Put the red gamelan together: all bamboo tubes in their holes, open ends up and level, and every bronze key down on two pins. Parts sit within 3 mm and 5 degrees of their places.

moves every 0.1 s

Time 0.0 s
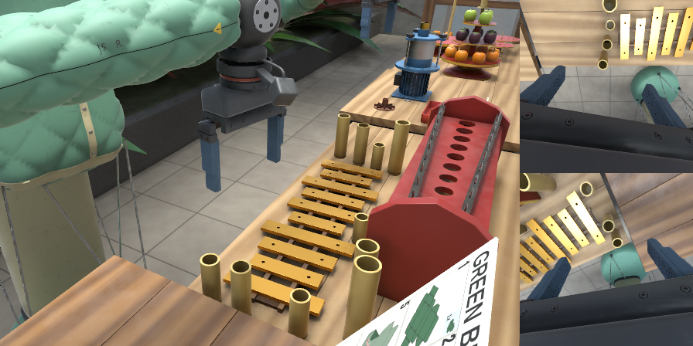C528 R496572382500600500431500427110e392532312 L576551532500600500431500427110e508550624

R498499500 L498498500
hold
R498499499 B500501500
R497498498
R496498497 B500503501
R495498496 B500504502
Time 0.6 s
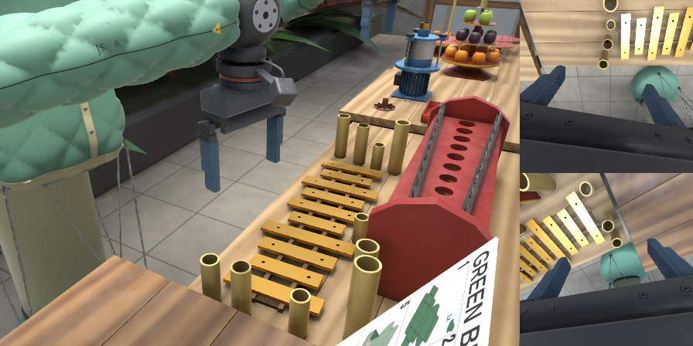C528 R495572382500600500431500427110e392532312 L576551533500600500431500427110e508550624

R495499496 B500504502
R494499495500501500500 B500505502
R492499493 B500506502
R491498493 B501507502
R491499493 B501507503
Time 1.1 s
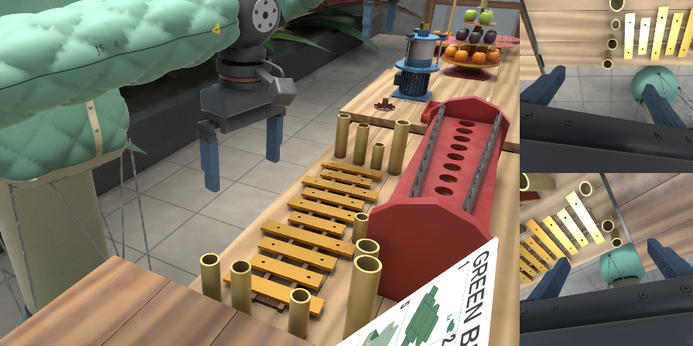C528 R495572382500600500431500427110e391532312 L578551537500600500432500427110e509550627

R491499491 B500508503
R490499490500501500500 B500509503
R489498490 B500510503
R489498490500501500500 B501511504
R488499488 B501511504
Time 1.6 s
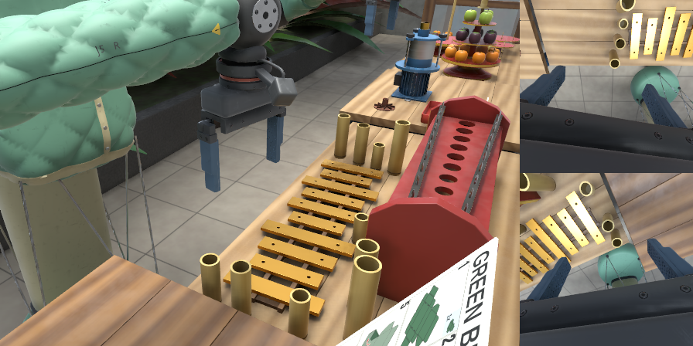C528 R496572382500600500431500427110e391533313 L581551543500600500433500426110e511550632

R487499487500501500500 B500512504
R486499487 B500512505
R485498487500501500500e487501495 B500513505
R485498486e486499495 B501514505
R485498485500501500500 B501514505
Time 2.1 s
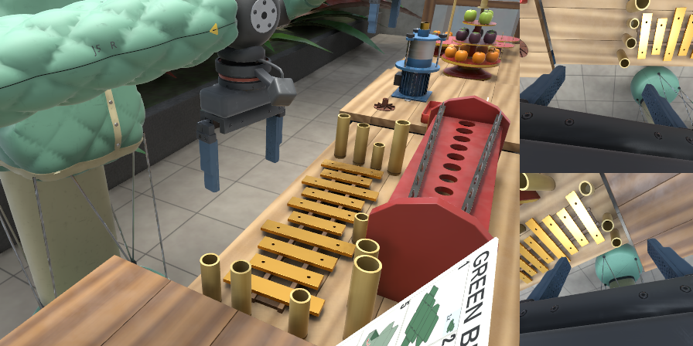C528 R495572382500600500432500427110e389533315 L585551551500600500434500425110e513550639

R485499484 B501515505
R485499484500501500500 B500515505
R483499484500502500500 B500516506
R482498484 B500516506
R483498483 B501517506
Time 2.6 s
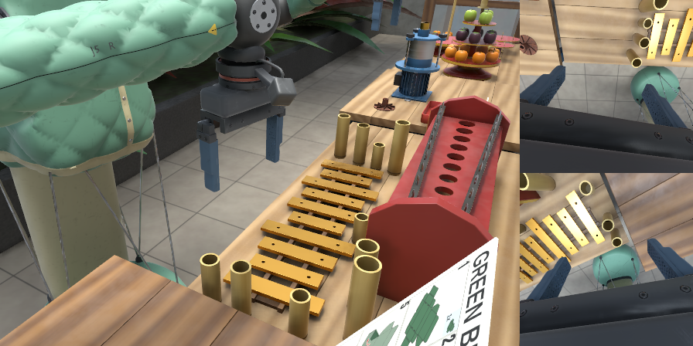C528 R495572383500600500431500427110e388534318 L589551561500600500436500424110e516550648

R483499481500501500500 B501517506
R483499482 B501517506
R481499481500502500500 B500518506
R480498481e478500495 B500518507
R481498482 B501518507
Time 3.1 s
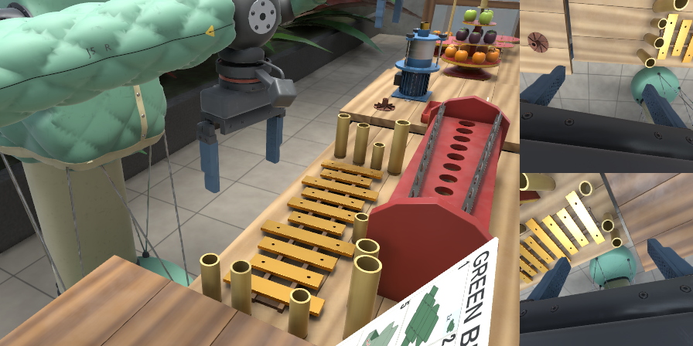C528 R495572382500600500432500427110e386535322 L594551573500600500437500422110e518550658

R482498482500501500500 B501518506
R481500480500502500500 B501519506
R481499481 B501518506
R481498481500501500500 B501518507
R481499481500501500500 B500518507
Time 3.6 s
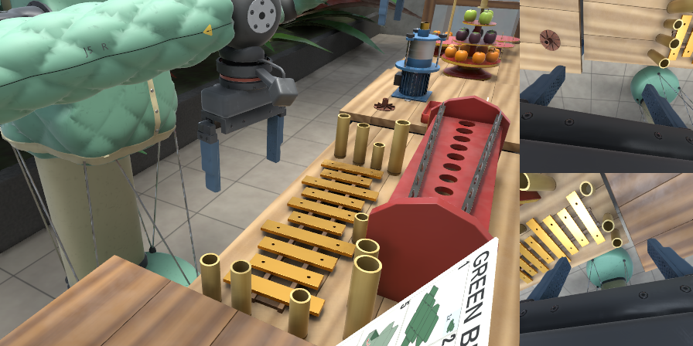C528 R496572382500600500432500427110e383536327 L599551585500600500439500421110e521550668

R481499481500502500500 B500518507
R481499481 B500519506
R481499481500501500500e478500498 B501519506
R481499481500501500500 B501518507
R482499482 B501517507
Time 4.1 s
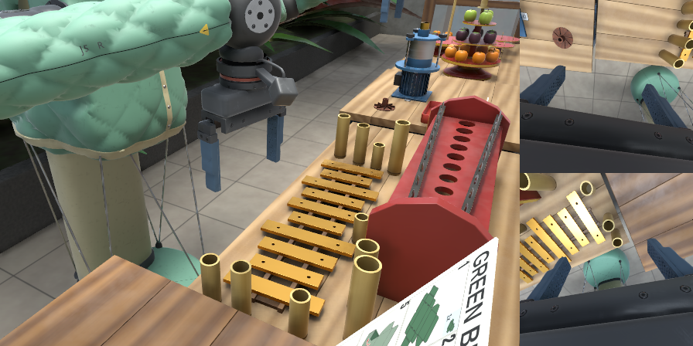C528 R496572383500600500432500427110e381537333 L604551598500600500441500419110e524550678

R482499482500502500500 B500517506
R482499481 B500517506
R483498482 B501517506
R483499483500501500500 B501517506
R484499484 B501516506
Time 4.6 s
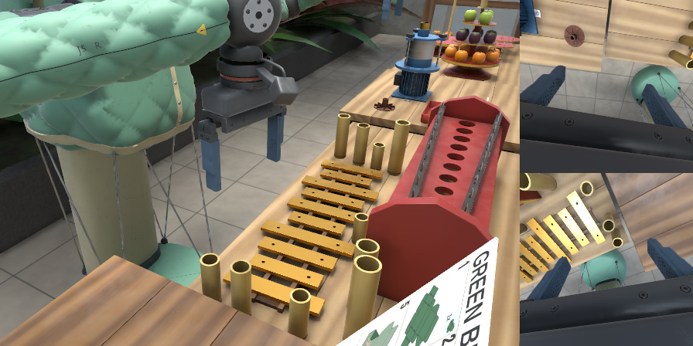C528 R496572382500600500432500427110e379538340 L607551608500600500443500418110e526550688

R483500483500502500500 B500516506
R484499484 B500515505
R484499485e485498501 B501515505
R485499485500501500500 B501514505
R486499485 B501514505
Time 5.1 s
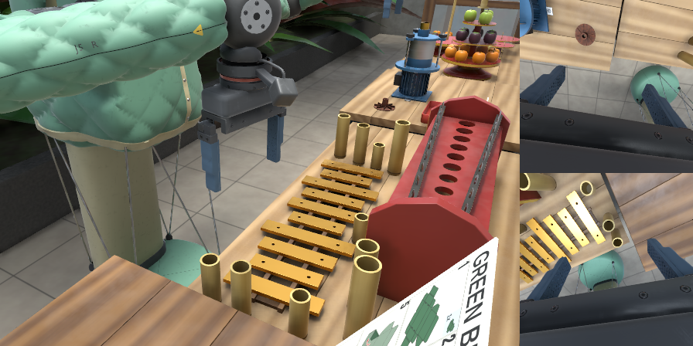C528 R496572383500600500432500427110e377539346 L610551619500600500445500417110e528550697

R487499486 B500513505
R486498486499501500500 B500513505
R487498488 B500512504
R488499489500501500500 B501511504
R489500489 B501510504
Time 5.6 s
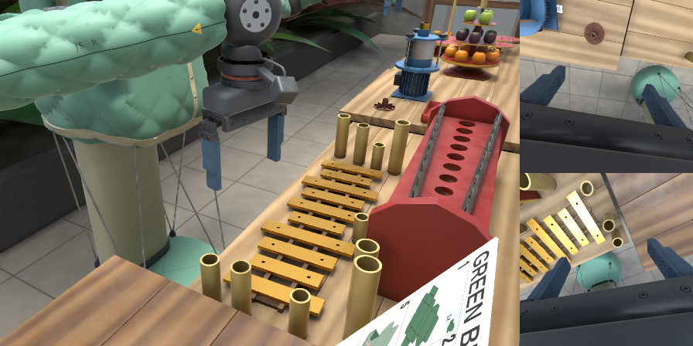C528 R496572383500600500432500427110e376539352 L613551628500600500446500416110e529550704

R490500489500501500500 B500509503
R490499490 B500509503
R490498492 B500508503
R491499493 B500508503
R492499493500501500500 B500507502
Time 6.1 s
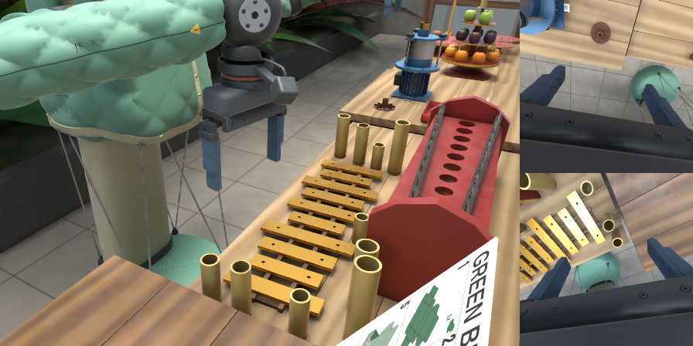C528 R496572383500600500432500427110e375540356 L614551633500600500447500415110e529550709

R493499493 B501506502
R494499494 B501505502
R495500495 B500504502
R496499497 B500503501
R496499498 B500502501
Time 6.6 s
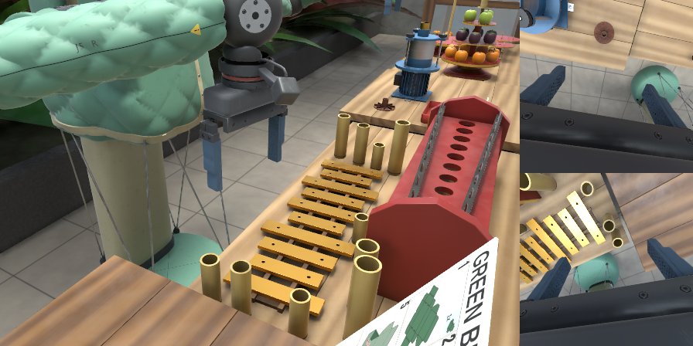C528 R496572383500600500432500427110e374541358 L615551636500600500447500415110e530550712

R497499498 B500502500
hold
hold
hold
hold
R507502497500499500500
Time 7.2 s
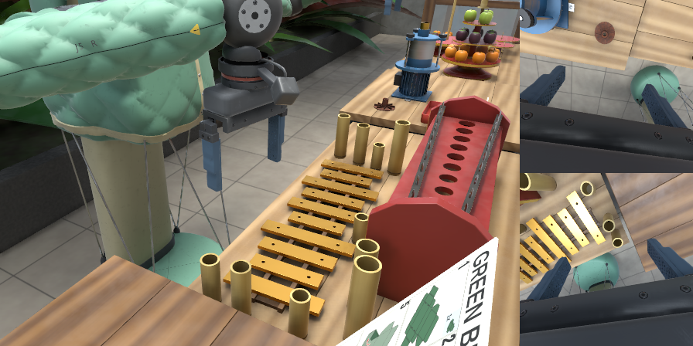C528 R496572383500600500432500427110e374541358 L615551636500600500447500415110e530550712

R518506495500497500460
R530512492500495500460
R539515488500494500460
R542517487500493499464
R542517488500493499500e540505498
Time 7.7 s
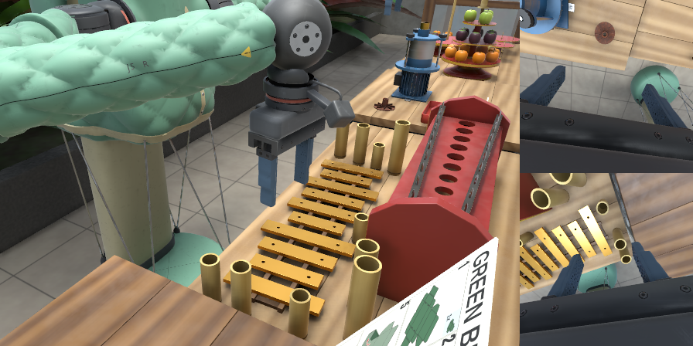C528 R510577379499600500437500422070e389543356 L615551636500600500447500415110e530550712

R542518488500493499500e542504499
R543518488500494499500e544504501 Le503499498
R541520488499494499500
R539522488499494499500
R532521490500495499500
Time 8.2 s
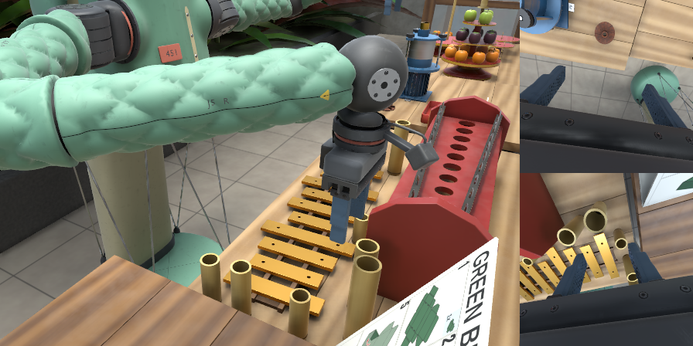C528 R534589371500600500448500415060e409545356 L615551636500600500447500415110e530550712

R522519493500496499500
R511516496
R503511498
hold
R499500500
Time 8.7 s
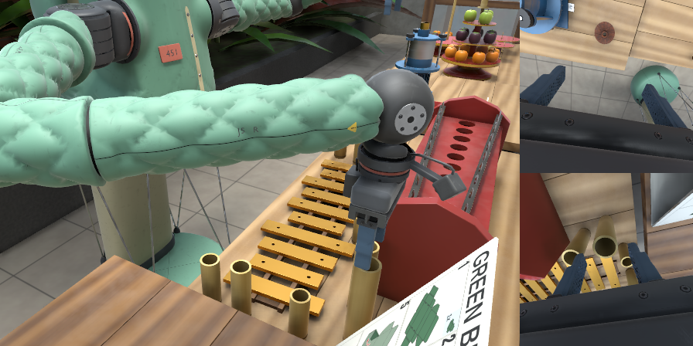C528 R541597369500600500451500413060e414549357 L615551636500600500447500415110e530550712

hold
hold
R498499500
R498499500
R497498500
R497498500
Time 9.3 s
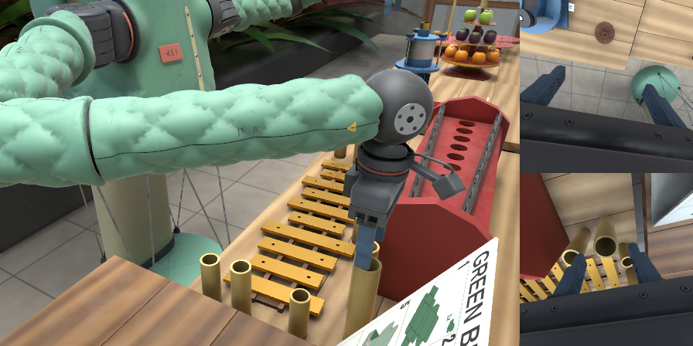C528 R540597369500600500451500413060e414549357 L615551636500600500447500415110e530550712

hold
hold
hold
R500510500
R501521500500500500492e507505501
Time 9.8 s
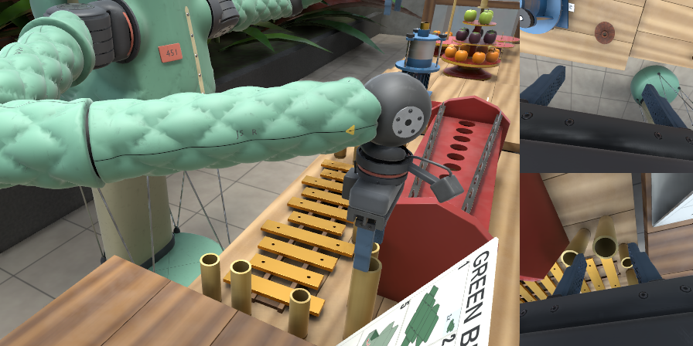C528 R540599370500600500451500413060e414549357 L615551636500600500447500415110e530550712

R501525500e507506501
R500519499e507507501 Le503496498
R499509500
R498502500
hold
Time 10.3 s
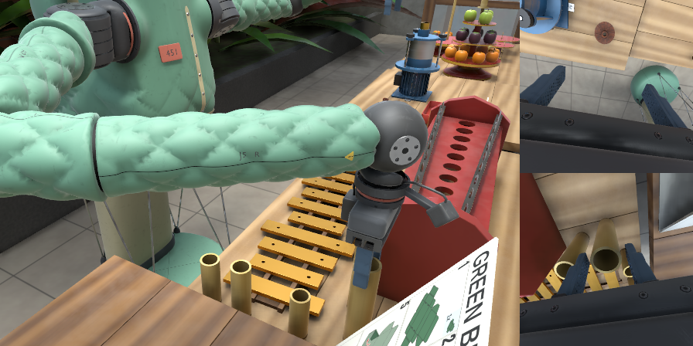C528 R541607369500600500451500413052e414551357 L615551636500600500447500415110e530550712

R499498500500500500460
R499499500500500500460
R499499499500500500490
R499499499500500500490
R499497500500500500490
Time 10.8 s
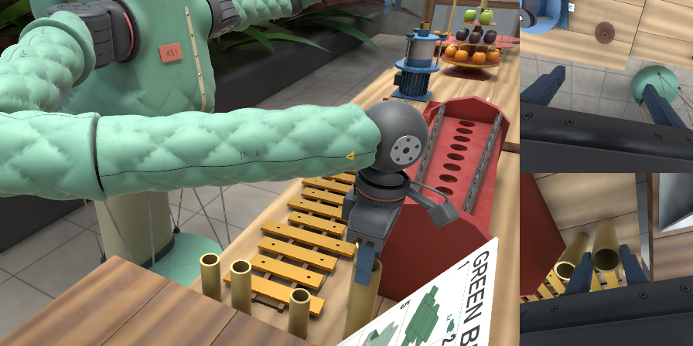C528 R541606369500600500451500413039e415551357 L615551636500600500447500415110e530550712

R498487500
R499474500
R499457501
R500446503500499500500
R502440505500498500500e512479502
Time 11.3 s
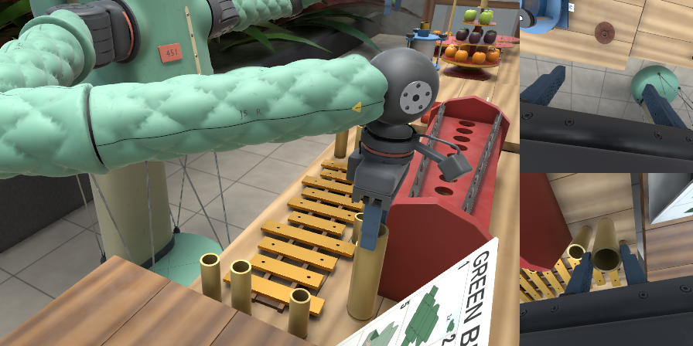C528 R541588370500600500452500412039e415546357 L615551636500600500447500415110e530550712

R504441508500498500500e517477503
R507443511500497500500e520479504
R509445515500496500500e523480505
R513447521500495500500e528479507
R516450527500493500500e533479509
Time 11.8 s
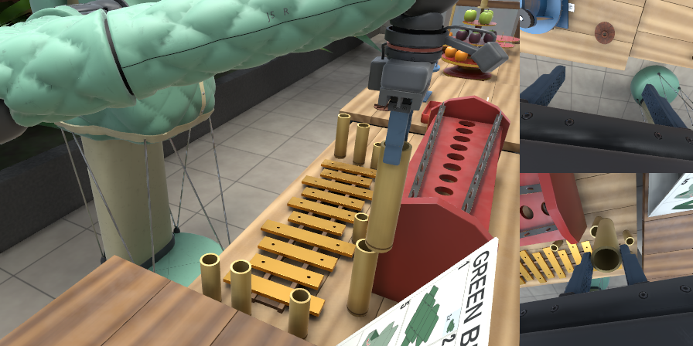C528 R547560378500600500458500409039e423534359 L615551636500600500447500415110e530550712

R520458533500491500500e537483511
R524461538500490500500e539473514
R526470541500490500500e538470516
R528475544500489499500e542475518
R529484546500488499500e545487519
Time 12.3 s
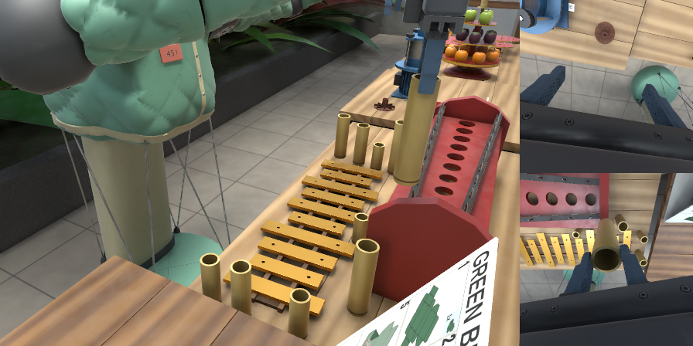C528 R561544399500600500475500403039e441521365 L615551637500600500447500415110e530550712

R530490548500487500500e546494520
R531496549500487500500e547496522
R531499549501488500500e545497523
R531502549501488499500e546499525
R530503549500487499500e546500527
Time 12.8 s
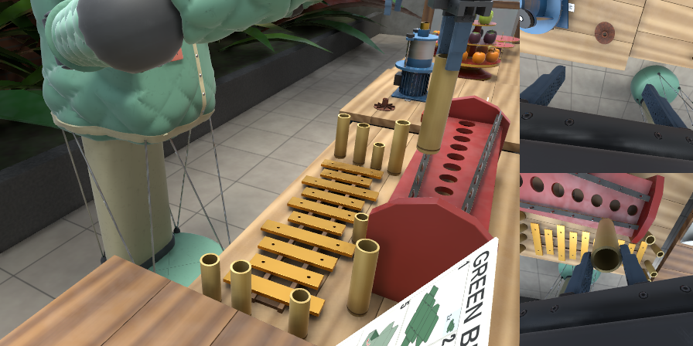C528 R578543424500600500498500400039e462518375 L615551636500600500447500415110e530550712

R529505547500487500500e544502528
R530505547500488500500e546504531
R530506547500488499500e544504532
R530506549500487499500e544503535
R530505548500487499500e544502538
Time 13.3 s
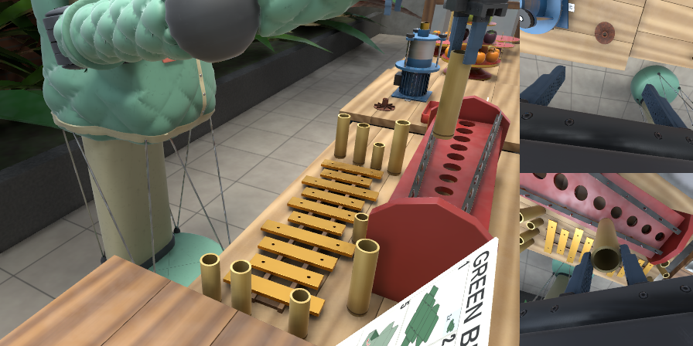C528 R595547449500600500521500402039e483518389 L615551636500600500447500415110e530550712

R530505549500488500500e544504541
R530505547500488500500e541504542
R529506547500488499500e541505544
R530506548500487499500e538504546
R530506549500487499500e537504549
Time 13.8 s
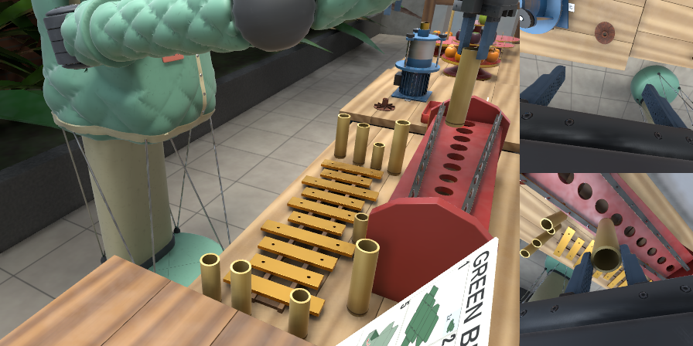C528 R613550474500600500542500409039e502519408 L615551636500600500447500415110e530550712

R531506548500488499500e537505553
R530507547500488500500e535507555
R530508549500487500500e534507559
R530508548500488499500e532507561
R529510548500488499500e530509564
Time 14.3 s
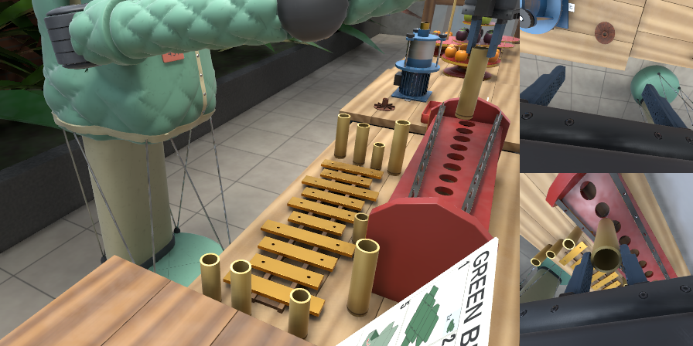C528 R630555498499600500561500421039e519520434 L615551636500600500447500415110e530550712

R529511546500488499500e527510566
R524513539500490499500e522510560
R518513529500492499500e517511550
R509513515e511511533
R502510505
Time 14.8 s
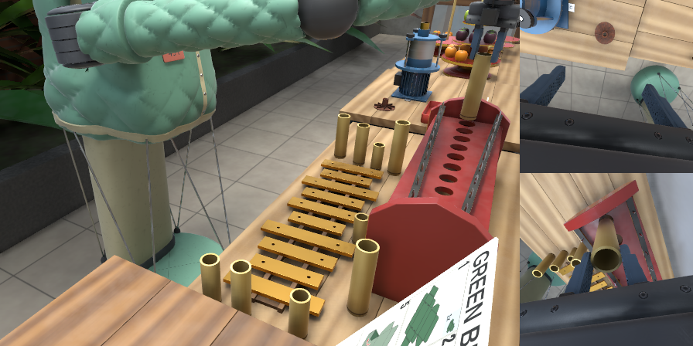C528 R640563514500600499571500430039e527523455 L615551636500600500447500415110e531550712

R499506499
hold
hold
hold
hold
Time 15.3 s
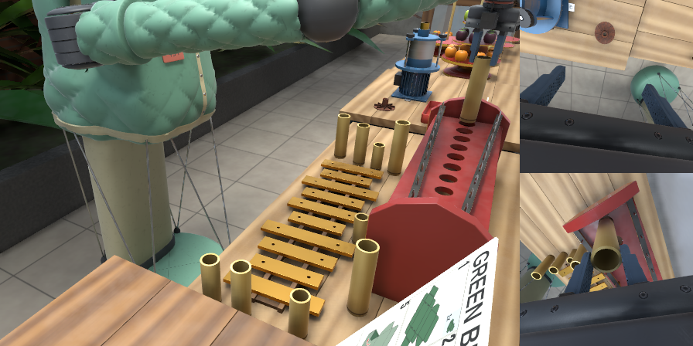C528 R640564514500600500571500430039e528524455 L615551637500600500447500415110e530550712

R498498499
hold
R498497498
hold
hold
hold
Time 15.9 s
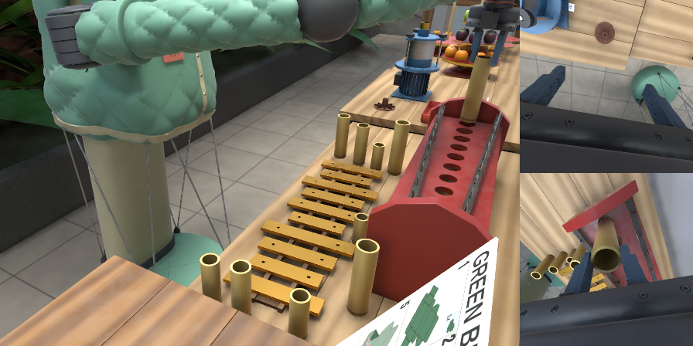C528 R640564513500600500571500430039e527524455 L615551636500600500447500415110e530550712

R499501501
R499504502
R499509501
R498514500
R498523499
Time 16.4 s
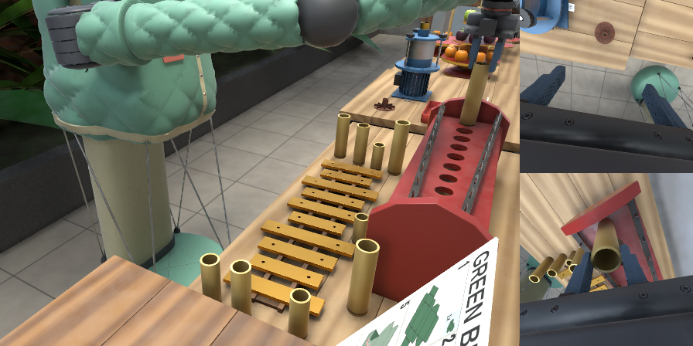C528 R640569514500600500571500430039e528527455 L615551636500600500447500415110e531550712

R498532499
R498542500e504525507
R498550500e504529507
R498553500500499500500e506533510
R498552500e504534510
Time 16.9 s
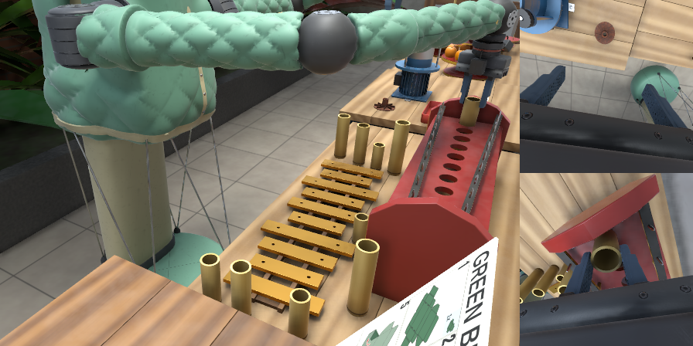C528 R640594514500600500572500430039e528539452 L615551636500600500447500415110e530550712

R498538500e504526511
R498522500500500500510e503516511
R498507500500500500507e502509512
Re503506512
hold
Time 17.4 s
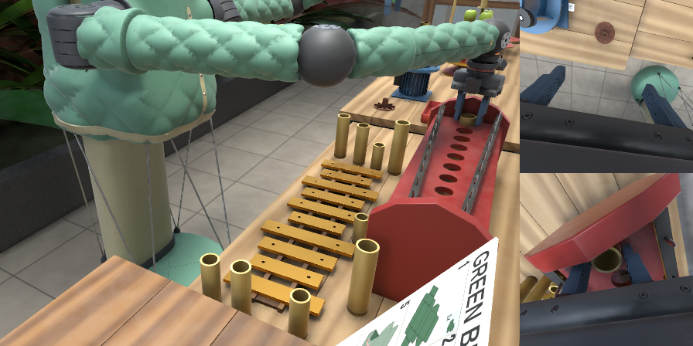C528 R640603514500600500572500430046e528545452 L615551636500600500447500415110e530550712

hold
R499498500
hold
hold
hold
R498487500
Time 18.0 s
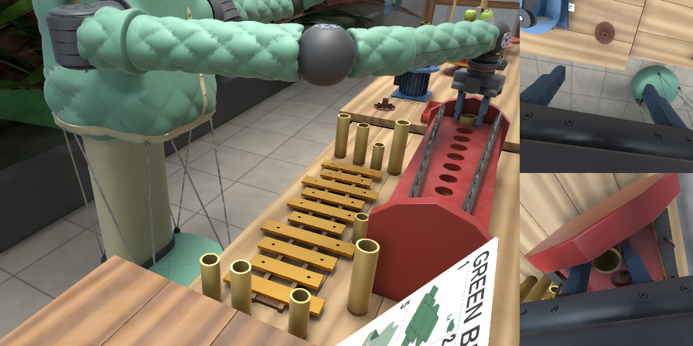C528 R640603514500600500572500430046e529545452 L615551636500600500447500415110e531550712

R495475500
R485464500
R472462500500500499513
R459470501e490487473
R450482502e488493469 Le501496499
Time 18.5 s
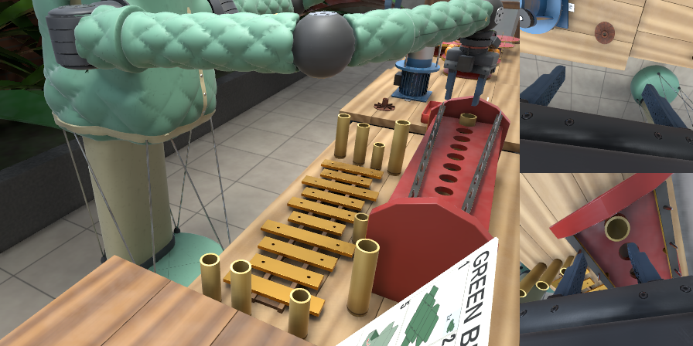C528 R631588515501600499572499430059e525537442 L615551636500600500447500415110e531550712

R446493502e488501469
R445500502e488505471
R445509503e487509472
R449515503e489512477
R462521502e494516487
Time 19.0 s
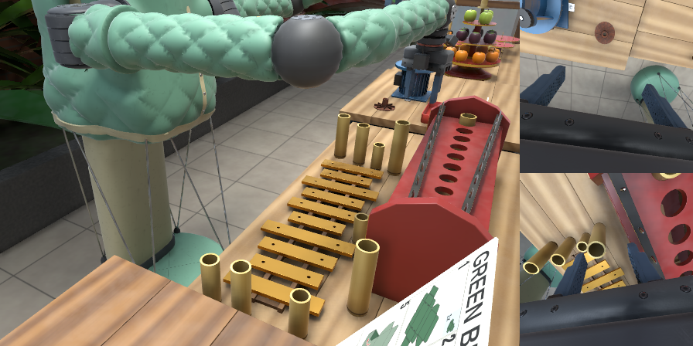C528 R604590517501600499572499430059e516538424 L615551636500600500447500415110e530549712

R475527501e497519494 Le503499498
R489521500
R496513501
R498508500
hold
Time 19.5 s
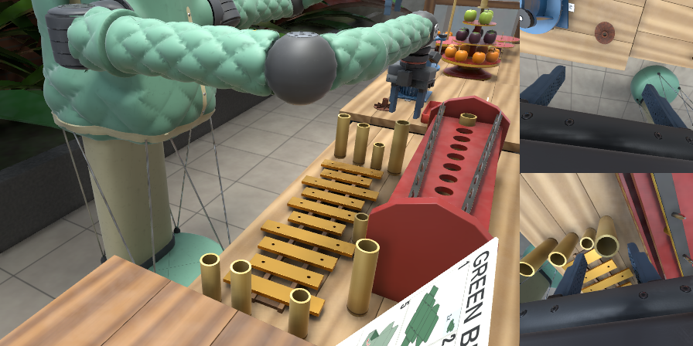C528 R598600517500600500572499430059e515543421 L615551636500600500447500415110e530550712

hold
hold
R499509500
R500520500500500500492
R500523500
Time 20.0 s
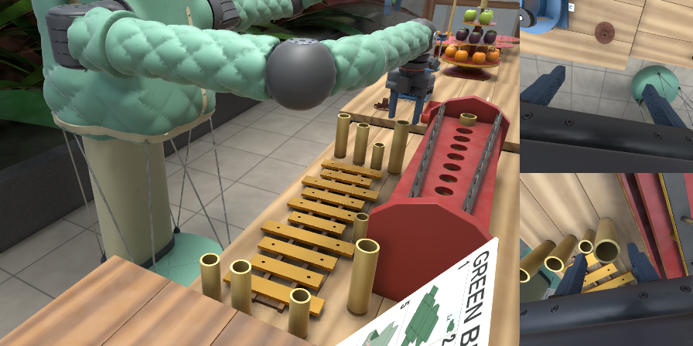C528 R598605517500600500572500430051e515546421 L615551636500600500447500415110e530550712

R499517499
R498508499
hold
hold
R499498500501500500460
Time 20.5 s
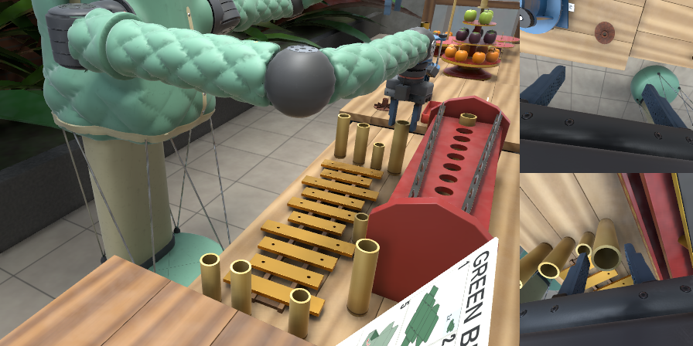C528 R598609517500600500572500430051e515549421 L615551636500600500447500415110e530550712

R499499500501500500460
R499499500500500500460
R499499500500500500490
R499497500500500500490
R499488500500500500490e503493505
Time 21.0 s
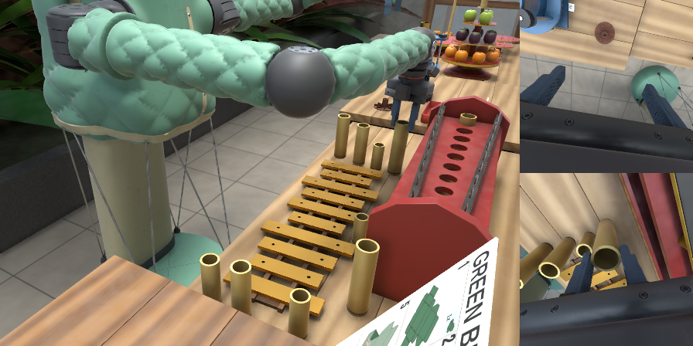C528 R598609517500600500572500430038e515549421 L615551636500600500447500415110e530550712

R499476500
R500460499
R500449499
R502444498
R503446498e504473510
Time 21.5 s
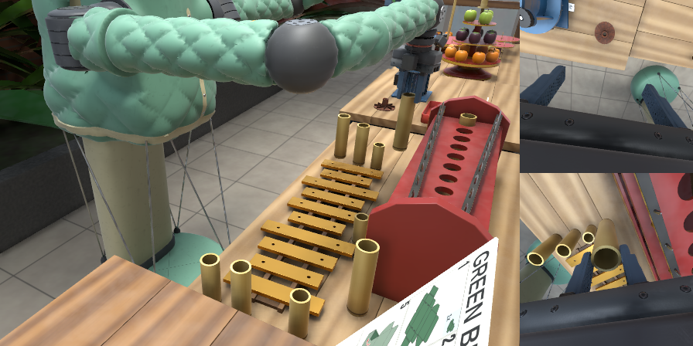C528 R599587517500600500572500430038e515539422 L615551636500600500447500415110e531550712

R506445497
R508445495
R512447493
R517448491e506475518
R524454489
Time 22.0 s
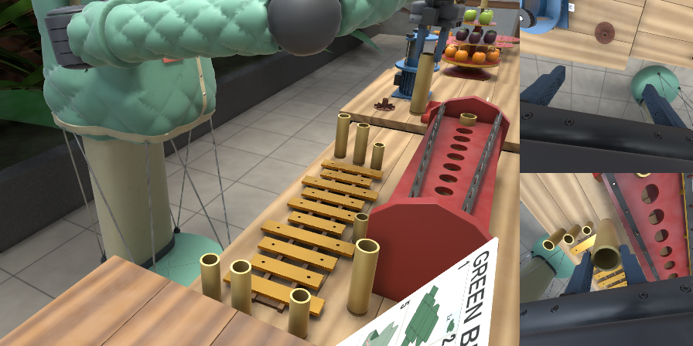C528 R606560513499600500572501430038e515524425 L615551636500600500447500415110e530550712

R531462486
R538477482
R544491480e514497532
R543509481
R538521483
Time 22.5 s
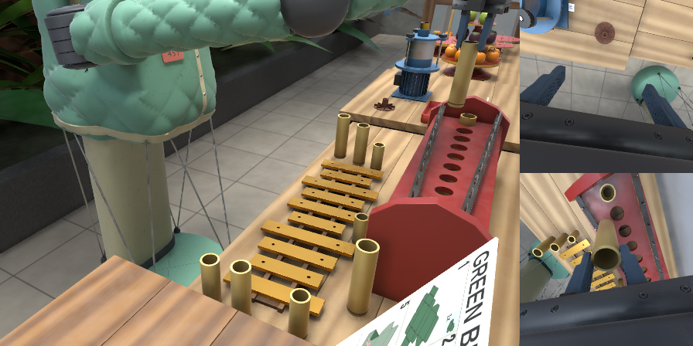C528 R627554504499600500572501430038e520519437 L615551636500600500447500415110e530550712

R525530487
R513530493
R503523497
R499515499
R498506500
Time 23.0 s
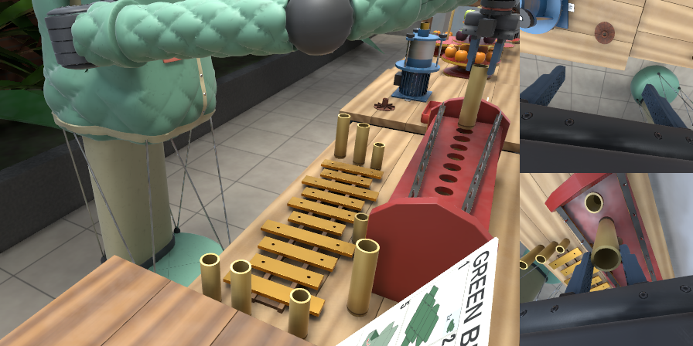C528 R633567501500600500572500430038e522527439 L615551636500600500447500415110e530550712

hold
hold
hold
R499500499
R499502499e504502510
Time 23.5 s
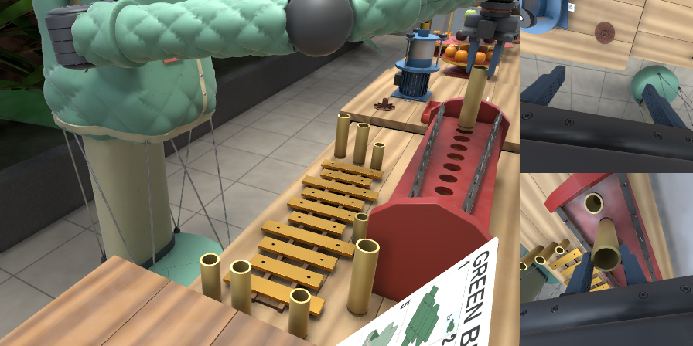C528 R633567501500600500572500430038e522527439 L615551636500600500447500415110e530550712

R498507499
R498512499
R498522499
R499531500
R499540500e504525506
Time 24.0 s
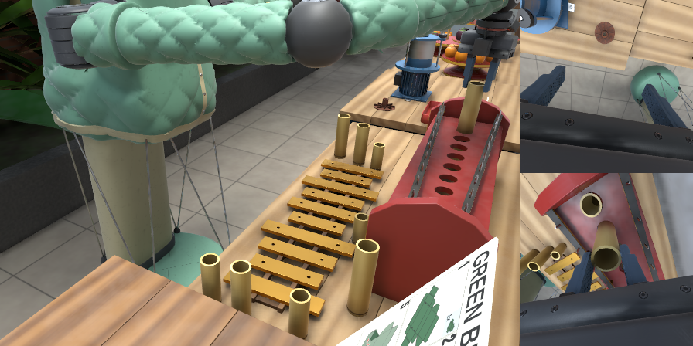C528 R633579501500600500572500430038e523532438 L615551636500600500447500415110e530550712

R498546500e504526506
R498547499e505527507
R498546500
R498536500
R498521500500500500510
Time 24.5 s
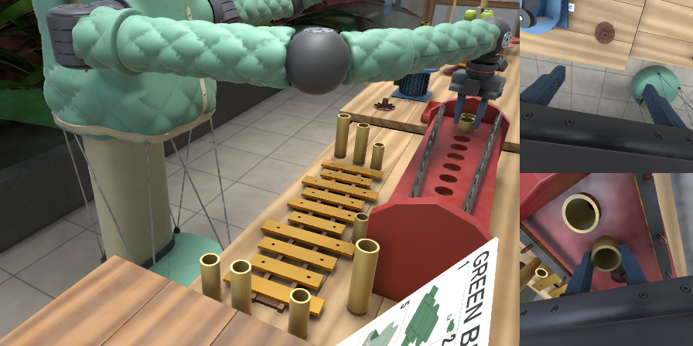C528 R633601501500600500572500430038e523544437 L615551636500600500447500415110e530550712

R499507500500500500507
R498501500
hold
hold
hold
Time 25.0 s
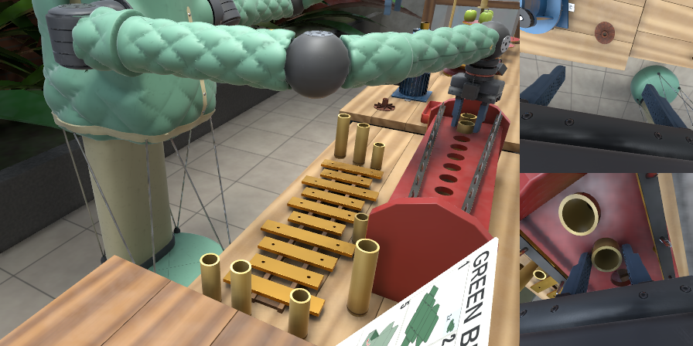C528 R633603501500600500572500430045e523545437 L615551636500600500447500415110e530550712

R498487499
R496475497
R490462489e498482496
R483458479
R476461467
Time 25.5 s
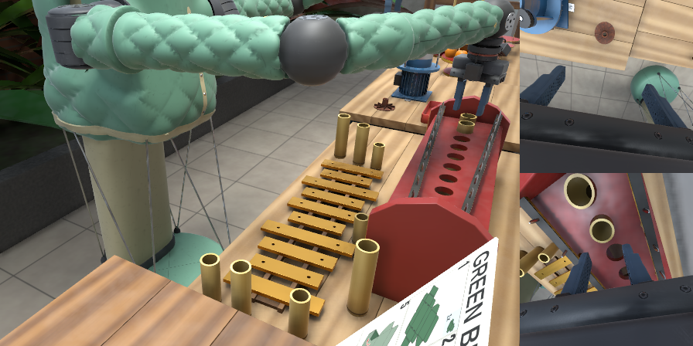C528 R628588495500600500572500430045e520538431 L615551636500600500447500415110e530550712

R471470461500500500513
R468478457e477493462
R467483457e475494462
R466487455e475497463
R465490455e474501464
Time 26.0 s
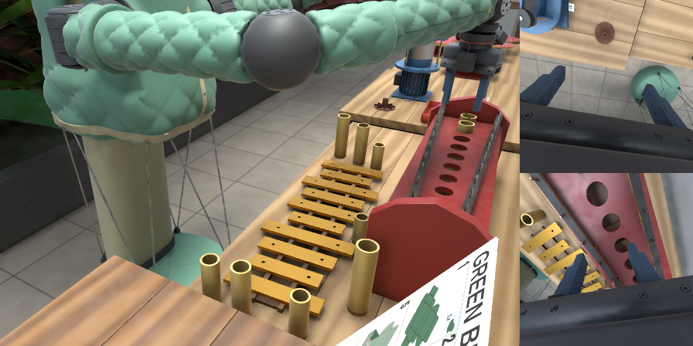C528 R612579474500600500572500430058e506533409 L615551636500600500447500415110e530550712

R465493455e472503465
R465495454e470503466
R465496454e470503468
R465497455e468503469
R465499454e467505470
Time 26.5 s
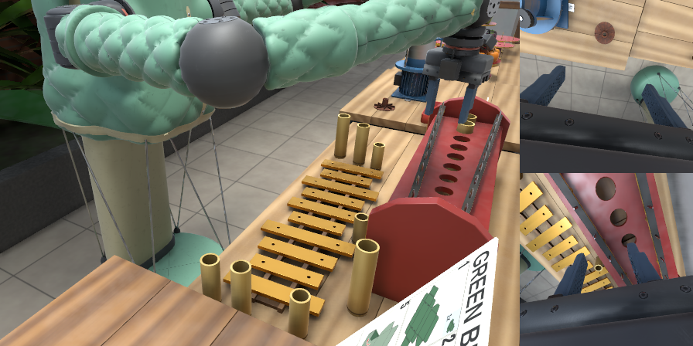C528 R594577450500600500572500430058e486533389 L615551636500600500447500415110e530550712

R466500455e466505472
R466499454e465506473
R466499455e466505476
R466500455e464504477
R465502455e463506478
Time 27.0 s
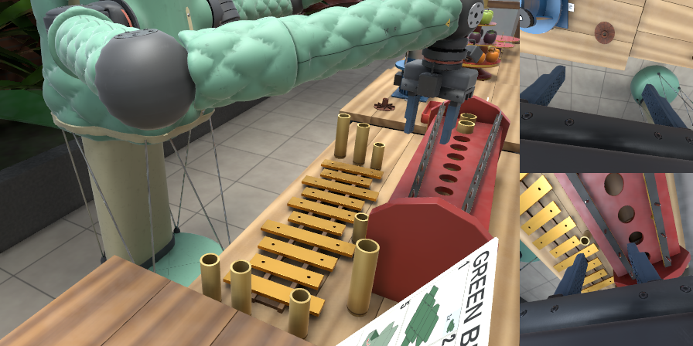C528 R576578427500600500572500430058e465535374 L615551636500600500447500415110e530550712

R465502454e462508479
R466504455e462507481
R465507454e460507482
R466510455e461509484
R467512457e465510487
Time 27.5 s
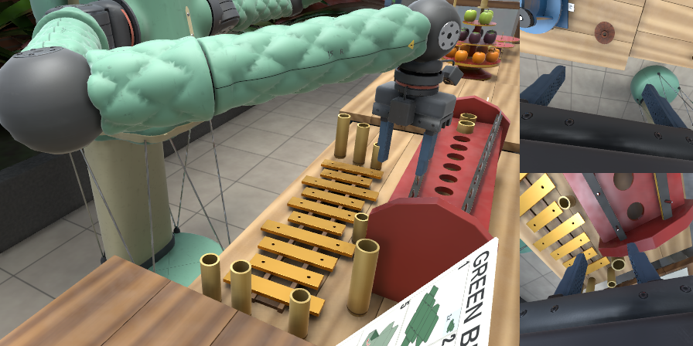C528 R559582404500600500572500430058e441538363 L615551636500600500447500415110e530550712

R468516458e464511488
R469524460e466512490
R474530466
R482533477
R489531486
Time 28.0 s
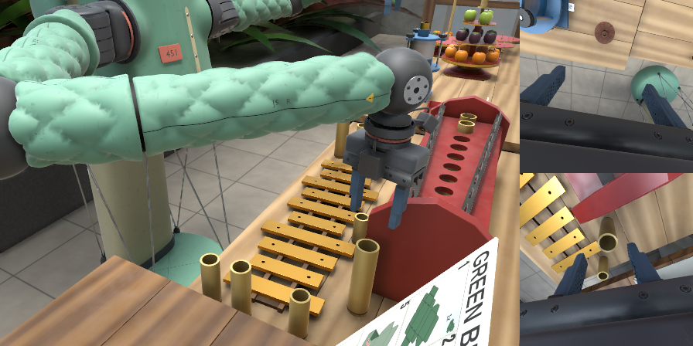C528 R546596388500600500572500430058e424544358 L615551636500600500447500415110e530550712

R495523494
R497515498
R498506500
hold
hold
hold
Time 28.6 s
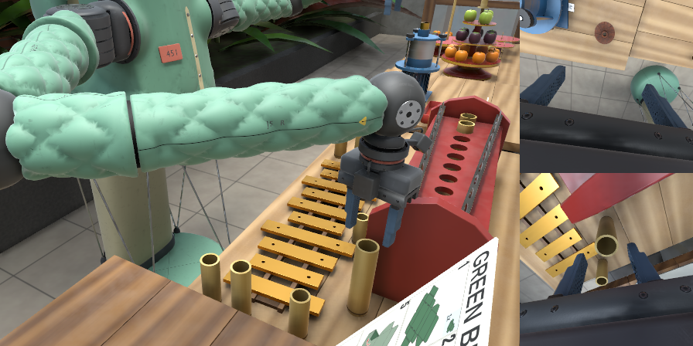C528 R545602387500600500572500430058e422547358 L615551636500600500447500415110e530550712

hold
hold
R500499500
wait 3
R499511500
R499521500500500500492e504509501
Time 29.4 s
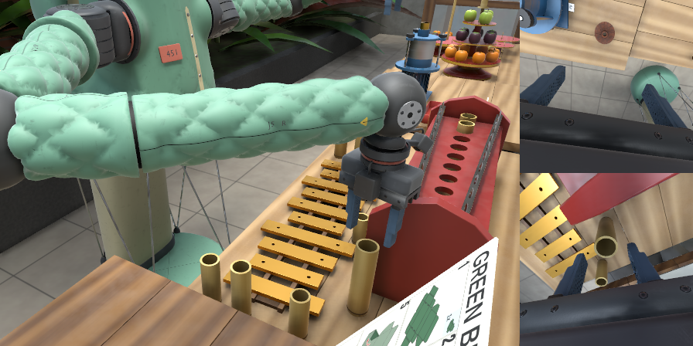C528 R545604387500600500572500430058e422548358 L615551636500600500447500415110e530550712

R498524500e504509501
R499517499e504507501
R499510500e504507501
Re505502501
hold
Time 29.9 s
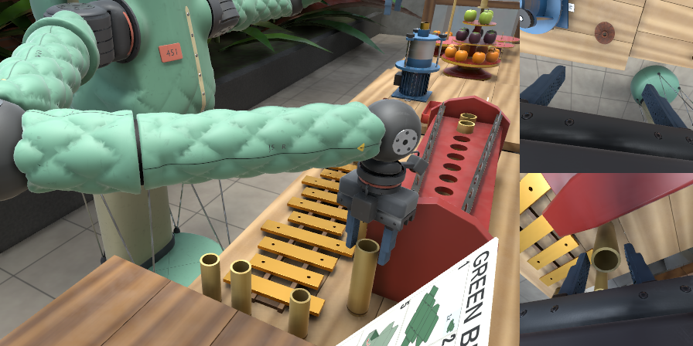C528 R545612387499600500572500430050e422551358 L615551636500600500447500415110e530550712

R499499500500500499460
R498499499500500500460
R498499499500500500490
R499499500500500500490
R499497500500500500490
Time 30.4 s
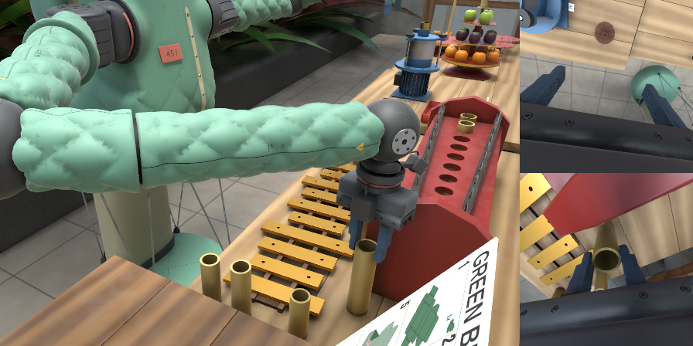C528 R545612387500600500572500430037e422551358 L615551636500600500447500415110e530550712

R499488500
R499475500
R499460500
R499448500e505481501 Le504496498
R499443500e505479501
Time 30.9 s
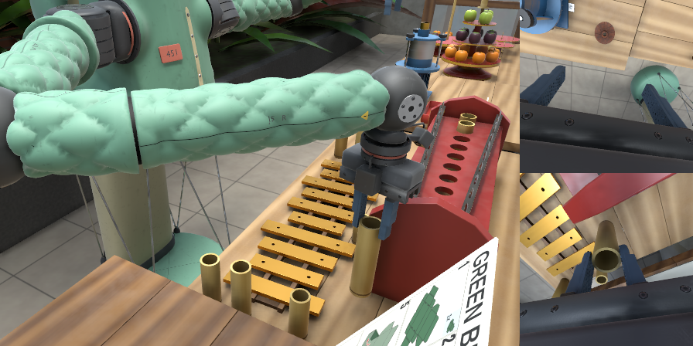C528 R545598387500600500572500430037e422545358 L615551636500600500447500415110e530550712

R499441500e507477502
R499444500e510479503
R501443502e512478504
R504443506
R507445511
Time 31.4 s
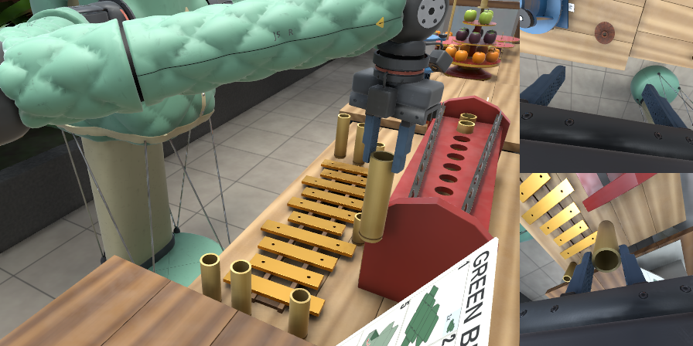C528 R547568388500600500572500430037e425533359 L615551636500600500447500415110e530550712

R512449517
R516454524e532479511
R522463530e538479514
R527471537e541483516
R530484541e545490518
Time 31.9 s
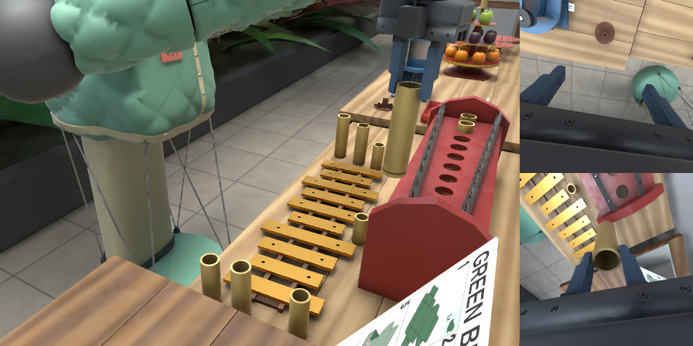C528 R557547402499600500572500430037e440523364 L615551636500600500447500415110e530550712

R532491543e546493520
R531499543e546497521
R531504543e545500522
R532506544e546501524
R531508543e544502525
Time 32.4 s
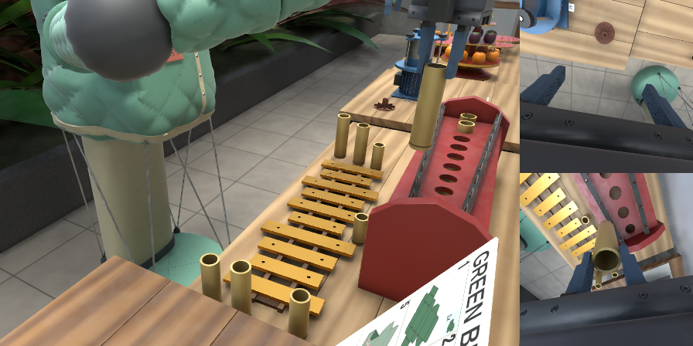C528 R575547424499600500572500430037e462520374 L615551636500600500447500415110e530550712

R532509544e545502528
R531508543e543502529
R532508544e544502532
R532509544e544504534
R532510543e542506535
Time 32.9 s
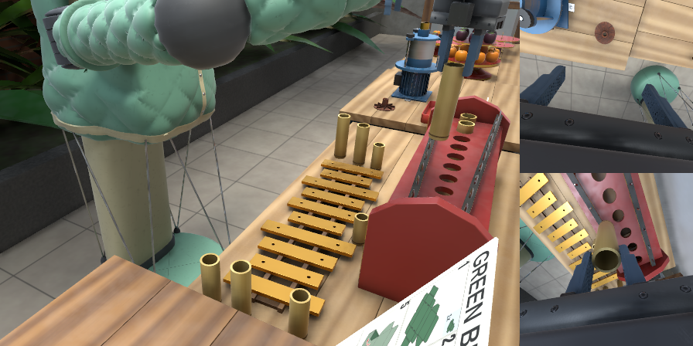C528 R593552446499600500572500430037e482520388 L615551636500600500447500415110e530550712

R531509543e541506537
R531509543e541505540
R530510543e539506541
R531511543e537506543
R532512543e537507546
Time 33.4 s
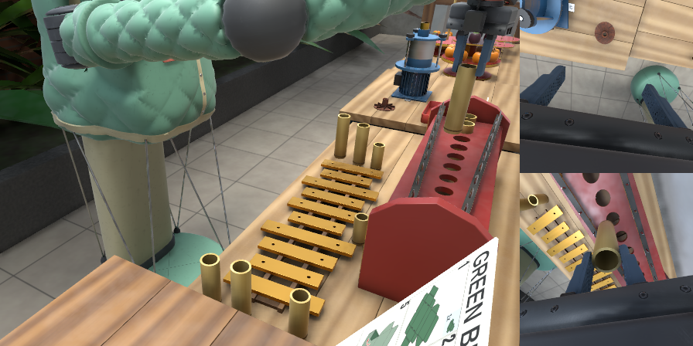C528 R610558469499600500572501430037e501521406 L615551636500600500447500415110e530550712

R532512543e535508548
R530513542e534511549
R524515534e527511542
R517515525
R509513513
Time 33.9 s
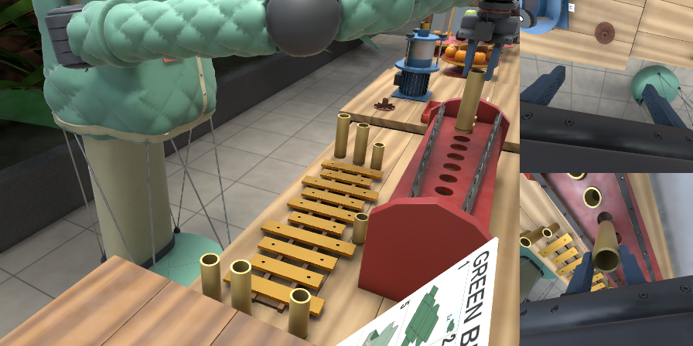C528 R625566487499600500572500430037e515524425 L616551637500600500447500415110e530550712

R502511504
hold
hold
hold
R499499501
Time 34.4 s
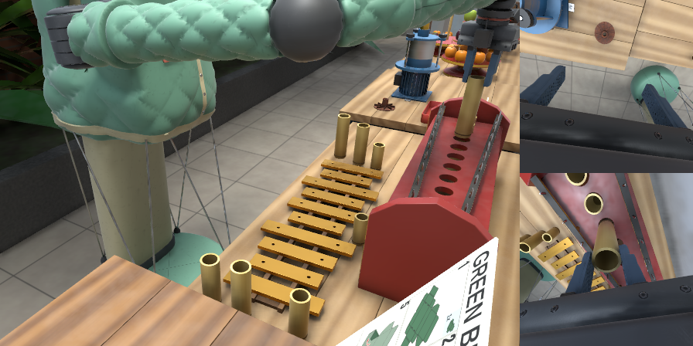C528 R626570489500600500572500430037e516526426 L615551636500600500447500415110e530550712

R499499500
hold
hold
R497498499
hold
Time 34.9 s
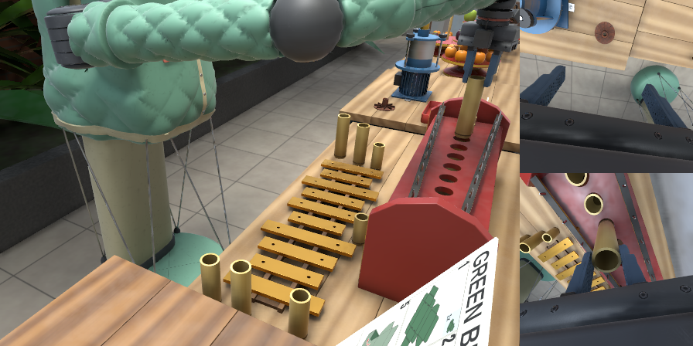C528 R626570489500600500572500430037e516527426 L615551636500600500447500415110e530550712

R498498499
hold
hold
R499500500
R500503501
R500508501
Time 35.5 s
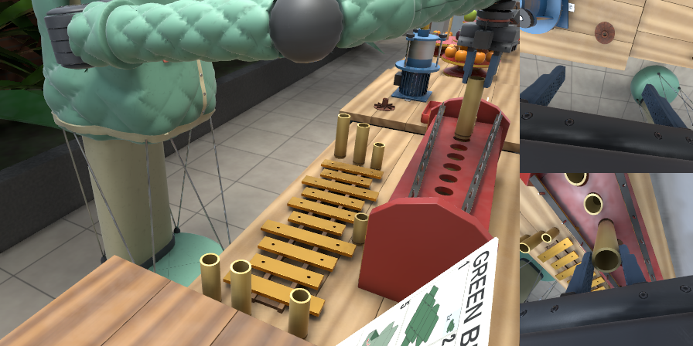C528 R626571489500600500572500430037e516527426 L615551636500600500447500415110e530550712

R499513500
R498521499
R498528499e504516505
R499535499
R499540500
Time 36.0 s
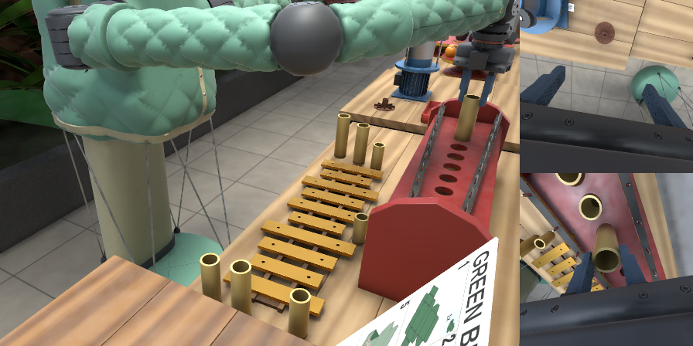C528 R626583489500600500572500430037e516533425 L615551636500600500447500415110e530550712

R498544500
R498543500e504526506
R498533500 Le503498498
R499519500500500499510
R499505500500500499507
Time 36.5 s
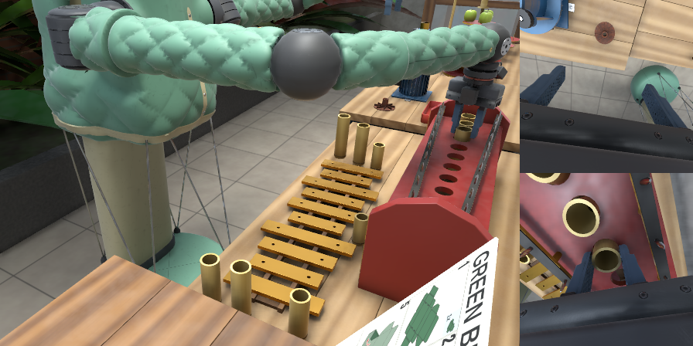C528 R627602489499600500572500430037e516542424 L616551636500600500447500415110e530550712

hold
hold
hold
R498498500
hold
hold
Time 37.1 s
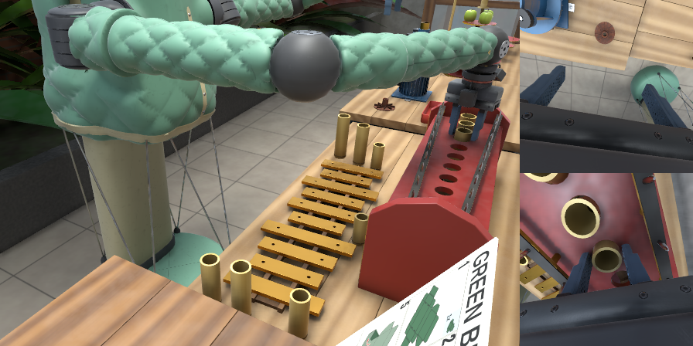C528 R626603489500600500572500430044e516543424 L615551636500600500447500415110e530550712

hold
hold
hold
R499498500
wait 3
R498487500
R496474502
R488462509
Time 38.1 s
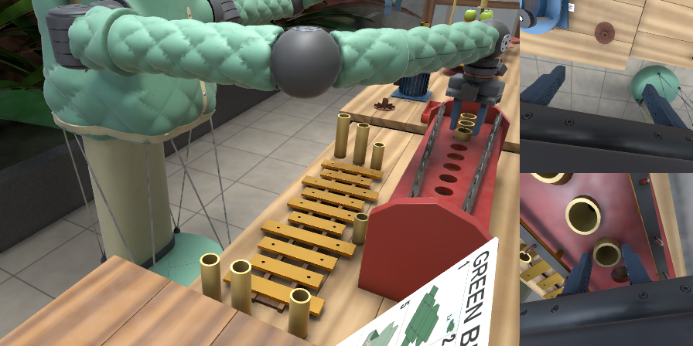C528 R626598489500600500572500430044e516541424 L615551636500600500447500415110e530550712

R477459517500500500513
R467466526
R459479532e498491498
R455494536e499498499
R455502536e501502501
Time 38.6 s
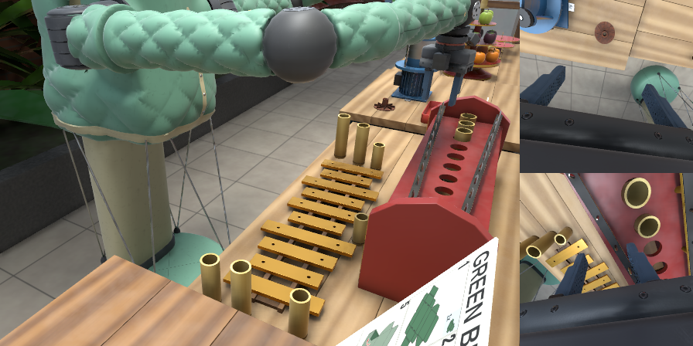C528 R610585503501600499572499430057e513534420 L615551636500600500447500415110e530550712

R456507536501500501500e502507502
R455509536
R454512537
R454512536
R455513536e506508509
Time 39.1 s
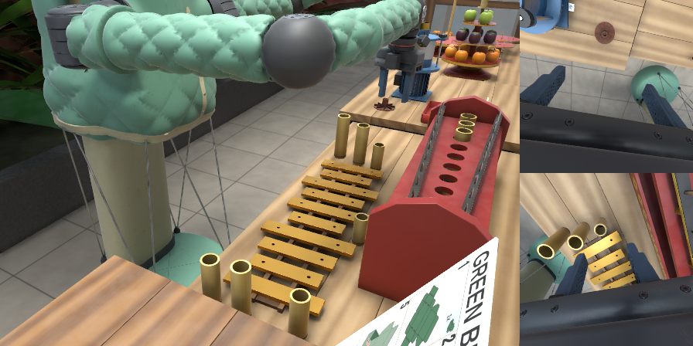C528 R588591522500600500572500430057e513537419 L615551636500600500447500415110e530550712

R455514536e507507511
R457514535e509508515
R458517534
R465518528
R473518521
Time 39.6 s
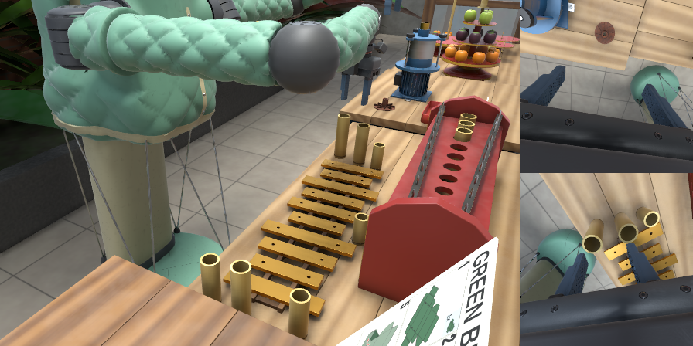C528 R567600540500600500572500430057e516540424 L615551636500600500447500415110e530550712

R484515511
R493512504
R498506500
hold
hold
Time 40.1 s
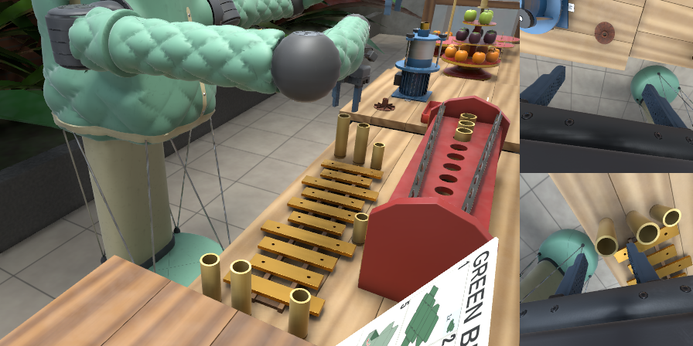C528 R563605543500600500572500430057e517544426 L615551636500600500447500415110e531550712

hold
R499510500
R499521500500500500492
R499523500
R499517500
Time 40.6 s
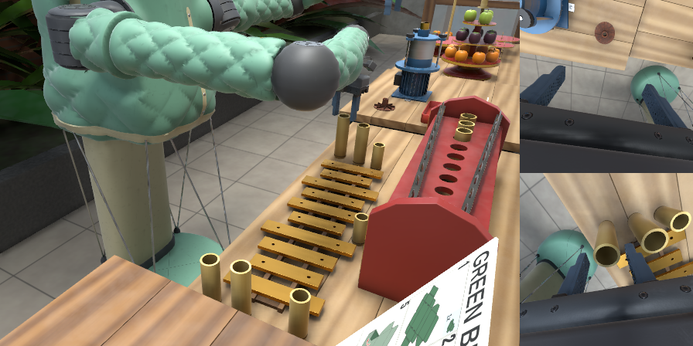C528 R564613543499600500572500430049e517548426 L615551636500600500447500415110e530550712

R499509499e502503504
Re502500504
hold
R498498500500500500460
R499498500500500499460
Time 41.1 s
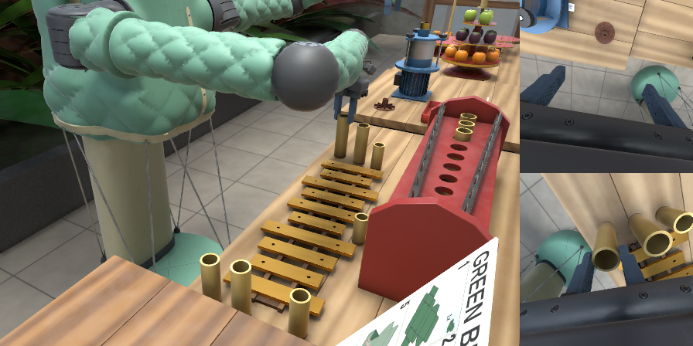C528 R563615543500600500572500430036e517548426 L615551636500600500447500415110e530550712

R499498500500500499490
R499498500500500500490
R499496500500500500490
R499487500
R498475499
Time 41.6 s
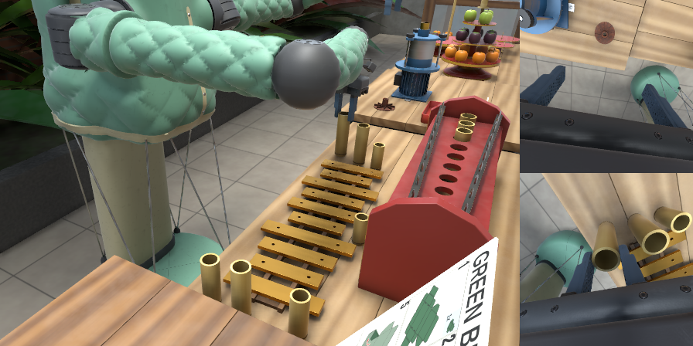C528 R564611543500600500572500430036e517547426 L615551636500600500447500415110e530550712

R498459499
R499448499
R501442499
R503443496e499470502
R508445488
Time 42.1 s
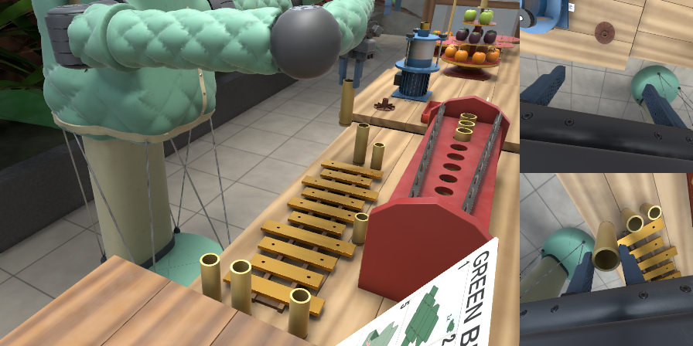C528 R565585542500600500572500430036e517534425 L615551636500600500447500415110e530550712

R515451480
R523461471
R529467464
R532475460
R533479460e494494492
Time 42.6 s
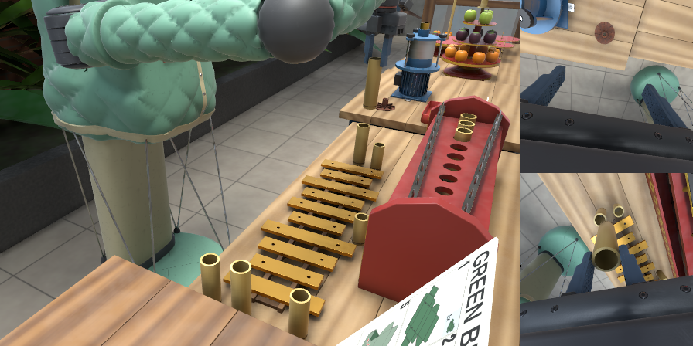C528 R578568525500600500572500430036e512526419 L615551636500600500447500415110e530550712

R533481460e495494494
R533481459e496496495
R533483459e498499497
R535484457e499497499
R535487457e501498502
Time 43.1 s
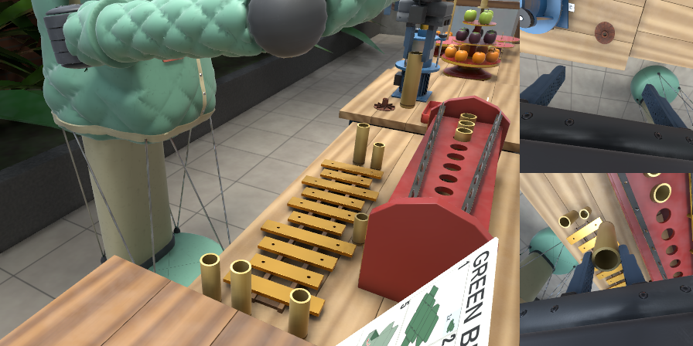C528 R596559503500600500572500430036e508522414 L615551636500600500447500415110e530550712

R535489458e502499504
R535493457e505503506
R535497457e506505507
R533509459e506509507
R529519463e508514508
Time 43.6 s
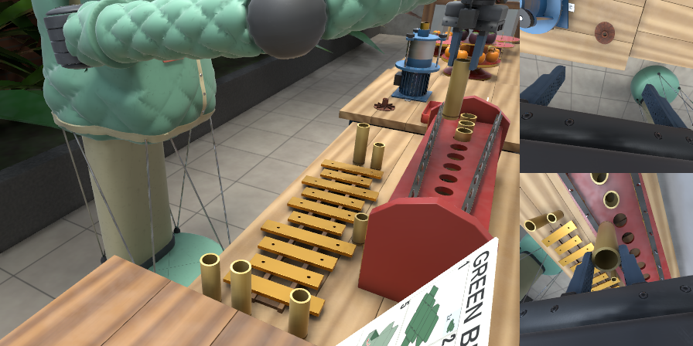C528 R614560481500600500572500430036e508523414 L615551636500600500447500415110e530550712

R520527475e508518507
R511529487e507519506
R503523496e507517506
R499515499e506512506
R498506500
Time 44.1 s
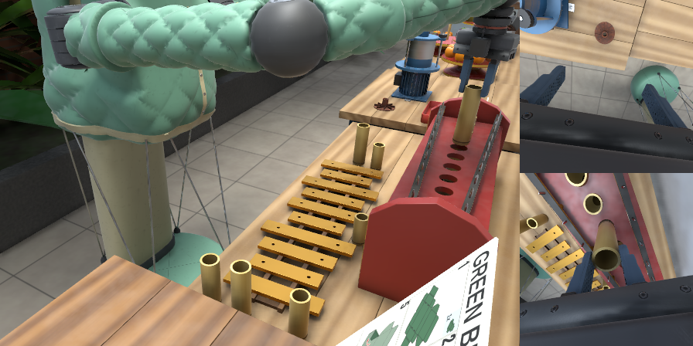C528 R619572476500600500572500430036e508529414 L615551636500600500447500415110e530550712

hold
hold
hold
R498501500
R498504500
R498509499
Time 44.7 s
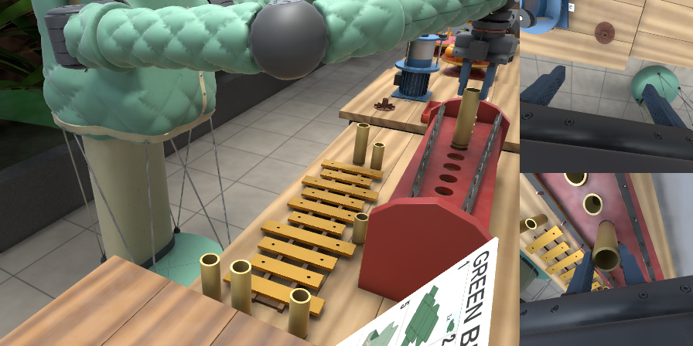C528 R619574476500600500572500430036e508530413 L615551636500600500447500415110e530550712

R499513499
R498519500
R498526500
R498532500e505518505
R499538499
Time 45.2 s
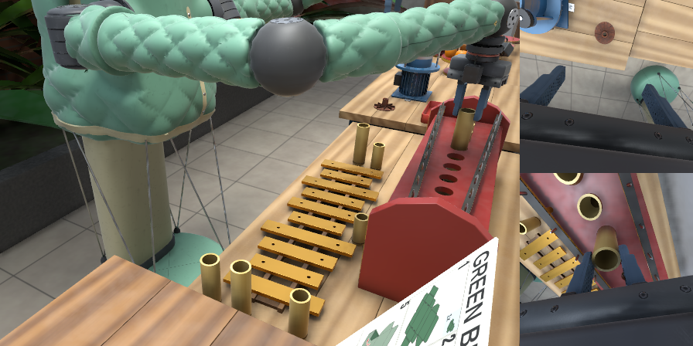C528 R619587476500600500572500430036e508537412 L615551636500600500447500415110e530550712

R499539500
R498539500
R498529500
R498516499500500500510
R499505500500500500507
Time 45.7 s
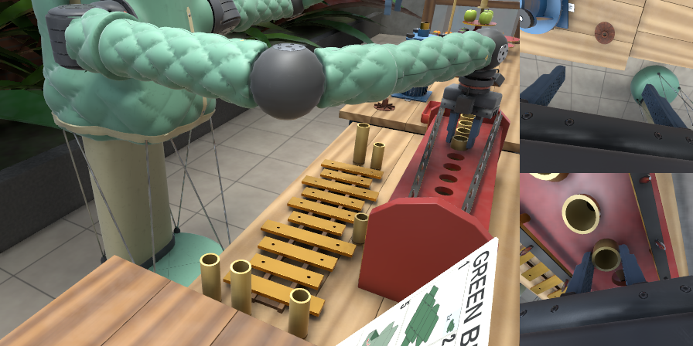C528 R619603476500600500572500430046e509546412 L615551636500600500447500415110e530550712

R499500500
hold
hold
R498499499
hold
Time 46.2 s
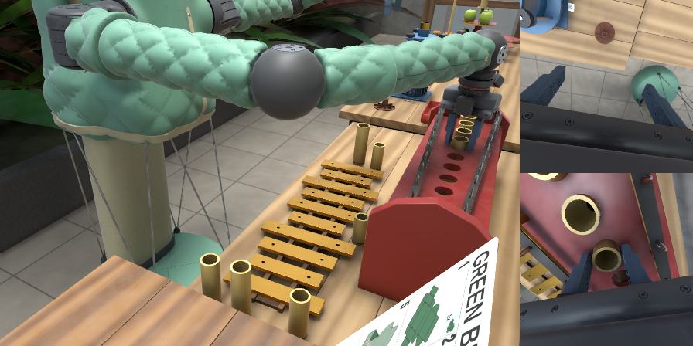C528 R619603476500600500572500430043e509546412 L615551636500600500447500415110e530550712

hold
hold
hold
R499498500
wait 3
R498486500e505494506
R497473502e504487506 Le502495500
R490461510e505482507
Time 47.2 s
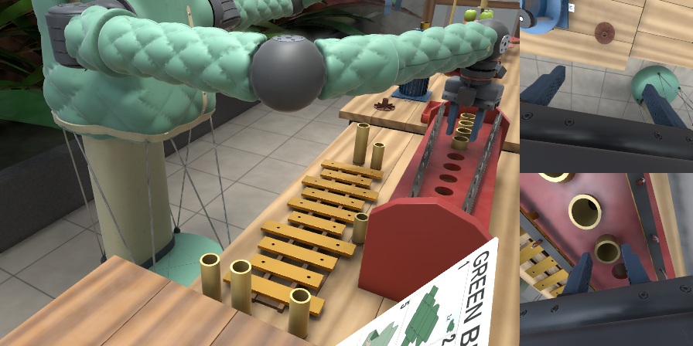C528 R618597477500600500572500430043e509543412 L615551636500600500447500415110e530549712

R481459521500500500513e502483505
R473465532e502485505
R467481540e504495506
R463497544e505503507 Le504496497
R463505544e506507508
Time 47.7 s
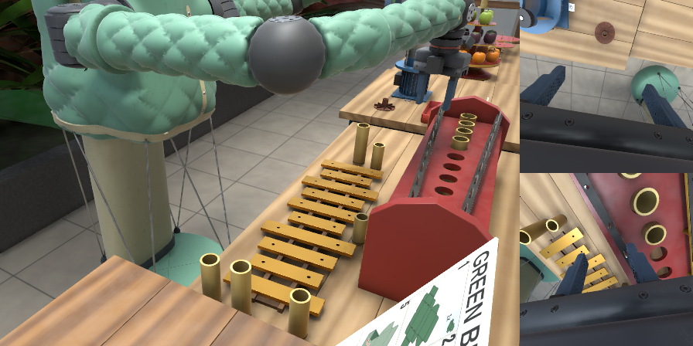C528 R603586496500600499572499430056e508536412 L615551636500600500447500415110e530549712

R463513544e508510511
R465514543e508510511
R464517542e510512514
R463519543e510514514
R465521541e511517516
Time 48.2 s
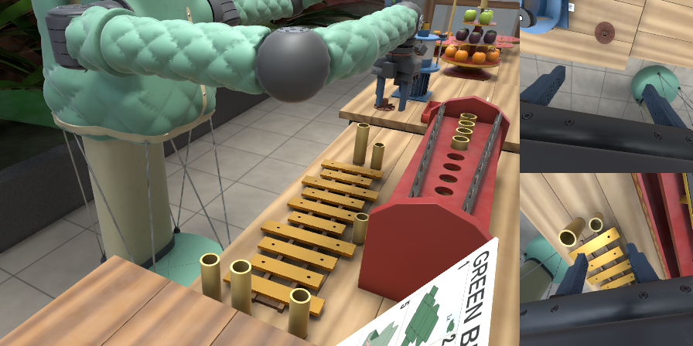C528 R587595516500600499572499430056e511540415 L615551636500600500447500415110e530550712

R467521540e511515517
R472524533e511516517
R480521524
R488516512
R493514505
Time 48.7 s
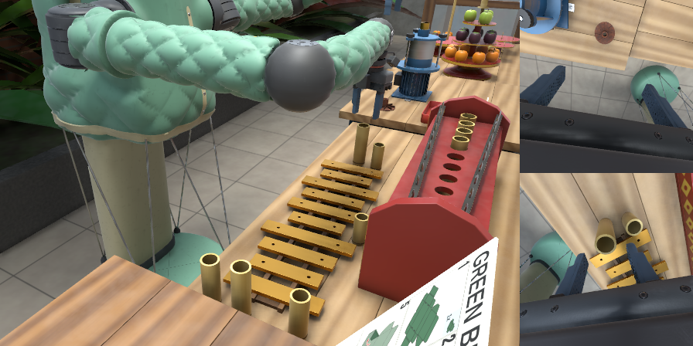C528 R576607532500600499572500430056e514546421 L615551636500600500447500415110e530549712

R498506500
hold
hold
hold
R499510501
R499520501500500500492
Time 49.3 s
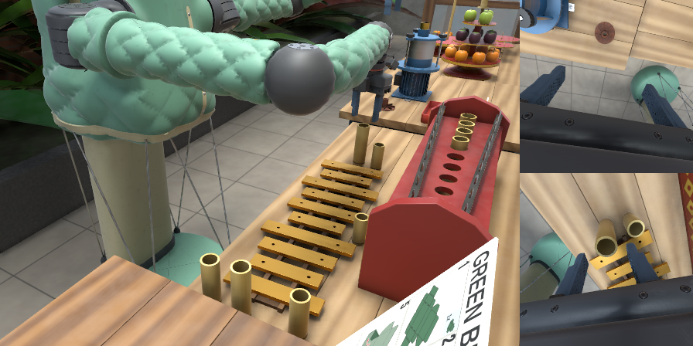C528 R576609532500600500572500430056e515549421 L615551636500600500447500415110e530549712

R499523500
R499518499
R499509499
hold
hold
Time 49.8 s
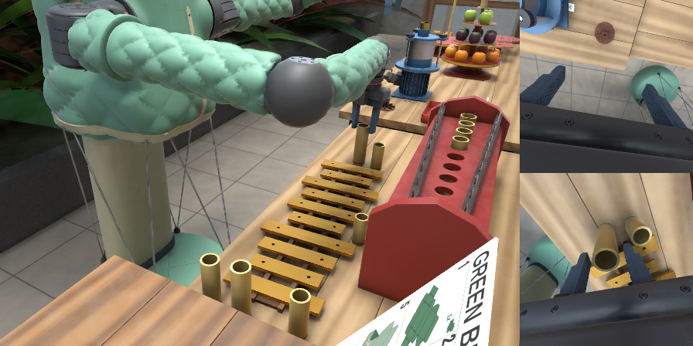C528 R576617532500600500572500430048e515553422 L615551636500600500447500415110e530549712

R498498500500500500460
R499499500500500500460
R499499500501500500490
R499499500501500499490
R499493500500500499490
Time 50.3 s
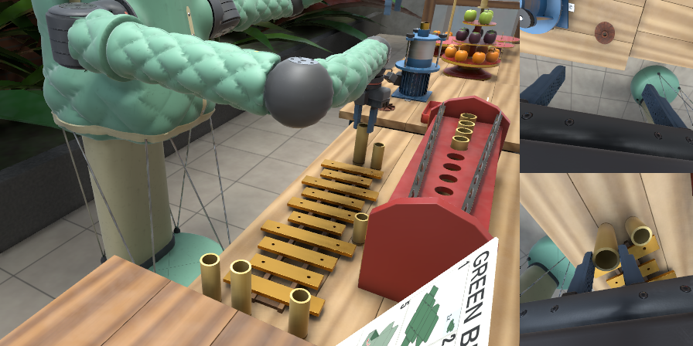C528 R576617532500600500572500430034e514554421 L615551636500600500447500415110e530549712

R499482500e503489504
R499466499500500500500
R500452496
R503446492
R506445487
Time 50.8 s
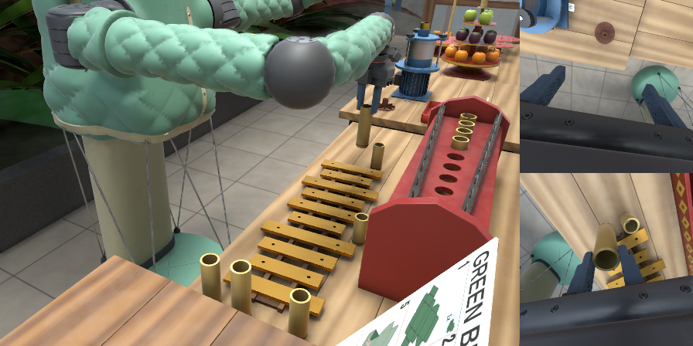C528 R577600530500600500572500430034e514544420 L615551636500600500447500415110e530549712

R509449480e497474497
R513451473e494474493
R517456467
R519463463
R521467459
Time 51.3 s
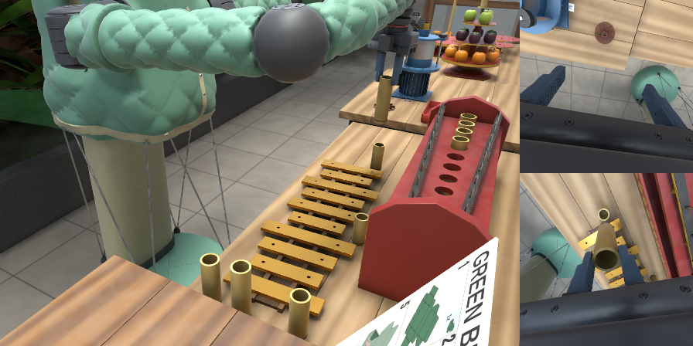C528 R584576516500600500572500430034e509531414 L615551636500600500447500415110e530549712

R522472458
R523474455e493490492
R524476454e494489494
R523478455
R524481454
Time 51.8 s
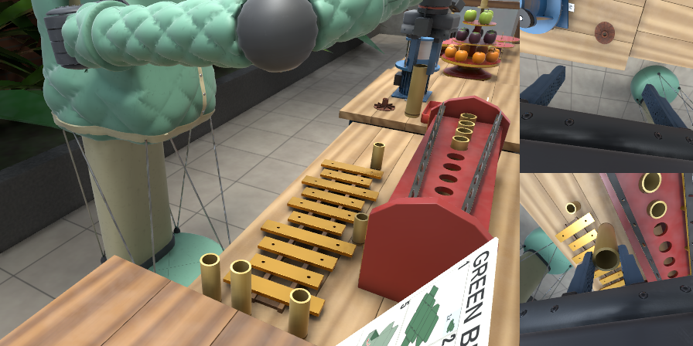C528 R596564493500600500572500430034e504526408 L615551636500600500447500415110e530550712

R525484453
R525490451
R523500453e501503500
R522514456e503508501
R517525466e505514502
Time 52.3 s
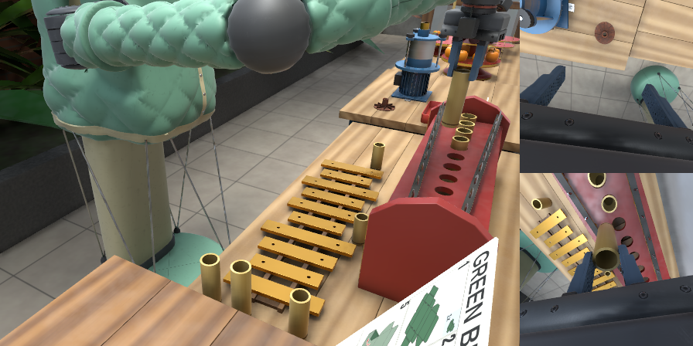C528 R608561471500600500572501430034e501526404 L615551636500600500447500415110e530550712

R509530481e505519502
R503528492e504518502
R500520498
R498509500
hold
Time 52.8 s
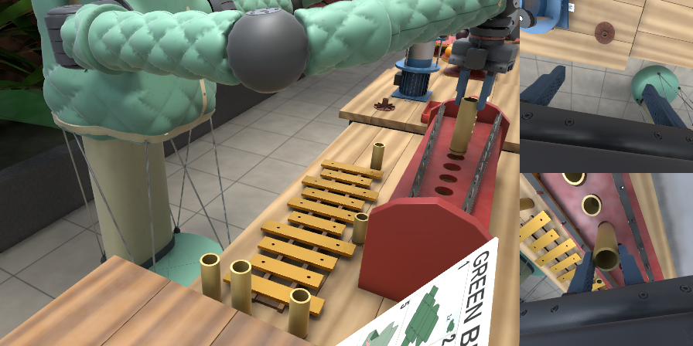C528 R612575463500600500572500430034e500532403 L615551636500600500447500415110e530550712

R498499500
hold
hold
R499501500
R499504499
R499508499
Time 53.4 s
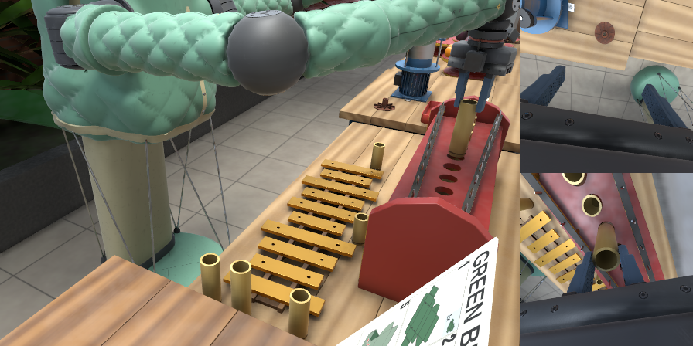C528 R612576463500600500572500430034e501533403 L615551636500600500447500415110e530550712

R498513499
R498523500
R499533500
R499545500e506526505
R499549499e505526505 Le503500498
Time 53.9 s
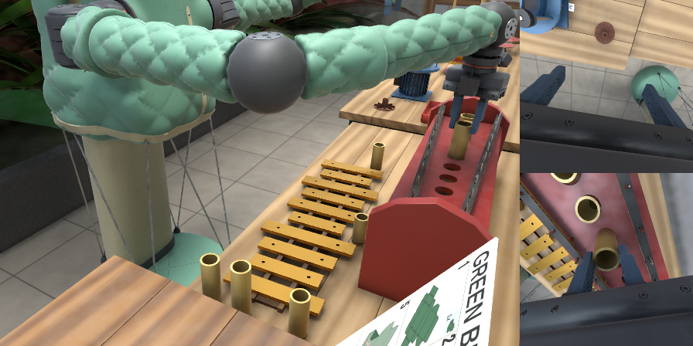C528 R612588463500600500572500430034e501541402 L615551636500600500447500415110e530549712

R498538499e503521504
R498523500500500500510e505515506
R498507500500500500508
hold
hold
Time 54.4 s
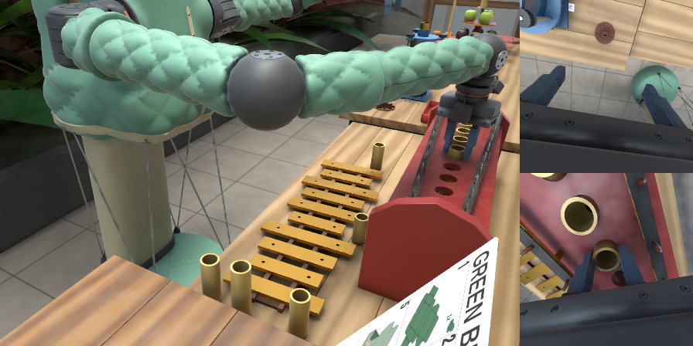C528 R612603463500600500572500430034e500547402 L615551636500600500447500415110e530550712

R499499500
hold
hold
hold
hold
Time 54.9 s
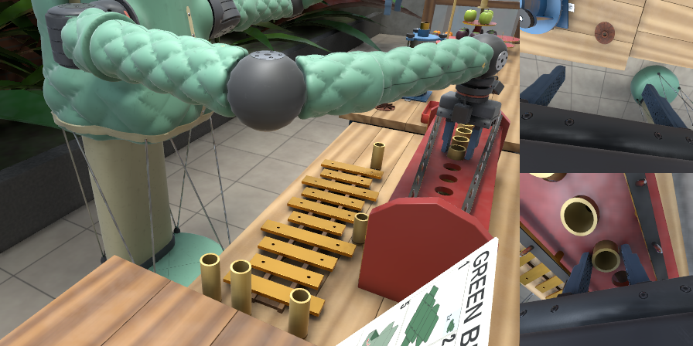C528 R612603463500600500572500430042e500547402 L615551636500600500447500415110e530550712

hold
hold
R498487499
R496474497
R486463491500503499500
R474460483500505500500
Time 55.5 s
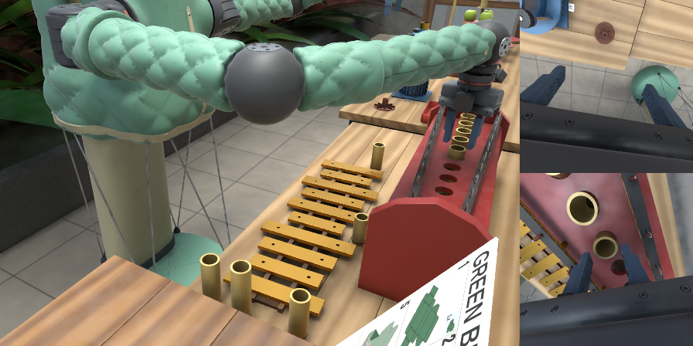C528 R610594462500600500571500429042e498543400 L616551636500600500447500415110e530550712

R464467475500507500500e477487476
R457476469500508500513e469489470
R454488468500508500500e466498469
R453494468501509501500e463502469
R452499467501509501500e461502470
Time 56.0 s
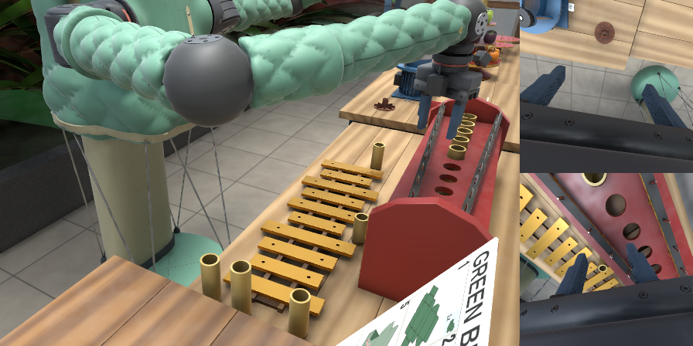C528 R591584449501600500562499421055e479538383 L615551636500600500447500415110e530550712

R452502467500509501500
R452504466500509500500
R452506467500509500500
R452508467500509501500e455507476
R453509467500509501500e455504479
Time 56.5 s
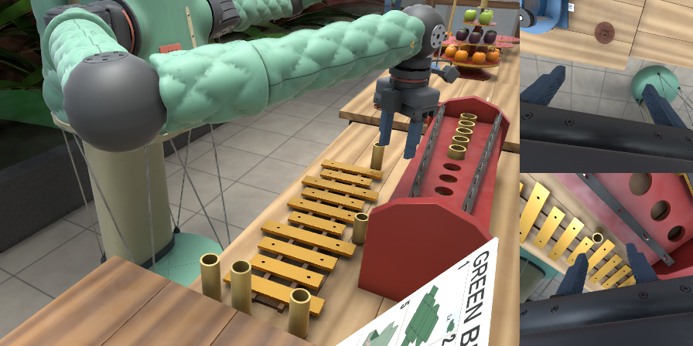C528 R564587431500600500546500411055e454540368 L615551636500600500447500415110e530550712

R453509468500509500500
R453511468500509501500
R453508467500509501500
R453510467500509500500
R453510467500509500500e450504489
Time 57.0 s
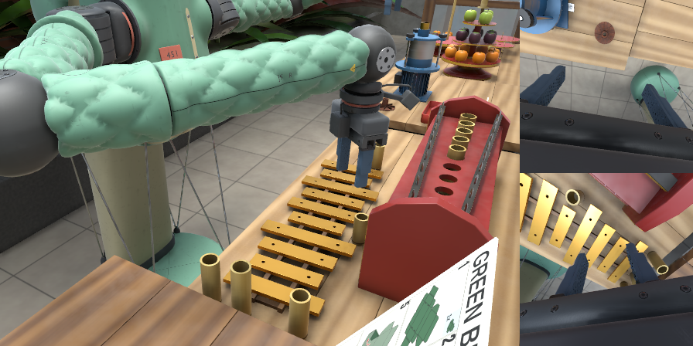C528 R540593414500600500531500405055e426544359 L615551636500600500447500415110e530551712

R453510467500509500500
R453510468500509500500
R452512467500509500500
R454512468500508501500
R454513467501508501500e448503500
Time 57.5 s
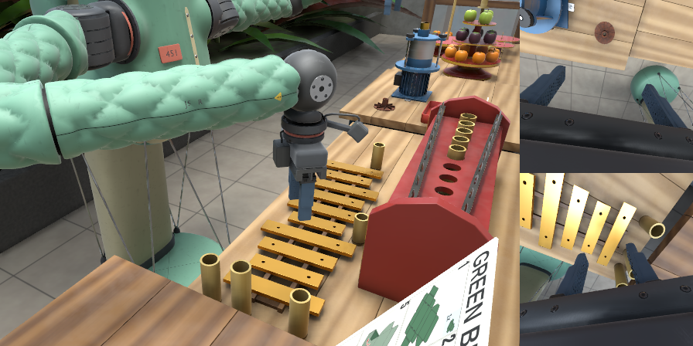C528 R515599398500600500516500401055e396547356 L615551636500600500447500415110e530550712

R454514468500509500500
R456514469500509500500
R462516475500507500500
R471516480500505500500
R484514488
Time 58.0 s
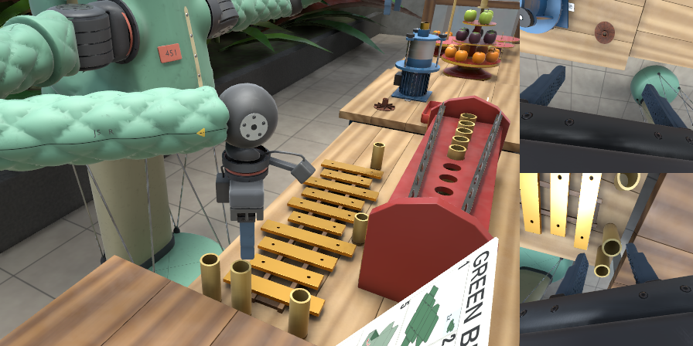C528 R495607384500600500502500400055e371548359 L615551636500600500447500415110e530550712

R494512495
R498507499
hold
R498498500500501500500
hold
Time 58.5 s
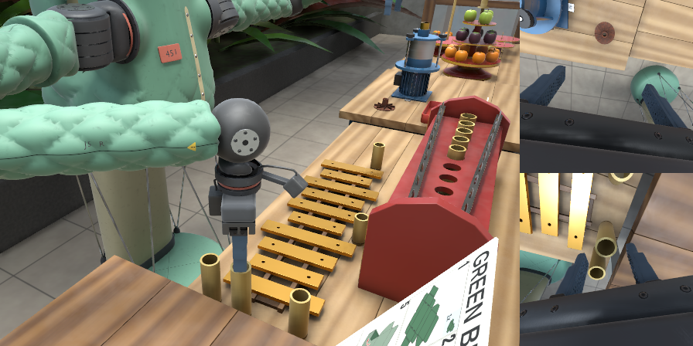C528 R493611383500600500501500400055e369549359 L615551636500600500447500415110e530550712

R499499500
hold
hold
hold
R500500500
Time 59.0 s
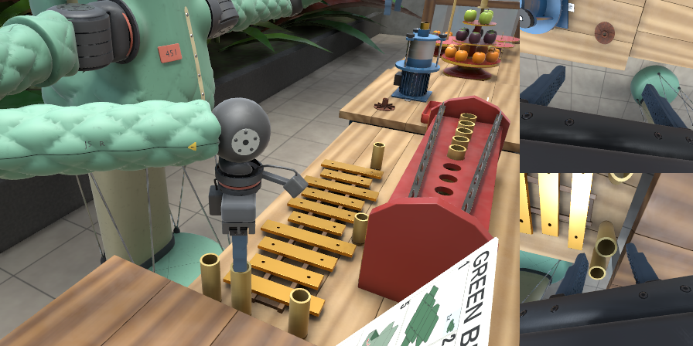C528 R494611383500600500501500400055e369549359 L615551636500600500447500415110e530550712

hold
hold
hold
R498510500
R497521500500500500492
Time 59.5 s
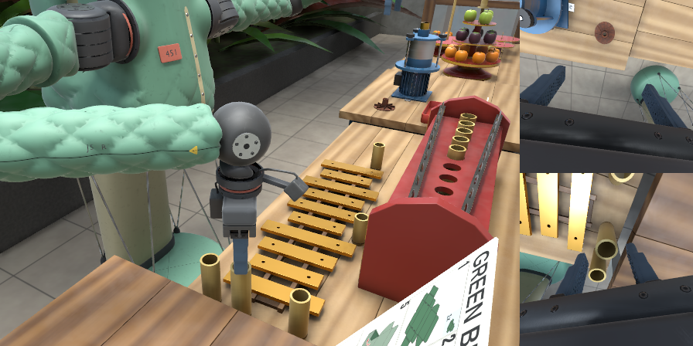C528 R494614383500600500501500400055e370550359 L615551636500600500447500415110e530550712

R497524500
R499518499e505503499
R499509500e505500499
hold
hold
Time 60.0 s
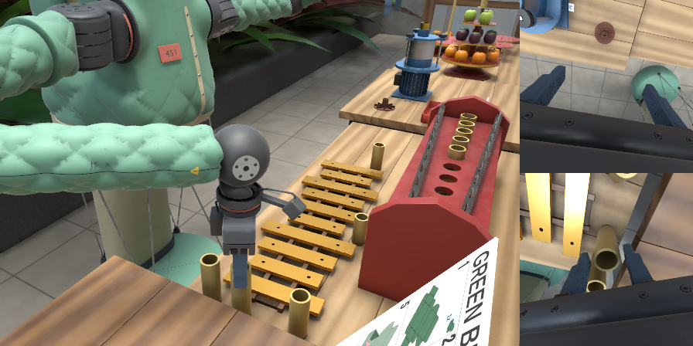C528 R493620383500600500501500400047e370551359 L615551636500600500447500415110e530550712

R499499499500500500460
R499499499500500500460
R499499500500500500460
R499499500500500500466
R499497500
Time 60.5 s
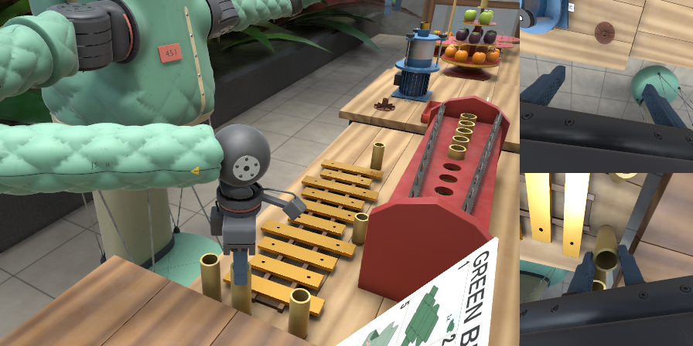C528 R493620383500600500501500400034e370551359 L615551636500600500447500415110e530550712

R501488501
R505477504
R516466511
R527461517
R535462522e547491494
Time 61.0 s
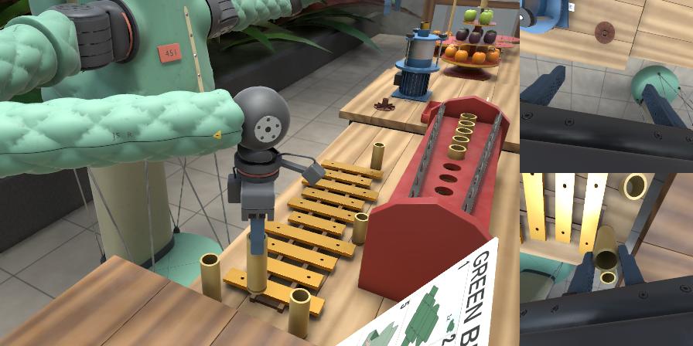C528 R502606388500600500501500400034e378549358 L615551636500600500447500415110e530550712

R538466525e551490495
R540469527e554491496
R541470526e555492499
R542470527e556491501
R541472527e557491504
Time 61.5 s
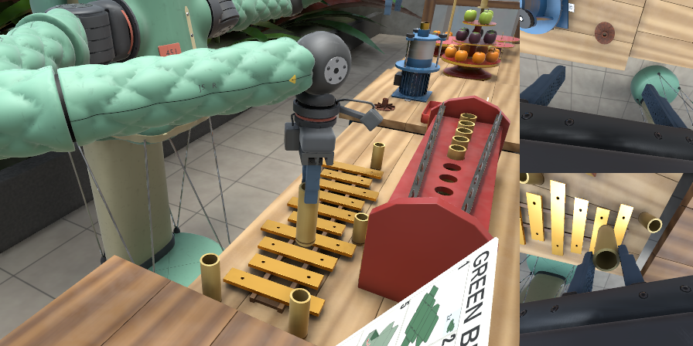C528 R522592400499600500501500400034e403543356 L615551636500600500447500415110e530550712

R542474528e557491506
R542474527e557490509
R543475527e556489511
R543475528e557490514
R544474528e555487516
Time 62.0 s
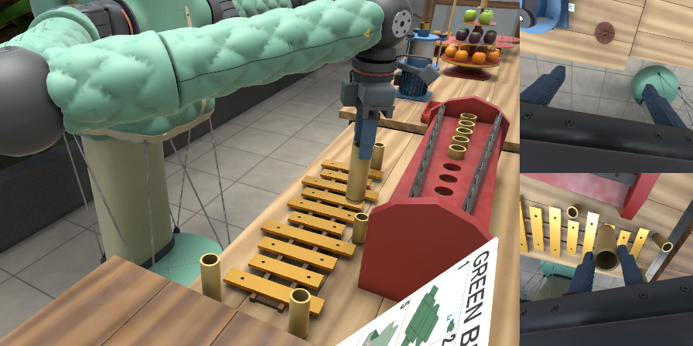C528 R547578416499600500501500400034e432537360 L615551636500600500447500415110e530550712

R542476527
R542476528
R543476529
R544478529e553489526
R544480528e551489528
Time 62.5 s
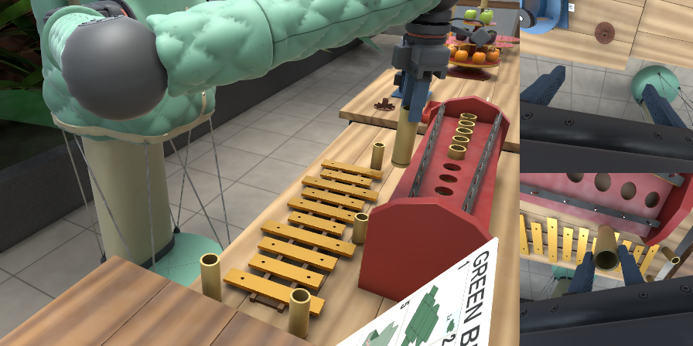C528 R571566430499600500501500400034e458531370 L615551636500600500447500415110e530550712

R545482529e551489531
R546485530e551492534
R546490530e550496536
R545497529e549499538
R542511527e544505536
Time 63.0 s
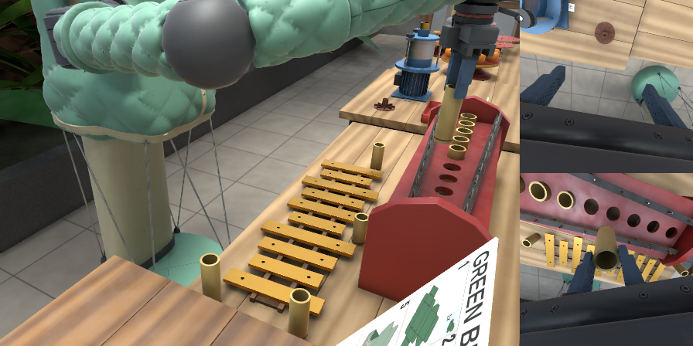C528 R596562445499600500501500400034e482526386 L615551636500600500447500415110e530550712

R536523523e538512532
R524532515e527519522
R512533507e517520513
R502525501e507515505
R498515500
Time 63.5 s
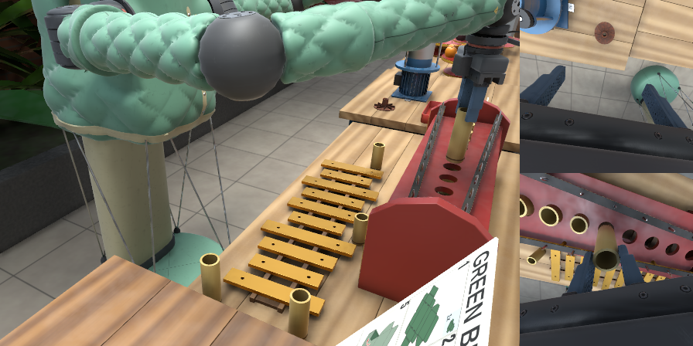C528 R605577451500600500501500400034e492532394 L615551636500600500447500415110e530550712

R498507500
hold
hold
hold
hold
hold
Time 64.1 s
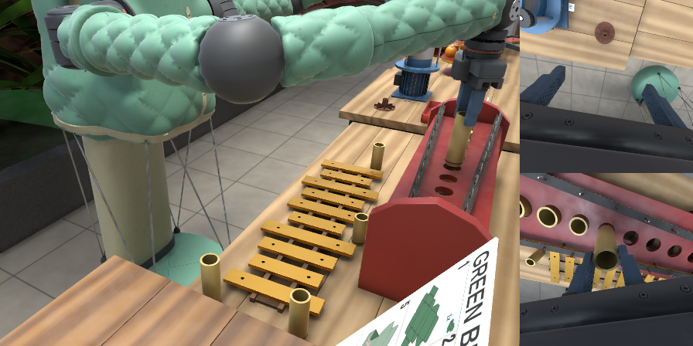C528 R605578451500600500501500400034e492533394 L615551636500600500447500415110e530550712

R497497499
R497497499
hold
hold
R499501500
R500504500
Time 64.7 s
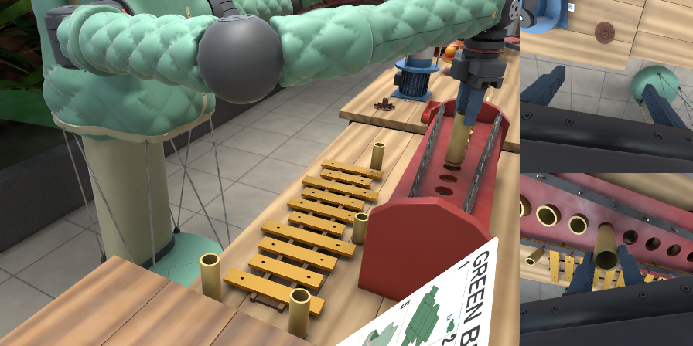C528 R605578451500600500501500400034e492533393 L615551636500600500447500415110e530550712

R499508499
R499513499
R498521500
R499530500
R499539499e504522503
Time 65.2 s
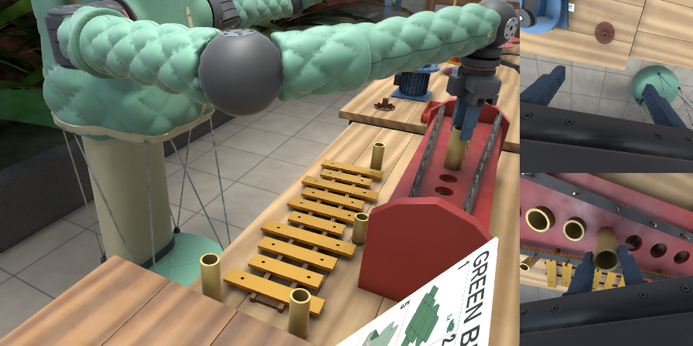C528 R605588451500600500501500400034e492539393 L615551636500600500447500415110e530550712

R499543499e505523504
R498534500e505519504
R498520500500500500510
R498507500500500499507
hold
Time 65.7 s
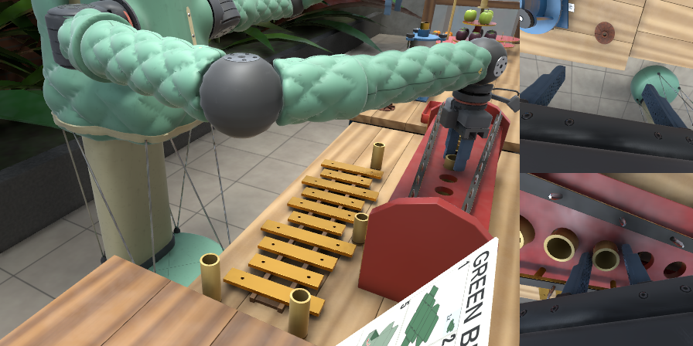C528 R605603451500600500501500400042e491546393 L615551636500600500447500415110e530550712

hold
R499498500
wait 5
R499498500
hold
hold
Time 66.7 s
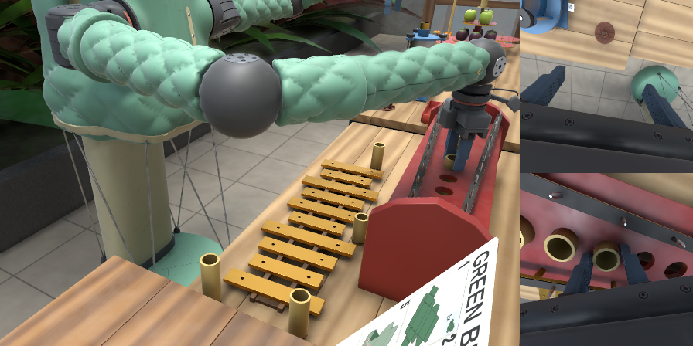C528 R605603451500600500501500400041e491546393 L615551636500600500447500415110e530550712

R499499500
hold
R499497500
R498487499
R495475498
R485464493
R473459487e486483487
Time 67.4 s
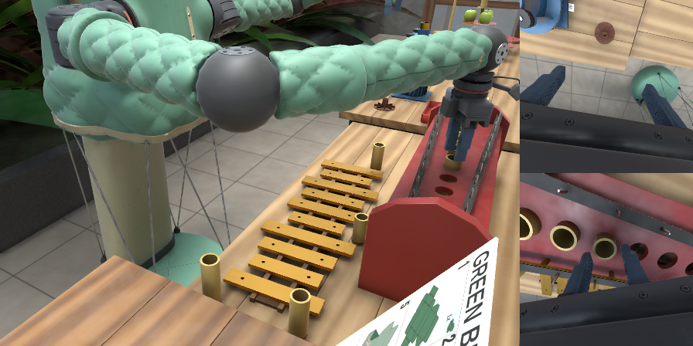C528 R604597450500600500501500400041e489542391 L615551636500600500447500415110e530550712

R462466481e474485478
R454476477500500500513e468492474
R450487475e464497473
R449493474
R449498474
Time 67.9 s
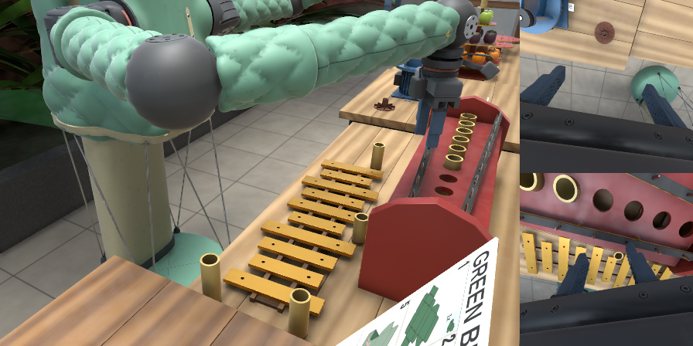C528 R580584439501600499501499400054e469537376 L615551636500600500447500415110e530551712

R449501475
R448504475e457505477
R448506475e456505479
R448507474e453505480
R449509475
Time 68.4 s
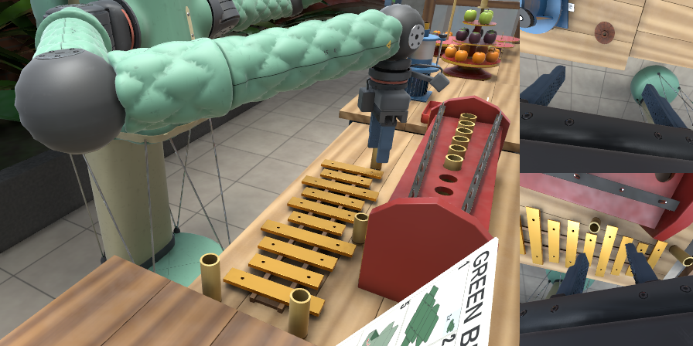C528 R556586427501600500501500400054e443539364 L615551636500600500447500415110e530550712

R450509475
R450510475
R449510474
R449510474e449506491
R449510475e447505493
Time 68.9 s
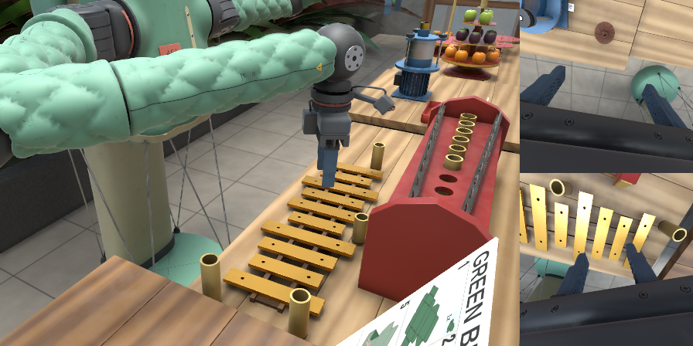C528 R528592414500600500501500400054e414543357 L615551636500600500447500415110e530550712

R449511475e447504496
R449513475e445505498
R450511475
R450513475
R450515475
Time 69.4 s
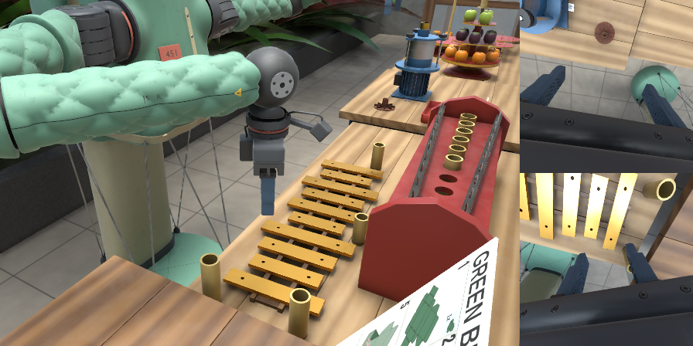C528 R502599401500600500501500400054e383545357 L615551636500600500447500415110e530550712

R452517476
R453520476
R462522481
R473521487
R485518493
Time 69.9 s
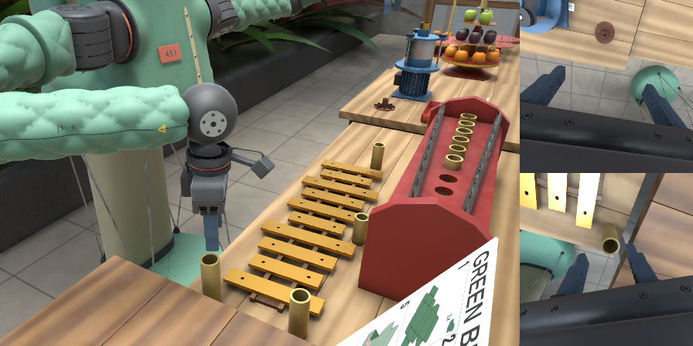C528 R482608392500600500501500400054e358548362 L615551636500600500447500415110e530550712

R494513497
R499507499
hold
hold
hold
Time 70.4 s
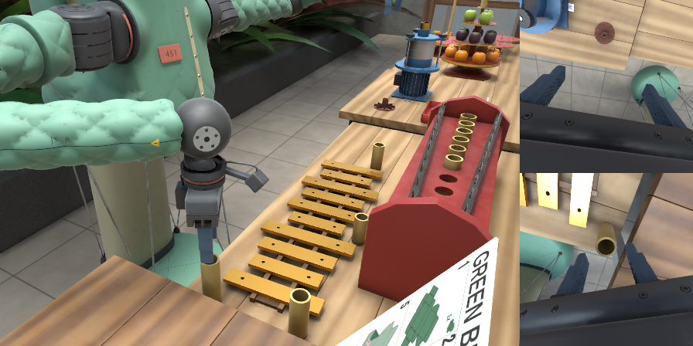C528 R480613391500600500501500400054e357549363 L615551636500600500447500415110e530550712

R498510500
R498522500500500500492
R498525500e505502498
R499518499
R499509499
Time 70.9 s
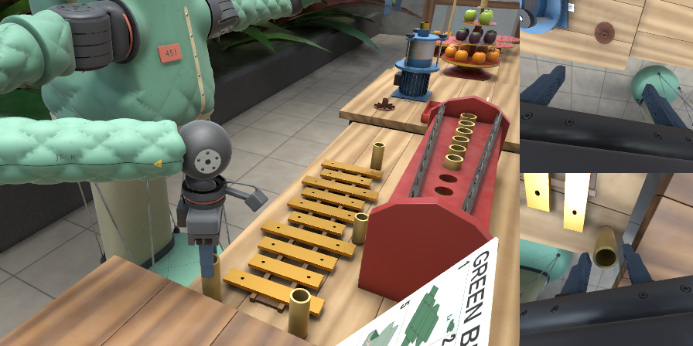C528 R479622391500600500501500400046e358550363 L615551636500600500447500415110e530550712

hold
hold
R499498500500500500460
R499499500500500500460
R499499500500500500490
R499499500500500500490
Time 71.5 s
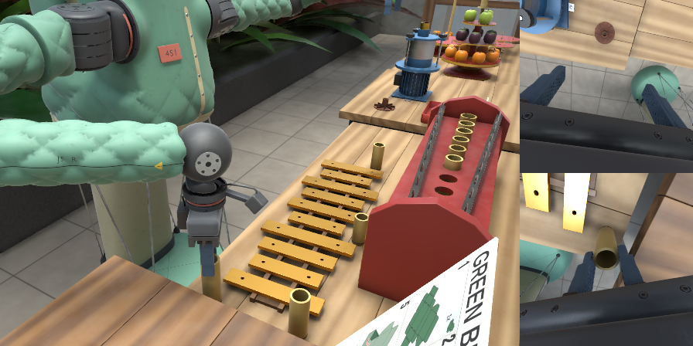C528 R479623391500600500501500400033e358550363 L615551636500600500447500415110e530550712

R499497500500500500490
R502489501
R506478503
R519469508
R531465513
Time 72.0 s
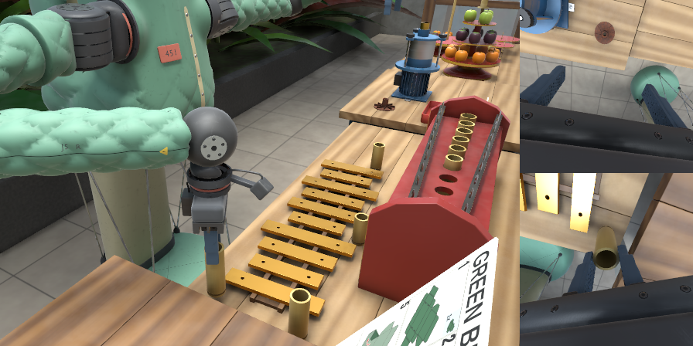C528 R483615392500600500501500400033e361549361 L615551636500600500447500415110e530550712

R540466517
R543467519
R543470519e556492492
R543471519e555491494
R543473518e555491497
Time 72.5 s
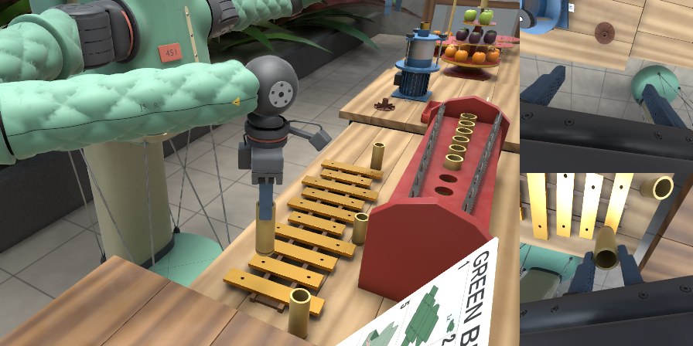C528 R506599401499600500501500400033e388545357 L616551636500600500447500415110e530550712

R543474519e555491499
R545473519
R545473520
R545474519
R545474519
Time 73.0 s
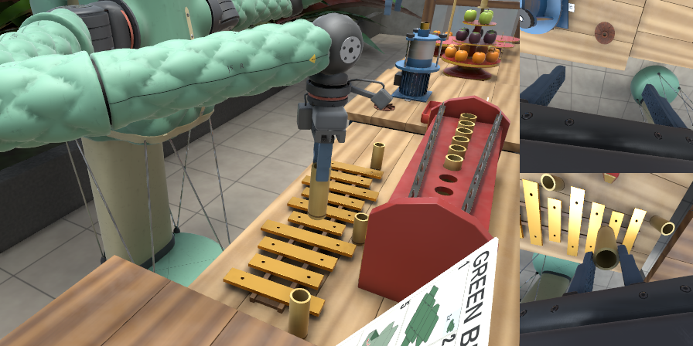C528 R530586411499600500501500400033e416540357 L615551636500600500447500415110e530550712

R544475519e554489511
R545475520e555486514
R545476520e553486516
R546476520
R546478519
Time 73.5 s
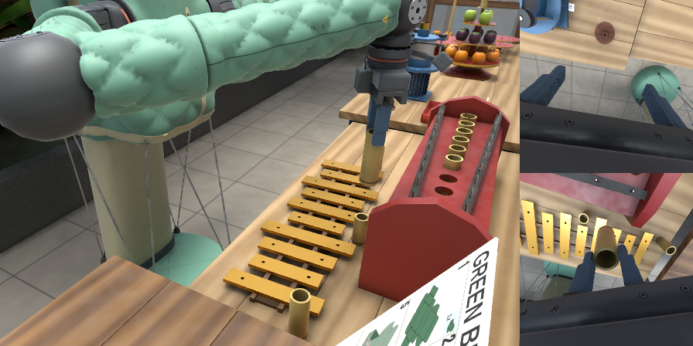C528 R554574421499600500501500400033e442533364 L615551636500600500447500415110e530550712

R547479520
R546482520
R546484520e550492527
R548489521e550491530
R549495521500500499500
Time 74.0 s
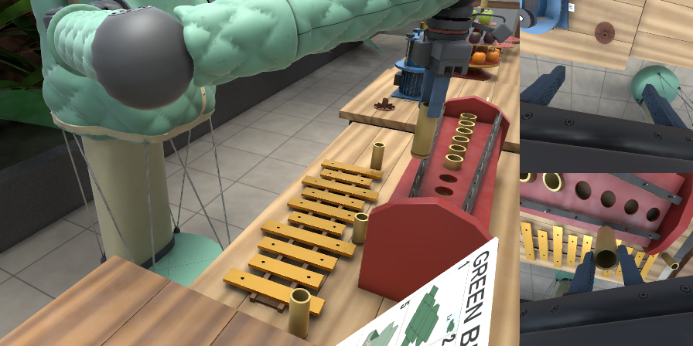C528 R580566431499600500501500400033e467528376 L615551636500600500447500415110e530550712

R546508520
R540520517
R526530511
R512531505e515517510
R502524500e508512505
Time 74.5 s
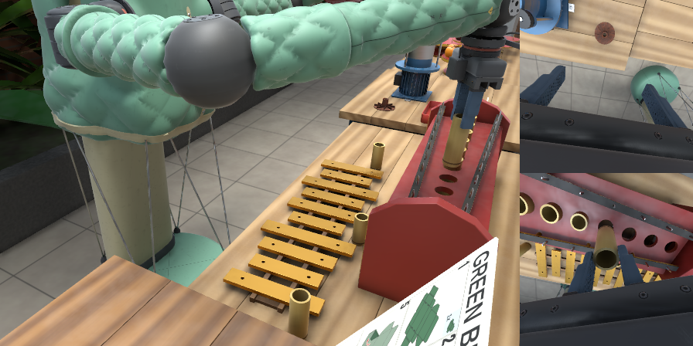C528 R597576438499600500501500400033e482533385 L616551636500600500447500415110e530550712

R499515499
R498507500
hold
R499499500
hold
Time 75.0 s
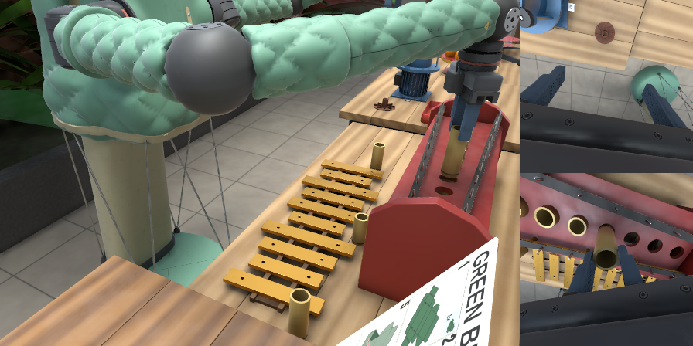C528 R598581438500600500501500400033e482535385 L615551637500600500447500415110e530550712

hold
hold
R498500499
R499503499
R499508499
R499513500
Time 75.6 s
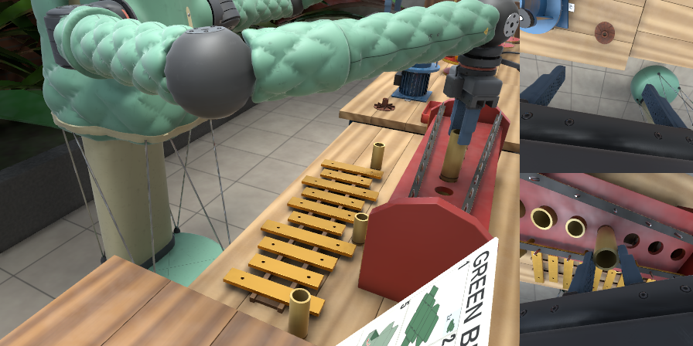C528 R598583438500600500501500400033e482536385 L615551636500600500447500415110e530550712

R498520500
R498527500
R498534499e505519503
R499536499e504519503
R499530500e506517504
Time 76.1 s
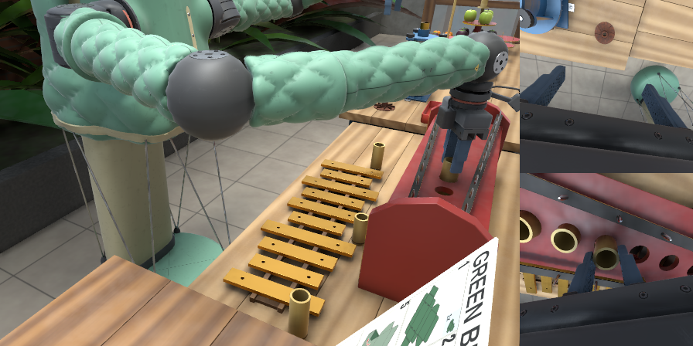C528 R598600438500600500501500400033e482543385 L615551636500600500447500415110e530550712

R499517500500500500510e505511504
R498506500500500500507e506506505
hold
hold
hold
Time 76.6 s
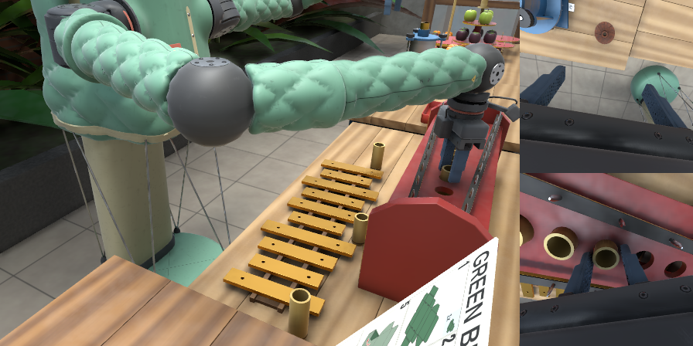C528 R597603438500600500501500400040e482545385 L615551636500600500447500415110e530550712

hold
hold
hold
R498488499
R496476498
R489464491
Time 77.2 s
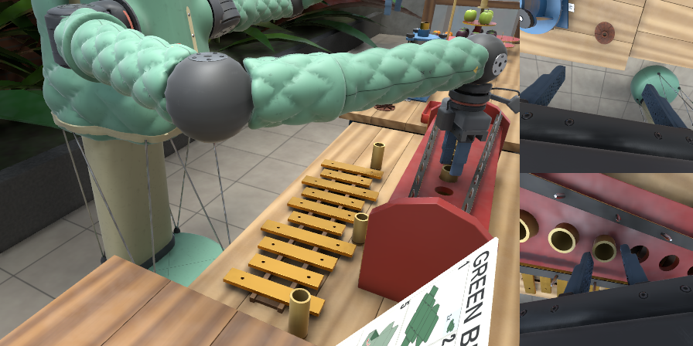C528 R597597437500600500501500400040e482544384 L615551636500600500447500415110e530550712

R480461484
R470465475e476486483
R463477470500500500513e469491479
R459487466e464497477
R458493465e463501478
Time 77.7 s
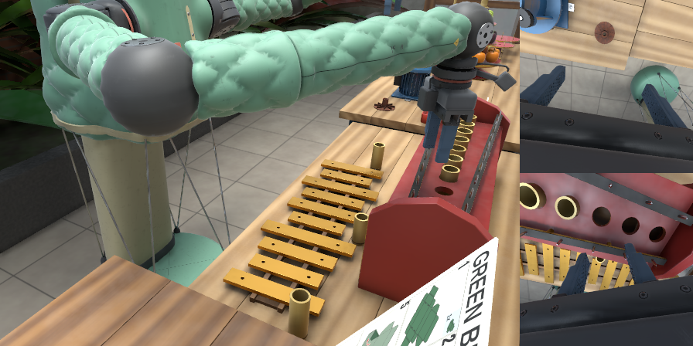C528 R580584423500600500501500400053e466537374 L615551636500600500447500415110e530550712

R458499465e461502479
R459501466
R457504465
R458506465
R458508465e459507485
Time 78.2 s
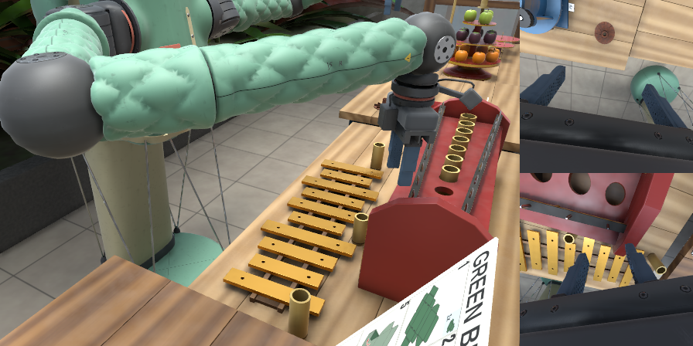C528 R558587406500600500501500400053e441539363 L615551636500600500447500415110e530550712

R459508466e459505487
R459509466e457506488
R459511467e458509490
R459513467e459509492
R459516466e457509493
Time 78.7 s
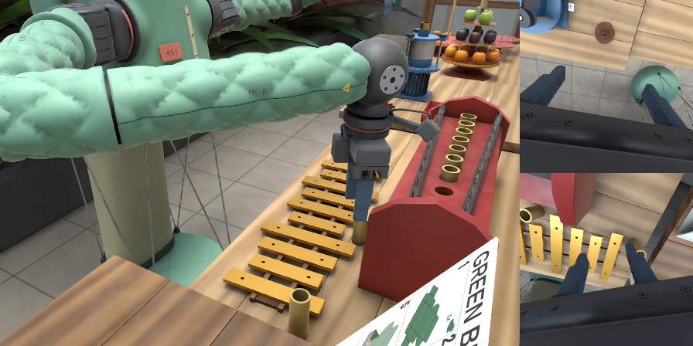C528 R537593389500600500501500400053e417542357 L615551636500600500447500415110e530550712

R460518466e458509495
R462521468e462507497
R465528472
R469532474
R478533482
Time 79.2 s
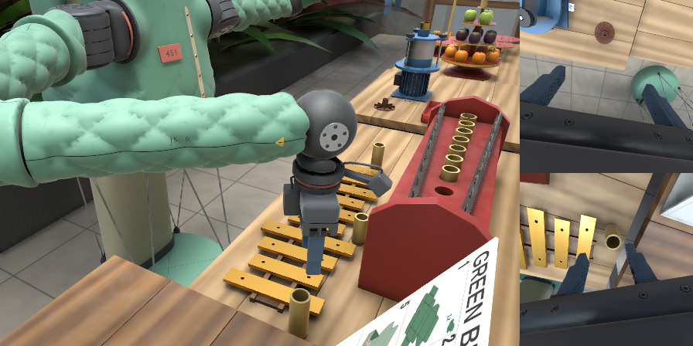C528 R519607374500600500501500400053e395547356 L615551636500600500447500415110e530550712

R487530489
R494522496
R497515499
R499506500
hold
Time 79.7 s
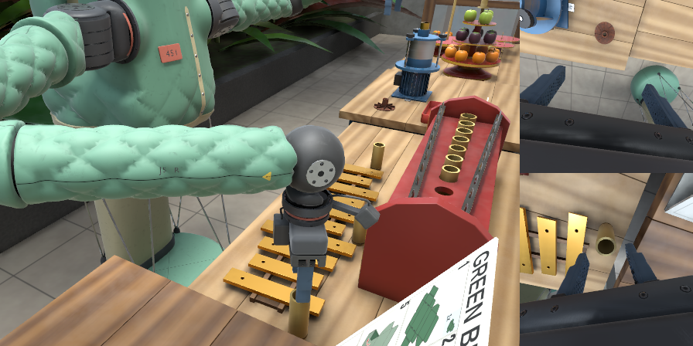C528 R517616373500600500501500400053e392551356 L615551636500600500447500415110e530550712

hold
hold
R499510500
R499521500500500500492
R499524500e506506500
R499518500
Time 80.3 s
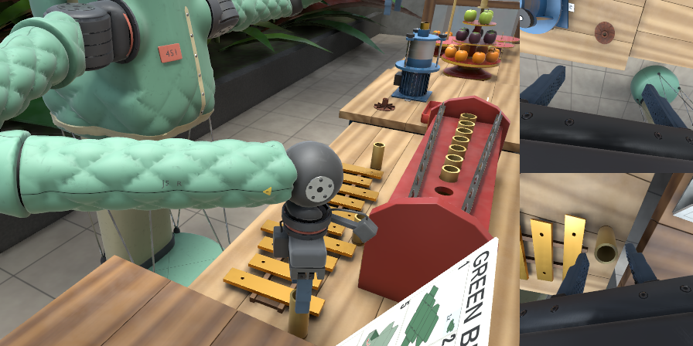C528 R517622373499600500501500400053e393553356 L615551636500600500447500415110e530550712

R499508500
hold
hold
R499499500500500499460
R499499500500500499460
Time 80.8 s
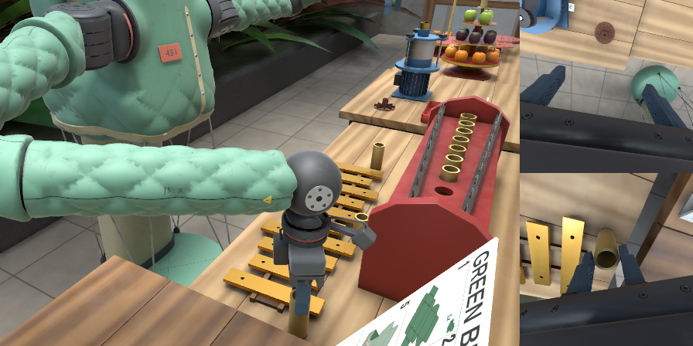C528 R517625373500600500501500400032e393553356 L615551636500600500447500415110e530550712

R499499500501500500490
R499499500500500500490
R499493500500500500490
R499482500
R500467501
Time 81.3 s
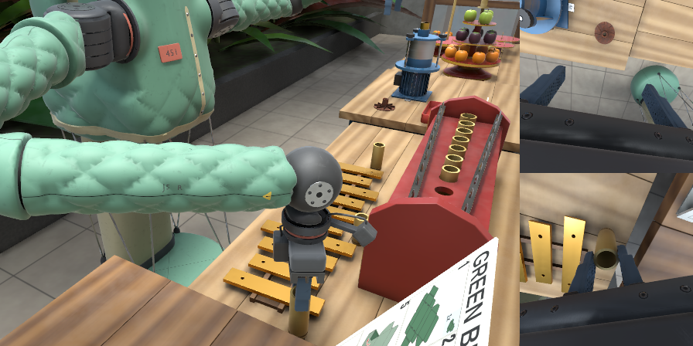C528 R517622373500600500501500400032e393552356 L615551636500600500447500415110e530550712

R502453502
R505445504e509483499
R509442507e515482499
R513444510e521483500
R518447513e529482501
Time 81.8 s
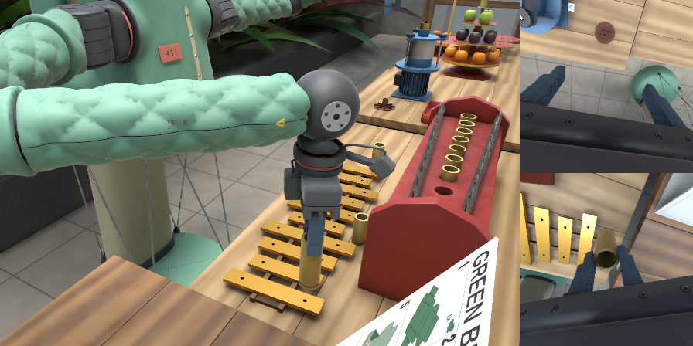C528 R521599375500600500501500400032e396544356 L615551636500600500447500415110e530550712

R522452517 Le503496499
R527456522
R533460526
R536469528
R540473530
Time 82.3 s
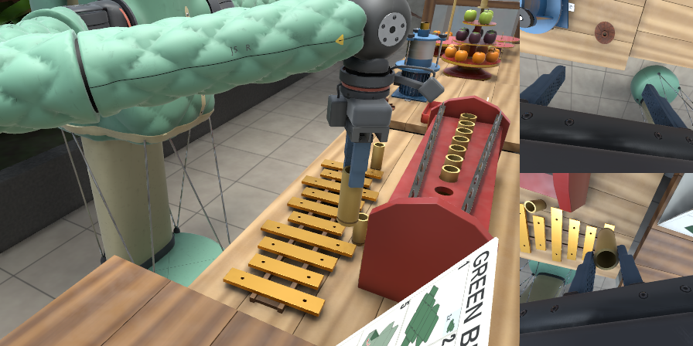C528 R537574387500600500501500400032e416535357 L615551636500600500447500415110e530550712

R541480531
R544485533
R544489534e557492517
R543492534e555492519
R544494534e555496521
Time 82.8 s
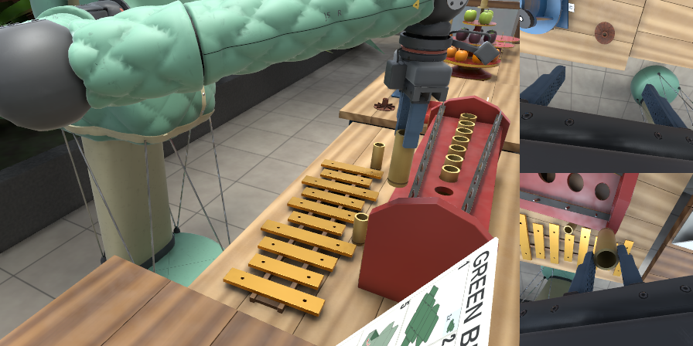C528 R561568404499600500501500400032e442530364 L615551636500600500447500415110e530550712

R545498534e554499523
R544502534e553501525
R542509533e550503526
R540517531e546506526
R532525525e540513523
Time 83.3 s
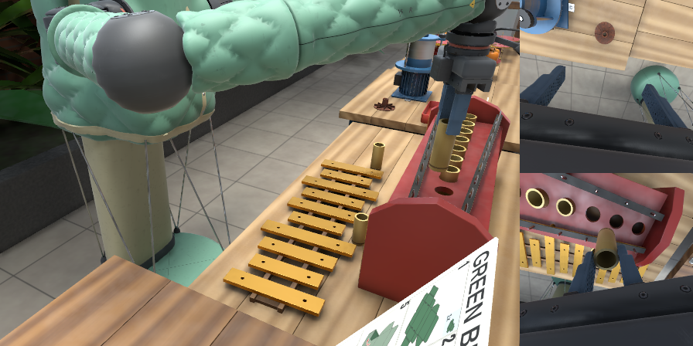C528 R584571421499600500501500400032e467530375 L615551636500600500447500415110e530550712

R520529516e526517515
R509526507
R502519501
R499510500
hold
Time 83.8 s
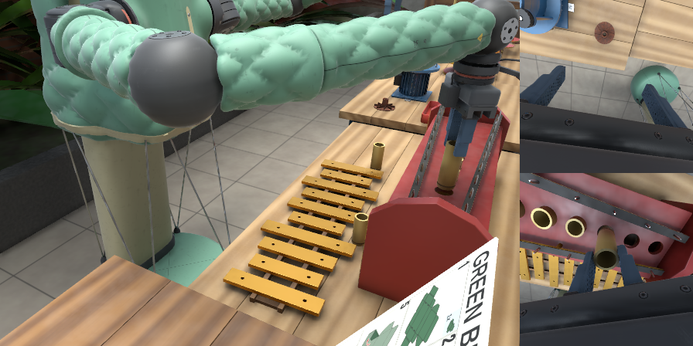C528 R591583425500600500501500400032e473536378 L615551636500600500447500415110e530550712

hold
hold
hold
R498501500
R499504500
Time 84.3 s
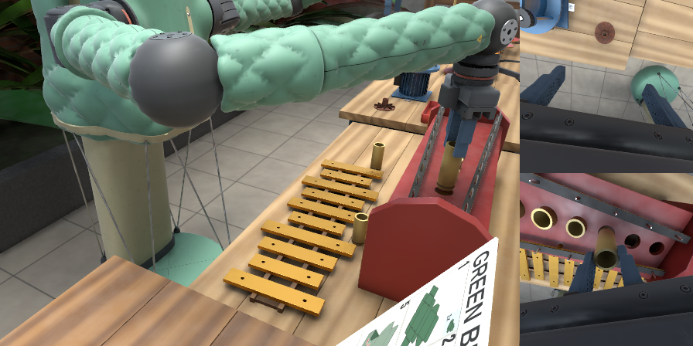C528 R591583426500600500501500400032e473536378 L615551636500600500447500415110e530550712

R499508500
R499512499
R498518499
R498523500
R498528500e505513503
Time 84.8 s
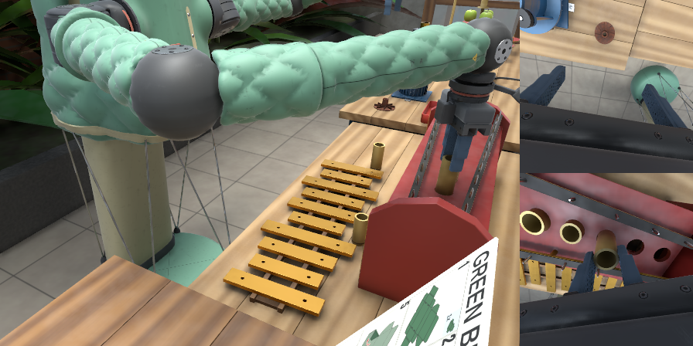C528 R591592425500600500501500400032e473541378 L615551636500600500447500415110e530550712

R499531500
R499524499
R499514500500500500510
R498505500500500500507
R498501500
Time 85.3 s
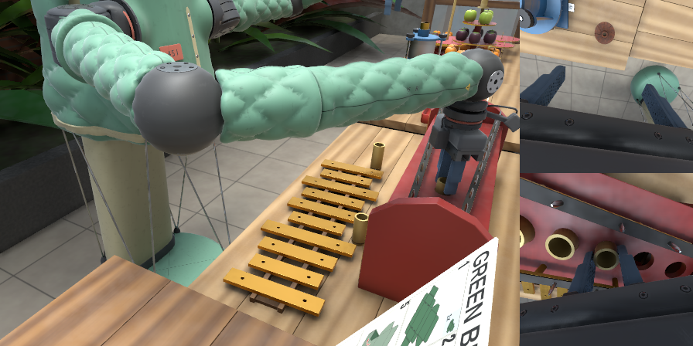C528 R591603426500600500501500400039e473545378 L615551636500600500447500415110e530550712

hold
hold
hold
R499487500
R499475503
R498463514
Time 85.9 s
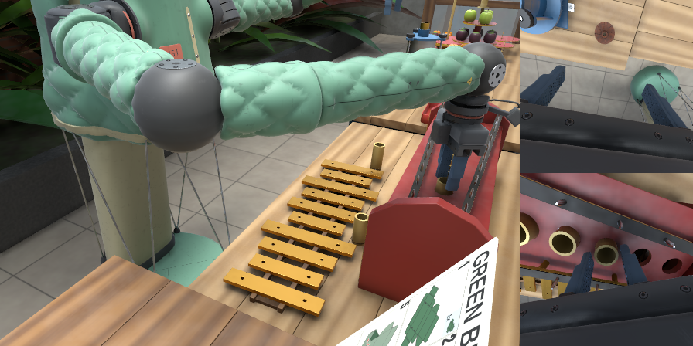C528 R591599426500600500501500400039e473544378 L615551636500600500447500415110e530550712

R497460527e513482510
R496467541e518483514
R495480550500500500513
R495492553
R495498555
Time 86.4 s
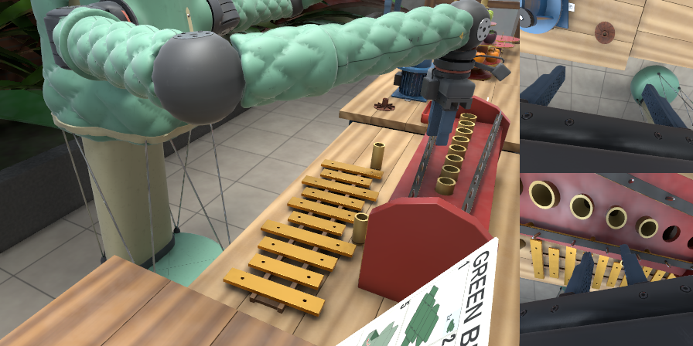C528 R590585447500600500501500400046e480537383 L615551637500600500447500415110e530550712

R495504553e526504521
R495507555e527504523
R495510556e527506524
R494513555e528510526
R495513554e528510527
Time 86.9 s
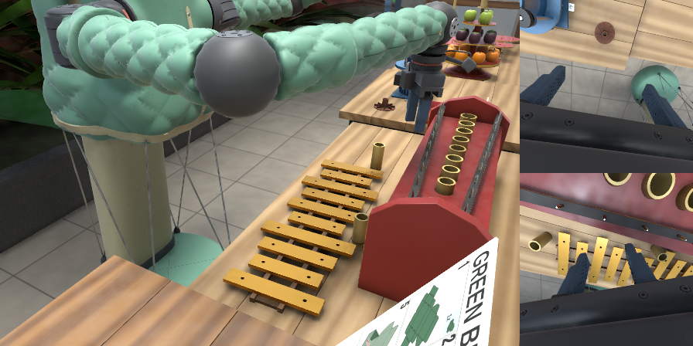C528 R588590475500600500501500400052e492538393 L615551636500600500447500415110e530549712

R495514553e527509528 Le504499498
R495515553e528510531
R495518552e526513530
R496518552 Le504495498
R495521550
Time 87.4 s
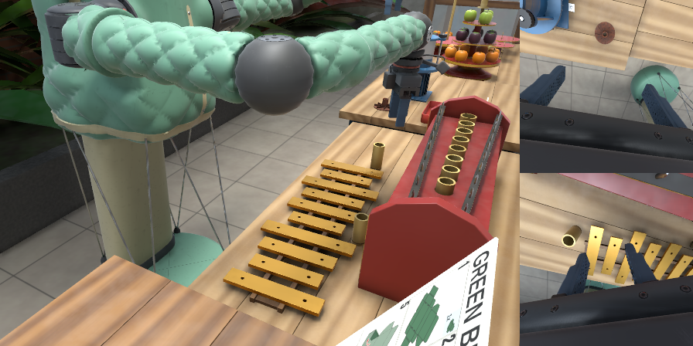C528 R587598500500600500501500400052e504542407 L616551636500600500447500415110e530549712

R495528548e523519532
R496527543
R496531532
R497529519
R498521507
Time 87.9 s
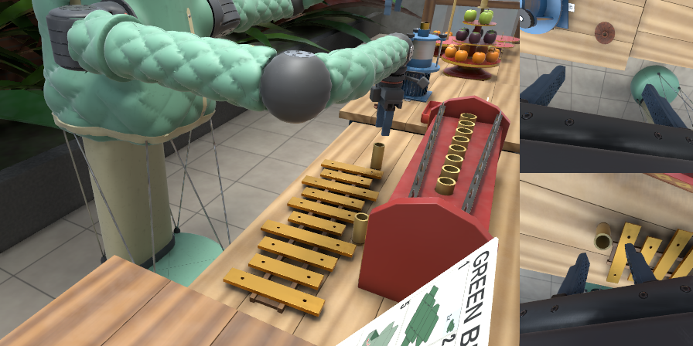C528 R586613521500600500501500400052e513551419 L615551637500600500447500415110e530550712

R498513503
R499506500
hold
hold
hold
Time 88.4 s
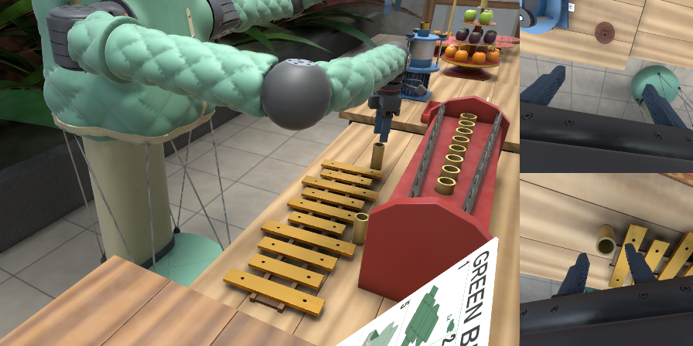C528 R586619523500600500501500400052e513554419 L615551636500600500447500415110e530550712

R499510500
R499520500500500500492e503511507
R499523499
R500517499
R499510500
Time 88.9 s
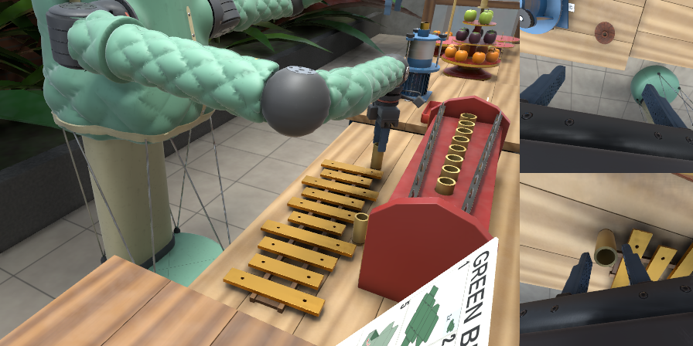C528 R586627522499600500501500400044e513558420 L615551636500600500447500415110e530549712

hold
hold
R499498499500500499460
R499498499500500499460
R499499500500500500490
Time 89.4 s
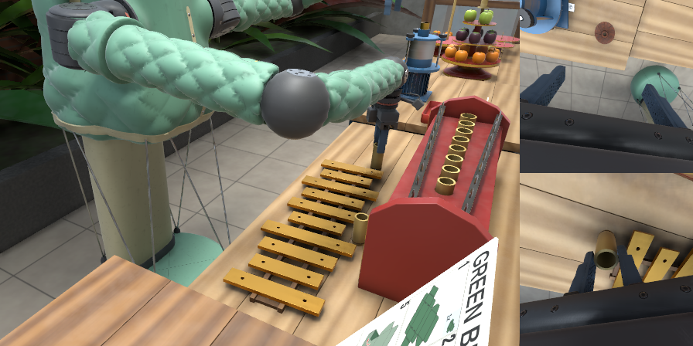C528 R586628522500600500501500400031e513558420 L615551636500600500447500415110e530549712

R499499500500500500490
R498497500500500500490
R498487499
R499475497
R499460490
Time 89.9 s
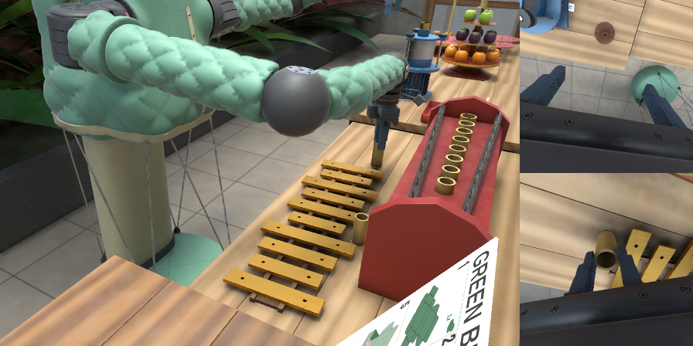C528 R586624522500600500501500400031e513556419 L615551636500600500447500415110e530549712

R499451481e496476491
R498450471e491474484
R498454465e488478480
R498460458e484484477
R499464456e483484478 Le503499498
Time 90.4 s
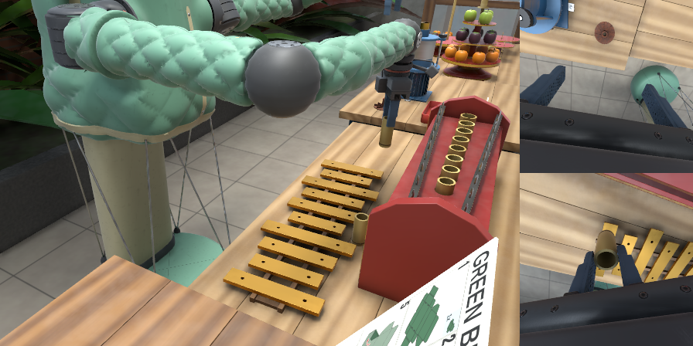C528 R586603509500600500501500400031e506544408 L615551636500600500447500415110e530549712

R499468453e482485478
R499472452e480489477
R499471451e480490478
R498473448e479491478
R498476448e479491480
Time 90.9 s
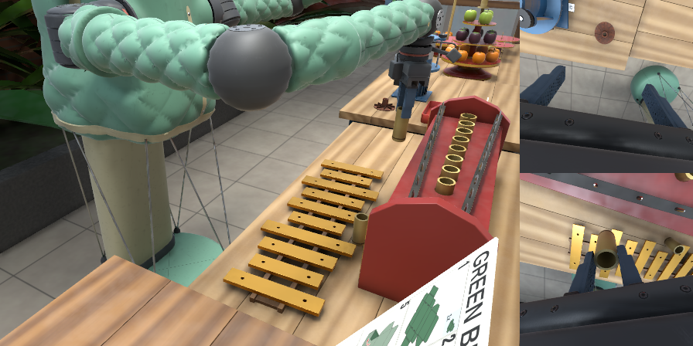C528 R585587482500600500501500400031e493536394 L615551636500600500447500415110e530549712

R499475448
R499476448
R498477448
R498479447
R498480446e483494487
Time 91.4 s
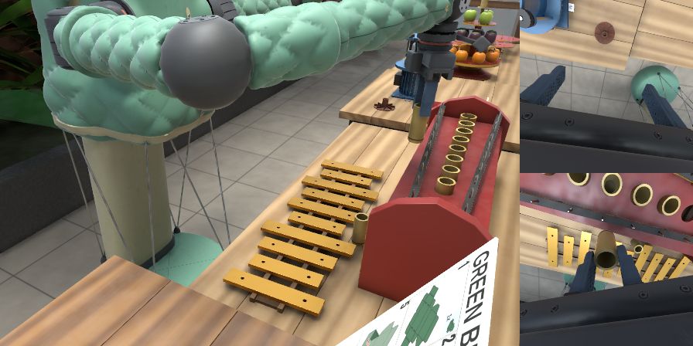C528 R585575455500600500501500400031e480532384 L615551636500600500447500415110e530550712

R498482445e482494487
R498486446e483497488
R498492444e484501489
R499498444e485503490
R499511448e487509491
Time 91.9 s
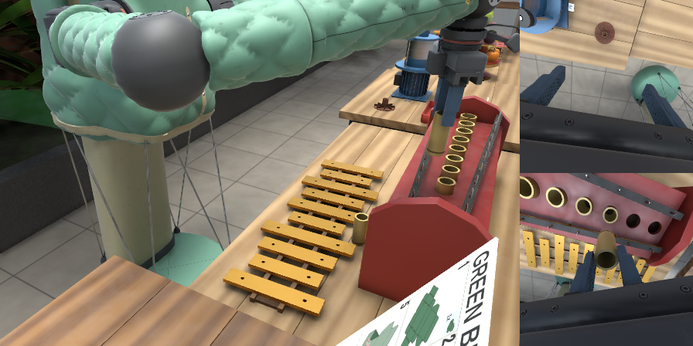C528 R584570426500600500501500400031e468530376 L615551636500600500447500415110e530550712

R499523455
R498532470
R498532485
R498524495
R499514499
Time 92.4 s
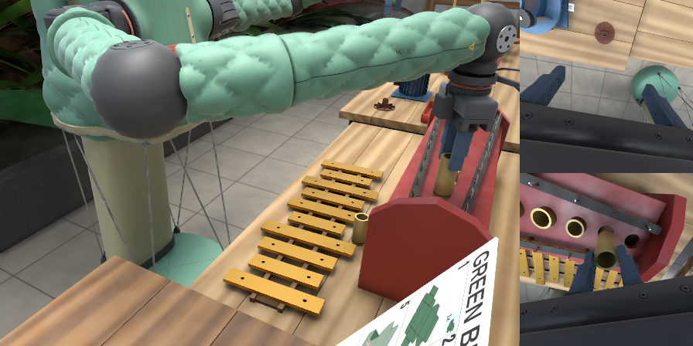C528 R583584413500600500501500400031e463538373 L615551636500600500447500415110e530550712

R499506500
hold
hold
R499500501
R499504501
R499509501
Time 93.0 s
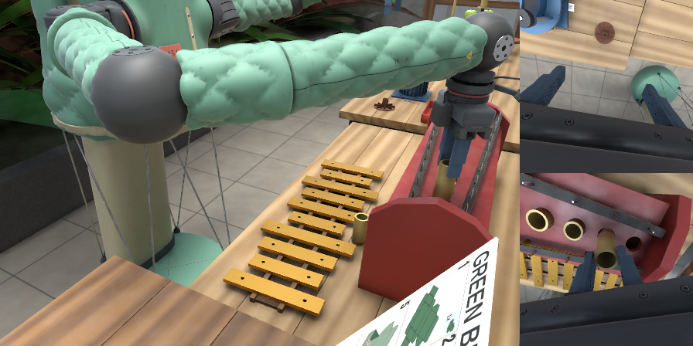C528 R584587413500600500501500400031e463540373 L615551636500600500447500415110e530550712

R499514500e506507503
R498526499e504512502
R498535499e504516502
R498533500
R499518500500500500510
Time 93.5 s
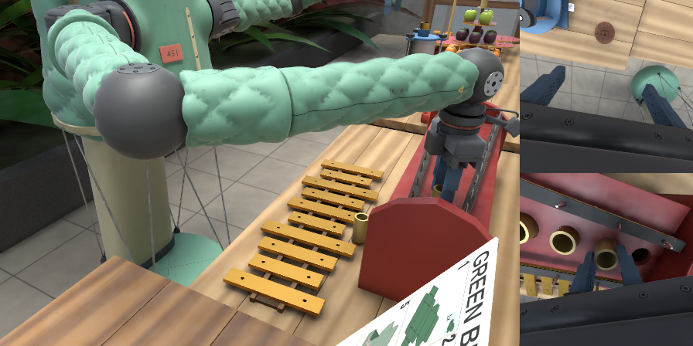C528 R583600413500600500501500400031e463545372 L615551636500600500447500415110e530550712

R499507500500500500507
hold
hold
hold
hold
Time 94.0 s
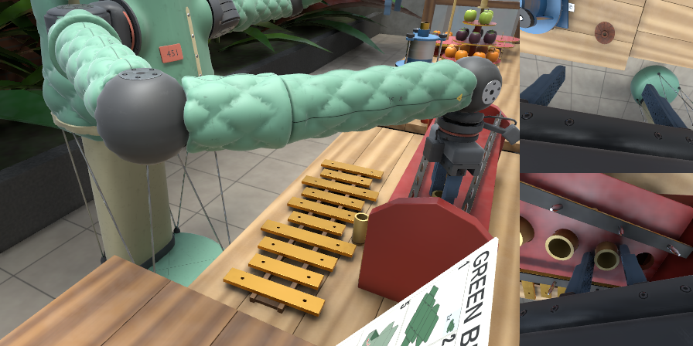C528 R584603413500600500501500400038e463546372 L615551636500600500447500415110e530550712

R498487500
R496474502500501500500
R489463507500505499500
R481460514500509500513e495483498
R471472521500514500500e492489496
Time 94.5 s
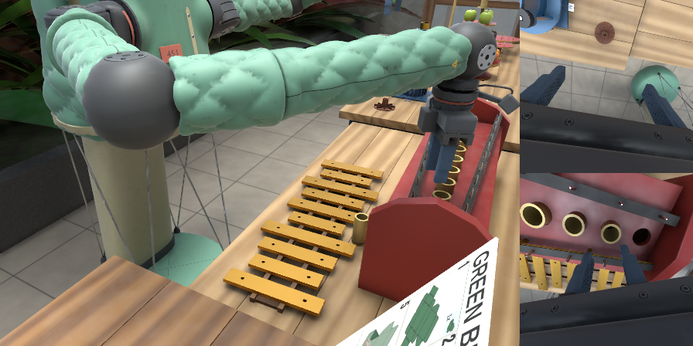C528 R580591416500600500495500400038e461541371 L615551636500600500447500415110e530550712

R465488527500518500500e488495494
R463506528501519500500
R464516527501519500500
R467528524501517501500
R471537522500515501500
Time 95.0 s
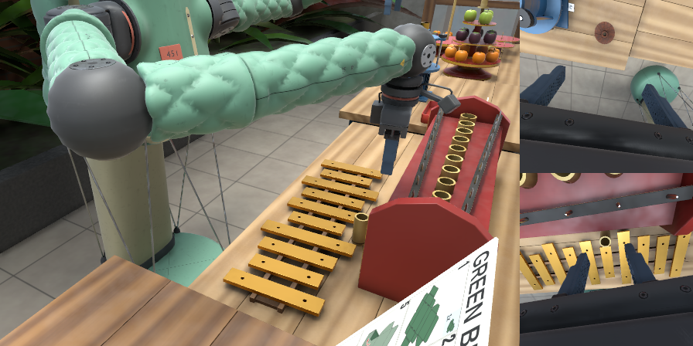C528 R562596431500600500461500408051e453542367 L615551636500600500447500415110e530550712

R477546517500512500500e496521498
R483549512500508500500e499524500
R489546507501504500500e501522501
R495538503501502500500
R498526501
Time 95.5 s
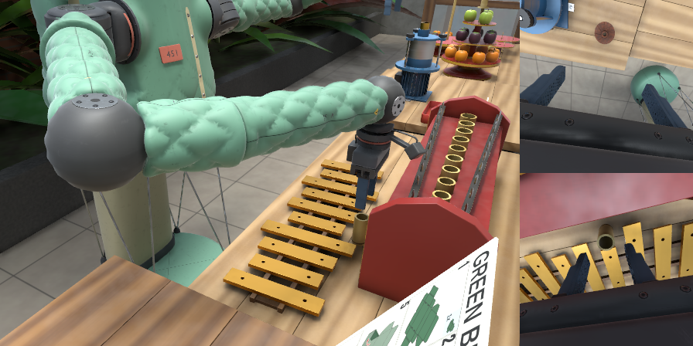C528 R556617436500600500451500413051e450552366 L615551636500600500447500415110e530550712

R499516501
R499506500
hold
hold
hold
R499510499
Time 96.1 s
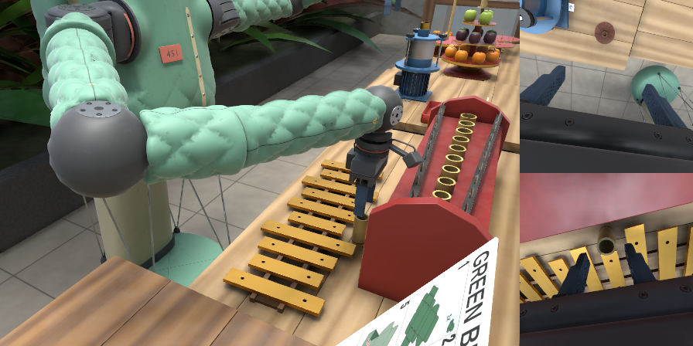C528 R556622436500600500451500413051e450555367 L615551636500600500447500415110e530550712

R499521499500500500492
R499524499
R499518500
R499509500
hold
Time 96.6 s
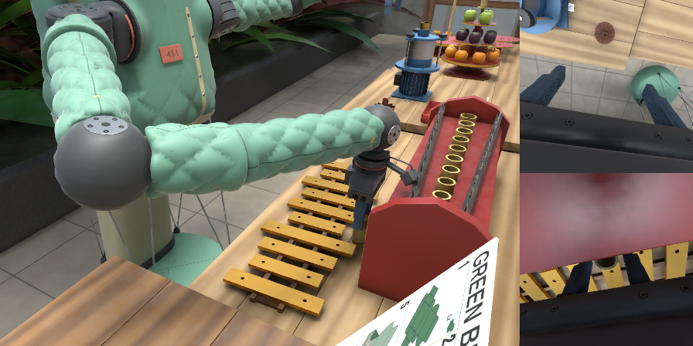C528 R556631436500600500451500413043e451560367 L615551636500600500447500415110e530550712

hold
R498498500500500500460
R498499500500500500460
R499499500500500500490
R499499500500500500490
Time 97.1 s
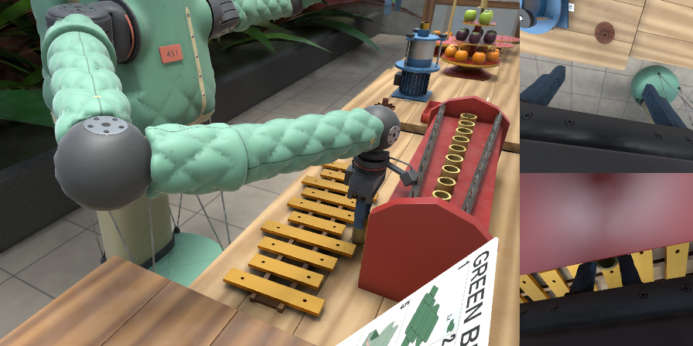C528 R556631436500600500451500413030e451560367 L615551636500600500447500415110e530550712

R499497500500500499490
R499487499
R499475499e504489501
R500460498500501500500e504479500
R500449497500502500500
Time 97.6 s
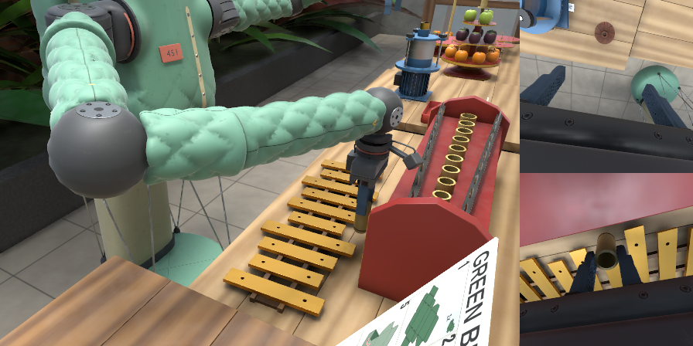C528 R556620435500600500451500413030e450555366 L615551636500600500447500415110e530550712

R502444495500504500500
R503444493500506501500
R504448491500508501500e505477502 Le504497498
R505451489500510500500e506477503
R507455486500511500500e504481502
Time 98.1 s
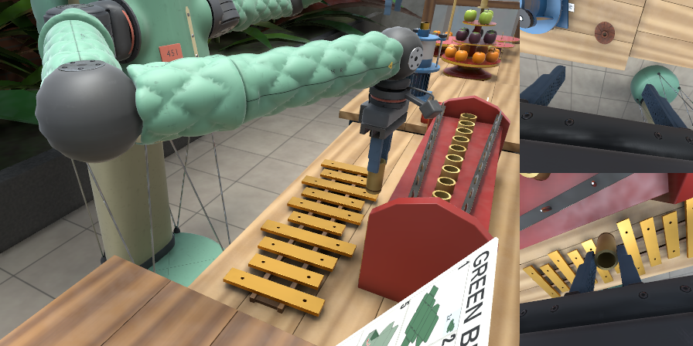C528 R559593431500600500439500421030e450542366 L615551636500600500447500415110e530550712

R508460484500513500500e505483503
R509466482500515500500
R510469481500517500500
R512474479500517499500
R512479478500518499500
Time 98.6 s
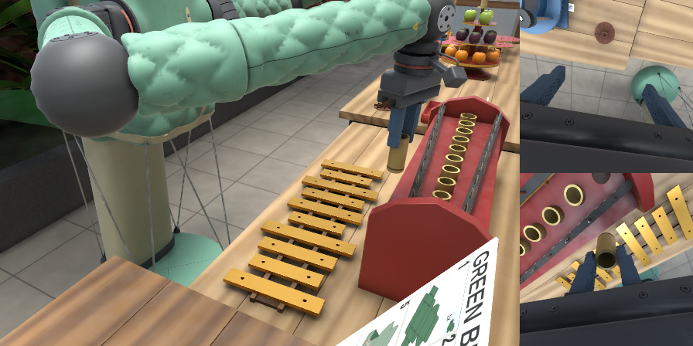C528 R564577421500600500420500441030e450535367 L615551636500600500447500415110e530550712

R511485478500518500500
R512487478500519500500
R512491478499519500500
R512494477499519500500e508496504
R512498477500519500500e508496504
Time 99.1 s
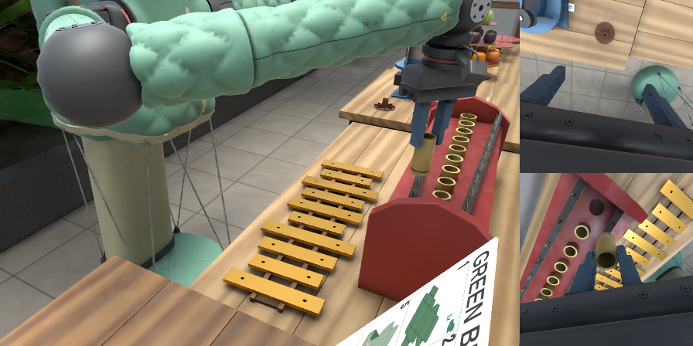C528 R570573411499600500405500468030e452532368 L615551636500600500447500415110e530550712

R512503477500519499500e509500504
R511513479500518499500
R509523482499515500500
R506529486500511500500
R503529493500506500500
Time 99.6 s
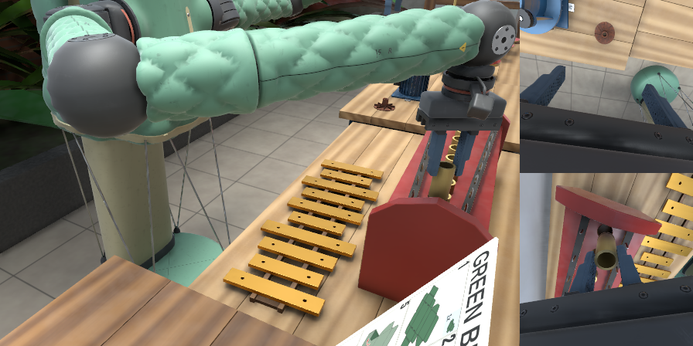C528 R576583400499600500400499497030e454535368 L615551636500600500447500415110e530550712

R500523497
R499514499
R498505500
hold
hold
hold
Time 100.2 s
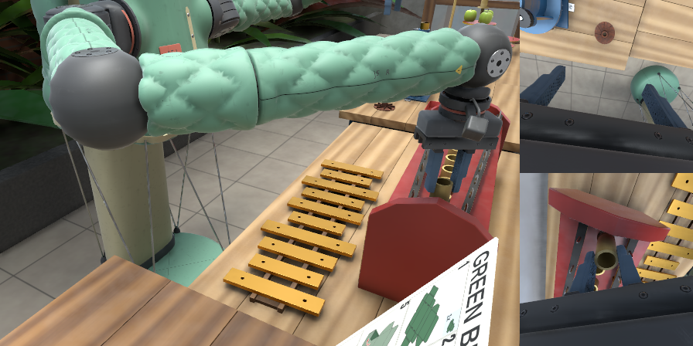C528 R576589400500600500400500498030e454539368 L615551636500600500447500415110e530550712

R499501499
R500504499
R500509499
R499513500e507506503
R498522500e505510502
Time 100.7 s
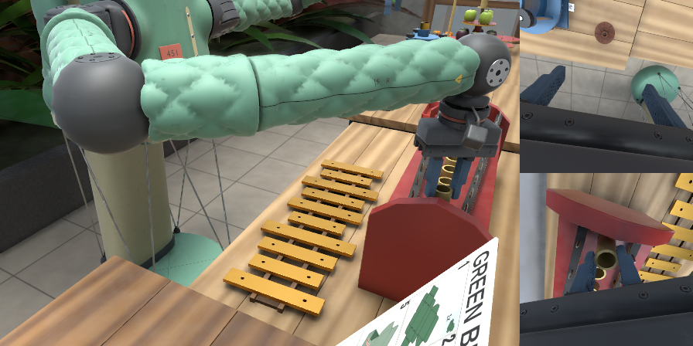C528 R577593400499600500400499498030e454540368 L615551636500600500447500415110e530550712

R498528500e505513502
R498525500
R499515499500501499510
R499504499500501499507
hold
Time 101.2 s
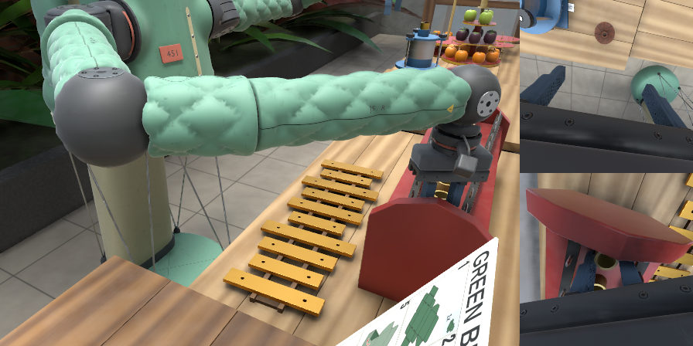C528 R577603400500600500400500499039e453544368 L615551636500600500447500415110e530550712

R499499500
hold
hold
hold
R498487500
R498473500
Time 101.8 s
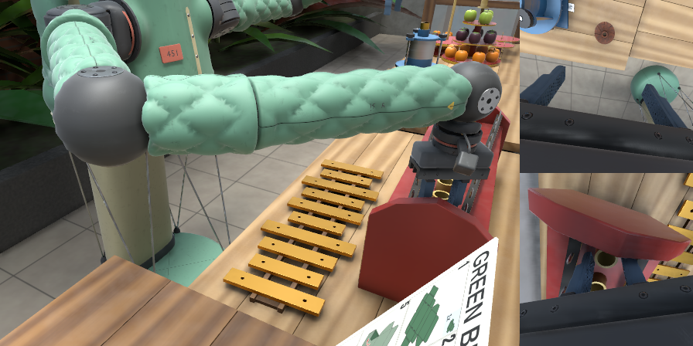C528 R577600400500600500400500499037e453544368 L615551636500600500447500415110e530550712

R497456500500499500500
R494448499500497500500e502478502
R486448498500494500500e497476500
R477454497500490500515
R466474497500485500500
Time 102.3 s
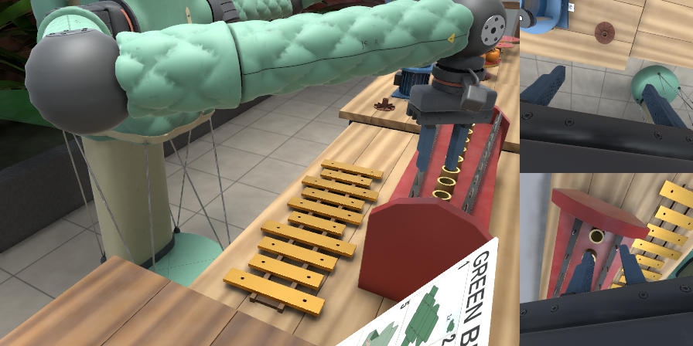C528 R570577399500600500401500488042e449534366 L615551636500600500447500415110e530550712

R460495496500482500500
R457512495500482500500
R458520495500482500500
R459524496500482501500e469513490
R459526496500482501500e468511491
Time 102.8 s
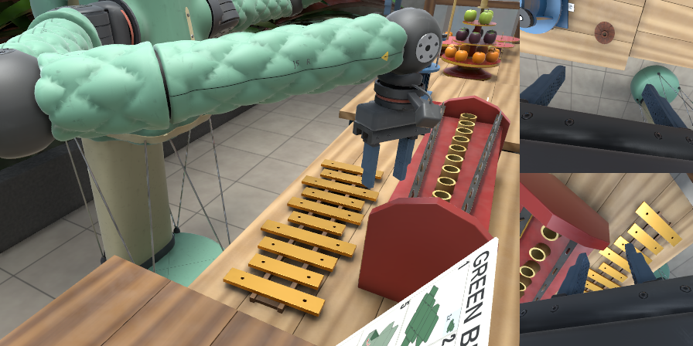C528 R549585398500600500410500456052e430538360 L615551636500600500447500415110e530550712

R460525496500482500500
R460527496501482500500
R460528496501483500500
R462529496500483500500
R462531496500483501500
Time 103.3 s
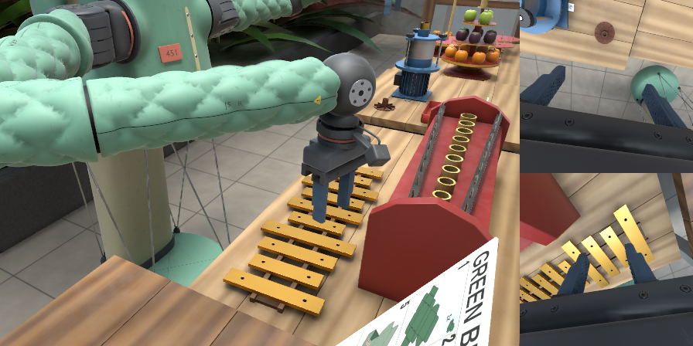C528 R529600396500600500428500430052e410544357 L615551636500600500447500415110e530550712

R463531496500484501500
R464533496500484500500e471511499
R465536496500485500500e470509499
R467541497500486500500
R472542497500488500500
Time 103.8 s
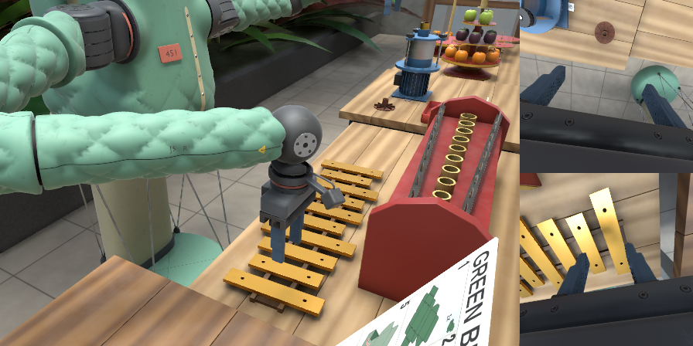C528 R512619395500600500449500414052e393550356 L615551636500600500447500415110e530550712

R480539498500491500500
R487535499500494500500
R494525499
R497516499
R499507500
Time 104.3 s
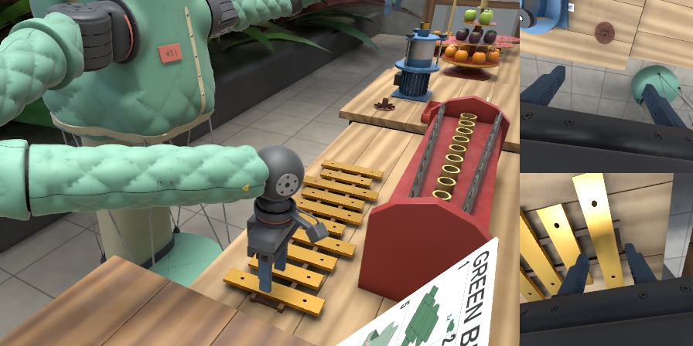C528 R507634394500600500456500410052e389556357 L615551636500600500447500415110e530550712

hold
R499499500
hold
R499500500
R499509500e507501500
R499518500500500500494
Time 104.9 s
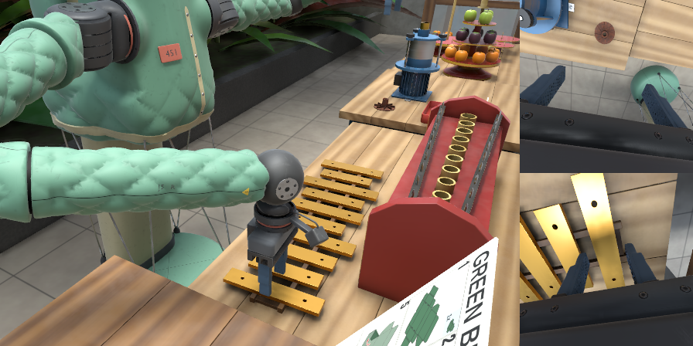C528 R507635394500600500456500410052e389556357 L615551636500600500447500415110e530550712

R499519500
R499516500
R499507500
R499502500
hold
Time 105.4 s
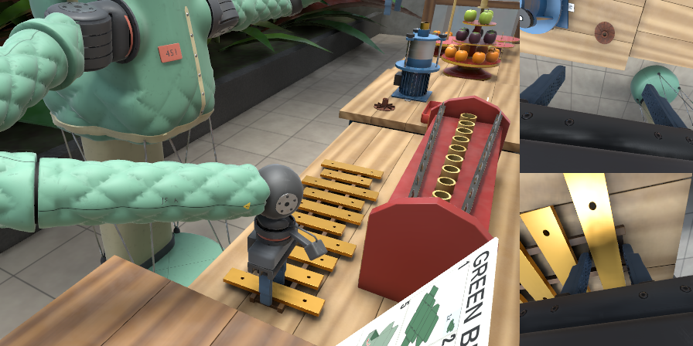C528 R507642395500600500456500410046e390558357 L615551636500600500447500415110e530549712

R499499499501500500460
R499499499501500500460
R499499500500500500460
R499499500500500500460
hold
hold
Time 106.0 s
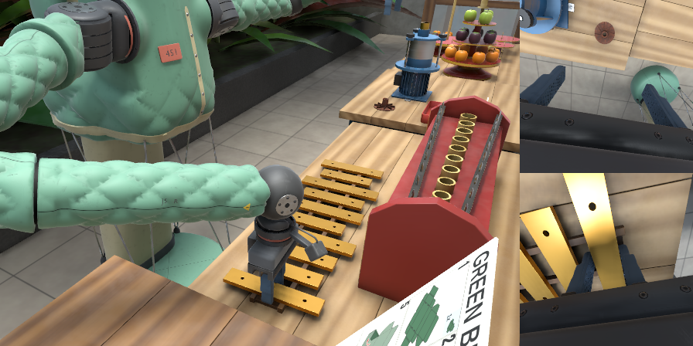C528 R507642395500600500456500410036e390558357 L615551636500600500447500415110e530549712

R499497500
R499488500
R500474501
R501458502
R503445504e505484499
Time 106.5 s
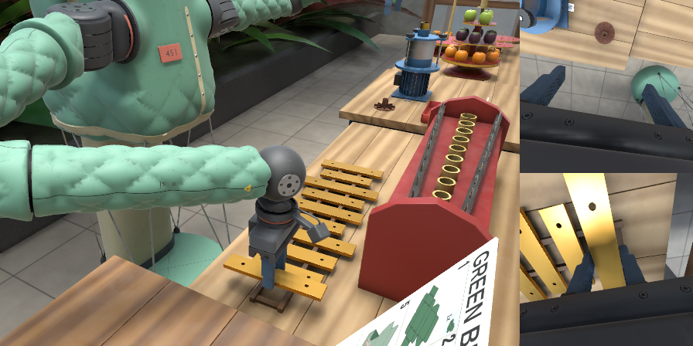C528 R508631395500600500456500410036e389556357 L615551636500600500447500415110e530550712

R507441506e508480498
R511444509e517483499
R516447513e524485499
R520450516e529485499
R524454521e537486501
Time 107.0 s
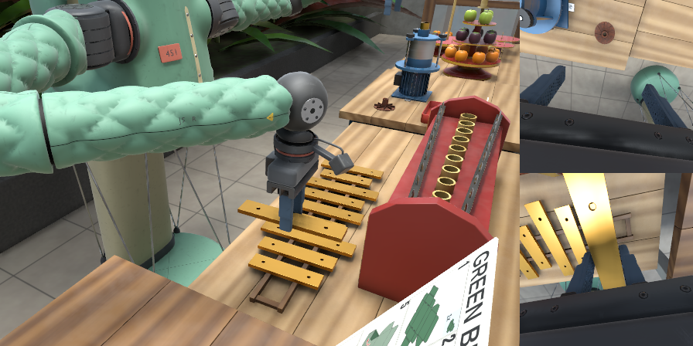C528 R515606400499600500456500410036e396547356 L615551636500600500447500415110e530550712

R529457524500501499500e543487502
R533463528e549486504
R535468530
R537474532
R540477533
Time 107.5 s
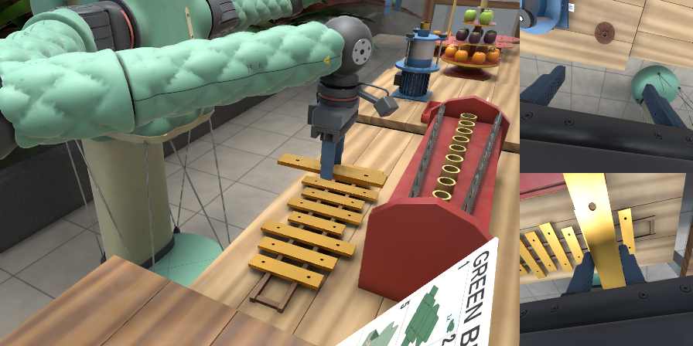C528 R535588416500600500455500411036e419540358 L615551636500600500447500415110e530550712

R541484535500501500500e560493514
R541487535e559491517
R540491534e556493519
R541493535e556499521
R542495535e555499523
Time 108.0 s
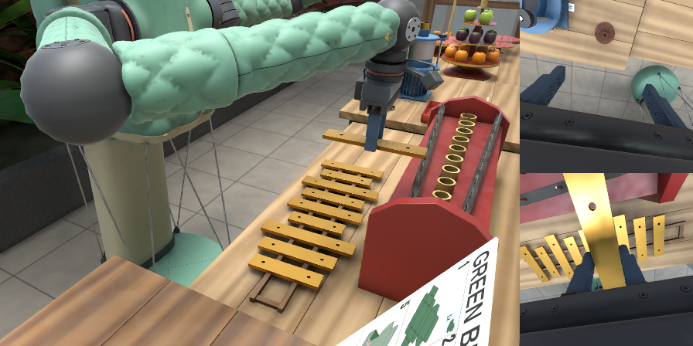C528 R557584434499600500454500411036e448536365 L615551636500600500447500415110e530550712

R541496535500501499500e554497526
R540497535e552498528
R542497536e553500531
R542497535e553501534
R542498535e550503535
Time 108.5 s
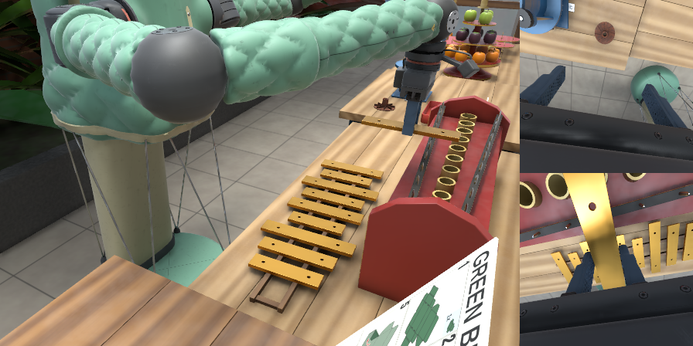C528 R580583452500600500453500412036e473535379 L615551636500600500447500415110e530549712

R541498534500501499500e548502537
R541498535e545501538
R541498535e546501542
R542498535e544502544
R541499534500501500500e542502546
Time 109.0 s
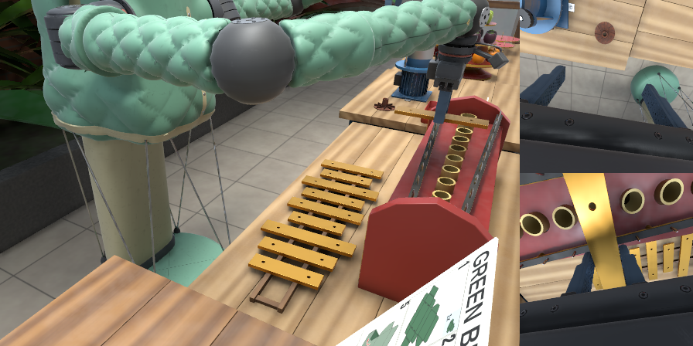C528 R603584470500600500452500412036e495535397 L615551636500600500447500415110e530550712

R542500534e541503549
R541502534e539505551
R540503534e536506552
R534506529e531507548
R525507520
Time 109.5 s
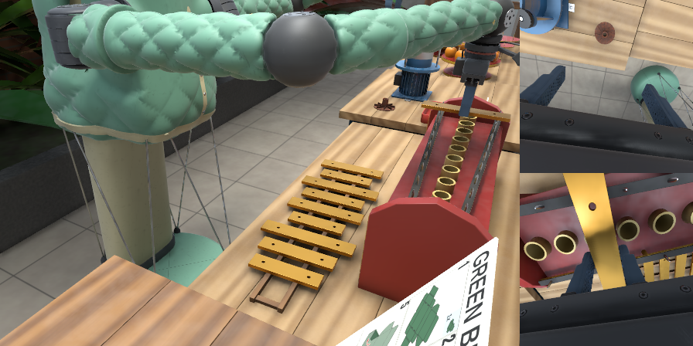C528 R623587487499600500452500412036e513535420 L616551637500600500447500415110e530549712

R513509510500501499500
R505508503
R499504498
R498500499
hold
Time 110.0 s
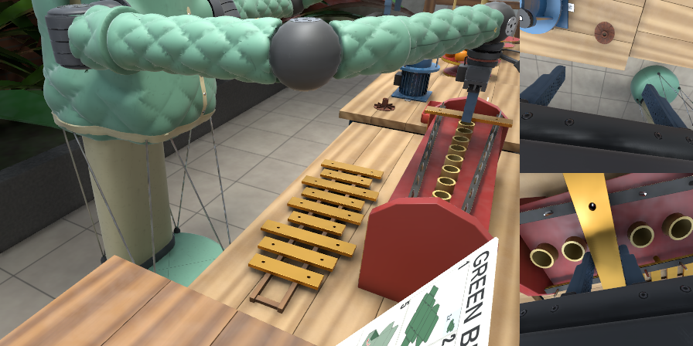C528 R626591489500600500451500413036e516538424 L615551636500600500447500415110e530550712

hold
R499498500
R499500499500499500500
R499505499
R499508499
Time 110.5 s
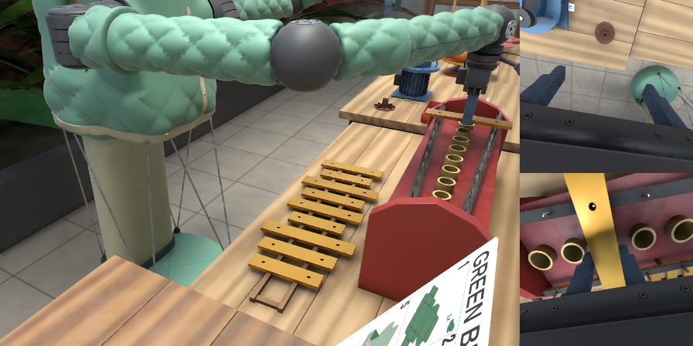C528 R626593489500600500452500412036e516539424 L615551636500600500447500415110e530550712

R499511500
R498511500500500500510
R498507500500500500506
hold
hold
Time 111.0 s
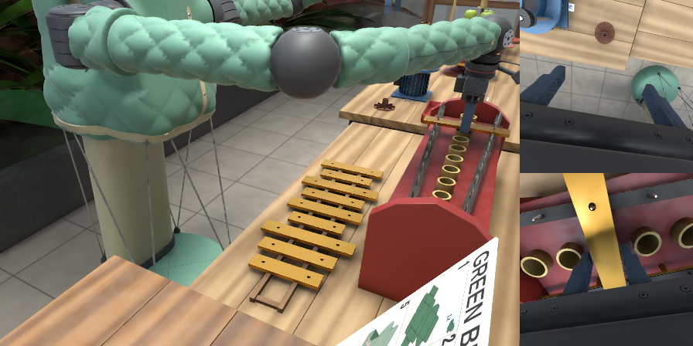C528 R626597489500600500452500412042e516542424 L615551636500600500447500415110e530550712

hold
hold
R498487499e503495507
R494475497e502488504
R483466488e492485489
R470467478e484488475
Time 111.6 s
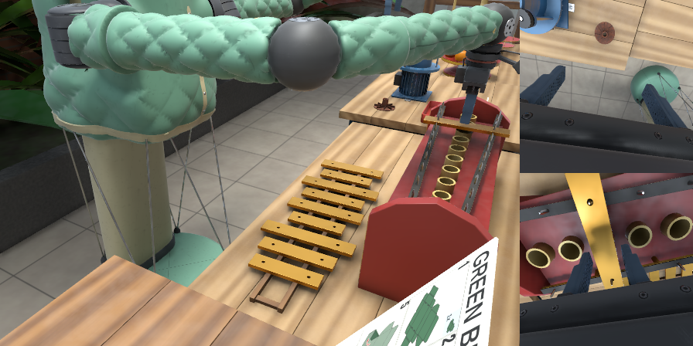C528 R624590487500600500452500412042e514537421 L615551636500600500447500415110e530549712

R459475469e475492463
R455489467500499500510e471498460
R452500464
R452505464
R452509465
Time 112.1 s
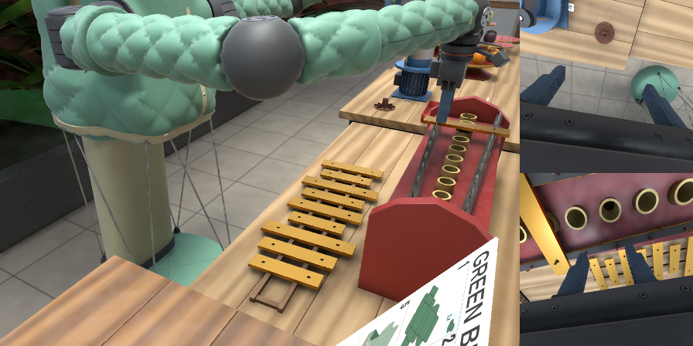C528 R604585473501600500452500412052e497535398 L615551636500600500447500415110e530550712

R453512465e465510464
R454514466501499501500e465509467
R453516465e463511468
R453516465e462513470
R454516467500499500500e462512473
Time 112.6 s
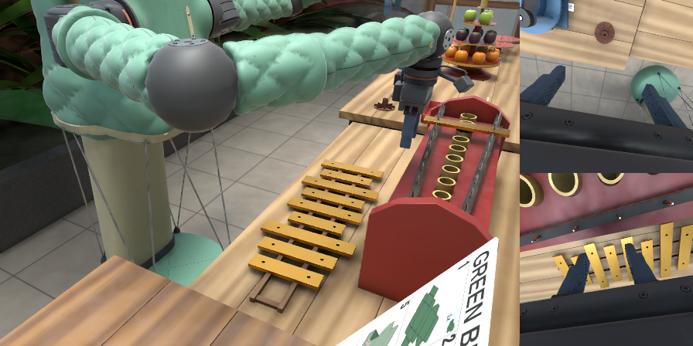C528 R578593454500600500453500412052e475539379 L615551636500600500447500415110e530549712

R454516466e457511472
R454518466e456512474
R454518466e456512477 Le505499497
R455518467e458513480
R454519467500499501500e454510480
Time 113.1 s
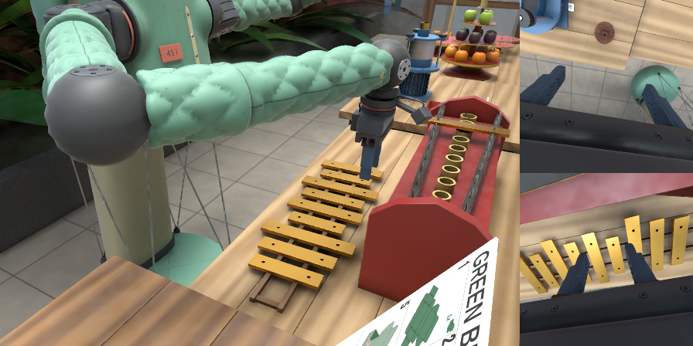C528 R554603437500600500454500411052e449545366 L615551636500600500447500415110e530550712

R455518467
R455521467
R455522467
R457523469500499500500
R458525468e454509492
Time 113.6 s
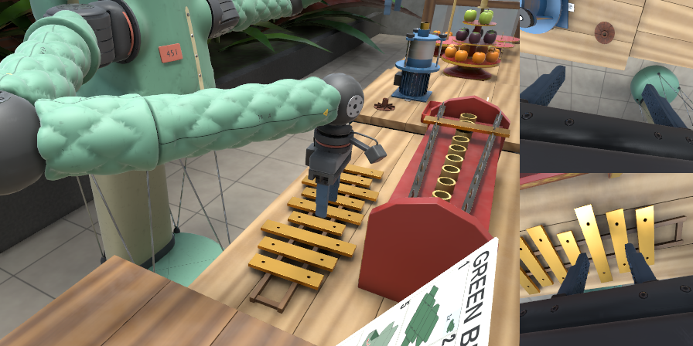C528 R534612422500600500455500411052e421550358 L615551636500600500447500415110e530550712

R459528470e455509494
R461530472e458510496
R470531479e470510498
R481528486
R490523493
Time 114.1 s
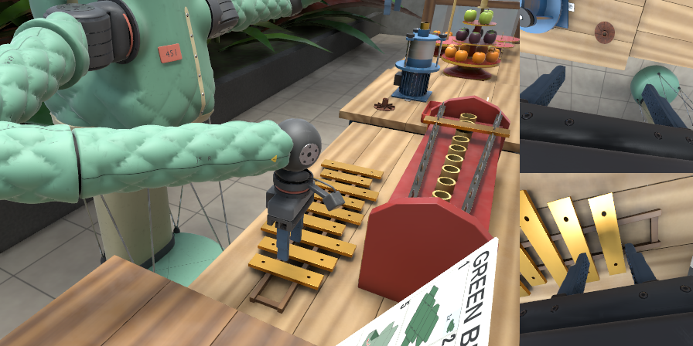C528 R515629409500600500455500410052e401554356 L615551636500600500447500415110e530550712

R496515497
R499506499
hold
R499499500
hold
hold
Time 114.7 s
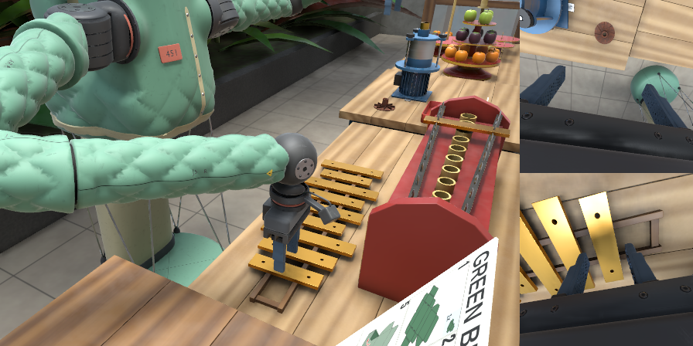C528 R514634408500600500455500411052e401556356 L615551636500600500447500415110e530550712

hold
R499500500
R500500500
hold
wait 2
R498509500
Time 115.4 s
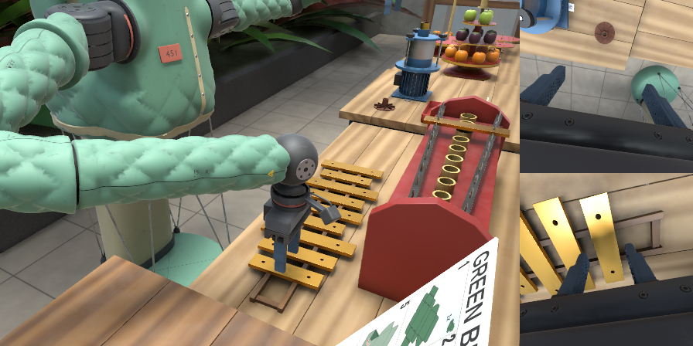C528 R514634408500600500455500411052e401556356 L615551636500600500447500415110e530550712

R498518501500500500494
R498520501
R499515500
R498508499
hold
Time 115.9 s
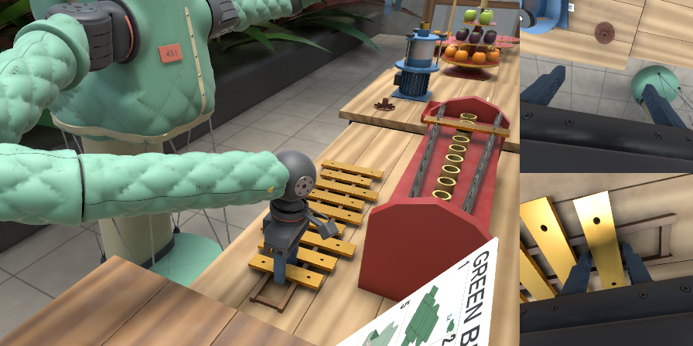C528 R514642408500600500455500410046e402559357 L615551636500600500447500415110e530550712

hold
R499499500500500500460
R499499500500500500460
R499499500500500500460
R499499499500500499465
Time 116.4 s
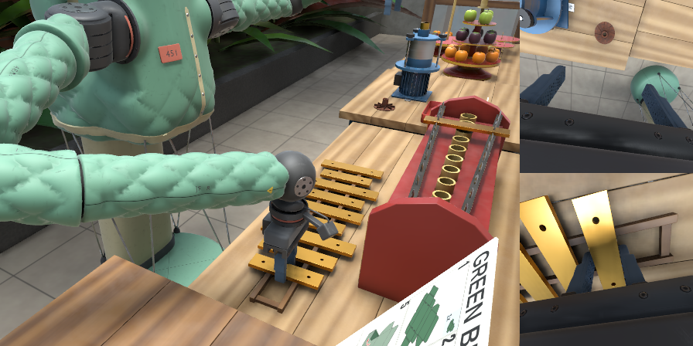C528 R514642408500600500455500411036e402559357 L615551636500600500447500415110e530550712

R499497499
R500488499
R500475500e505489500
R501458501
R503446502
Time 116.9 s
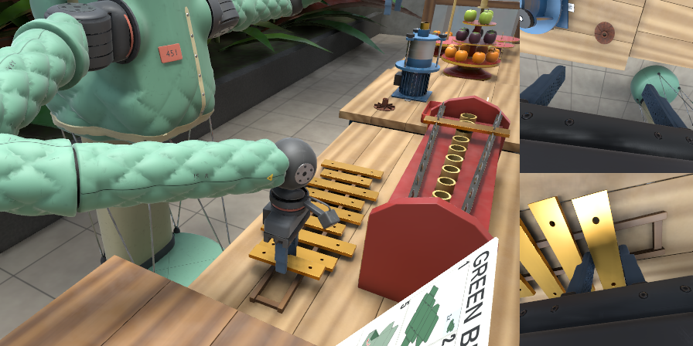C528 R514633408500600500455500411036e401555356 L615551636500600500447500415110e530550712

R507441502
R511442502e514479500
R517445504
R522447505
R527452507
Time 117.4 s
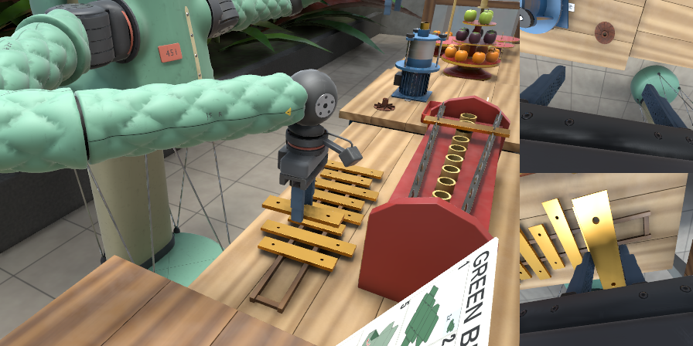C528 R522605410500600500455500411036e407545356 L615551636500600500447500415110e530550712

R532456508500501500500
R539462510e546484507
R544468511500501500500e551484510
R547476512e555489513
R551482513500501500500e556493515
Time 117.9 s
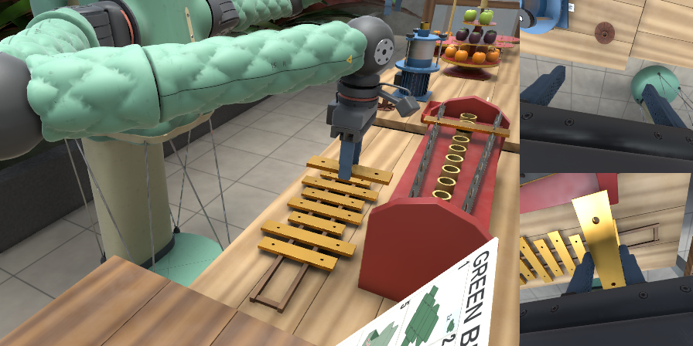C528 R543588415499600500454500411036e429538360 L615551636500600500447500415110e530550712

R552488513e555495517
R552492512500501499500e555496520
R553493513
R552495513499501499500
R552499513499502499500
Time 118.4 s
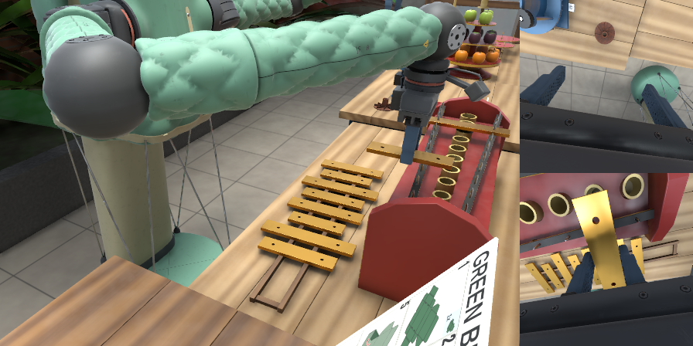C528 R571584421499600500453500412036e455535369 L615551636500600500447500415110e530550712

R552502513
R543508510
R530512507e530507519
R514513503e519508512
R504510500e509506506
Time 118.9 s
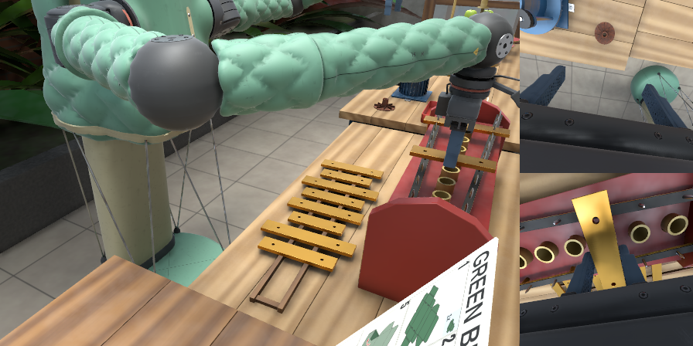C528 R591589426500600500452500413036e473537378 L616551636500600500447500415110e530550712

R499506498
R498501499
hold
hold
R498499500500501500500
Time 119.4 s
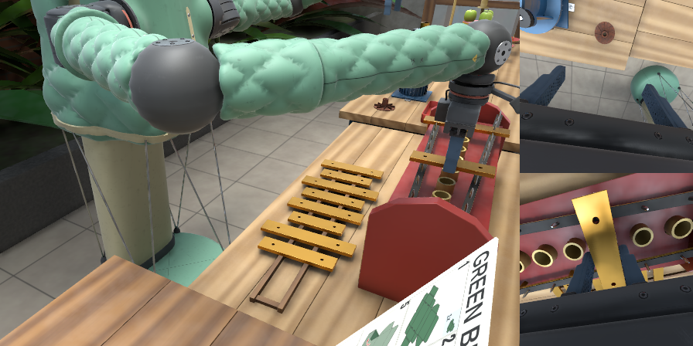C528 R591591426500600500452500413036e473538378 L615551636500600500447500415110e530550712

R498501500
R498505500500501500500
R498509500
R499511500
R499512499500500500510
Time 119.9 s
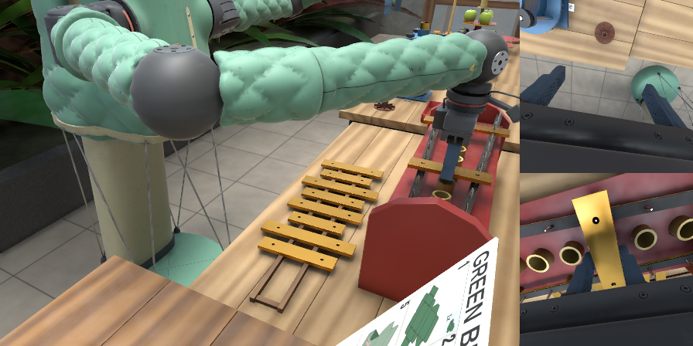C528 R591596426500600500450499413036e473540378 L615551636500600500447500415110e530550712

R499507500501500500506
hold
hold
hold
hold
hold
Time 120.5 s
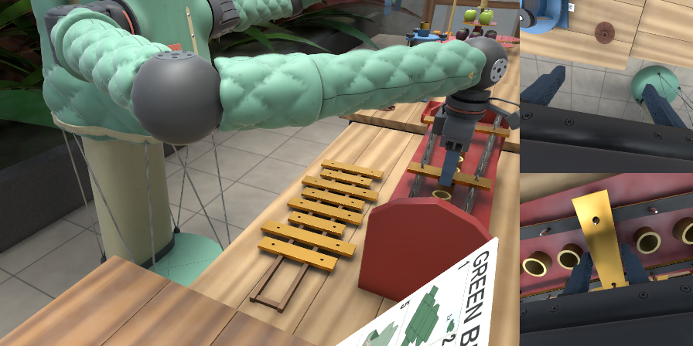C528 R591598426500600500450500413042e473542378 L615551636500600500447500415110e530550712

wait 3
R498498499
hold
hold
R498498500
hold
R498497500
R498487500
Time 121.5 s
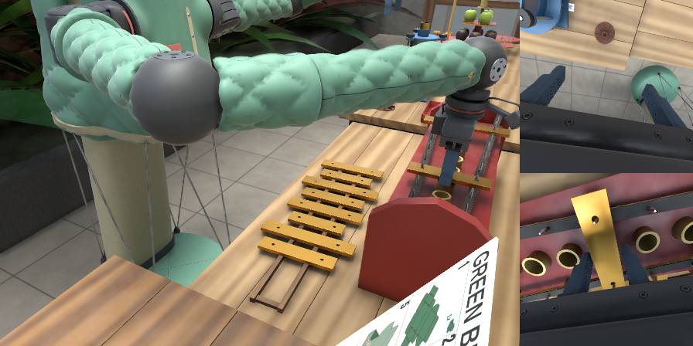C528 R590597426500600500450500413042e473542378 L615551636500600500447500415110e530550712

R495477499
R481470498e491485495
R464473497500499500510
R452487495
R447507495500499500500
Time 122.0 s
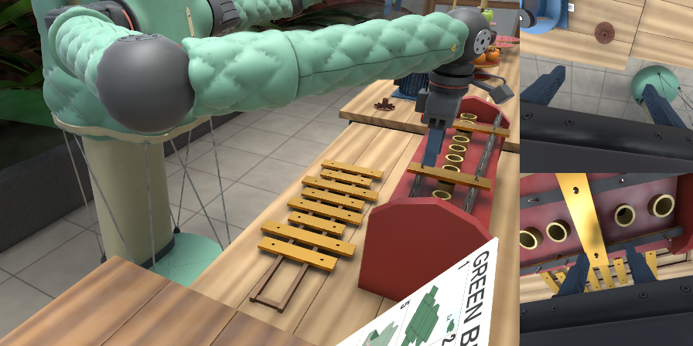C528 R578587425500600500451500413052e462536372 L615551636500600500447500415110e530550712

R447520495500499500500
R449525496500498500500e465514483
R450528496e464513484
R451529497e466514486 Le504498498
R452531497500499501500e467517488
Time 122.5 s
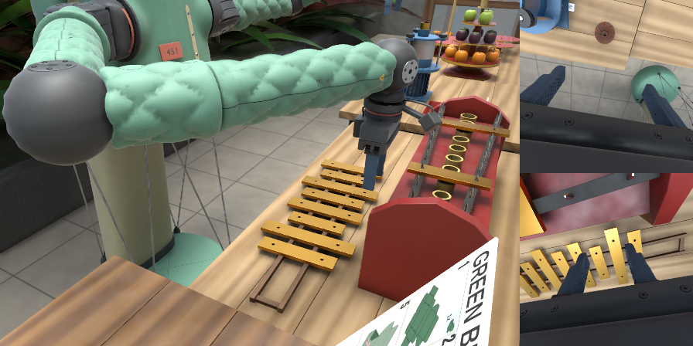C528 R555598423501600500453500412052e441542363 L615551636500600500447500415110e530549712

R453532496e466517489
R455531496501499500500e466515491
R455534496501499500500e465517492
R457536497500499500500e469515494
R459539497
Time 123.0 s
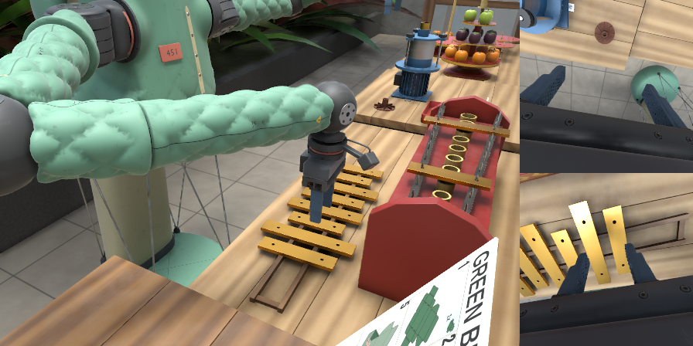C528 R529618422500600500455500411052e420550358 L615551636500600500447500415110e530550712

R471536498500499500500
R481532498
R492523499
R496515500
R499506500
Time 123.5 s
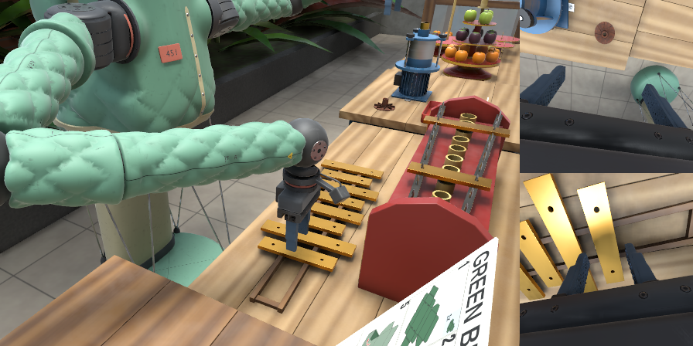C528 R520632421500600500455500411052e413557357 L615551636500600500447500415110e530550712

hold
hold
R499509500
R500519500500500500494
R500521500
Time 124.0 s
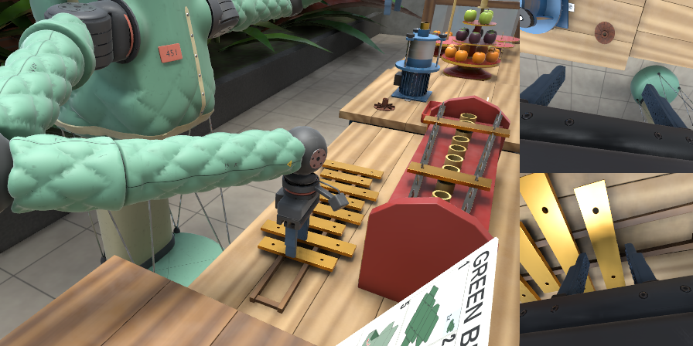C528 R520638422500600500455500411047e414559358 L615551636500600500447500415110e530550712

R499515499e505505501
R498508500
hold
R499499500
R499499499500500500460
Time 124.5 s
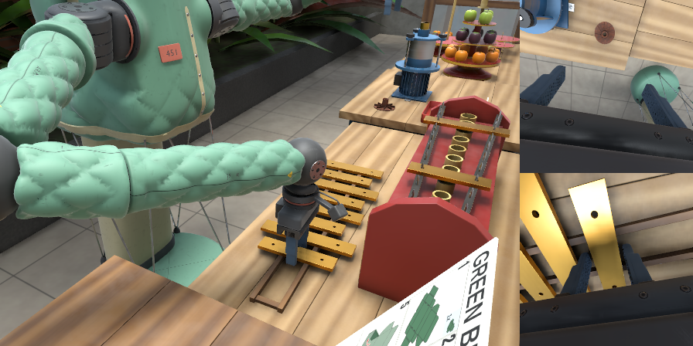C528 R520642422500600500455500411046e415560358 L615551636500600500447500415110e530550712

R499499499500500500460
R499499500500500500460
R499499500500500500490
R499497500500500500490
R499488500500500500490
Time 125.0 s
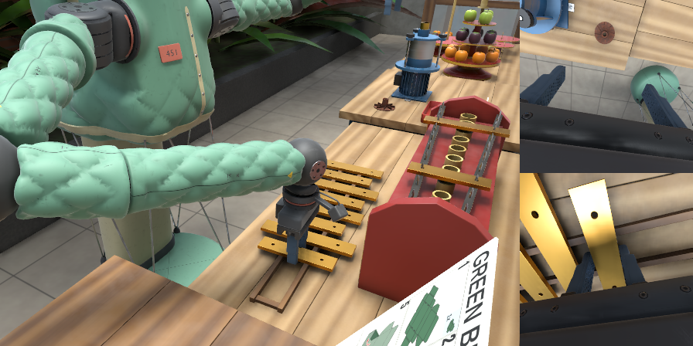C528 R520642421500600500455500411036e415560358 L615551636500600500447500415110e530550712

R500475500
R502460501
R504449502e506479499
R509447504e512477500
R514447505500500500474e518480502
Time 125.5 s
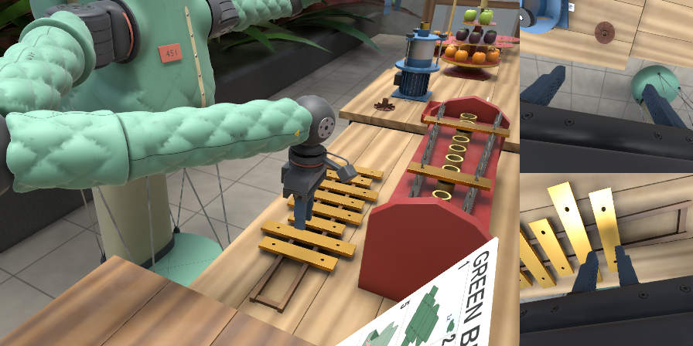C528 R524620423500600500455500411026e416552357 L615551637500600500447500415110e530550712

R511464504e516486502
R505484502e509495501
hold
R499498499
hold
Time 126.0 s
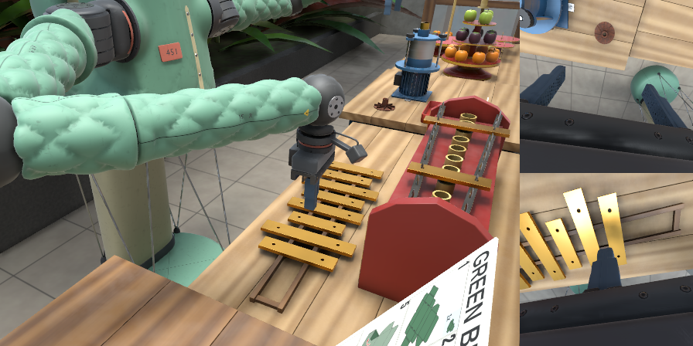C528 R526613423500600500455500411000e418548358 L615551636500600500447500415110e530549712

hold
hold
R496507499500500500540
R493517497500500500540
R490529496500500500540
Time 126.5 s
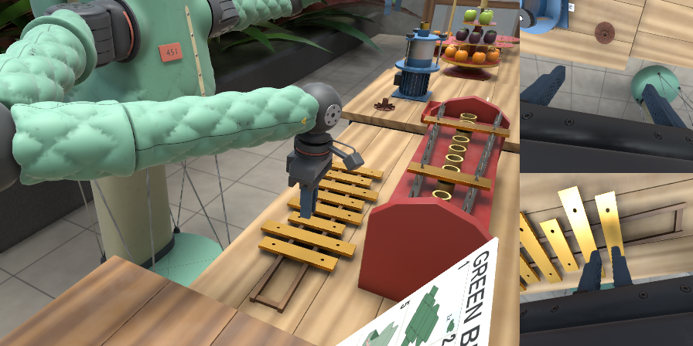C528 R525617423500600500455500411016e417550357 L615551636500600500447500415110e530549712

R489535495500500499536
R490534496
R492527497e497510500
R495519499500501500500
R498511499
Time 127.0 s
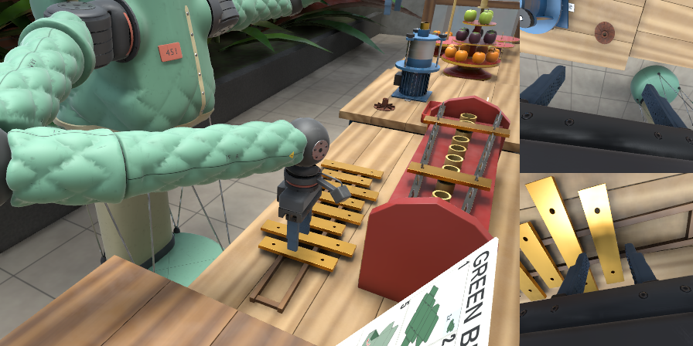C528 R521632421500600500455500411052e414556357 L615551636500600500447500415110e530549712

R499505500
hold
hold
hold
R499509500
R498518500501499500494
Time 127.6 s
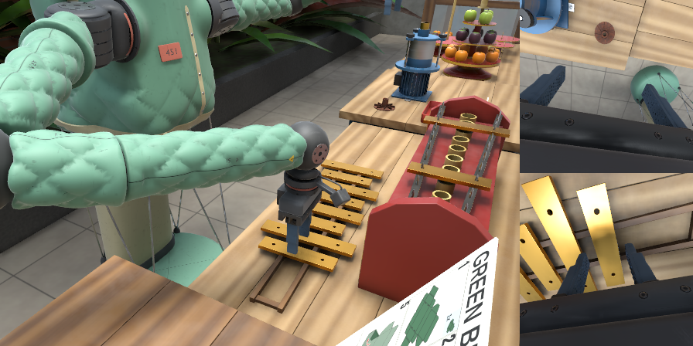C528 R521635421500600500455500411052e414557358 L615551636500600500447500415110e530549712

R498520500
R498515499
R499508500
R499502500
hold
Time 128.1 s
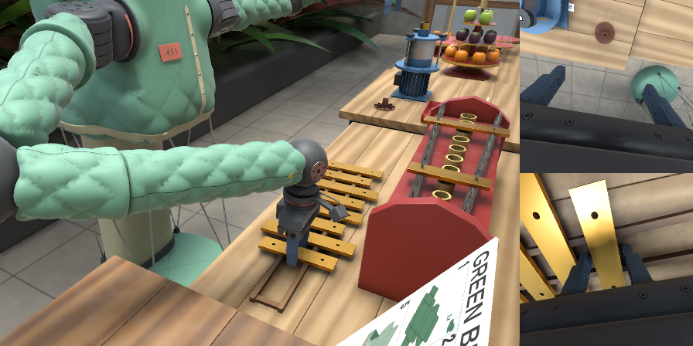C528 R521642421500600501455500411046e415561358 L615551636500600500447500415110e530549712

R499499500500500500460
R499499500500500500460
R499499500500500500490
R499499500500500500490
R499497500500500499490
R499488500
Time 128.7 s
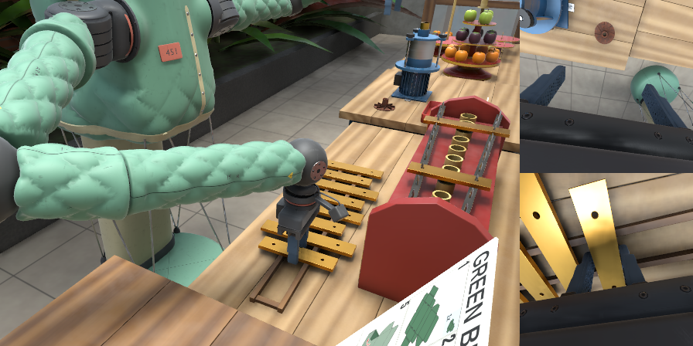C528 R521642422500600500455500411036e414561358 L615551636500600500447500415110e530549712

R500475500e502490499
R502459500e504483499
R504448502e508479500
R509444503e511479500
R513445505500501500500e518480502
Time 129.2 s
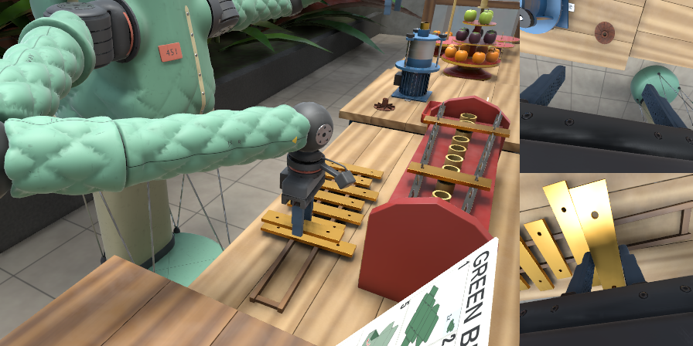C528 R523622422501600500455501411036e415552357 L615551636500600500447500415110e530550712

R519449507e524480503
R524451509
R530455511
R534459513
R539465514500501500500
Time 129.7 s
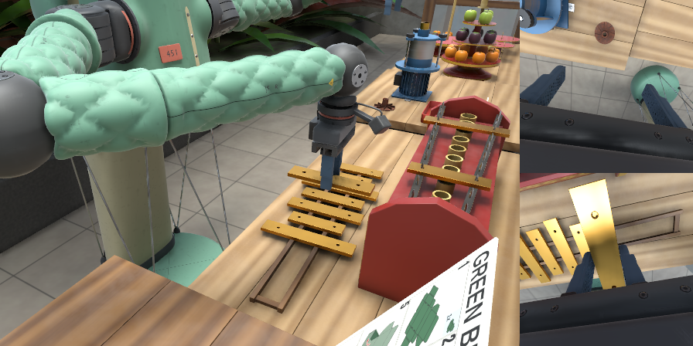C528 R537599427500600500455500411036e430543360 L615551636500600500447500415110e530550712

R542470515e548485515
R544476517
R545478517
R546483518
R548485518500501499500
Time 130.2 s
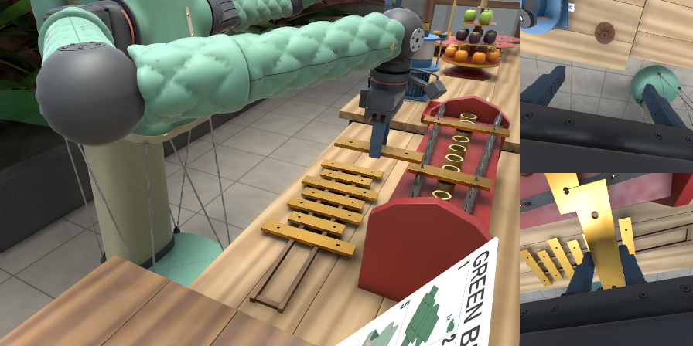C528 R561588435500600500454500411036e453537368 L615551636500600500447500415110e530550712

R548488518e549495526
R549489518500501499500e549493529
R549491518
R549493518500501499500
R550495519
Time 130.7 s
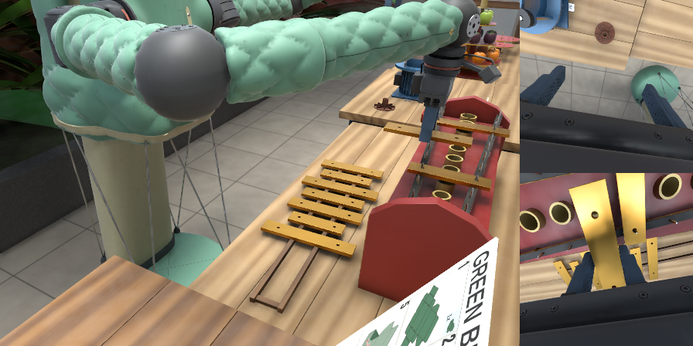C528 R587583444500600501452501412036e477534381 L615551636500600500447500415110e530550712

R547501518
R537509514e535506530
R526514509e527507524
R511514503500501499500
R502511501
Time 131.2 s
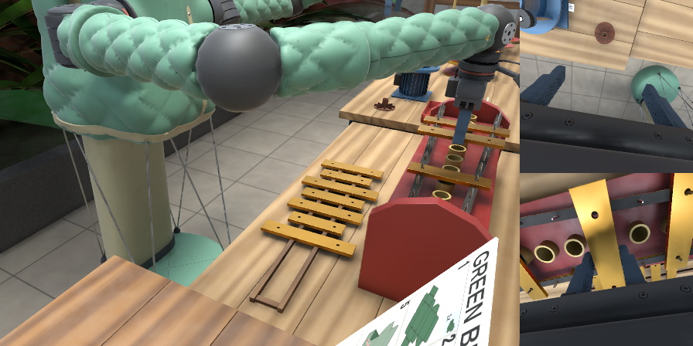C528 R605589451500600501452501413036e491536392 L615551636500600500447500415110e530550712

R498505499
hold
hold
hold
R500499500
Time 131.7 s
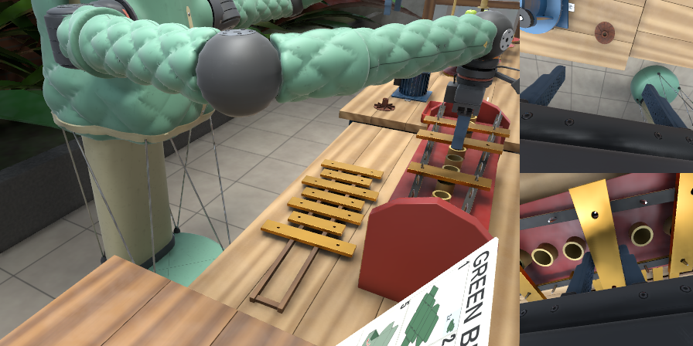C528 R605591451501600501451501413036e491538392 L615551636500600500447500415110e530550712

R500502500
R499506500
R498509500
R498511500
R499512500500499500510
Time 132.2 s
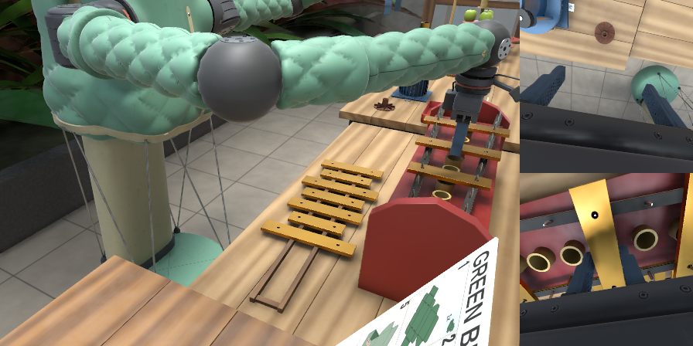C528 R605595451501600501451501413036e491540392 L615551636500600500447500415110e530550712

R499507500500499500506
R498501500500500500500
hold
hold
hold
hold
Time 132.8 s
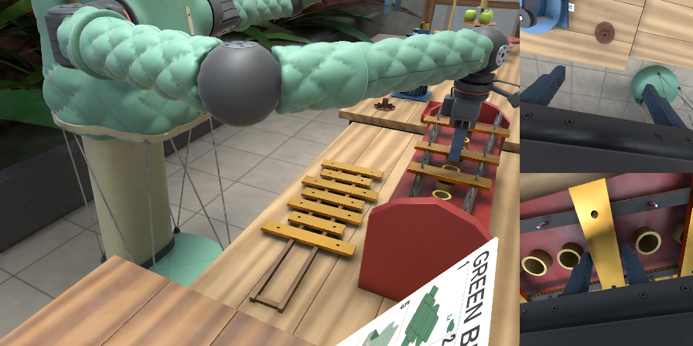C528 R605598451500600501452501412042e491541393 L615551636500600500447500415110e530550712

hold
R498488499
R494477498
R479472495e491488492
R463476492500499500510e481488483
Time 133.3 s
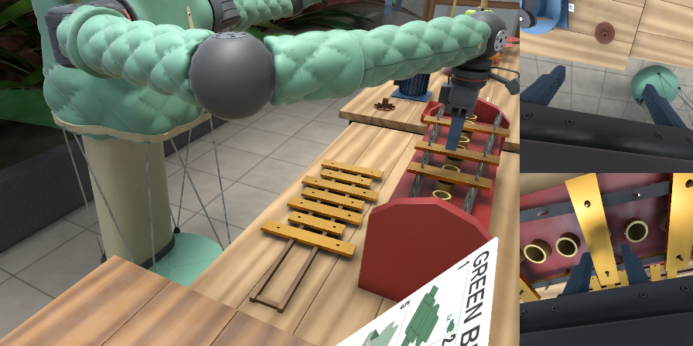C528 R600590450500600500452501412042e489538390 L616551636500600500447500415110e530550712

R452487489e472496476
R447501488e468504474
R447512488500499501500e467508475
R447517488
R449520489
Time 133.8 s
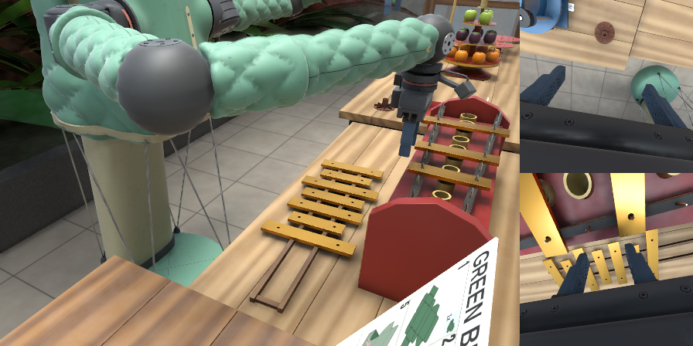C528 R577592445500600500453500412052e470538376 L615551636500600500447500415110e530550712

R448521489500499500500
R449522489
R450522489e466513483
R452525489500499501500e466512484
R453526490e466511486
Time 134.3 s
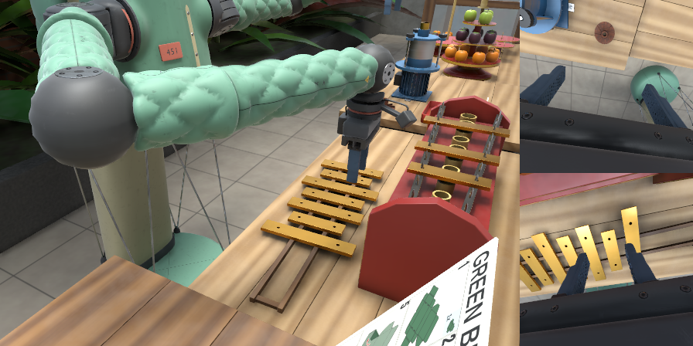C528 R549605439501600500455500411052e448544365 L615551636500600500447500415110e530549712

R455530490
R456532491
R461536492501499500500
R466539493
R477537495
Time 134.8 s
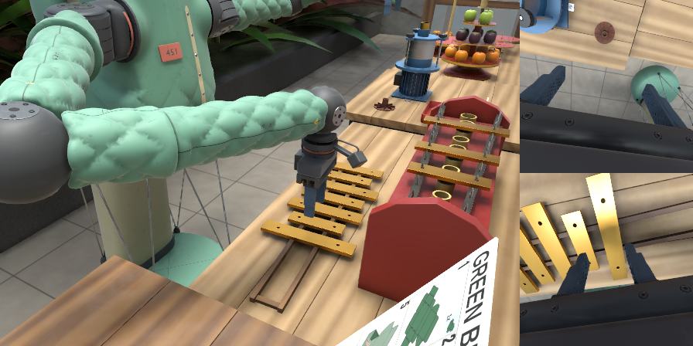C528 R529624436500600500455501410052e430553360 L615551636500600500447500415110e530549712

R486533497e495514500
R494524499
R497515499
hold
R499501500
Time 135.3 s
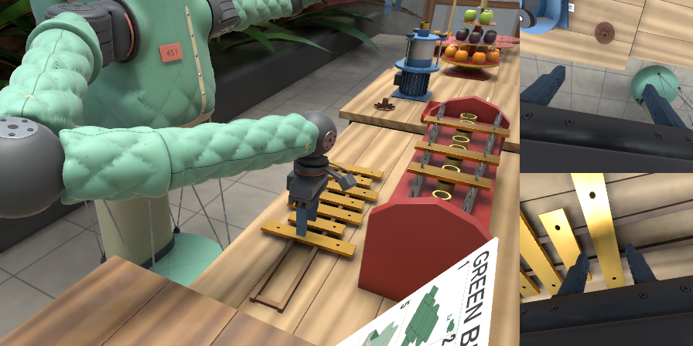C528 R526634435500600500455500410052e427558360 L615551636500600500447500415110e530550712

R499499500
hold
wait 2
R499507500
R499515500500499500494
R499518500
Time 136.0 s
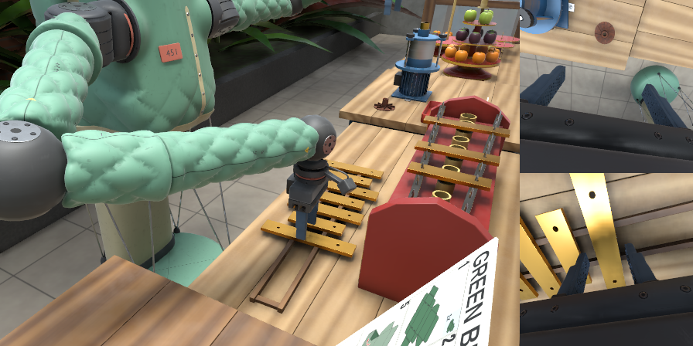C528 R526637435500600501456500410052e427559360 L615551636500600500447500415110e530550712

R500513499499500500500
R499507499
hold
hold
R499499500500500500460
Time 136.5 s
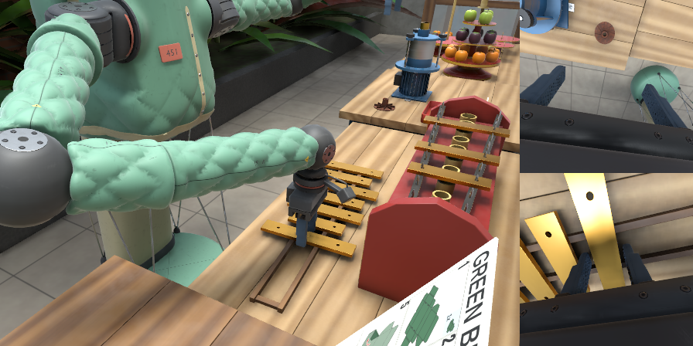C528 R527641435500600500456500410046e428561360 L615551636500600500447500415110e530550712

R499499500500500500460
R499499500500500500490
R499499500500500500490
R499497500500500500490
R500487500
R500474501e503488499
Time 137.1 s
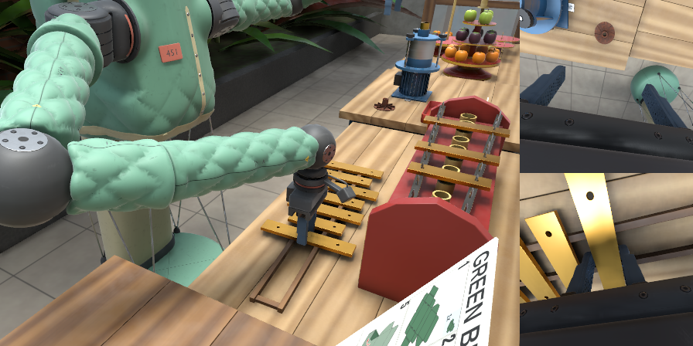C528 R527640435499600500456499410036e428561360 L615551636500600500447500415110e530550712

R502456502e503480498
R505443504e508476500
R509440507501500499500e512477502
R514442511e520476505
R520446515e528476507
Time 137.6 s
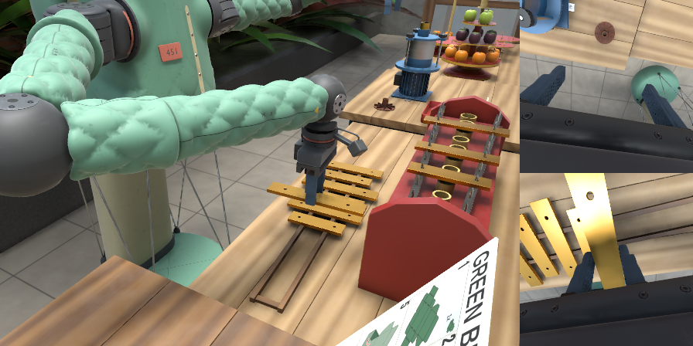C528 R531614438500600501456501410036e431549360 L615551636500600500447500415110e530549712

R525450518
R530456522501501500500
R534459525501501499500
R537465528e548487520
R539471529501500499500e549488523
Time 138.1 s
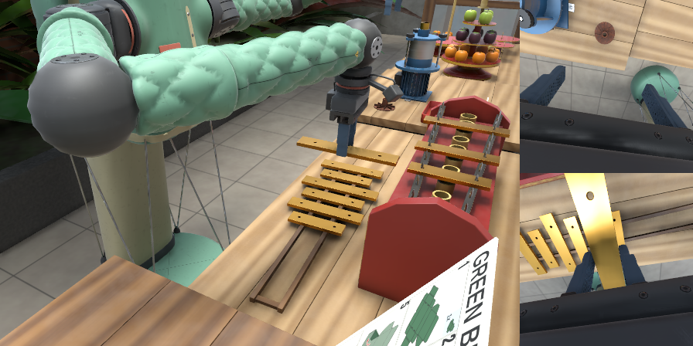C528 R545594448500600502455502411036e451540367 L616551636500600500447500415110e530549712

R543476532502500499500e549489525
R544481532502501499500e549492528
R544485533501501498500e550496531
R545488533501501498500e549497533
R545492534e548501535
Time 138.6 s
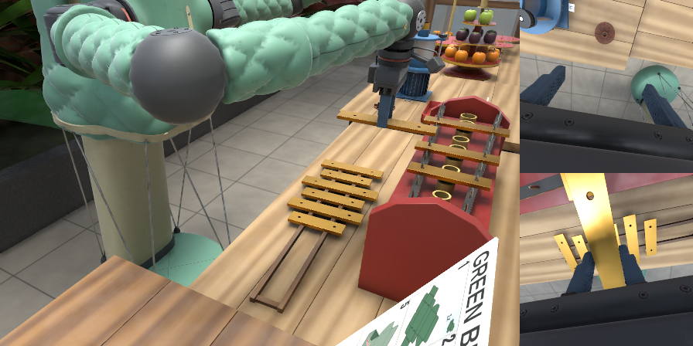C528 R571585466502600504454504411036e475535380 L616551636500600500447500415110e530549712

R546494534502500499500e546500537
R546494534502500499500
R545495533501501498500
R545496533501501498500
R546497534501501498500e540504545
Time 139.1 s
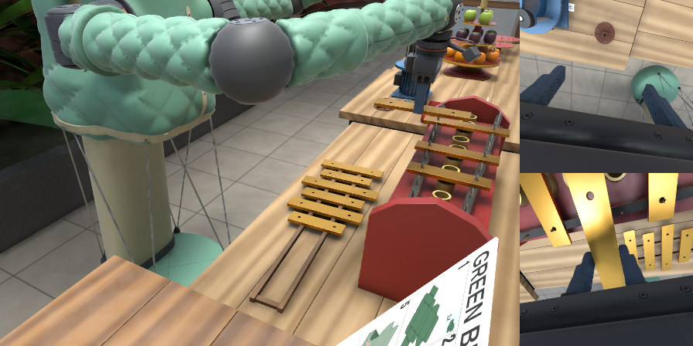C528 R596583484503600506453507412036e497535399 L615551636500600500447500415110e530550712

R546497533502501499500e538503547
R545497533e537503550
R546498534501501498500e537505554
R547499535501501498500e536506558
R546501533e532507560
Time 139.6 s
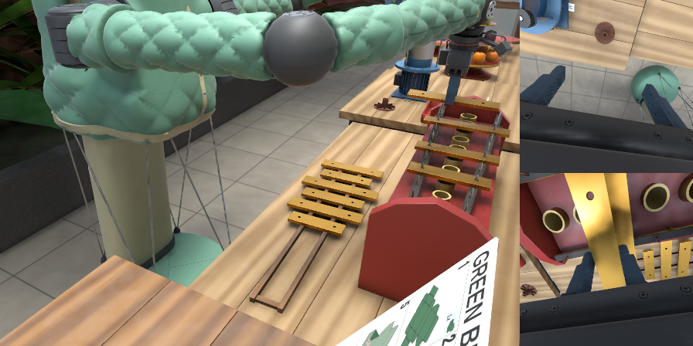C528 R621584501504600509452510413036e515535423 L615551636500600500447500415110e530549712

R544502532501500498500e531507562
R536507526501500498500e524510554
R527508519e519509546
R515511510501501499500e511511531
R505508503
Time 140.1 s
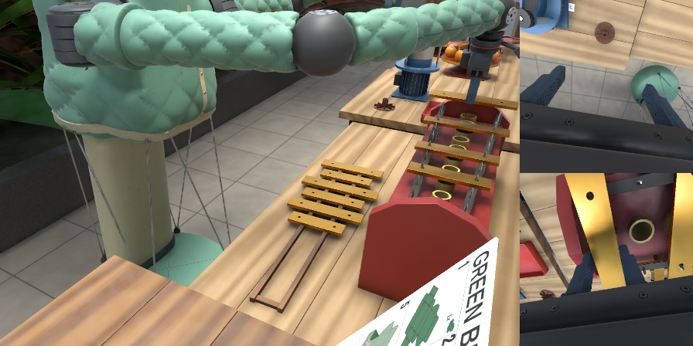C528 R639588514505599511452512413036e525538444 L615551636500600500447500415110e530549712

R500505498
hold
hold
hold
R499499500
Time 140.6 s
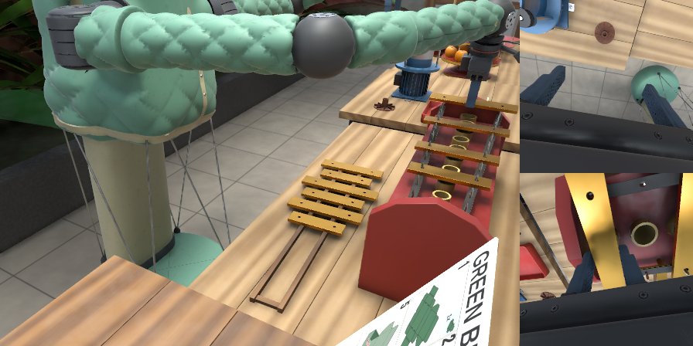C528 R639590514506599511451512413036e525539444 L615551636500600500447500415110e530550712

R499501501
R499504501
R499507500
R499509500
R498509500
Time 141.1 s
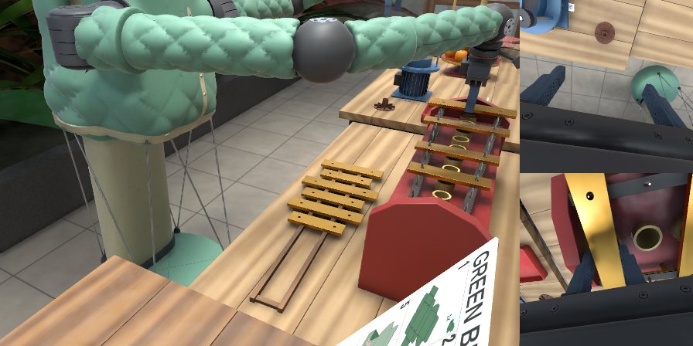C528 R640594514506599511451512413036e526541444 L615551636500600500447500415110e530550712

R498504500
R498501499500500500510
R498499499500500500504
hold
R498499499
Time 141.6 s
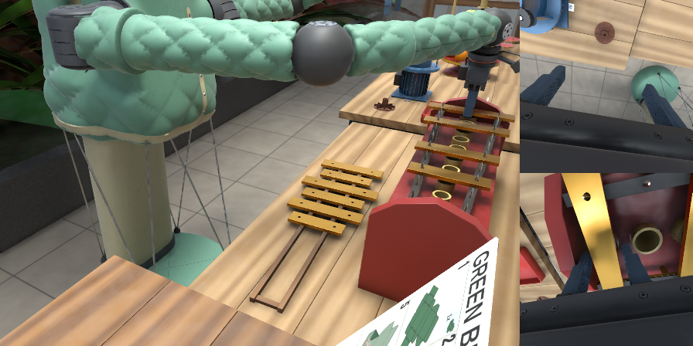C528 R639596514505599510451512413041e526542444 L615551636500600500447500415110e530550712

hold
hold
hold
hold
hold
hold
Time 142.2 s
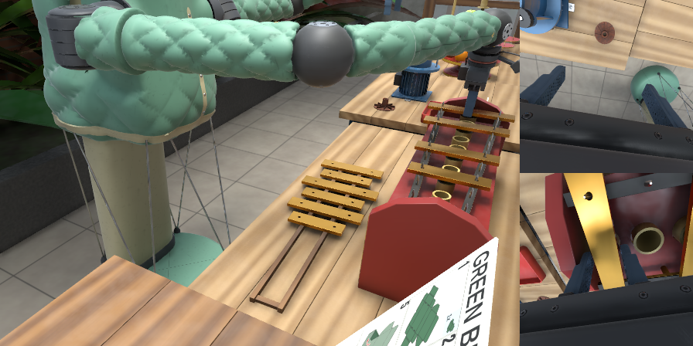C528 R639596514505599511451512413040e526543444 L615551636500600500447500415110e530550712

R498487499
R497474499
R492459495e499481502
R484454491e498478495
R473459482499499500500e490481479
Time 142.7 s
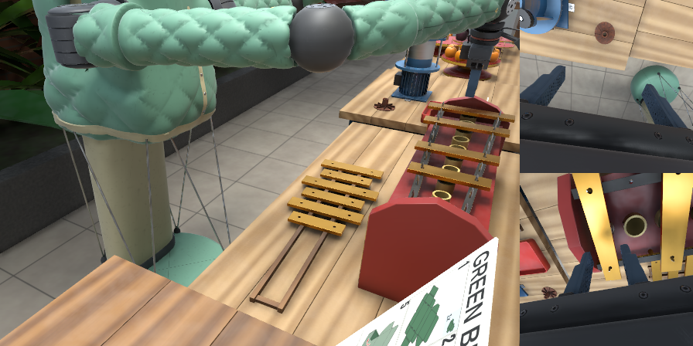C528 R636580512506599510452512413040e524535441 L615551636500600500447500415110e530550712

R461476475499499500512e486493466
R455496470499499501500e480501458
R455509470499499501500
R455518471
R455522472499500501500
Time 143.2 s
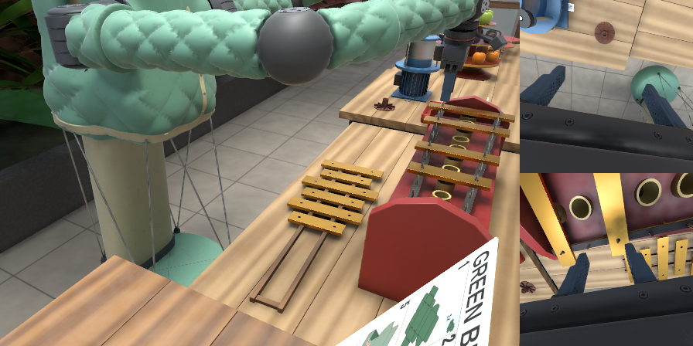C528 R613582498505600508453510412052e511534417 L615551636500600500447500415110e530550712

R455523472499499502500e477513465
R454523471498499502500
R456521472
R455524471499500501500
R455523471499500501500
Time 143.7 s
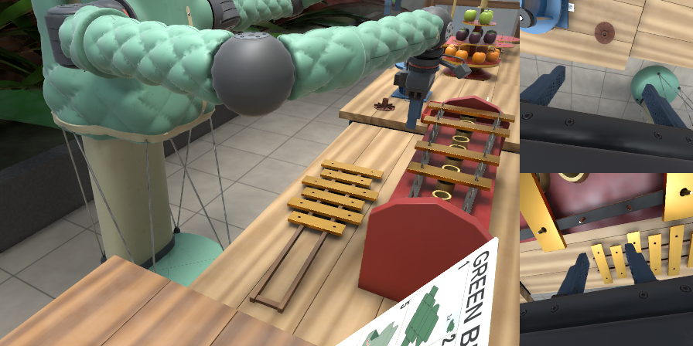C528 R590594483504600506453507412052e496539397 L615551636500600500447500415110e530550712

R456522472499499501500e472510472
R456522472499499501500
R456522472498499502500
R456522472
R456523472
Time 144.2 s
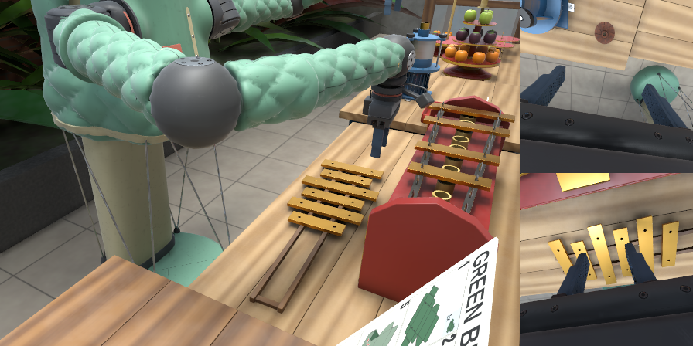C528 R568606470502600503454504411052e478545381 L615551636500600500447500415110e530550712

R456523472499500501500e465512476
R457524472498499501500e465511478
R458524473e466510480 Le503495498
R457527473499499501500e465513482
R459528474499500501500e464515483
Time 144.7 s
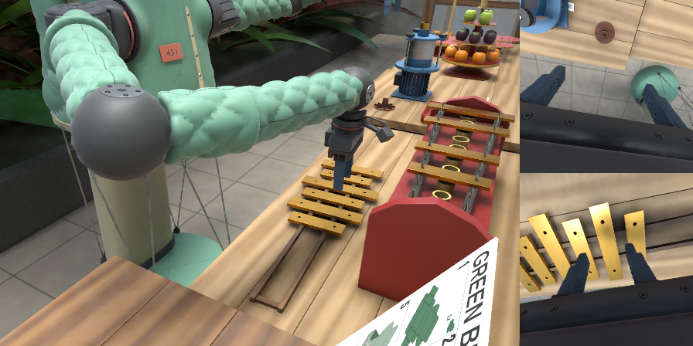C528 R546620456501600501456502410052e457550369 L615551636500600500447500415110e530549712

R461527474499500501500e465512485
R468528479499500501500
R477526486
R488519493
R495513497
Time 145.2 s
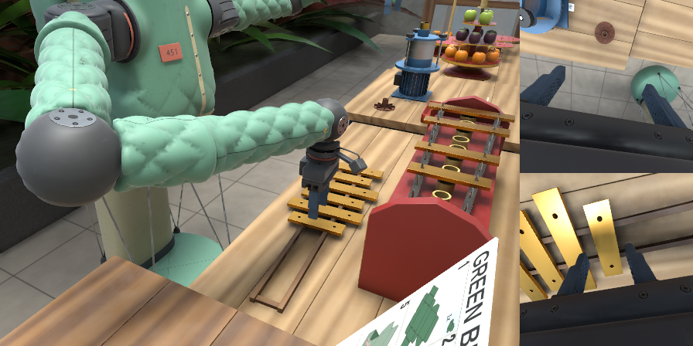C528 R534632448500600500456500410052e442556364 L615551636500600500447500415110e530549712

R499506499
R499502500
hold
hold
R499507500
R499515501500500500494
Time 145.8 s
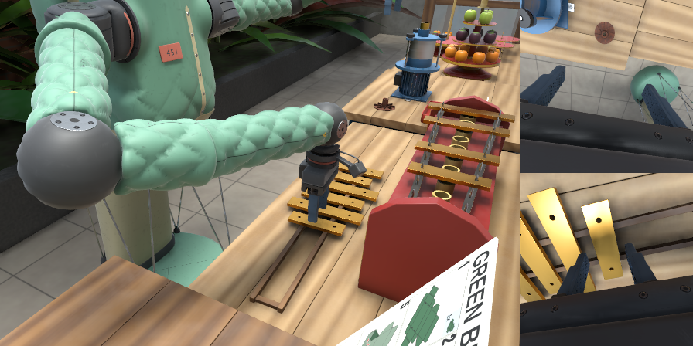C528 R534635448500600500456500410052e442558364 L615551636500600500447500415110e530549712

R498517501
R498513500
R499507499
R499502500
hold
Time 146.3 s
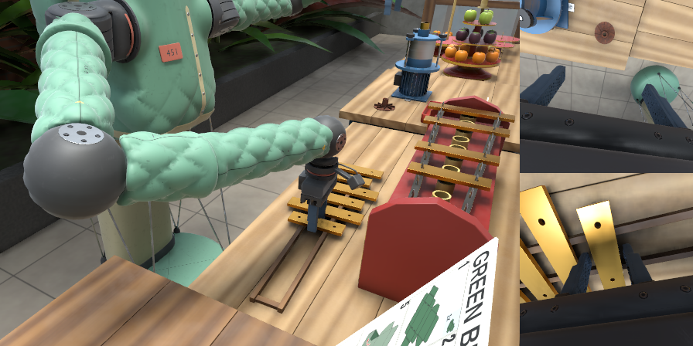C528 R534641448500600500456500410046e443561364 L615551636500600500447500415110e530549712

R499498500500500500460
R499499499500500500460
R499499499500500499490
R499499499500500499490
R499497499500500500490e504497501
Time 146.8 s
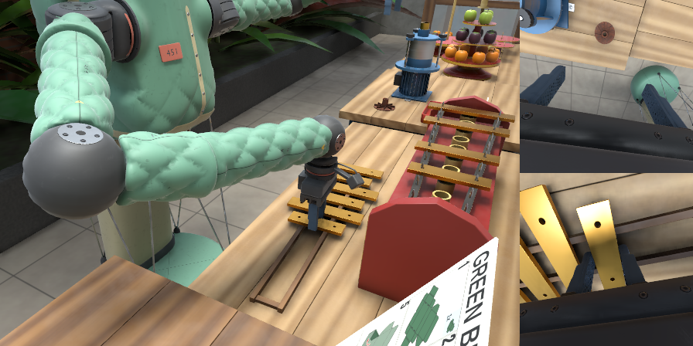C528 R534641449500600500455500410036e442561364 L615551636500600500447500415110e530549712

R499488500e505492501
R500475500
R500458499
R502448497
R506444492499500500500e502474499
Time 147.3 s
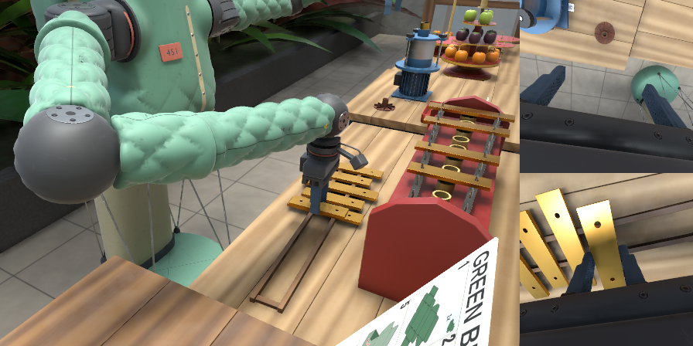C528 R534627448500600500456500410036e442554363 L615551636500600500447500415110e530549712

R512445486e505471500 Le503500498
R517451480499501501500e506474502 Le505499498
R522456476498501501500e507479502
R526458471e510481504 Le504498498
R528463470498501501500e512483505
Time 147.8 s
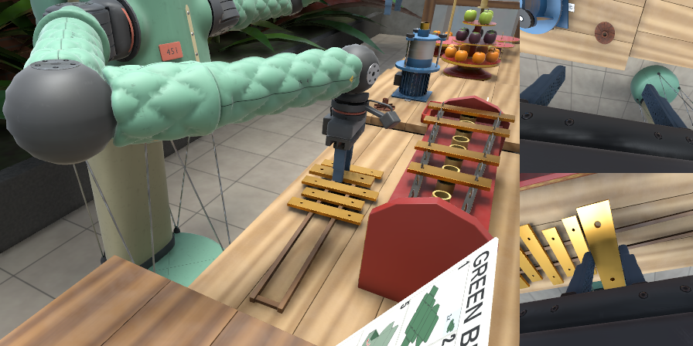C528 R544602437499600498455497411036e443540364 L615551636500600500447500415110e530549712

R529466468498501501500e515485507
R530464467497501501500e517483508
R530466466497501500500e517486508
R531468466497501500500e519488509
R532470464497501501500e520487510
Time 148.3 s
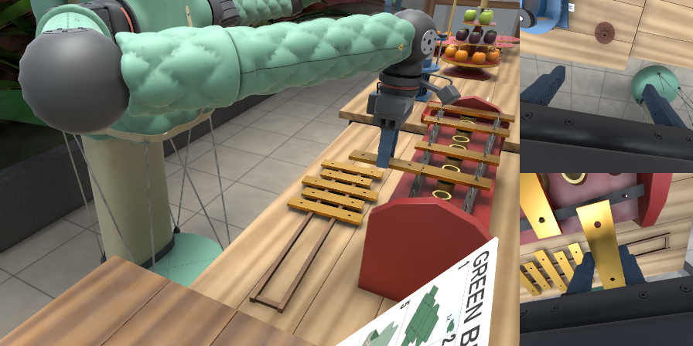C528 R560586420496600494453493412036e449532366 L615551636500600500447500415110e530549712

R532475464497501501500e522490511
R534486463497501501500e524494512
R532500465e525500512
R522515475498501500500
R511524485
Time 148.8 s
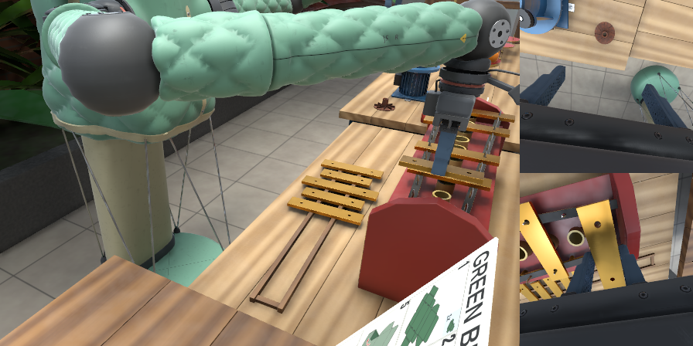C528 R576582402494599490452489413036e457530370 L616551636500600500447500415110e530549712

R503523495
R500515499
R499505500
hold
R498498500
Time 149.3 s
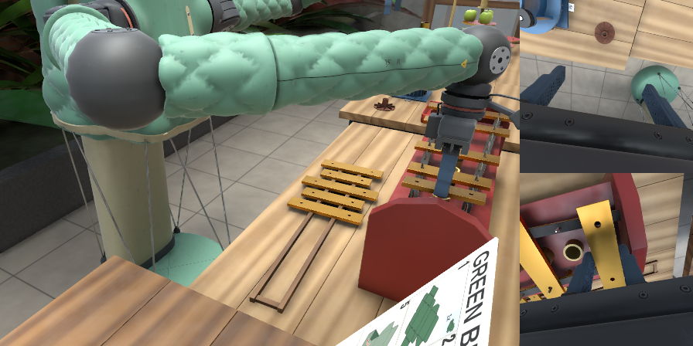C528 R577590401494599489452488413036e458534370 L615551636500600500447500415110e530550712

hold
hold
hold
R498500499
R497502498500501500500
R497506498
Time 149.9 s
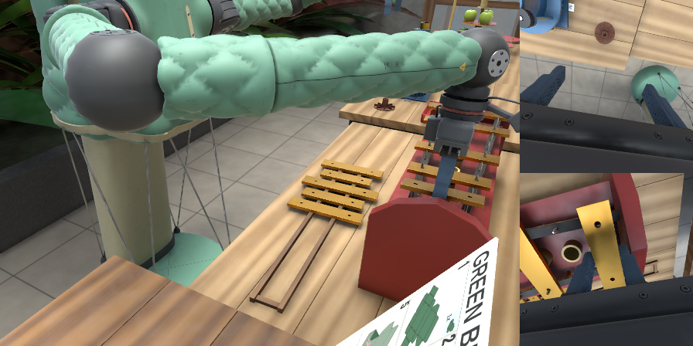C528 R577591401494599490451488414036e458534370 L615551636500600500447500415110e530550712

R498508499
R498510499
R498509499
R499505500
R499501500500500500510
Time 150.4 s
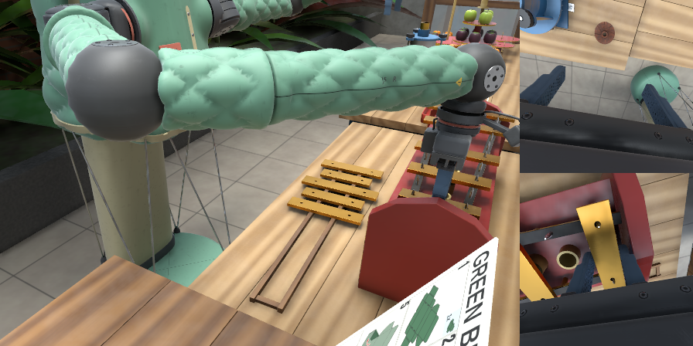C528 R576596400494599490451488414036e458537370 L615551636500600500447500415110e530550712

R499499501500500500504
hold
R499499500
hold
hold
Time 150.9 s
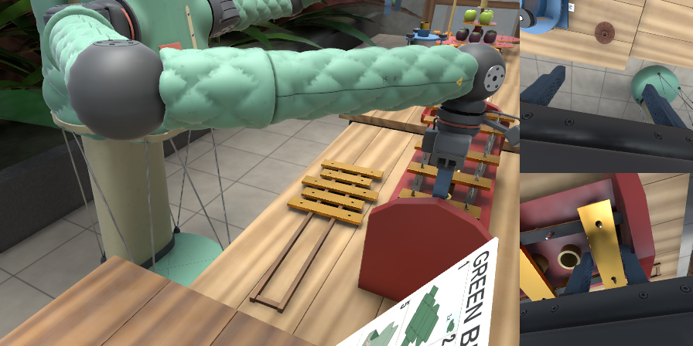C528 R577596401494599490451488414040e458537370 L615551636500600500447500415110e530549712

hold
hold
hold
R498488500e507492504
R498475500e506488504
R497459502e505484504
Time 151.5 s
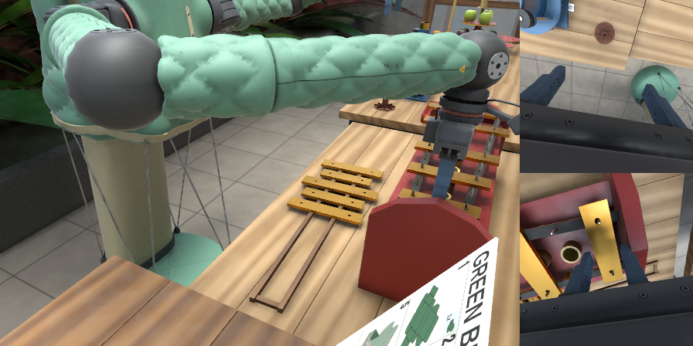C528 R577592401494599489451488414040e458534370 L615551636500600500447500415110e530550712

R495454506e504483504
R488457517e502484503
R481471528502499499512e497490500
R476493535
R475514537502499499500
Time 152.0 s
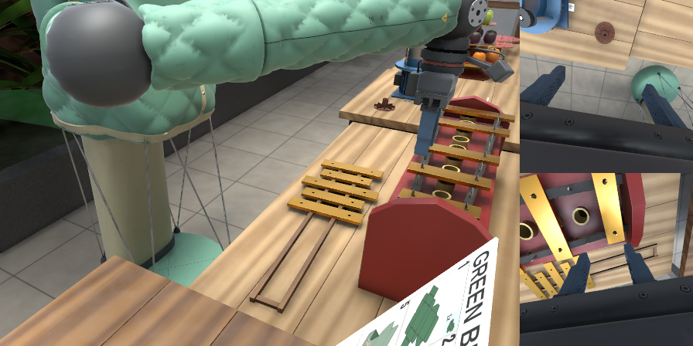C528 R569577413496599491452490413052e455527369 L615551637500600500447500415110e530550712

R475529537502499500500
R476533536503499499500
R477533534503499499500e501516499
R476535535
R477534535502499499500 L498498500
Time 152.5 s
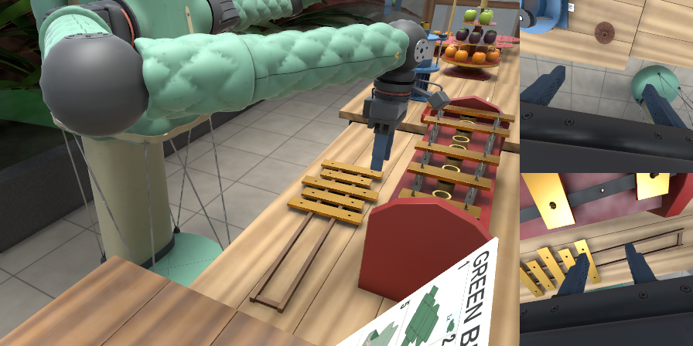C528 R558594432497600494453493412052e452535367 L615551636500600500447500415110e530550712

R478534534502499499500
R478534533502499499500
R477536534503499499500
R478535532e508520504
R478537532502499499500e509520504 Le503496498
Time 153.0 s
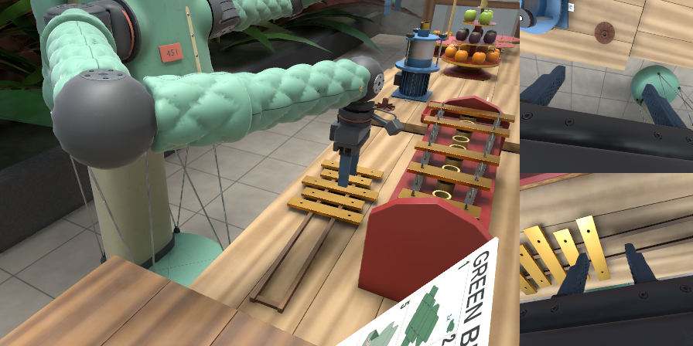C528 R547613449499600497454497411052e453545367 L615551636500600500447500415110e530550712

R480537531502499499500e509523505
R480539529502499500500e509525505 Le504498498
R485533523502499499500e509523506
R488530516e507521505
R494520508e506512504
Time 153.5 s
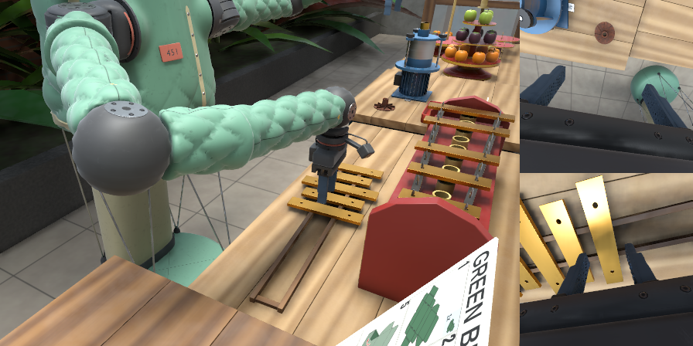C528 R540631462500600500456500410052e456556369 L615551636500600500447500415110e530550712

R497513502e505510504
R499505500e503506502
hold
hold
R499499500
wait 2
R499499499
hold
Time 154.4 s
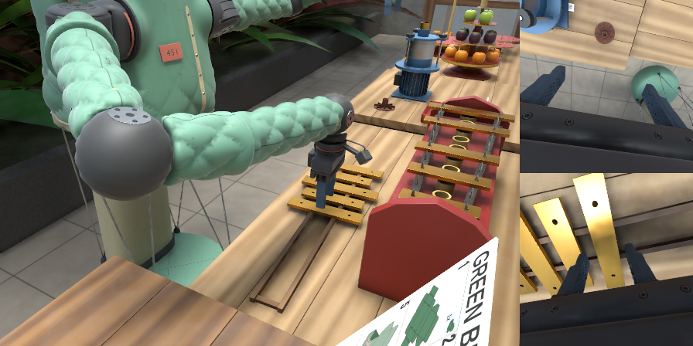C528 R540634462500600500456500410052e456558369 L615551636500600500447500415110e530550712

hold
hold
R500509500
R501518499500500500494
R500520499
R499515500
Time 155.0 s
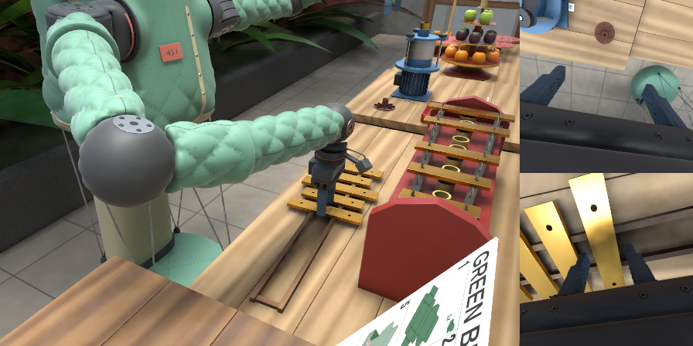C528 R541640462500600500456500410046e457561370 L615551636500600500447500415110e530550712

R498508501
R499501500
hold
R499499500500500500460
R499499500500500500460
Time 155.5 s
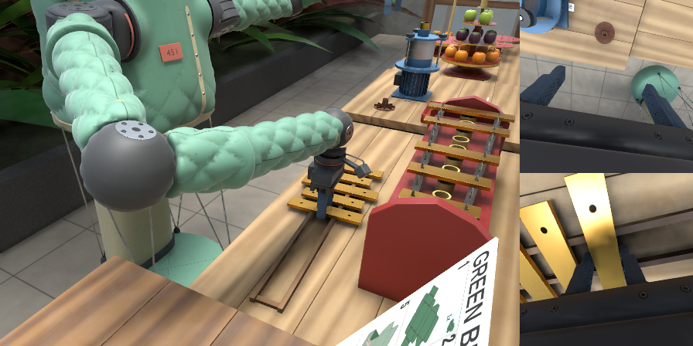C528 R540642462500600500456500410036e457563370 L615551636500600500447500415110e530550712

R499499500500500500490
R499499500500500500490
R499493500500500500490
R500482500
R501465500e504482500
R502450500e504474499
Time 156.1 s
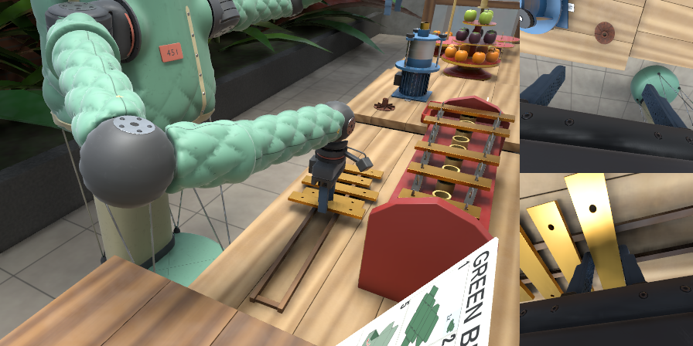C528 R541636462500600500456500410036e457559370 L615551636500600500447500415110e530550712

R504443501e505472500
R508441501e510472504
R515442502e514471506
R520446504e518475509 Le505501497
R527450506500501500500e523476513
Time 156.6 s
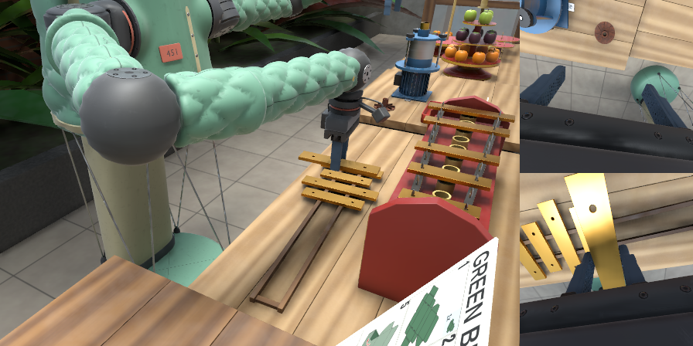C528 R547608463500600500456500410036e461544371 L615551636500600500447500415110e530550712

R533455507e528479517 Le502497499
R539461508e532485520
R544466509500501499500e536487524
R547477509e538492527
R551481510e539492530
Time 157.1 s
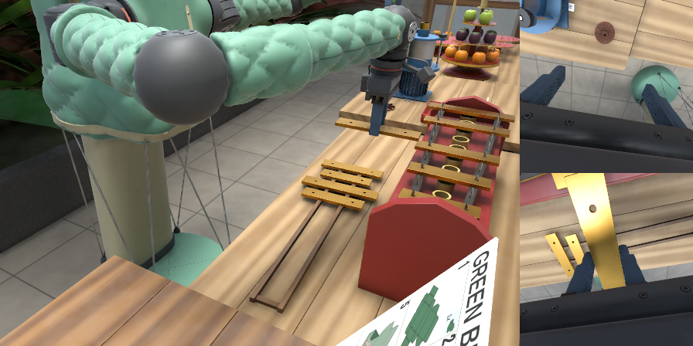C528 R569590467499600500454500411036e476535381 L615551636500600500447500415110e530549712

R552485510500501499500e539494532
R553487511e539497534
R554488511500501499500e540498537
R554491511500501499500e539500539
R553494510e538501541
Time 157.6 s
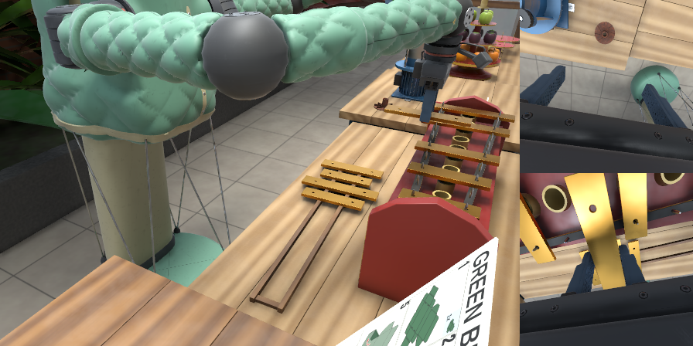C528 R597584472499600500453500412036e495532397 L615551636500600500447500415110e530550712

R553497510500501499500e540505545
R547504509e536507543
R536512507499501499500
R521516503499501499500
R508514501
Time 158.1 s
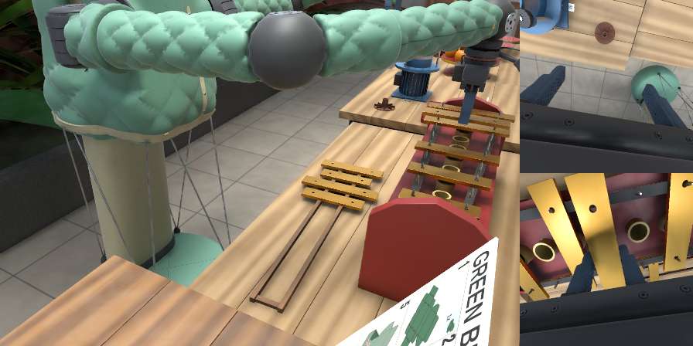C528 R619588476499600500452500413036e508534412 L616551636500600500447500415110e530550712

R500509499
hold
hold
hold
R499499500
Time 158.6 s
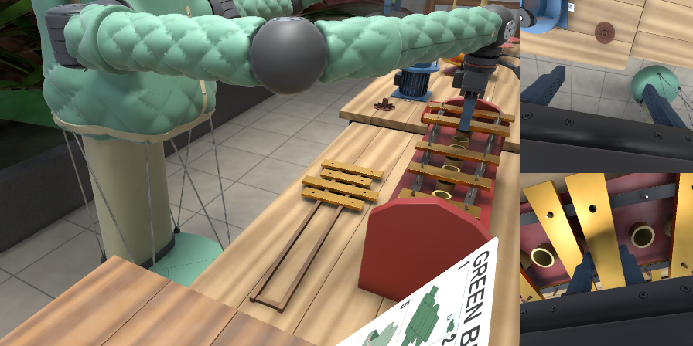C528 R619591476500600500451500413036e509536413 L615551636500600500447500415110e530550712

R499501499
R498505499
R498508499
R498511500
R499512500500500500510
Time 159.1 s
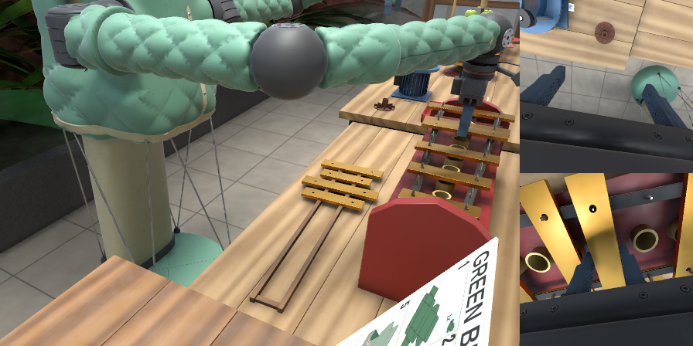C528 R619596476500600500451500413036e509539412 L615551636500600500447500415110e530550712

R499507500500500500506
hold
hold
hold
hold
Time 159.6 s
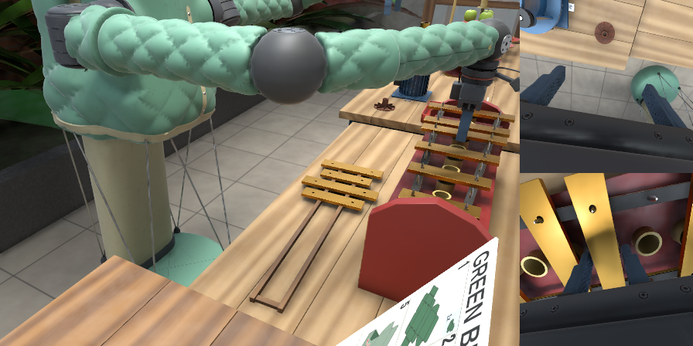C528 R619598476500600500451500413042e509540412 L615551636500600500447500415110e530550712

R498488500e503494506
R495476500
R485465499
R473465498500500500510
R460477498
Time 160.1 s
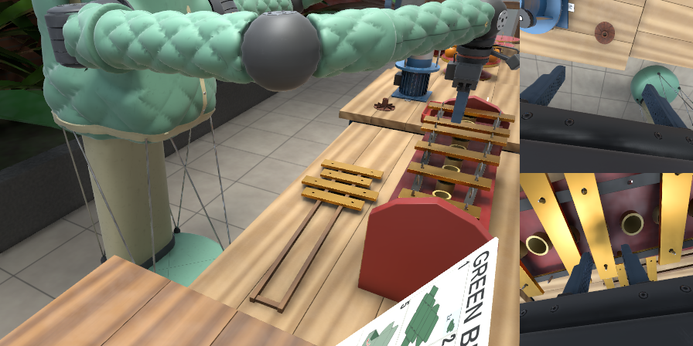C528 R612585476500600500451500413043e505534409 L615551636500600500447500415110e530550712

R452497498500499500500e480500475
R449513498e480507475
R451519498e481512477
R452525499501499501500e481517478
R453528499501498501500e481516480
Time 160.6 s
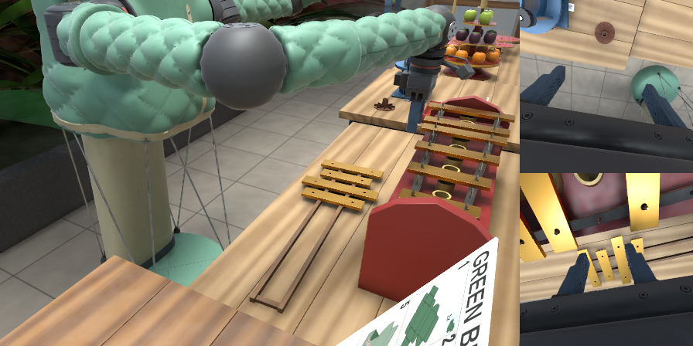C528 R590592476500600500453500412052e492536394 L615551636500600500447500415110e530549712

R453530499
R456529499500499500500
R456530498500499500500
R456532498
R458532499
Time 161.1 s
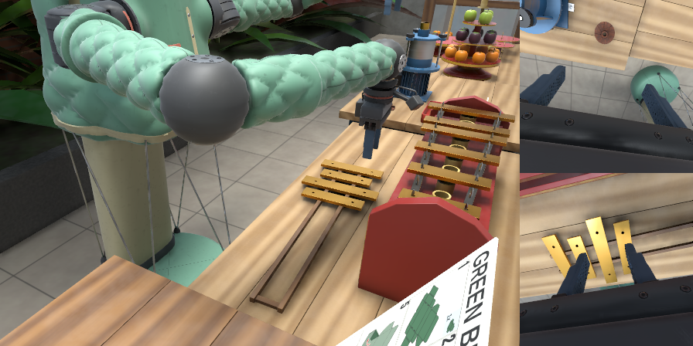C528 R565610475501600500454500411052e480544383 L615551636500600500447500415110e530550712

R459533499500499501500e484519488
R460536498e484520489
R464537499500499500500e486519491
R473535499
R482530499
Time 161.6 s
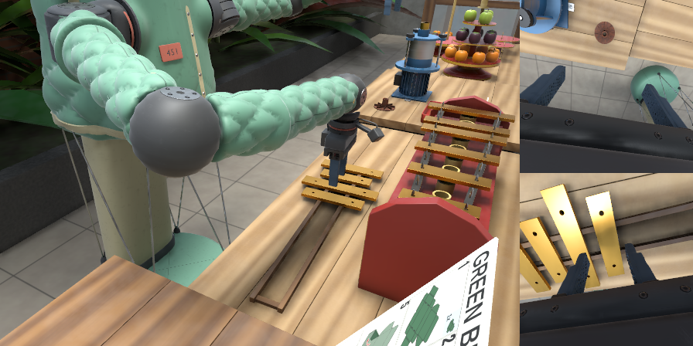C528 R548629475500600500456500410052e471553377 L615551636500600500447500415110e530550712

R491521499
R496513500
R498506500
hold
hold
hold
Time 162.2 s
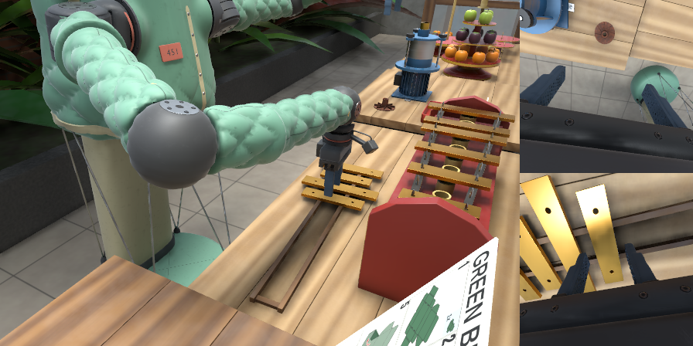C528 R546634475500600500456500410052e470558377 L615551636500600500447500415110e530550712

R501508500
R502517500500500500494
R501520500
R500514499
R499507499
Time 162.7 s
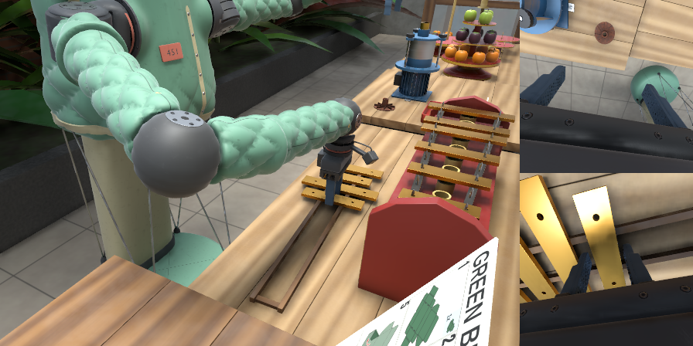C528 R547641475500600500456500410046e471562378 L615551636500600500447500415110e530550712

R498502500
hold
R499499500500500500460
R499498499500500500460
R499498499500500500490
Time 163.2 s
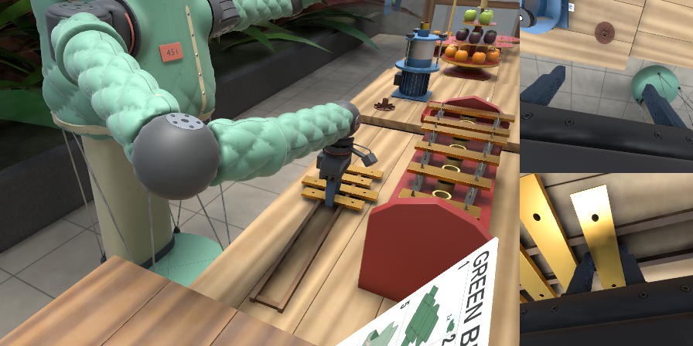C528 R547642475500600500456500410036e470563378 L615551636500600500447500415110e530550712

R499498500500500500490
R499497500500500500490
R500487500e503492500
R500475499e503486500
R501459499e502478498
R502448498e502476499
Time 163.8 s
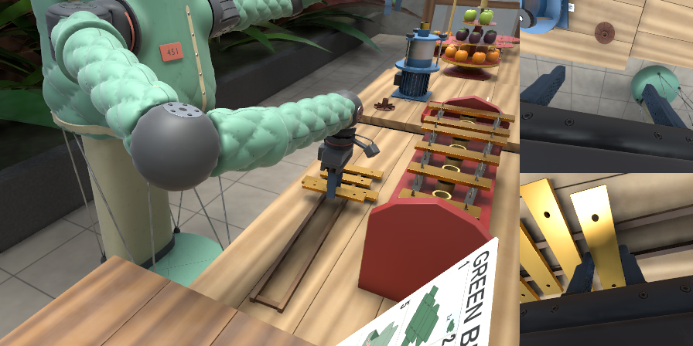C528 R547634475500600500456500410036e470557377 L615551636500600500447500415110e530550712

R505442496e502472499
R508443493e503472501
R511448491e503474500
R516448488e503475502 Le504498498
R521454485500501500500e505479504
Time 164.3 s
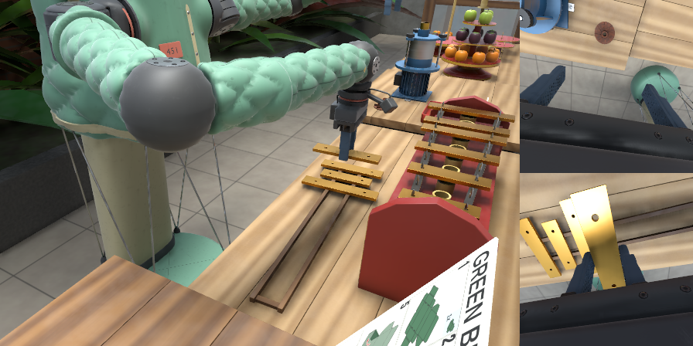C528 R553606471499600500456500410036e470543376 L615551636500600500447500415110e530549712

R527456481e505480504
R532463477500501499500e508485506
R536469473500501499500e508489506
R539476471e511492508
R540482470500501500500e514496510
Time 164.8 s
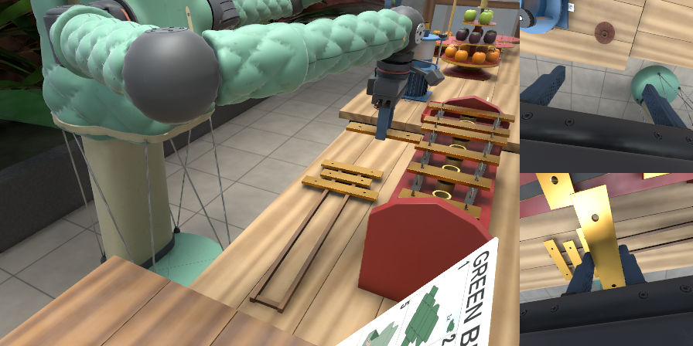C528 R570590459500600500454500411036e472535378 L615551636500600500447500415110e530550712

R542482469e517496512
R541487470500502499500e518498513
R542491469e520499515
R540496471
R532506476499501500500
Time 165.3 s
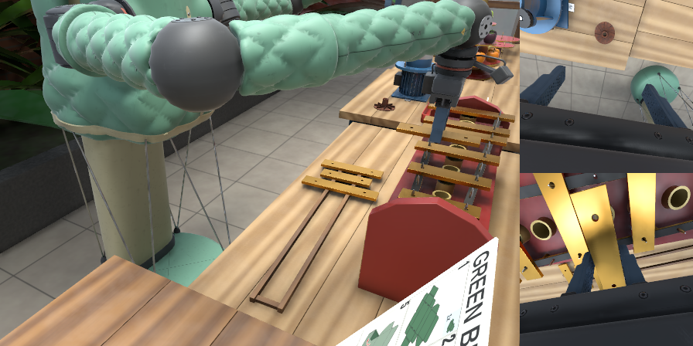C528 R592584443500600501452501412036e479533383 L615551636500600500447500415110e530550712

R521514483
R510516491
R502511497
R498505500
hold
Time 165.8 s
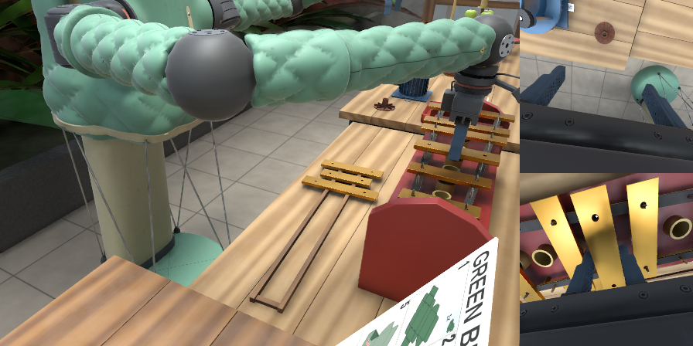C528 R598591438500600500451500413036e482536385 L615551636500600500447500415110e530550712

hold
hold
R499499500
R499501500500501500500
R498505500
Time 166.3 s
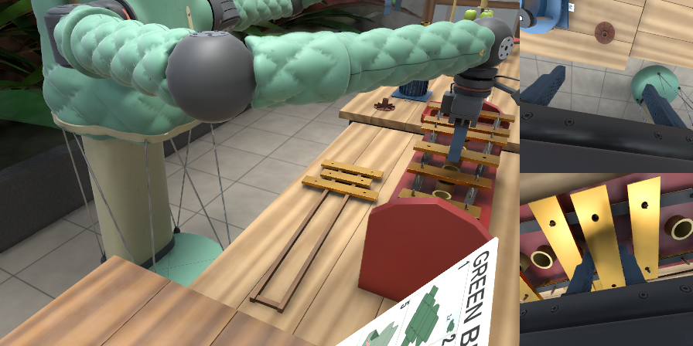C528 R598592438499600500451500413036e482537385 L615551636500600500447500415110e530550712

R498509500
R498512500e505506504
R499512500500500499510
R499506500500500499506
hold
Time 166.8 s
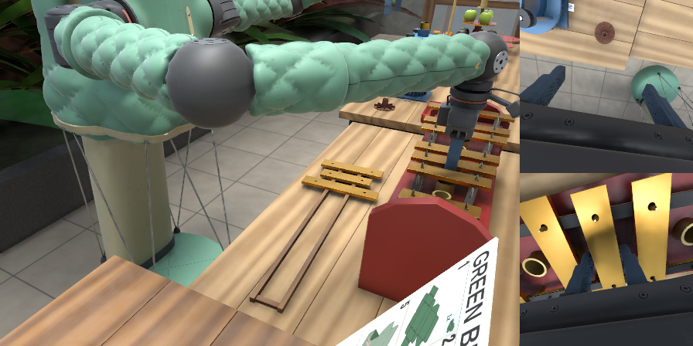C528 R598598438500600500451500413046e482539385 L615551636500600500447500415110e530550712

hold
hold
hold
hold
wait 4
R498498499
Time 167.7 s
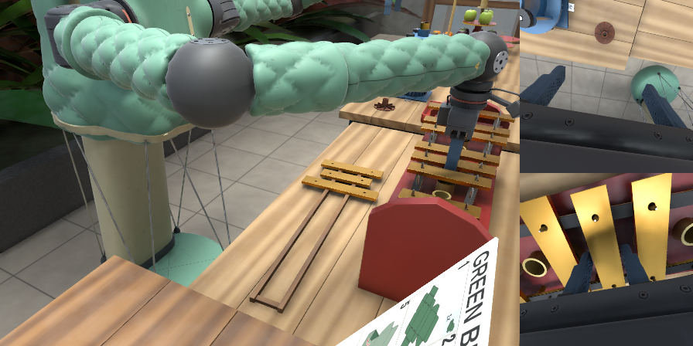C528 R598598438500600500451500413042e482539385 L615551636500600500447500415110e530550712

hold
hold
hold
R498487500
R496476503
R487469513
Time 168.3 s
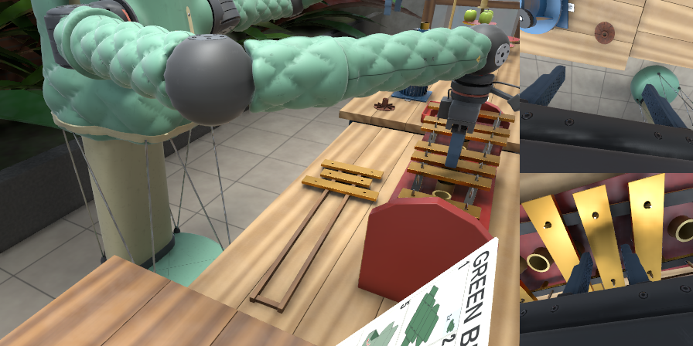C528 R598593439500600500451500413042e482537385 L615551636500600500447500415110e530550712

R476473525500499500510
R468487534e498493499
R465505537500499501500
R463519538500498501500
R465524536
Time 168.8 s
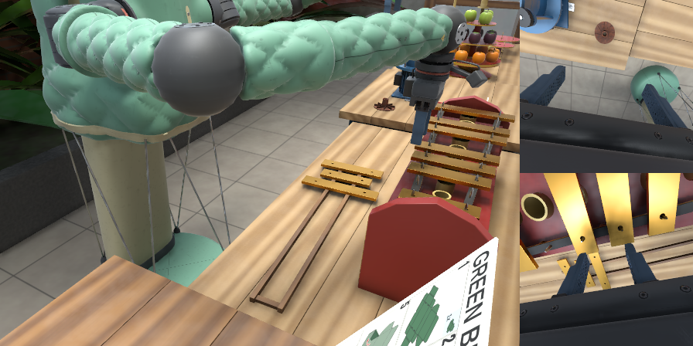C528 R583590455500600499452499412052e479535383 L615551637500600500447500415110e530550712

R465528536501499500500e503516501
R466529535501499500500e505515503
R467530534e506515504
R468531533500499500500
R469531532500498500500
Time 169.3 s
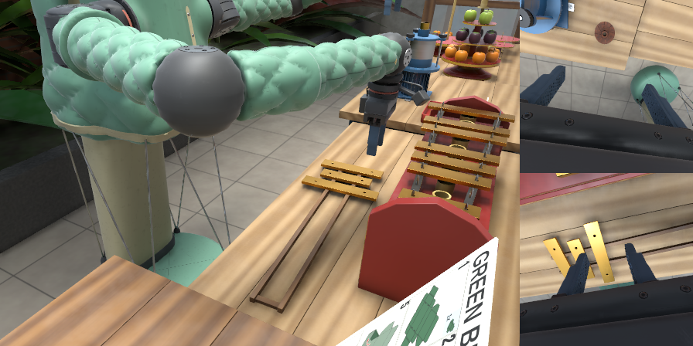C528 R567606473500600500454500411052e479542382 L615551636500600500447500415110e530550712

R469534532
R472537529
R476540525
R482539518501499500500e508522508
R489534510e506520507
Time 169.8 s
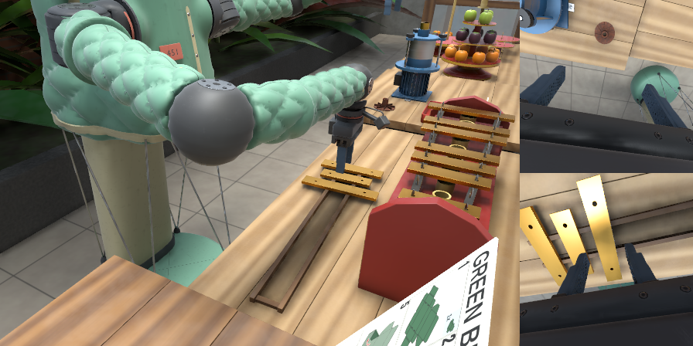C528 R554626488500600500456500410052e482554385 L615551636500600500447500415110e530550712

R495522503
R497515501500500500500
R499505500
R499502500
hold
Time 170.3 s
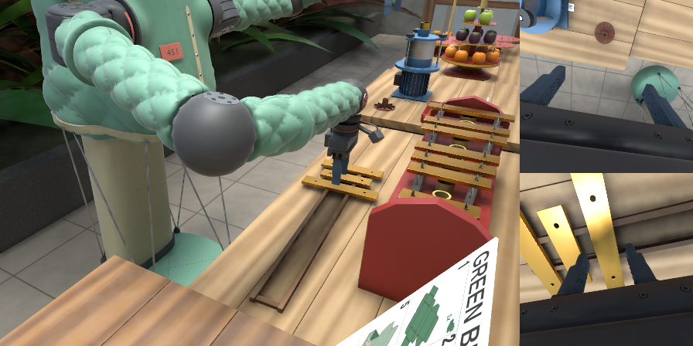C528 R553634489500600500456500410052e483558386 L615551636500600500447500415110e530549712

hold
R500508500
R501518500500500500494
R501521500
R500515499
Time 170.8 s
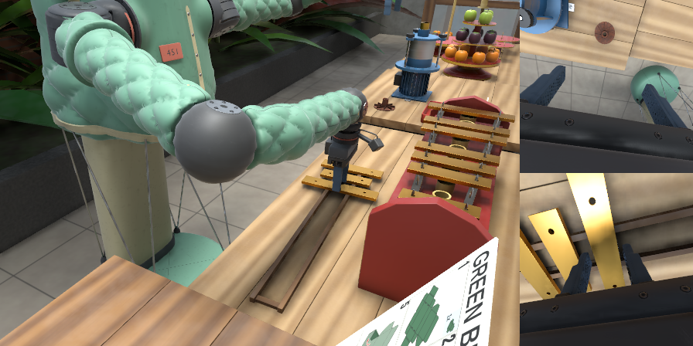C528 R554639489500600500456500410046e483561387 L615551636500600500447500415110e530549712

R499507500
R498502500
hold
R499499500500500500460
R499499500500500500460
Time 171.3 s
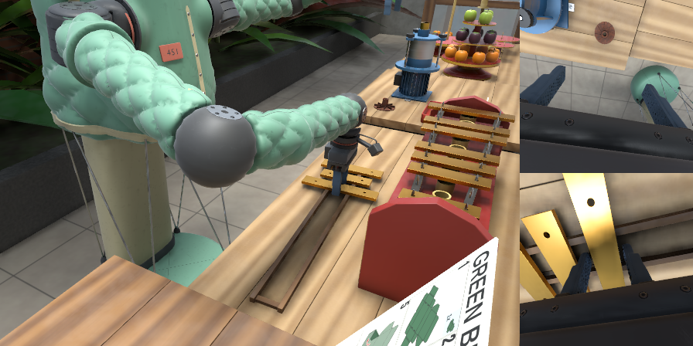C528 R554642489500600500456500410046e483563387 L615551636500600500447500415110e530549712

R499499500500500500460
R499498499500500500462
R499496499
R499487499e503492501
R500474500
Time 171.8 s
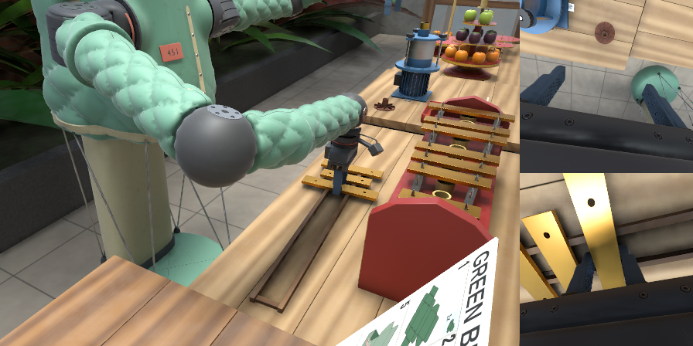C528 R554641489500600500456500410036e483562387 L615551636500600500447500415110e530549712

R501457501
R503444501
R507439501e506468502
R511439502e509468506
R516442503e511471509 Le502494500
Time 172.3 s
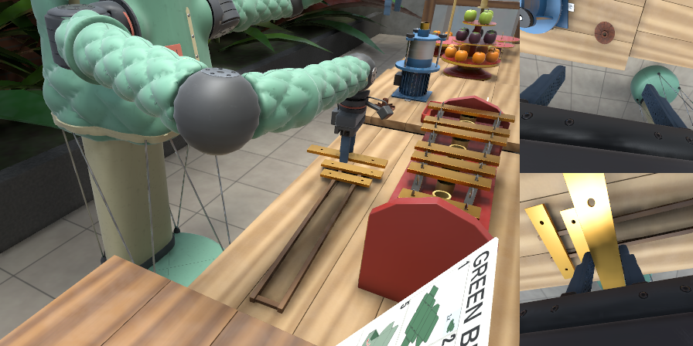C528 R557616489500600500456500410036e484548386 L615551636500600500447500415110e530550712

R521443504e514473512 Le502495499
R526451504500501500500e516478515
R534454505e521479521
R541461507500501499500e525482526
R545468509500501499500e528487530
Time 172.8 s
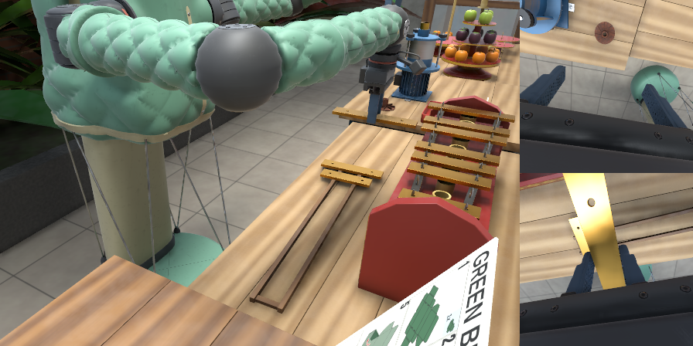C528 R573592492499600500455500411036e492535394 L615551636500600500447500415110e530549712

R549476509e530493533
R552483509500501499500e531496536
R553490509e531500538
R554494509500501499500e532501542
R554497510500502499500e532502545
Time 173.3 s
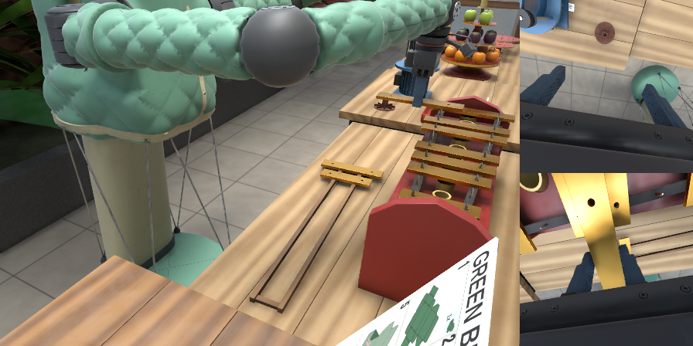C528 R601584496499600500454500411036e507532410 L615551636500600500447500415110e530549712

R554498510
R555499510
R552502509500501499500
R543506507
R533509505
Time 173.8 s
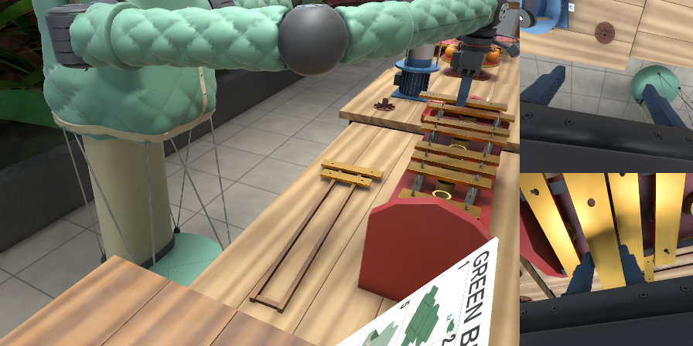C528 R628586501499600501452500412036e520534432 L615551636500600500447500415110e530549712

R518511502e514510529
R506510500e509509518
R499505499e505505511
hold
hold
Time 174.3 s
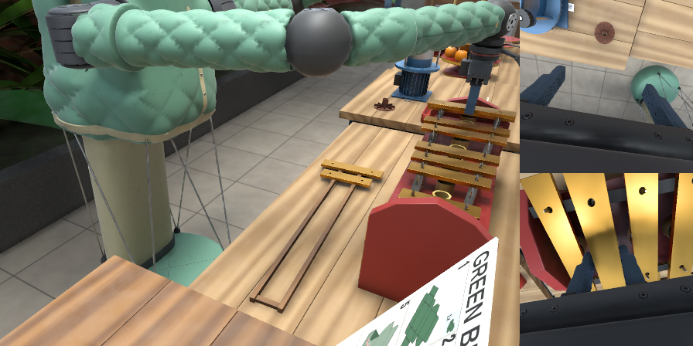C528 R633591501500600500452500413036e522536437 L615551636500600500447500415110e530549712

hold
R499499500
R499501499500501500500
R499505499
R498508500
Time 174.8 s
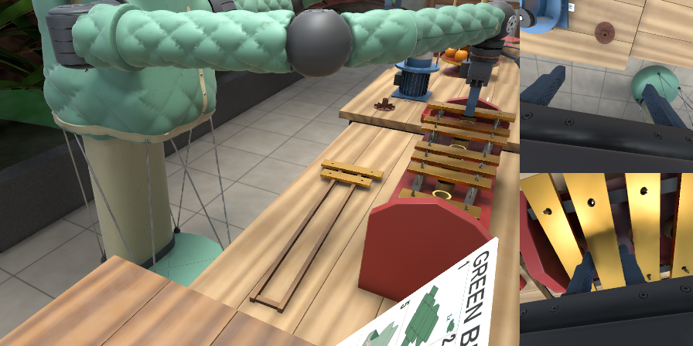C528 R633592501500600500451500413036e523537437 L615551636500600500447500415110e530549712

R498511500
R498512500500500500510
R498507499500500500506
hold
hold
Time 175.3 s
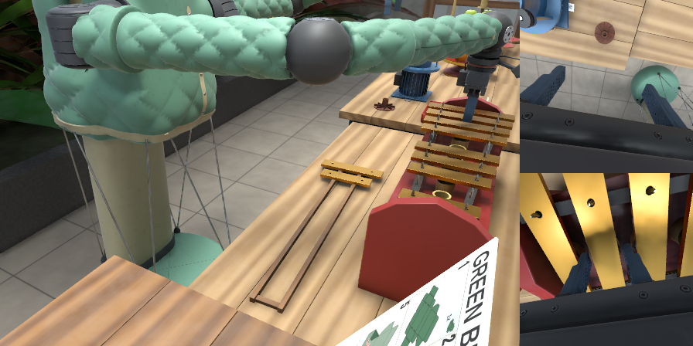C528 R633597501500600500451500413046e523540437 L615551636500600500447500415110e530549712

R499499500
R499499500
hold
hold
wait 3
R498488500
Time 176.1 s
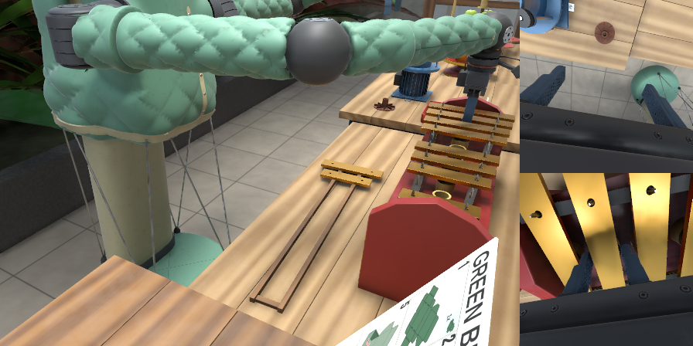C528 R633598501500600500451500413042e523540437 L615551636500600500447500415110e530549712

R496476500
R485465499e498483498
R473464499500499500510e494483488
R460478499e488490477
R451495499500499500500e486502471
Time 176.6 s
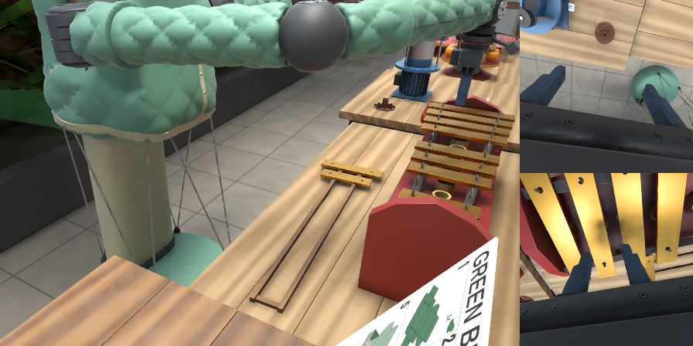C528 R624584502500600500452500412052e518531429 L615551636500600500447500415110e530549712

R448514498e485512470
R450520499500499501500e486514473
R451526500500499501500e486516476 Le503500497
R452527500e486516477
R453530500500499501500
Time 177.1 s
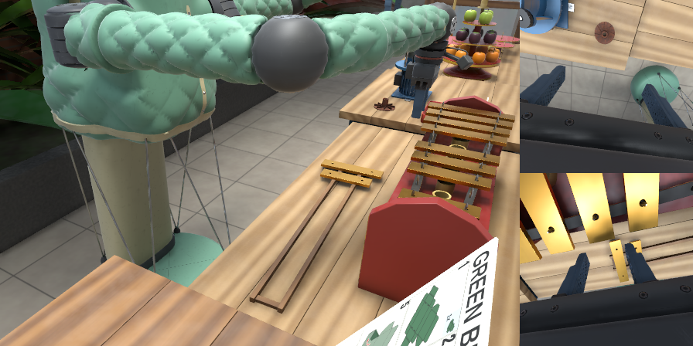C528 R599595502500600500453500412052e508537412 L615551636500600500447500415110e530549712

R455529500
R455531500501498500500
R455532498
R457532499e488517485
R458534500500499501500
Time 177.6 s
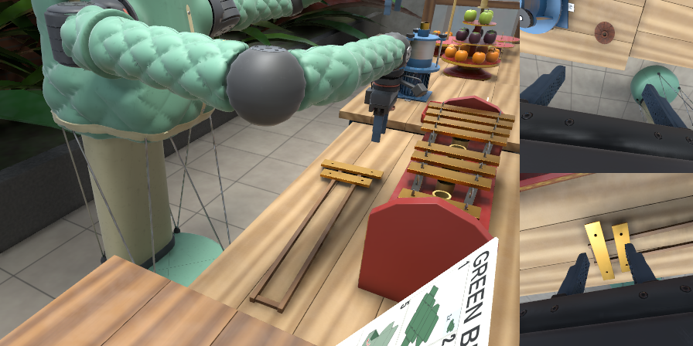C528 R576611502501600500455501411052e500545401 L615551636500600500447500415110e530549712

R460535500
R464536500
R472534499
R481530499500499500500
R490522499
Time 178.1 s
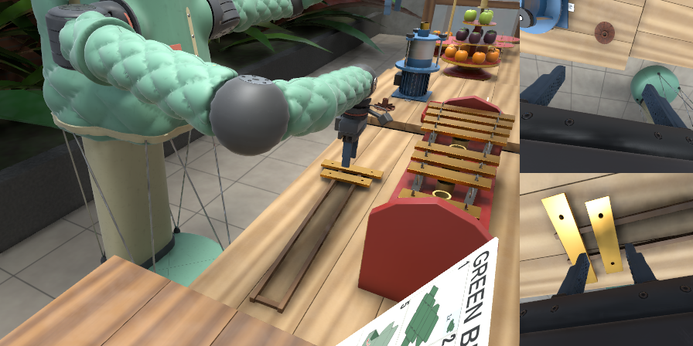C528 R561630502500600500456500410052e494555396 L615551636500600500447500415110e530550712

R496514500
R499506500
hold
hold
hold
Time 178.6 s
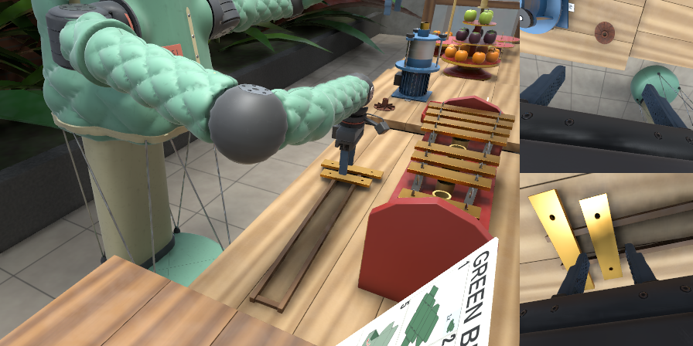C528 R560634502500600500456500410052e494558396 L615551636500600500447500415110e530550712

R500509500e504503505
R501518500500500500494e504509506
R501520500
R499516500
R499508500
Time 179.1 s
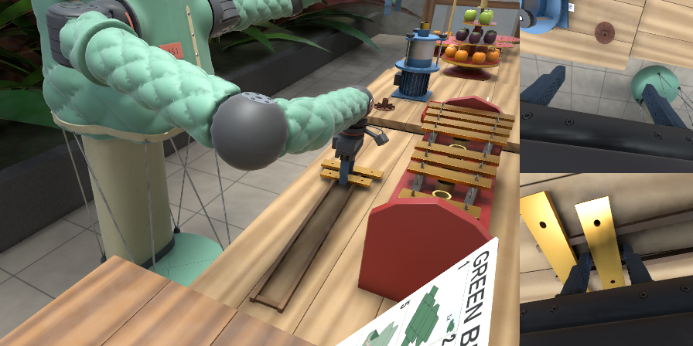C528 R560642502500600500456500410046e495561397 L615551636500600500447500415110e530549712

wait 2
R499498500500500500460
R499498500500500500460
R499499500500500500490
R499499500500500500490
R499497499500500500490
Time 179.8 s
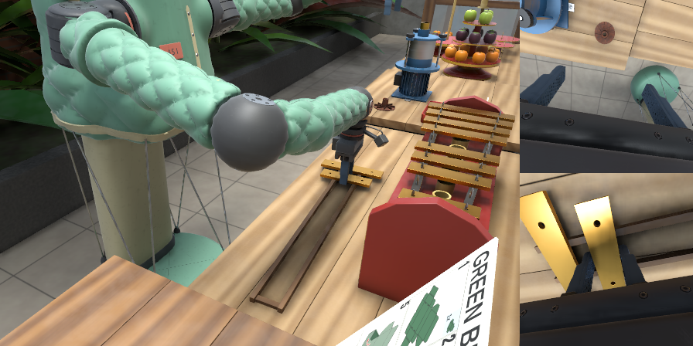C528 R560642502500600500456500410036e495562397 L615551636500600500447500415110e530549712

R499488499
R499475499
R500459496
R501448492e498471494
R503444486
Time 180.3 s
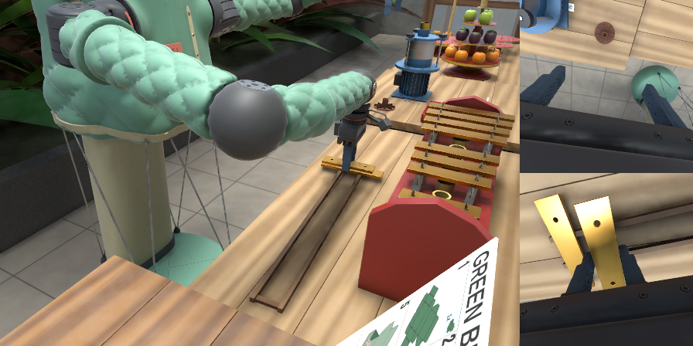C528 R561628500500600500456500410036e493554395 L615551636500600500447500415110e530549712

R504447480
R506452474500501500500
R508455469
R509460465e486478488
R510463460
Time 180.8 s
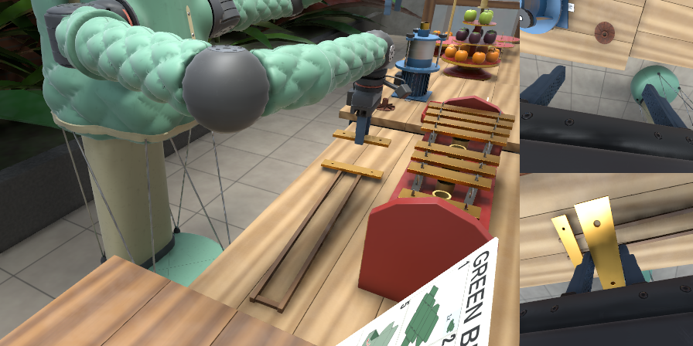C528 R565604487500600500455500411036e486541388 L615551636500600500447500415110e530550712

R511467457500501500500
R512471455
R512475451
R512478451500501500500
R513480450e485492490
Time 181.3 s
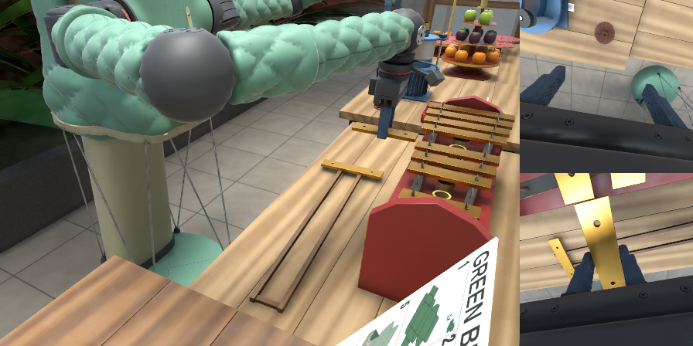C528 R570592465499600501454500411036e475535380 L615551636500600500447500415110e530550712

R513482449499501499500
R513484449499501499500
R513487449
R514488447500501500500
R513491448500501500500e495499497
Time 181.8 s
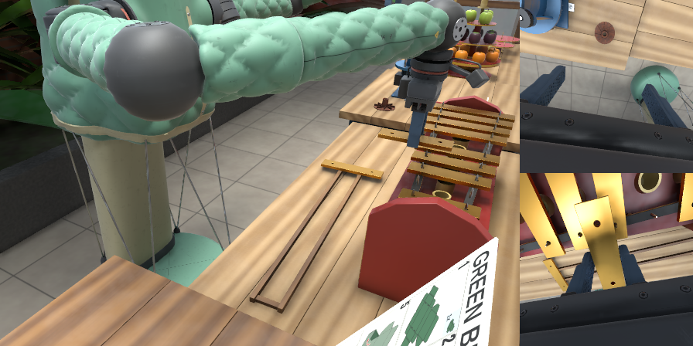C528 R578584436500600500453500412036e466533375 L615551636500600500447500415110e530550712

R513495448e497500498
R512500450500501499500e500504499
R509508461e502508500
R506515473
R503516486499500500500
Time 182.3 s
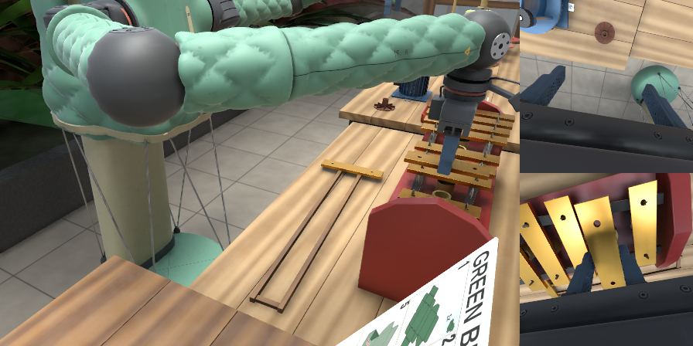C528 R583586415500600501452501413036e463534373 L615551636500600500447500415110e530550712

R500512496
hold
R498500501
hold
hold
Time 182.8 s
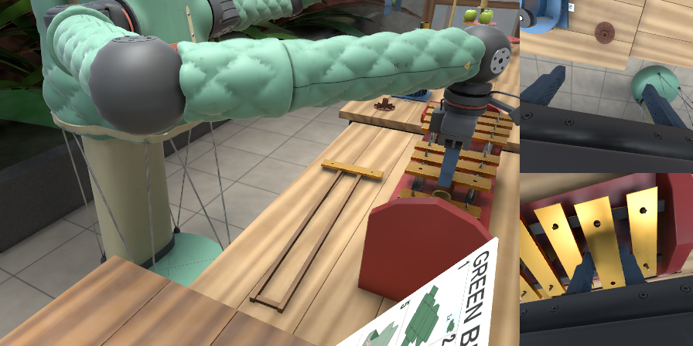C528 R584591413500600500451500413036e463536372 L615551636500600500447500415110e530550712

R499499500
R499501500500501500500
R499505500
R498509500
R498512500
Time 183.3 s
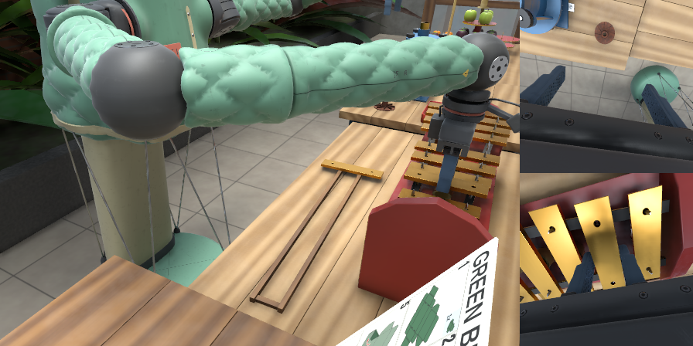C528 R584595413500600500451500413036e463538372 L615551636500600500447500415110e530550712

R498512500500500500510
R499507500500500500506
hold
hold
R498499499
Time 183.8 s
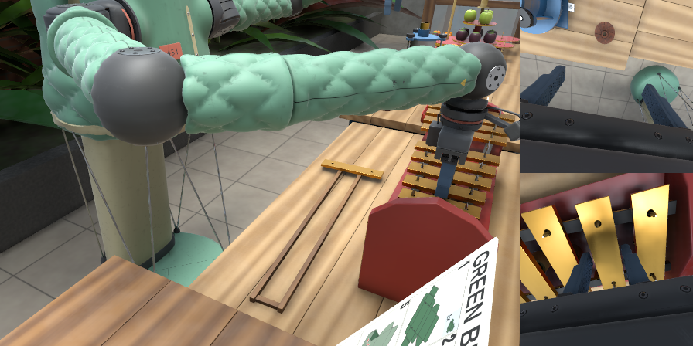C528 R584597413500600500451500413042e463540372 L615551636500600500447500415110e530550712

hold
hold
hold
R499488501
R498476504e506490504
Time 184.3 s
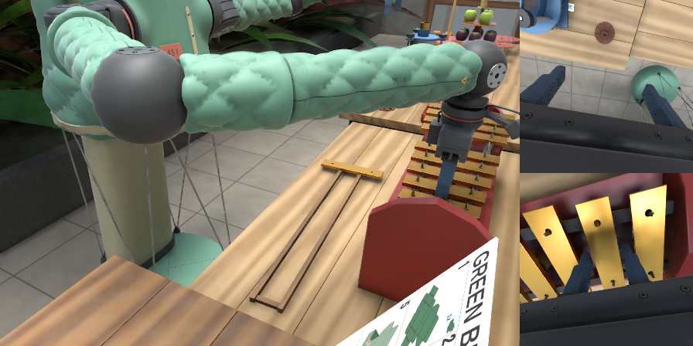C528 R584595413500600500451500413042e463539372 L615551636500600500447500415110e530550712

R496467517e508483506
R493468531
R490480543500499500500
R489494549500499500510
R489506552
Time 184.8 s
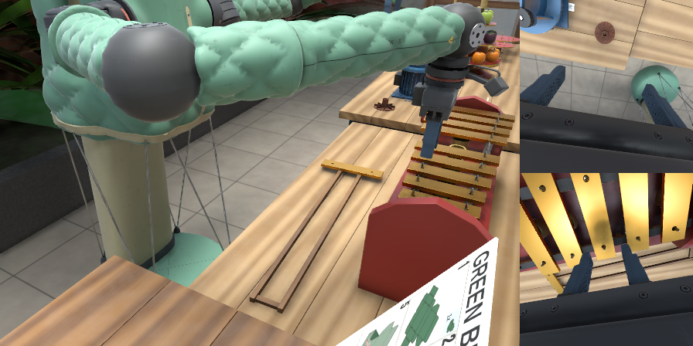C528 R580586432500600499452499412042e466533375 L615551637500600500447500415110e530550712

R489511552501499500500e520505512
R489515551
R489516551
R489519549500499500500
R490519548
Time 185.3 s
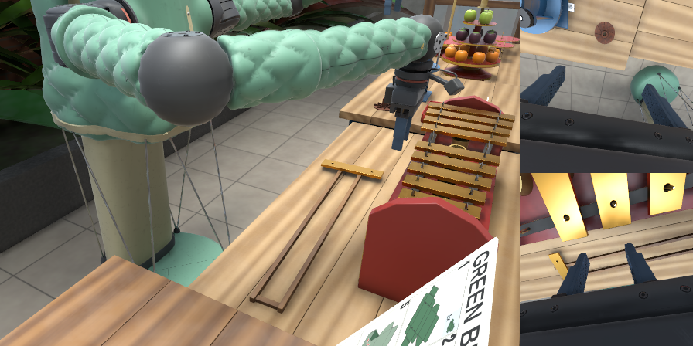C528 R576595459500600500453500412052e475536380 L615551636500600500447500415110e530550712

R490521548e525512518
R490522548501499500500e525512519
R489523549e526511521
R489522547e526515522
R489523548500499500500e528516525
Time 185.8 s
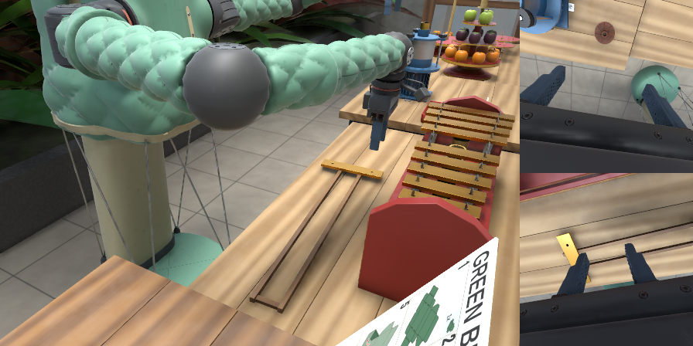C528 R572607484500600500454500411052e487541389 L615551636500600500447500415110e530550712

R490524546e527516524
R490526547
R491526545500499499500
R490530544
R491531540
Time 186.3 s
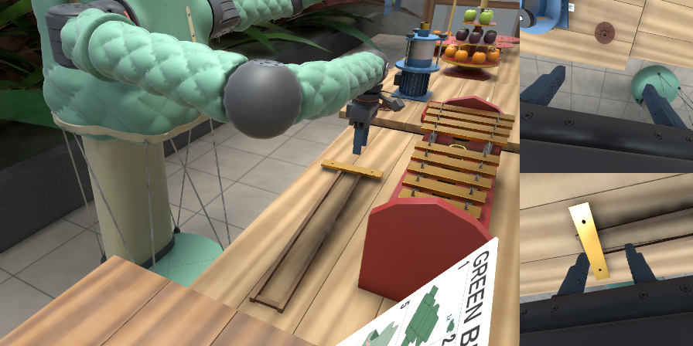C528 R568622508500600499455499411052e499550401 L615551636500600500447500415110e530550712

R493530531501499500500
R495527521e512518517
R497521510
R498512503
R498506500
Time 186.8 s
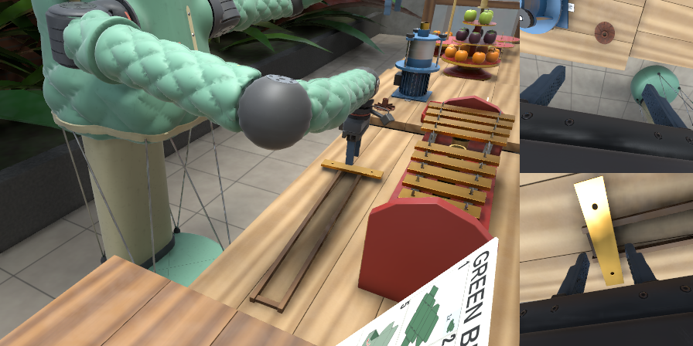C528 R566634515500600500456500410052e504557407 L615551636500600500447500415110e530549712

hold
hold
R500509500
R501518500500500500494
R500521500
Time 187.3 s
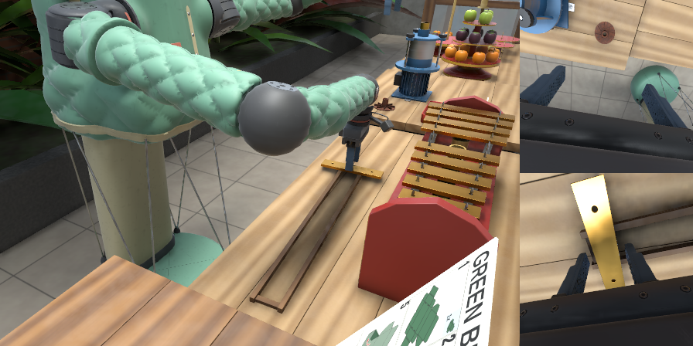C528 R567639516500600500456500410052e504560408 L615551636500600500447500415110e530549712

R500515500
R499507500
hold
hold
R499499499500500500460
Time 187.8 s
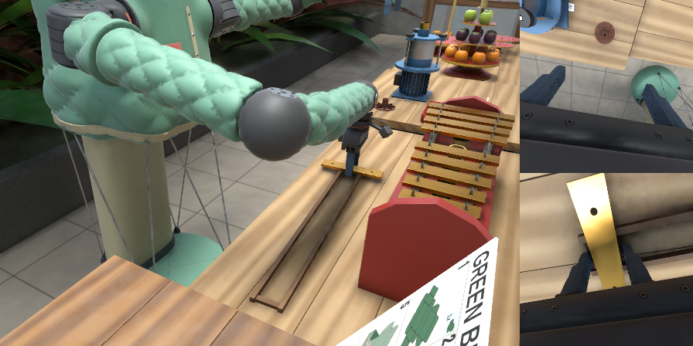C528 R567642516500600500456500410037e504563408 L615551636500600500447500415110e530549712

R499499499500500500460
R499499499500500500490
R499499499500500500490
R499497499500500500490
R500487499
R500474499e503485501
R501456499
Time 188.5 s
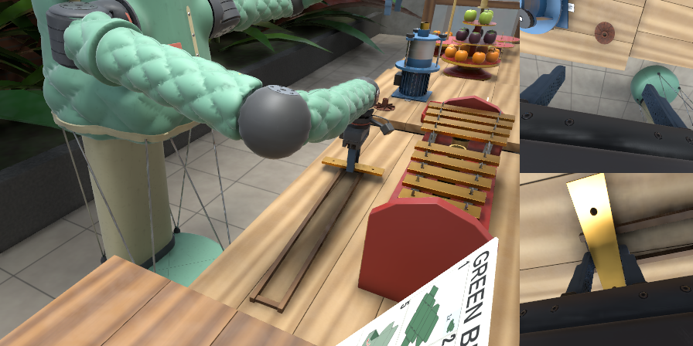C528 R567638515499600500456500410036e504560408 L616551636500600500447500415110e530549712

R502444497
R504440494
R507441491e500470498
R511444486e499471498 Le503497499
R515445482500501499500e498471498
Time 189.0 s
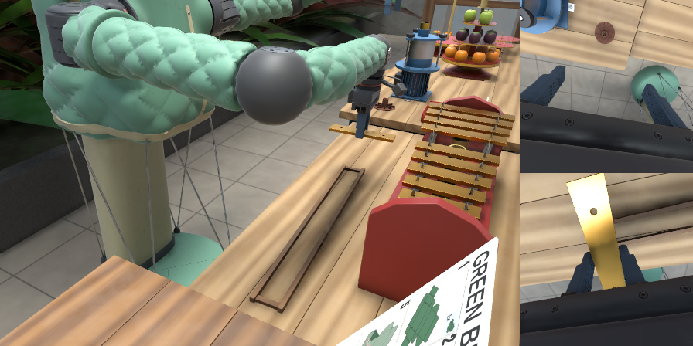C528 R571610512500600500456500410036e503544405 L615551636500600500447500415110e530549712

R519450476
R524455472500501500500
R528462467500501500500
R531469464
R533477460500501500500e499491500
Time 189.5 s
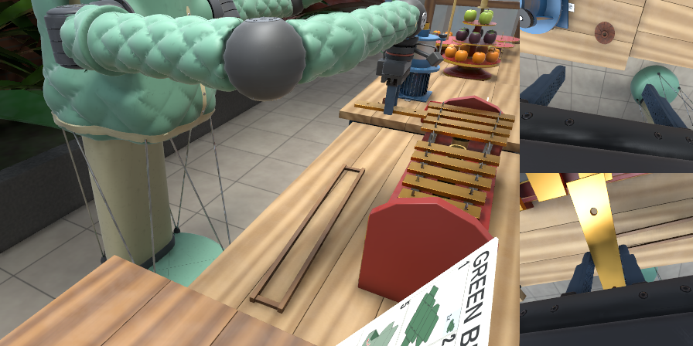C528 R584589496500600500455500411036e499535401 L615551636500600500447500415110e530549712

R536482458500502500500e501492502
R537486457
R537490457499501499500
R537495457499501499500
R535499460e509504510
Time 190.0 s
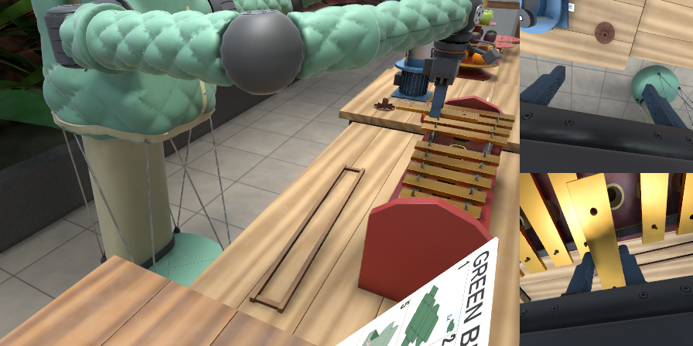C528 R603584474500600500452500412036e499533401 L615551636500600500447500415110e530549712

R527507468500501499500e510507510
R520513476e509511509
R509516488e507513507
R502512495e506510506
hold
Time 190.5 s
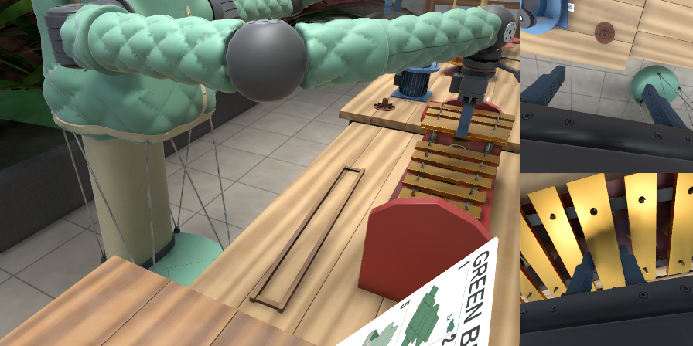C528 R612590463500600500452500412036e500536402 L615551636500600500447500415110e530549712

R498500500500501500500
hold
hold
R499499501
R499501501500499500500
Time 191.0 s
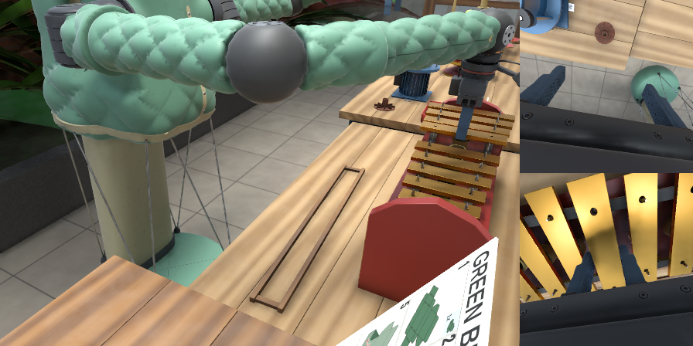C528 R612591463500600500451500413036e500536402 L615551636500600500447500415110e530549712

R498505501
R498508500
R498511499
R499512499500500500510
R499507500500500500506
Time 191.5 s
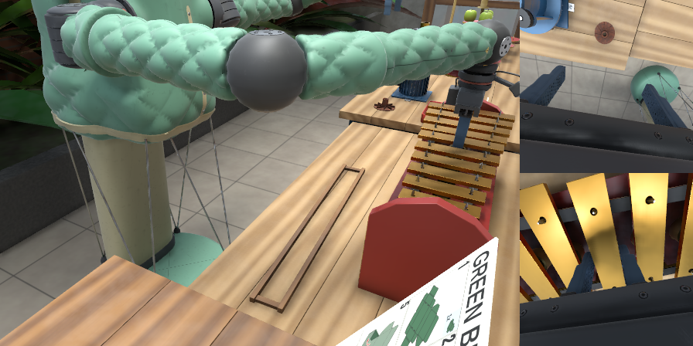C528 R612597463500600500452500412036e500540402 L615551636500600500447500415110e530549712

hold
hold
hold
hold
R497488500
R492477502
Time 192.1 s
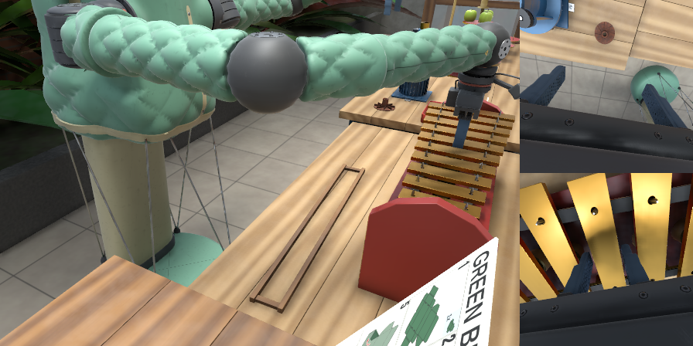C528 R612597464500600500452500412042e500540402 L615551636500600500447500415110e530549712

R480467508e496484497
R468465514500500500540e492482493
R460467519500500500540e490485491
R456472520500500500540e489489490
R455477521500500500540e490491491
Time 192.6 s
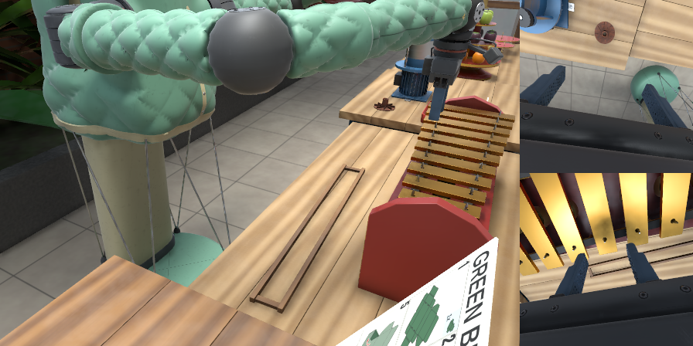C528 R596581471500600500452500412067e494530396 L615551636500600500447500415110e530549712

R454478521500500500540e491492492
R453480522501500501525e491490493
R453481522e492491494
R458484519
R466487515500500500500
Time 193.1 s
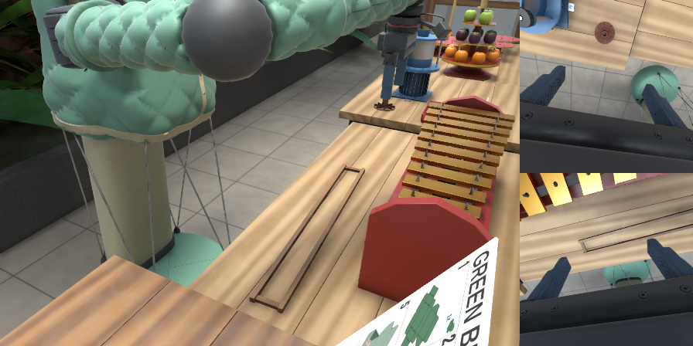C528 R574572483500600500452500413110e487525391 L615551636500600500447500415110e530549712

R476491510
R485494507
hold
R497498501
hold
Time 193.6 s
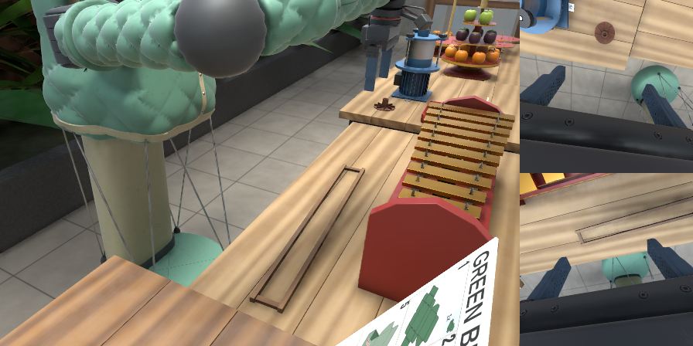C528 R568569486500600500451500413110e485523390 L615551636500600500447500415110e530549712

hold
hold
hold
hold
hold
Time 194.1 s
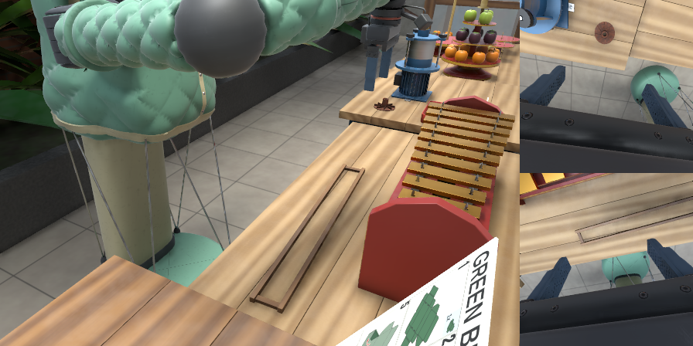C528 R567569486500600500451500413110e485523390 L615551636500600500447500415110e530549712

hold
hold
hold
hold
hold
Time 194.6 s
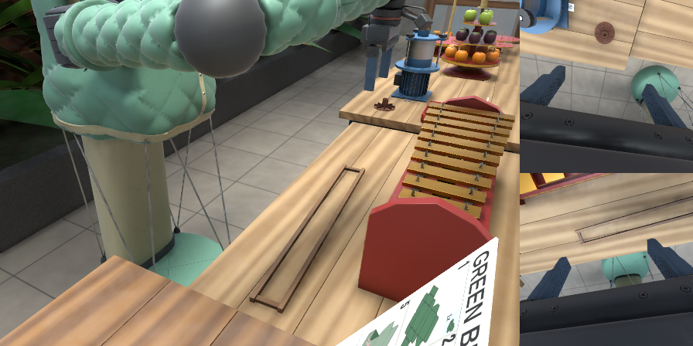C528 R568569486500600500451500413110e485523390 L615551636500600500447500415110e530549712

done
